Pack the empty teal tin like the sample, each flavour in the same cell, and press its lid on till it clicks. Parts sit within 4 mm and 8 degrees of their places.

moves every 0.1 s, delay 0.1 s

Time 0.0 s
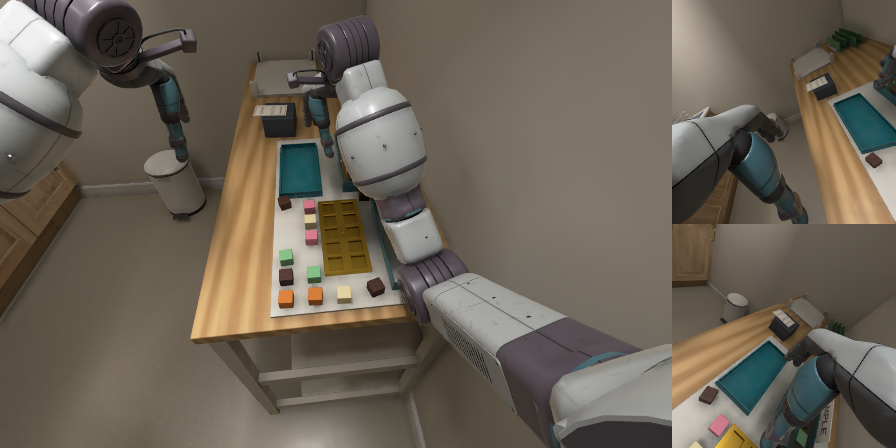C548 R486598412499600501464499593119t521486652i530630654m506630655e543624322 L420580380500600500536500407119t522514652i530370654m506370654e365572272 E480548

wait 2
B500502498
B500503497
B500505495
B499507493
B499509491
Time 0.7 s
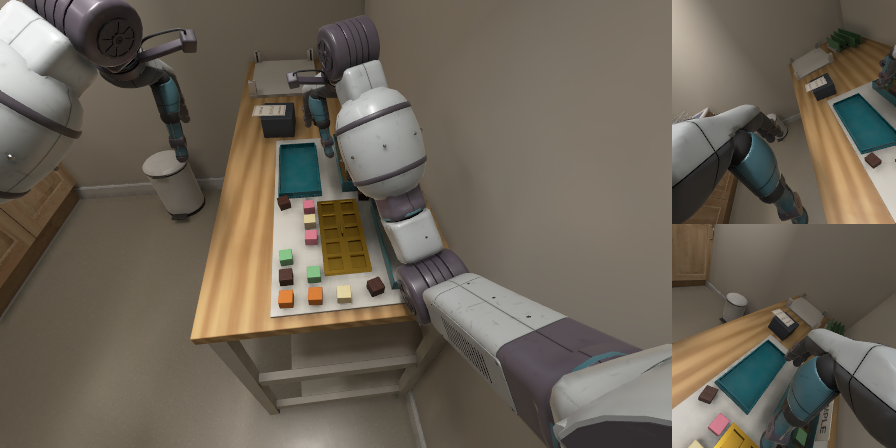C548 R486599412499600501464499593119t521486652i530630654m506630655e543624322 L420580380500600500536500407119t522514652i530370654m506370654e365572272 E480548

B499510489
B500512488
B499514486
B499515484
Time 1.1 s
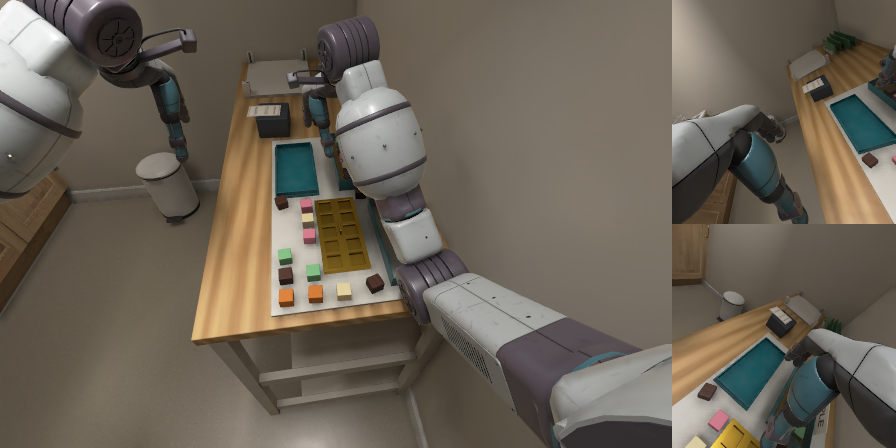C548 R486598412499600501464499593119t521486652i530630654m506630655e543624322 L420580380500600500536500407119t522514652i530370654m506370654e365572272 E480548

B499517483
B499518481
B499520480
B499522478
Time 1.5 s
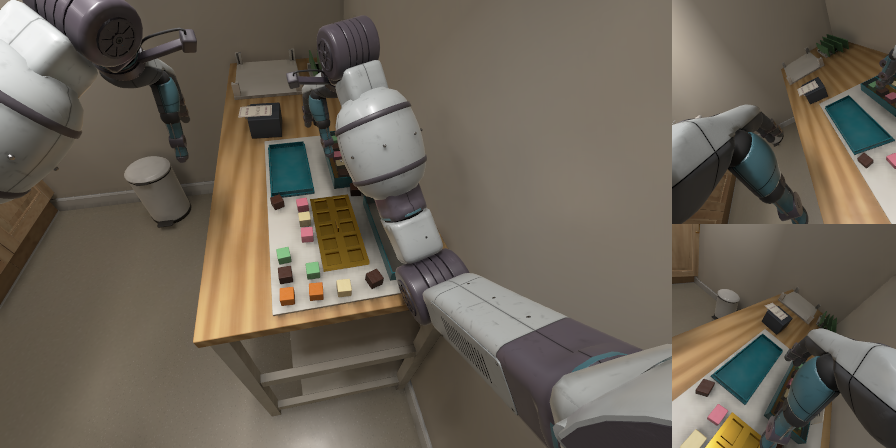C548 R486599412499600501464499593119t521486652i530630654m506630655e543624322 L420580380500600500536500407119t522514652i530370654m506370654e365572272 E480548

B499523476
B499525474
B499526473
B499528472
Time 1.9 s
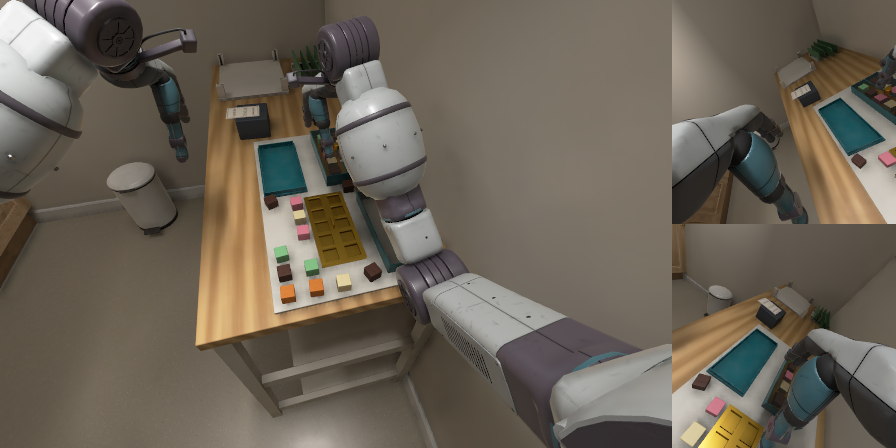C548 R486599412499600501464499593119t521486652i530630654m506630655e543624322 L420580380500600500536500407119t522514652i530370654m506370654e365572272 E480548

B499528471
B499530470
B499531468
B498533467
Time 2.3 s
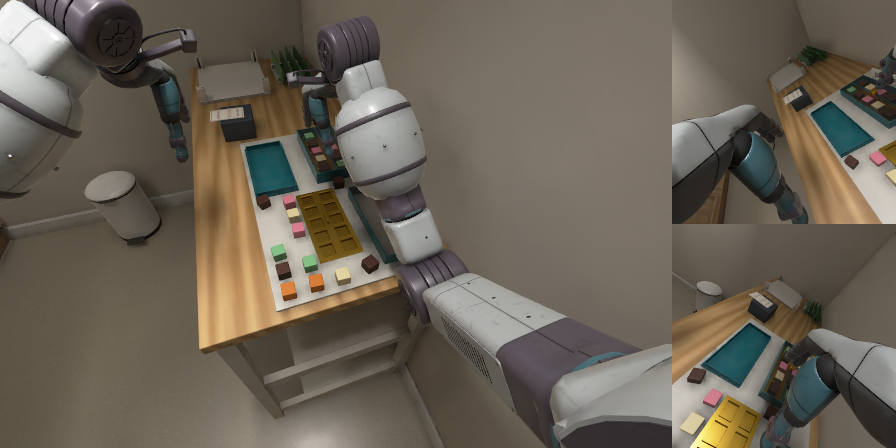C548 R486599412499600501464499593119t521486652i530630654m506630655e543624321 L420580380500600500536500407119t522514652i530370654m506370654e364572273 E480548

B498534465
B499535464
B499536463
B499537463
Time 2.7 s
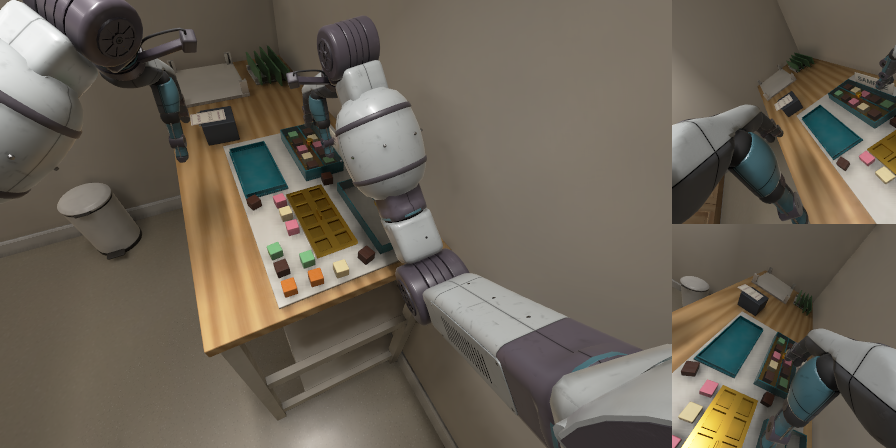C548 R486598412499600501464499593119t521486652i530630654m506630655e543624322 L420580380500600500536500407119t522514652i530370654m506370654e365572272 E480548

B499538462
B499538460
B498539459
B498540458
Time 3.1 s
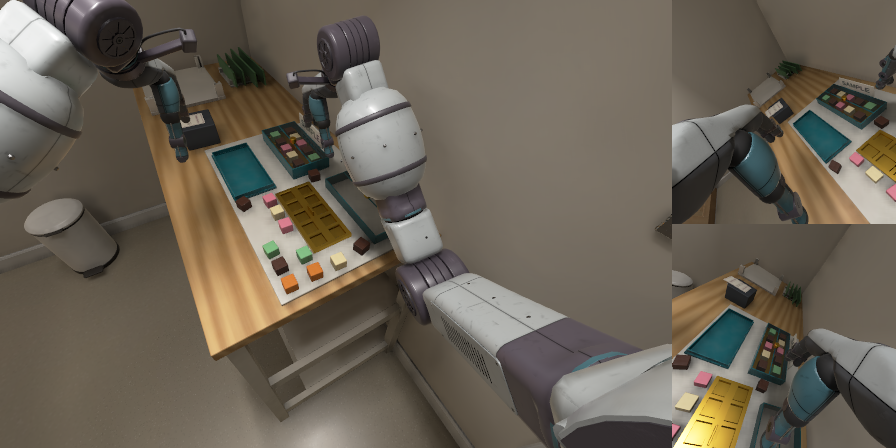C548 R486599412499600501464499593119t521486652i530630654m506630655e543624322 L420580380500600500536500407119t522514652i530370654m506370654e365572272 E480548

B499541458
B499542458
B499543457
B499543456
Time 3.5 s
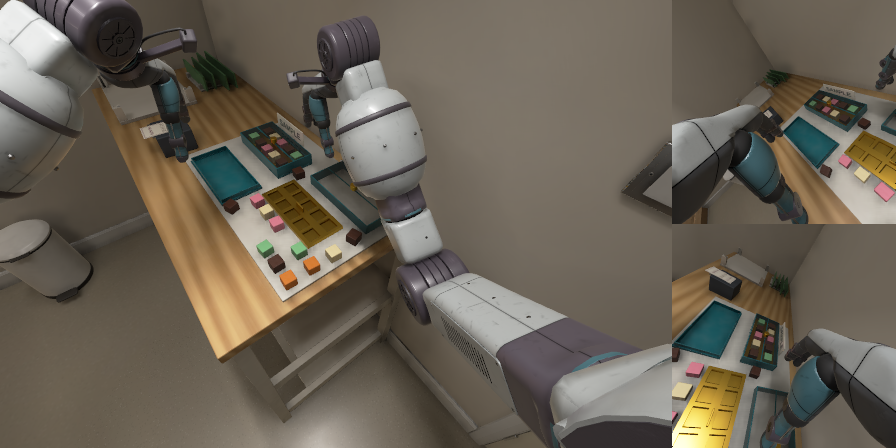C548 R486598412499600501464499593119t521486652i530630654m506630655e543624322 L420580380500600500536500407119t522514652i530370654m506370654e365572272 E480548

B499543455
B498543456
B498544455
B499544455
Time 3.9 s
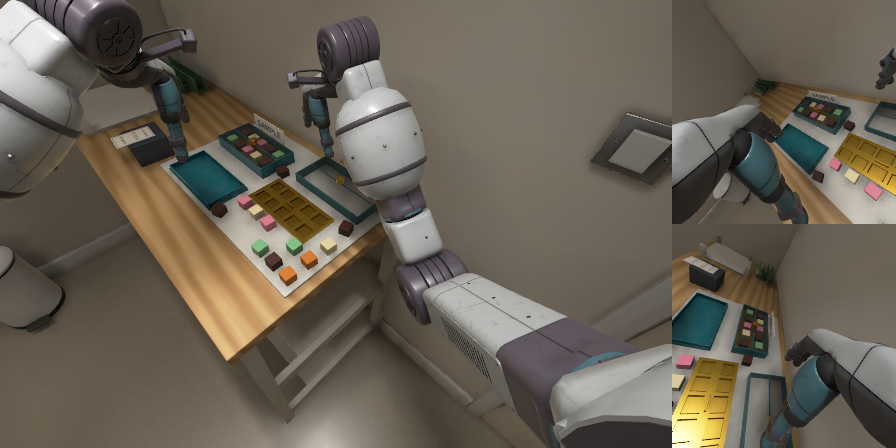C548 R486599412499600501464499593119t521486652i530630654m506630655e543624322 L420580380500600500536500407119t522514652i530370654m506370654e365572272 E480548

B499545454
B499545455
B499545454
B499544455
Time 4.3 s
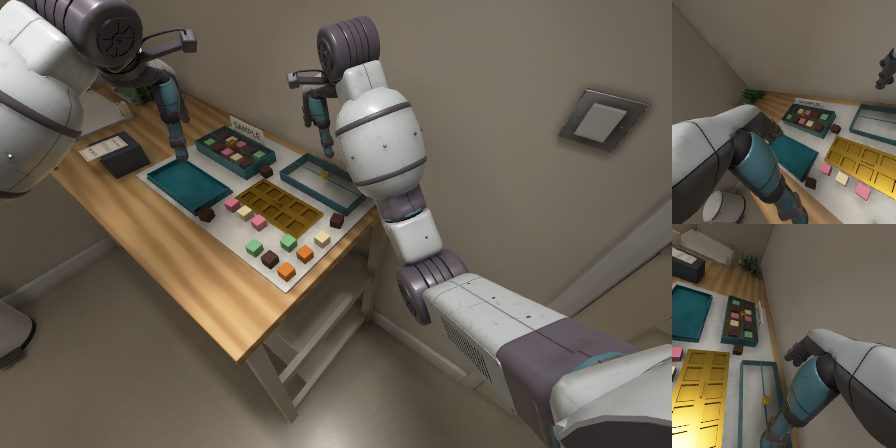C548 R486599412499600501464499593119t521486652i530630654m506630655e543624322 L420580380500600500536500407119t522514652i530370654m506370654e365572272 E480548

B498544454
B498544455
B499544455
B499544456
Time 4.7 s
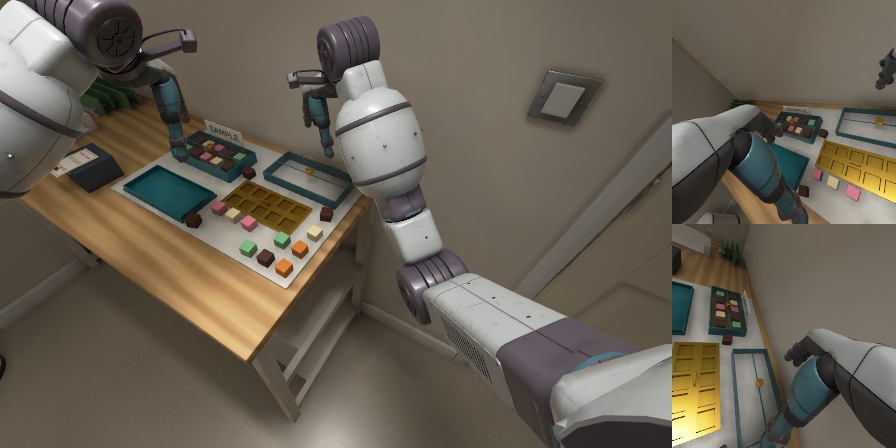C548 R486599412499600501464499593119t521486652i530630654m506630655e543624322 L420580380500600500536500407119t522514652i530370654m506370654e365572272 E480548

B499544456
B499543456
B499542456
B499542457
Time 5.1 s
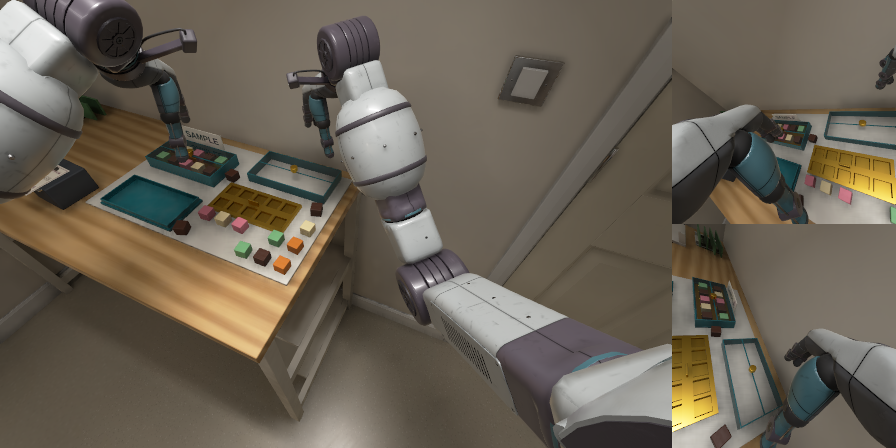C548 R486599412499600501464499593119t521486652i530630654m506630655e543624322 L420580380500600500536500407119t522514652i530370654m506370654e365572272 E480548

B498541458
B498540458
B499540459
B499539460
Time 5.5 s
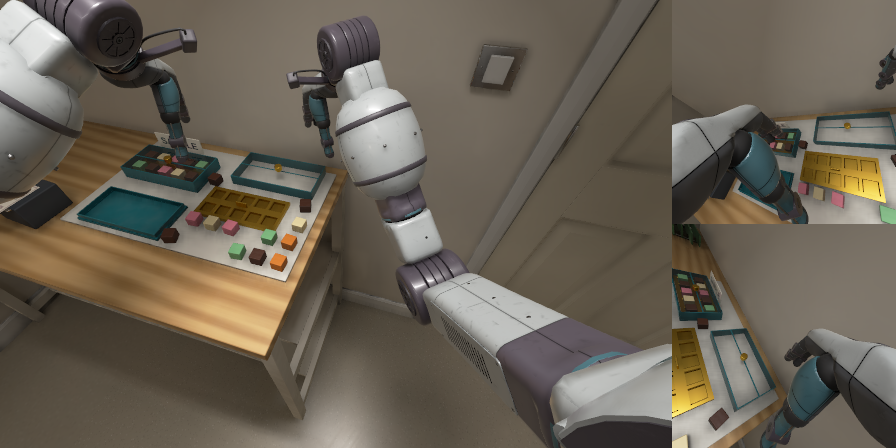C548 R486599412499600501464499593119t521486652i530630654m506630655e543624322 L420580380500600500536499407119t522514652i530370654m506370654e365572272 E480548

B499538461
B499537462
B499537463
B498535464
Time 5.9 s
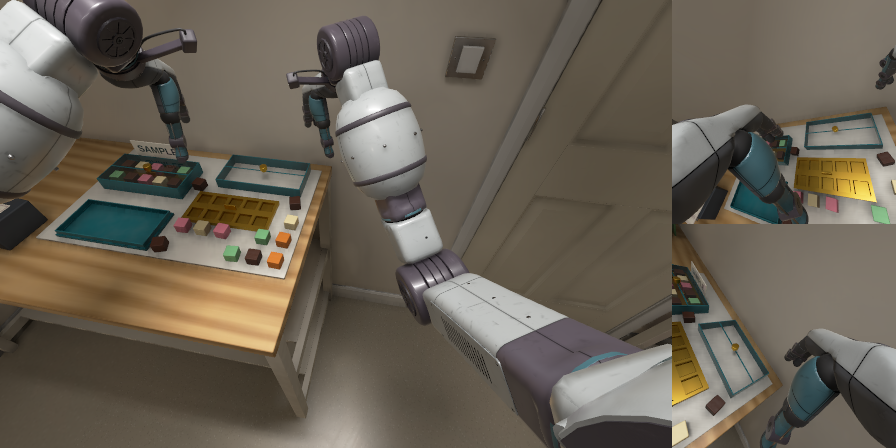C548 R486599412499600501464499593119t521486652i530630654m506630655e543624322 L420580380500600500536500407119t522514652i530370654m506370654e365572272 E480548

B498534465
B499533467
B499532468
B499530469
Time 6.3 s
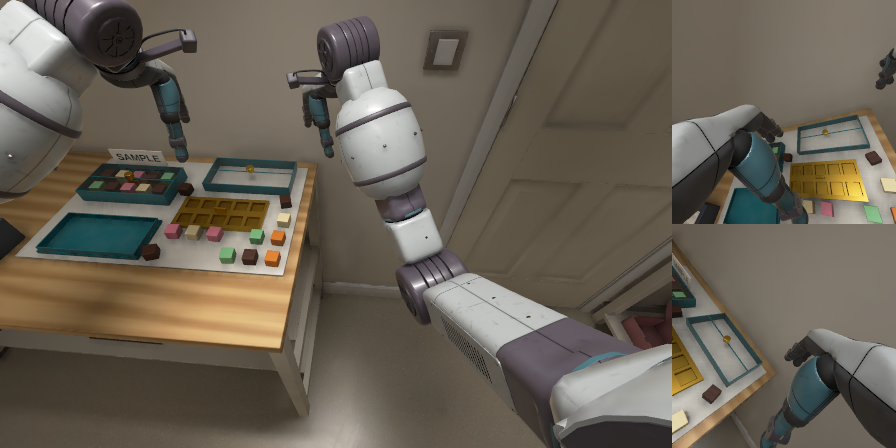C548 R486598412499600501464499593119t521486652i530630654m506630655e543624322 L420580380500600500536500407119t522514652i530370654m506370654e365572272 E480548

B499529470
B499528471
B498526473
B498525474
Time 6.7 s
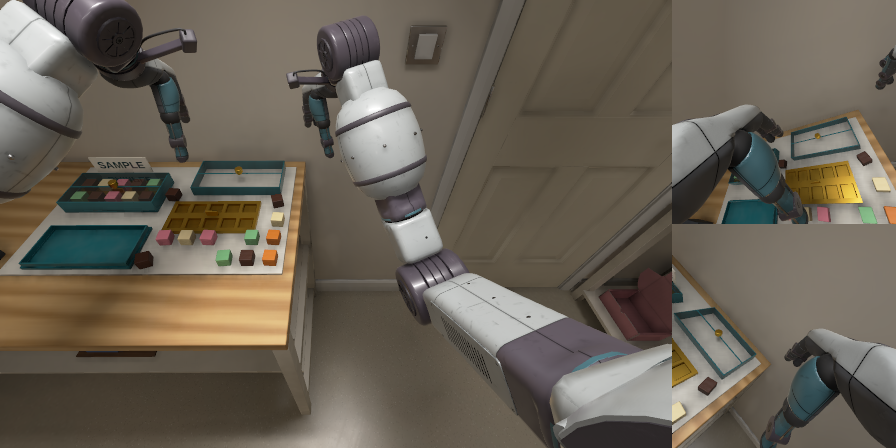C548 R486599412499600501464499593119t521486652i530630654m506630655e543624322 L420580380500600500536500407119t522514652i530370654m506370654e365572272 E480548

B499524476
B499522477
B499520479
B499519481
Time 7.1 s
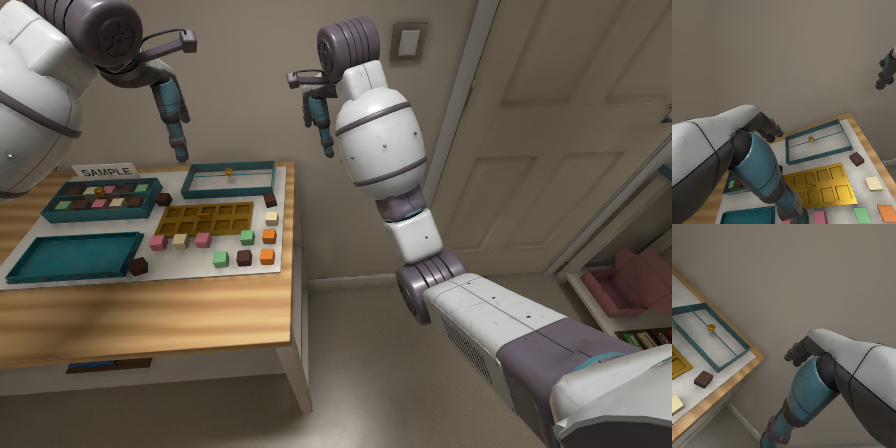C548 R486598412499600501464499593119t521486652i530630654m506630655e543624322 L420580380500600500536500407119t522514652i530370654m506370654e365572272 E480548

B499518483
B499516484
B499514486
B500512487
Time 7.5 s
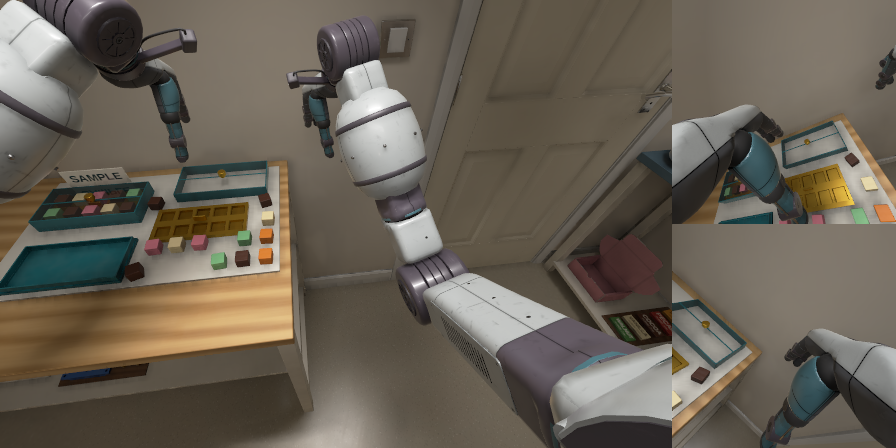C548 R486599412499600501464499593119t521486652i530630654m506630655e543624322 L420580380500600500536500407119t522514652i530370654m506370654e365572272 E480548

B500510489
B500509490
B499507493
B499506494
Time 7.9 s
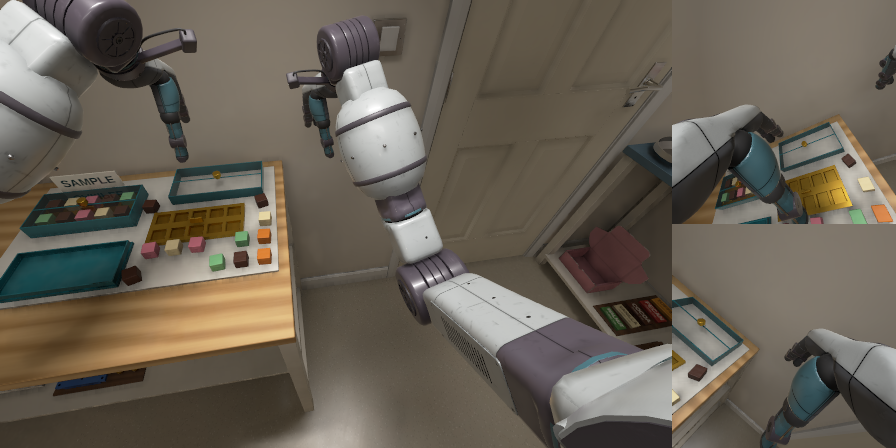C548 R486599412499600501464499593119t521486652i530630654m506630655e543624322 L420580380500600500536500407119t522514652i530370654m506370654e365572272 E480548

B499504496
hold
hold
hold
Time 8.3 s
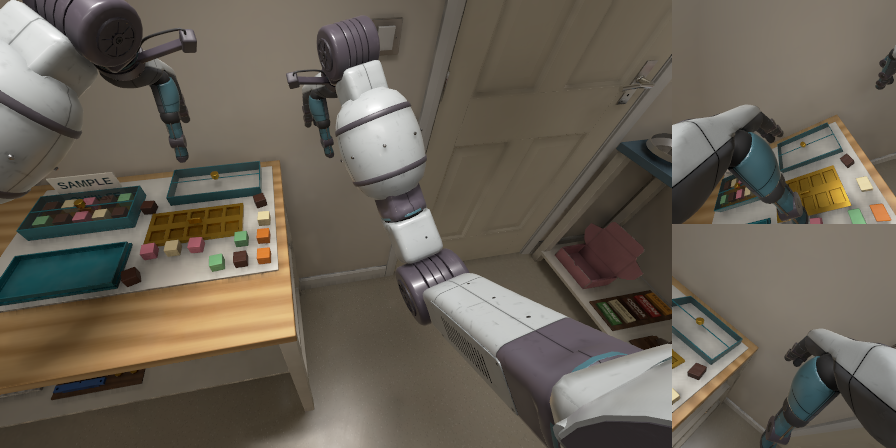C548 R486598412499600501464499593119t521486652i530630654m506630655e543624322 L420580380500600500536500407119t522514652i530370654m506370654e365572272 E480548

E508500
E531500
E564500
E599500
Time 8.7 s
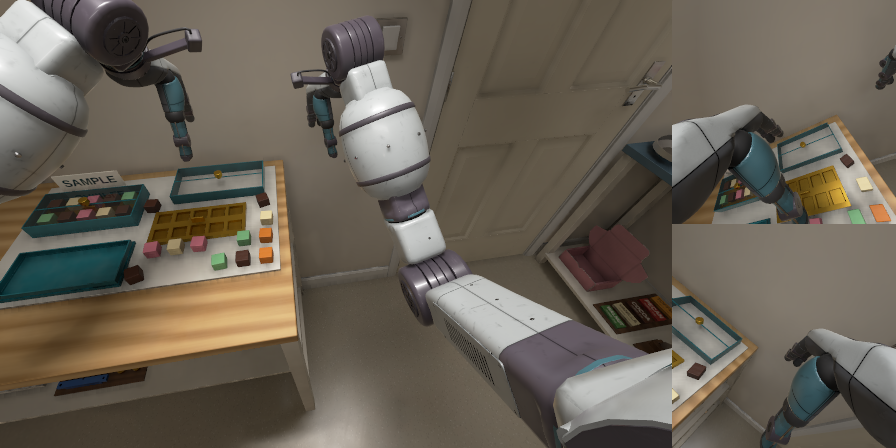C548 R491599413499600501467499594119t521486652i530630654m506630655e546624321 L424580382500600500533500406119t522514652i530370654m506370654e366572275 E482548

E623500
E630500
E620500
E593500
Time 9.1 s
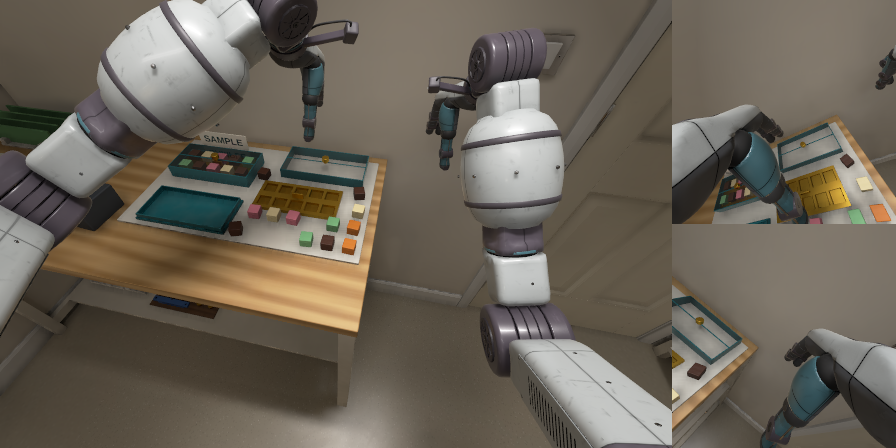C548 R569599399500600501510499600119t521486652i530630654m506630655e580624292 L495580400500600500490500401119t522514652i530370654m506370654e397572327 E507548

hold
hold
hold
hold
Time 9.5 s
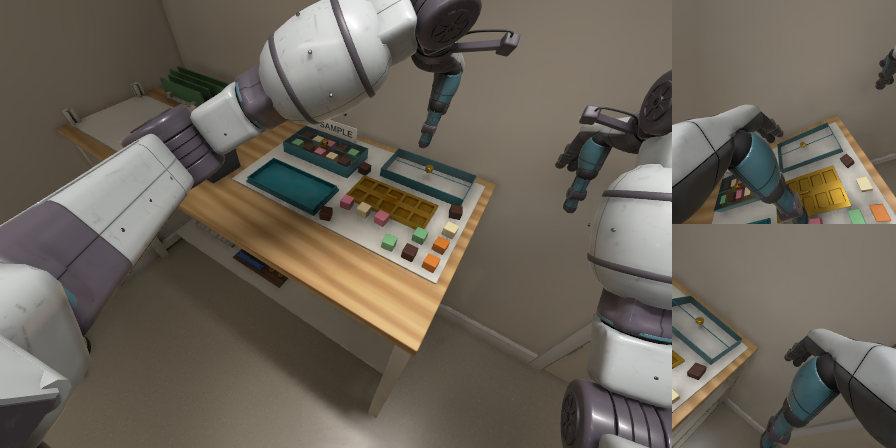C548 R617599369500600501540499592119t521486652i530630654m506630655e595624264 L548580393500600500460500409119t522514652i530370654m506370654e432572354 E525548

hold
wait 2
L497500503500501500500t500498501i500502501m500502500
L494500506500503500500t500495501i500506501m500506500
L490500509500505500500t500491501i500509501m500509500
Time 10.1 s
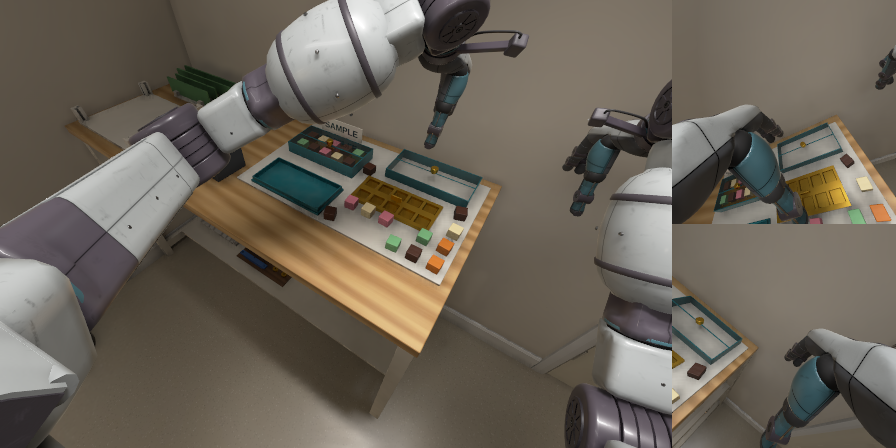C548 R619599368500600501541499591119t521486652i530630654m506630655e595624264 L549580392500600500458500409119t522513652i530371654m506370654e433572355 E525548

L488500511500506500500t500490501i500510500m500511500
L485501514500507500500t500489500i500509500m500511500
L484503515500507500500t499489500i500510500m500511500
L485508514500507500500t499489500i500510500m500511500
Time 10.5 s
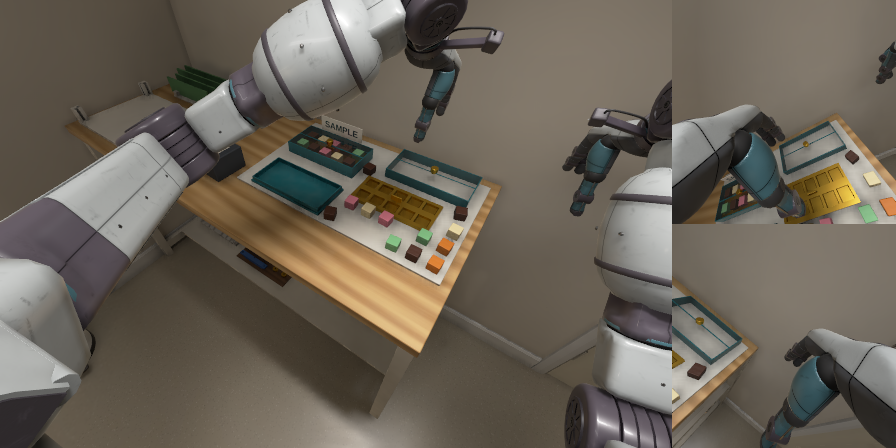C548 R619599368500600501541499591119t521486652i530630654m506630655e595624264 L544580397500600500451500413098t522502653i530383655m506382654e428572354 E525548

L488514512500506500500t500489500i500511500m500511500
L493520507t500489500i500511500m500511500
L496522504500501500500t500490500i500511500m500511500
L499523501t500491500i500511500m500511500
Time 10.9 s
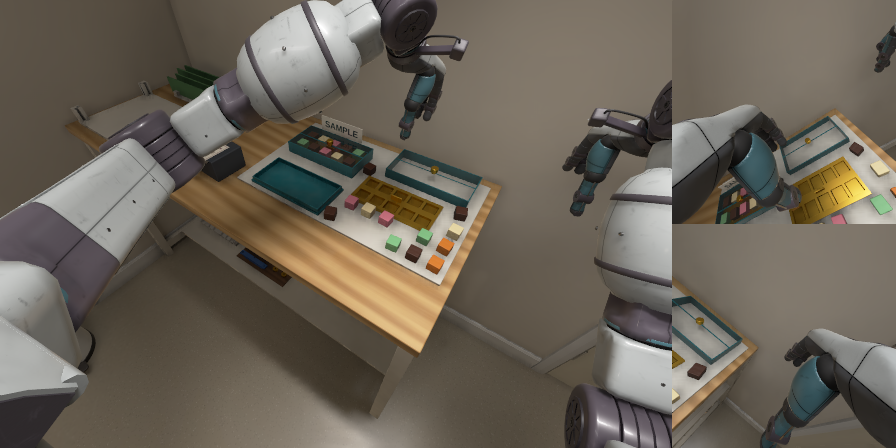C548 R619599368500600501541499591119t521486652i530630654m506630655e595624264 L539585401500600500444499417072t521488653i530396655m506396654e422574352 E525548

L500524500t500491500i500511500m500511500e493509496
L501524499t500491500i500511500m500511500
L500523500t500491500i500511500m500511500
L500524500t500490500i500511500m500512500
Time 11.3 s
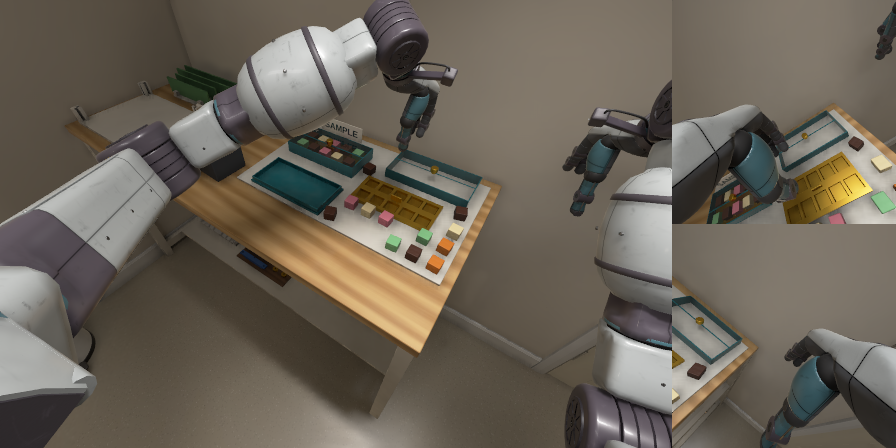C548 R619598368500600501541499591119t521486652i530630654m506630655e595624264 L539594401500600500444500417047t521477653i530410655m506410655e420578351 E525548

L500524500t500490500i500506500m500505500
L500524500t500490500i500506500m500505500
L500524500t500498499i500504499
L500523500t501491497i500510497m500506498
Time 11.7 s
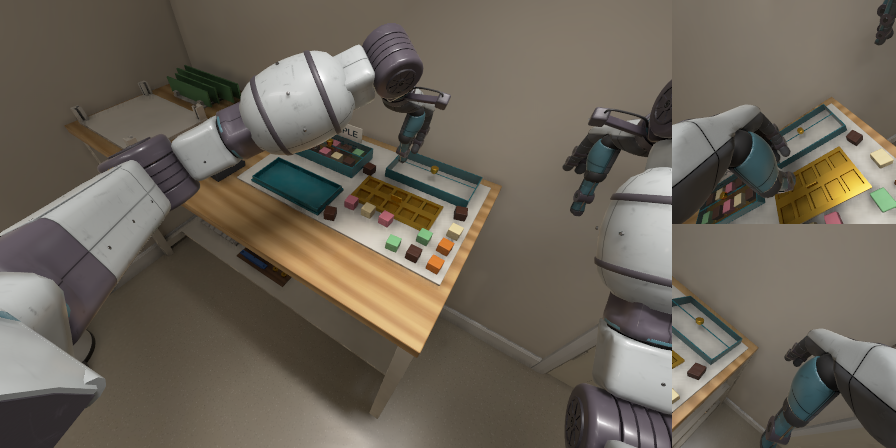C548 R619598368500600501541499591119t521486652i530630654m506630655e595624264 L539603401500600500444499417027t521467654i530420655m506419655e419583349 E525548

L500524500t500498500i500501500m500502500
L500523500t500497500i500501500m500501500
L499523500t501491498i500504499m500502499e495507495
L500523500t500501500i500498500m500499500e495507495
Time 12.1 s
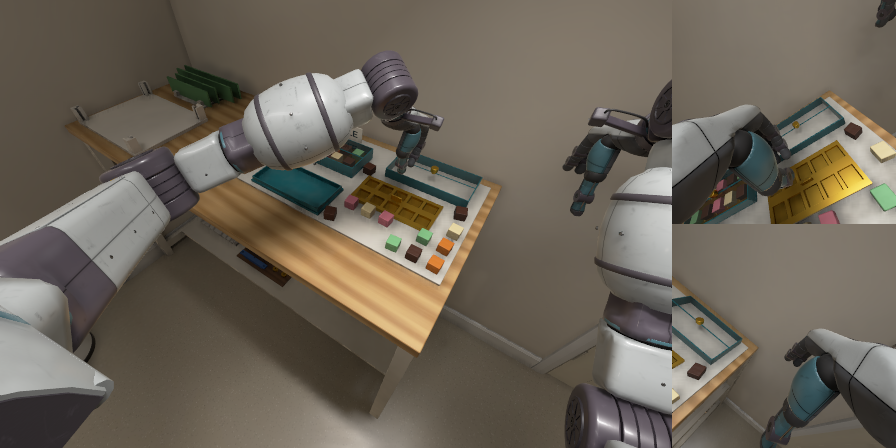C548 R619598368500600501541499591119t521486652i530630654m506630655e595624264 L539612402500600500444500417016t522461652i530426654m506423654e418587347 E525548

L500523500t500502501i500497501e496508495
L500525499t499505502m500498501e497510495
L500524500
L500521501
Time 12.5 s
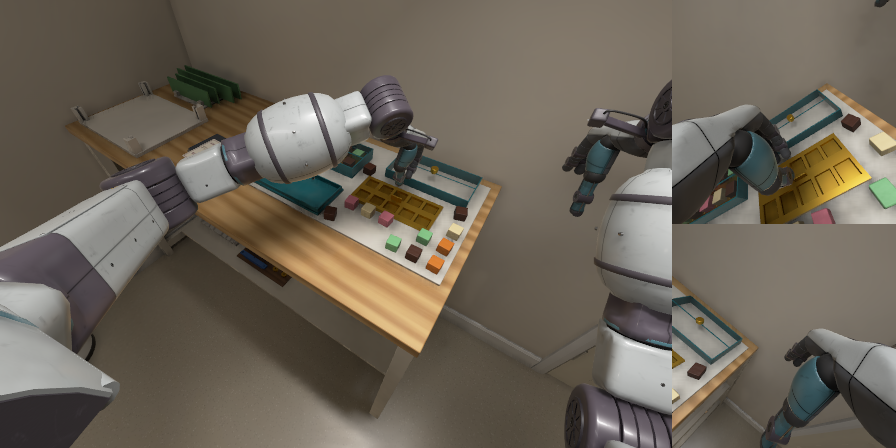C548 R619599368500600501541499591119t521486652i530630654m506630655e595624264 L539623401500600500444500417017t522461653i530423654m506423654e417591345 E525548

L500518500
L500515500
L500511500
hold
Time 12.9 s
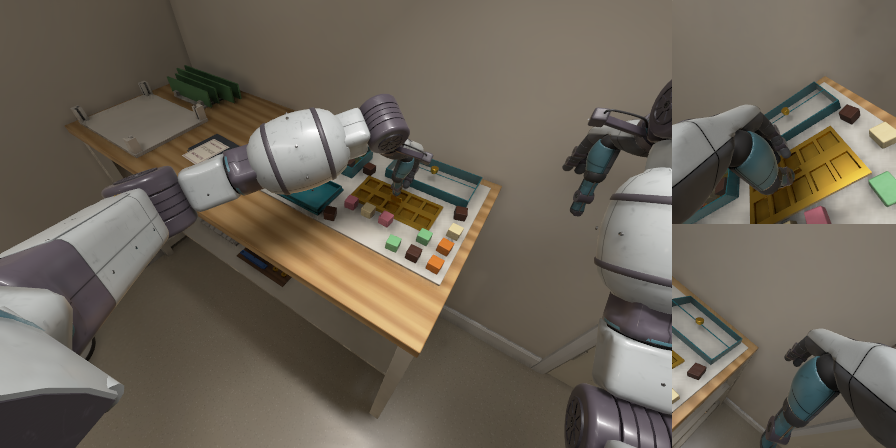C548 R619599368500600501541499591119t521486652i530630654m506630655e595624264 L539631402499600500444499417018t521461653i530423655m506422654e416594343 E525548

hold
hold
L500507499t500497500i500502500m500501500
L500515499t500494500i500505500m500505500
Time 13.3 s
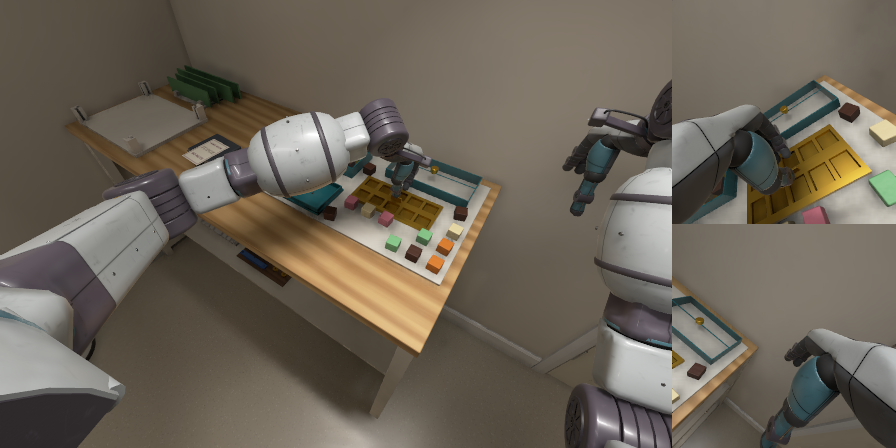C548 R619599368500600501541499591119t521486652i530630654m506630655e595624264 L539632402500600500444500417018t521461653i530423655m506422654e416594343 E525548

L499520499i500505500
L499517500t500495500i500505500m500505500
L500510500t500495500i500505500m500505500
Li500505500m500505500
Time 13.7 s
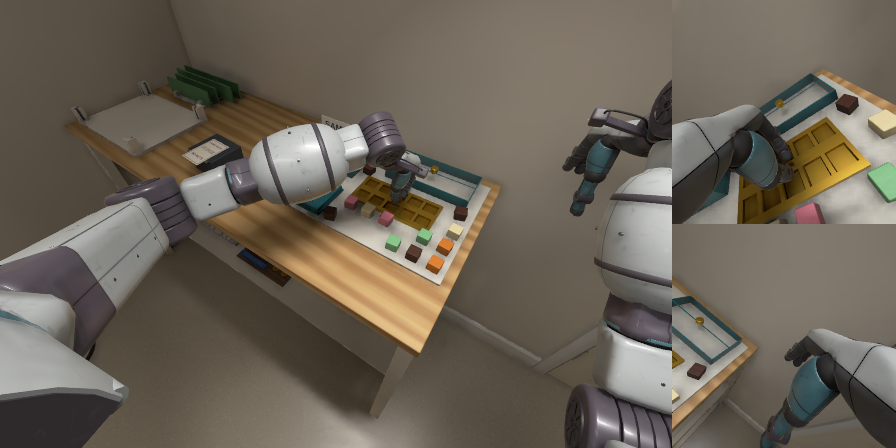C548 R619599368500600501541499591119t521486652i530630654m506630655e595624263 L539639401500600500444500417006t522455653i530429655m506428654e416597341 E525548

Lt500495500i500506500m500505500
Lt500500499i500501500m500505500
Lt500494498i500504498m500501499
Lt501489496i500507497m500502498
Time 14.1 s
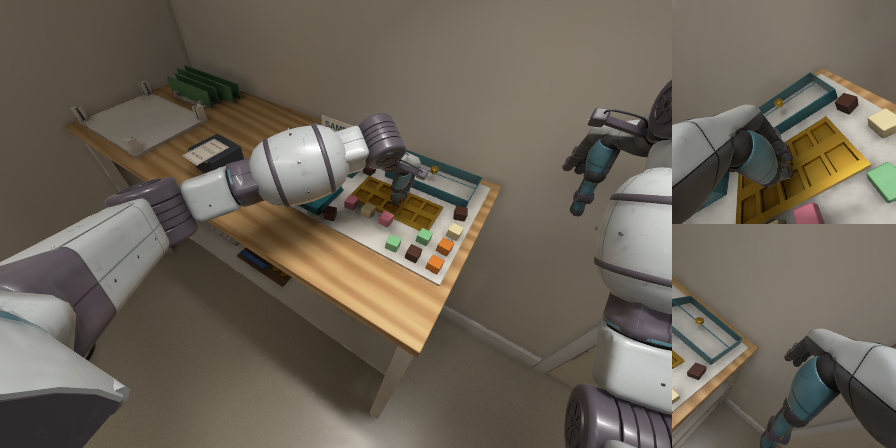C548 R619599368500600501541499591119t521486652i530630654m506630655e595624264 L539639401500600500444500417001t521454654i530432655m506432655e416597341 E525548

Lt502483495i500509497m500502498
Lt501485495i500509497m500503498
Lm500504498
L499493500
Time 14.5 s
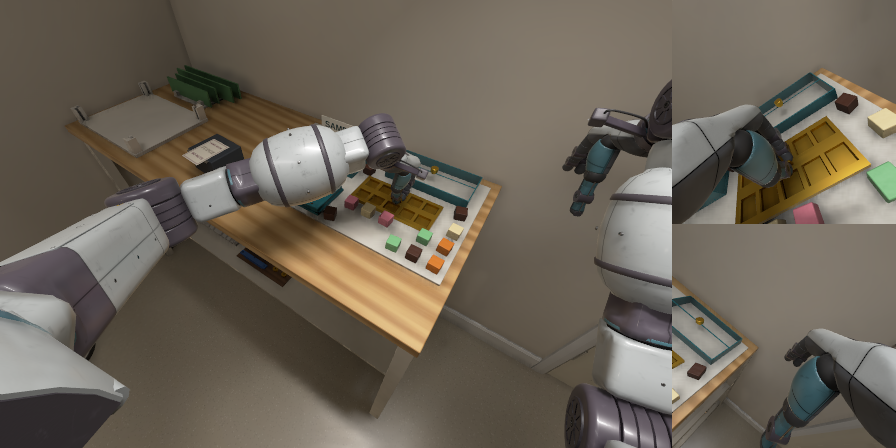C548 R619599368500600501541499591119t521486652i530630654m506630655e595624264 L539639401500600500444500417000t522452653i530432655m506431654e416597341 E525548

L497481501
L487471504501500499500e488485505
L473469507e474481502
L457476511502500500500
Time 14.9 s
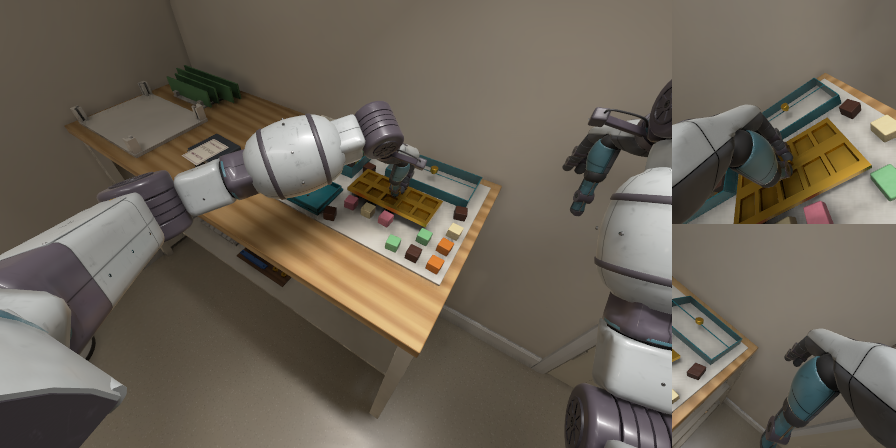C548 R619599368500600501541499591119t521486652i530630654m506630655e595624263 L535632402500600501444501417000t522452653i530433655m506431654e414595342 E525548

L449488513502500500500
L445498514502500500500
L445501515502500499500
L446499516502500499500e454484483
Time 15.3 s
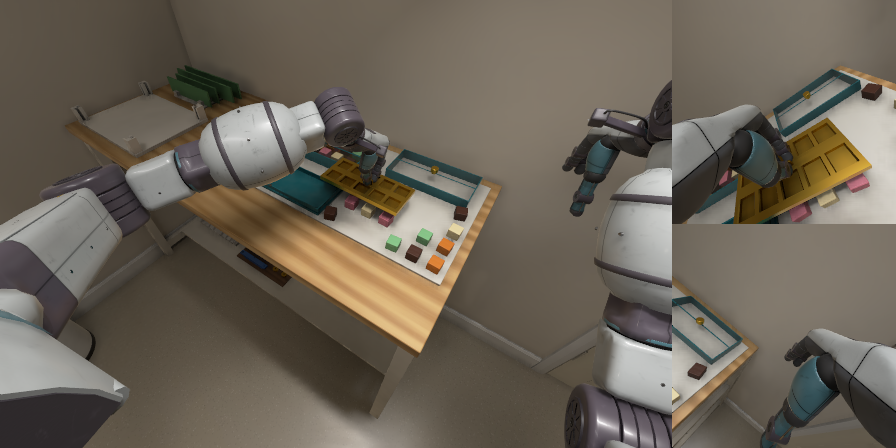C548 R619599368500600501541499591119t521486652i530630654m506630655e595624263 L515627407500600504444504417000t522452653i530433655m506431654e398589338 E525548

L446500514502500499500e456482483
L445499514502500500500e458481482
L445502514502500500500e460483480
L445500515502500500500e463481480
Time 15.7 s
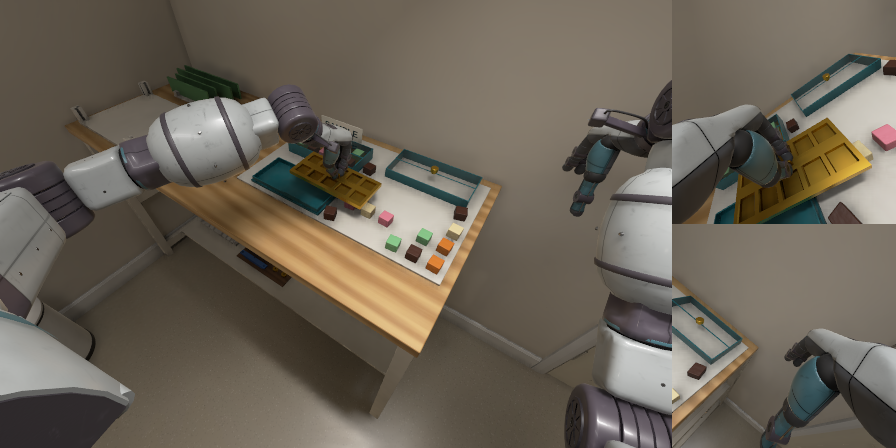C548 R619599368500600501541499591119t521486652i530630654m506630655e595624264 L496627412501600507444506417000t522452653i530433655m506431654e380583331 E525548

L445501515502500500500e464480479
L450502514502500499500e469481481
L458508511
L472509507501500500500i499510496
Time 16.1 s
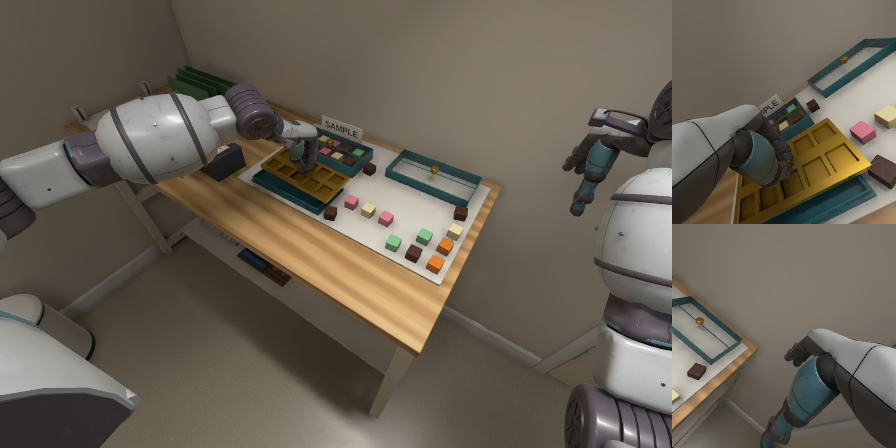C548 R619599368500600501541499591119t521486652i530630654m506630655e595624264 L472628418502599511444510418000t522451653i530433655m506431654e366575323 E525548

L487505504
L498501501
hold
hold
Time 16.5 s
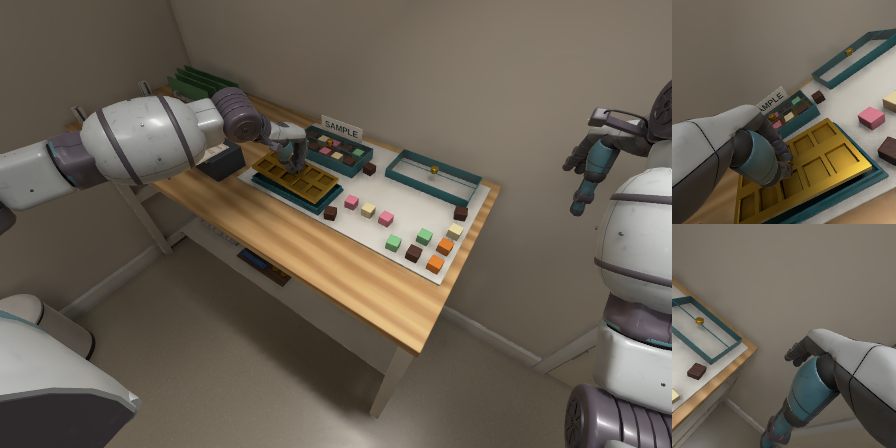C548 R619599368500600501541499591119t521486652i530630654m506630655e595624263 L467629420502599511444510418000t521452653i530433655m506431654e362573320 E525548

L500501499503498498500
L501503499505498497500
L500506499504498497500
L501506500
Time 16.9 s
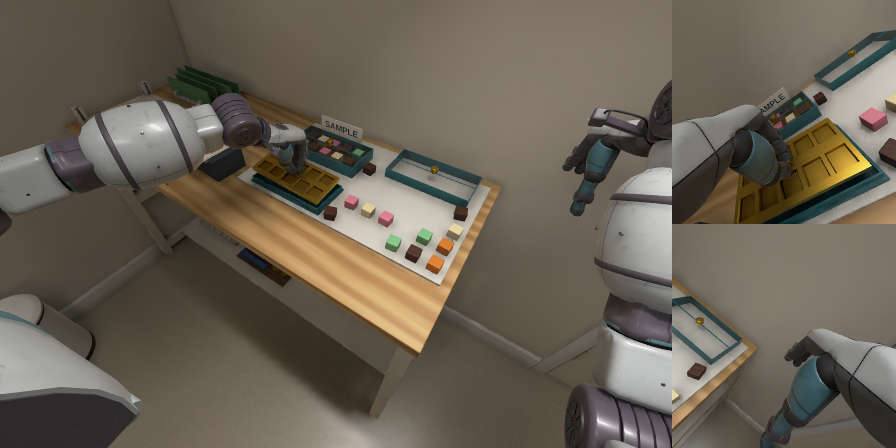C548 R619599368500600501541499591119t521486652i530630654m506630655e595624264 L467630420504599515446515417000t521452653i530433655m506431654e361573319 E525548

L500508500
L501509499
L502507498
L503505497499500500500
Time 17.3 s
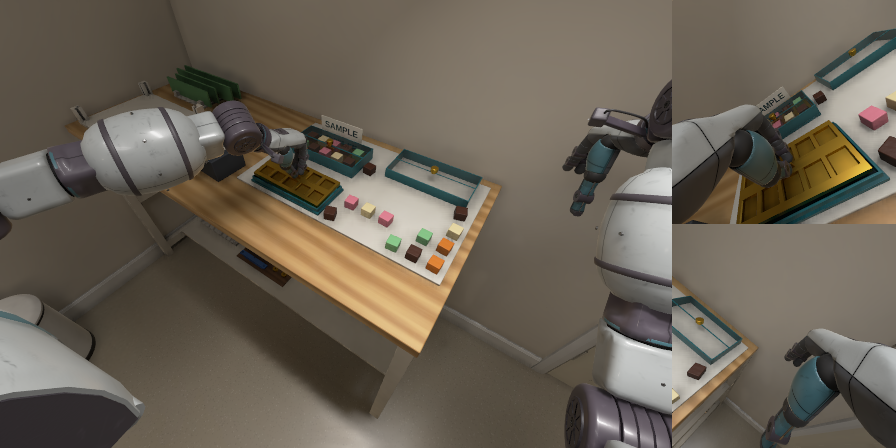C548 R619599368500600501541499591119t521486652i530630654m506630655e595624264 L467632420505599516447517417000t521449652i530434654m506433653e361574318 E525548

L502510499498501498500t501496499i500504499m500500501
L499511501497501497500t502501501i500502500m500499501
L496511500497500498500
L495512499497500500500t502501501i499504498
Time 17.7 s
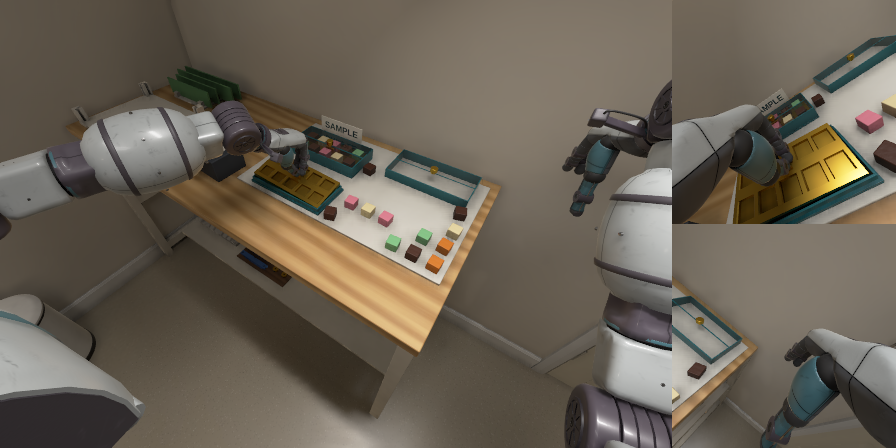C548 R619599368500600501541499591119t521486652i530630654m506630655e595624264 L468632419508599515447517417000t520445651i530433655m506433654e360574318 E525548

L497514501495500502500
L499514504492500505500t501497499i499504499
L501516504493500505500t500497499i500501500m500501499
L502511503496500503500t500498499i501500501m500500499
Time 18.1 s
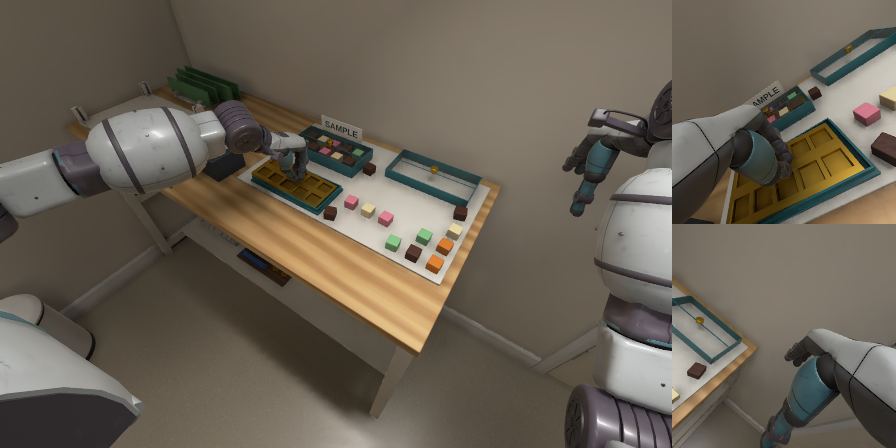C548 R619599368500600501541499591119t521486652i530630654m506630655e595624264 L467636419504600507446508416000t521451653i530433655m506431655e362575319 E525548

Lt500498499i501498500m500498500
L499507500i500498500m500498501
Lt500499499i500497500m500498501
Lt500501499i500496500m500495501
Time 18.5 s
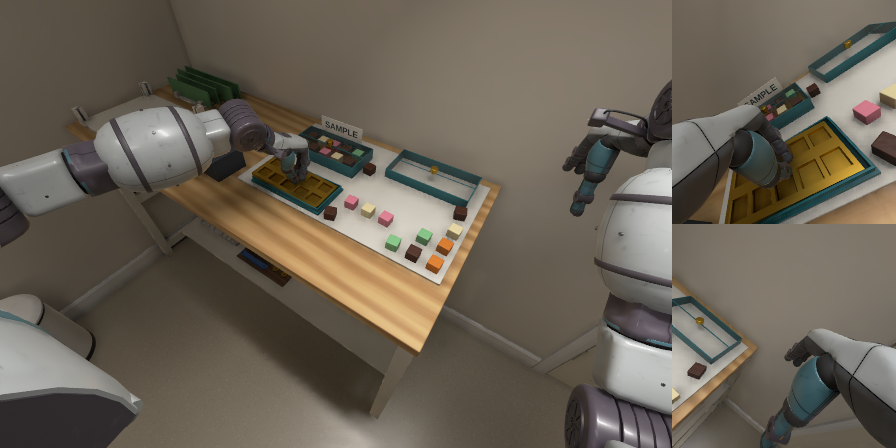C548 R619598368500600501541499591119t521486652i530630654m506630655e595624264 L468637419503600506446506416001t520452653i530432655m506430653e364576321 E525548

Lt501506500i500489500m500491502
Lt501510500i500487500m500488502
Lt502508501i499490501m500491503
L500503501t501497501i500501501m500500502
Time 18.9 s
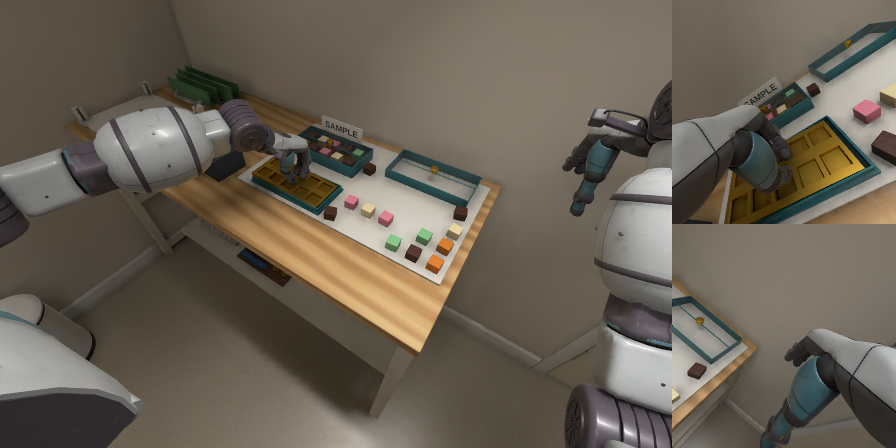C548 R619598368500600501541499591119t521486652i530630654m506630655e595624264 L467637419503600506446506416014t520459652i530424654m506425653e364576321 E525548

L500500501t501496501i500502501m500504500
L500499500t501494500i500503500m500507499
Lt501494500i500505500m500506500
hold
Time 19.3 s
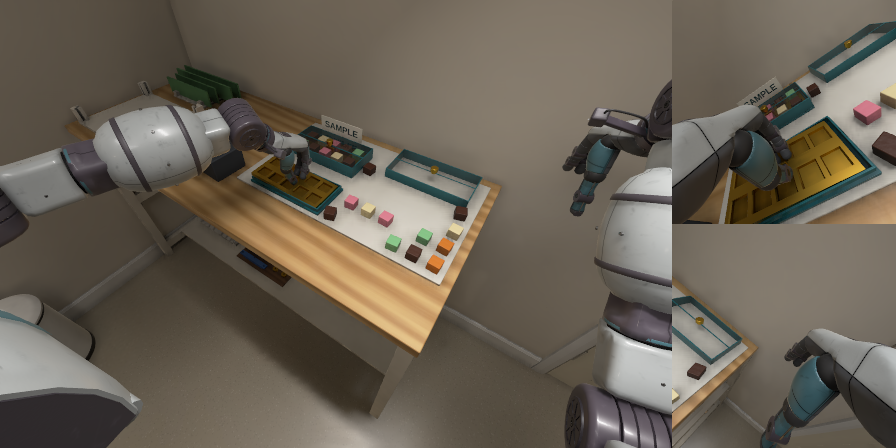C548 R619599368500600501541499591119t521486652i530630654m506630655e595624263 L467637419503600505446506416009t520456653i530426654m506427654e364576321 E525548

Lt501496500i500505500m500505500
Lt501500500i500506500m500500499
Li500505500
Lt501494498i500502499m500504498
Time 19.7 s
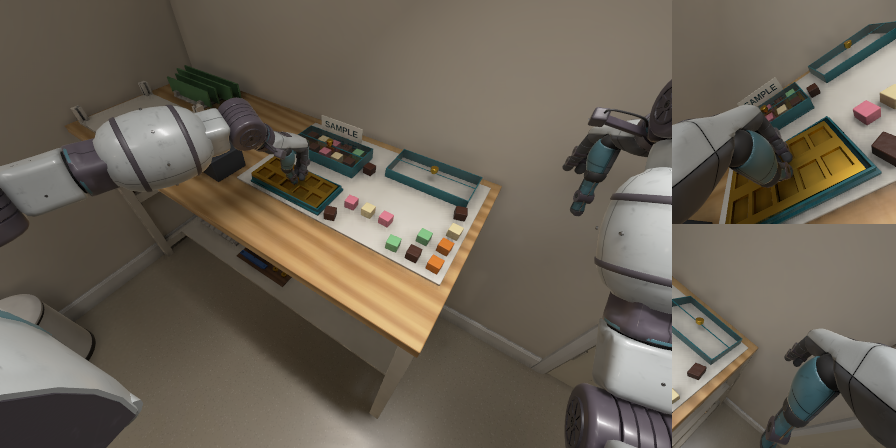C548 R619598368500600501541499591119t521486652i530630654m506630655e595624264 L467637419503600505446506416003t521454654i530432655m506429656e364576321 E525548

L499497500t501488496i499503497m500506498
L499486500t502483495i499506497m500507498
L499476501501500500500t502485495
L500480501507499499500m501508497
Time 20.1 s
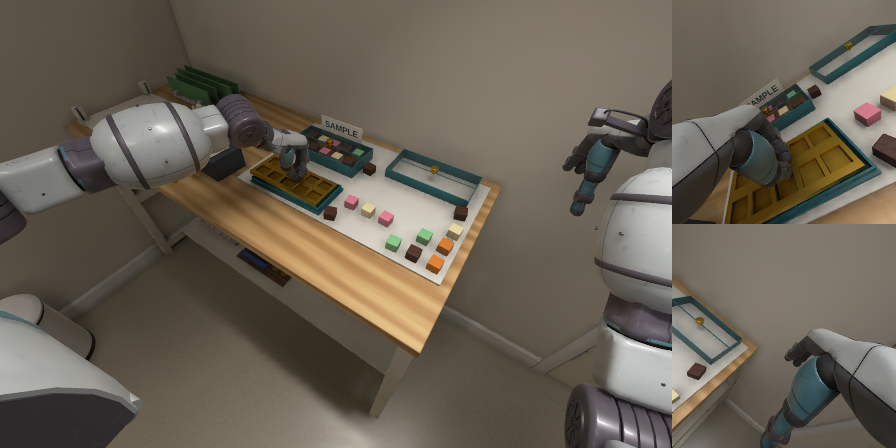C548 R619599368500600501541499591119t521486652i530630654m506630655e595624263 L467635419503600505446506416000t521451653i529433654m505429655e364575320 E525548

L499491501511499498500t501488496i500509497
L499498500508500498500i500509496
L499499500
hold
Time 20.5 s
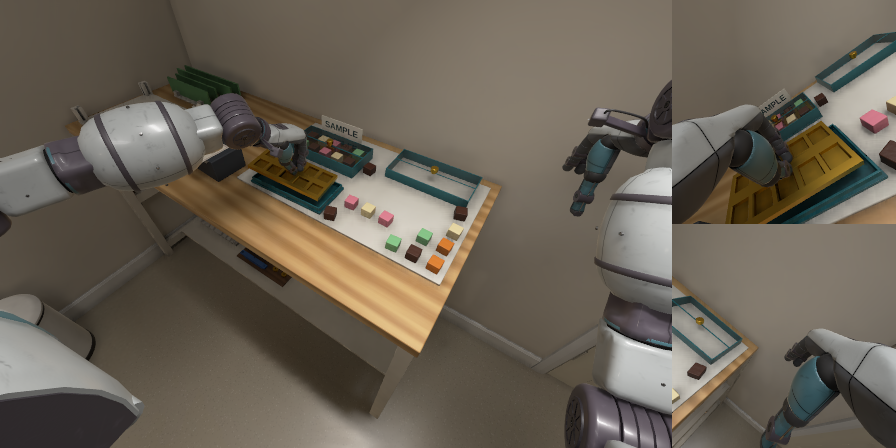C548 R619598368500600501541499591119t521486652i530630654m506630655e595624264 L467629420505599516447516417000t521451653i530433654m506430656e361573318 E525548

L500502500500500500500
hold
L501501498503502498500
L504503496506506494500
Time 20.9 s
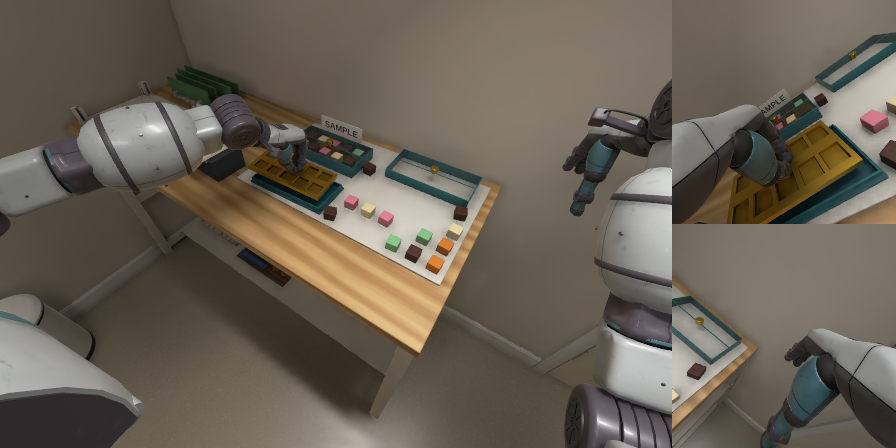C548 R619599368500600501541499591119t521486652i530630654m506630655e595624264 L467630420505599516446516417000t521451653i530433654m506430656e360573318 E525548

L504504495506506494500
hold
L501501499501501499500i500507498m501508496
hold
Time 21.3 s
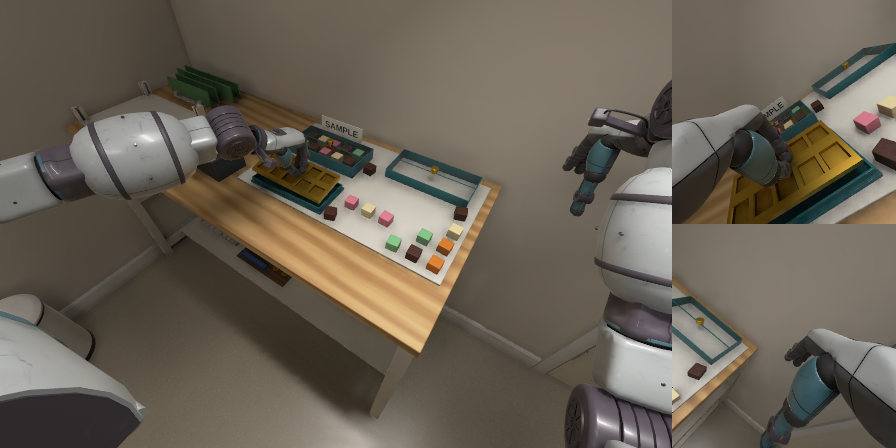C548 R619598368500600501541499591119t521486652i530630654m506630655e595624264 L469630419512597522443525422000t521451653i530433654m506430656e358573315 E525548

hold
L499504501499500499500
L498507501
L499510500e500499500
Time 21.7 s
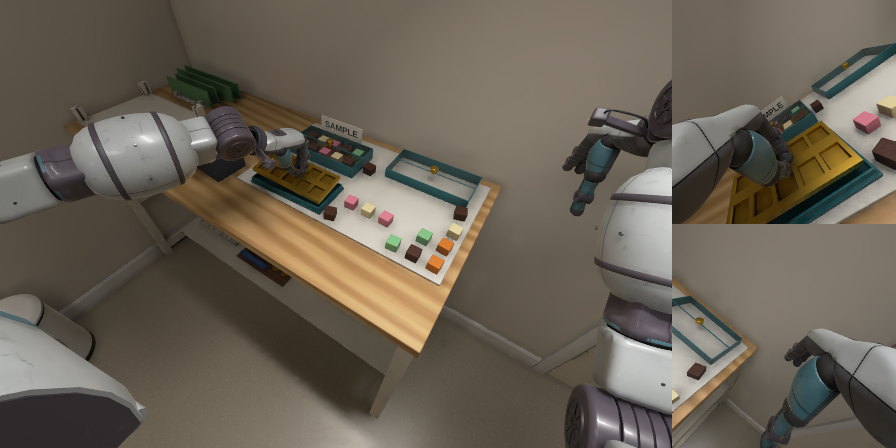C548 R619598368500600501541499591119t521486652i530630654m506630655e595624264 L468632419512597521443525422000t521451653i531434654m506430656e358573315 E525548

L501509499t501490497i499505498
L503506499t501492498i499503499m500507496
L504504498500500499500
L502503498499500497500i499504498
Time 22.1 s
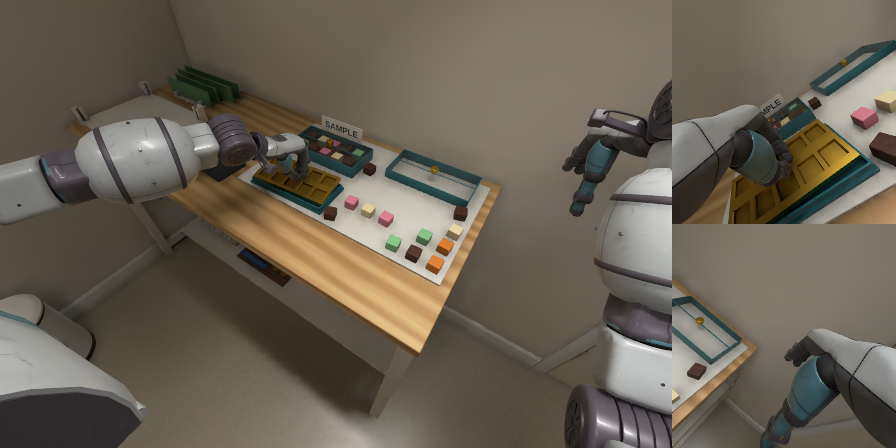C548 R619599368500600501541499591119t521486652i530630654m506630655e595624263 L469635419513597521443525422000t520451653i530433654m506432654e358574315 E525548

L499504499497500496500
L496504499
L496503498498500500500t502491497
L498504499496500503500t502490497i500506498
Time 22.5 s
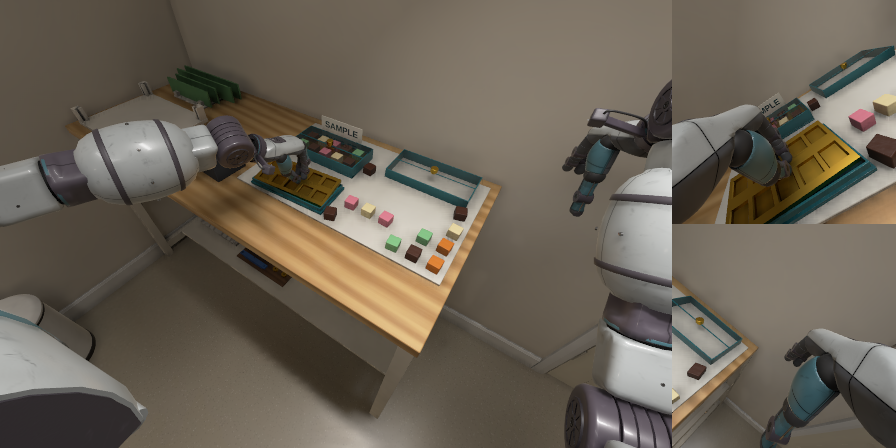C548 R619599368500600501541499591119t521486652i530630654m506630655e595624263 L469636418517597519444525421000t520451653i529433654m506432654e358574315 E525548

L501505502493500504500t502492497i500504498m500504498
L502508503493500504500t501497499i500501499m500502499
L501508502t500501500i500499500m501500500
L500506501m500499500
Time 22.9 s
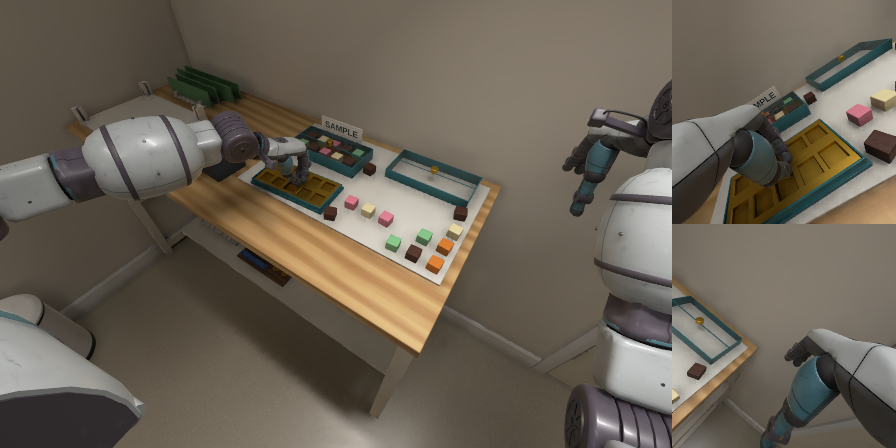C548 R619599368500600501541499591119t521486652i530630654m506630655e595624264 L469638418513599511442517420000t520451653i530433654m506432654e360574317 E525548

Lt500501500i500499500m500499500
Lt500502500i500499500m500499500
Lt500505501i500497500m500497500
Lt500511500i500492500m500492500
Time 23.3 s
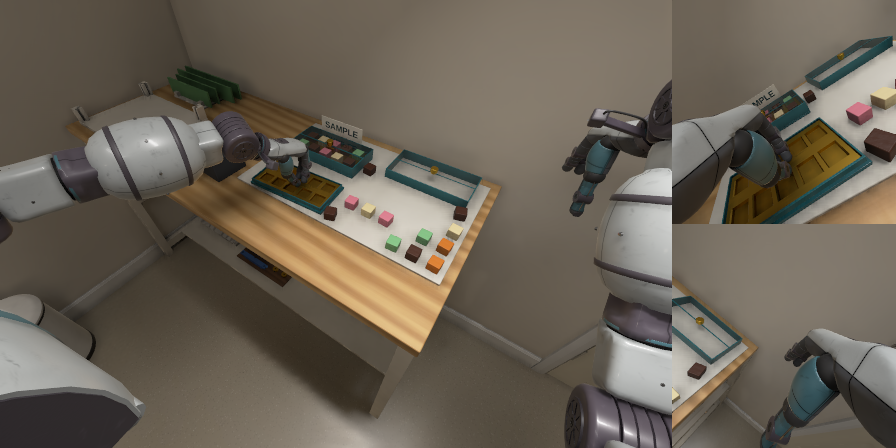C548 R619599368500600501541499591119t521486652i530630654m506630655e595624264 L469639418512599511442516420000t520451653i530431654m506430654e361575318 E525548

L500503500499500500500t501513500i500490500m500490500
Lt501513500i500494500m500494500
L500500500t501508500i500497501m500499500
L500498500t501501500i500497501m500499500
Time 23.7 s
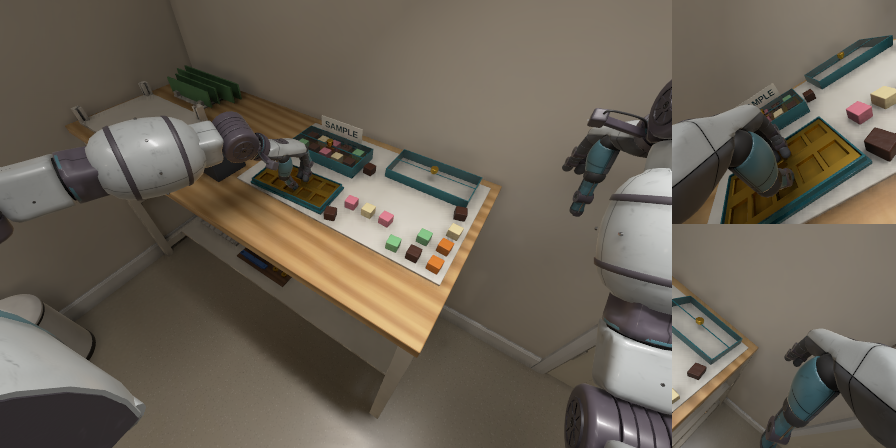C548 R619599368500600501541499591119t521486652i530630654m506630655e595624264 L469640418512599510442515420021t521464653i530423654m506421654e361575318 E525548

L500485500t501493500i500501500m500501500
L500472500t501487498i500504498m500502499
L500473500t501484497i500507498m500504499
Lt499503501i500498501m500500501
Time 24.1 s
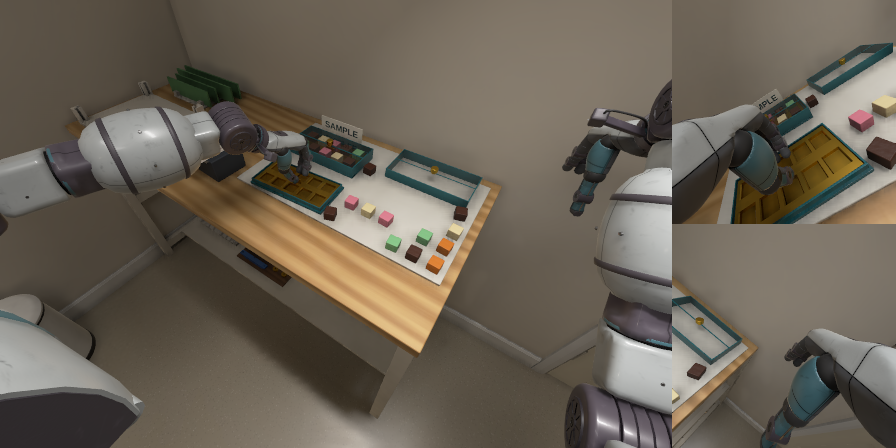C548 R619599368500600501541499591119t521486652i530630654m506630655e595624263 L469633418512599510442515420013t522457652i530425653m506423654e360573318 E525548

Lt499505502m500499501
Lt499509502i500497501
L500500501
Li500501500
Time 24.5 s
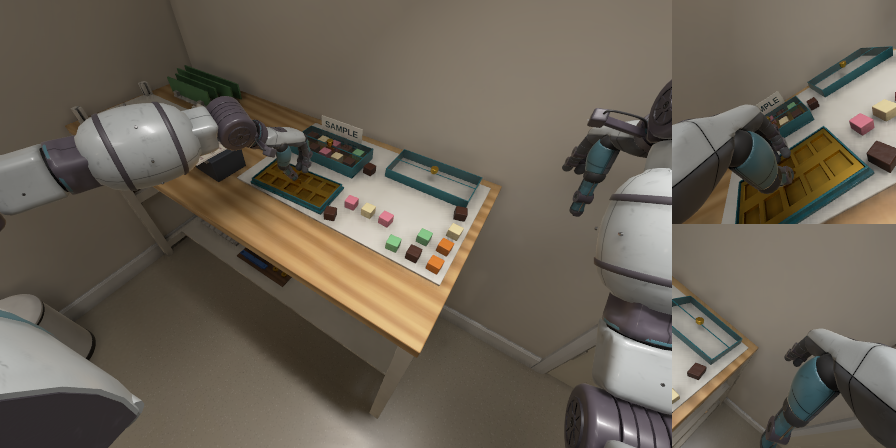C548 R619599368500600501541499591119t521486652i530630654m506630655e595624263 L469632418512599510442515420017t521460653i530422654m506422654e360572318 E525548

hold
Lt500505501i500493502m500503498
Lt500519503i498480503m501516485
Lt500534503i495462502m501522463
Lt501541499i494460498m502519449
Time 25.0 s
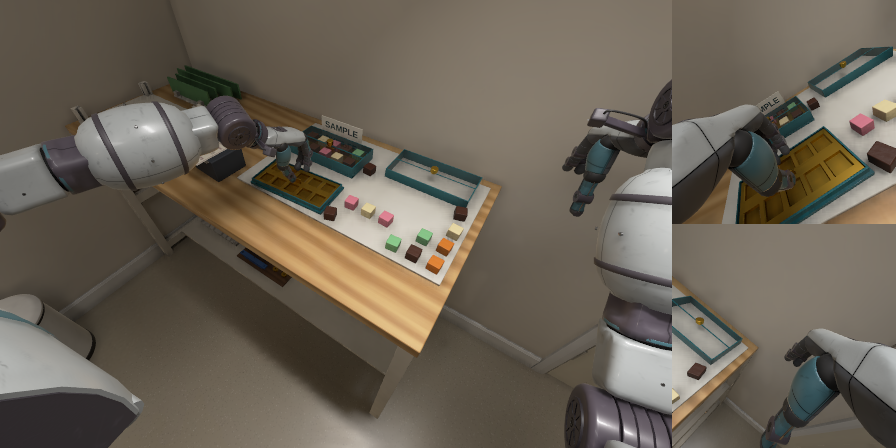C548 R619599368500600501541499591119t521486652i530630654m506630655e595624264 L469631418512599510442515420030t521472655i529410657m507433645e360572318 E525548

Lt501535496i494472496m501508460
Li496483496m501500476
Lt500511497m501499490
hold
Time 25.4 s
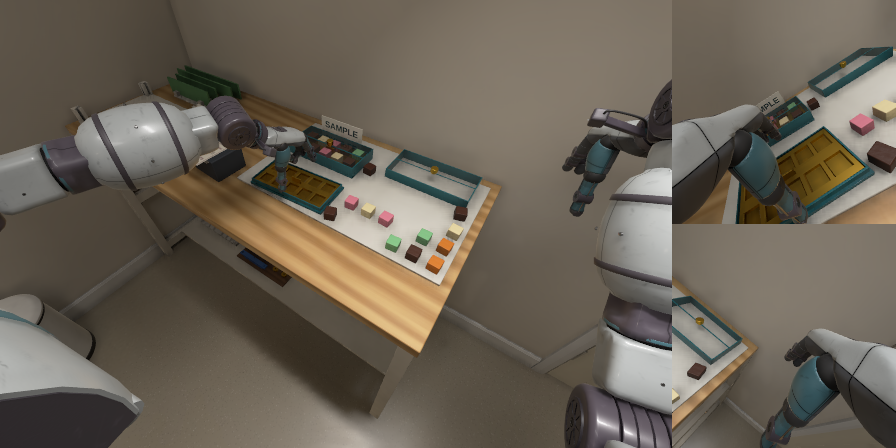C548 R619599368500600501541499591119t521486652i530630654m506630655e595624264 L469631418512599510442515420082t522511652i522372653m508446596e360572318 E525548

Lm500500498
L501500499t500493502i500502501
L507500496500500501500t500489502i500505502
L514500492t500486501i500509501
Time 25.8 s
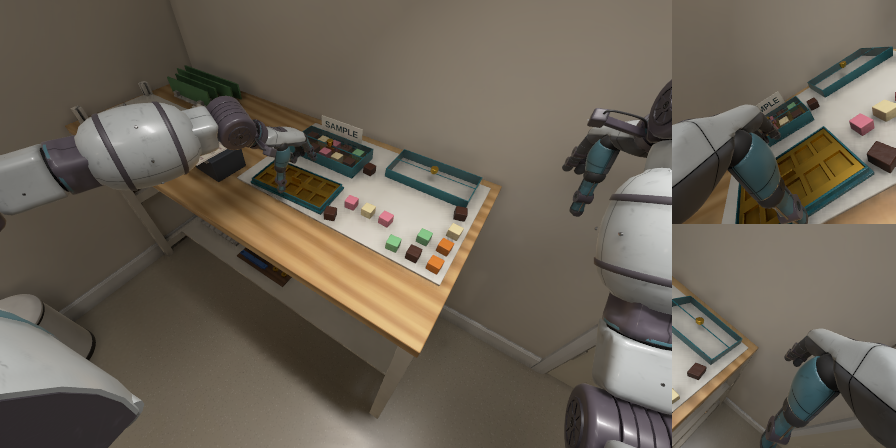C548 R619599368500600501541499591119t521486652i530630654m506630655e595624263 L469631418512599510442515420081t522511652i522372653m508445593e360572318 E525548

L522500488499500502500t500487500i500510501
L527500485t500490500i500511500
L531500483499501502500t500490500i500510500
L530500483499501502500t500490500i500510500e514509510
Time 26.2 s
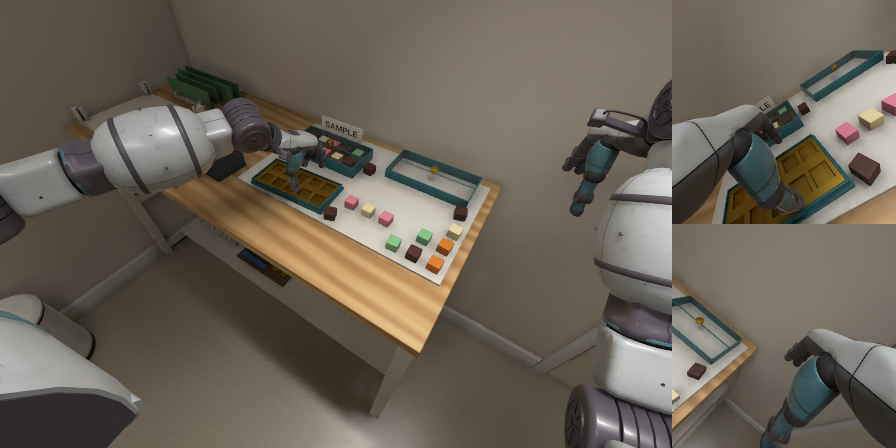C548 R619599368500600501541499591119t521486652i530630654m506630655e595624264 L478631413510599509442513419059t522495653i522386655m508445593e363575320 E525548

L530500483498500502500t500489500i500510500e515508511
L530499483t500489500i500511500
L531499482499500501500t500490500i500511500
L530500482499501502500t500491500i500511500
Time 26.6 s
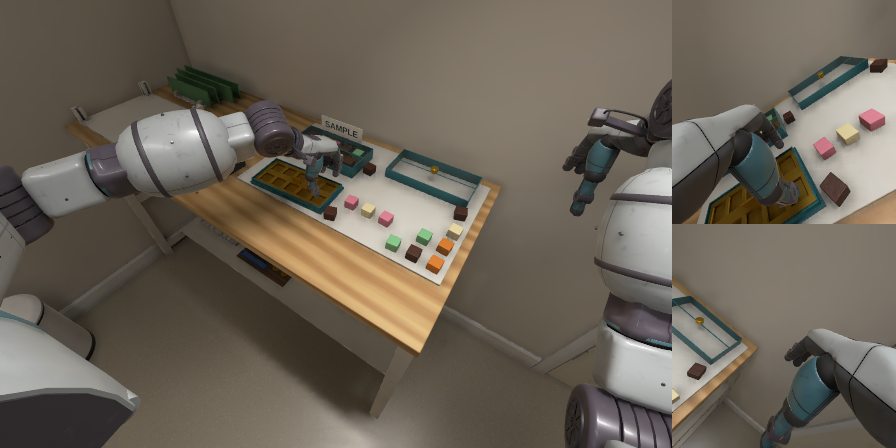C548 R619599368500600501541499591119t521486652i530630654m506630655e595624264 L490631406508599507442510419040t522482653i522399655m508445593e369579324 E525548

L530501482498501502500t500498500i500506500
L531500483498500502500t500498500i500504500m500500499
L531500483498500502500t500502500m501500500
L531499483t500498500i500504500m500500501
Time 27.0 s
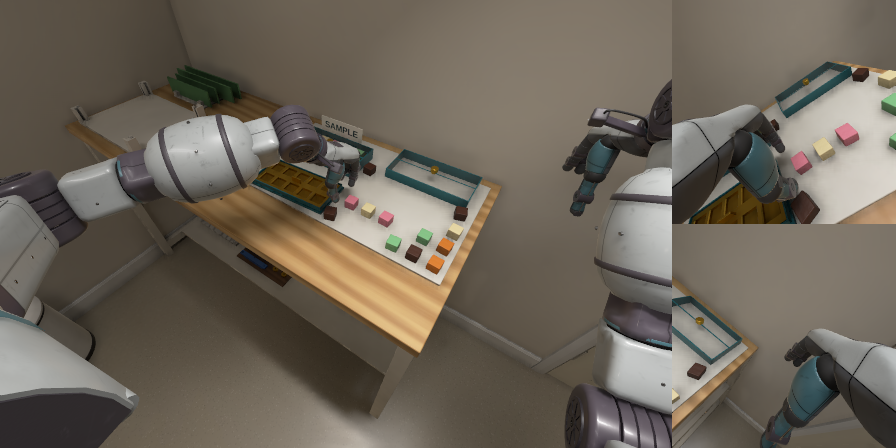C548 R619599368500600501541499591119t521486652i530630654m506630655e595624264 L503631399505600504441506419031t522477653i522407655m508445592e377584328 E525548

L530500483499500502500t500499500m500500501e523508511
L530500483499500502500t500492499i501508499m500500498
L530500483499501502500t500499500i500501500m500500499
L530501482498501502500t500499500i500502500
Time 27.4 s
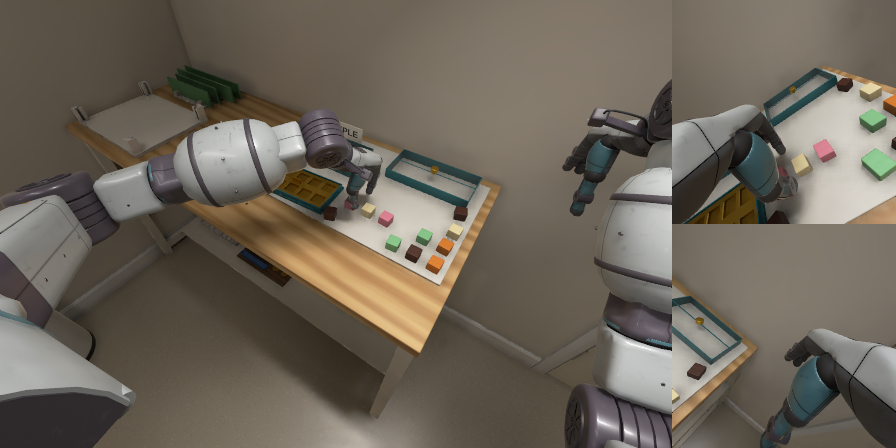C548 R619599368500600501541499591119t521486652i530630654m506630655e595624264 L515631392503600503441504419024t522473653i523413654m509446592e387588333 E525548

L530503483t500501500i500498500m500500501
L528504484499500501500i500499500
L521507488499500501500
L514507492
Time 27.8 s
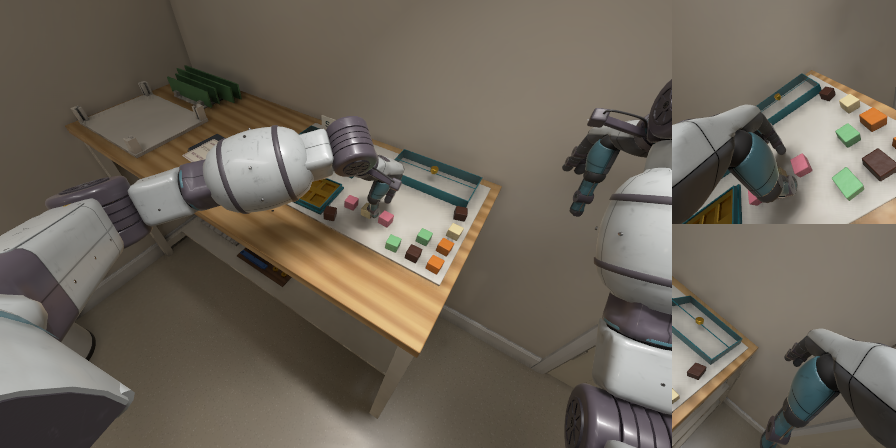C548 R619599368500600501541499591119t521486652i530630654m506630655e595624263 L526633386501600501440501420025t522474653i523411655m509446592e398593336 E525548

L507505496
hold
hold
L500501500
L500506500t500497500i500504500
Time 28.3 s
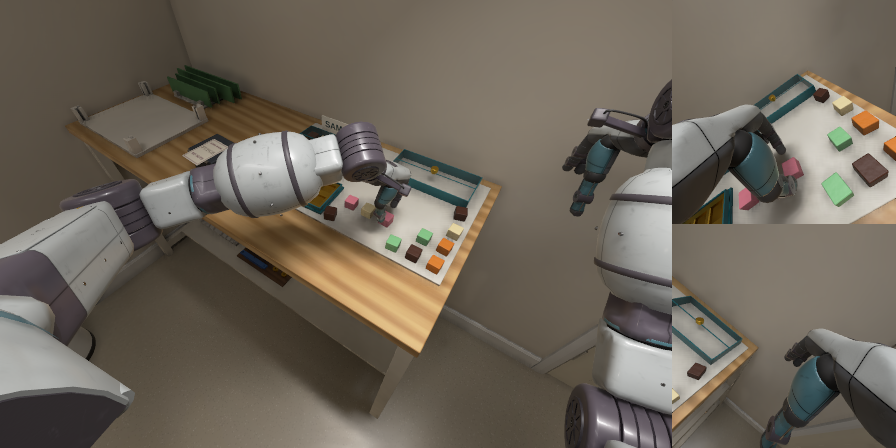C548 R619599368500600501541499591119t521486652i530630654m506630655e595624264 L529634384500600500440500420025t522474653i522411655m509446592e401595337 E525548

L500511500t500496500i500505500e499500500
L500513500t500496500i500505500e499501499
L500512501t500496500i501505500
L500507501i501505500
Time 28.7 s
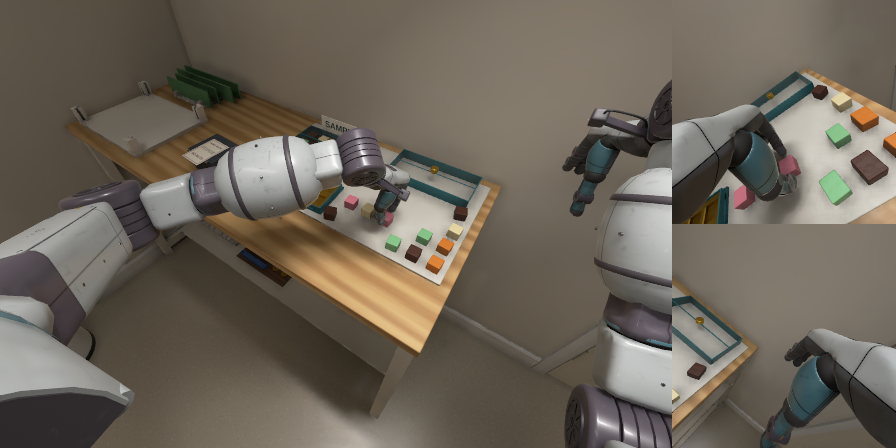C548 R619599368500600501541499591119t521486652i530630654m506630655e595624263 L529638384500600500440500420019t522470653i523415655m509446592e401596337 E525548

Lt500497500i501505500
Lt499497500i500505500
Lt499500500i500501500
Lt500497499i500503499m500500499
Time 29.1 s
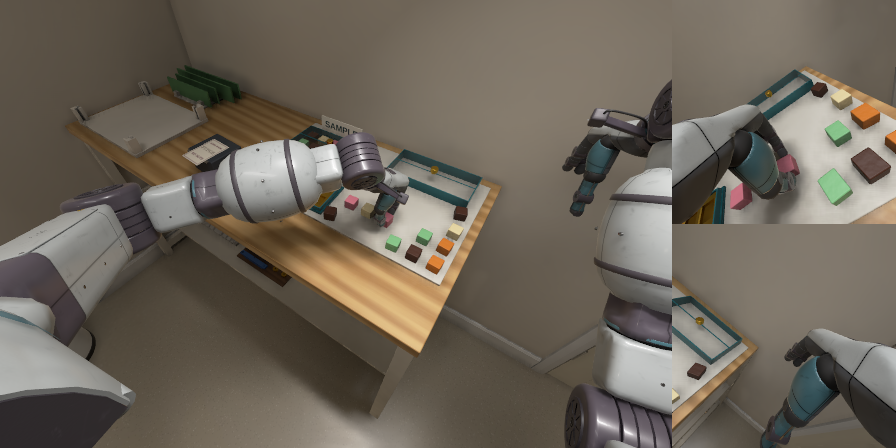C548 R619599368500600501541499591119t521486652i530630654m506630655e595624264 L529640384500600500440500420015t522468653i523420655m509446592e401596336 E525548

Lt501493499i501507498m500500496
Lt501491498i501508497
L498493501500502501500i501508498m500500496
L494480504500504501500t501491498i501509498m500500496
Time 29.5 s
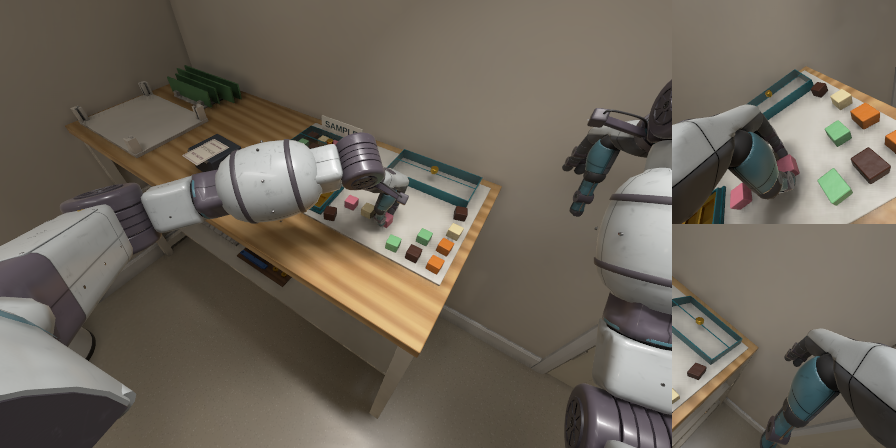C548 R619599368500600501541499591119t521486652i530630654m506630655e595624263 L529640384500600500440500420013t521467653i523422654m509445589e401596336 E525548

L487472510500509500500m500500496
L478475516500515500500m500500496
L472484520499519500500i501508498m500500496
L470492522499520500500
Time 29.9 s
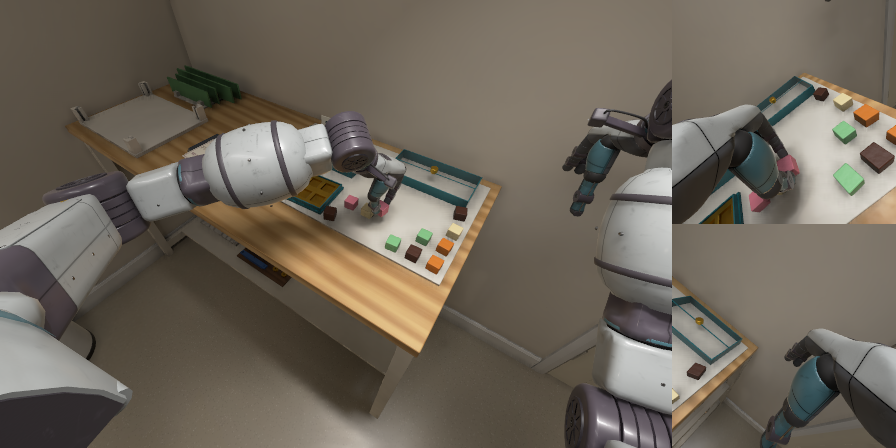C548 R619599368500600501541499591119t521486652i530630654m506630655e595624264 L524631388499600501431500428012t522466653i523422655m509445585e396590337 E525548

L470496522499521499500m500500496
L470499522499521499500
L471499522499521500500
L471500522500520500500m500499498
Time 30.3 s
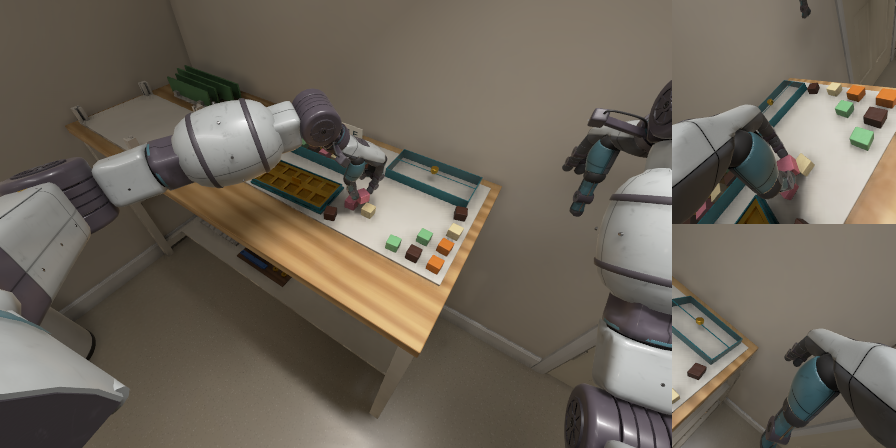C548 R619599368500600501541499591119t521486652i530630654m506630655e595624263 L512629396500600500413500451012t522466653i523422655m509445580e387583335 E525548

L471500522500521500500
L470500522500521500500
L471500522499521500500e501494504
L471500521499521500500
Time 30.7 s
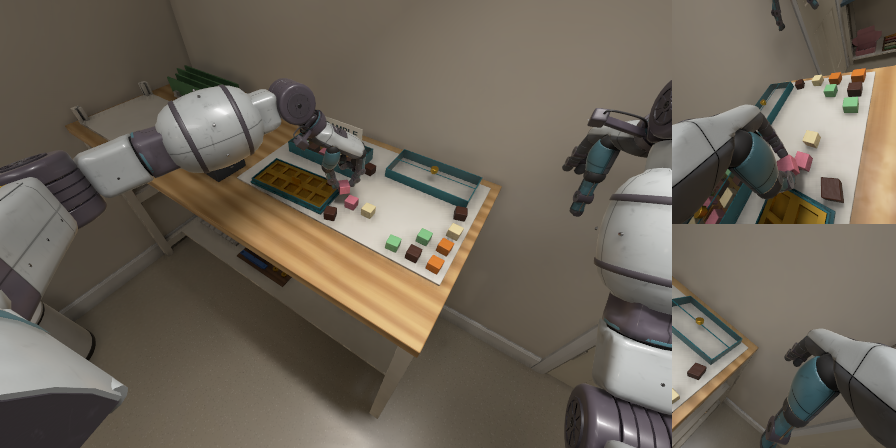C548 R619599368500600501541499591119t521486652i530630654m506630655e595624264 L500629405500600500403500478013t522466653i523422655m509444578e384580335 E525548

L471500522500521501500
L471499522500521501500
L471500522500520501500
L470501522499520501500
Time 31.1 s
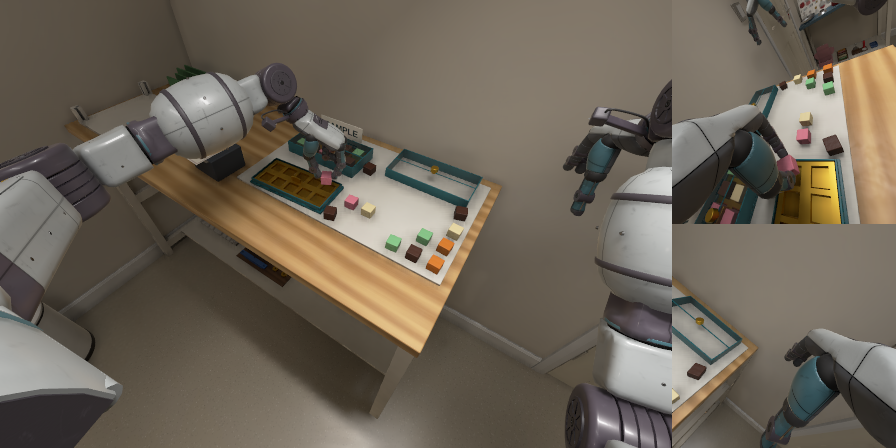C548 R619598368500600501541499591119t521486652i530630654m506630655e595624264 L488628413500600500400500507013t522466653i523422655m509444578e386579337 E525548

L471502522500521501500
L471504522500521501500
L474509519500519502500e524494513
L477516517500516502500e523495511
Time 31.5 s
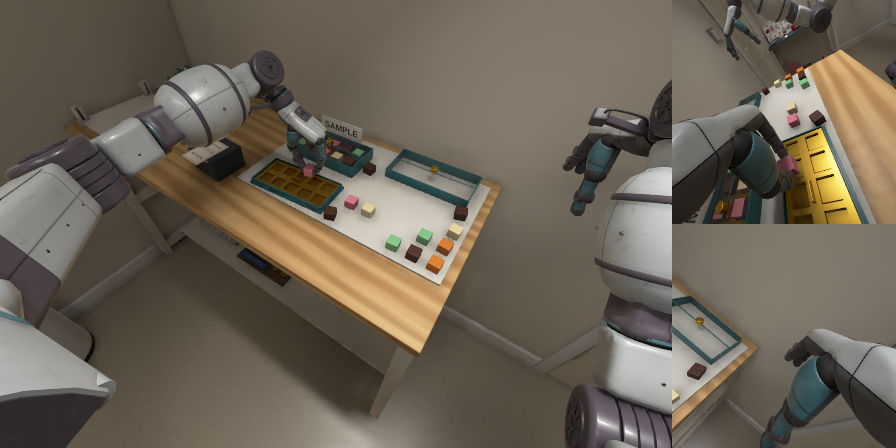C548 R619598368500600501541499591119t521486652i530630654m506630655e595624264 L476629421501600500406501535013t522466653i523422655m509444578e394578341 E525548

L485517511500511502500
L492511505
hold
hold
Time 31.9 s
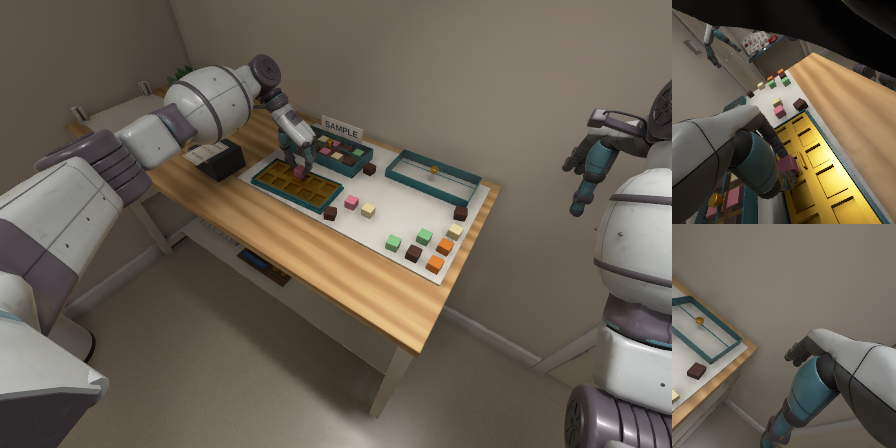C548 R619599368500600501541499591119t521486652i530630654m506630655e595624263 L470635426501600499413501549012t522466653i523422655m509444578e401578345 E525548

hold
L502501499500498501500
L503502498500497500500
L503503498500497500500
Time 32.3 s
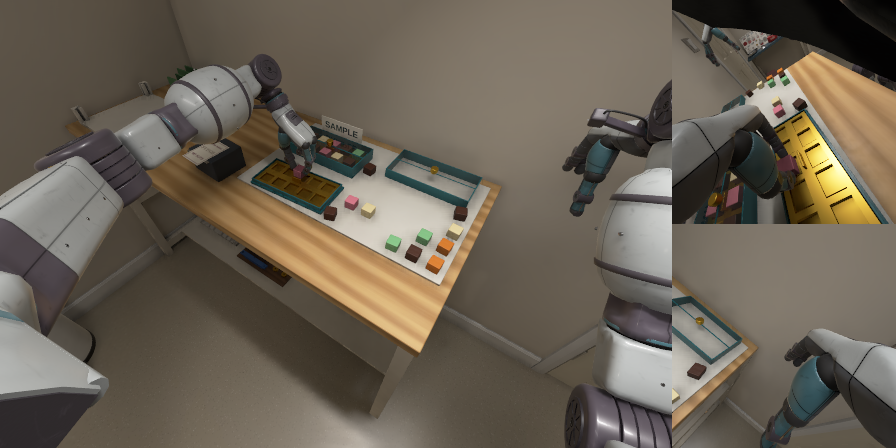C548 R619599368500600501541499591119t521486652i530630654m506630655e595624264 L470635426500600500413500549012t522466653i523422655m509444578e401577345 E525548

L501503499t501494499i501506499
L500505500t500498500i500502500
L500508500t500501500i500499500
L500507500
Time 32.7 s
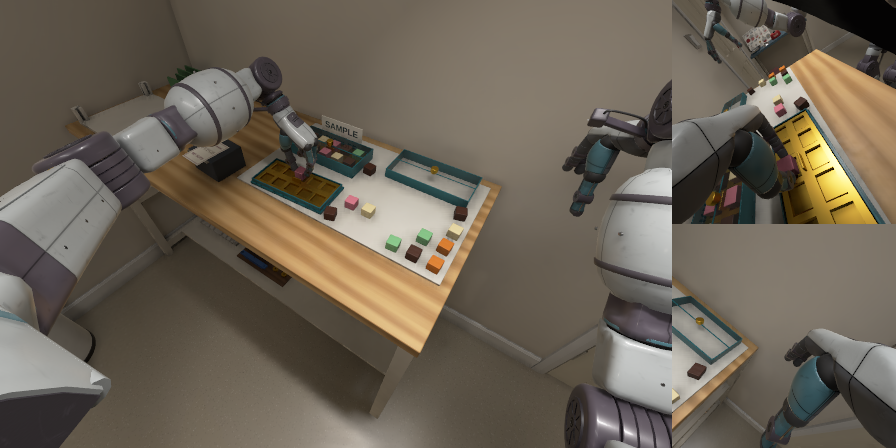C548 R619599368500600501541499591119t521486652i530630654m506630655e595624264 L470636426500600500411500546013t522466653i523422655m509444578e400578344 E525548

L500504500t500501500
Lt500501500i500499500
Lt500502500i499498500
Li500498500
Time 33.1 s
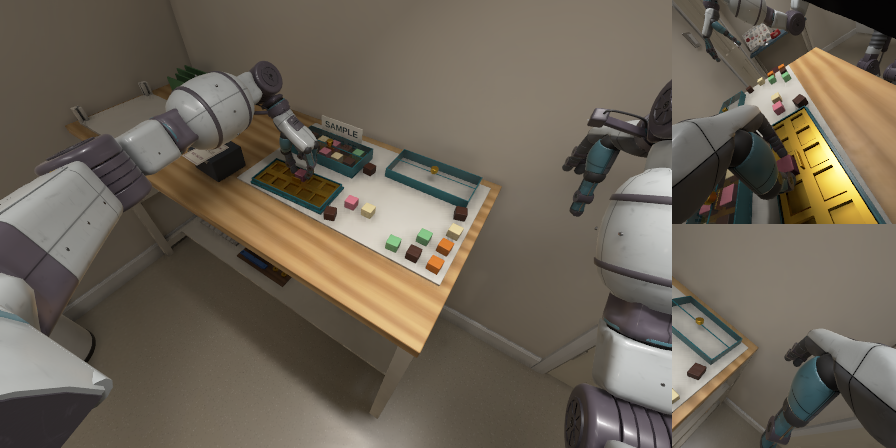C548 R619599368500600501541499591119t521486652i530630654m506630655e595624264 L470638426500600500411500546016t521469653i523420655m509444578e400579344 E525548

hold
Li500497500m500501505
L500493500t500499500m500501507
L500480500m500500507
L508473494t500502500i499496500m500500508
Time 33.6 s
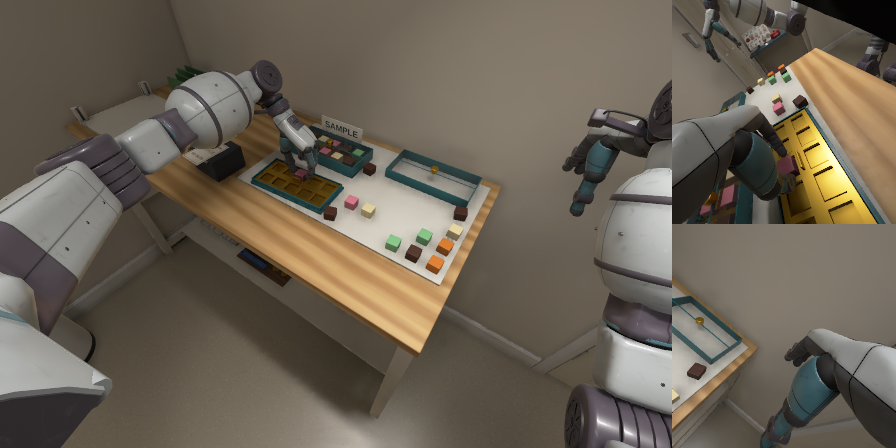C548 R619599368500600501541499591119t521486652i530630654m506630655e595624263 L470637425500600500411500546018t521470653i523416655m509445584e400579344 E525548

L522478484500501500500t500504500i499495500m500500507
L534488474500502500500m500501505e497500499
L540495471500502500500m499500503e499503499
L541499470e502505499
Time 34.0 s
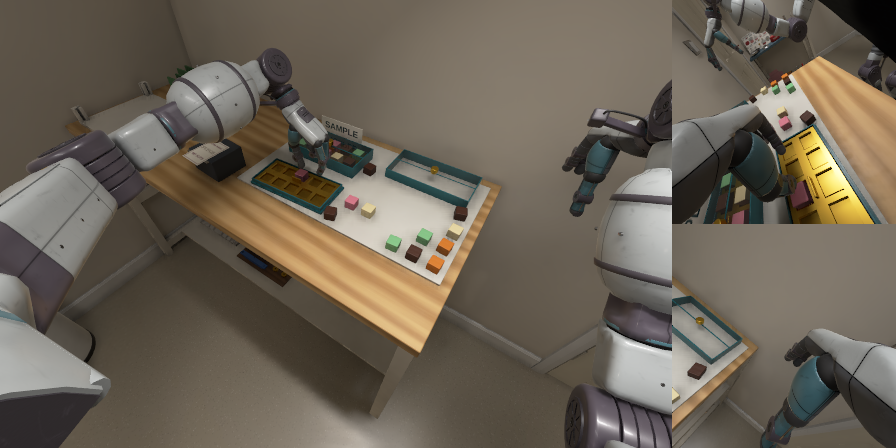C548 R619599368500600501541499591119t521486652i530630654m506630655e595624264 L480629419499600500412499548024t521473653i522411655m509446591e398577344 E525548

L542501469500502499500e506508500
L542501469500502499500m500500501e508508500
L541502469499502499500e510509501
L535509474
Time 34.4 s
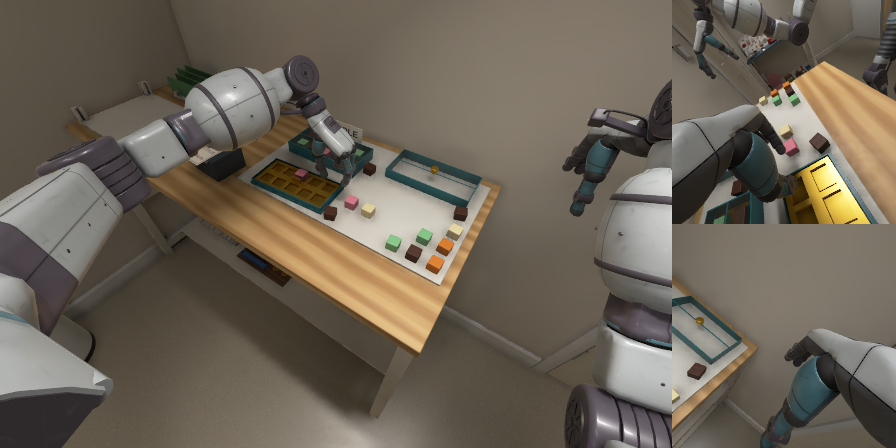C548 R619599368500600501541499591119t521486652i530630654m506630655e595624264 L497629406499600501413499550024t521473653i522411655m508446593e400580344 E525548

L523518483500501500500
L511520491
L503511498
L500503500
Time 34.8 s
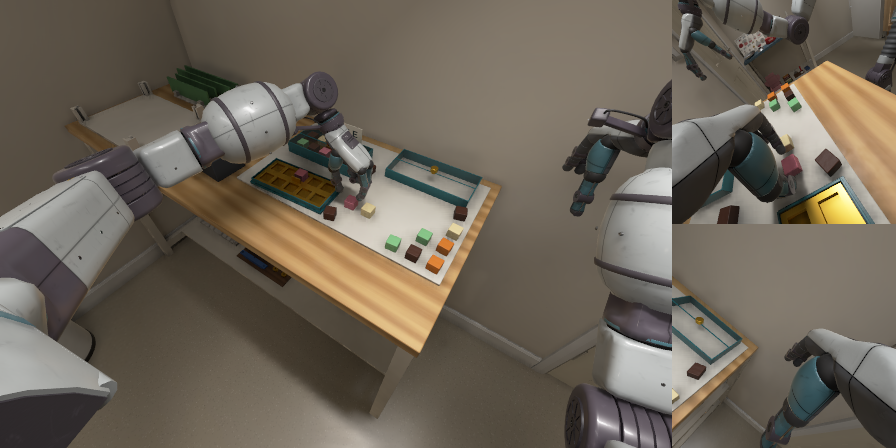C548 R619599368500600501541499591119t521486652i530630654m506630655e595624263 L505635400499600500414499551025t521473653i522411655m508446593e403584343 E525548

hold
hold
L500505501500499499500
L500509501500498499500
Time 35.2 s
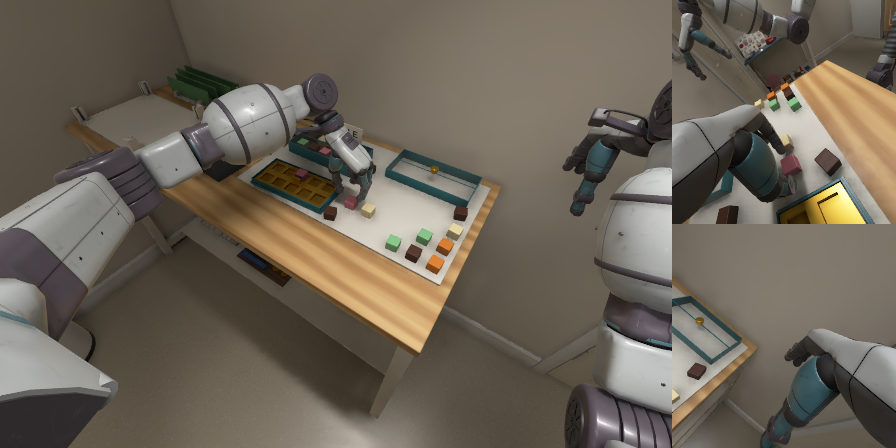C548 R619599368500600501541499591119t521486652i530630654m506630655e595624264 L506635400499600501414499551025t521473653i522411655m508446593e403584343 E525548

L497508502
L495502504
L494499505500500500500
L495499503
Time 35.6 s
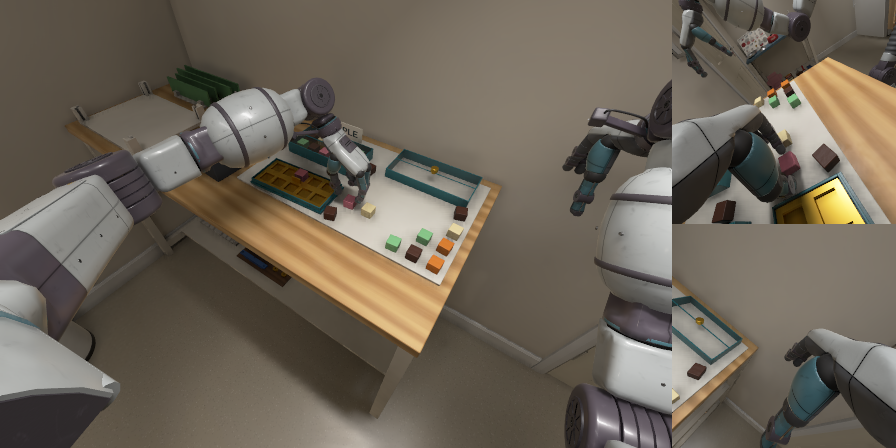C548 R619599368500600501541499591119t521486652i530630654m506630655e595624264 L504637401500600500413500549025t521473653i522410655m508446593e403585343 E525548

L500498499
L505498495
L506498495
hold
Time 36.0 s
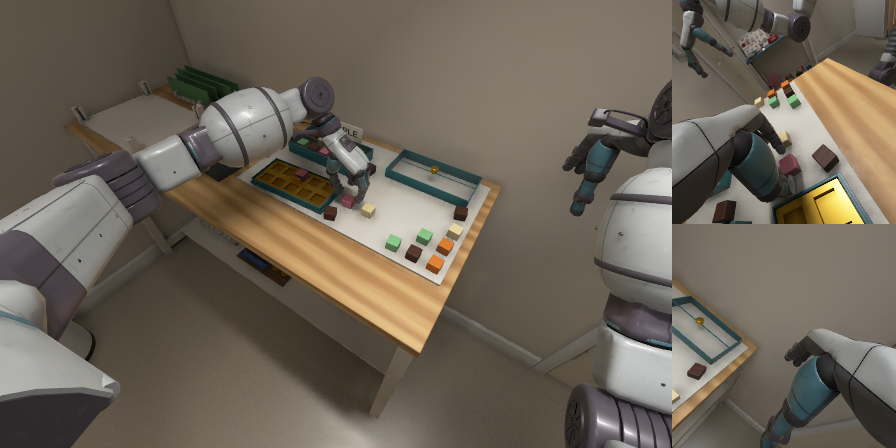C548 R619599368500600501541499591119t521486652i530630654m506630655e595624263 L505637401500600500413500549025t521473653i522410655m508446593e403585343 E525548

hold
hold
L499506500500497500500t500499500i500503500
L499511500500495500500t500495500i500506500
L499510500
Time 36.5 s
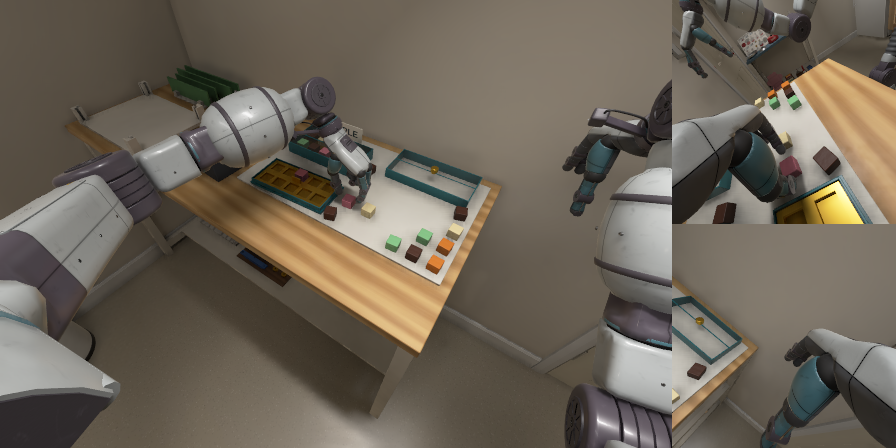C548 R619599368500600501541499591119t521486652i530630654m506630655e595624264 L505637400500600500412500548024t521473653i522411655m508446593e403585342 E525548

Li501506500
Lt500497500i501506500
Lt500497500i501506500
Lt500496500i501506500
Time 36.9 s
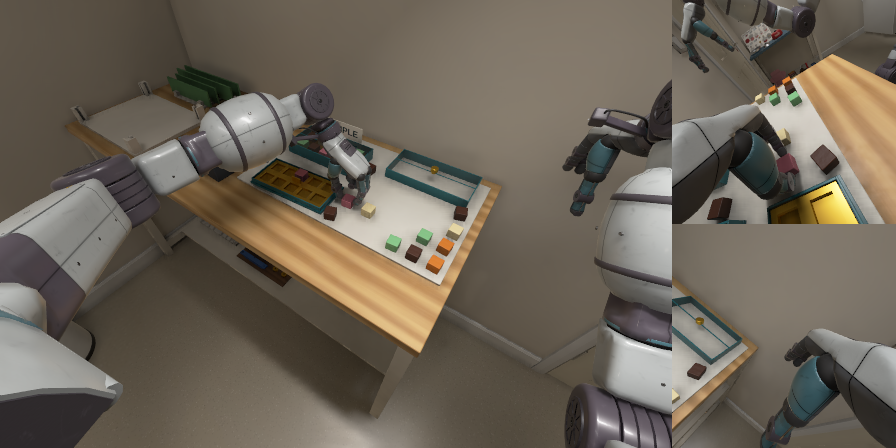C548 R619599368500600501541499591119t521486652i530630654m506630655e595624264 L505640401500600500411500546017t521469653i523417655m508446593e402587342 E525548

Lt500499500i500503499
Lt501496499i501506498m500500498
Lt501492498i501509497m500501496
Lt501491498
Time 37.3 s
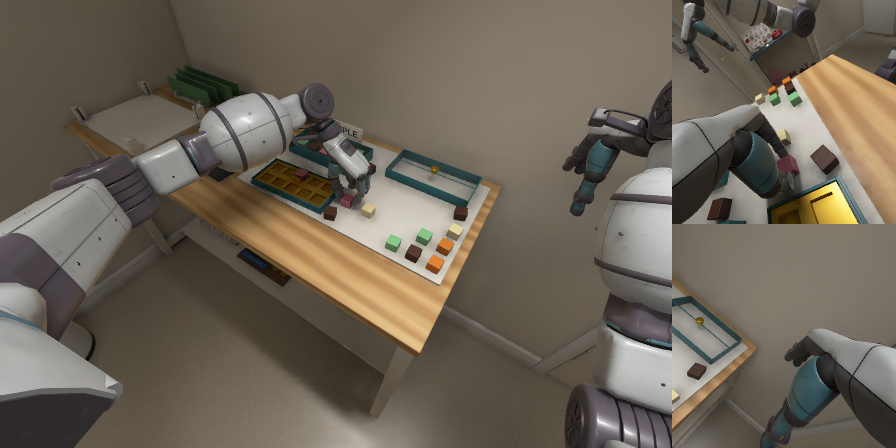C548 R619599368500600501541499591119t521486652i530630654m506630655e595624264 L505639401500600500411500546014t521468653i523421655m508446593e402587342 E525548

L497493501t501490498i501509498m500500496
L493480503m500500496e494488502
L480472507m500500496e487483502
L464474512500501500500m500500496
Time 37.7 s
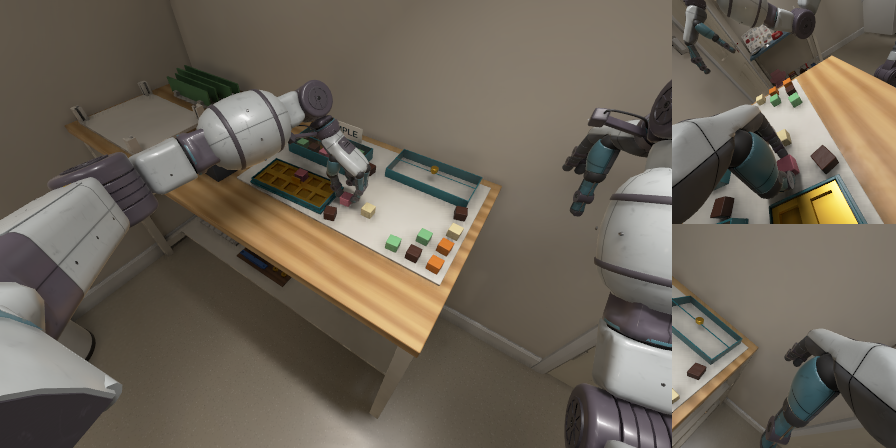C548 R619599368500600501541499591119t521486652i530630654m506630655e595624263 L503637401500600500411500546012t522466653i524422655m508446587e401585342 E525548

L450484516499502500500
L445492520m500500496
L444499520499502500500
L444504520m500500496e481491494
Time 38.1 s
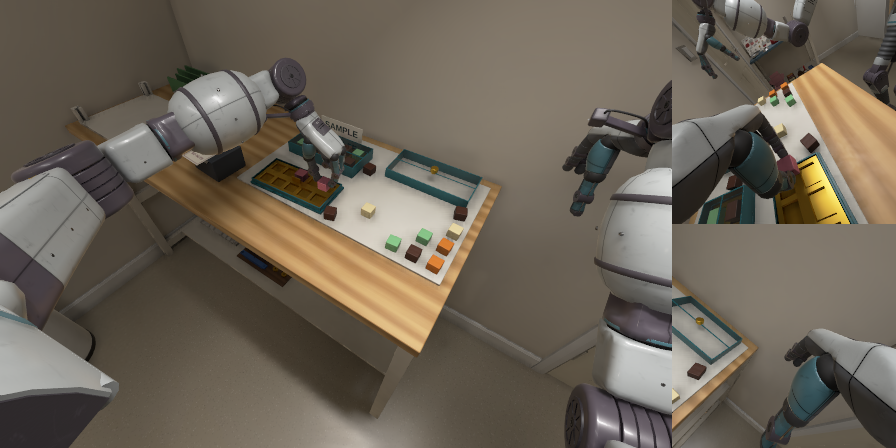C548 R619598368500600501541499591119t521486652i530630654m506630655e595624264 L486629407501600500412500547012t522466653i524422655m509446583e392580340 E525548

L451508517500502501500e486492495
L461516514m500499498e491497496
L477517508
L489511504
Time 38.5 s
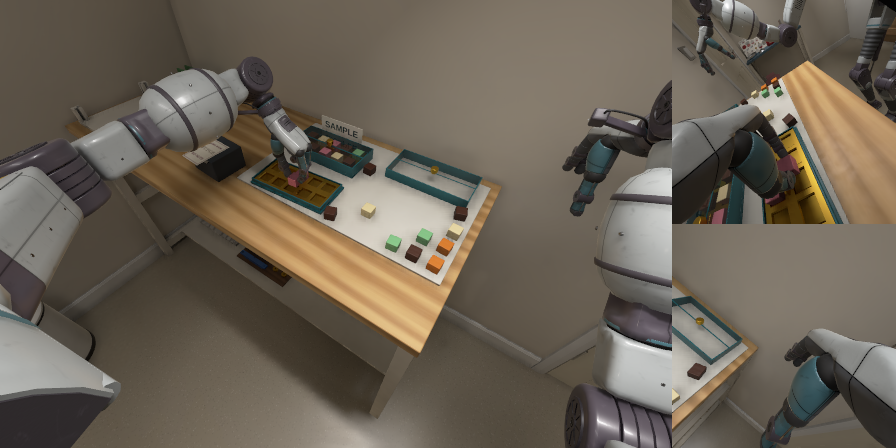C548 R619598368500600501541499591119t521486652i530630654m506630655e595624264 L466632413501600500413501549012t522466653i523422655m509446579e386577338 E525548

L498502501
hold
hold
L501500499500498500500
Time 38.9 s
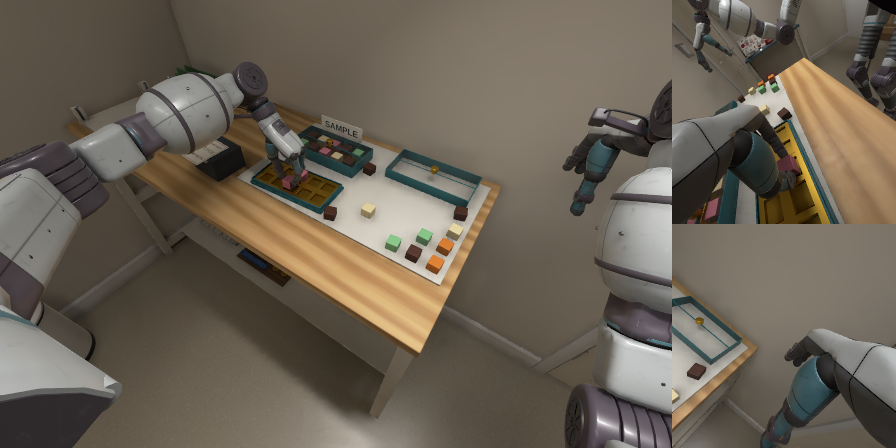C548 R619599368500600501541499591119t521486652i530630654m506630655e595624263 L463635414500600500413500549012t522466653i523422655m509445579e386578337 E525548

L502500499500496500500
L502501499500496500500
L501503499t501493499i501506499m500499500
L501506499t500498500i500502500
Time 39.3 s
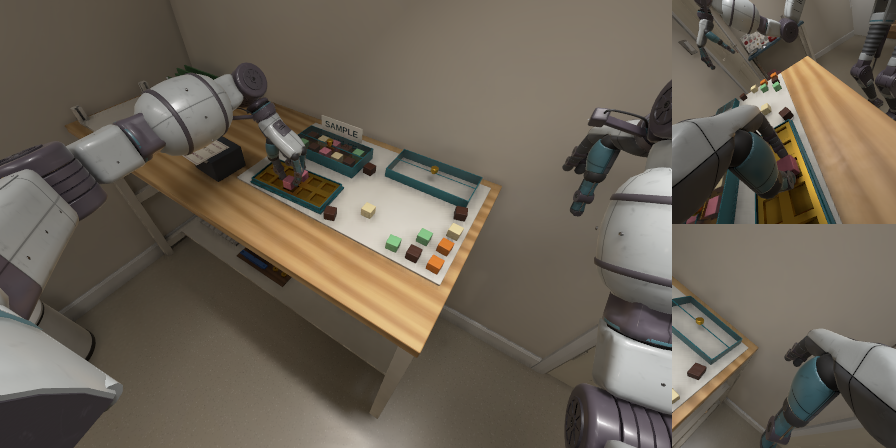C548 R619599368500600501541499591119t521486652i530630654m506630655e595624263 L464635414500600500411500546012t522466653i523422655m509445579e385578336 E525548

L500508500t500501500i500500499m500501500
L500507500i500500499m500501500
Lt500501500i500499500
L500501500t500501500i500499500
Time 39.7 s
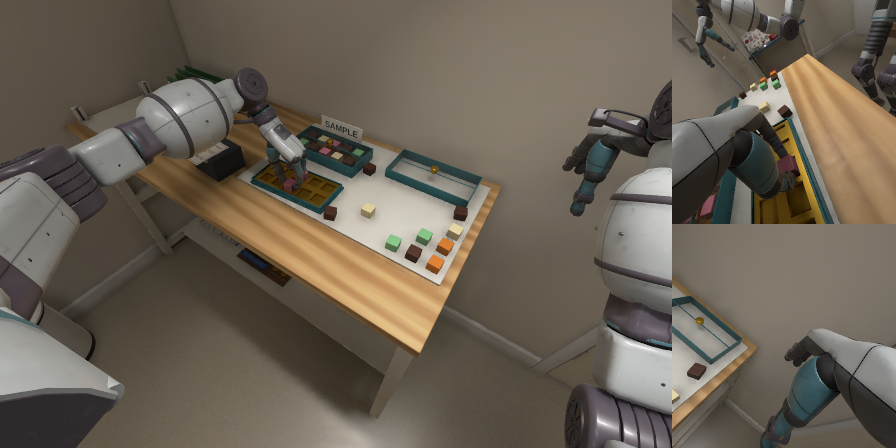C548 R619599368500600501541499591119t521486652i530630654m506630655e595624264 L464637414500600500411500545014t521468653i523421655m509445579e385579336 E525548

Lt500503500i499498500
Li500498500
hold
Lt501499500i500497500m500500506
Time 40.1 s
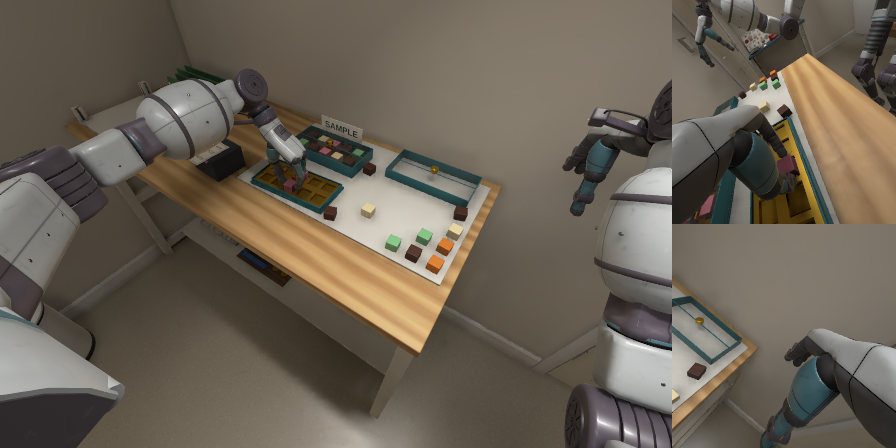C548 R619599368500600501541499591119t521486652i530630654m506630655e595624264 L464638414500600500411500545018t521470653i523419655m509445579e385579336 E525548

L502492500t500498500m500501508
L504479499m500500511
L516475496500499500500t500501500i499496500m500500503
L535484492t500504500i499495500m500500503
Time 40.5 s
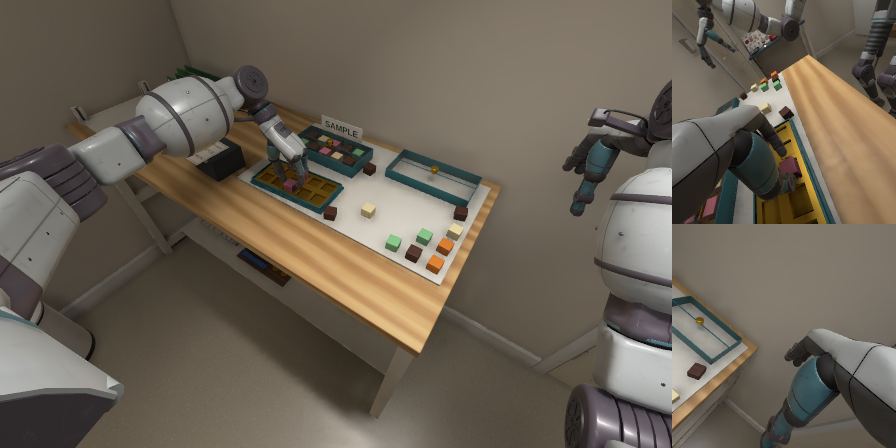C548 R619599368500600501541499591119t521486652i530630654m506630655e595624263 L465634414500600500411500545018t521469653i523416655m509446587e385578336 E525548

L550496488500498500500m500500503e518504509
L555500488500498500500m500500503e521505510
L555500488500498500500m500500503e523506510
L555500487500498500500m500499502e526508509
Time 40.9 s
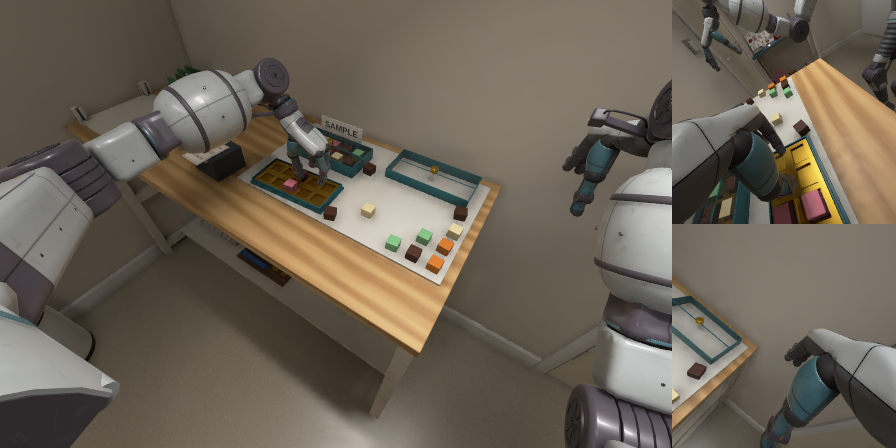C548 R619599368500600501541499591119t521486652i530630654m506630655e595624264 L479630411500600500410500543024t521473653i522411655m509446590e391579340 E525548

L554500487500497499500e527507509
L554499488
L554500488500498499500
L555500487501498500500
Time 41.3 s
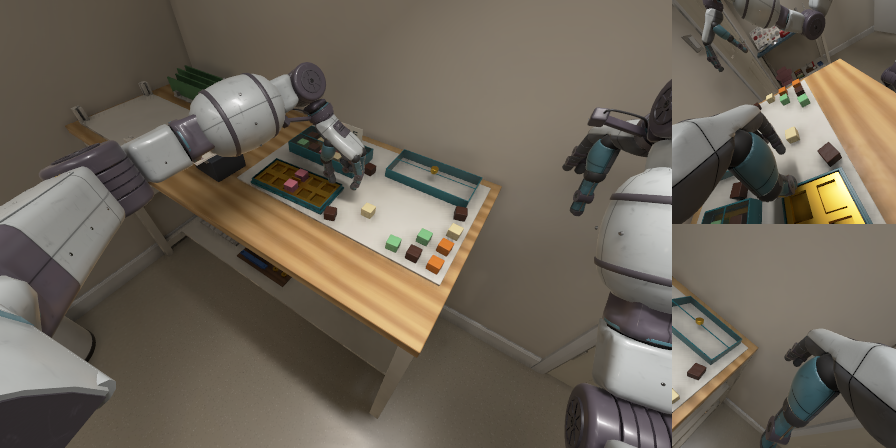C548 R619599368500600501541499591119t521486652i530630654m506630655e595624264 L504630406500600499408500540025t521473653i522411655m509446593e402582344 E525548

L554500488501497500500e531505509
L554500487e533503508
L554500487500498499500e535503507
L555499488500498499500e537503506
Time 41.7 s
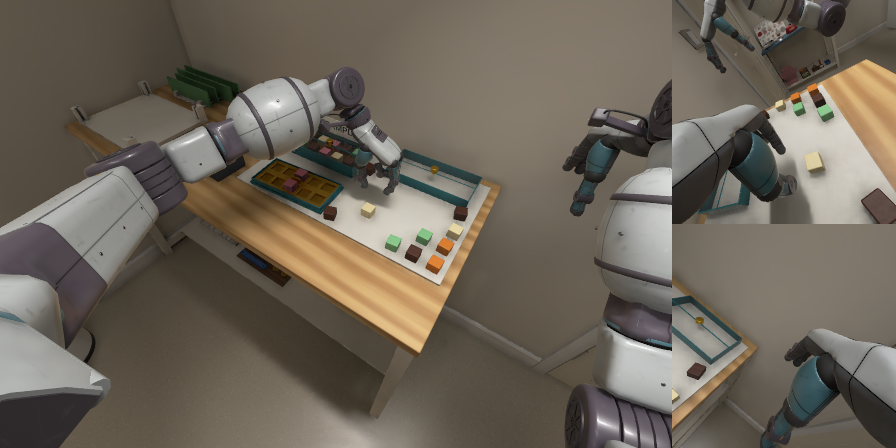C548 R619599368500600501541499591119t521486652i530630654m506630655e595624263 L526630401499600500407499537025t521473653i522411655m509446593e415584347 E525548

L554501488500497500500
L554501488
L554499488501498499500
L554500487501498499500
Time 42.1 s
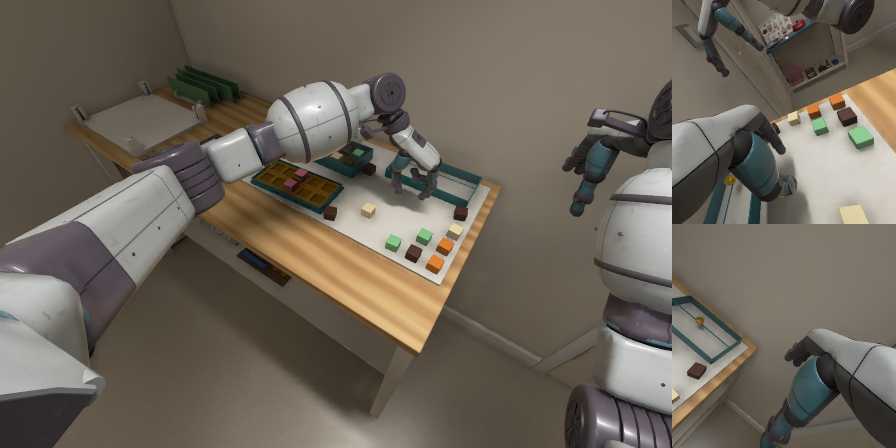C548 R619599368500600501541499591119t521486652i530630654m506630655e595624263 L548630396499600499406499534025t521473653i522411655m509445593e432585350 E525548

L554500487501497499500e540498502
L554499487
L547504490501498500500
L535512492
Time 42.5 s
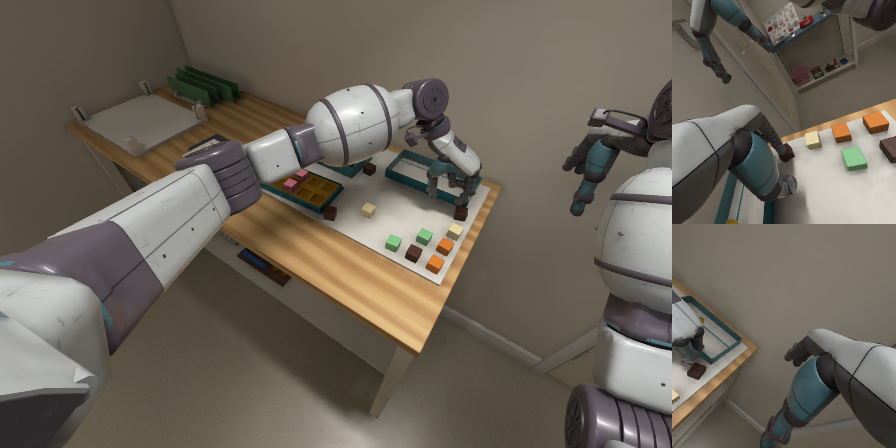C548 R619599368500600501541499591119t521486652i530630654m506630655e595624264 L570630391500600500405500532025t521473653i522411655m509445593e449585351 E525548

L519514496
L507508498500499499500
hold
hold
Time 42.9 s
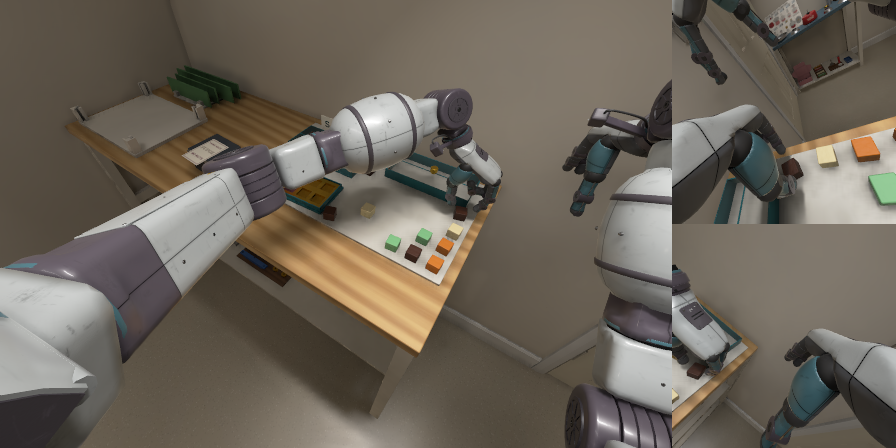C548 R619599368500600501541499591119t521486652i530630654m506630655e595624263 L580634389499600500405499530025t521473653i522410655m509445593e458586350 E525548

hold
L500506501t500498500i500502500
L500511501501499500500t500495500i500506500
L500515501500498500500t500495500
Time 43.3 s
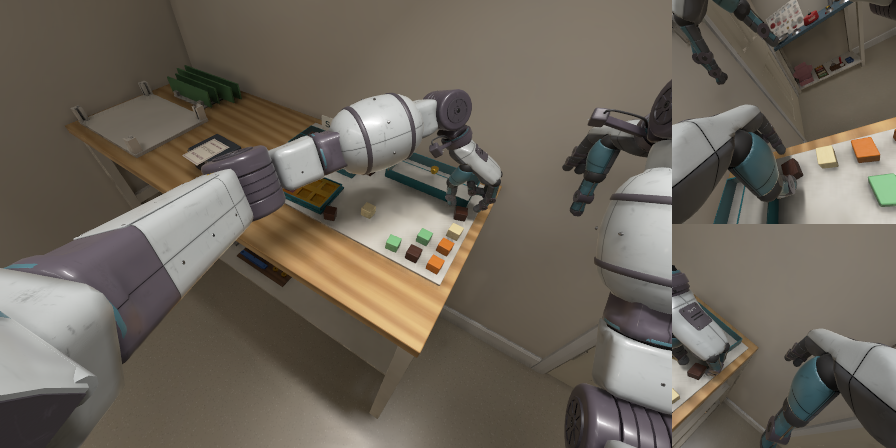C548 R619599368500600501541499591119t521486652i530630654m506630655e595624264 L580635389500600500405500530024t521473653i522411655m509445593e457587350 E525548

L500512501t500495500i501506500
L500507501500499500500t500496500i501506500
Lt500496500i501506500
L500501500t500496500i500503500
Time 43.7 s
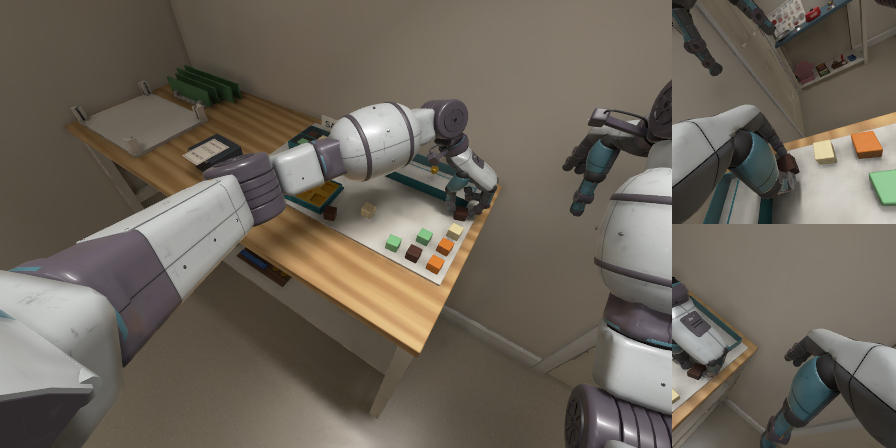C548 R619599368500600501541499591119t521486652i530630654m506630655e595624263 L580640390500600500404500528015t522467653i523418655m509445593e458589349 E525548

L500501500t500498499i500503499
Lt501494498i501506498m500500497
Lt501492497i502509497m500501496
Li501509498
L498493501500499500500t500492498m500500496
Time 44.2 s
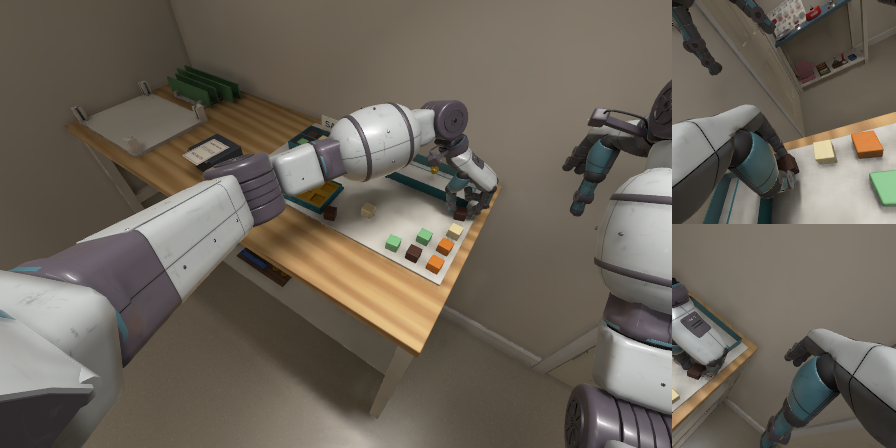C548 R619599368500600501541499591119t521486652i530630654m506630655e595624263 L580640390500600500404500528012t522466653i524420655m509445590e458589349 E525548

L493480503500498500500m500500496
L481471507500495499500m500500496e476487508
L465473513500490499500t501492499m500500496
L452482519500486500500
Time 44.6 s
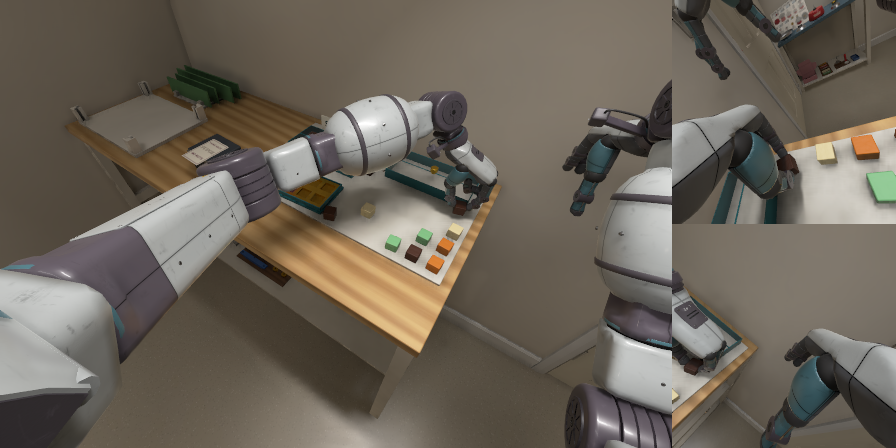C548 R619599368500600501541499591119t521486652i530630654m506630655e595624264 L577634391500600500403500525011t521465652i523421655m509446586e453586350 E525548

L446492521499484500500m500500496
L445497521499484500500
L445500521500484500500m500500497e446498495
L445501521500484500500e448496493
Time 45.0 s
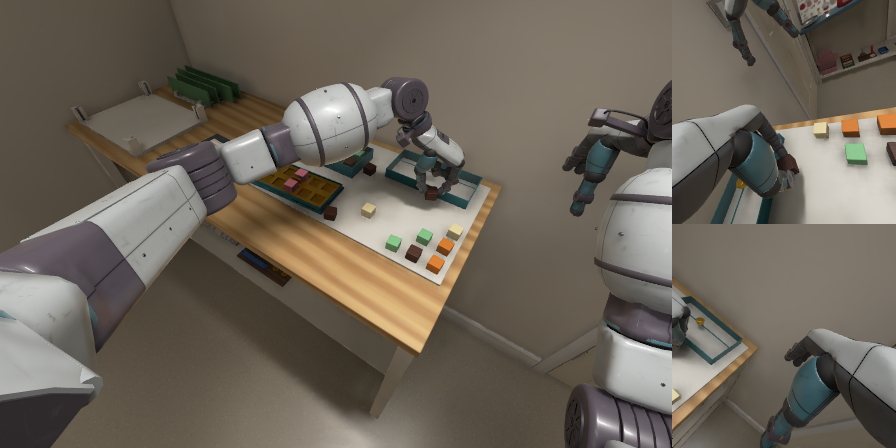C548 R619599368500600501541499591119t521486652i530630654m506630655e595624263 L556629398500600500400500504011t521465653i523421655m509446581e433585350 E525548

L445500522500484500500m500499498e450495492
L445500521499484500500e453495490
L445501521500484500500
L445500521500484500500
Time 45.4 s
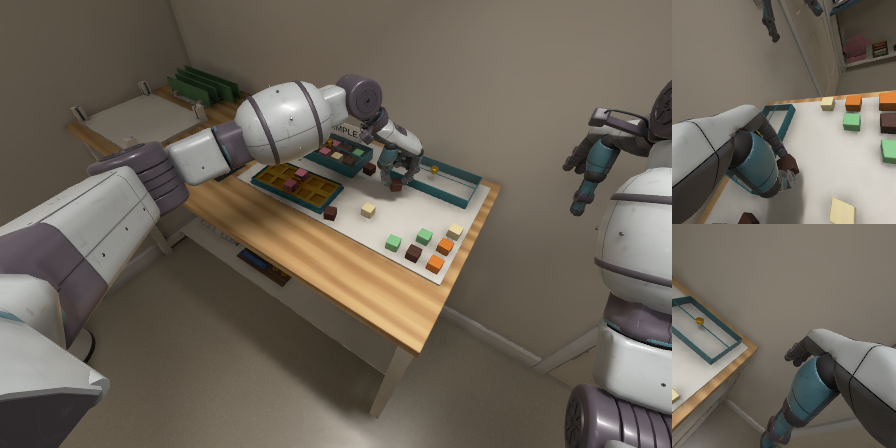C548 R619599368500600501541499591119t521486652i530630654m506630655e595624264 L534629407500600500402500481012t521465653i523421655m509445579e412584347 E525548

L445500521500484500500
L446500521500484500500
L446500522500484501500e463489486
L445501521500484500500e465488486
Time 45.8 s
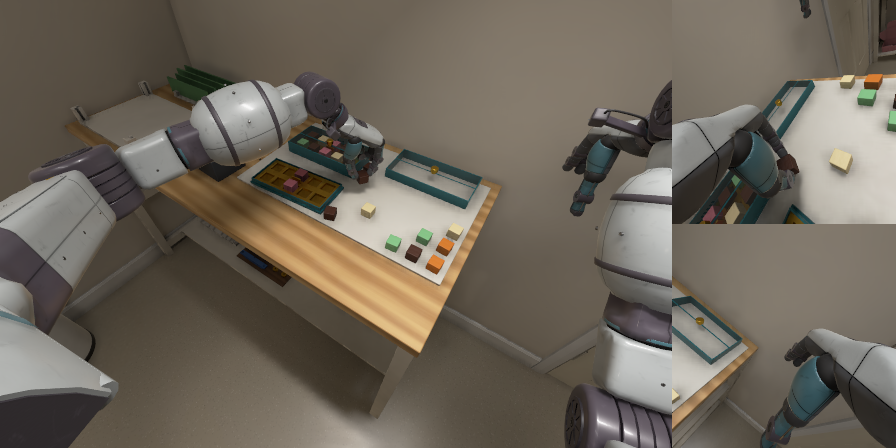C548 R619599368500600501541499591119t521486652i530630654m506630655e595624264 L511629415501600500409500460012t521465653i523421655m509445579e395582341 E525548

L445500522500484500500e466488485
L445500521500483500500
L445500521500483501500
L445500521500484501500
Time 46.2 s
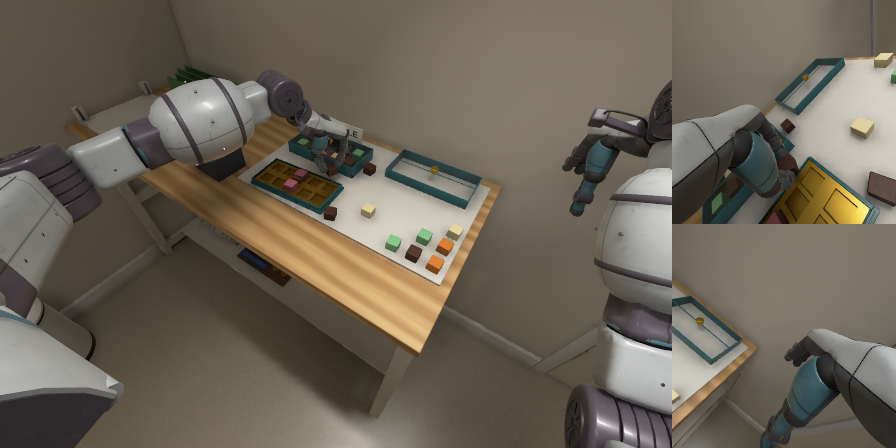C548 R619599368500600501541499591119t521486652i530630654m506630655e595624263 L489629423501600500420500440012t521465653i523421655m509445579e382577335 E525548

L446500521500484500500
L446502521500484500500
L445503522500484500500e480490488
L451509519500486501500e483491489
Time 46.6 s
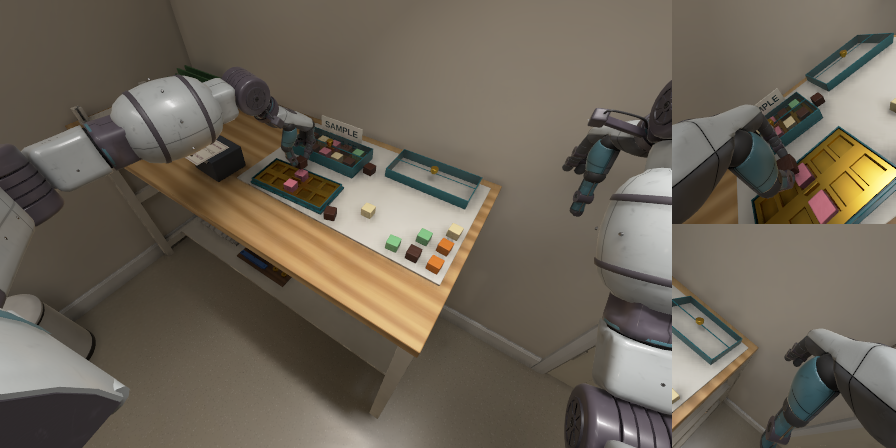C548 R619599368500600501541499591119t521486652i530630654m506630655e595624263 L467629431501600499436500423012t521465653i523421655m509445579e372574329 E525548

L462516515501489501500
L478517509501493501500
L490510504
L498503501500499500500
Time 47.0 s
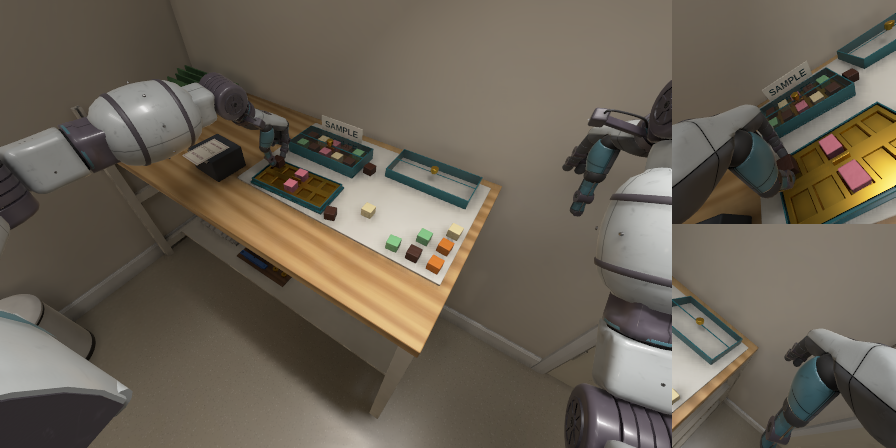C548 R619599368500600501541499591119t521486652i530630654m506630655e595624264 L451634437500600500449500414012t521465653i523421655m509445579e367572325 E525548

hold
hold
L500500500500498500500
L500502500500497500500t502494499i501506499
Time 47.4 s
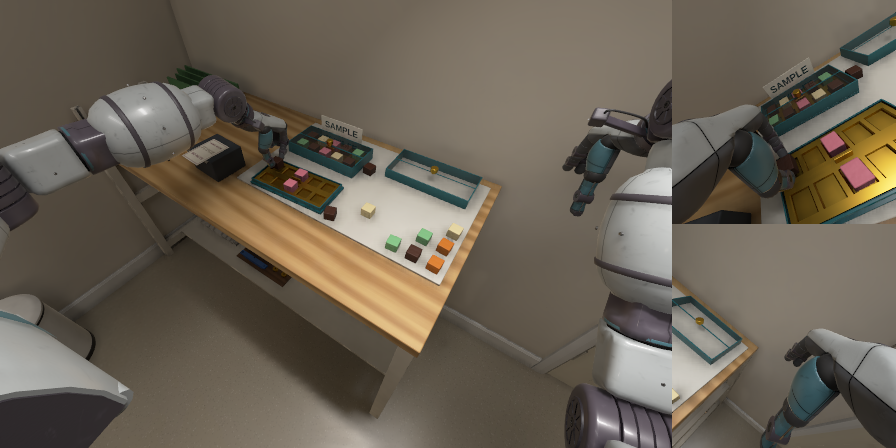C548 R619599368500600501541499591119t521486652i530630654m506630655e595624264 L450635438500600500450500413012t521465653i523421655m509445579e367572325 E525548

L500505500500497500500t500498500i500502500
L501508499t500501500i500499500
L500507500
L500504500t500501500
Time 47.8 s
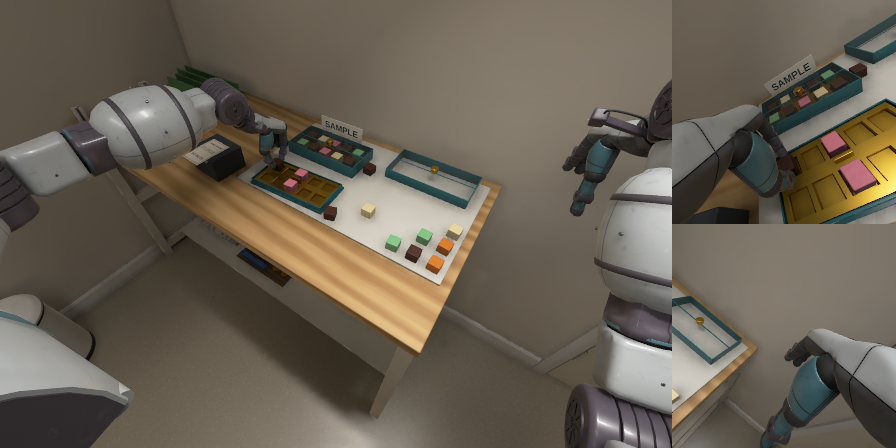C548 R619599368500600501541499591119t521486652i530630654m506630655e595624264 L450637438501600499453500412013t522466653i523420655m509445579e367573325 E525548

Lt500501500i500499500
Lt500502500i500498500
Lt500502500
hold
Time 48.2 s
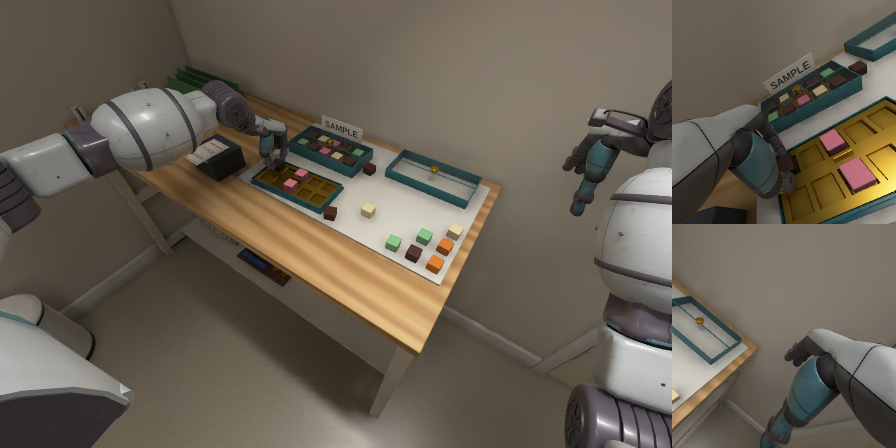C548 R619599368500600501541499591119t521486652i530630654m506630655e595624264 L450638438501600500453500412017t521468653i523418655m509445579e367573325 E525548

Lt500500499m500500501
L505495497t500499500
L514486491500501500500t500499500
L526482482t500502500i499496499m500501503
L537486473500502500500t500505500i499494500m500501507
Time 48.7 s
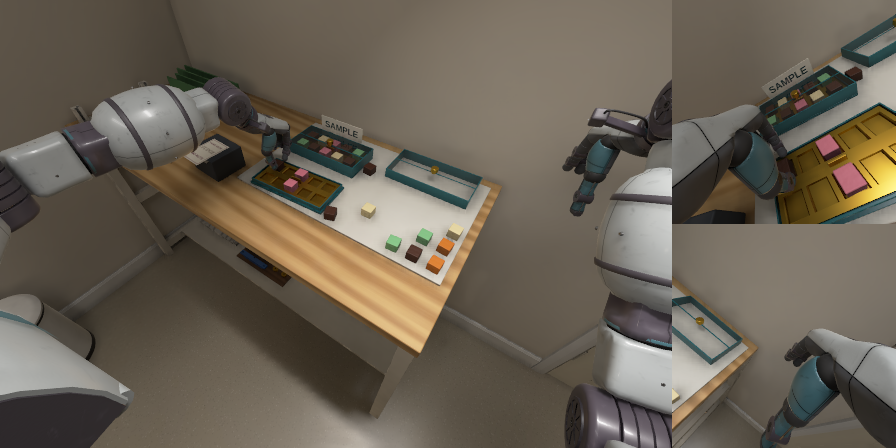C548 R619599368500600501541499591119t521486652i530630654m506630655e595624263 L454634435501600500452500412017t521468653i523417655m509445580e367573325 E525548

L544494468500502500500m500501509e506502504
L547498467500502500500m500500508
L547499468500502500500i500499500m500500506
L547501467500503500500m500500503
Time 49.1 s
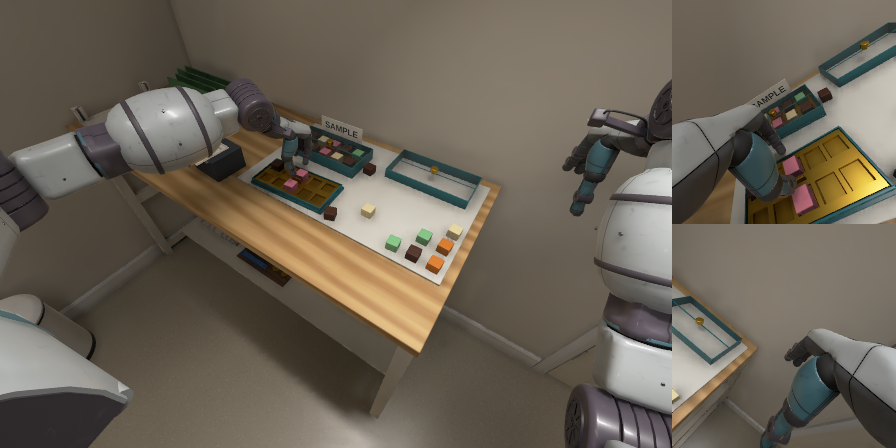C548 R619599368500600501541499591119t521486652i530630654m506630655e595624264 L469632425501600500451500413023t521473653i522411655m509446588e369574327 E525548

L546500467m500500503
L547500467500502500500e518511510
L547500467500502500500e521511511
L547500468500503500500e523512512
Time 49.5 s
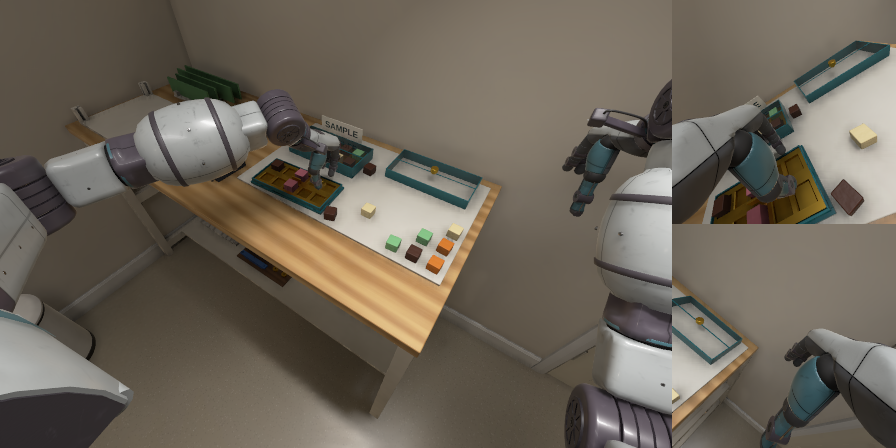C548 R619599368500600501541499591119t521486652i530630654m506630655e595624264 L490632410500600501448501415024t521473653i522411655m509446593e375579330 E525548

L547500467e526514511
L546502467499502500500e528515511
L543503470500502500500
L536508474500502501500
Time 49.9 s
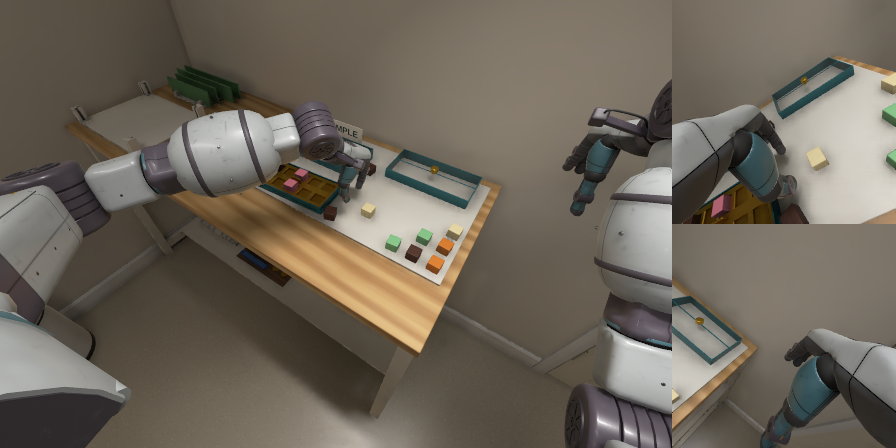C548 R619598368500600501541499591119t521486652i530630654m506630655e595624264 L509632397500600500445500416024t521473653i522411655m509446593e385584334 E525548

L524508483
L512504492
hold
hold
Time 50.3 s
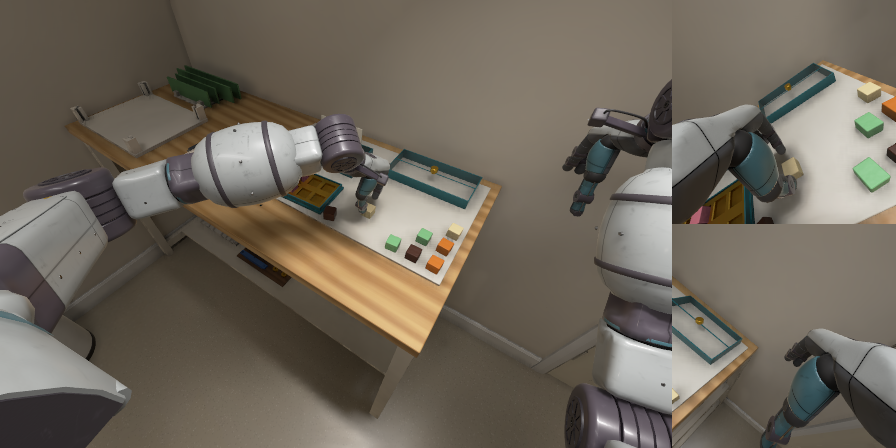C548 R619599368500600501541499591119t521486652i530630654m506630655e595624263 L518634391499600500444500417024t521473653i522411655m509446593e393589336 E525548

hold
L500505500t500499500i500502500
L500510501t500496500i500506500
L499514501
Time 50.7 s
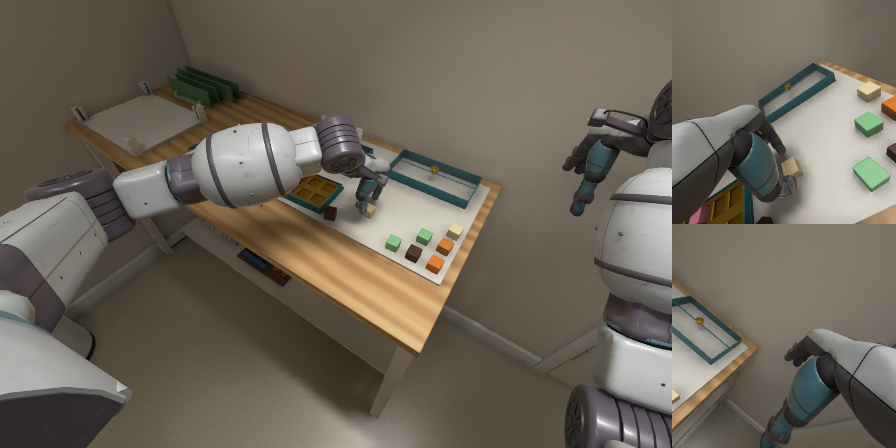C548 R619599368500600501541499591119t521486652i530630654m506630655e595624264 L518635391500600500444500417023t521473653i522412655m509446593e393589336 E525548

L499512501500500499500t500496500i501506500
L500508500t500497500i501506500
L500503500t500497500i501506500
Lt500497500i501506500
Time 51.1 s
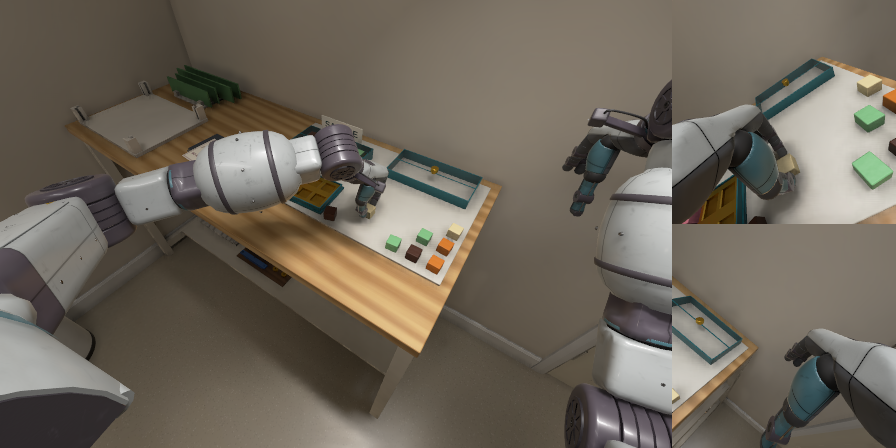C548 R619599368500600501541499591119t521486652i530630654m506630655e595624263 L518639392500600500444500417015t521468653i523419655m509446593e393591335 E525548

Lt500499500i500502499
Lt500496499i500505498m500500498
Lt501492498i501508497m500501496
Li501509498
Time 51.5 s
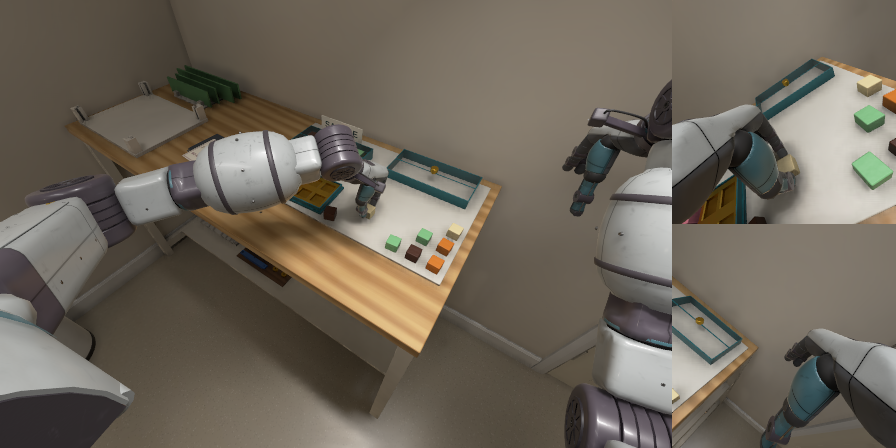C548 R619599368500600501541499591119t521486652i530630654m506630655e595624264 L518640392500600500444500417014t521468653i523421655m509446592e393591335 E525548

L499493500t500491498m500500496
L497482502m500500496
L488473509m500500496e492483504
L476473518500499500500t501492499m500500496e483479501
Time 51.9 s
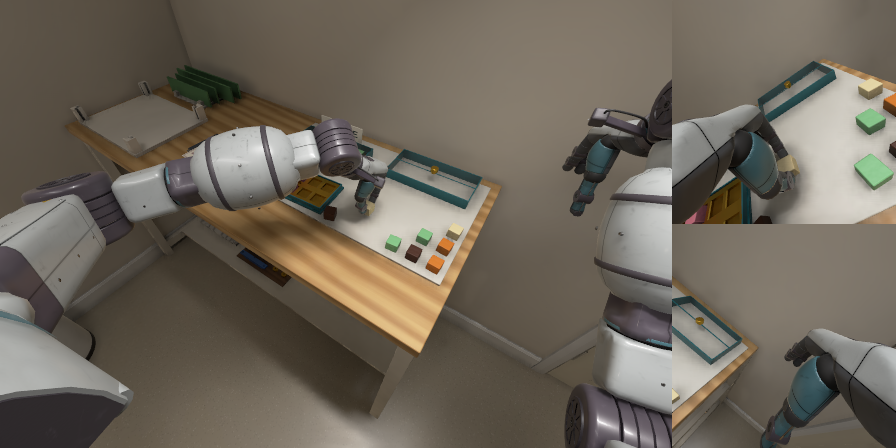C548 R619599368500600501541499591119t521486652i530630654m506630655e595624263 L517635392500600500444501417012t521466653i523422655m509447587e392590335 E525548

L463480526e476479496
L457490530499498500500m500500496e474483492
L455498532e474485490
L455501532500498500500m500500497e477487490
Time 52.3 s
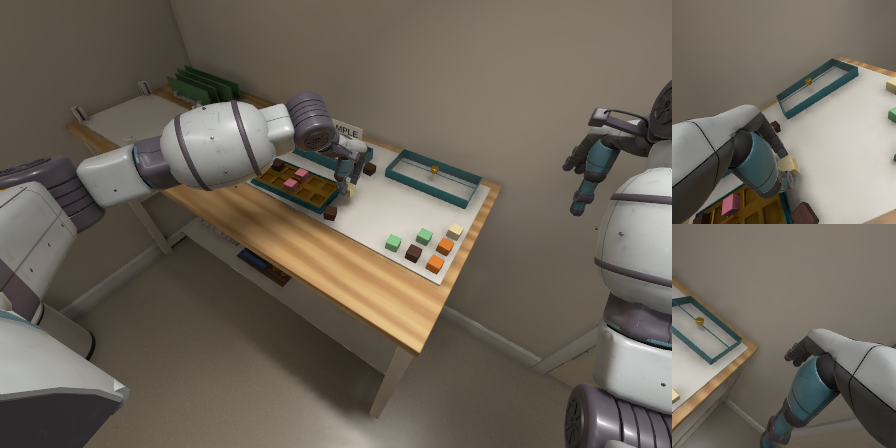C548 R619598368500600501541499591119t521486652i530630654m506630655e595624264 L502628402500600500446500416012t521466653i523422655m509446582e384582334 E525548

L456500532m500499498e478487490
L456500532500498500500e480487491
L455500532
L455500532500498500500m500498498
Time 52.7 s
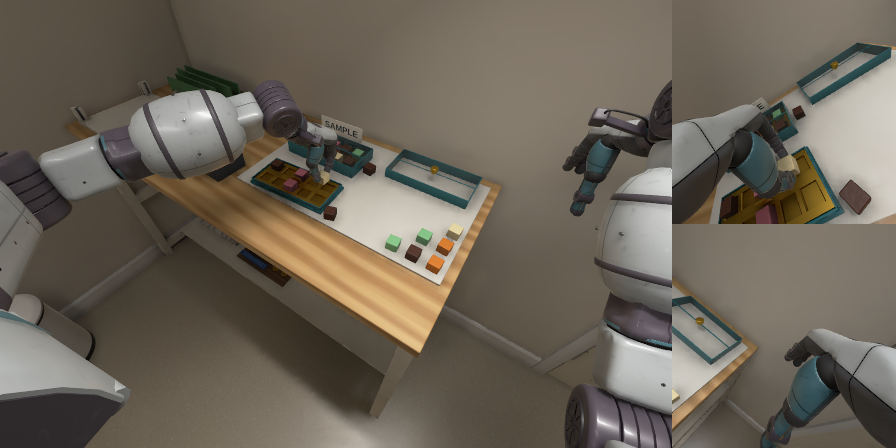C548 R619598368500600501541499591119t521486652i530630654m506630655e595624264 L484628415500600500448500415012t521466653i523422655m509446580e375576330 E525548

L455501532
L456502532
L462509528501499500500
L472517520
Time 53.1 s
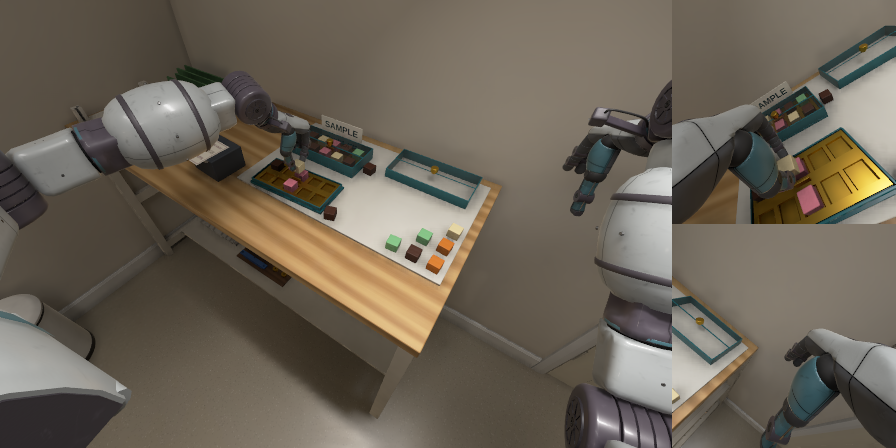C548 R619598368500600501541499591119t521486652i530630654m506630655e595624264 L466629428500600500449500414013t521466653i523422655m509444578e369573327 E525548

L484518511500499500500
L493510505
hold
L501500500
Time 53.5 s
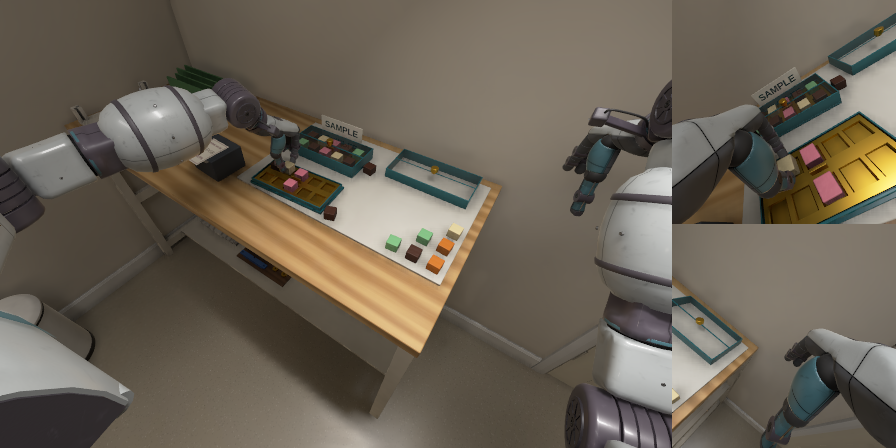C548 R619598368500600501541499591119t521486652i530630654m506630655e595624263 L460634432501600500450500414013t521466653i523422655m509444578e368574325 E525548

hold
hold
hold
L500499501500497500500
L501499502500495500500
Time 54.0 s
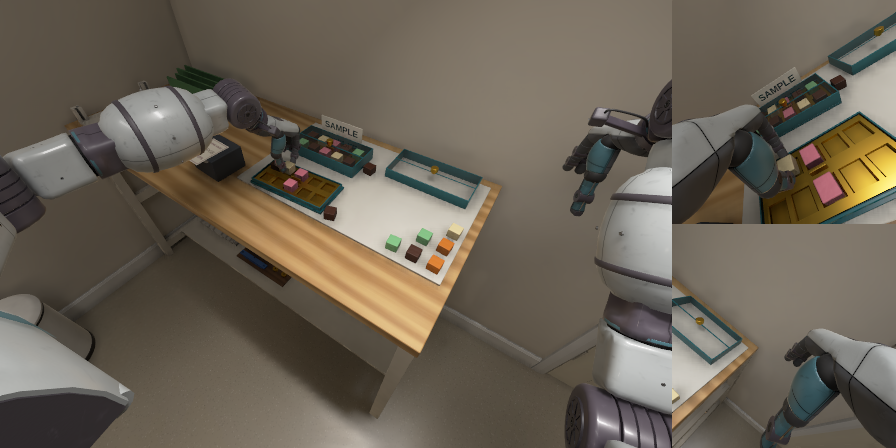C548 R619598368500600501541499591119t521486652i530630654m506630655e595624263 L460635432500600500450500414013t521466653i523422655m509444578e368574326 E525548

L501500502500496500500
L501502501t502494499i501506499
L500506500t500498500i500502500
L500508500t500501500i500499500
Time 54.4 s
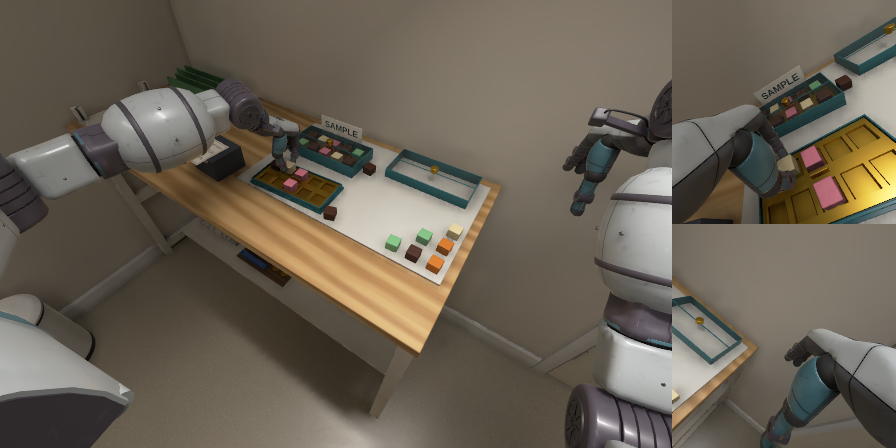C548 R619598368500600501541499591119t521486652i530630654m506630655e595624264 L460635432500600500454500411013t522466653i523422655m509444578e369574326 E525548

L499507500e500499500
L499504500t500501500
Lt500501500i500499500
Lt500503500i500497500
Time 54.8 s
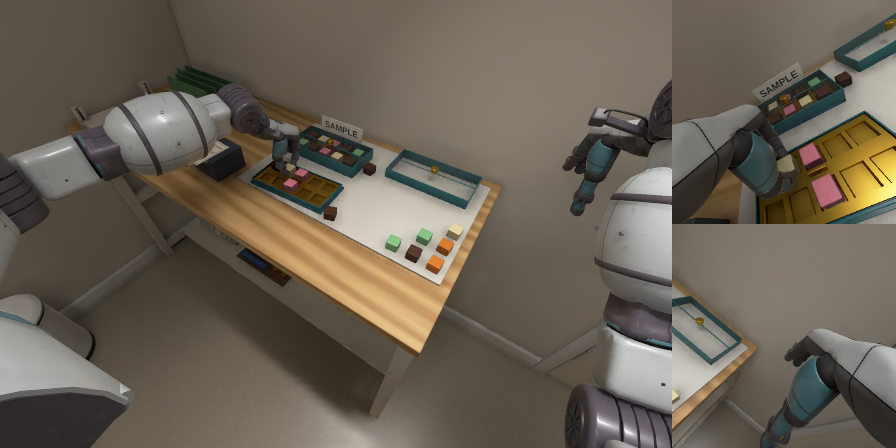C548 R619599368500600501541499591119t521486652i530630654m506630655e595624264 L460638433500600500454500411016t521468653i523420655m509444578e369575326 E525548

hold
hold
Lt500499500i499498500
L504494500
L510483501
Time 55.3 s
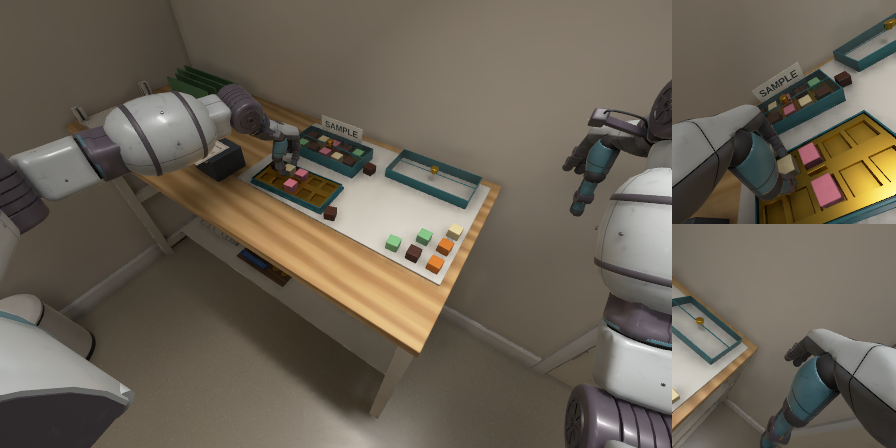C548 R619599368500600501541499591119t521486652i530630654m506630655e595624264 L460638432500600500454500411019t521471653i523419655m509444578e369575326 E525548

L523478502500502500500t500501500i499495500m500501503
L537483502500504501500t500504500i499494500m500501507
L549492502500505501500
L553497503500505500500m499500507e535509521
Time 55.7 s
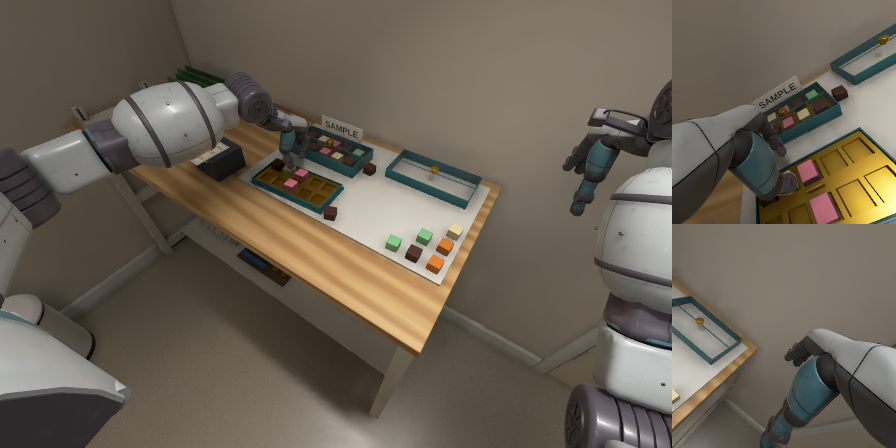C548 R619598368500600501541499591119t521486652i530630654m506630655e595624264 L468631433500600500452500413021t521471653i522414655m509445581e374575330 E525548

L554499503500505500500i500499500m499500507
L553499503501505500500m500500503
L553500503501506500500m500500503
L552500503500506500500m500500503
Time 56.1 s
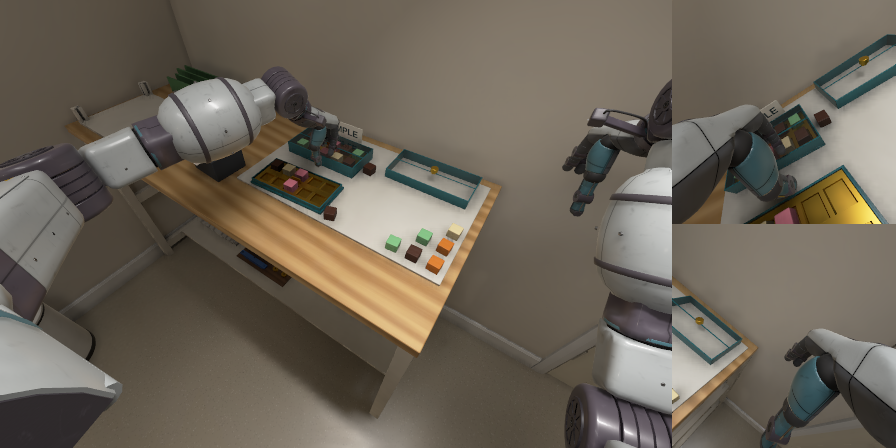C548 R619599368500600501541499591119t521486652i530630654m506630655e595624263 L490630435500600500446500416025t521473653i522411655m508445589e389579338 E525548

L553500503500505500500m500501504
L553501503501505500500m500500502e541503515
L547505503501504500500m500500501
L536510503501504500500
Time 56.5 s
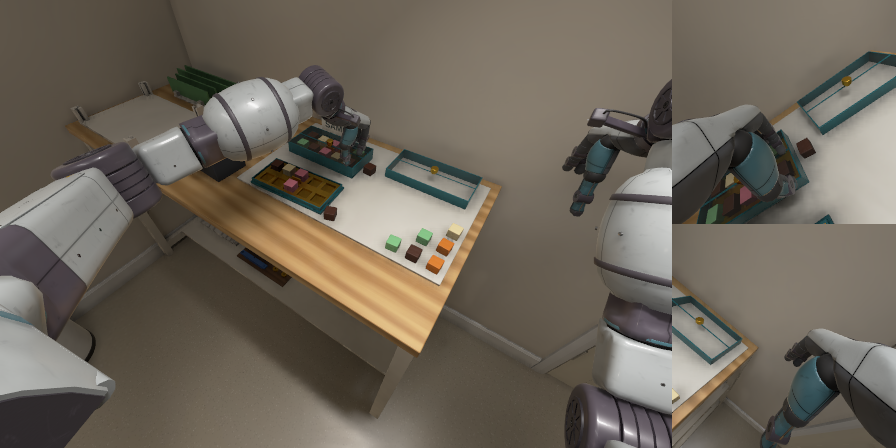C548 R619599368500600501541499591119t521486652i530630654m506630655e595624263 L511631436500600499439500421025t521474653i522411655m509446592e405582345 E525548

L522513501
L509508500
hold
hold
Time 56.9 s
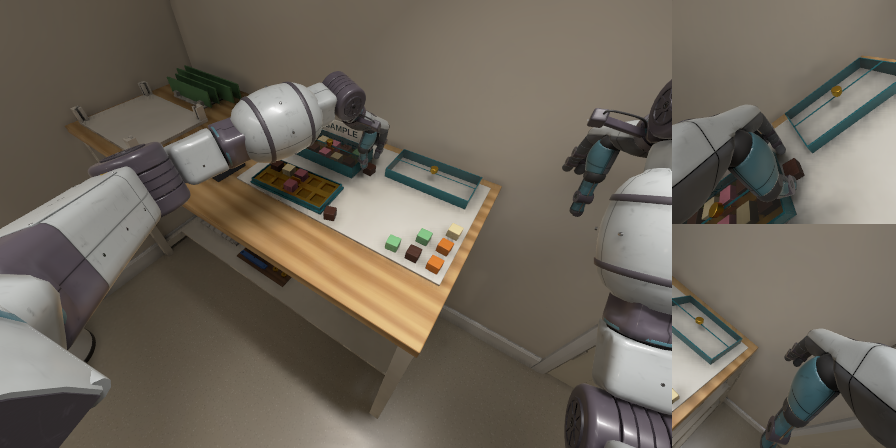C548 R619599368500600501541499591119t521486652i530630654m506630655e595624263 L522634437500600500436500423025t521474653i522411655m509446593e414584347 E525548

hold
L500505500t500498500i500503500
L500511500500499500500t500494500i500506500
L500515500
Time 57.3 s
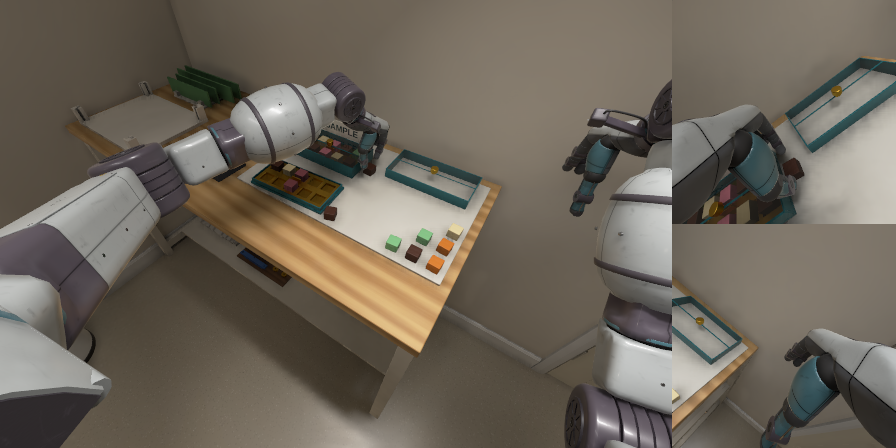C548 R619599368500600501541499591119t521486652i530630654m506630655e595624264 L522635437500600500436500423025t521473653i522411655m509446593e414585347 E525548

L500513500500499500500t500495500i501506500
L500508499t500495500i501506500
Lt500496500i501506500
Lt500500499i500501500
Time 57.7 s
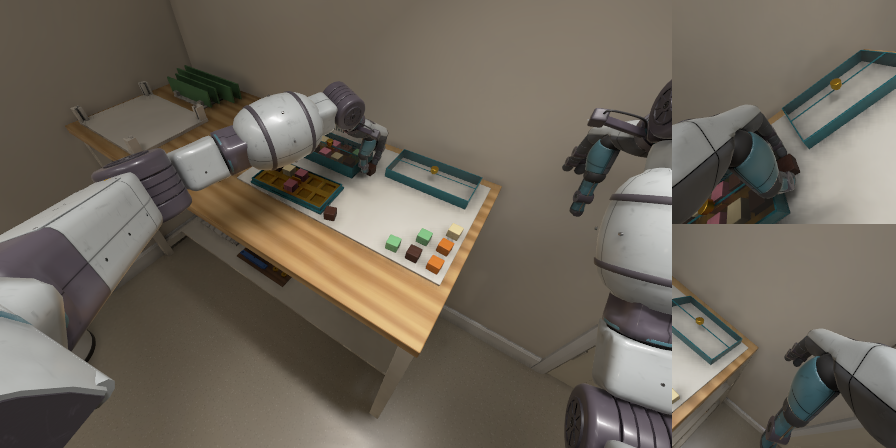C548 R619599368500600501541499591119t521486652i530630654m506630655e595624263 L522640437500600500437500422015t521467653i523418655m509446593e415587346 E525548

Lt500497499i500504499m500500499
Lt501493498i501507498m500500496
Lt501490498i501510497
Lt501491498m500500496
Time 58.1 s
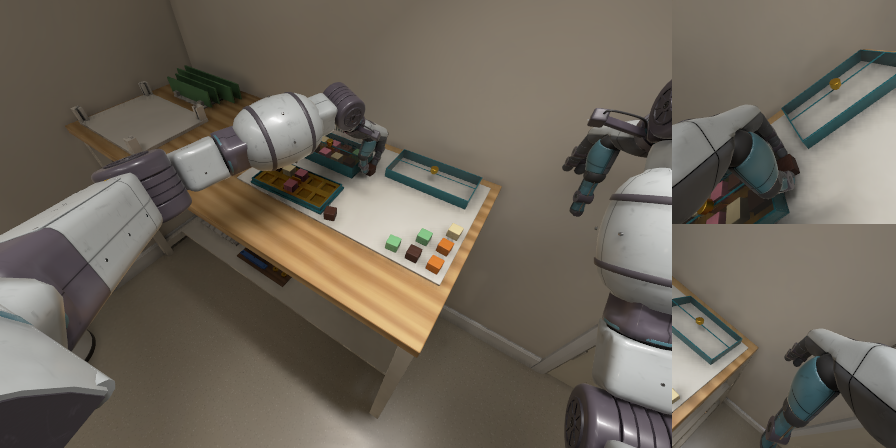C548 R619599368500600501541499591119t521486652i530630654m506630655e595624264 L522640437500600500437500422013t521466653i523420655m509445591e415587346 E525548

L500493500t501491498m500500496
L500480500m500500496
L492469498500499500500m500500496
L479466492499497500500m500500496e476485499
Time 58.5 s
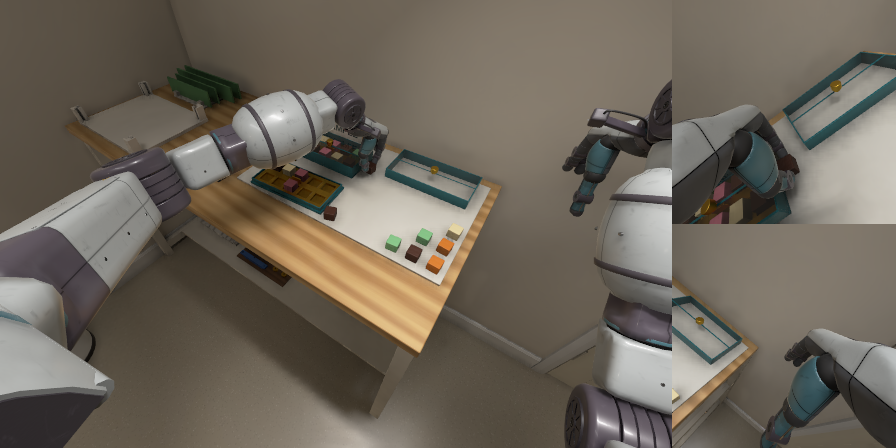C548 R619599368500600501541499591119t521486652i530630654m506630655e595624263 L522638437500600500437500422012t521465653i523421654m509445587e414586346 E525548

L464474487499496500500e461486493
L453486482500495500500m500500496
L447497480500495500500
L446501479499495500500
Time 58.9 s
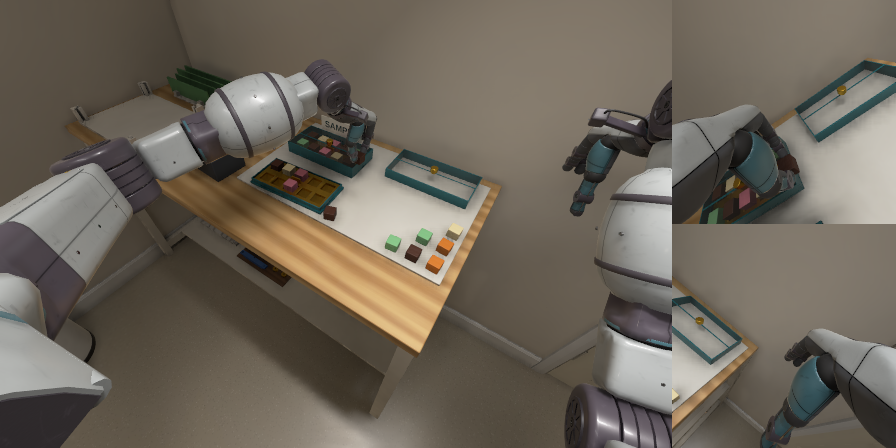C548 R619599368500600501541499591119t521486652i530630654m506630655e595624264 L509626432500600501441500419012t522465653i523421654m509445582e401581344 E525548

L447503480499495500500m500499498
L448507480499494500500
L456515483499495500500
L470523488
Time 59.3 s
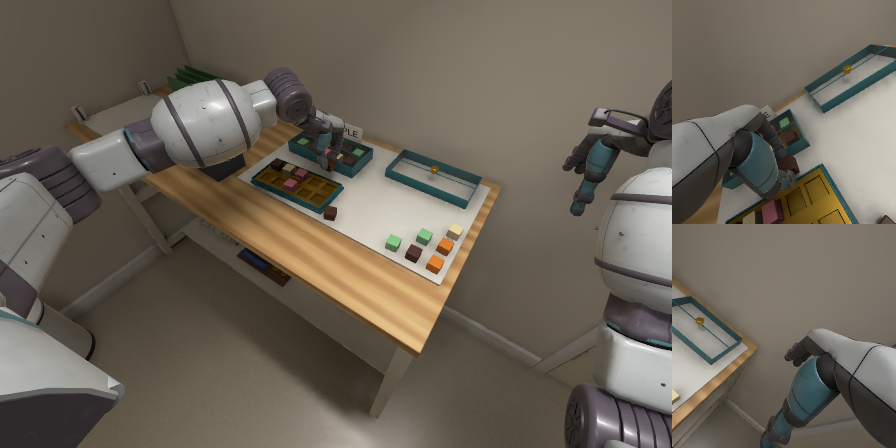C548 R619599368500600501541499591119t521486652i530630654m506630655e595624264 L488627423500600501448501415012t521465653i523421654m509444579e381578334 E525548

L485523494499499500500e488499491
L495514498
hold
hold
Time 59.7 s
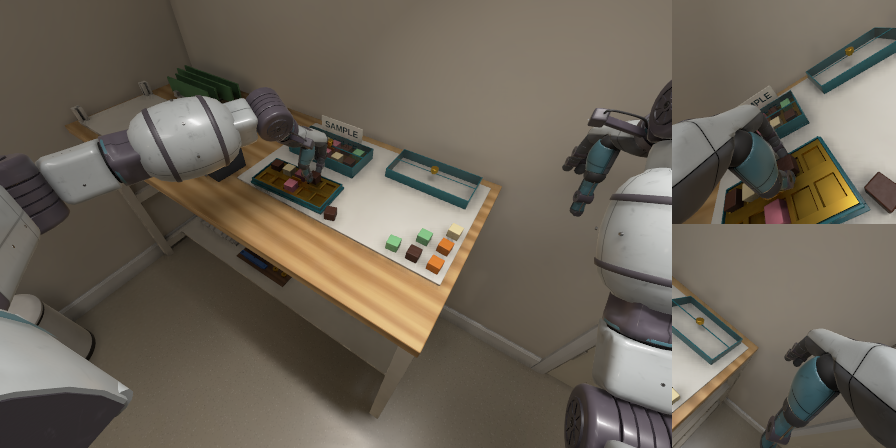C548 R619599368500600501541499591119t521486652i530630654m506630655e595624263 L480634420500600500450500413012t521465653i523421654m509444578e374577329 E525548

hold
L499501500500499500500
L499503500500498500500t501493499i501506499
L500507500t500498500i500502500
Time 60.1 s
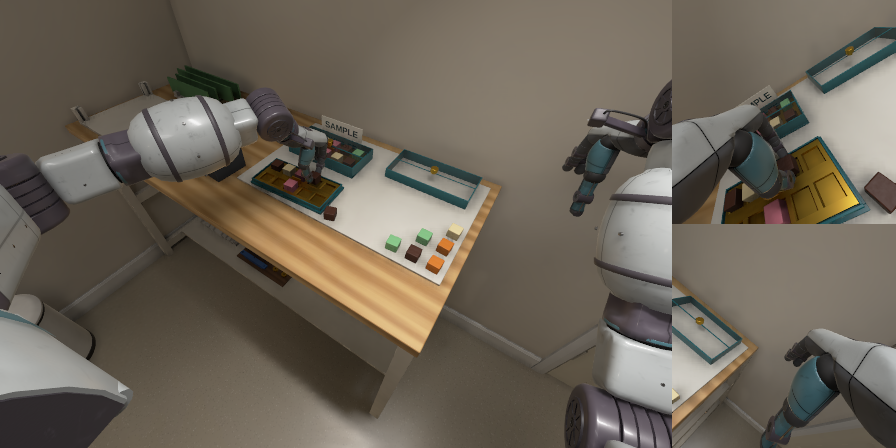C548 R619599368500600501541499591119t521486652i530630654m506630655e595624264 L480635420500600500450500413012t521465653i523421654m509444578e374577329 E525548

L501508500t500501500i500499500
L500507500
L500503501t500501500
Lt500501500i500499500
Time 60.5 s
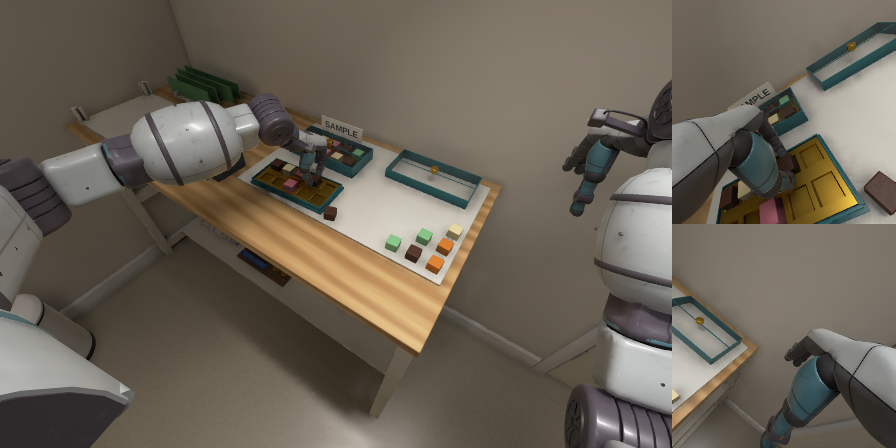C548 R619599368500600501541499591119t521486652i530630654m506630655e595624263 L480638420500600500452500413015t521467653i523419655m509444578e374579329 E525548

L500500500
Lt501501500i500499500
hold
Lt500501500
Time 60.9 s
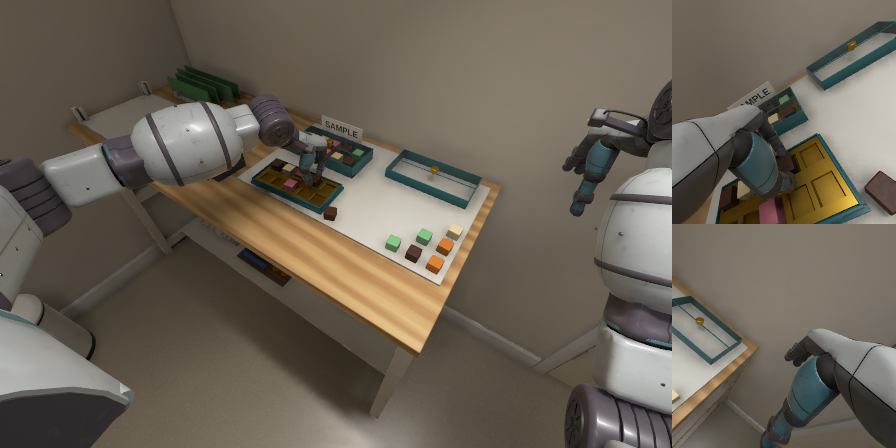C548 R619599368500600501541499591119t521486652i530630654m506630655e595624264 L480638420500600500452500413016t521468653i523418655m509444578e374579329 E525548

Lt500500499m500500501
L504494496t500499500i500498500m500501504
L509486489m500502508
L519485478t499503501i499495500m500501508
L529492468t500505500i499494500m500500507
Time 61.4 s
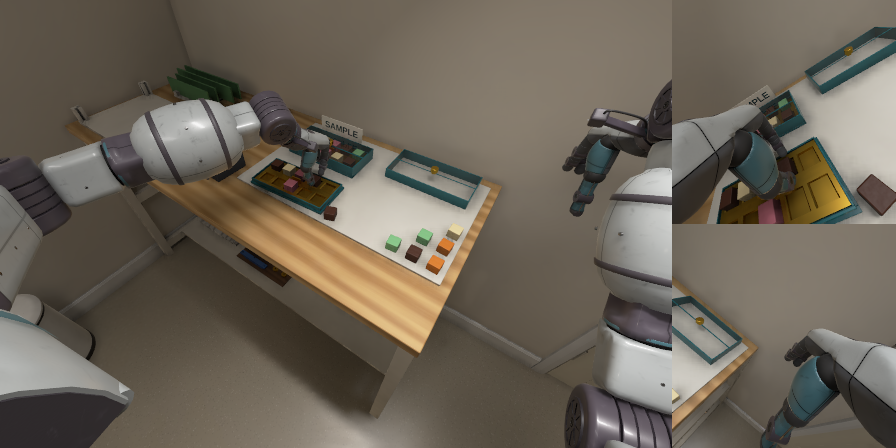C548 R619599368500600501541499591119t521486652i530630654m506630655e595624263 L482634417500600500452500412016t522468653i523416655m509446584e374578329 E525548

L536499461t500505500m500500506
L537500460500501500500e512509505
L536500459m500500503e513508506
L535500459
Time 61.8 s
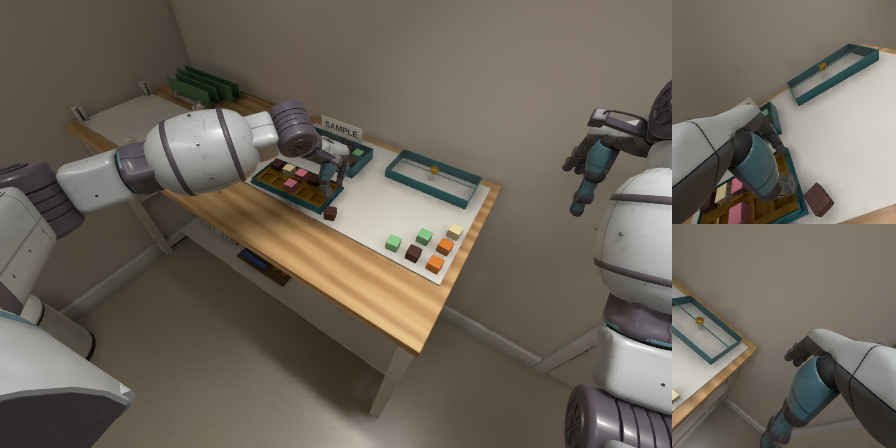C548 R619599368500600501541499591119t521486652i530630654m506630655e595624263 L496633402500600501451501413024t522473653i522411655m509446591e377581330 E525548

L535499460m500499501
L536500460499501500500m500500501
L536500460
L536501459e526514508
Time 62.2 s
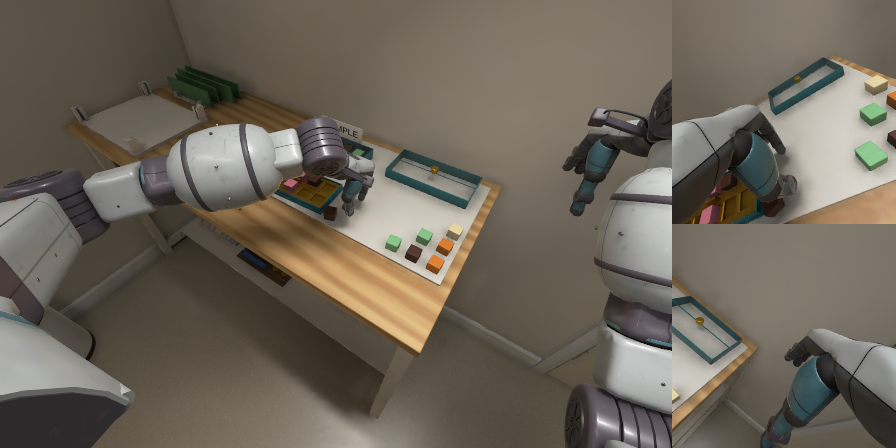C548 R619599368500600501541499591119t521486652i530630654m506630655e595624264 L511633386500600500450500413024t522473653i522411655m509446592e385586333 E525548

L536500460500501500500
L536500460
L532502464
L527503470
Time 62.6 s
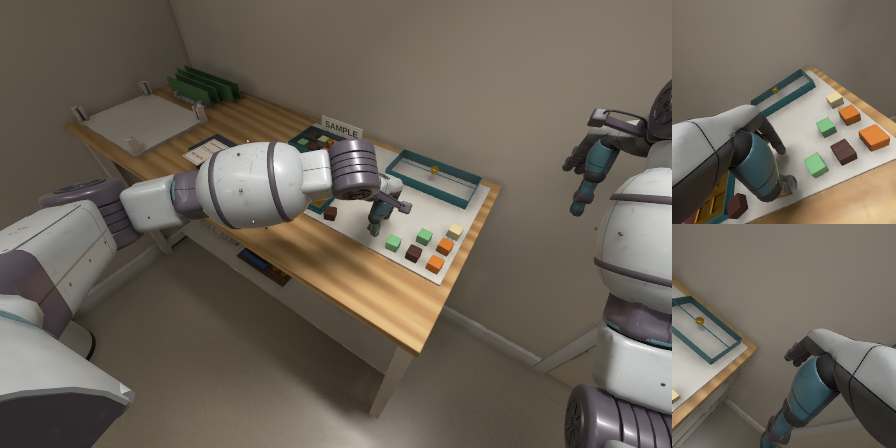C548 R619599368500600501541499591119t521486652i530630654m506630655e595624264 L525633370500600500450500414024t522473653i522411655m509446593e396593335 E525548

L517503481e517507504
L507502491
hold
hold
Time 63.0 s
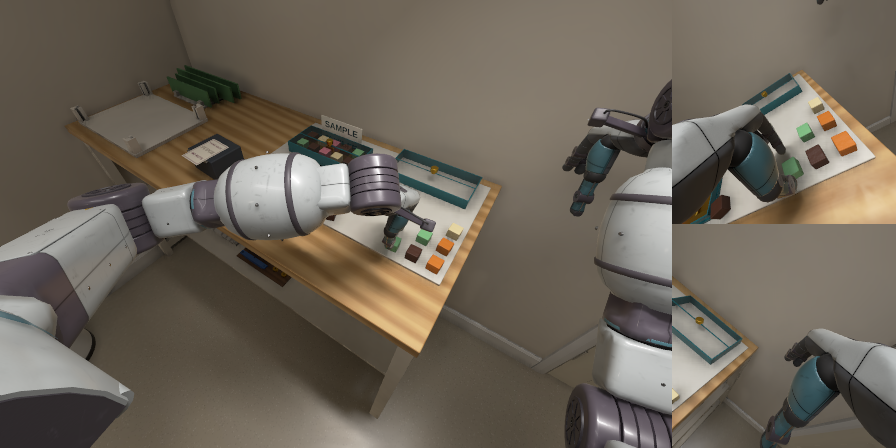C548 R619599368500600501541499591119t521486652i530630654m506630655e595624264 L531634363500600500450500414024t522473653i522411655m509446593e403597337 E525548

hold
L501506501t500498500i500503500
L501511501500498500500t500495500i501505500
L501515501500497500500
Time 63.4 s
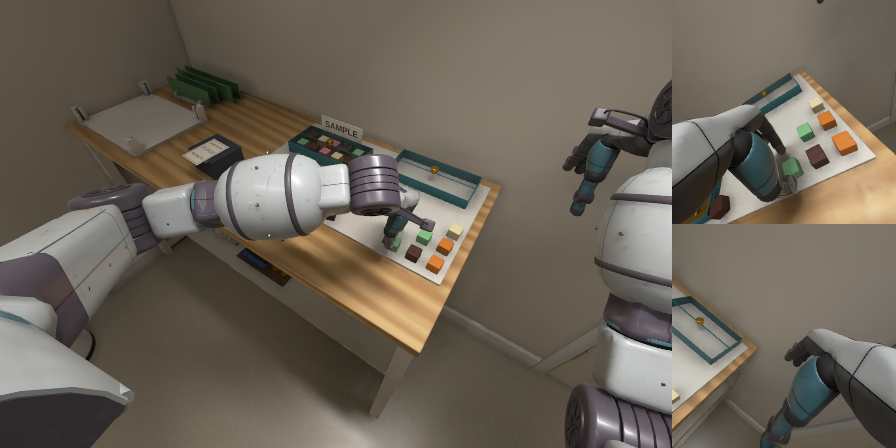C548 R619598368500600501541499591119t521486652i530630654m506630655e595624264 L532635364500600500450500414023t522472653i522412655m509446593e403597337 E525548

L500513500500497500500t500496500i501505500
L500508500t500496500i500505500
Li500505500
L500500500t499496500i500505500
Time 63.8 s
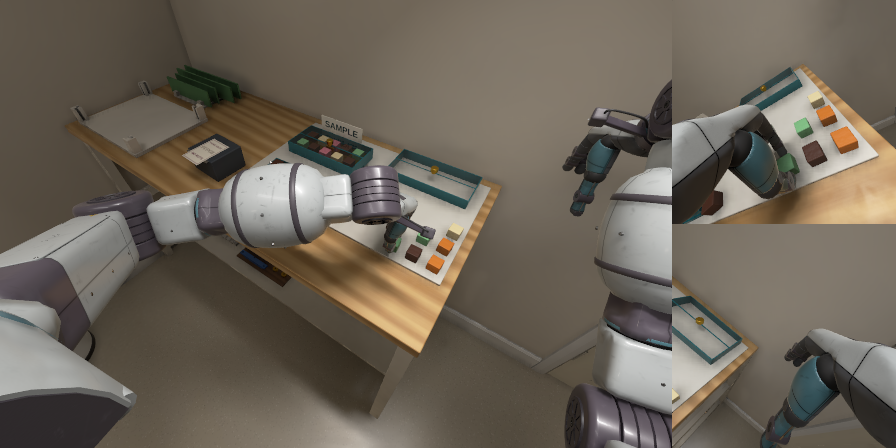C548 R619599368500600501541499591119t521486652i530630654m506630655e595624263 L532640364500600500453500412016t522467653i523417655m509446593e404599335 E525548

Lt500499500i500502500
Lt500496499i501505499m500500498
Lt501493498i501508498m500501496
Lt501492498i501509498
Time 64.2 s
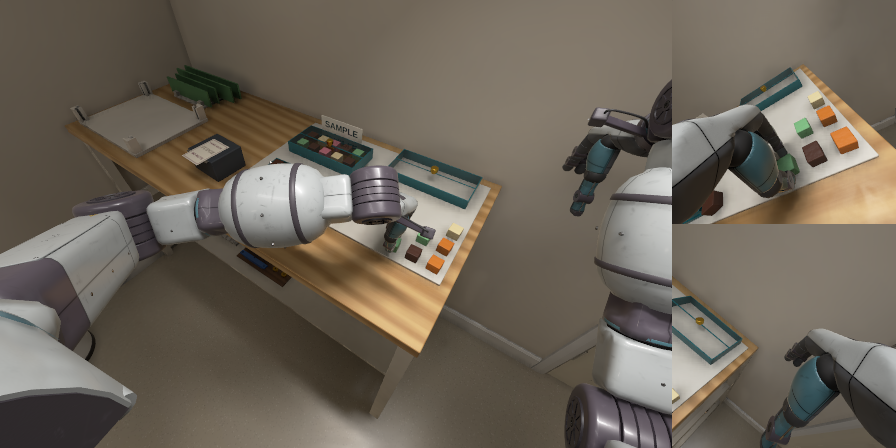C548 R619599368500600501541499591119t521486652i530630654m506630655e595624264 L532640364500600500453500412013t522466653i523420655m509446592e404599335 E525548

L498495503t501490498i502510498m500500496
L494485508m500500496
L485479518i501509498m500500496
L475482530500501500500m500500496
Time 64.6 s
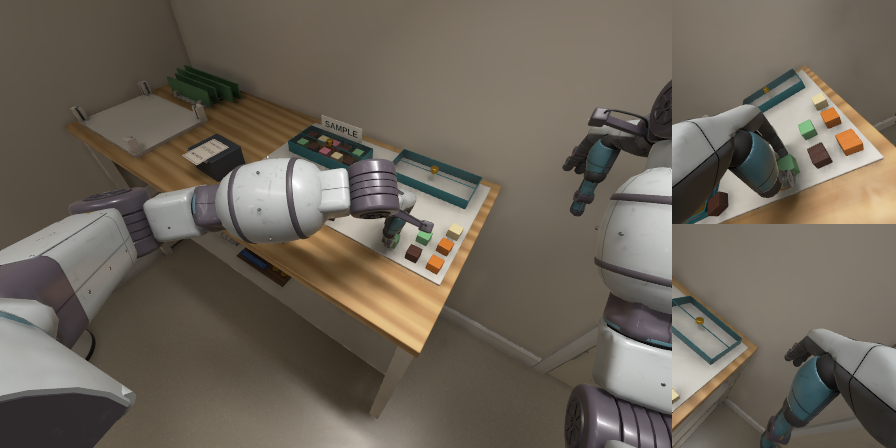C548 R619598368500600501541499591119t521486652i530630654m506630655e595624264 L530636366500600500453500412011t522465653i524421655m509446586e403598336 E525548

L468490539e471478498
L465495543m500500496e470478497
L465498544e472481495
L466500543500501500500e475484494
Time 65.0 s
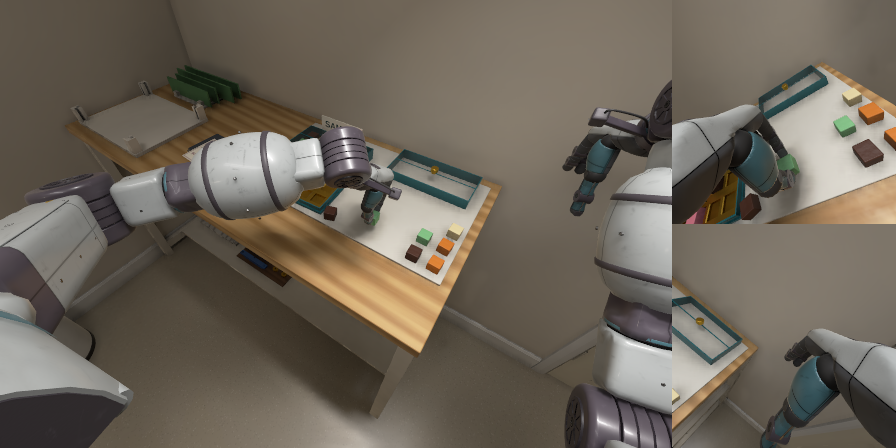C548 R619598368500600501541499591119t521486652i530630654m506630655e595624263 L517632381500600500452500412011t522465653i523421655m509446582e393590335 E525548

L466500543m500499498e478485494
L466500543500501500500e480486494
L465501543e482487494
L465501543m500499499e485488495
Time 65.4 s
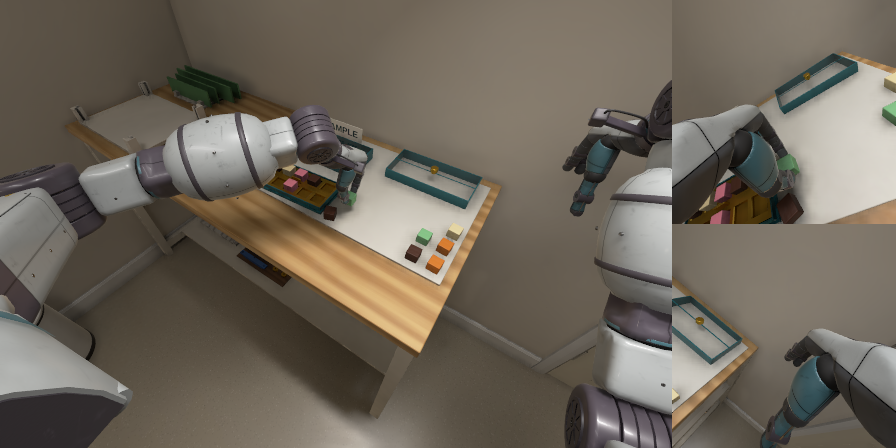C548 R619599368500600501541499591119t521486652i530630654m506630655e595624264 L503632398500600500450500413011t522465653i523421655m509445580e384584333 E525548

L468504539500501500500e488491496
L473507533
L482507522
L492504510
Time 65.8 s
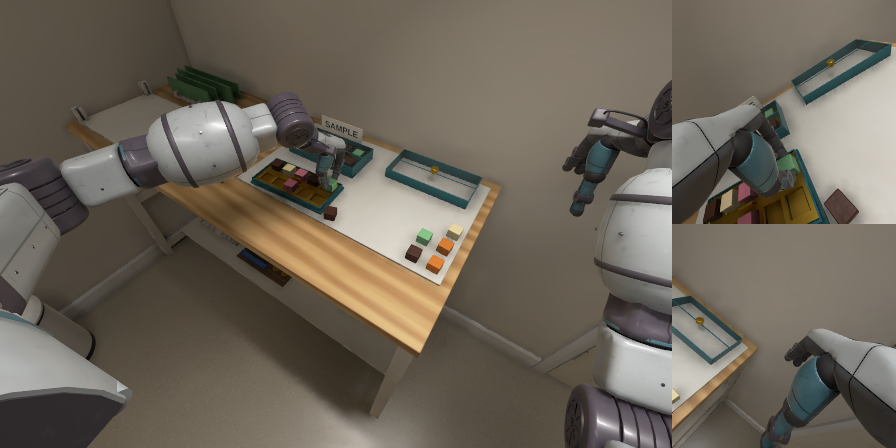C548 R619599368500600501541499591119t521486652i530630654m506630655e595624263 L491634413500600499450499414012t522465653i523421655m509445579e379580331 E525548

hold
hold
hold
L500501500501498500500
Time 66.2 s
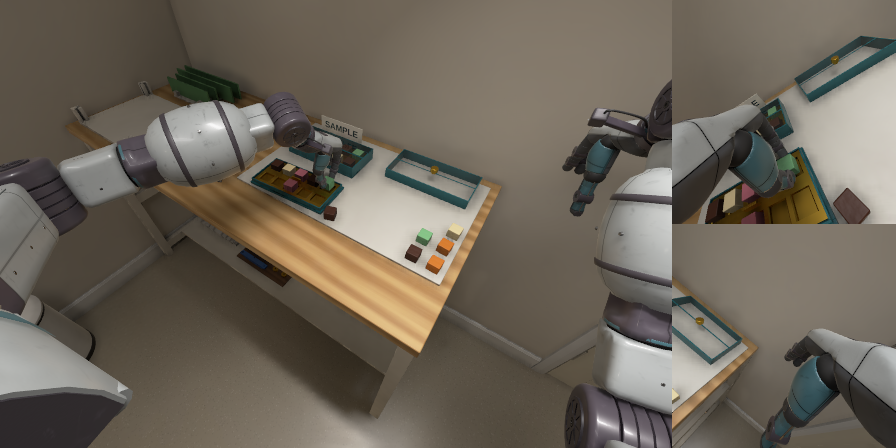C548 R619599368500600501541499591119t521486652i530630654m506630655e595624264 L490635414500600500450500414012t522465653i523421655m509445579e378580331 E525548

L499503500t501493499i501507498
L500506500500498500500t500498500i500502500
L500508500t500501500i500499500
L500507500
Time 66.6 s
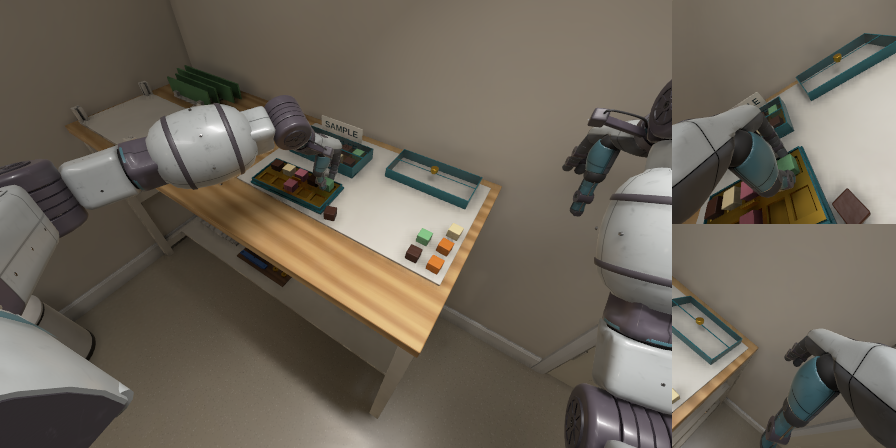C548 R619599368500600501541499591119t521486652i530630654m506630655e595624264 L490636414500600500452500412013t522466653i523420655m509445579e378581331 E525548

L500504500t500501500i500499500
hold
Lt500503500i499497500
Lt500503499i499497499
hold
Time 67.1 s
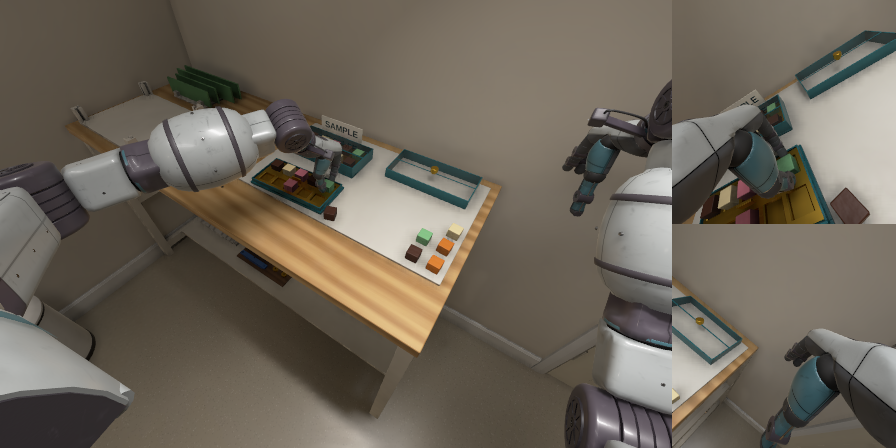C548 R619599368500600501541499591119t521486652i530630654m506630655e595624264 L490638414500600500452500412016t521468653i523418655m509445579e379582331 E525548

Lt501500500i500498500
L504494497i500498500
L510485492500501500500
L522481484500502500500t500501500i500496500m500501506
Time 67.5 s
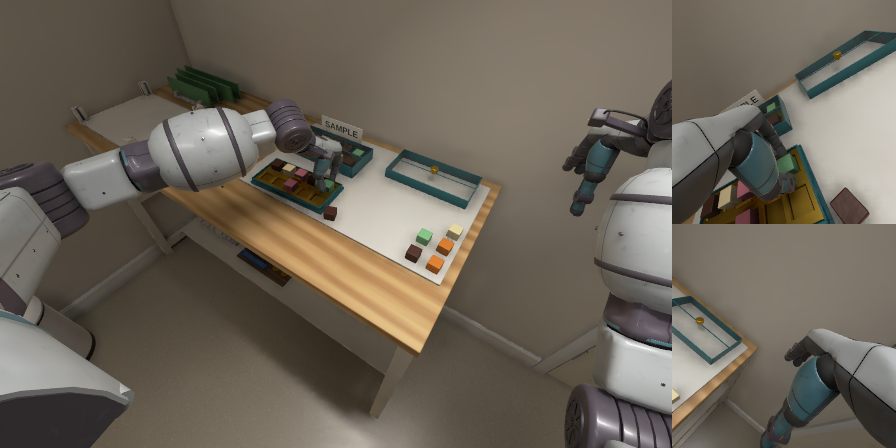C548 R619599368500600501541499591119t521486652i530630654m506630655e595624263 L490637414500600500452500412019t522469653i523416655m509445579e379582331 E525548

L533487475500502500500i499497500m500502509e514503508
L541495469500503500500m500502509e520508510
L543499467500503500500i499500500m499500508e523511510
L544500468500503500500i500501500m499498504e526513510
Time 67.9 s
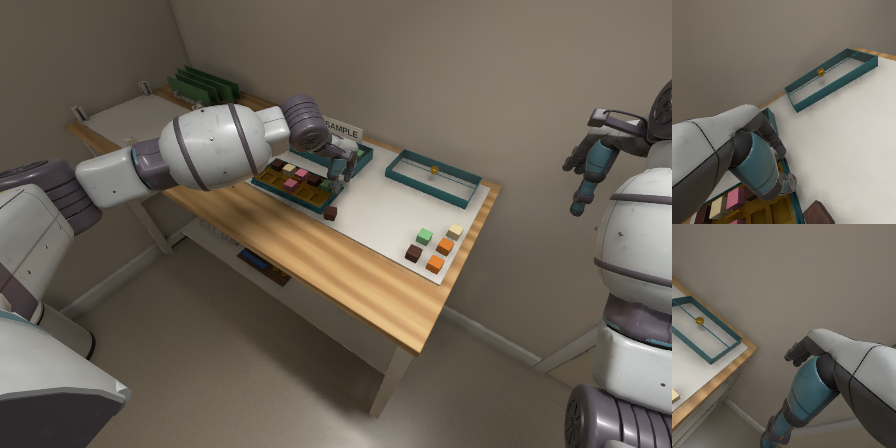C548 R619599368500600501541499591119t521486652i530630654m506630655e595624264 L502632405500600500449500414020t522470653i522412655m509447587e384583334 E525548

L544500467500503500500m500500503e529513509
L543500467500503500500m500499502e530513509
L543500467500503500500m500500502e532513509
L543501467499503500500e534513509
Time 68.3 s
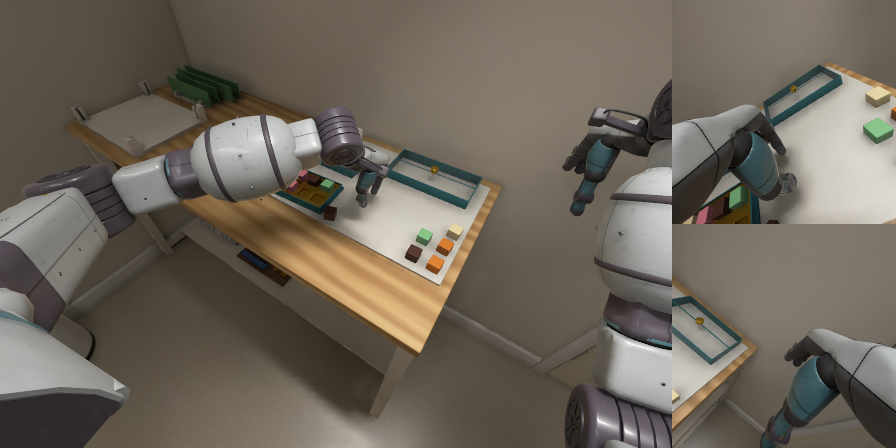C548 R619598368500600501541499591119t521486652i530630654m506630655e595624264 L520632392500600500446500416020t522470653i522413655m509446592e395588337 E525548

L544499468500503500500e536513508
L543499468500503500500e537512507
L543500467500503500500e538512506
L539503470500503500500e535512504
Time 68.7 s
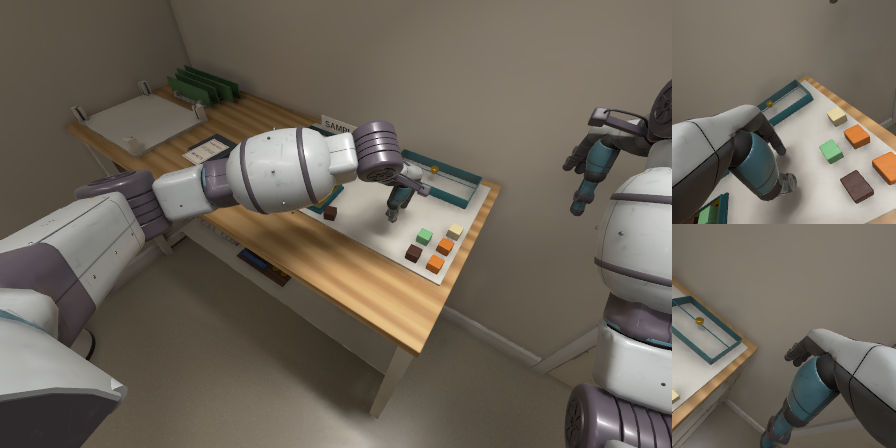C548 R619599368500600501541499591119t521486652i530630654m506630655e595624263 L537632379500600500443500418020t522470653i522413655m508446593e409593341 E525548

L533508475e530512502
L521510484500501500500
L510505492
hold
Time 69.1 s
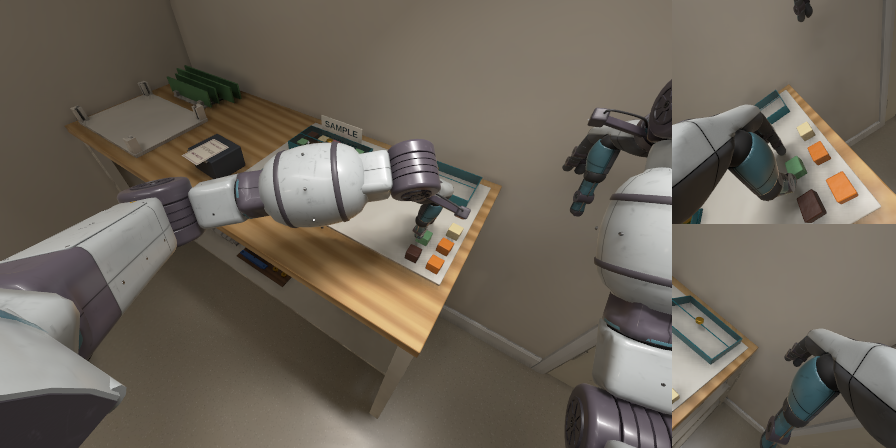C548 R619599368500600501541499591119t521486652i530630654m506630655e595624264 L551634369500600500440500420020t522470653i522413655m508446593e420598342 E525548

hold
hold
L500506500500499500500t499499500i500502500
L500511500500498500500t500496500i501505500
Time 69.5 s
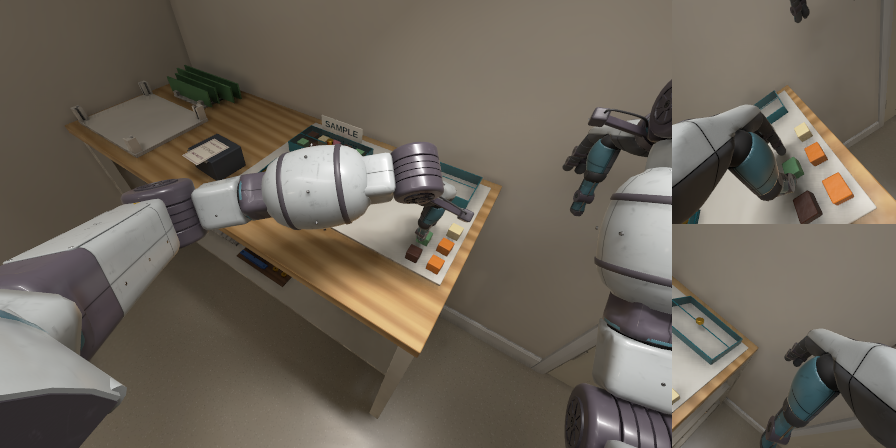C548 R619598368500600501541499591119t521486652i530630654m506630655e595624264 L552634369500600500440500420020t522470653i522413655m508446593e421598342 E525548

L500514500500497500500
L500511501500497500500t500496500i501505500
L500508500t499497500i500505500
L500504500t500497500i499500500
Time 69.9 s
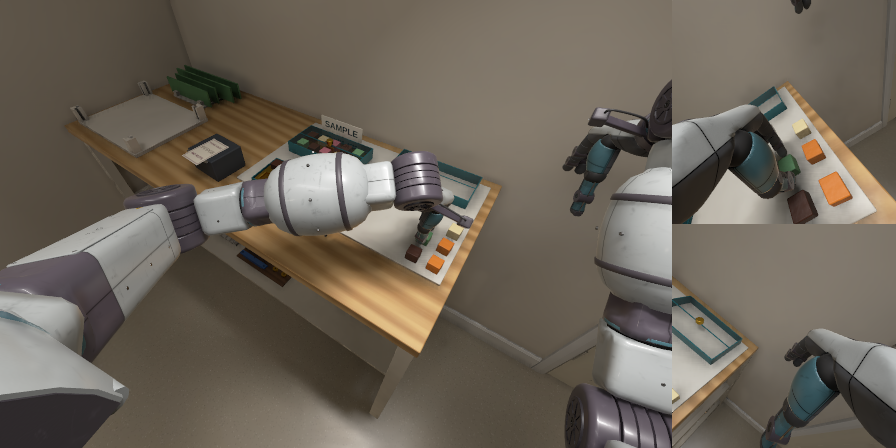C548 R619598368500600501541499591119t521486652i530630654m506630655e595624264 L552639369500600500443500418014t522466653i523417655m508446593e422600341 E525548

Lt500499499i500503499
Lt501496499i501506498m500500497
Lt501493498i501510497m500501496
L498493501i501508498
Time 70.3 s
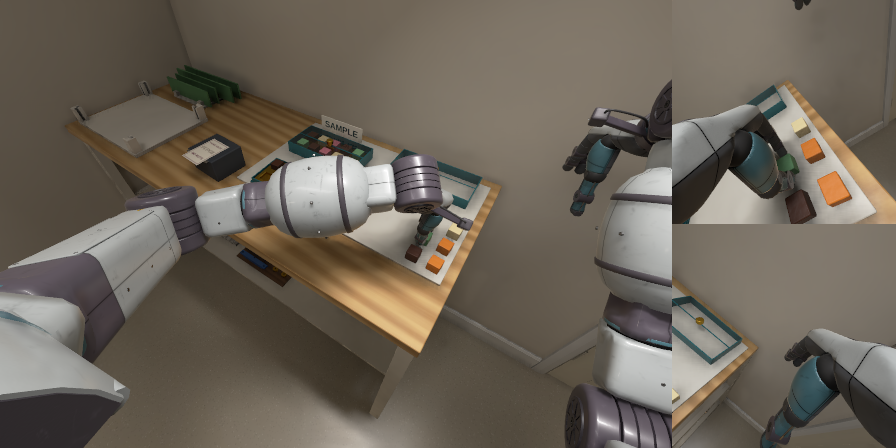C548 R619598368500600501541499591119t521486652i530630654m506630655e595624264 L552639369500600500443500418013t521466653i523419654m508446592e422601341 E525548

L494481503t501492498m500500496
L483473509m500500496e485484505
L469473517500499500500m500500496e471480503
L457481524m500500496e460480499
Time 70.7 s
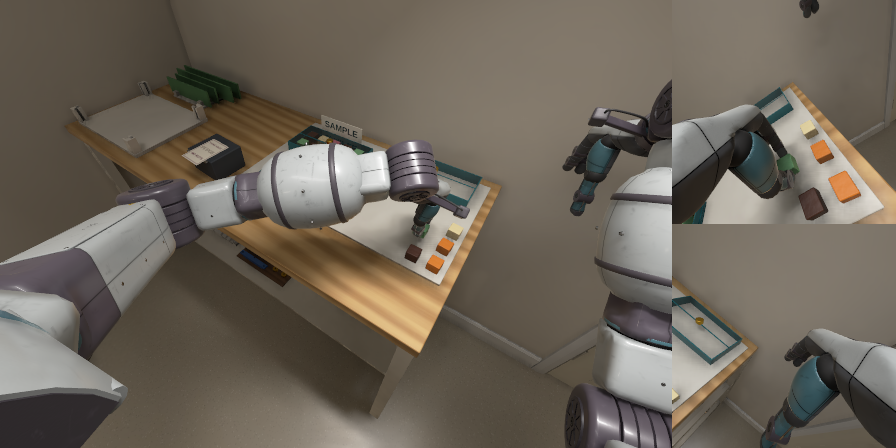C548 R619599368500600501541499591119t521486652i530630654m506630655e595624264 L547632371500600500444500417011t522465652i523420654m509446586e419598342 E525548

L451491527e455484494
L450498528499499500500m500500496e453485491
L450499528e455484489
L450499528500498500500t501493499m500500497e456483488
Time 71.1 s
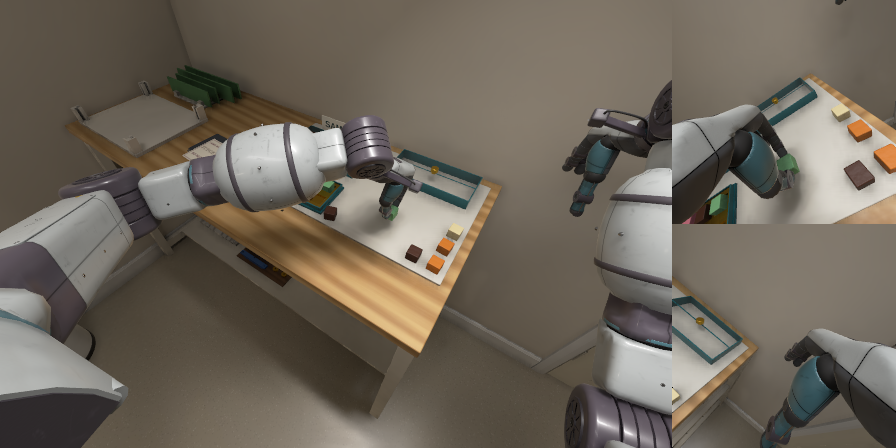C548 R619599368500600501541499591119t521486652i530630654m506630655e595624263 L528629382500600500445500417011t522464652i523420654m509446582e402591340 E525548

L450500527
L450501527m500499498
L450500528500499500500
L449500527
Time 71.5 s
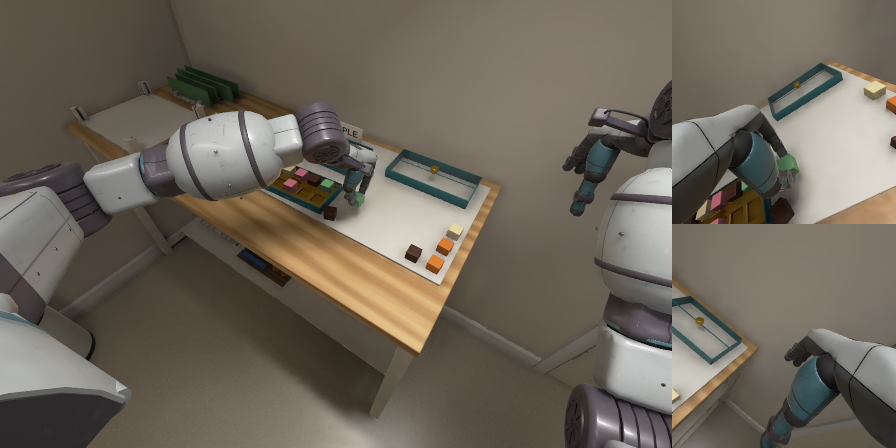C548 R619598368500600501541499591119t521486652i530630654m506630655e595624264 L507628392500600500446500416011t522464653i523420654m509446579e385584334 E525548

L449500527500499500500e467480485
L450500527500498500500e469479485
L450500528e472480485
L450500528e475482485
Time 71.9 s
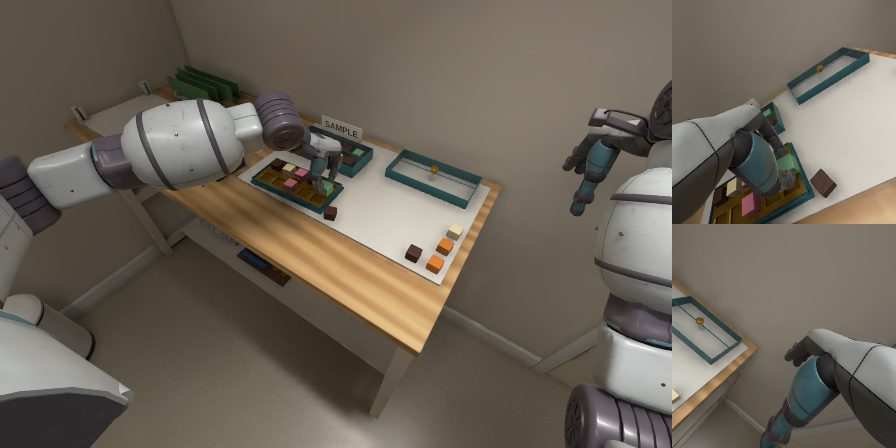C548 R619598368500600501541499591119t521486652i530630654m506630655e595624264 L487629403500600500448500415011t522464653i523420654m509445579e372577328 E525548

L450500528500499500500e477483486
L450500527
L450501527500499500500
L450501527500499500500
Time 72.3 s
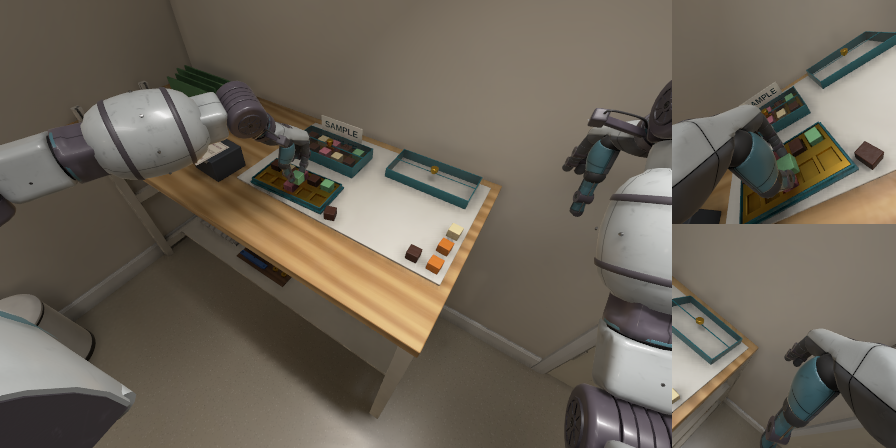C548 R619599368500600501541499591119t521486652i530630654m506630655e595624263 L466628414500600500448500414011t522464653i523420654m509445579e363570322 E525548

L450504527500498500500
L456509525
L465517519
L479517511
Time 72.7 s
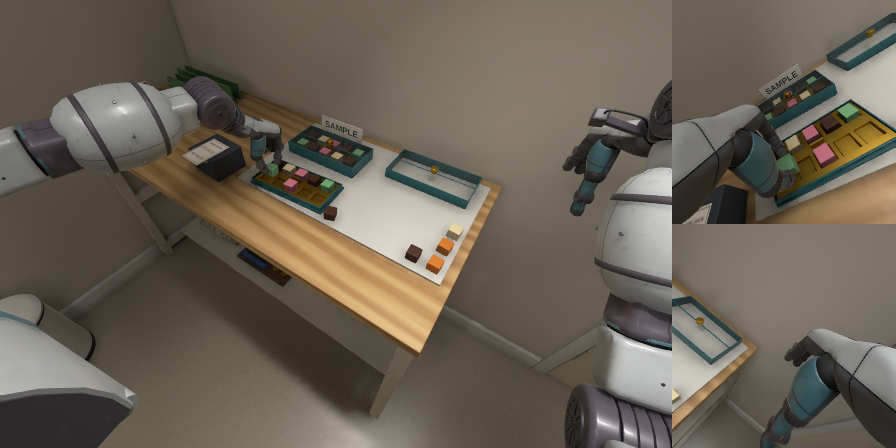C548 R619598368500600501541499591119t521486652i530630654m506630655e595624264 L447631424500600500450500414011t522464653i523420654m509445579e357566317 E525548

L491510505
hold
hold
hold
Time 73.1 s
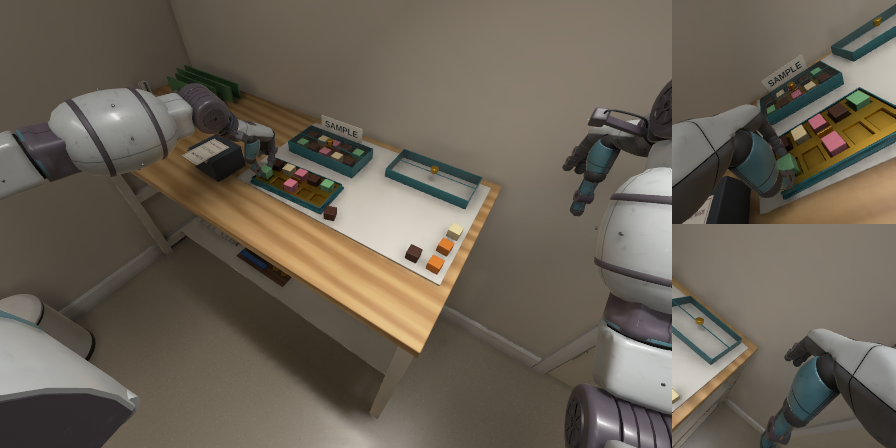C548 R619599368500600501541499591119t521486652i530630654m506630655e595624264 L443635426500600500450500413011t522464653i523420654m509445579e357567317 E525548

L499501500500498500500
L499502500500497500500t501494499i501506499m500499500
L499505499t500498500i500502500
L500507499500499500500t500501500i500499500m500501500
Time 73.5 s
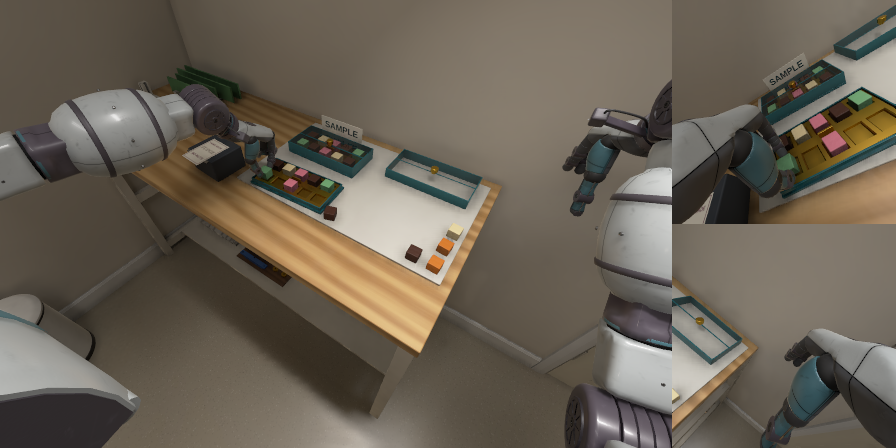C548 R619599368500600501541499591119t521486652i530630654m506630655e595624263 L443635426500600500452500412012t522464653i523420654m509445579e357567316 E525548

L500507500m500501500
L500504501t500501500
Lt500501500i500499500
hold
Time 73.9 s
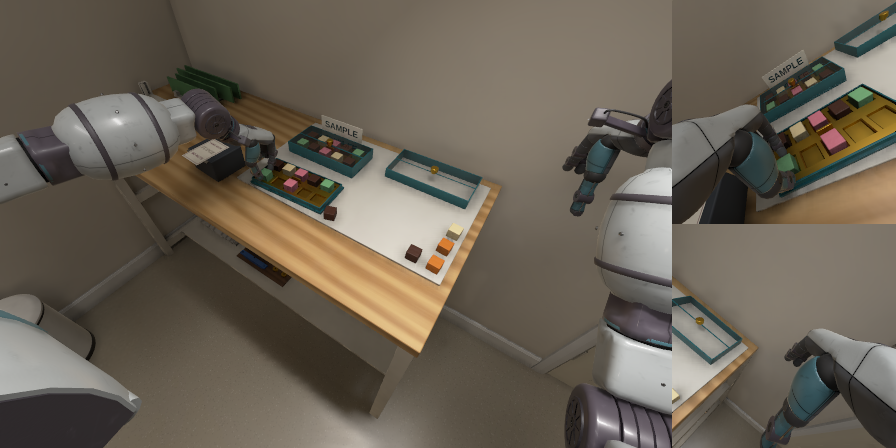C548 R619599368500600501541499591119t521486652i530630654m506630655e595624264 L443637426500600500453500412014t522466653i523418654m509445579e357567316 E525548

hold
L510491492500499500500
L521482484500497500500t500501500e499493501
L534482474500495500500t500505500i499496500m500500502
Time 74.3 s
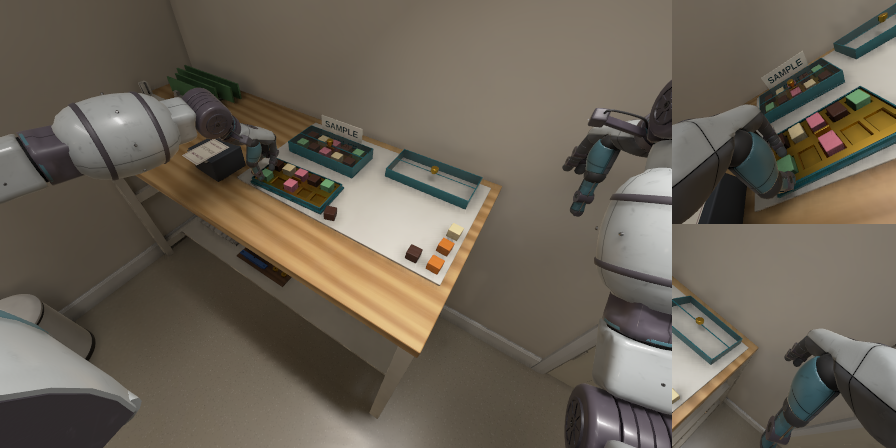C548 R619599368500600501541499591119t521486652i530630654m506630655e595624263 L445635424501600500453500411015t522467653i523417655m509445579e357567316 E525548

L541490467500494501500t500506500i499495500m500501507
L546498463500494501500i499495500m500500507
L547499464500494500500m500500508
L547500464500494500500t500501500i500498500m500499507
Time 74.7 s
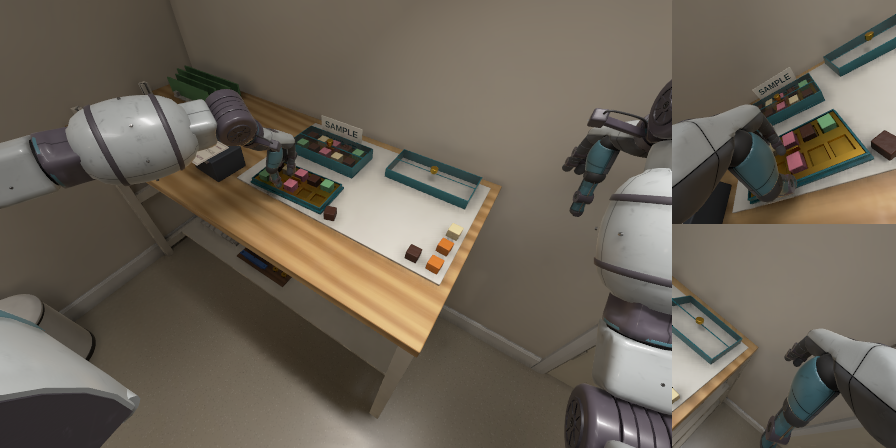C548 R619599368500600501541499591119t521486652i530630654m506630655e595624264 L462632412500600500461500408023t521472653i522412655m509446585e358568318 E525548

L547500464500493500500m500500506e520517513
L547500463500493500500m500500503
L546501464500494500500m500500502
L541506469499495500500
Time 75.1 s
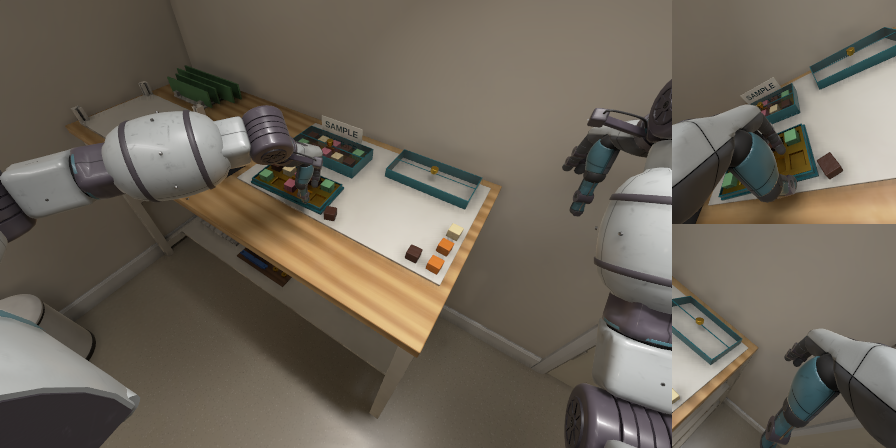C548 R619599368500600501541499591119t521486652i530630654m506630655e595624264 L481632397500600501470501405024t521473653i522411655m509446592e366575323 E525548

L532509476499496500500
L518507486
hold
L500500499
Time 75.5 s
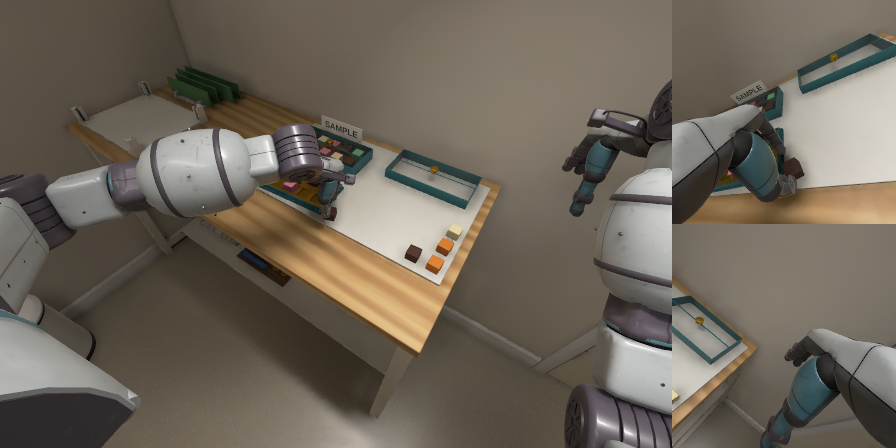C548 R619599368500600501541499591119t521486652i530630654m506630655e595624263 L492634389500600500475500403024t521473653i522411655m509446593e375584327 E525548

L500501500500500500500
L500501500
hold
L500503500t500497500i500503500
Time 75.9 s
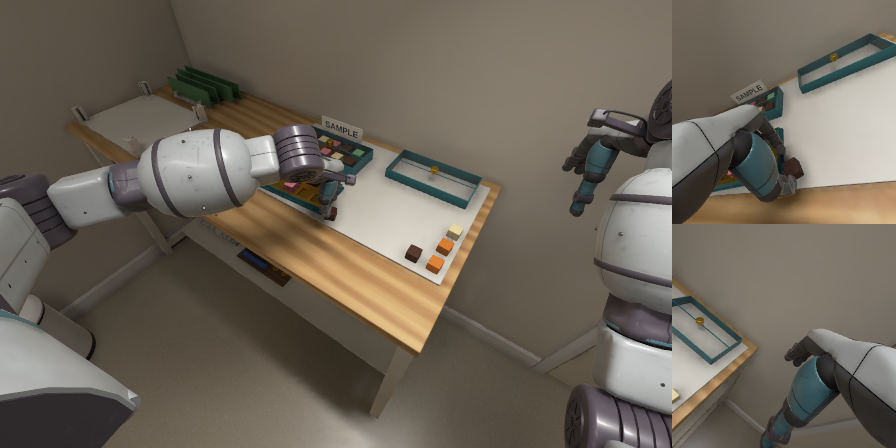C548 R619599368500600501541499591119t521486652i530630654m506630655e595624264 L492634389500600500475500403024t521473653i522411655m509446593e375584327 E525548

L500508500500499500500t500496500i500504500
L500512500500498500500t500496500i500504500e502503501
L501514500500498500500t500496500i500505500e503503501
L501511501500498500500t500497500i501505500
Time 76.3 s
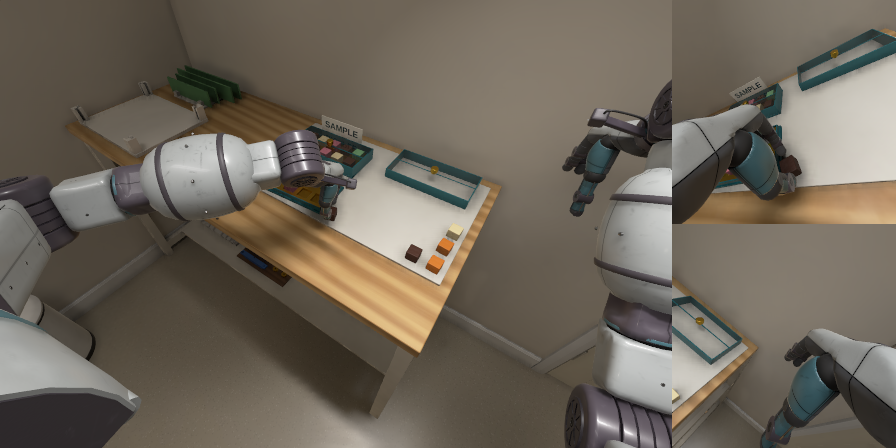C548 R619599368500600501541499591119t521486652i530630654m506630655e595624263 L492638389500600500476500403019t522469653i522414655m509446593e375585327 E525548

Lt500497500i501505500
Lt500497500i501505500
Lt500496500i499500500
Lt500498499i500502499
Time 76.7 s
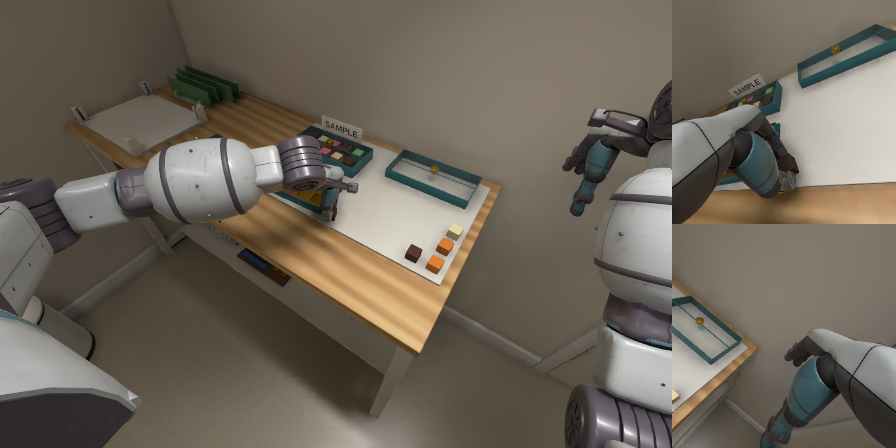C548 R619599368500600501541499591119t521486652i530630654m506630655e595624264 L492640389500600500478500403014t522467653i523419655m509446593e376586327 E525548

Lt500495499i500506499m500500497
Lt500493498i501510498m500501496
L500498500
L498487502500501500500t501491498i502509498m500500496
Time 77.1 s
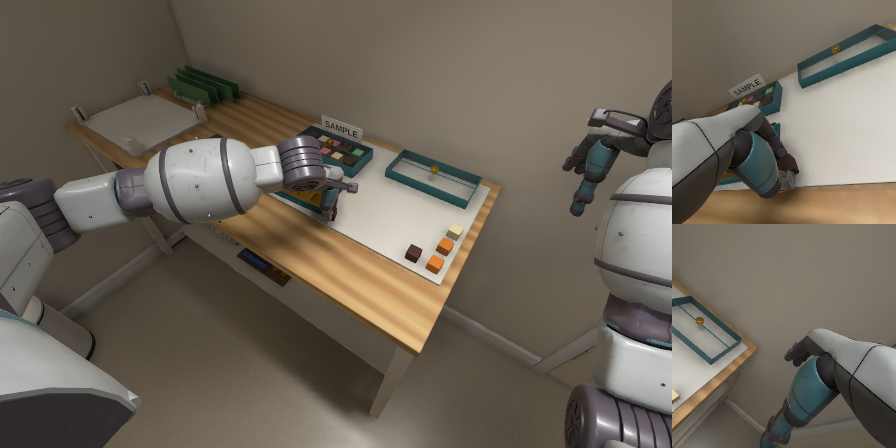C548 R619599368500600501541499591119t521486652i530630654m506630655e595624263 L492640389500600500478500403012t521466653i523420655m509446590e376586327 E525548

L493475505m500500496
L481471515500504500500i501508498m500500496
L469477525500507501500m500500496
L459486534500509500500
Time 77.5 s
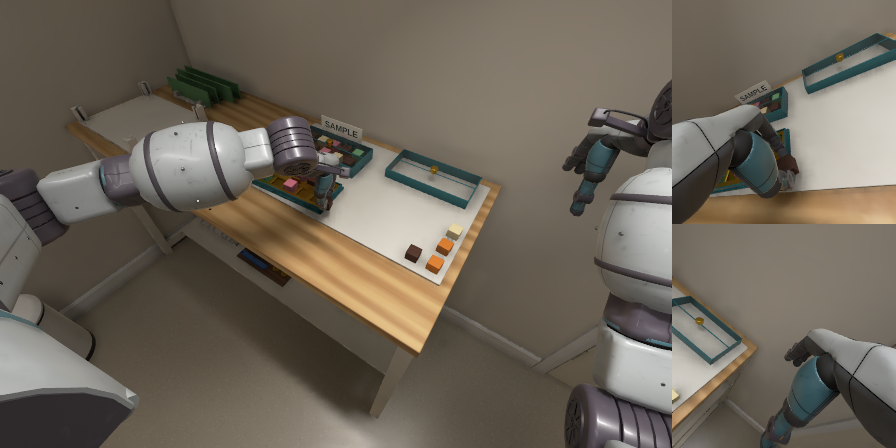C548 R619599368500600501541499591119t521486652i530630654m506630655e595624264 L487631393500600500474500403011t521465653i524421655m509446585e373582327 E525548

L456494536500509500500m500500496
L454500537499509500500e476476487
L455501537500510500500m500499497
L456500537500510499500
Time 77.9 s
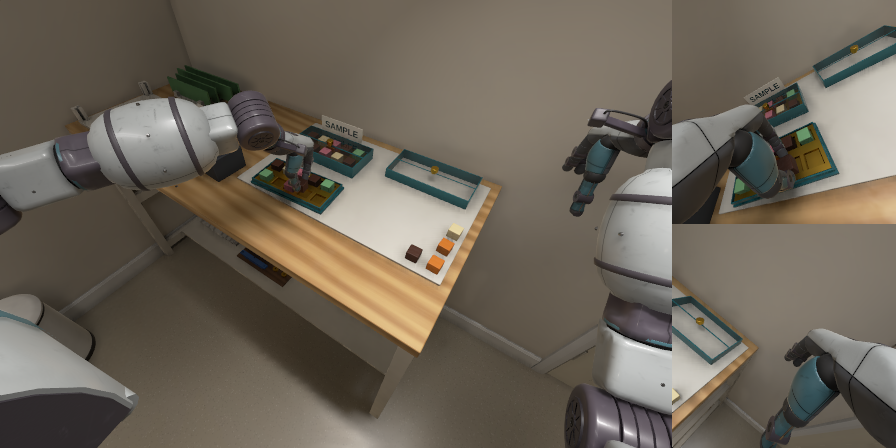C548 R619599368500600501541499591119t521486652i530630654m506630655e595624263 L470629407499600500462499408011t521465653i523421655m509446581e363572322 E525548

L458504534500509499500
L467511527500506499500m500499499
L479520517500504500500
L491517508
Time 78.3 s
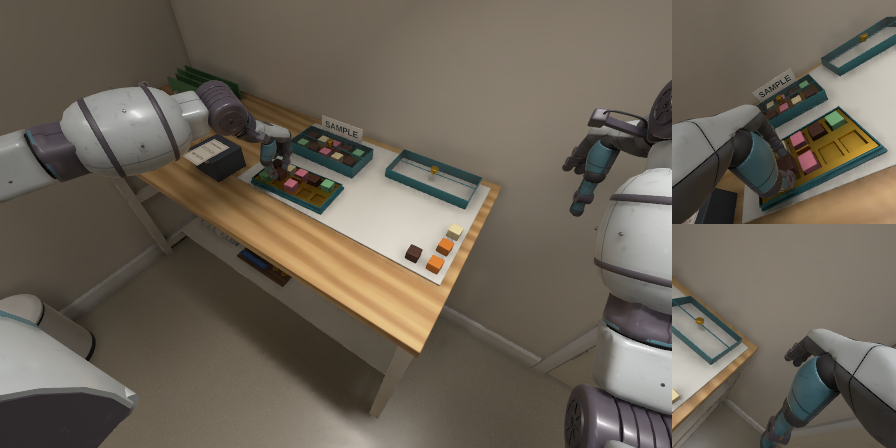C548 R619599368500600501541499591119t521486652i530630654m506630655e595624264 L455632419500600499451500413012t521465653i523421655m509445579e359567318 E525548

L497507503
L500500500501500500500
hold
hold
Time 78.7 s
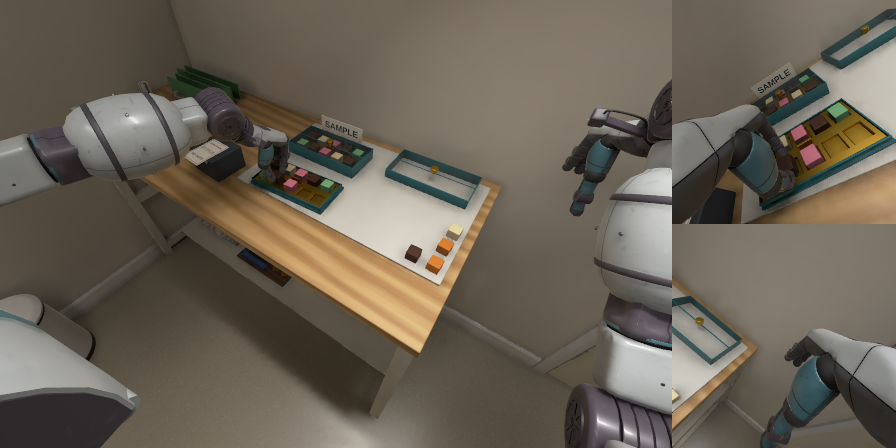C548 R619599368500600501541499591119t521486652i530630654m506630655e595624264 L453635420500600500450500413012t521465653i523421655m509444579e358568318 E525548

L500501500500497500500
L501502501500495500500t501493499i501506499
L501506500t500498500i500502500
L500508500t500501500i500499500
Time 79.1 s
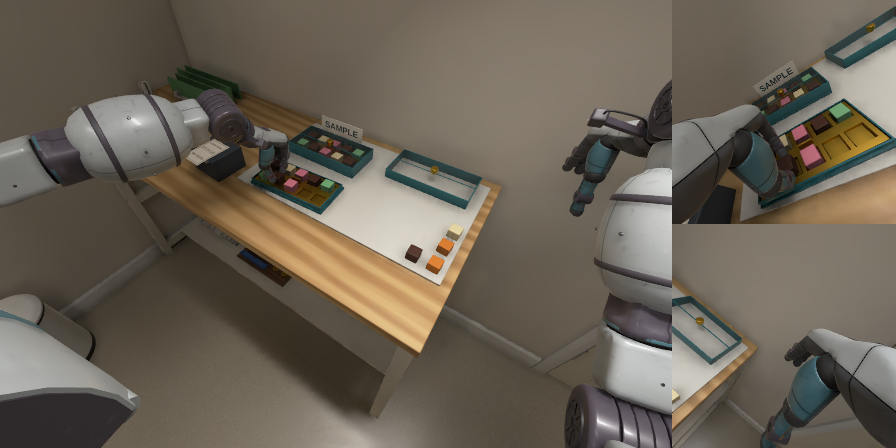C548 R619599368500600501541499591119t521486652i530630654m506630655e595624263 L453635420500600500454500411012t522465653i523421655m509444579e359569318 E525548

L499507499
L500503500t500501500
Lt500501500i500499500
Lt500502500i500498500
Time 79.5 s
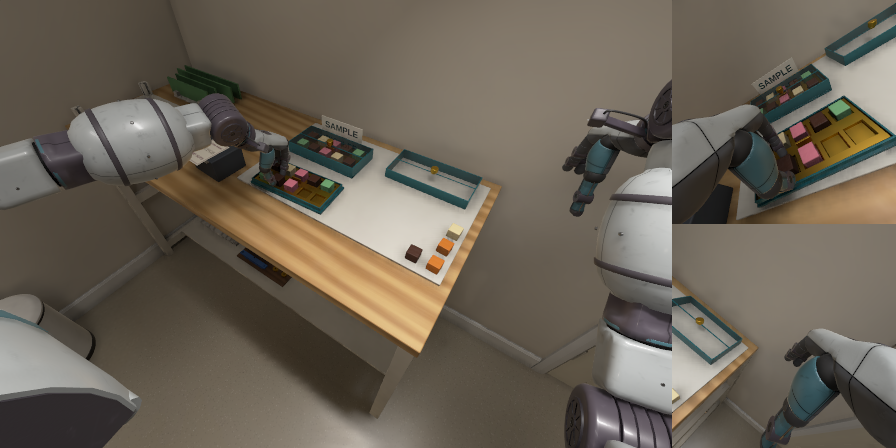C548 R619599368500600501541499591119t521486652i530630654m506630655e595624264 L453638420500600500454500411015t521467653i523419655m509444579e359570318 E525548

L500501500t500502500
hold
Lt501502500
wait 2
Lt500502500
L507493497
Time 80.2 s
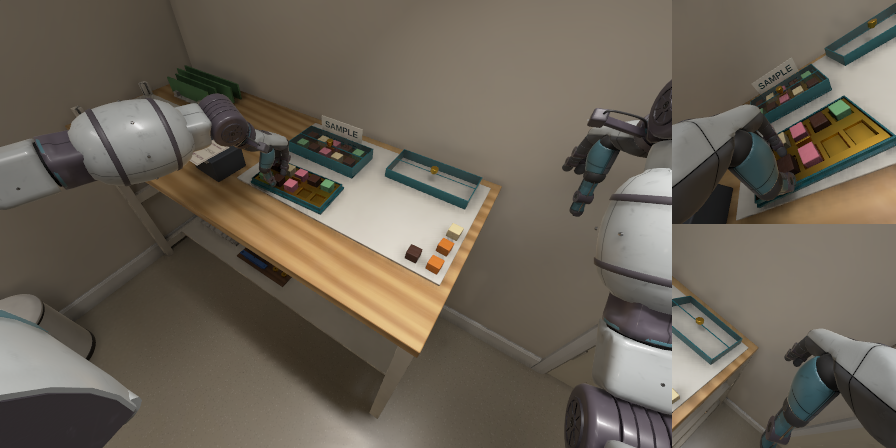C548 R619599368500600501541499591119t521486652i530630654m506630655e595624264 L453638420500600500454500411017t522468653i523417655m509444579e359570318 E525548

L516483493500501500500
L531481488t500502500i499497500m500501504e508500509
L543488483500502500500t500501501m500501508
L552497479500502500500i499497500m500502509
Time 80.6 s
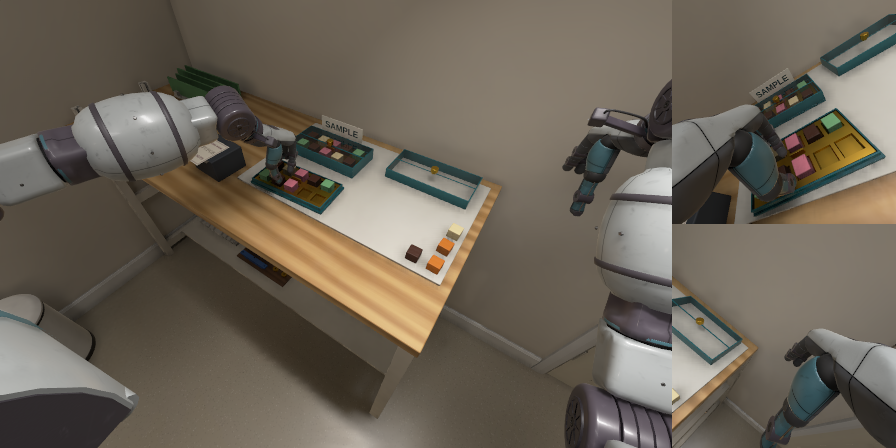C548 R619598368500600501541499591119t521486652i530630654m506630655e595624264 L462632417500600500453500412020t521470653i523416655m509445581e360569320 E525548

L553499479500503500500m500502506
L553500478m500501504
L553500478500502500500m500500503
L553500478500503500500e530516517
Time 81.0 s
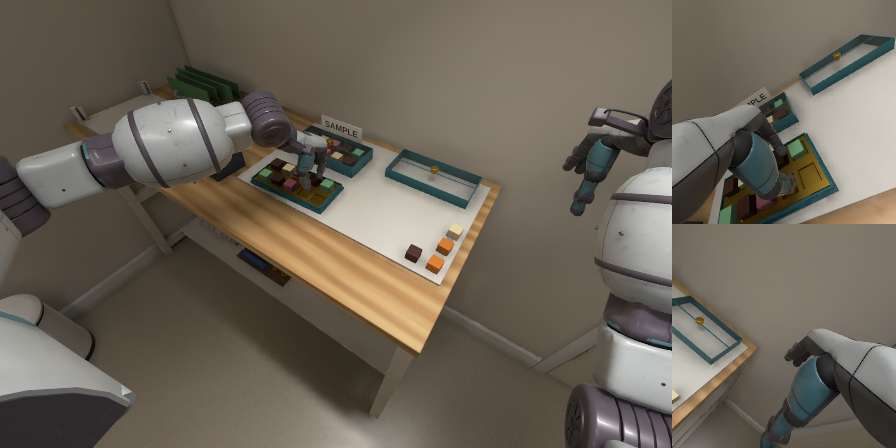C548 R619598368500600501541499591119t521486652i530630654m506630655e595624263 L480631409500600500451500413020t521471654i522413655m509447589e369576326 E525548

L553500478500503500500m500499502e532515517
L553499479500502500500m500499502e534515517
L553501478500502500500e537517516
L552500479500503500500e538516515
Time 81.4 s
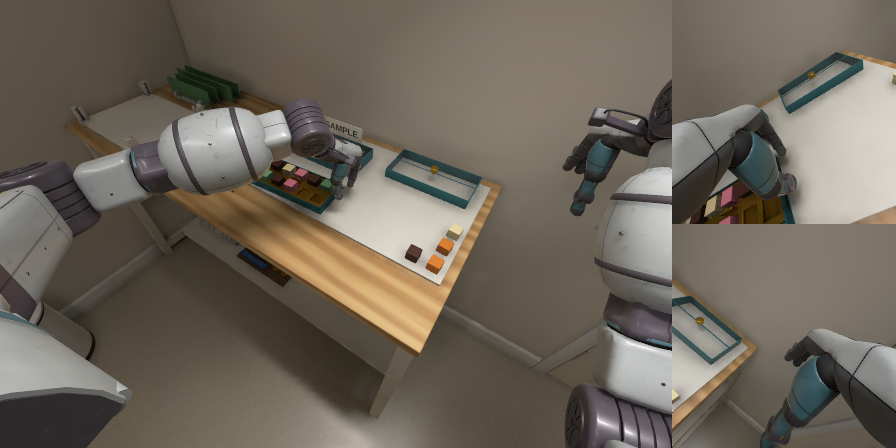C548 R619598368500600501541499591119t521486652i530630654m506630655e595624264 L505631400500600500448500415021t521471654i522413655m509446592e382583333 E525548

L552500478500503500500e540516514
L553500478500502500500e542515513
L553501478500502500500e544514512
L553499479501503500500e545512511
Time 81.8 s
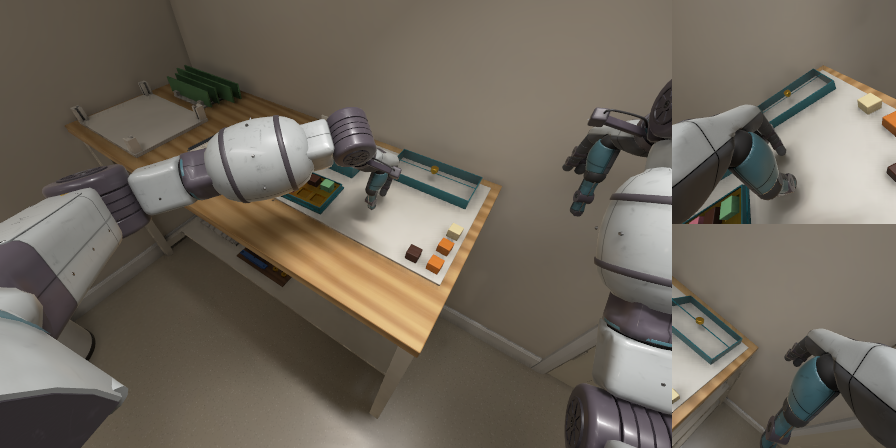C548 R619599368500600501541499591119t521486652i530630654m506630655e595624264 L526632391500600500445500417021t521471654i522413655m509446592e398589339 E525548

L552500478e545512510
L553500478500502500500e547511508
L553500478500502500500e548510507
L553499479500503500500e548508505
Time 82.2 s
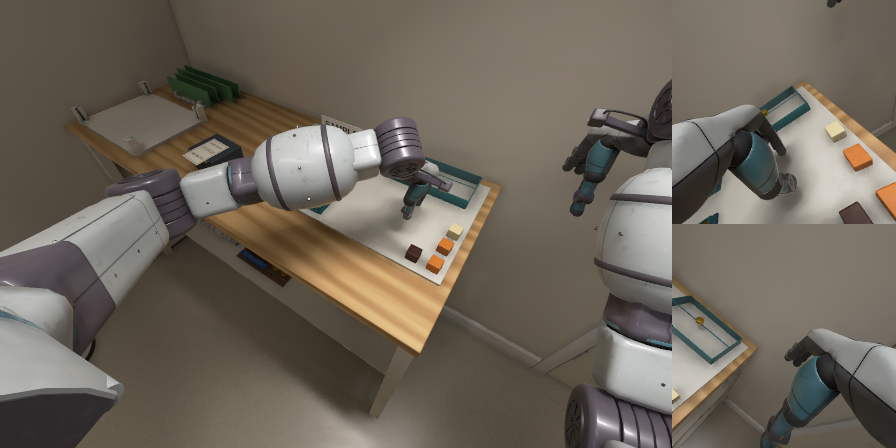C548 R619599368500600501541499591119t521486652i530630654m506630655e595624264 L548632383499600500442499418021t521471654i522413655m509446592e417594343 E525548

L552501478500503500500e548508503
L546504481e542507501
L538509484501502499500e534507499
L523509490
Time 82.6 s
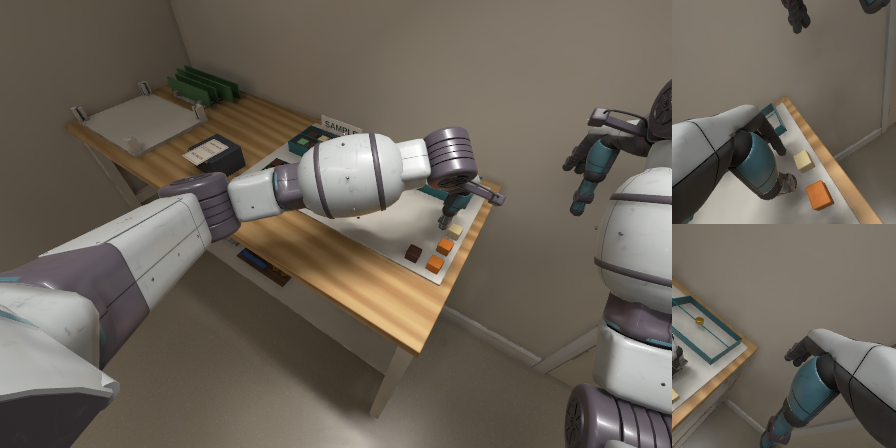C548 R619599368500600501541499591119t521486652i530630654m506630655e595624264 L567633375499600500440499420021t521471654i522413655m509446592e436597345 E525548

L510504496
hold
hold
hold
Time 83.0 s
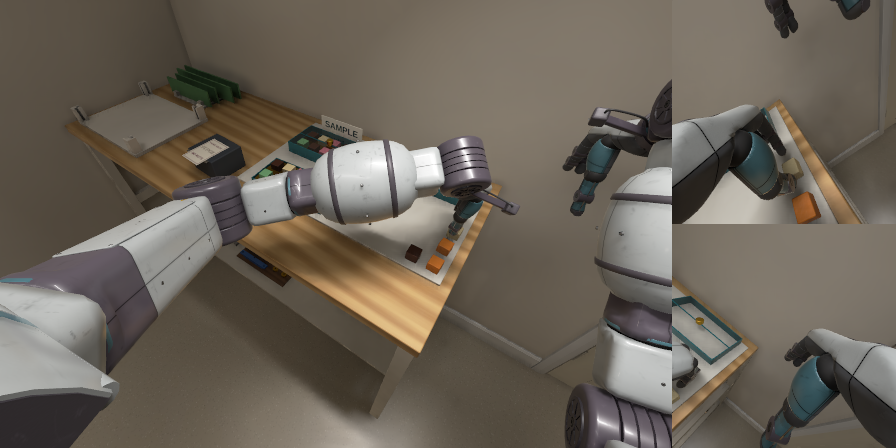C548 R619598368500600501541499591119t521486652i530630654m506630655e595624264 L572634374500600500439500421021t521471654i522413655m509446592e442598345 E525548

L500506500t500496500i501504500
L500511500500499500500t500493500i501506500
L499514500i501506500
L499512500500499500500t500494500i501506500
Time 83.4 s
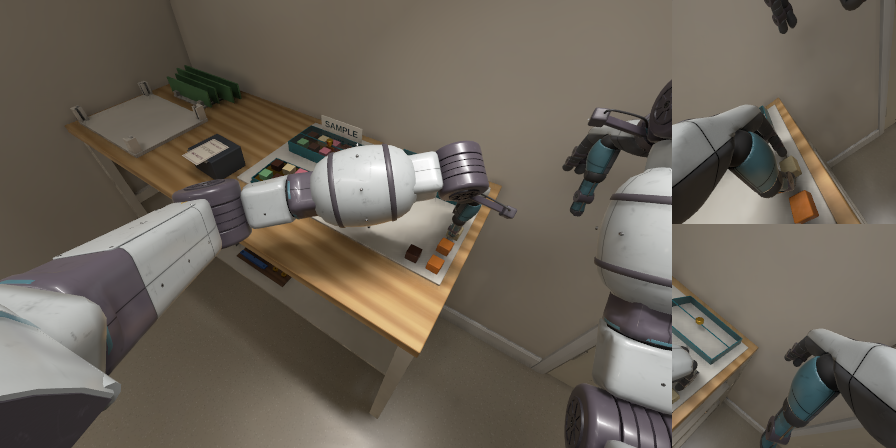C548 R619599368500600501541499591119t521486652i530630654m506630655e595624264 L572637373500600500439500421014t521466654i523417655m509446592e441599344 E525548

L499508500t500498500i500503500
Lt500496499i500505499
Lt501493498i501509498m500500497
Lt501490497i502511497m500501496
hold
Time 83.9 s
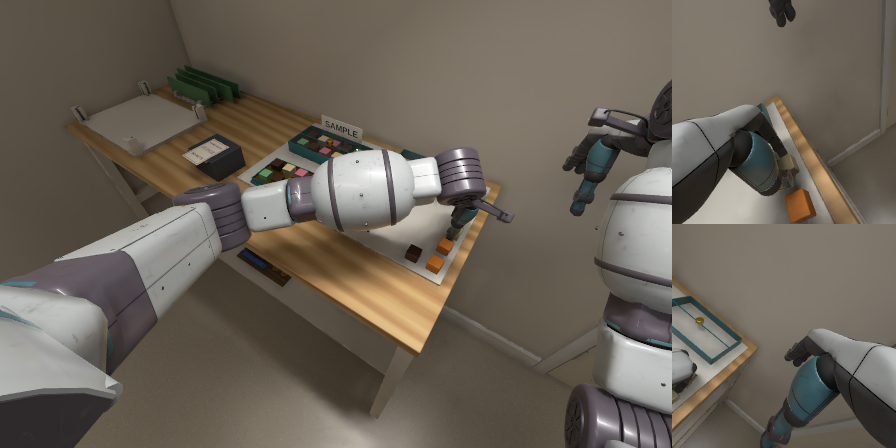C548 R619598368500600501541499591119t521486652i530630654m506630655e595624264 L572640374500600500440500420012t521465654i523419655m509446592e441601343 E525548

L497494501t501489497i502511497m500500496
L491482503m500500496
L478475508500499500500m500500496e481487506
L462478514500498500500m500500496e466486505
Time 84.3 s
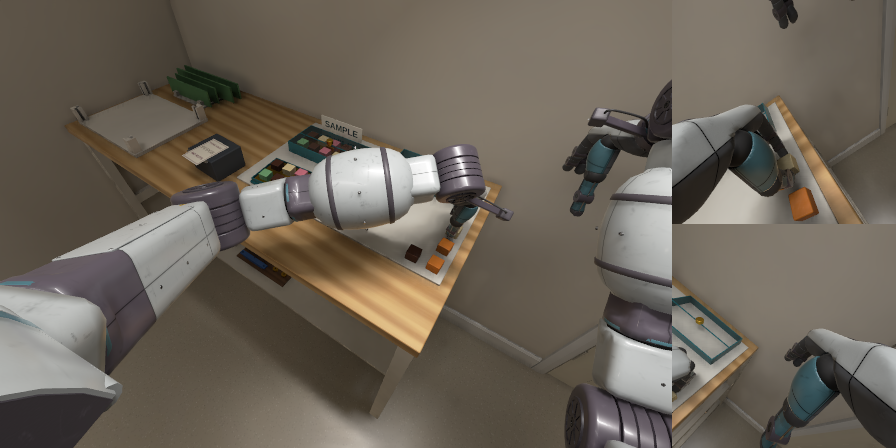C548 R619599368500600501541499591119t521486652i530630654m506630655e595624263 L570637374500600500440500420010t522464653i524420655m509446586e440600344 E525548

L450487519e454488501
L445494521499498500500t501490498m500500496e449490497
L445498521499498500500e449491495
L445501520499498500500e449491492
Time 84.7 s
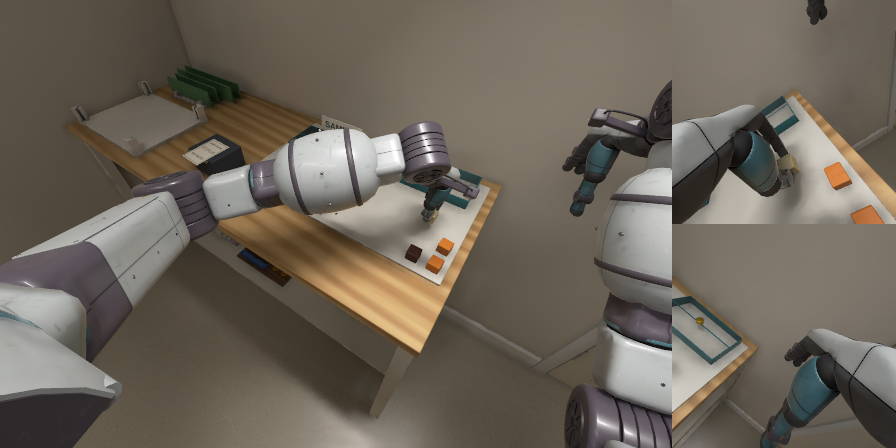C548 R619599368500600501541499591119t521486652i530630654m506630655e595624264 L552631381500600500442500419010t522463653i524420655m509446582e424595344 E525548

L446501520500498500500m500498498e450489491
L445498520500498500500
L445501520499498501500
L445500520499498500500
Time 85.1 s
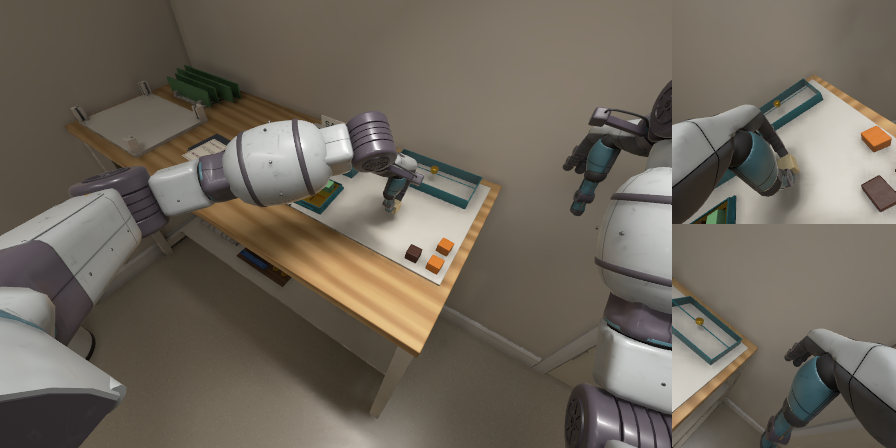C548 R619598368500600501541499591119t521486652i530630654m506630655e595624264 L530631388500600500444501417011t522464653i524420655m509445579e403591340 E525548

L445500521500498500500e456483485
L445500520500498500500e456481484
L445500520500498500500e459480483
L445501520500498500500e462480482
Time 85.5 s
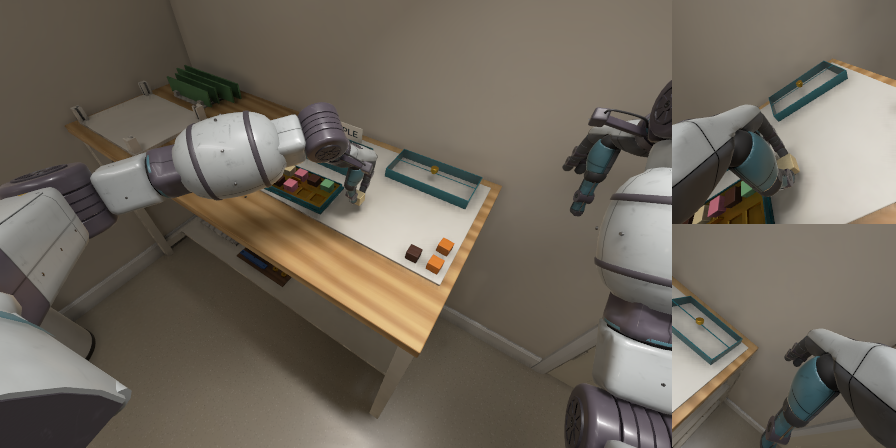C548 R619598368500600501541499591119t521486652i530630654m506630655e595624263 L508630396500600500446500416011t522464653i524420655m509444579e385584334 E525548

L445501521500497500500e464480482
L445502521e467480482
L450506518499498501500
L459510515
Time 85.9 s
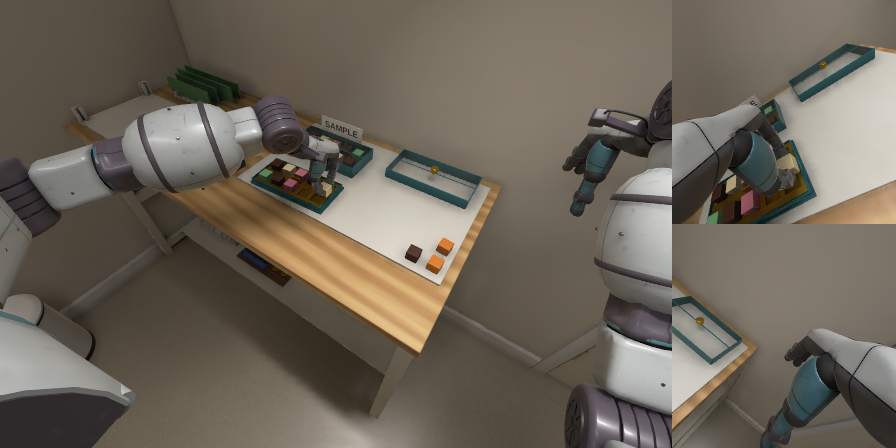C548 R619599368500600501541499591119t521486652i530630654m506630655e595624263 L485631404500600500449500414011t522464653i524420655m509444579e370576326 E525548

L473512510500499500500
L487507505
hold
hold
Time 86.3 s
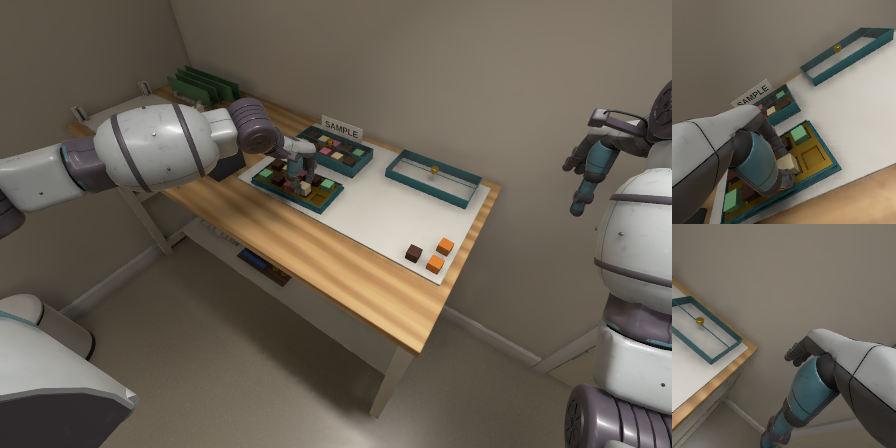C548 R619599368500600501541499591119t521486652i530630654m506630655e595624263 L473635408500600500450500413011t522464653i524420655m509444579e364573322 E525548

hold
hold
L500501500500497500500
L499502501500495500500t501492498i500508498
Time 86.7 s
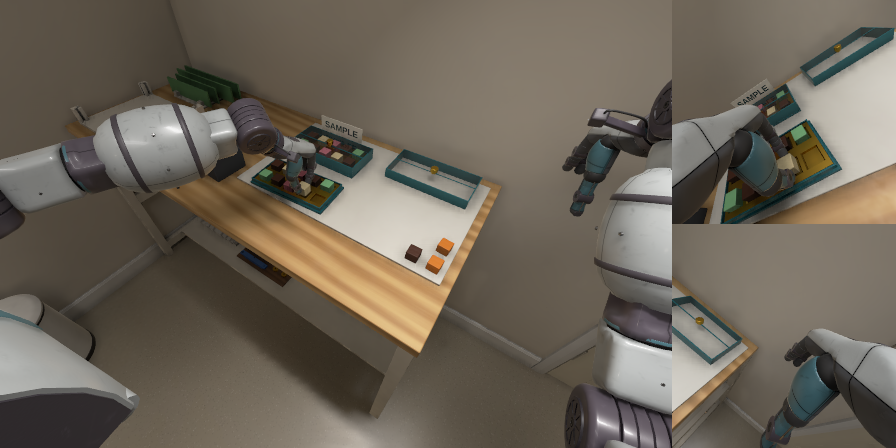C548 R619599368500600501541499591119t521486652i530630654m506630655e595624264 L473635408500600500450500413011t522464653i524420655m509444579e364573322 E525548

L500506501500496500500t500497499i500503499
L500508500t500501500i500499500
L500508499
L500504500t500501500i500499500
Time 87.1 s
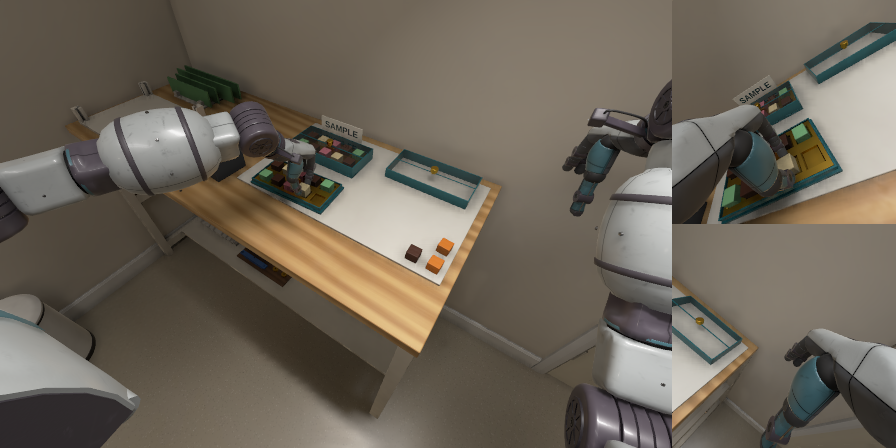C548 R619599368500600501541499591119t521486652i530630654m506630655e595624264 L473637408500600500454500411013t521465653i523419655m509444579e364575322 E525548

hold
Lt500503500i500498500
Lt500504500i500497500
Lt500505500
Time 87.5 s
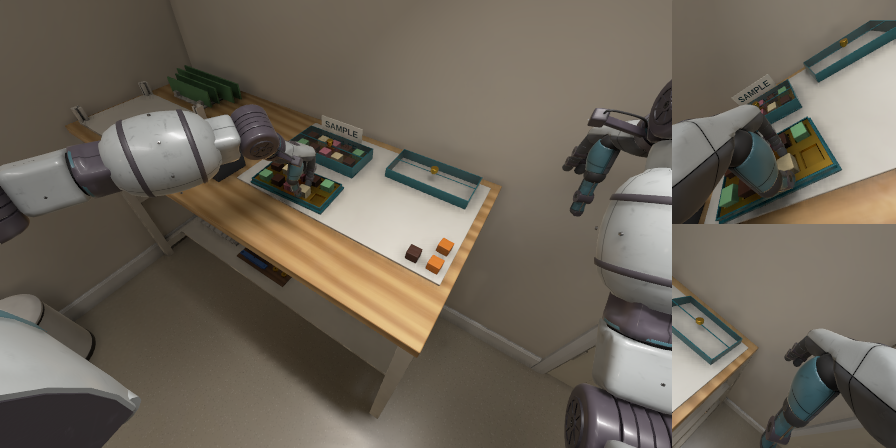C548 R619599368500600501541499591119t521486652i530630654m506630655e595624264 L473638408500600500454500411015t521466653i523417655m509444579e364575322 E525548

hold
Lt500505501
L507495494
L518488485500501500500t501505501
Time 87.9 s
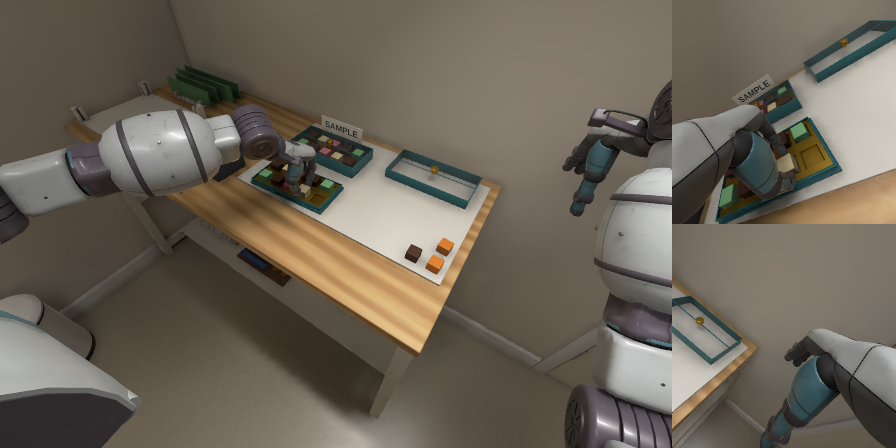C548 R619599368500600501541499591119t521486652i530630654m506630655e595624263 L473638408500600500454500411017t521467653i523415655m509444579e364575322 E525548

L532486475500502500500t500506500i499497500m500501506
L541491468500502500500t500503500i499496500m500500507e517509511
L547497465500502501500m500500507e522513514
L548499464500502500500m499500507
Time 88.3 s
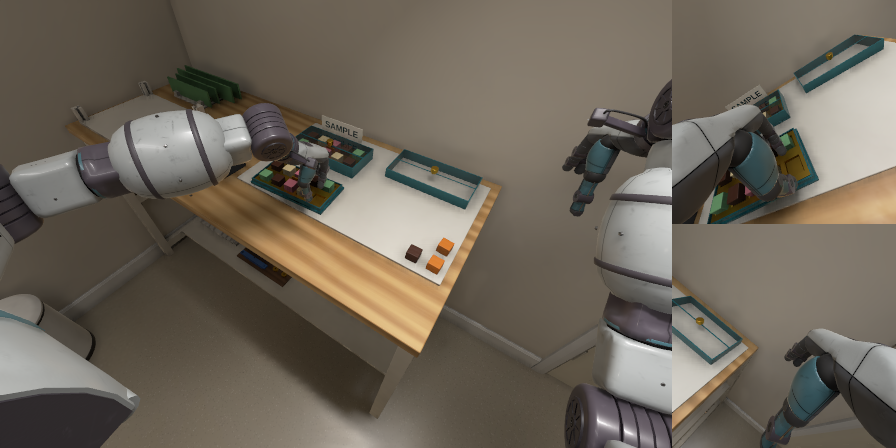C548 R619599368500600501541499591119t521486652i530630654m506630655e595624264 L484634400500600500453500412024t521474654i523412655m509445583e368577324 E525548

L547500464500503500500m499500506
L546500464500503500500m500500503
L547499464500503500500m500500503
L548500463e536519514
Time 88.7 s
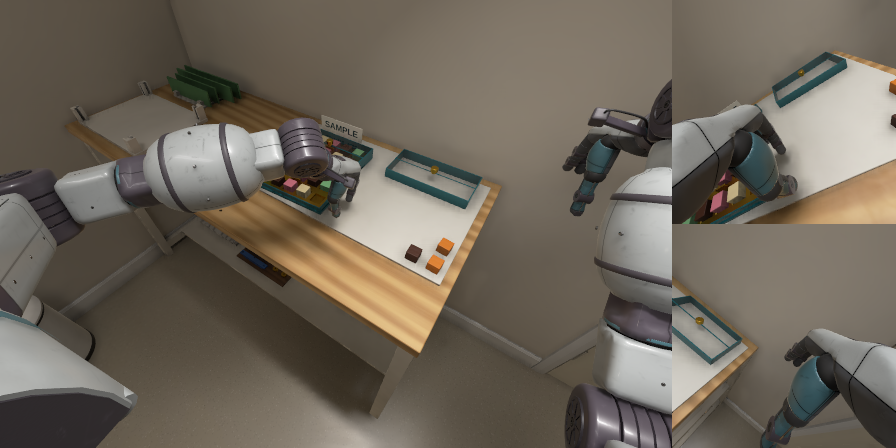C548 R619598368500600501541499591119t521486652i530630654m506630655e595624264 L503633386500600500450500414026t521474654i522410655m508445590e379585329 E525548

L548500464500502500500
L548500464500503500500m500500501
L547500464499503500500
L547501463500503500500e545518510
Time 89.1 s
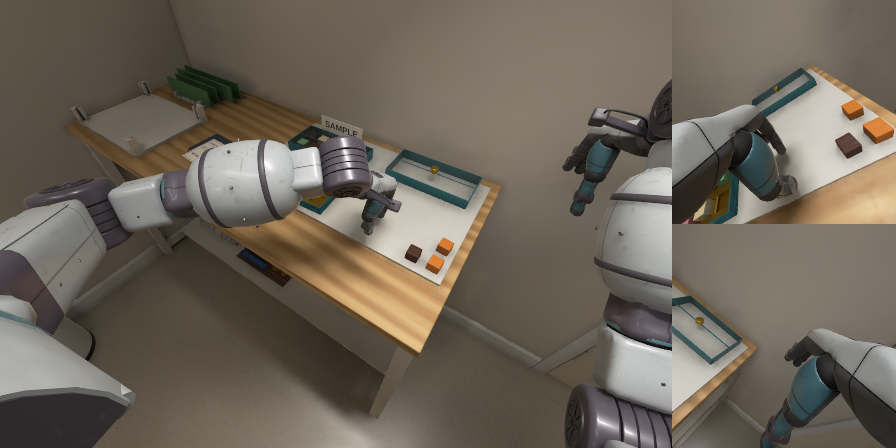C548 R619599368500600501541499591119t521486652i530630654m506630655e595624264 L523633371500600500447501415026t521474654i522410655m508446592e394593335 E525548

L543502467e543515509
L537504472500502500500e538513506
L523504482
L510502492
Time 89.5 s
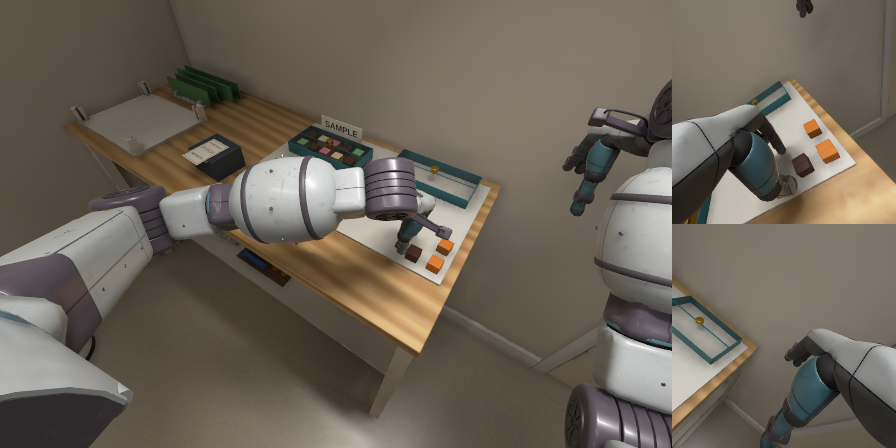C548 R619599368500600501541499591119t521486652i530630654m506630655e595624264 L540634358500600500444500417026t521474654i522410655m509446593e411599338 E525548

hold
hold
hold
L500506500500499500500t500496500i500505500
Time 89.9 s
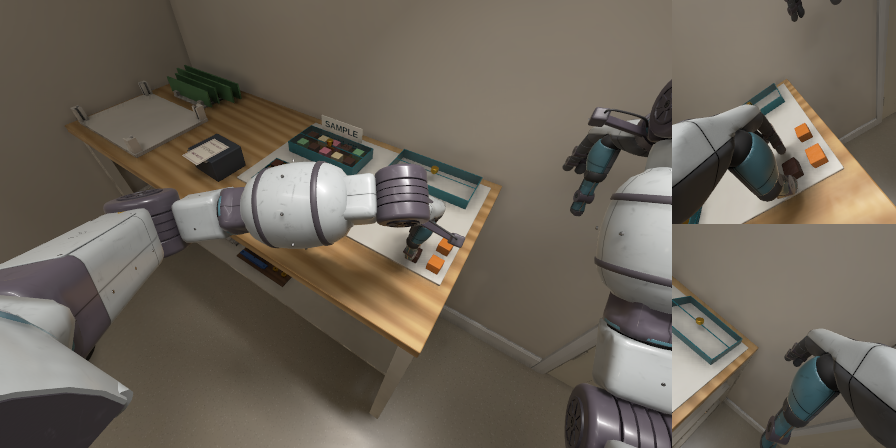C548 R619598368500600501541499591119t521486652i530630654m506630655e595624264 L543634356500600500444500417026t521474654i522410655m509446593e414601338 E525548

L500511500500498500500t500493500i500507500
L499514500500498500500i501507500
L499511500500498500500t500494500i501507500
L500507500t500495500i501507500
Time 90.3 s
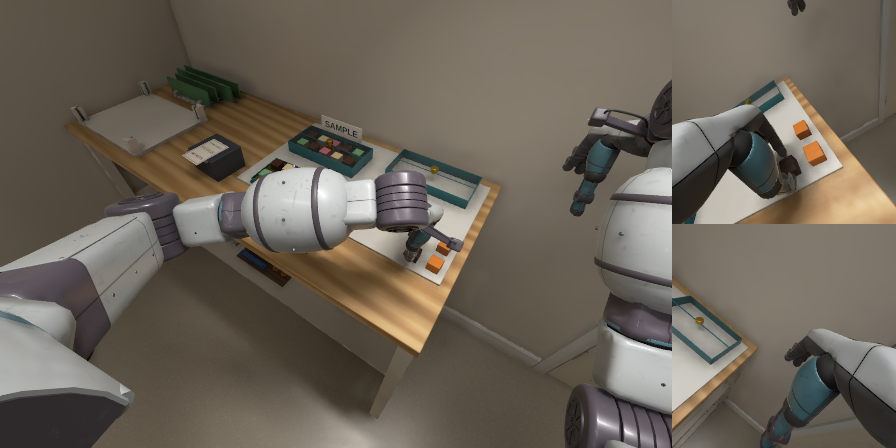C548 R619599368500600501541499591119t521486652i530630654m506630655e595624264 L543638356500600500446500416017t521468654i523416655m509446593e414602337 E525548

L500503500500499500500t500495500i500504500
L500501500t500497499i500505499
Lt501493498i501507498m500500497
Lt501491497i502511497m500501496
hold
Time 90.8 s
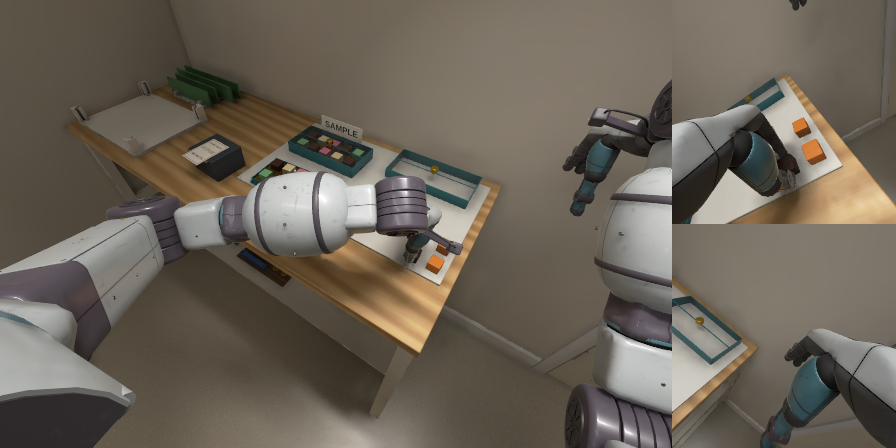C548 R619598368500600501541499591119t521486652i530630654m506630655e595624264 L543639356500600500447500415013t521466654i523420656m509445592e414603337 E525548

Lt501489497i502511497m500500496
L497495502m500500496
L492485506m500500496
L482479515t501490498m500500496
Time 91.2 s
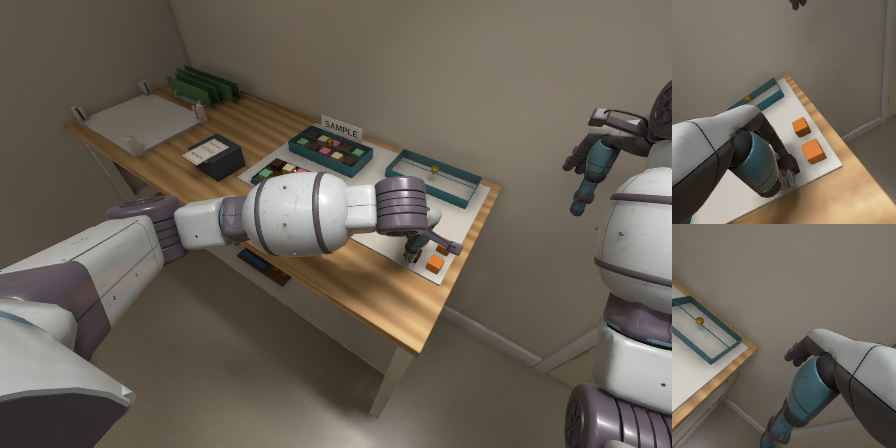C548 R619598368500600501541499591119t521486652i530630654m506630655e595624264 L542639356500600500447500415011t522465653i524421655m509446587e414603337 E525548

L470482524500499500500e471480502
L461490531i501511497m500500496e461478498
L458495534e458479494
L458498534m500499497e459481491
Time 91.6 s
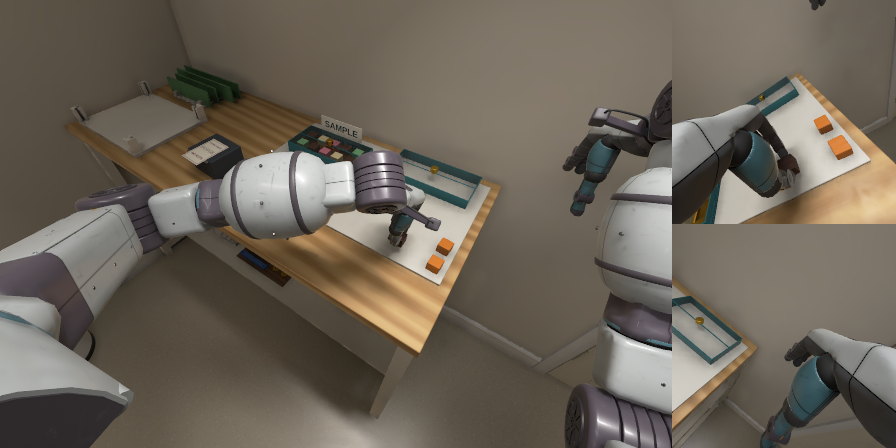C548 R619598368500600501541499591119t521486652i530630654m506630655e595624264 L532632365500600500448500415011t522465653i524421655m509446583e403596337 E525548

L458500534500499500500e461481490
L458500534
L457500534500499500500
L457500534
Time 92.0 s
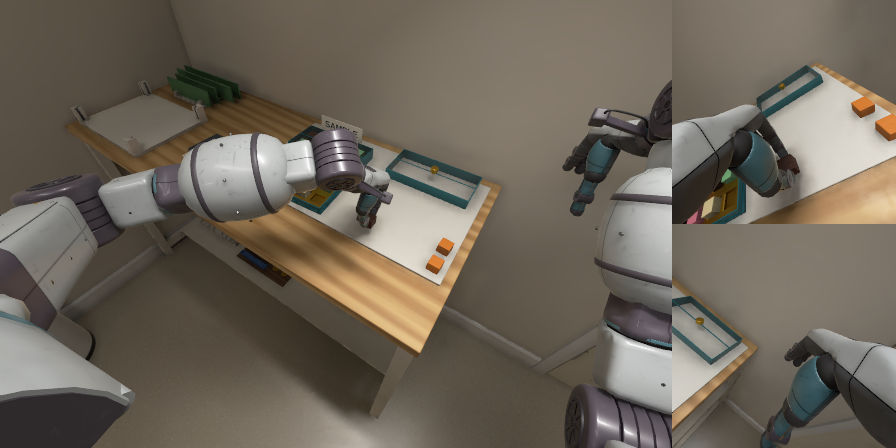C548 R619598368500600501541499591119t521486652i530630654m506630655e595624264 L514632378500600500448500414011t521465653i523421655m509445580e387589333 E525548

L458500534500499500500
L458501534e473481489
L458501534500499500500e475480490
L461503531
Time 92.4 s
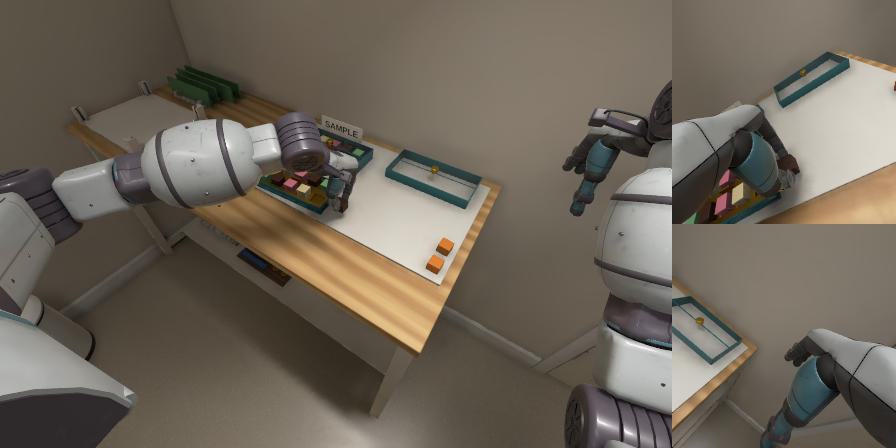C548 R619599368500600501541499591119t521486652i530630654m506630655e595624264 L497632392500600500449500414011t521465653i523421655m509445580e375582328 E525548

L468507525500499500500
L478507517
L490504508
hold
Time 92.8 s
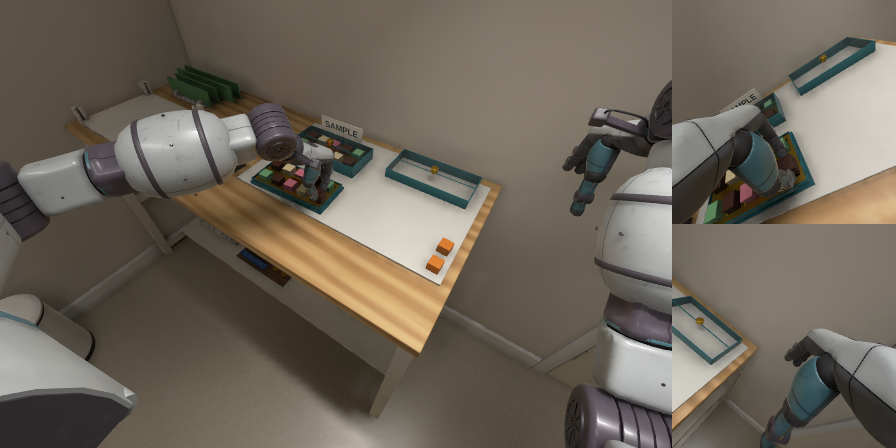C548 R619598368500600501541499591119t521486652i530630654m506630655e595624264 L484634402500600500450500413011t521465653i523421655m509445580e369577325 E525548

hold
hold
L499502500500498500500
L498503500500497500500t501492498i501508498m500499499
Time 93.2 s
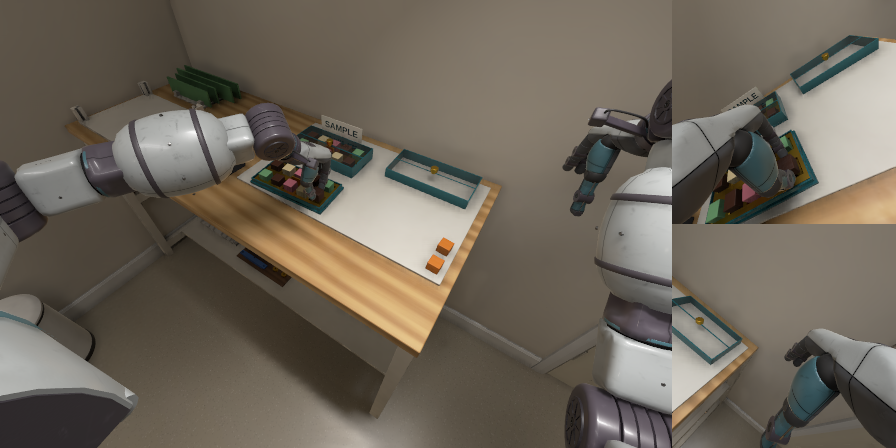C548 R619598368500600501541499591119t521486652i530630654m506630655e595624264 L483634402500600500450500413011t521465653i523421655m509445580e368577324 E525548

L499506500t500497500i500503500m500500499
L500508500500499500500t500501500i500499500m500501500
L501507500m500501501
L500504500t500501500
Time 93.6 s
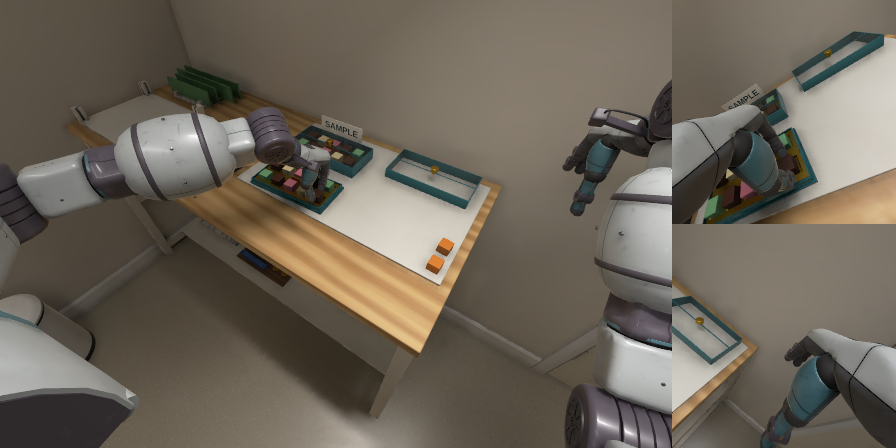C548 R619598368500600501541499591119t521486652i530630654m506630655e595624264 L483637402500600500452500412013t521466653i523420656m509445579e368578324 E525548

Li500499500
Lt501503500i500497500
Lt500504500i499496500
Lt500505499i499497499
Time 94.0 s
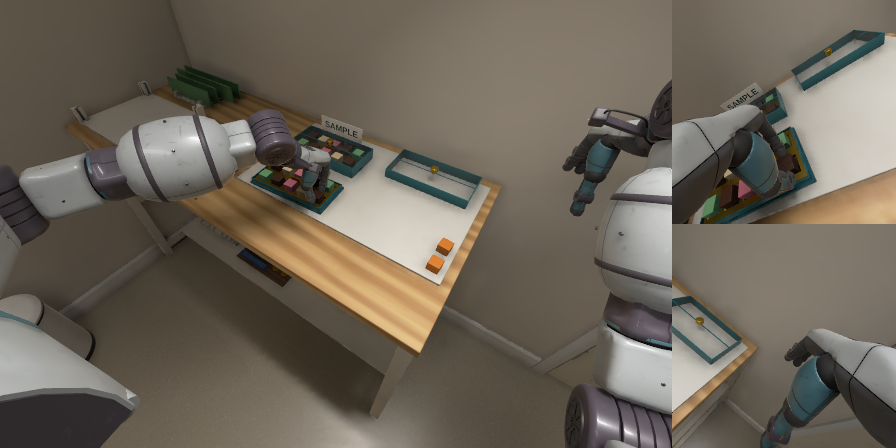C548 R619598368500600501541499591119t521486652i530630654m506630655e595624264 L483637403500600500453500412015t521467653i523418655m509445580e369578324 E525548

Li500499500
L500501500t500504500
L503492501
L508479503i500499500m500500501
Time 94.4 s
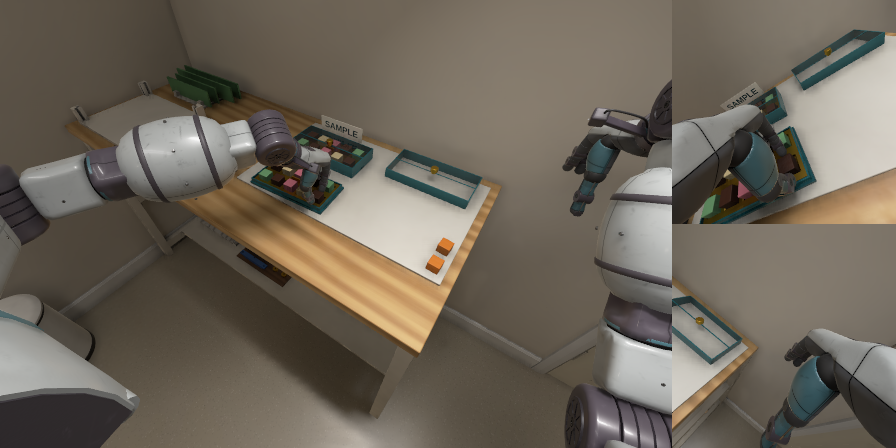C548 R619599368500600501541499591119t521486652i530630654m506630655e595624264 L483637402500600500453500412020t521470652i523415655m509445580e369578324 E525548

L522473507t500499501m500501506
L538479510500502500500t500498500m500500507e532507522
L551490513t500497500m500500508e544513526
L555496516500502500500m500500503e549514526
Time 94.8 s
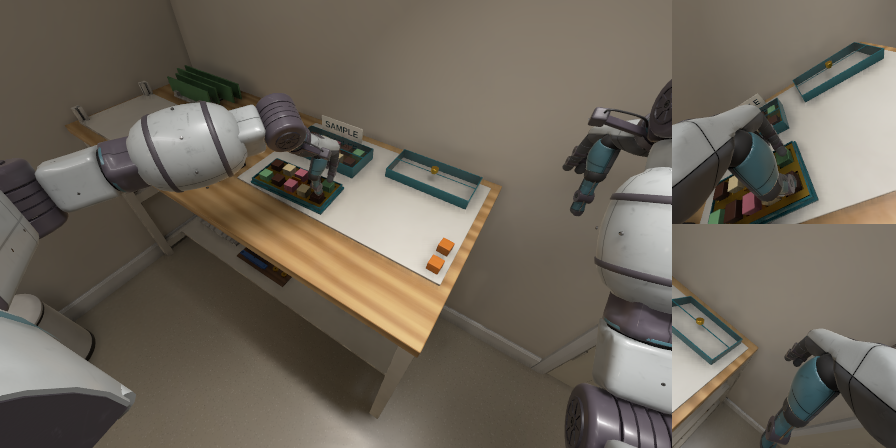C548 R619598368500600501541499591119t521486652i530630654m506630655e595624264 L491629405500600500452500412021t521471653i523415655m509446585e375579329 E525548

L555499516501502500500m500500503e551514524
L554500515501502500500m500500503e551513522
L554499514501502500500e552510520
L554500514m500500503e552508518
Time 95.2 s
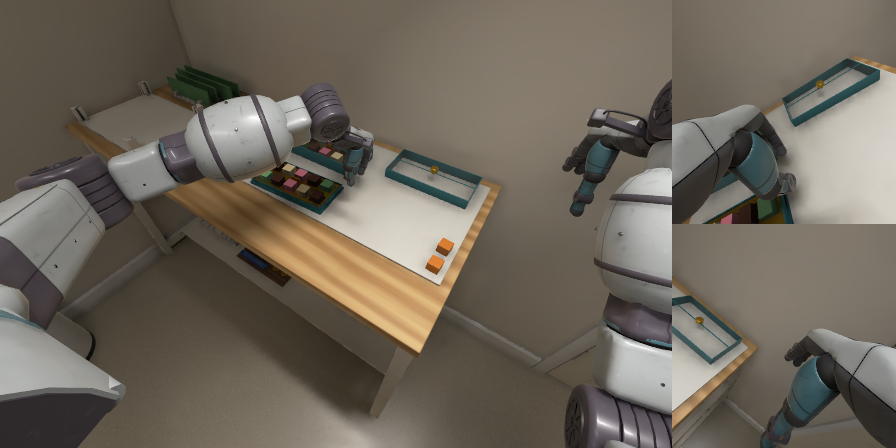C548 R619599368500600501541499591119t521486652i530630654m506630655e595624263 L512628411500600499449499414019t521469653i523414655m509446589e395585339 E525548

L554500515501502500500m500500502
L554500515
L554499515501502500500
L554499515
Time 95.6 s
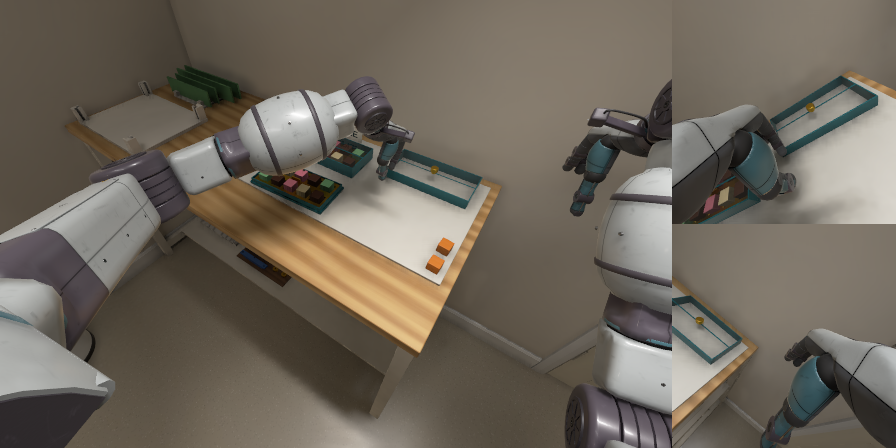C548 R619598368500600501541499591119t521486652i530630654m506630655e595624263 L534628418500600499447499415019t521469653i523414655m509446592e417587346 E525548

L554501515501502500500e554496508
L554500515e554493507
L549501514501502499500
L543503512
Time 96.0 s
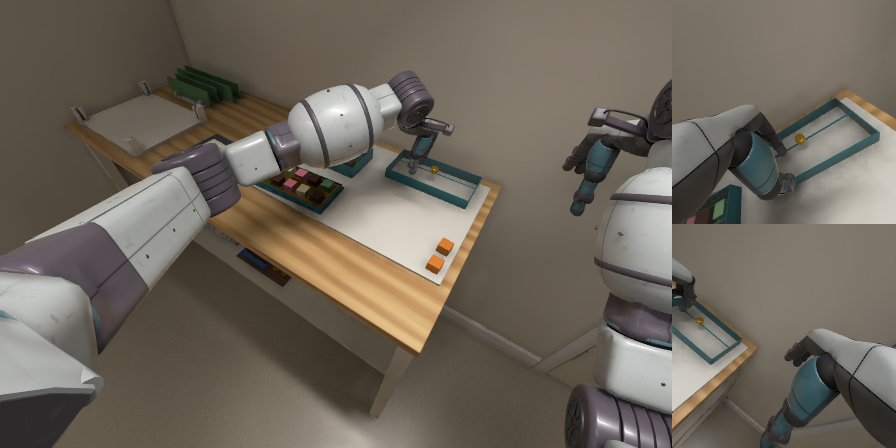C548 R619598368500600501541499591119t521486652i530630654m506630655e595624264 L556628424499600499445499416019t521469653i523414655m509446592e440586351 E525548

L528502508
L513501504
hold
hold
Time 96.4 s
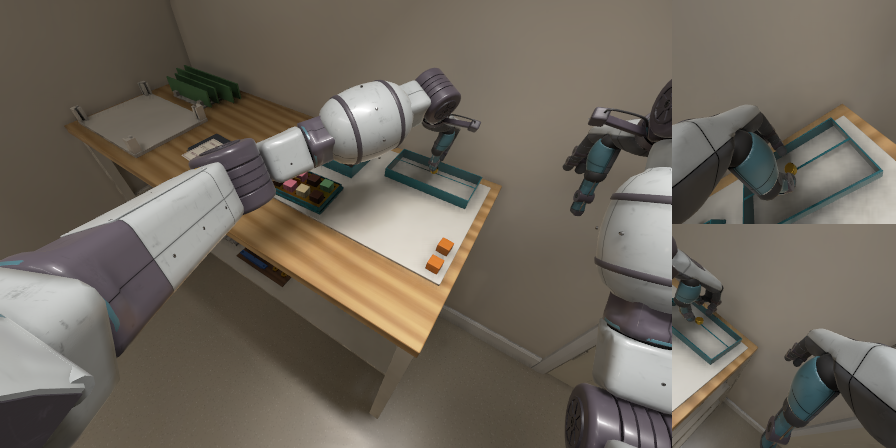C548 R619598368500600501541499591119t521486652i530630654m506630655e595624264 L568629427500600499444499417019t521469653i523414655m509446592e453584351 E525548

hold
hold
L500501500t500501500i500502499
L500506500t500497500i500506499
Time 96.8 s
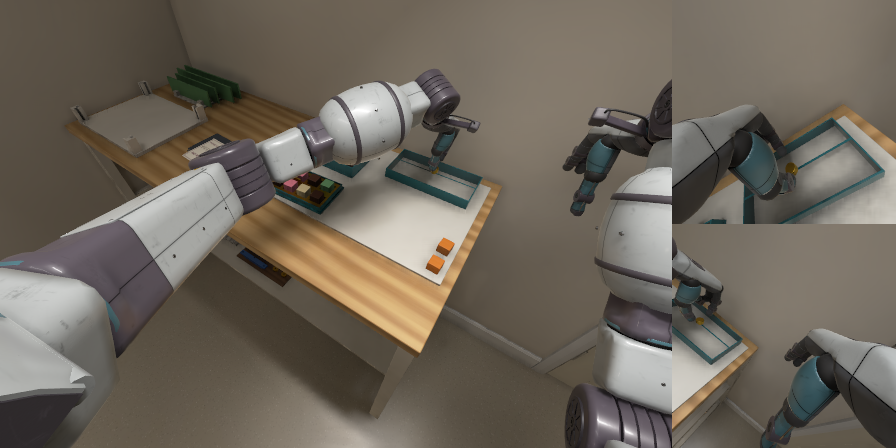C548 R619598368500600501541499591119t521486652i530630654m506630655e595624264 L568629428500600500444500417019t521469653i523414655m509446592e453584351 E525548

L499512499t500496500i500506500
L499515499i500504500
L500514499t500496500i500504500
L500509500t500497500i501505500
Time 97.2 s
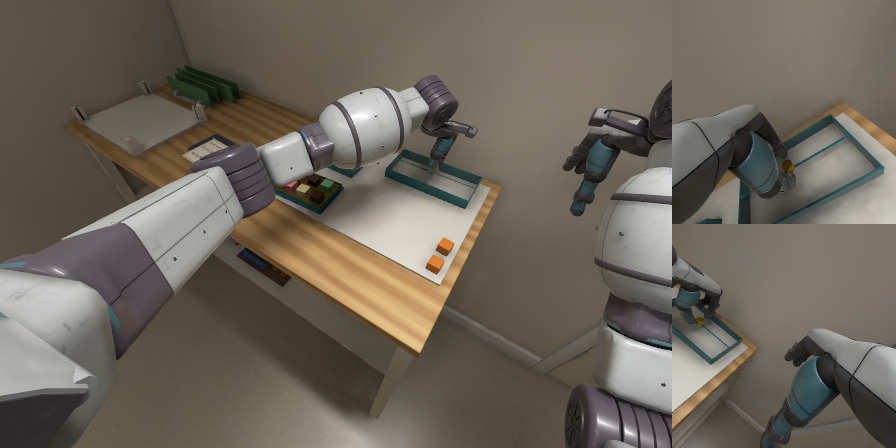C548 R619598368500600501541499591119t521486652i530630654m506630655e595624264 L568633427500600500444500417013t521466653i523420655m509446592e453586350 E525548

Lt500497500
L500500500t500496500i501504500
Lt500501500
Lt500497499i500504499
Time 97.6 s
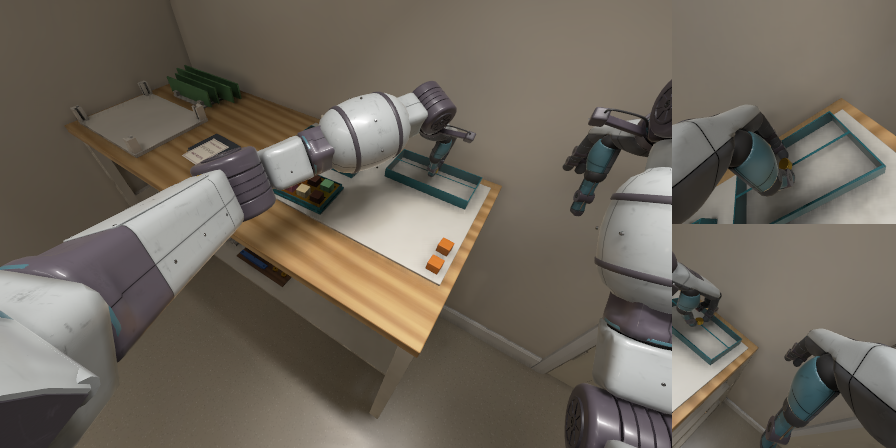C548 R619598368500600501541499591119t521486652i530630654m506630655e595624264 L568635427500600500444500417008t521463653i524424655m509446592e453587350 E525548

Lt501493498i501507498m500500497
Lt501489497i501509497m500501496
hold
Li501509497m500500496
L498492500m500500496
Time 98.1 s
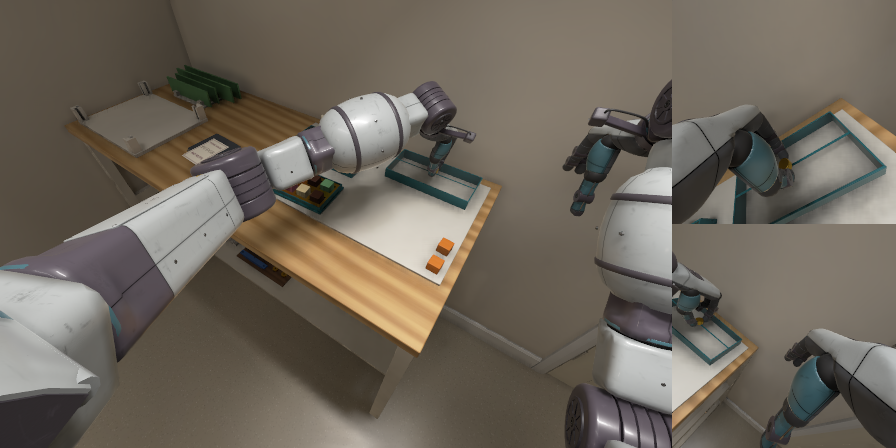C548 R619598368500600501541499591119t521486652i530630654m506630655e595624264 L568635427500600500444500417006t522462653i524426654m509447589e453587350 E525548

L495479500500499500500m500500496
L485468499501499500500m500500496e483486506
L470466497t501494499i501506499m500500496
L455473495501499500500t501493498i501507498m500500496
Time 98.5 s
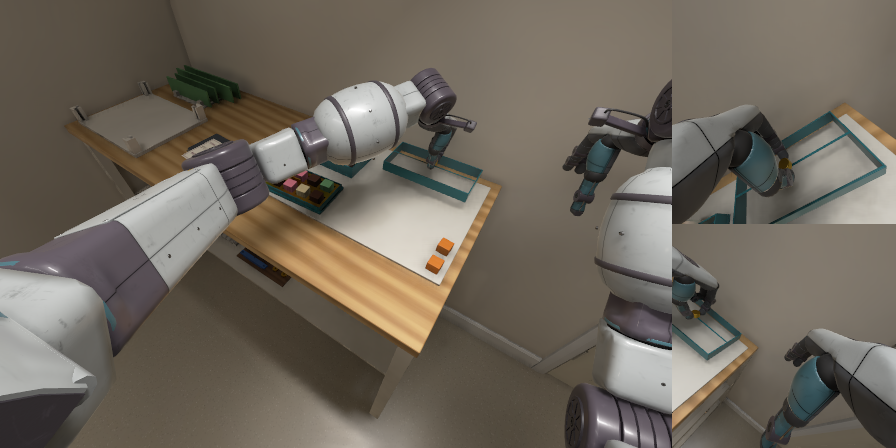C548 R619599368500600501541499591119t521486652i530630654m506630655e595624264 L564627427500600501445501417006t522462653i524426654m509446584e449585351 E525548

L445486495501499500500t501491498i502508497
L441496495501499500500t501490498i502510497m500499498
L440500495501499500500m500499498e441500492
L441500494501499500500m500498498
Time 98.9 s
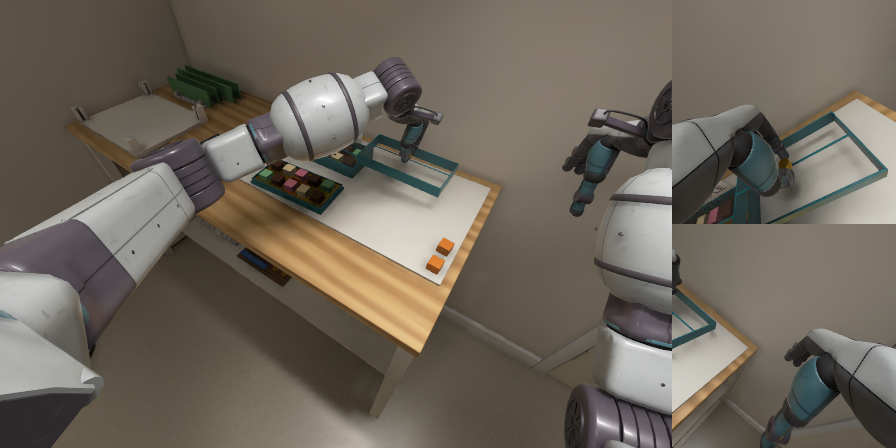C548 R619599368500600501541499591119t521486652i530630654m506630655e595624263 L543621425500600504446503416006t522462653i525425654m509446580e430584350 E525548

L440500494501500500500
L440501494501500500500
L440501495501499500500
L441501494501499500500e446490481
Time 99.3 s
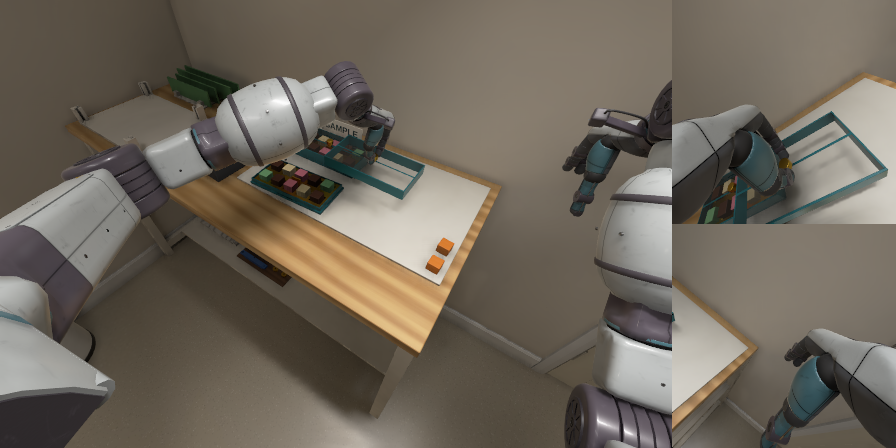C548 R619599368500600501541499591119t521486652i530630654m506630655e595624264 L519621422501600506447506416007t522462653i525425655m509444578e406584345 E525548

L442500495501499500500e447487480
L441500494501499500500e448485477
L441501494501499500500e450485475
L441500495501499500500e451482473
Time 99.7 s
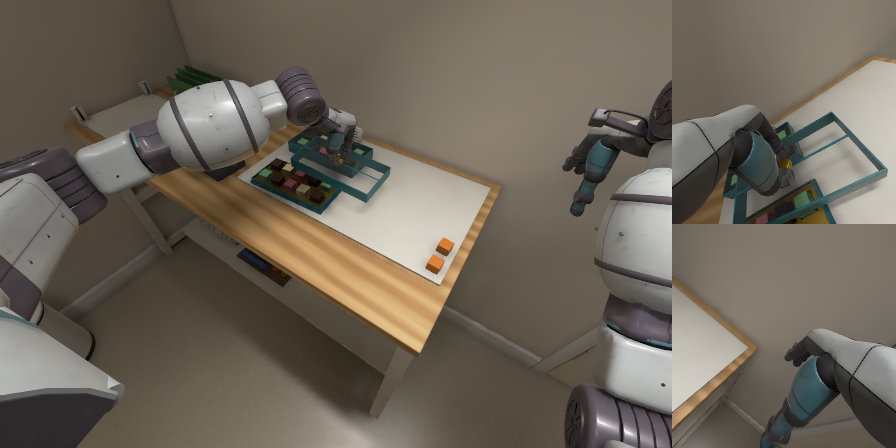C548 R619599368500600501541499591119t521486652i530630654m506630655e595624263 L495621420501600509448508415007t522462653i525425655m509444578e385579336 E525548

L441501495501499500500e453480472
L445501495e457479472
L453503495501499499500e465480475
L467503497
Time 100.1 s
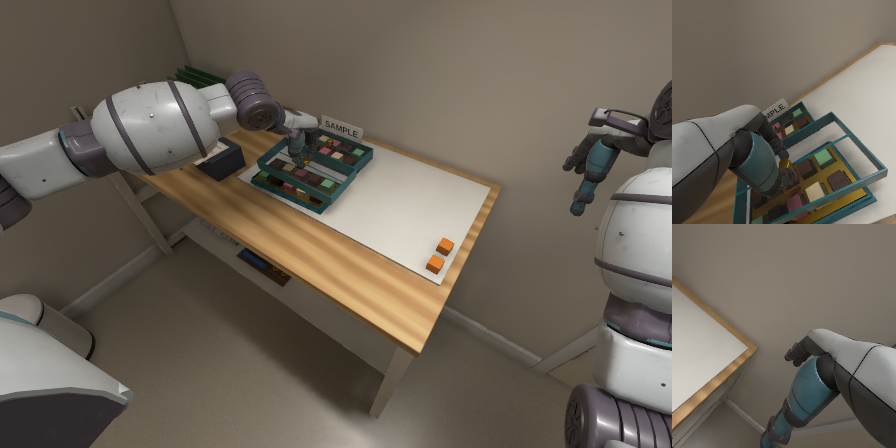C548 R619598368500600501541499591119t521486652i530630654m506630655e595624264 L473621417501599511449510415007t521462653i525425655m509444578e366571324 E525548

L484501499500500500500
hold
hold
hold
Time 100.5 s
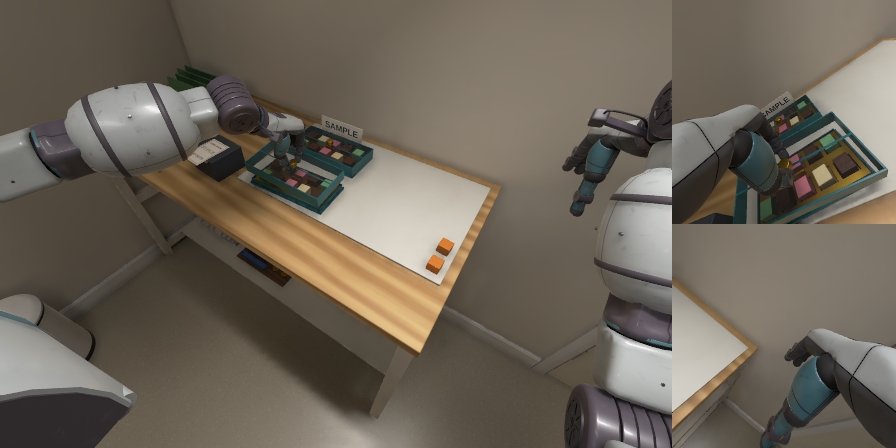C548 R619599368500600501541499591119t521486652i530630654m506630655e595624263 L466622417501599512449511415007t521462653i525425655m509444578e360567319 E525548

L500501500501498500500
L500503501502496500500
L501506501
L501509500
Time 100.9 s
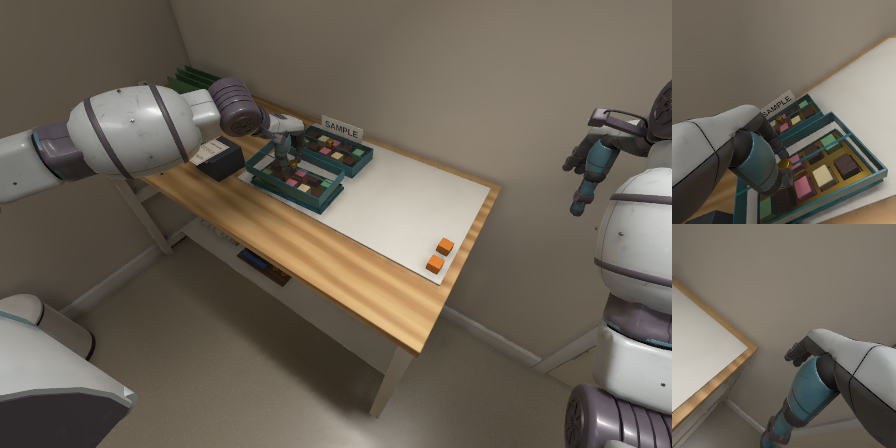C548 R619599368500600501541499591119t521486652i530630654m506630655e595624264 L467623417501599513452512413007t521462653i525425655m509444578e360568320 E525548

L501513500
L499514500
L497510502
L495505503
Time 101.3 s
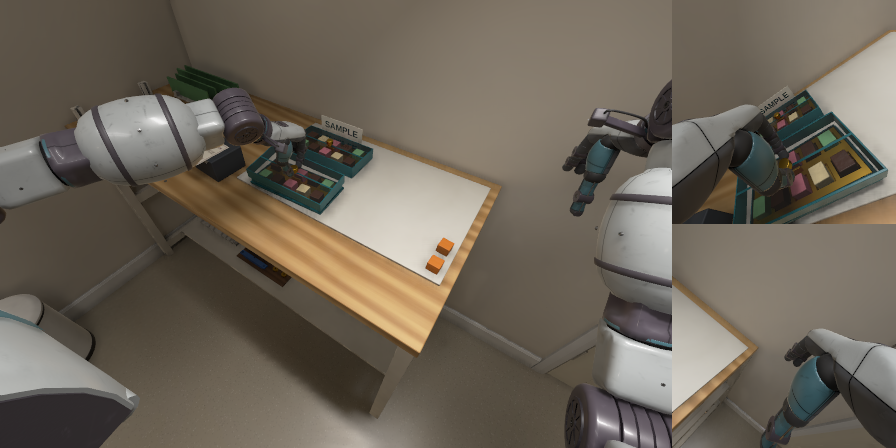C548 R619599368500600501541499591119t521486652i530630654m506630655e595624263 L467627417501599513452512413007t521462653i525425655m509444578e360570319 E525548

L496503503499500498500
L497504503498500496500
L500503504498500497500
L503503506498500500500t503490497i501509497
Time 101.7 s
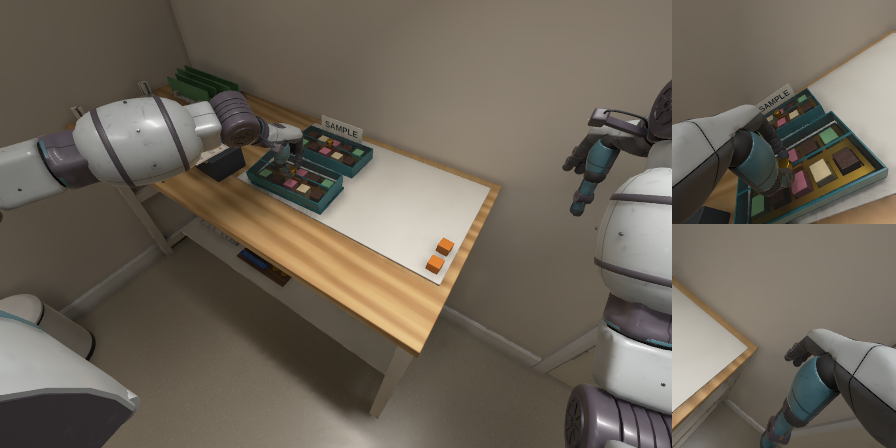C548 R619599368500600501541499591119t521486652i530630654m506630655e595624264 L465629419504599511453512413007t522462653i525425655m509444578e360570319 E525548

L505503506496500503500
L505505506493500504500
L503506504494500504500
L502507501496500502500
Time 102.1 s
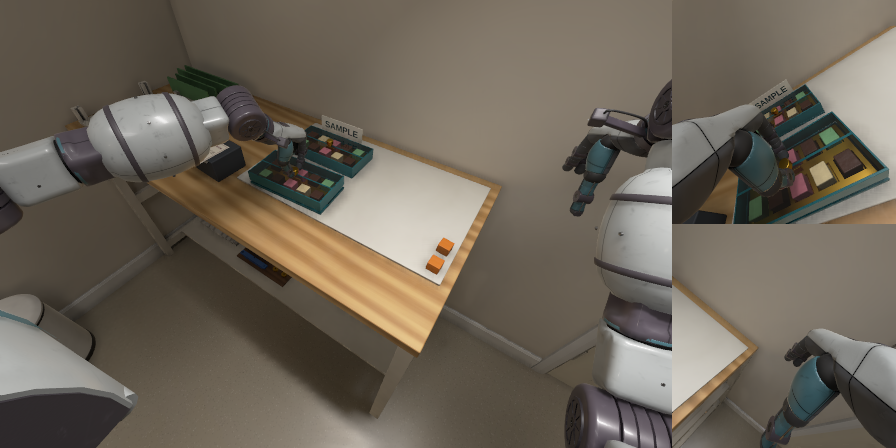C548 R619599368500600501541499591119t521486652i530630654m506630655e595624264 L467631421501600504452504412007t522462653i524426655m509444578e364572322 E525548

hold
hold
hold
L500501500
hold
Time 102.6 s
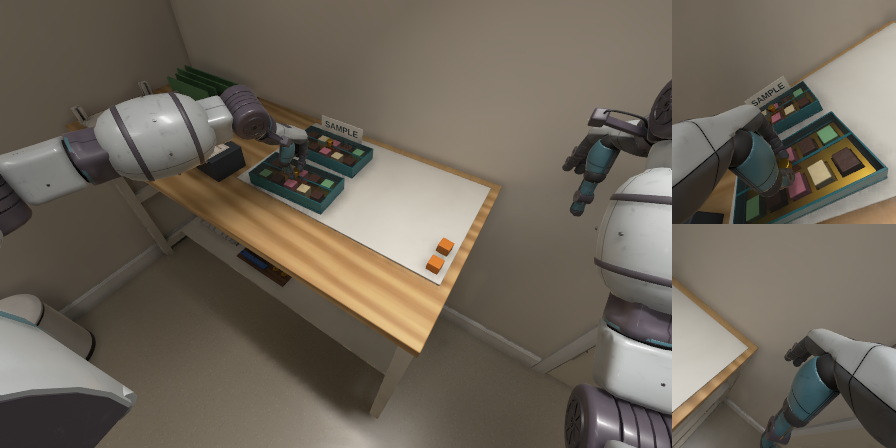C548 R619599368500600501541499591119t521486652i530630654m506630655e595624264 L467632420500600502452502412007t522462653i524426654m509444578e365573323 E525548

hold
L500494500
L500487500
L502475499
L506469496
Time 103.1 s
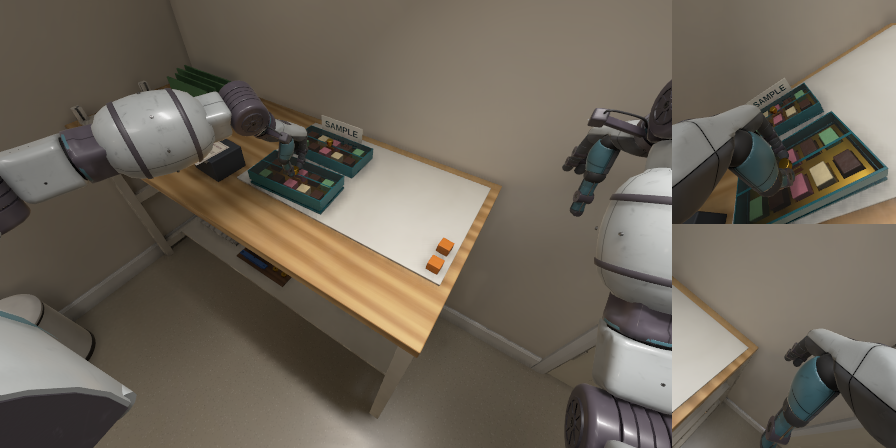C548 R619599368500600501541499591119t521486652i530630654m506630655e595624263 L467629420500600502452502412007t522462653i524425654m509444578e365572323 E525548

L521473488e507495508
L537485479e514503512
L548495472e521510514
L549499472e524514514
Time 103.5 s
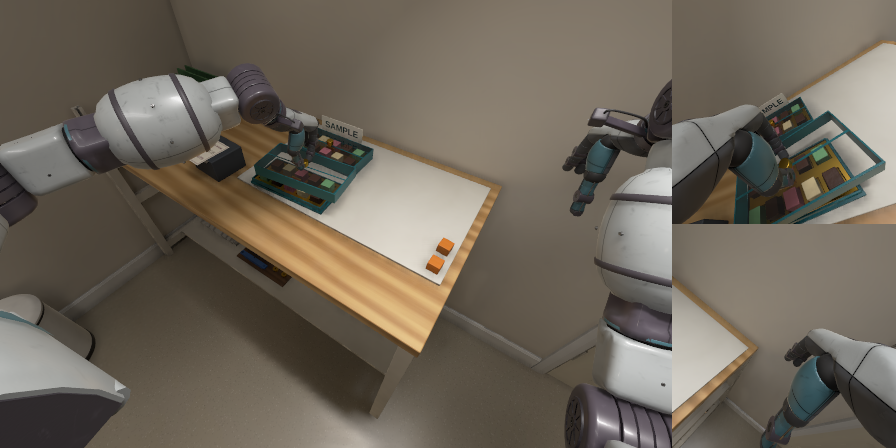C548 R619598368500600501541499591119t521486652i530630654m506630655e595624264 L477620415500600502452502412007t523462653i524425654m509444578e368571326 E525548

L549500472t501490498e527515515
L549502471e529517516
L549501471e532516516
L549499472e534516515
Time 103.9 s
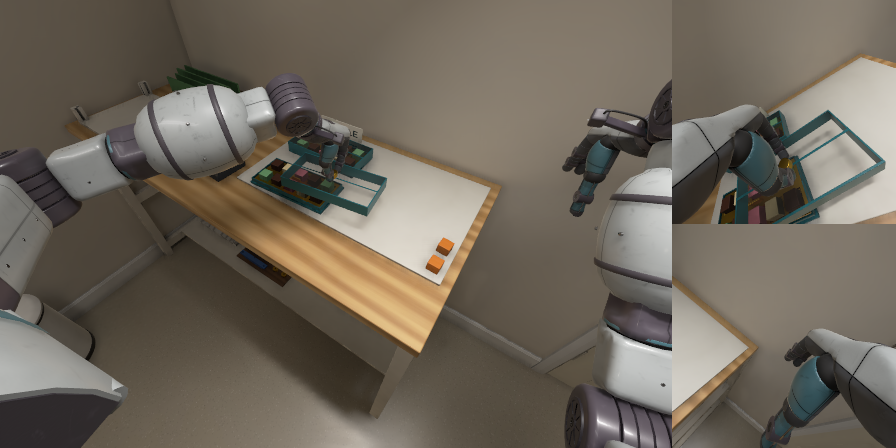C548 R619598368500600501541499591119t521486652i530630654m506630655e595624263 L497620403500600502452502412007t523462653i524425654m509444578e377577332 E525548

L549500472e536516515
L549503471e538517514
L547508473e538517512
L542515476e535518508
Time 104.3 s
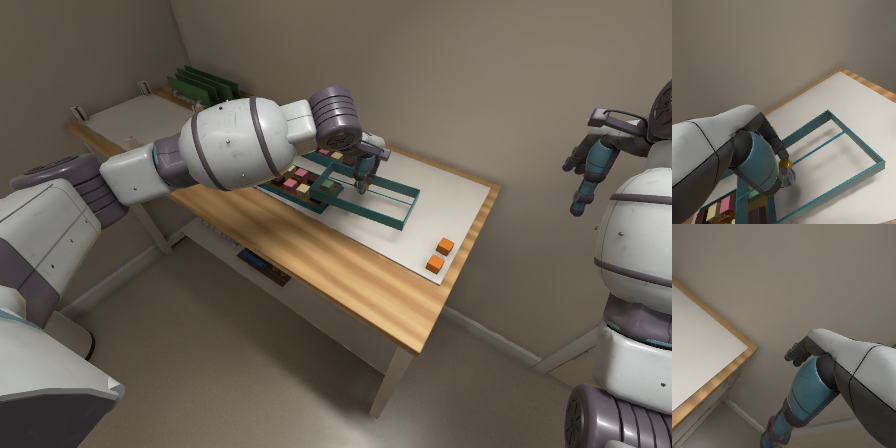C548 R619599368500600501541499591119t521486652i530630654m506630655e595624263 L517621392500600502452502412007t523462653i524425654m509444578e391584338 E525548

L528526483e523518502
L513531492e510516496
L502526498e501511495
L499516500t500493498i501507498e499506496
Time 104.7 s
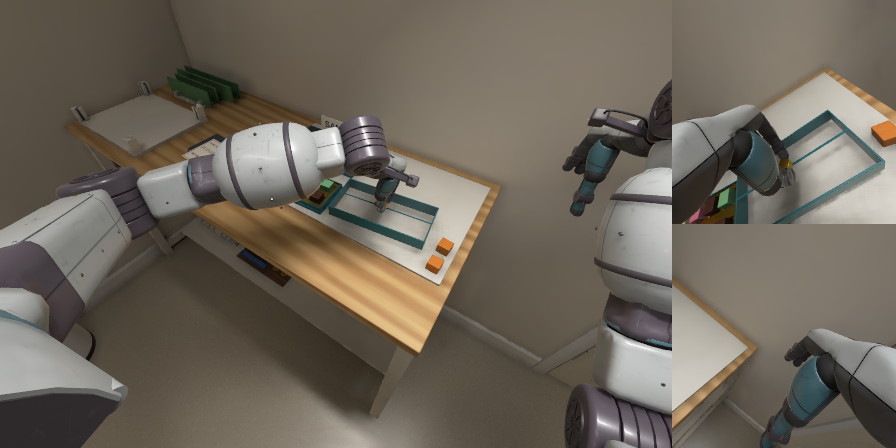C548 R619599368500600501541499591119t521486652i530630654m506630655e595624264 L527632387499600502452501412007t523462653i524425654m509444578e401591340 E525548

L499507500t500498499i500502499
L500503500t500501500i500499500
hold
Lt500501500i500499500
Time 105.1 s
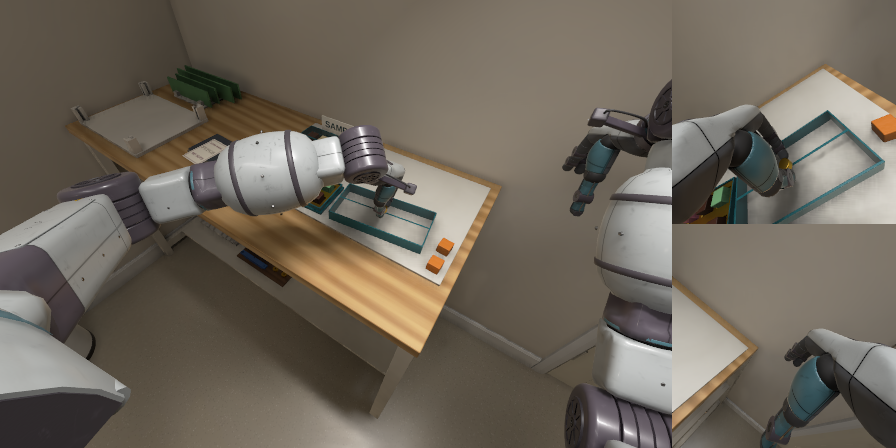C548 R619599368500600501541499591119t521486652i530630654m506630655e595624264 L527635387500600502452502412009t523463653i524424655m509444578e401592339 E525548

hold
Lt501503500i500497500
Lt500507500i499492500m500501504
Lt499506500m500500507
Lt499503500i499494500m500499508
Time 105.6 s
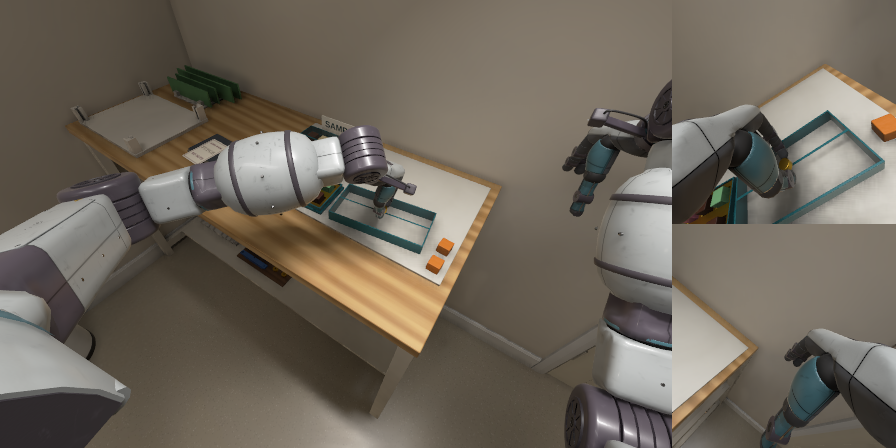C548 R619599368500600501541499591119t521486652i530630654m506630655e595624264 L527635387500600502452502412014t523467653i524420655m509444579e401592338 E525548

Lt499500500m500500508
Li499499500m500501506
Lm500501505
L494495503
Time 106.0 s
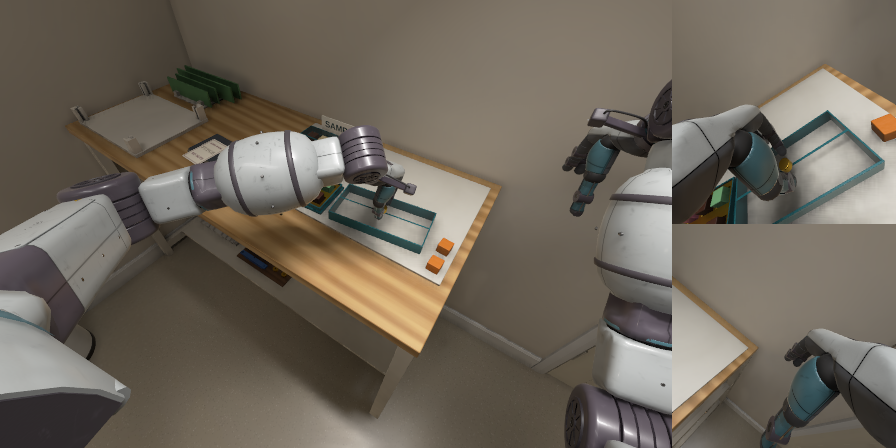C548 R619599368500600501541499591119t521486652i530630654m506630655e595624264 L527635387500600502452502412019t522470653i523415655m509445589e401592338 E525548

L483488508m499500502
L469486515
L458491520
L451497523m500500501e460480488
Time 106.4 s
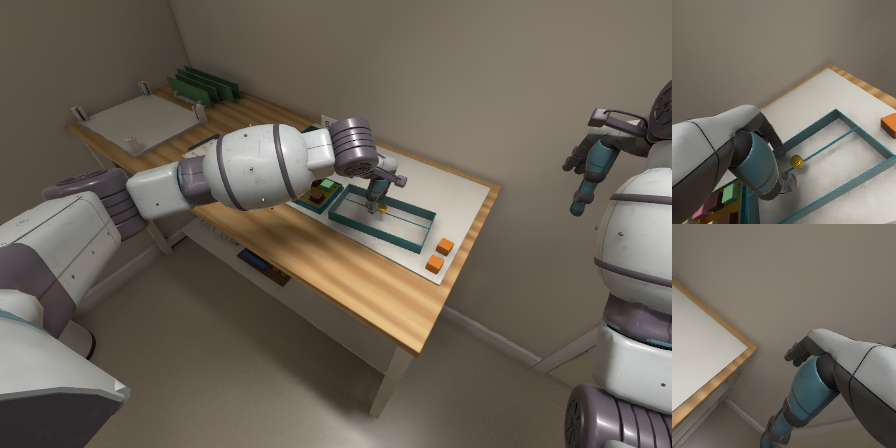C548 R619599368500600501541499591119t521486652i530630654m506630655e595624263 L520631390499600502452502412019t522469653i522414655m508445592e396589337 E525548

L449499525499501500500
L449499525
L450500524
L450500524
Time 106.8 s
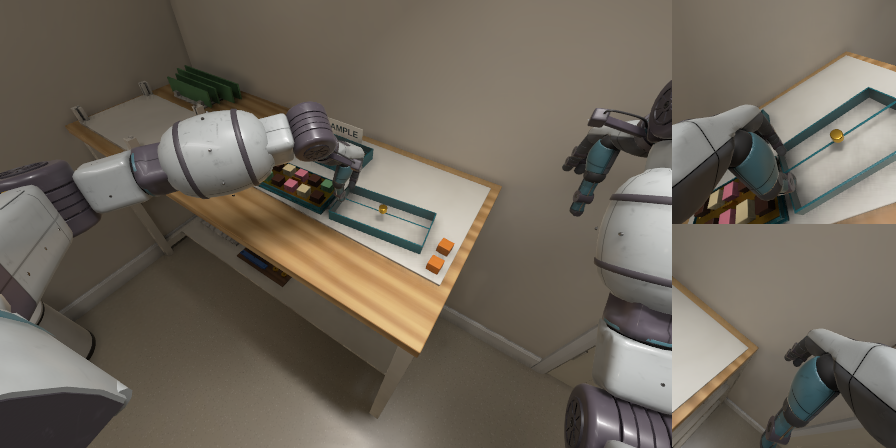C548 R619599368500600501541499591119t521486652i530630654m506630655e595624263 L500630399499600502451501413019t522469653i522414655m508446593e381582332 E525548

L450500525499501500500
L450500524e472479485
L450500524e474479486
L450500524e476481486
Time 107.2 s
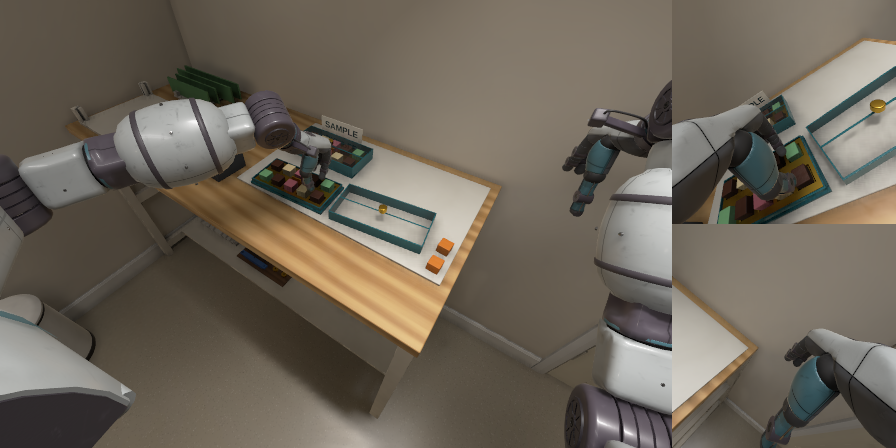C548 R619599368500600501541499591119t521486652i530630654m506630655e595624263 L480630408499600501450500413019t522469653i522414655m508446593e368575325 E525548

L450501524e479484486
L450500525500501499500
L450501524
L455505521499501500500
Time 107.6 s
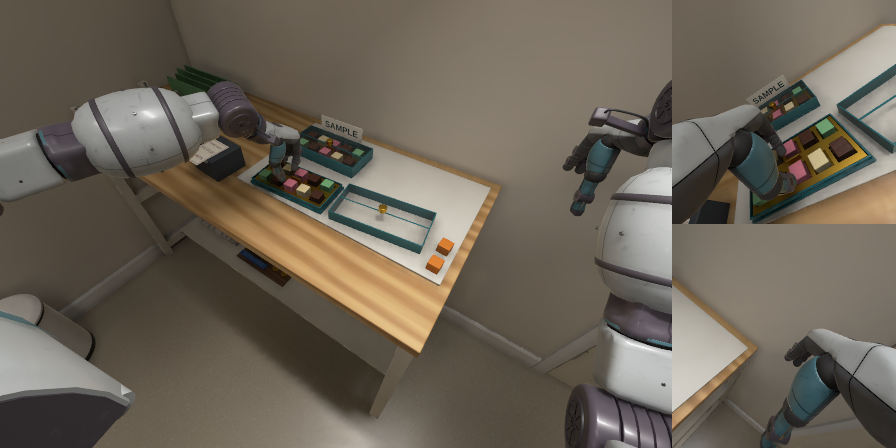C548 R619598368500600501541499591119t521486652i530630654m506630655e595624264 L460630418500600501450501414019t522469653i522414655m508446593e360567320 E525548

L462506519
L476506513
L489504506
hold
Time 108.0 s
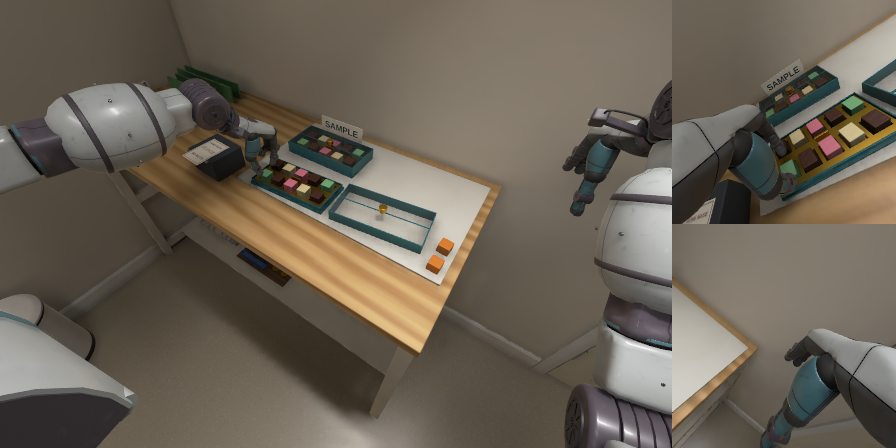C548 R619598368500600501541499591119t521486652i530630654m506630655e595624264 L445632424500600500449500414019t522469653i522414655m508446593e356565317 E525548

L500500499
L500500499
L500501500
L500506500500499500500
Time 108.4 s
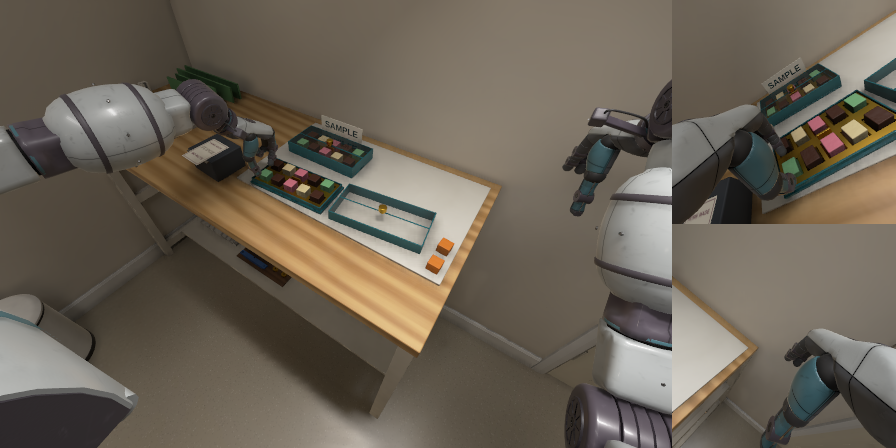C548 R619599368500600501541499591119t521486652i530630654m506630655e595624264 L443632425500600500449500414019t522469653i522414655m508446593e356565316 E525548

L500511499t500499500i500502500
L500513499500499500500t500496500i501504500
L500511500i501505500
L500507500t500496500i501505500
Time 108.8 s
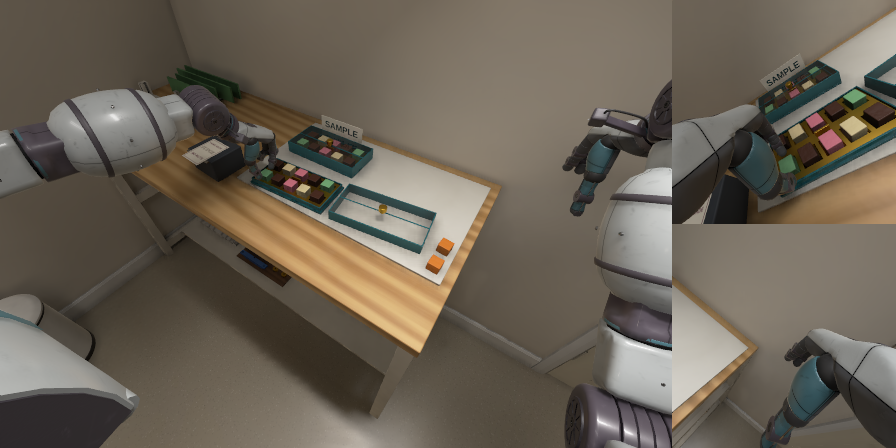C548 R619599368500600501541499591119t521486652i530630654m506630655e595624263 L443636425500600500450500413017t522468653i523416655m508446593e356566316 E525548

Lt500497500i500499500
Lt500501500i500501500
Lt500497499i500505499m500500499
Lt501494499i501509498m500501496
L500500501t500492498i501510497
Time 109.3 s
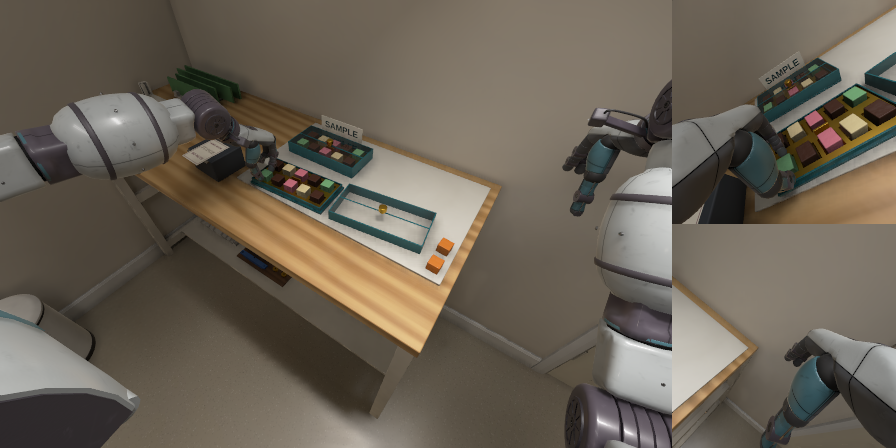C548 R619599368500600501541499591119t521486652i530630654m506630655e595624264 L443637425500600500450500413013t522466653i523418655m508446593e356566316 E525548

L499500502i501508498m500500496
L499500503t500494499i500506499m500500498
Lt500499500i500501500m500500501
Lt500501500i500499500m500500502
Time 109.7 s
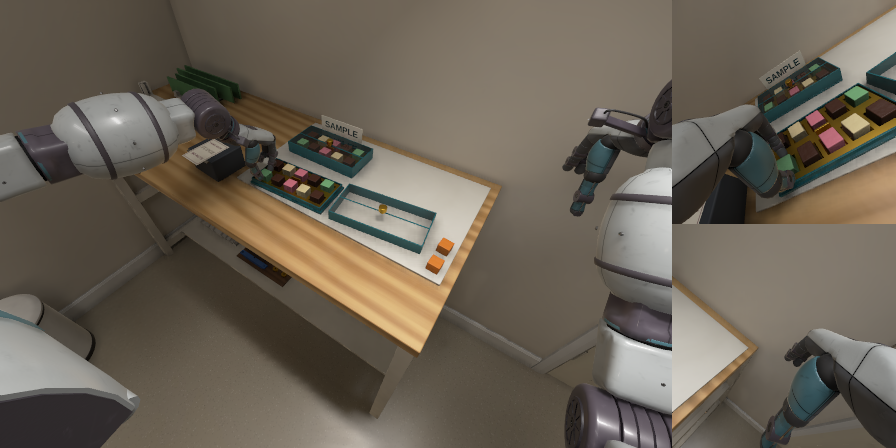C548 R619599368500600501541499591119t521486652i530630654m506630655e595624264 L443637425500600500450500413011t521465653i523420654m508446588e357567317 E525548

Lt500501500i500498500m500500502
Lt500502500
Li500499500
Li500499500
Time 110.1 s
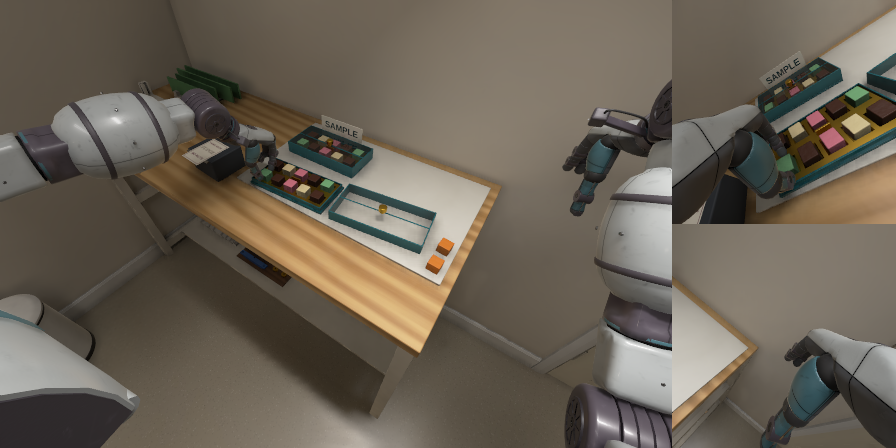C548 R619599368500600501541499591119t521486652i530630654m506630655e595624264 L443637426500600500450500413015t521467653i523418655m509446590e357567317 E525548

L500501500t501501500
hold
Lt501501500
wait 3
Lt501501500
hold
hold
Lt500501501
hold
L504494498
L510482495
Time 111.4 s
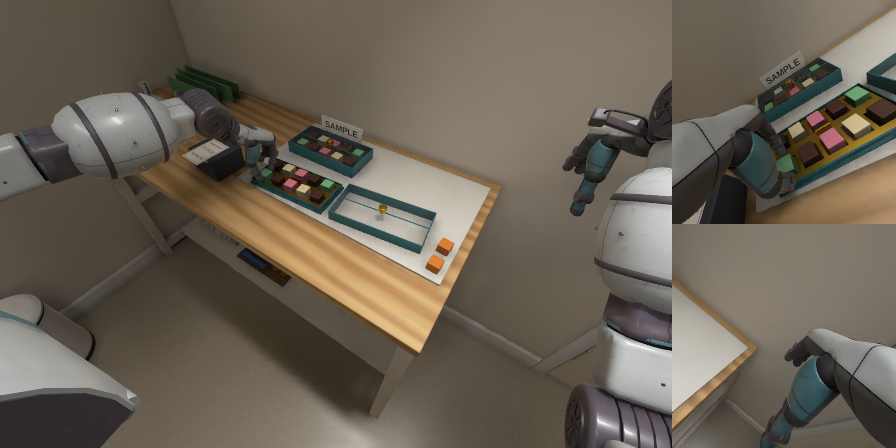C548 R619599368500600501541499591119t521486652i530630654m506630655e595624264 L443637426500600500450500413016t522468653i523417655m509446590e357567317 E525548

L522474489t500501500i500499500m500500501
L536477482500499500500i500498500e506498507
L547488477m500500502e512505511
L551495476500499500500i499499500e516510513
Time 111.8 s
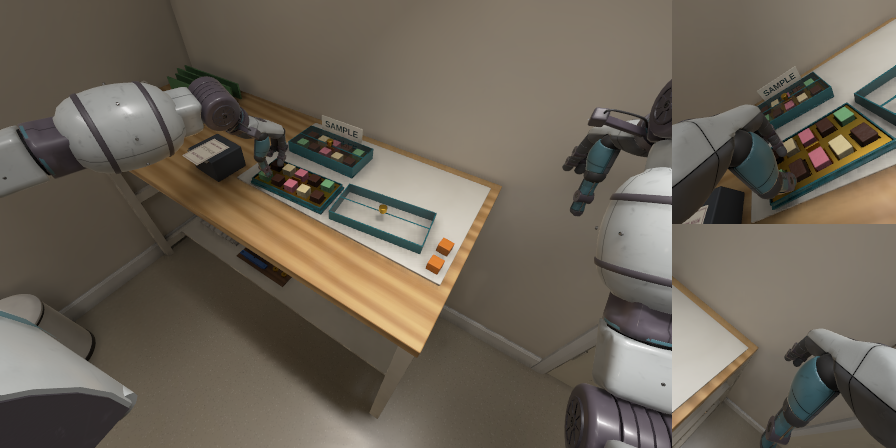C548 R619598368500600501541499591119t521486652i530630654m506630655e595624264 L454629420500600500451500413018t522469653i523416655m509446591e358566318 E525548

L552500476i499499500
L551500475500499500500
L551500475
L551499475
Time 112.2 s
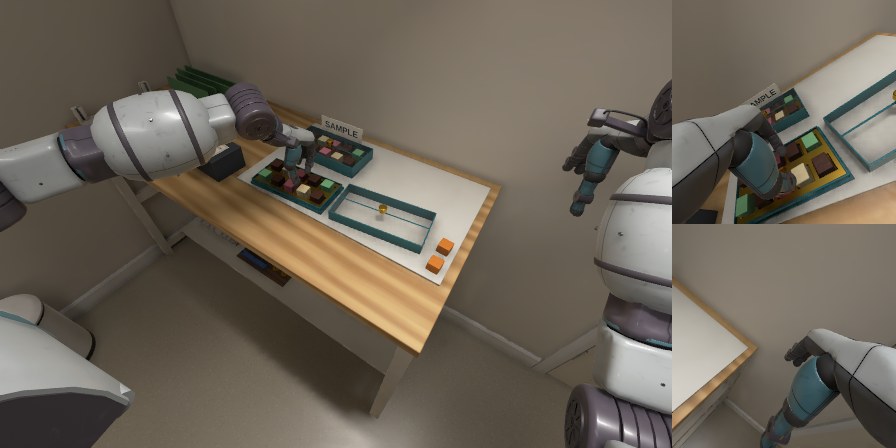C548 R619599368500600501541499591119t521486652i530630654m506630655e595624263 L475629411500600500452500412018t522469653i523415655m509446592e365571323 E525548

L552499475500499500500e528517517
L552500475e531516518
L551500475e533517517
L551500474500499500500e536519516
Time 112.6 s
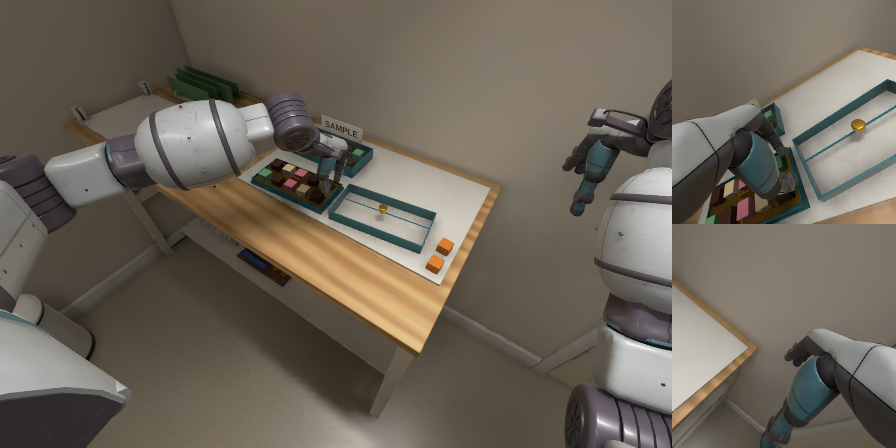C548 R619599368500600501541499591119t521486652i530630654m506630655e595624264 L496628401500600500453500412018t522469653i523415655m509446592e376578330 E525548

L551500475e538518516
L552501474e541518516
L548501477e540516513
L542502480500499500500e536514510
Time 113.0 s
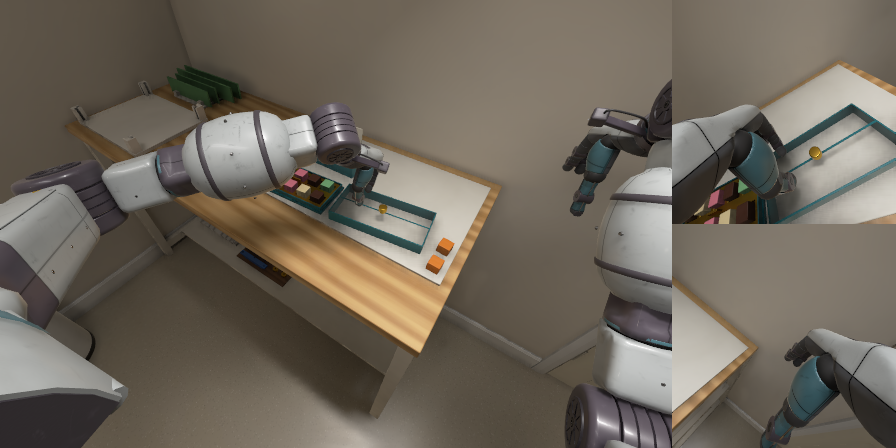C548 R619598368500600501541499591119t521486652i530630654m506630655e595624264 L517628391500600500454500411018t522469653i523415655m509446592e391585337 E525548

L529502486
hold
L502500499
hold
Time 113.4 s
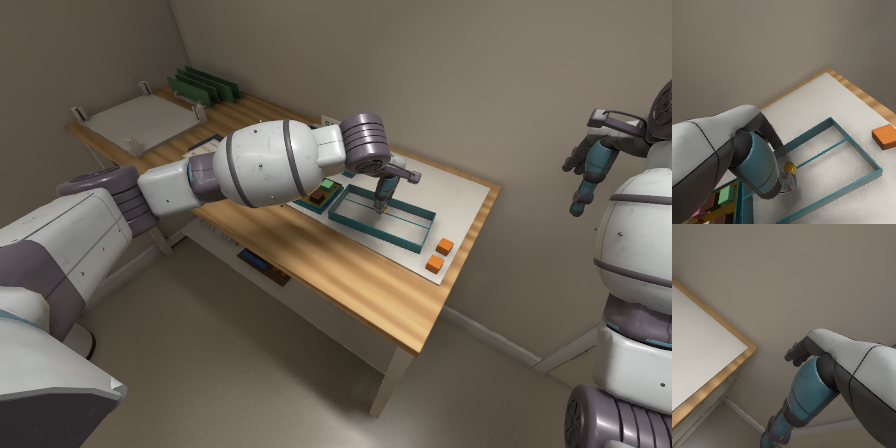C548 R619599368500600501541499591119t521486652i530630654m506630655e595624263 L527629386500600500455500411018t522469653i523415655m509446592e402590340 E525548

hold
L500506500t500498500i500501500
L501511500t500494500i501505500
L500515500
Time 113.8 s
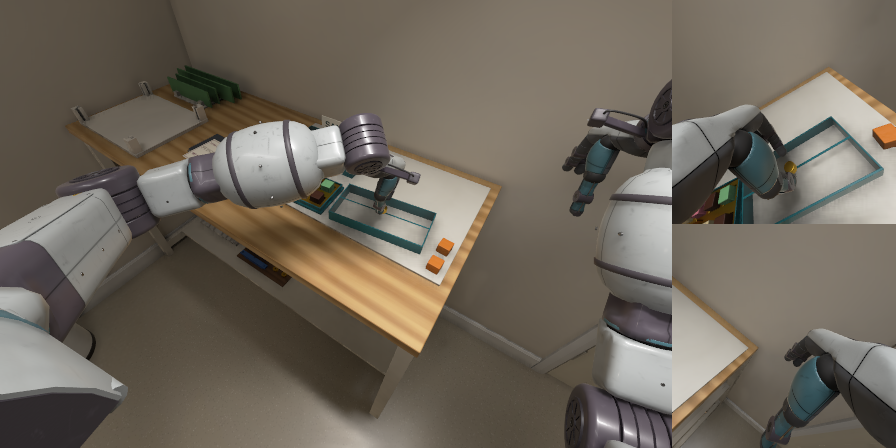C548 R619599368500600501541499591119t521486652i530630654m506630655e595624264 L527631386500600500455500411017t522468653i523415655m509446592e402590340 E525548

L500512500t499495500i500505500
L500508499500499500500t499496500i500504500
L500503499t499496500i500504500
Lt500495500i500505500
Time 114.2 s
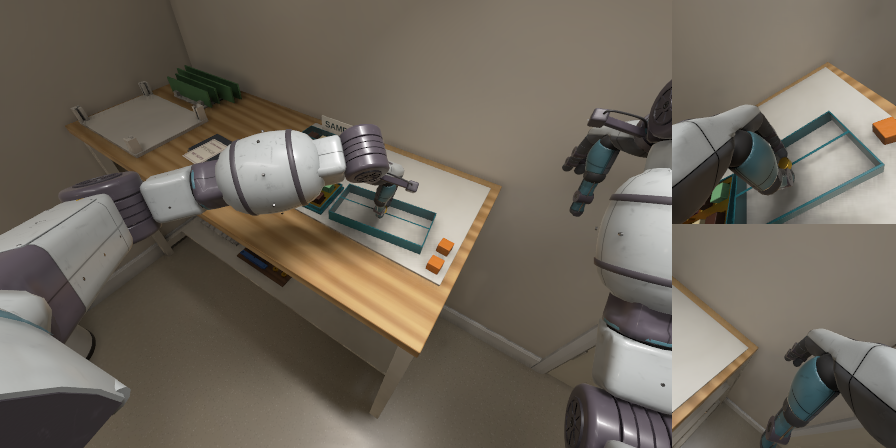C548 R619599368500600501541499591119t521486652i530630654m506630655e595624263 L527635386500600500456500410008t521462653i523421655m509446592e402592339 E525548

Lt500499500i500501500
Lt501496499i501504499
Lt501492497i501508497m500500497
Lt501489497i501510497m500501496
Li501510497
Lm500500496
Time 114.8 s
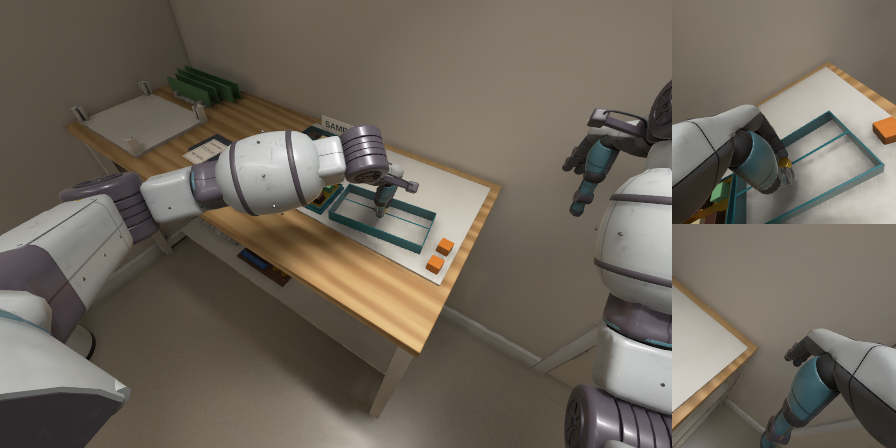C548 R619599368500600501541499591119t521486652i530630654m506630655e595624263 L527635386500600500456500410005t521460653i524423655m509446590e402593339 E525548

L499493501m500500496
L496479503m500500496
L486468508501501500500m500500496
L471466514502501500500e474477500
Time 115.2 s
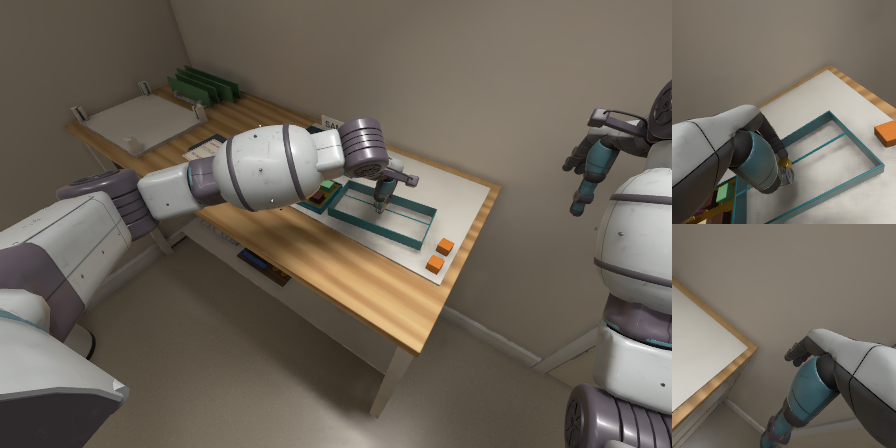C548 R619599368500600501541499591119t521486652i530630654m506630655e595624263 L526630387500600500455500410005t521460653i524423655m509446585e401591339 E525548

L458475521502501500500m500500496e463476494
L451486525502501500500e457478488
L448495527502502499500m500499497e456481483
L448499527503502499500e457483480
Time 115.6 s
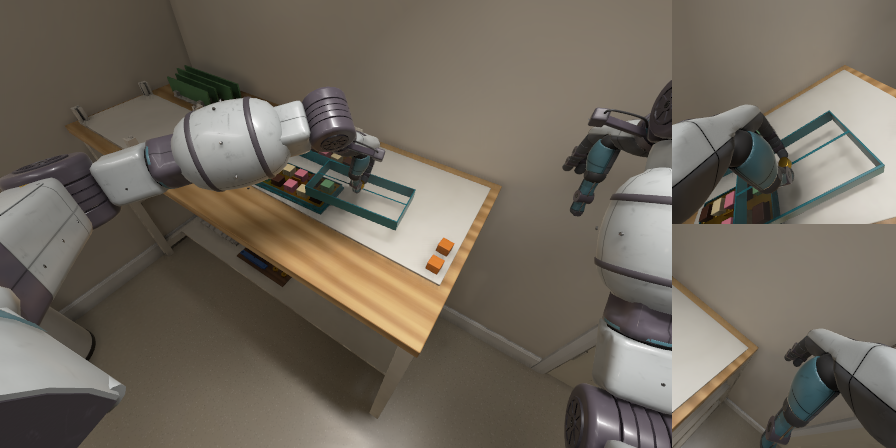C548 R619598368500600501541499591119t521486652i530630654m506630655e595624264 L509621395500600504454503411005t521460653i524423655m509446581e389582337 E525548

L448500527503502500500e460482480
L448499527503501500500m500499499e463480480
L447501527502501500500e465480480
L447501527503501499500e469481480
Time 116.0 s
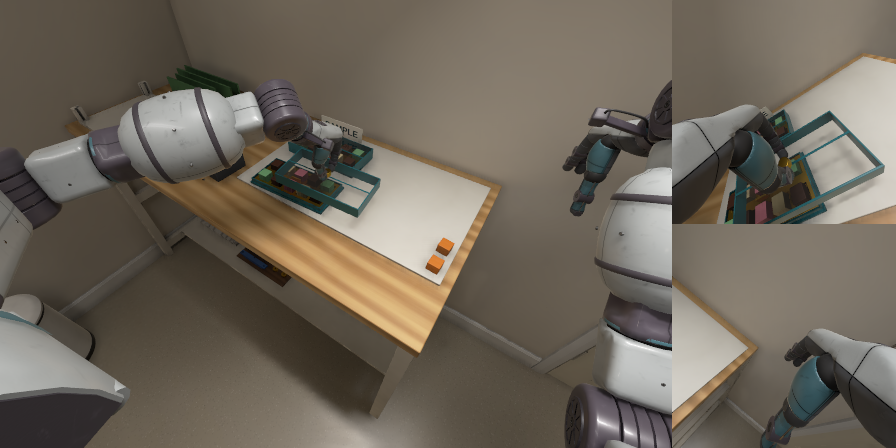C548 R619599368500600501541499591119t521486652i530630654m506630655e595624264 L487621406500600508452507413006t521460653i524423655m509445579e372575329 E525548

L451501526503502499500e473482481
L457502523
L470503516502501500500
L486503507
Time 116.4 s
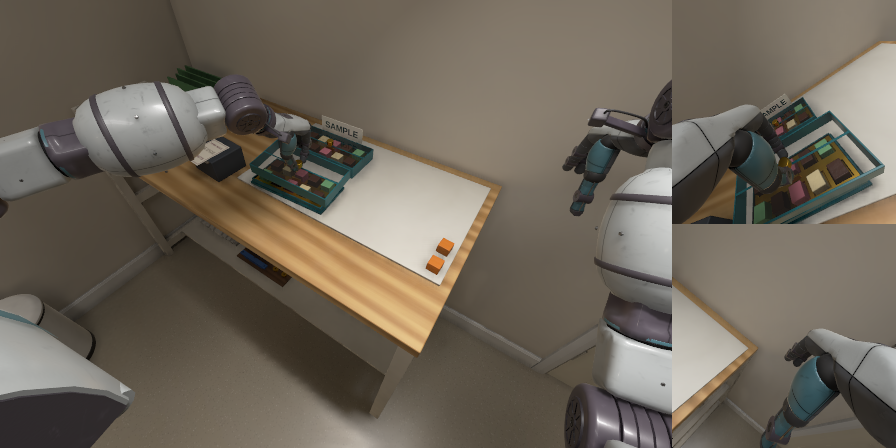C548 R619599368500600501541499591119t521486652i530630654m506630655e595624264 L469622416501599511450510414006t521460653i524423655m509444579e362568321 E525548

hold
hold
hold
L500505499500499501500
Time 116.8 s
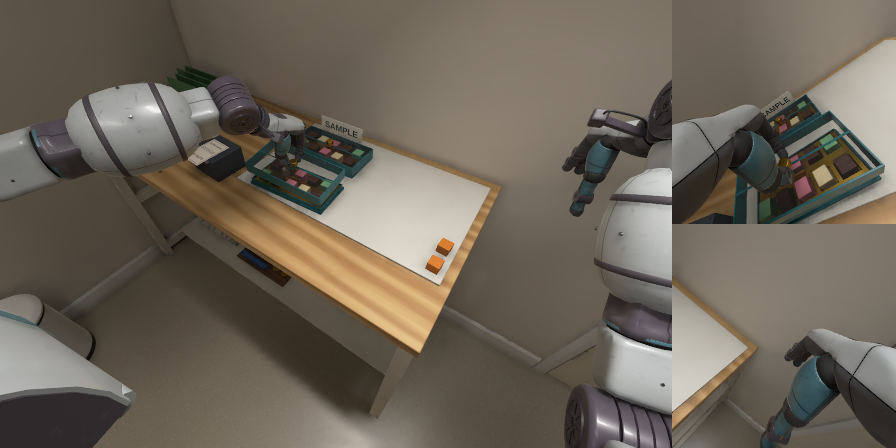C548 R619599368500600501541499591119t521486652i530630654m506630655e595624263 L466622417501599512450511414006t521460653i524423655m509444579e360567320 E525548

L500511499501499501500
L501515499501499501500
L500514500
L498509501
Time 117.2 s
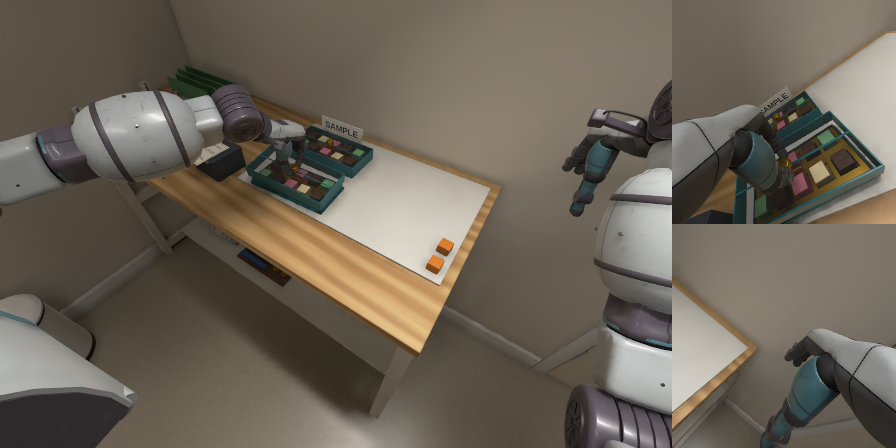C548 R619599368500600501541499591119t521486652i530630654m506630655e595624263 L467626417500599513451511414006t521460653i524423655m509444579e360568320 E525548

L496505502499500499500
L496503503498500497500
L497504503498500496500
L500504505498500497500
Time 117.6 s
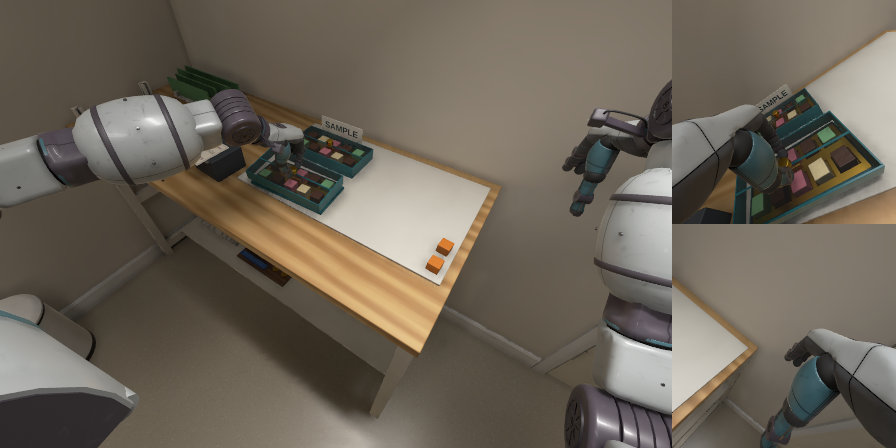C548 R619599368500600501541499591119t521486652i530630654m506630655e595624264 L465629418502599511451511414006t521460653i524423655m509444579e360569319 E525548

L503503506498500500500
L505503507496500503500
L504505505493500504500
L503506503494500504500
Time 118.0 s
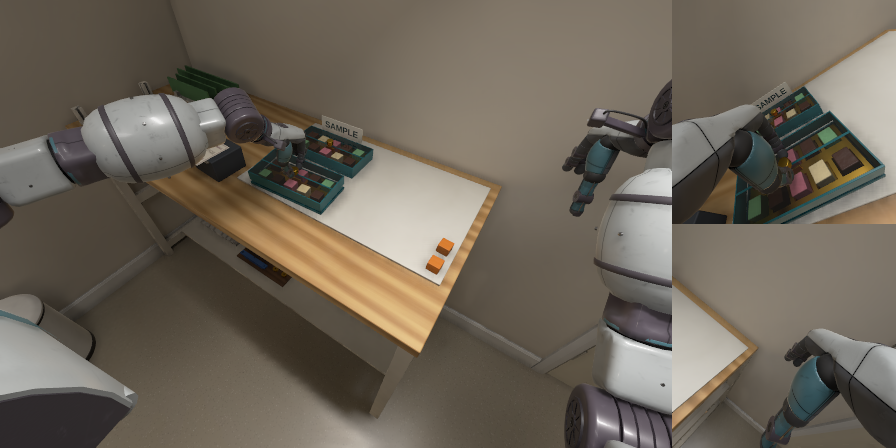C548 R619599368500600501541499591119t521486652i530630654m506630655e595624264 L466631420502600506451506413006t521460653i524423655m509444579e362570321 E525548

L502506501496500502500
hold
hold
L500501500
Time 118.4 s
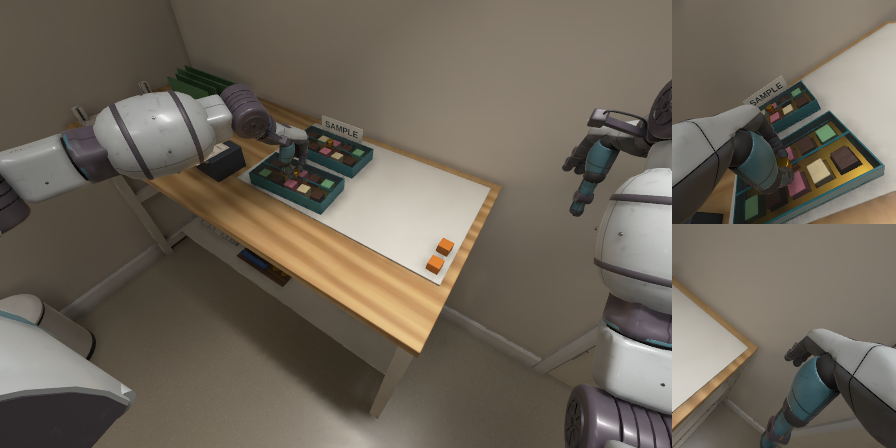C548 R619599368500600501541499591119t521486652i530630654m506630655e595624263 L467632420499600501451500413006t521460653i524423655m509444579e365572324 E525548

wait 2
L500505500
L500510500
L500514500
L500518500
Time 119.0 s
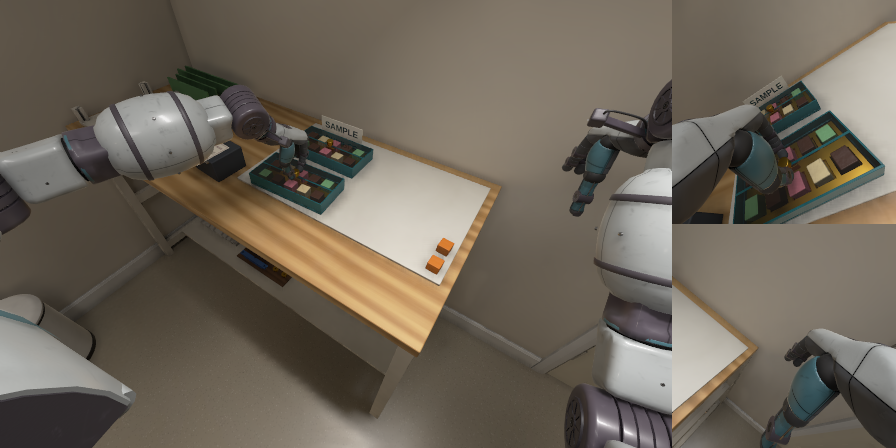C548 R619599368500600501541499591119t521486652i530630654m506630655e595624264 L467633420499600501451501413006t521460653i524423654m509444579e365572324 E525548

L500520500
L500521500
hold
hold
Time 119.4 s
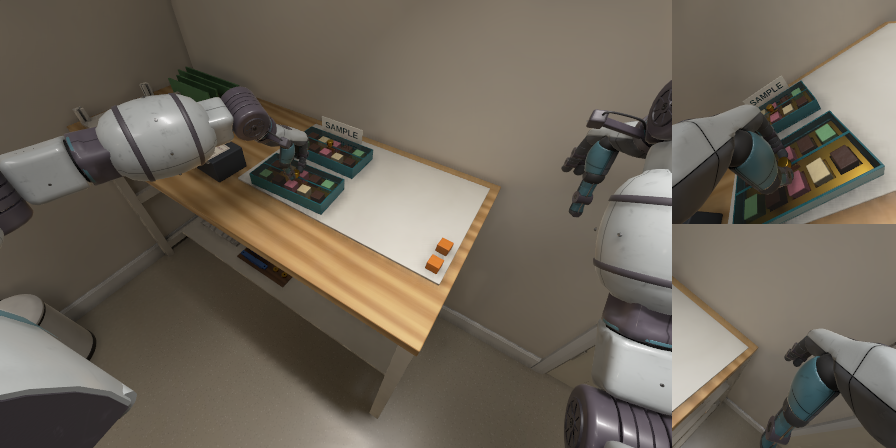C548 R619599368500600501541499591119t521486652i530630654m506630655e595624265 L467633421500600502451501413005t521460653i523423654m509444579e366573325 E525548

L500516500
L500510500e500499501
L501505500e499497501
L501499500
L500496500
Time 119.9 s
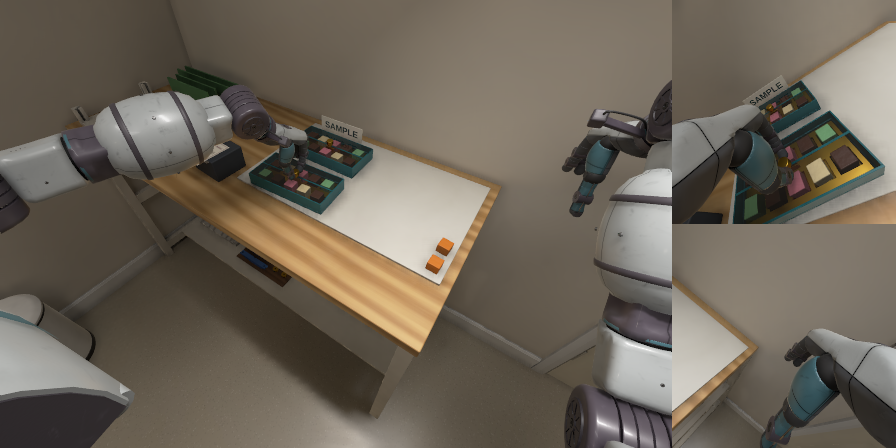C548 R619599368500600501541499591119t521486652i530630654m506630655e595624264 L467633420499600501451501413006t521460653i524423654m509444579e365571324 E525548

L500494500
hold
hold
L500497500
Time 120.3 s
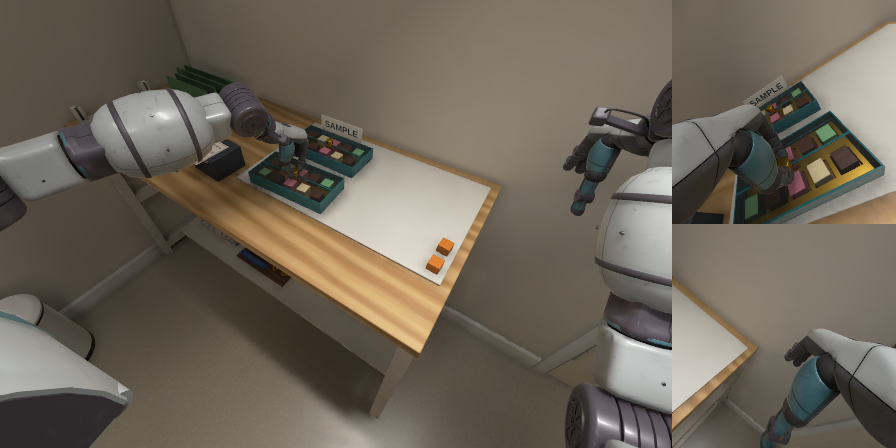C548 R619598368500600501541499591119t521486652i530630654m506630655e595623263 L467631419499600501451500413006t521460653i523423655m509444579e365571323 E525548

hold
hold
hold
hold
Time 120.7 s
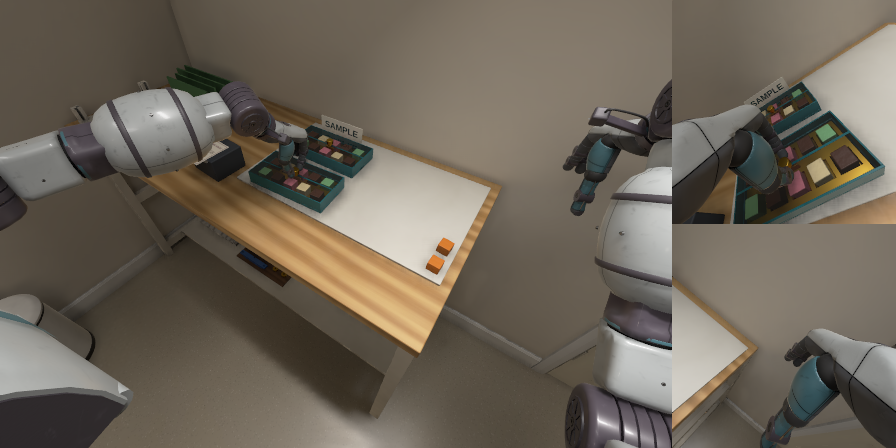C548 R619598368500600501541499591119t521486652i530630654m506630655e595623263 L467631420499600501451501413006t521460653i523423655m509444579e365571323 E525548

L500501499t501492498i501508498
L500504499t500497499i500503499
L500504499t500501500i500499500
L500502500
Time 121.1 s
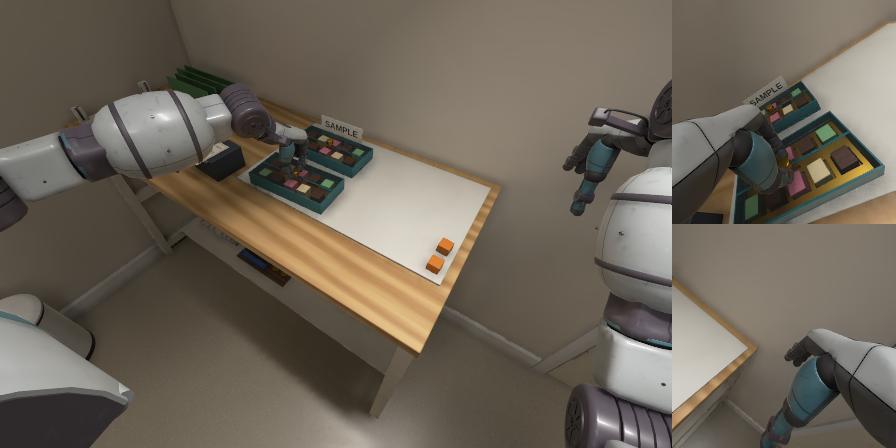C548 R619598368500600501541499591119t521486652i530630654m506630655e595624263 L467632420499600501451501413007t521460653i523422655m509444579e365571323 E525548

Lt500501500i500499500
Li500499500
Lt500503500i499497500
L500499500t500508500i499494500m500500502
L500491500t501512500i499490500m500500507
L500480500t501509500i499493500
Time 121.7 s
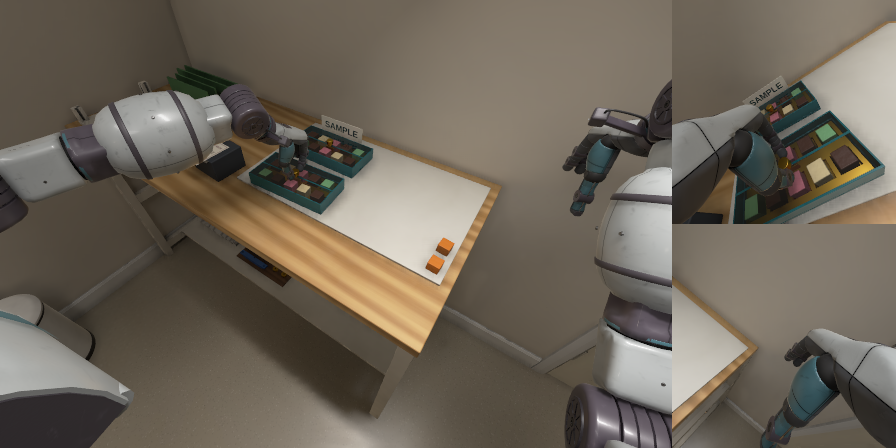C548 R619598368500600501541499591119t521486652i530630654m506630655e595624264 L467632420499600501451501413012t520464653i523418655m509444579e365571324 E525548

L499466500t501503500i500497500m500500507
L498457501m500500507
L496451503t500499500i500501500m500502505
L493451505m500501504
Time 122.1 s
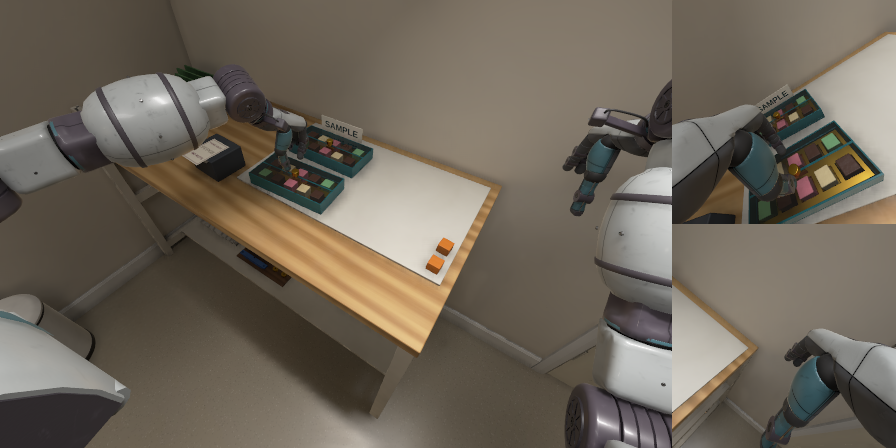C548 R619598368500600501541499591119t521486652i530630654m506630655e595624264 L466620420499600501451501413023t521472653i522412655m509445588e364568324 E525548

L491453506e499483504
L490457507m500500502
L492466506
L494477504
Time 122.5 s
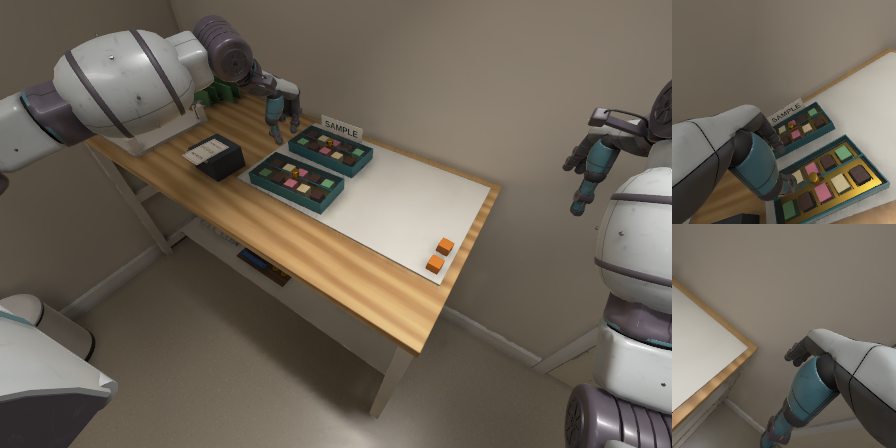C548 R619598368500600501541499591119t521486652i530630654m506630655e595624264 L464603422499600501451501413022t521472653i522412655m509446592e363562325 E525548

L497489502500500501500
hold
hold
hold
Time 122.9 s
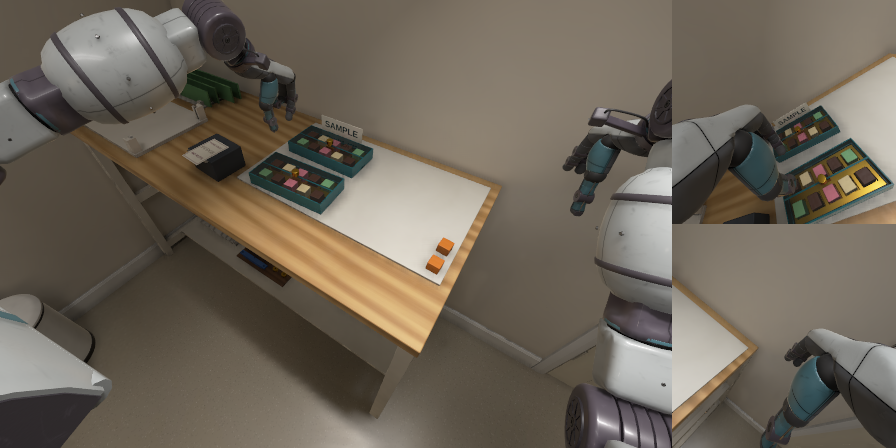C548 R619598368500600501541499591119t521486652i530630654m506630655e595624264 L461595423499600501451500413022t521472653i522412655m509446593e364560326 E525548

hold
hold
hold
hold
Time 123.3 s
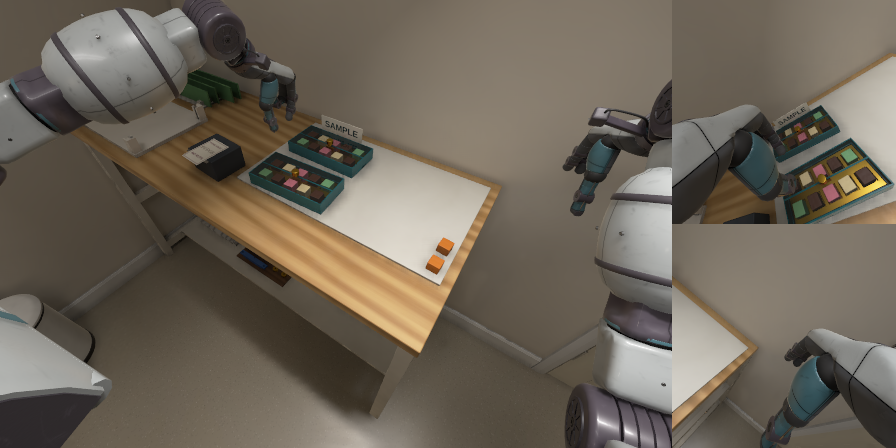C548 R619598368500600501541499591119t521486652i530630654m506630655e595624264 L461595423499600501451500413022t521472653i522412655m509446593e364560326 E525548

hold
hold
hold
hold
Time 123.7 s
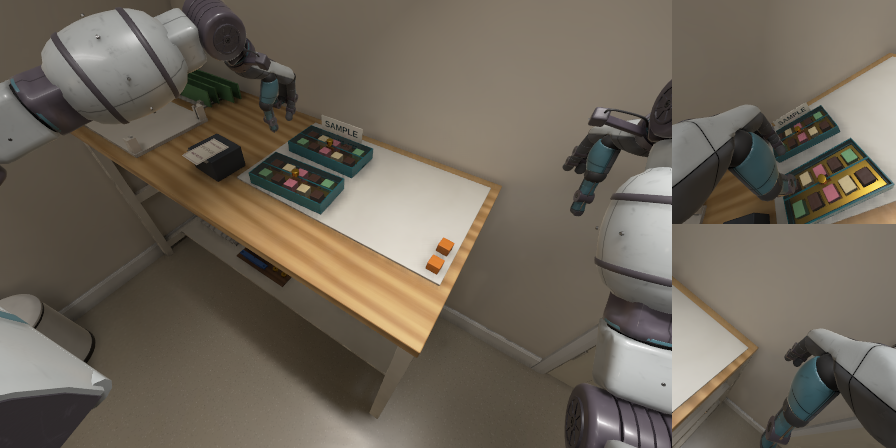C548 R619598368500600501541499591119t521486652i530630654m506630655e595624264 L461595423499600501451500413022t521472653i522412655m509446593e364560326 E525548

done
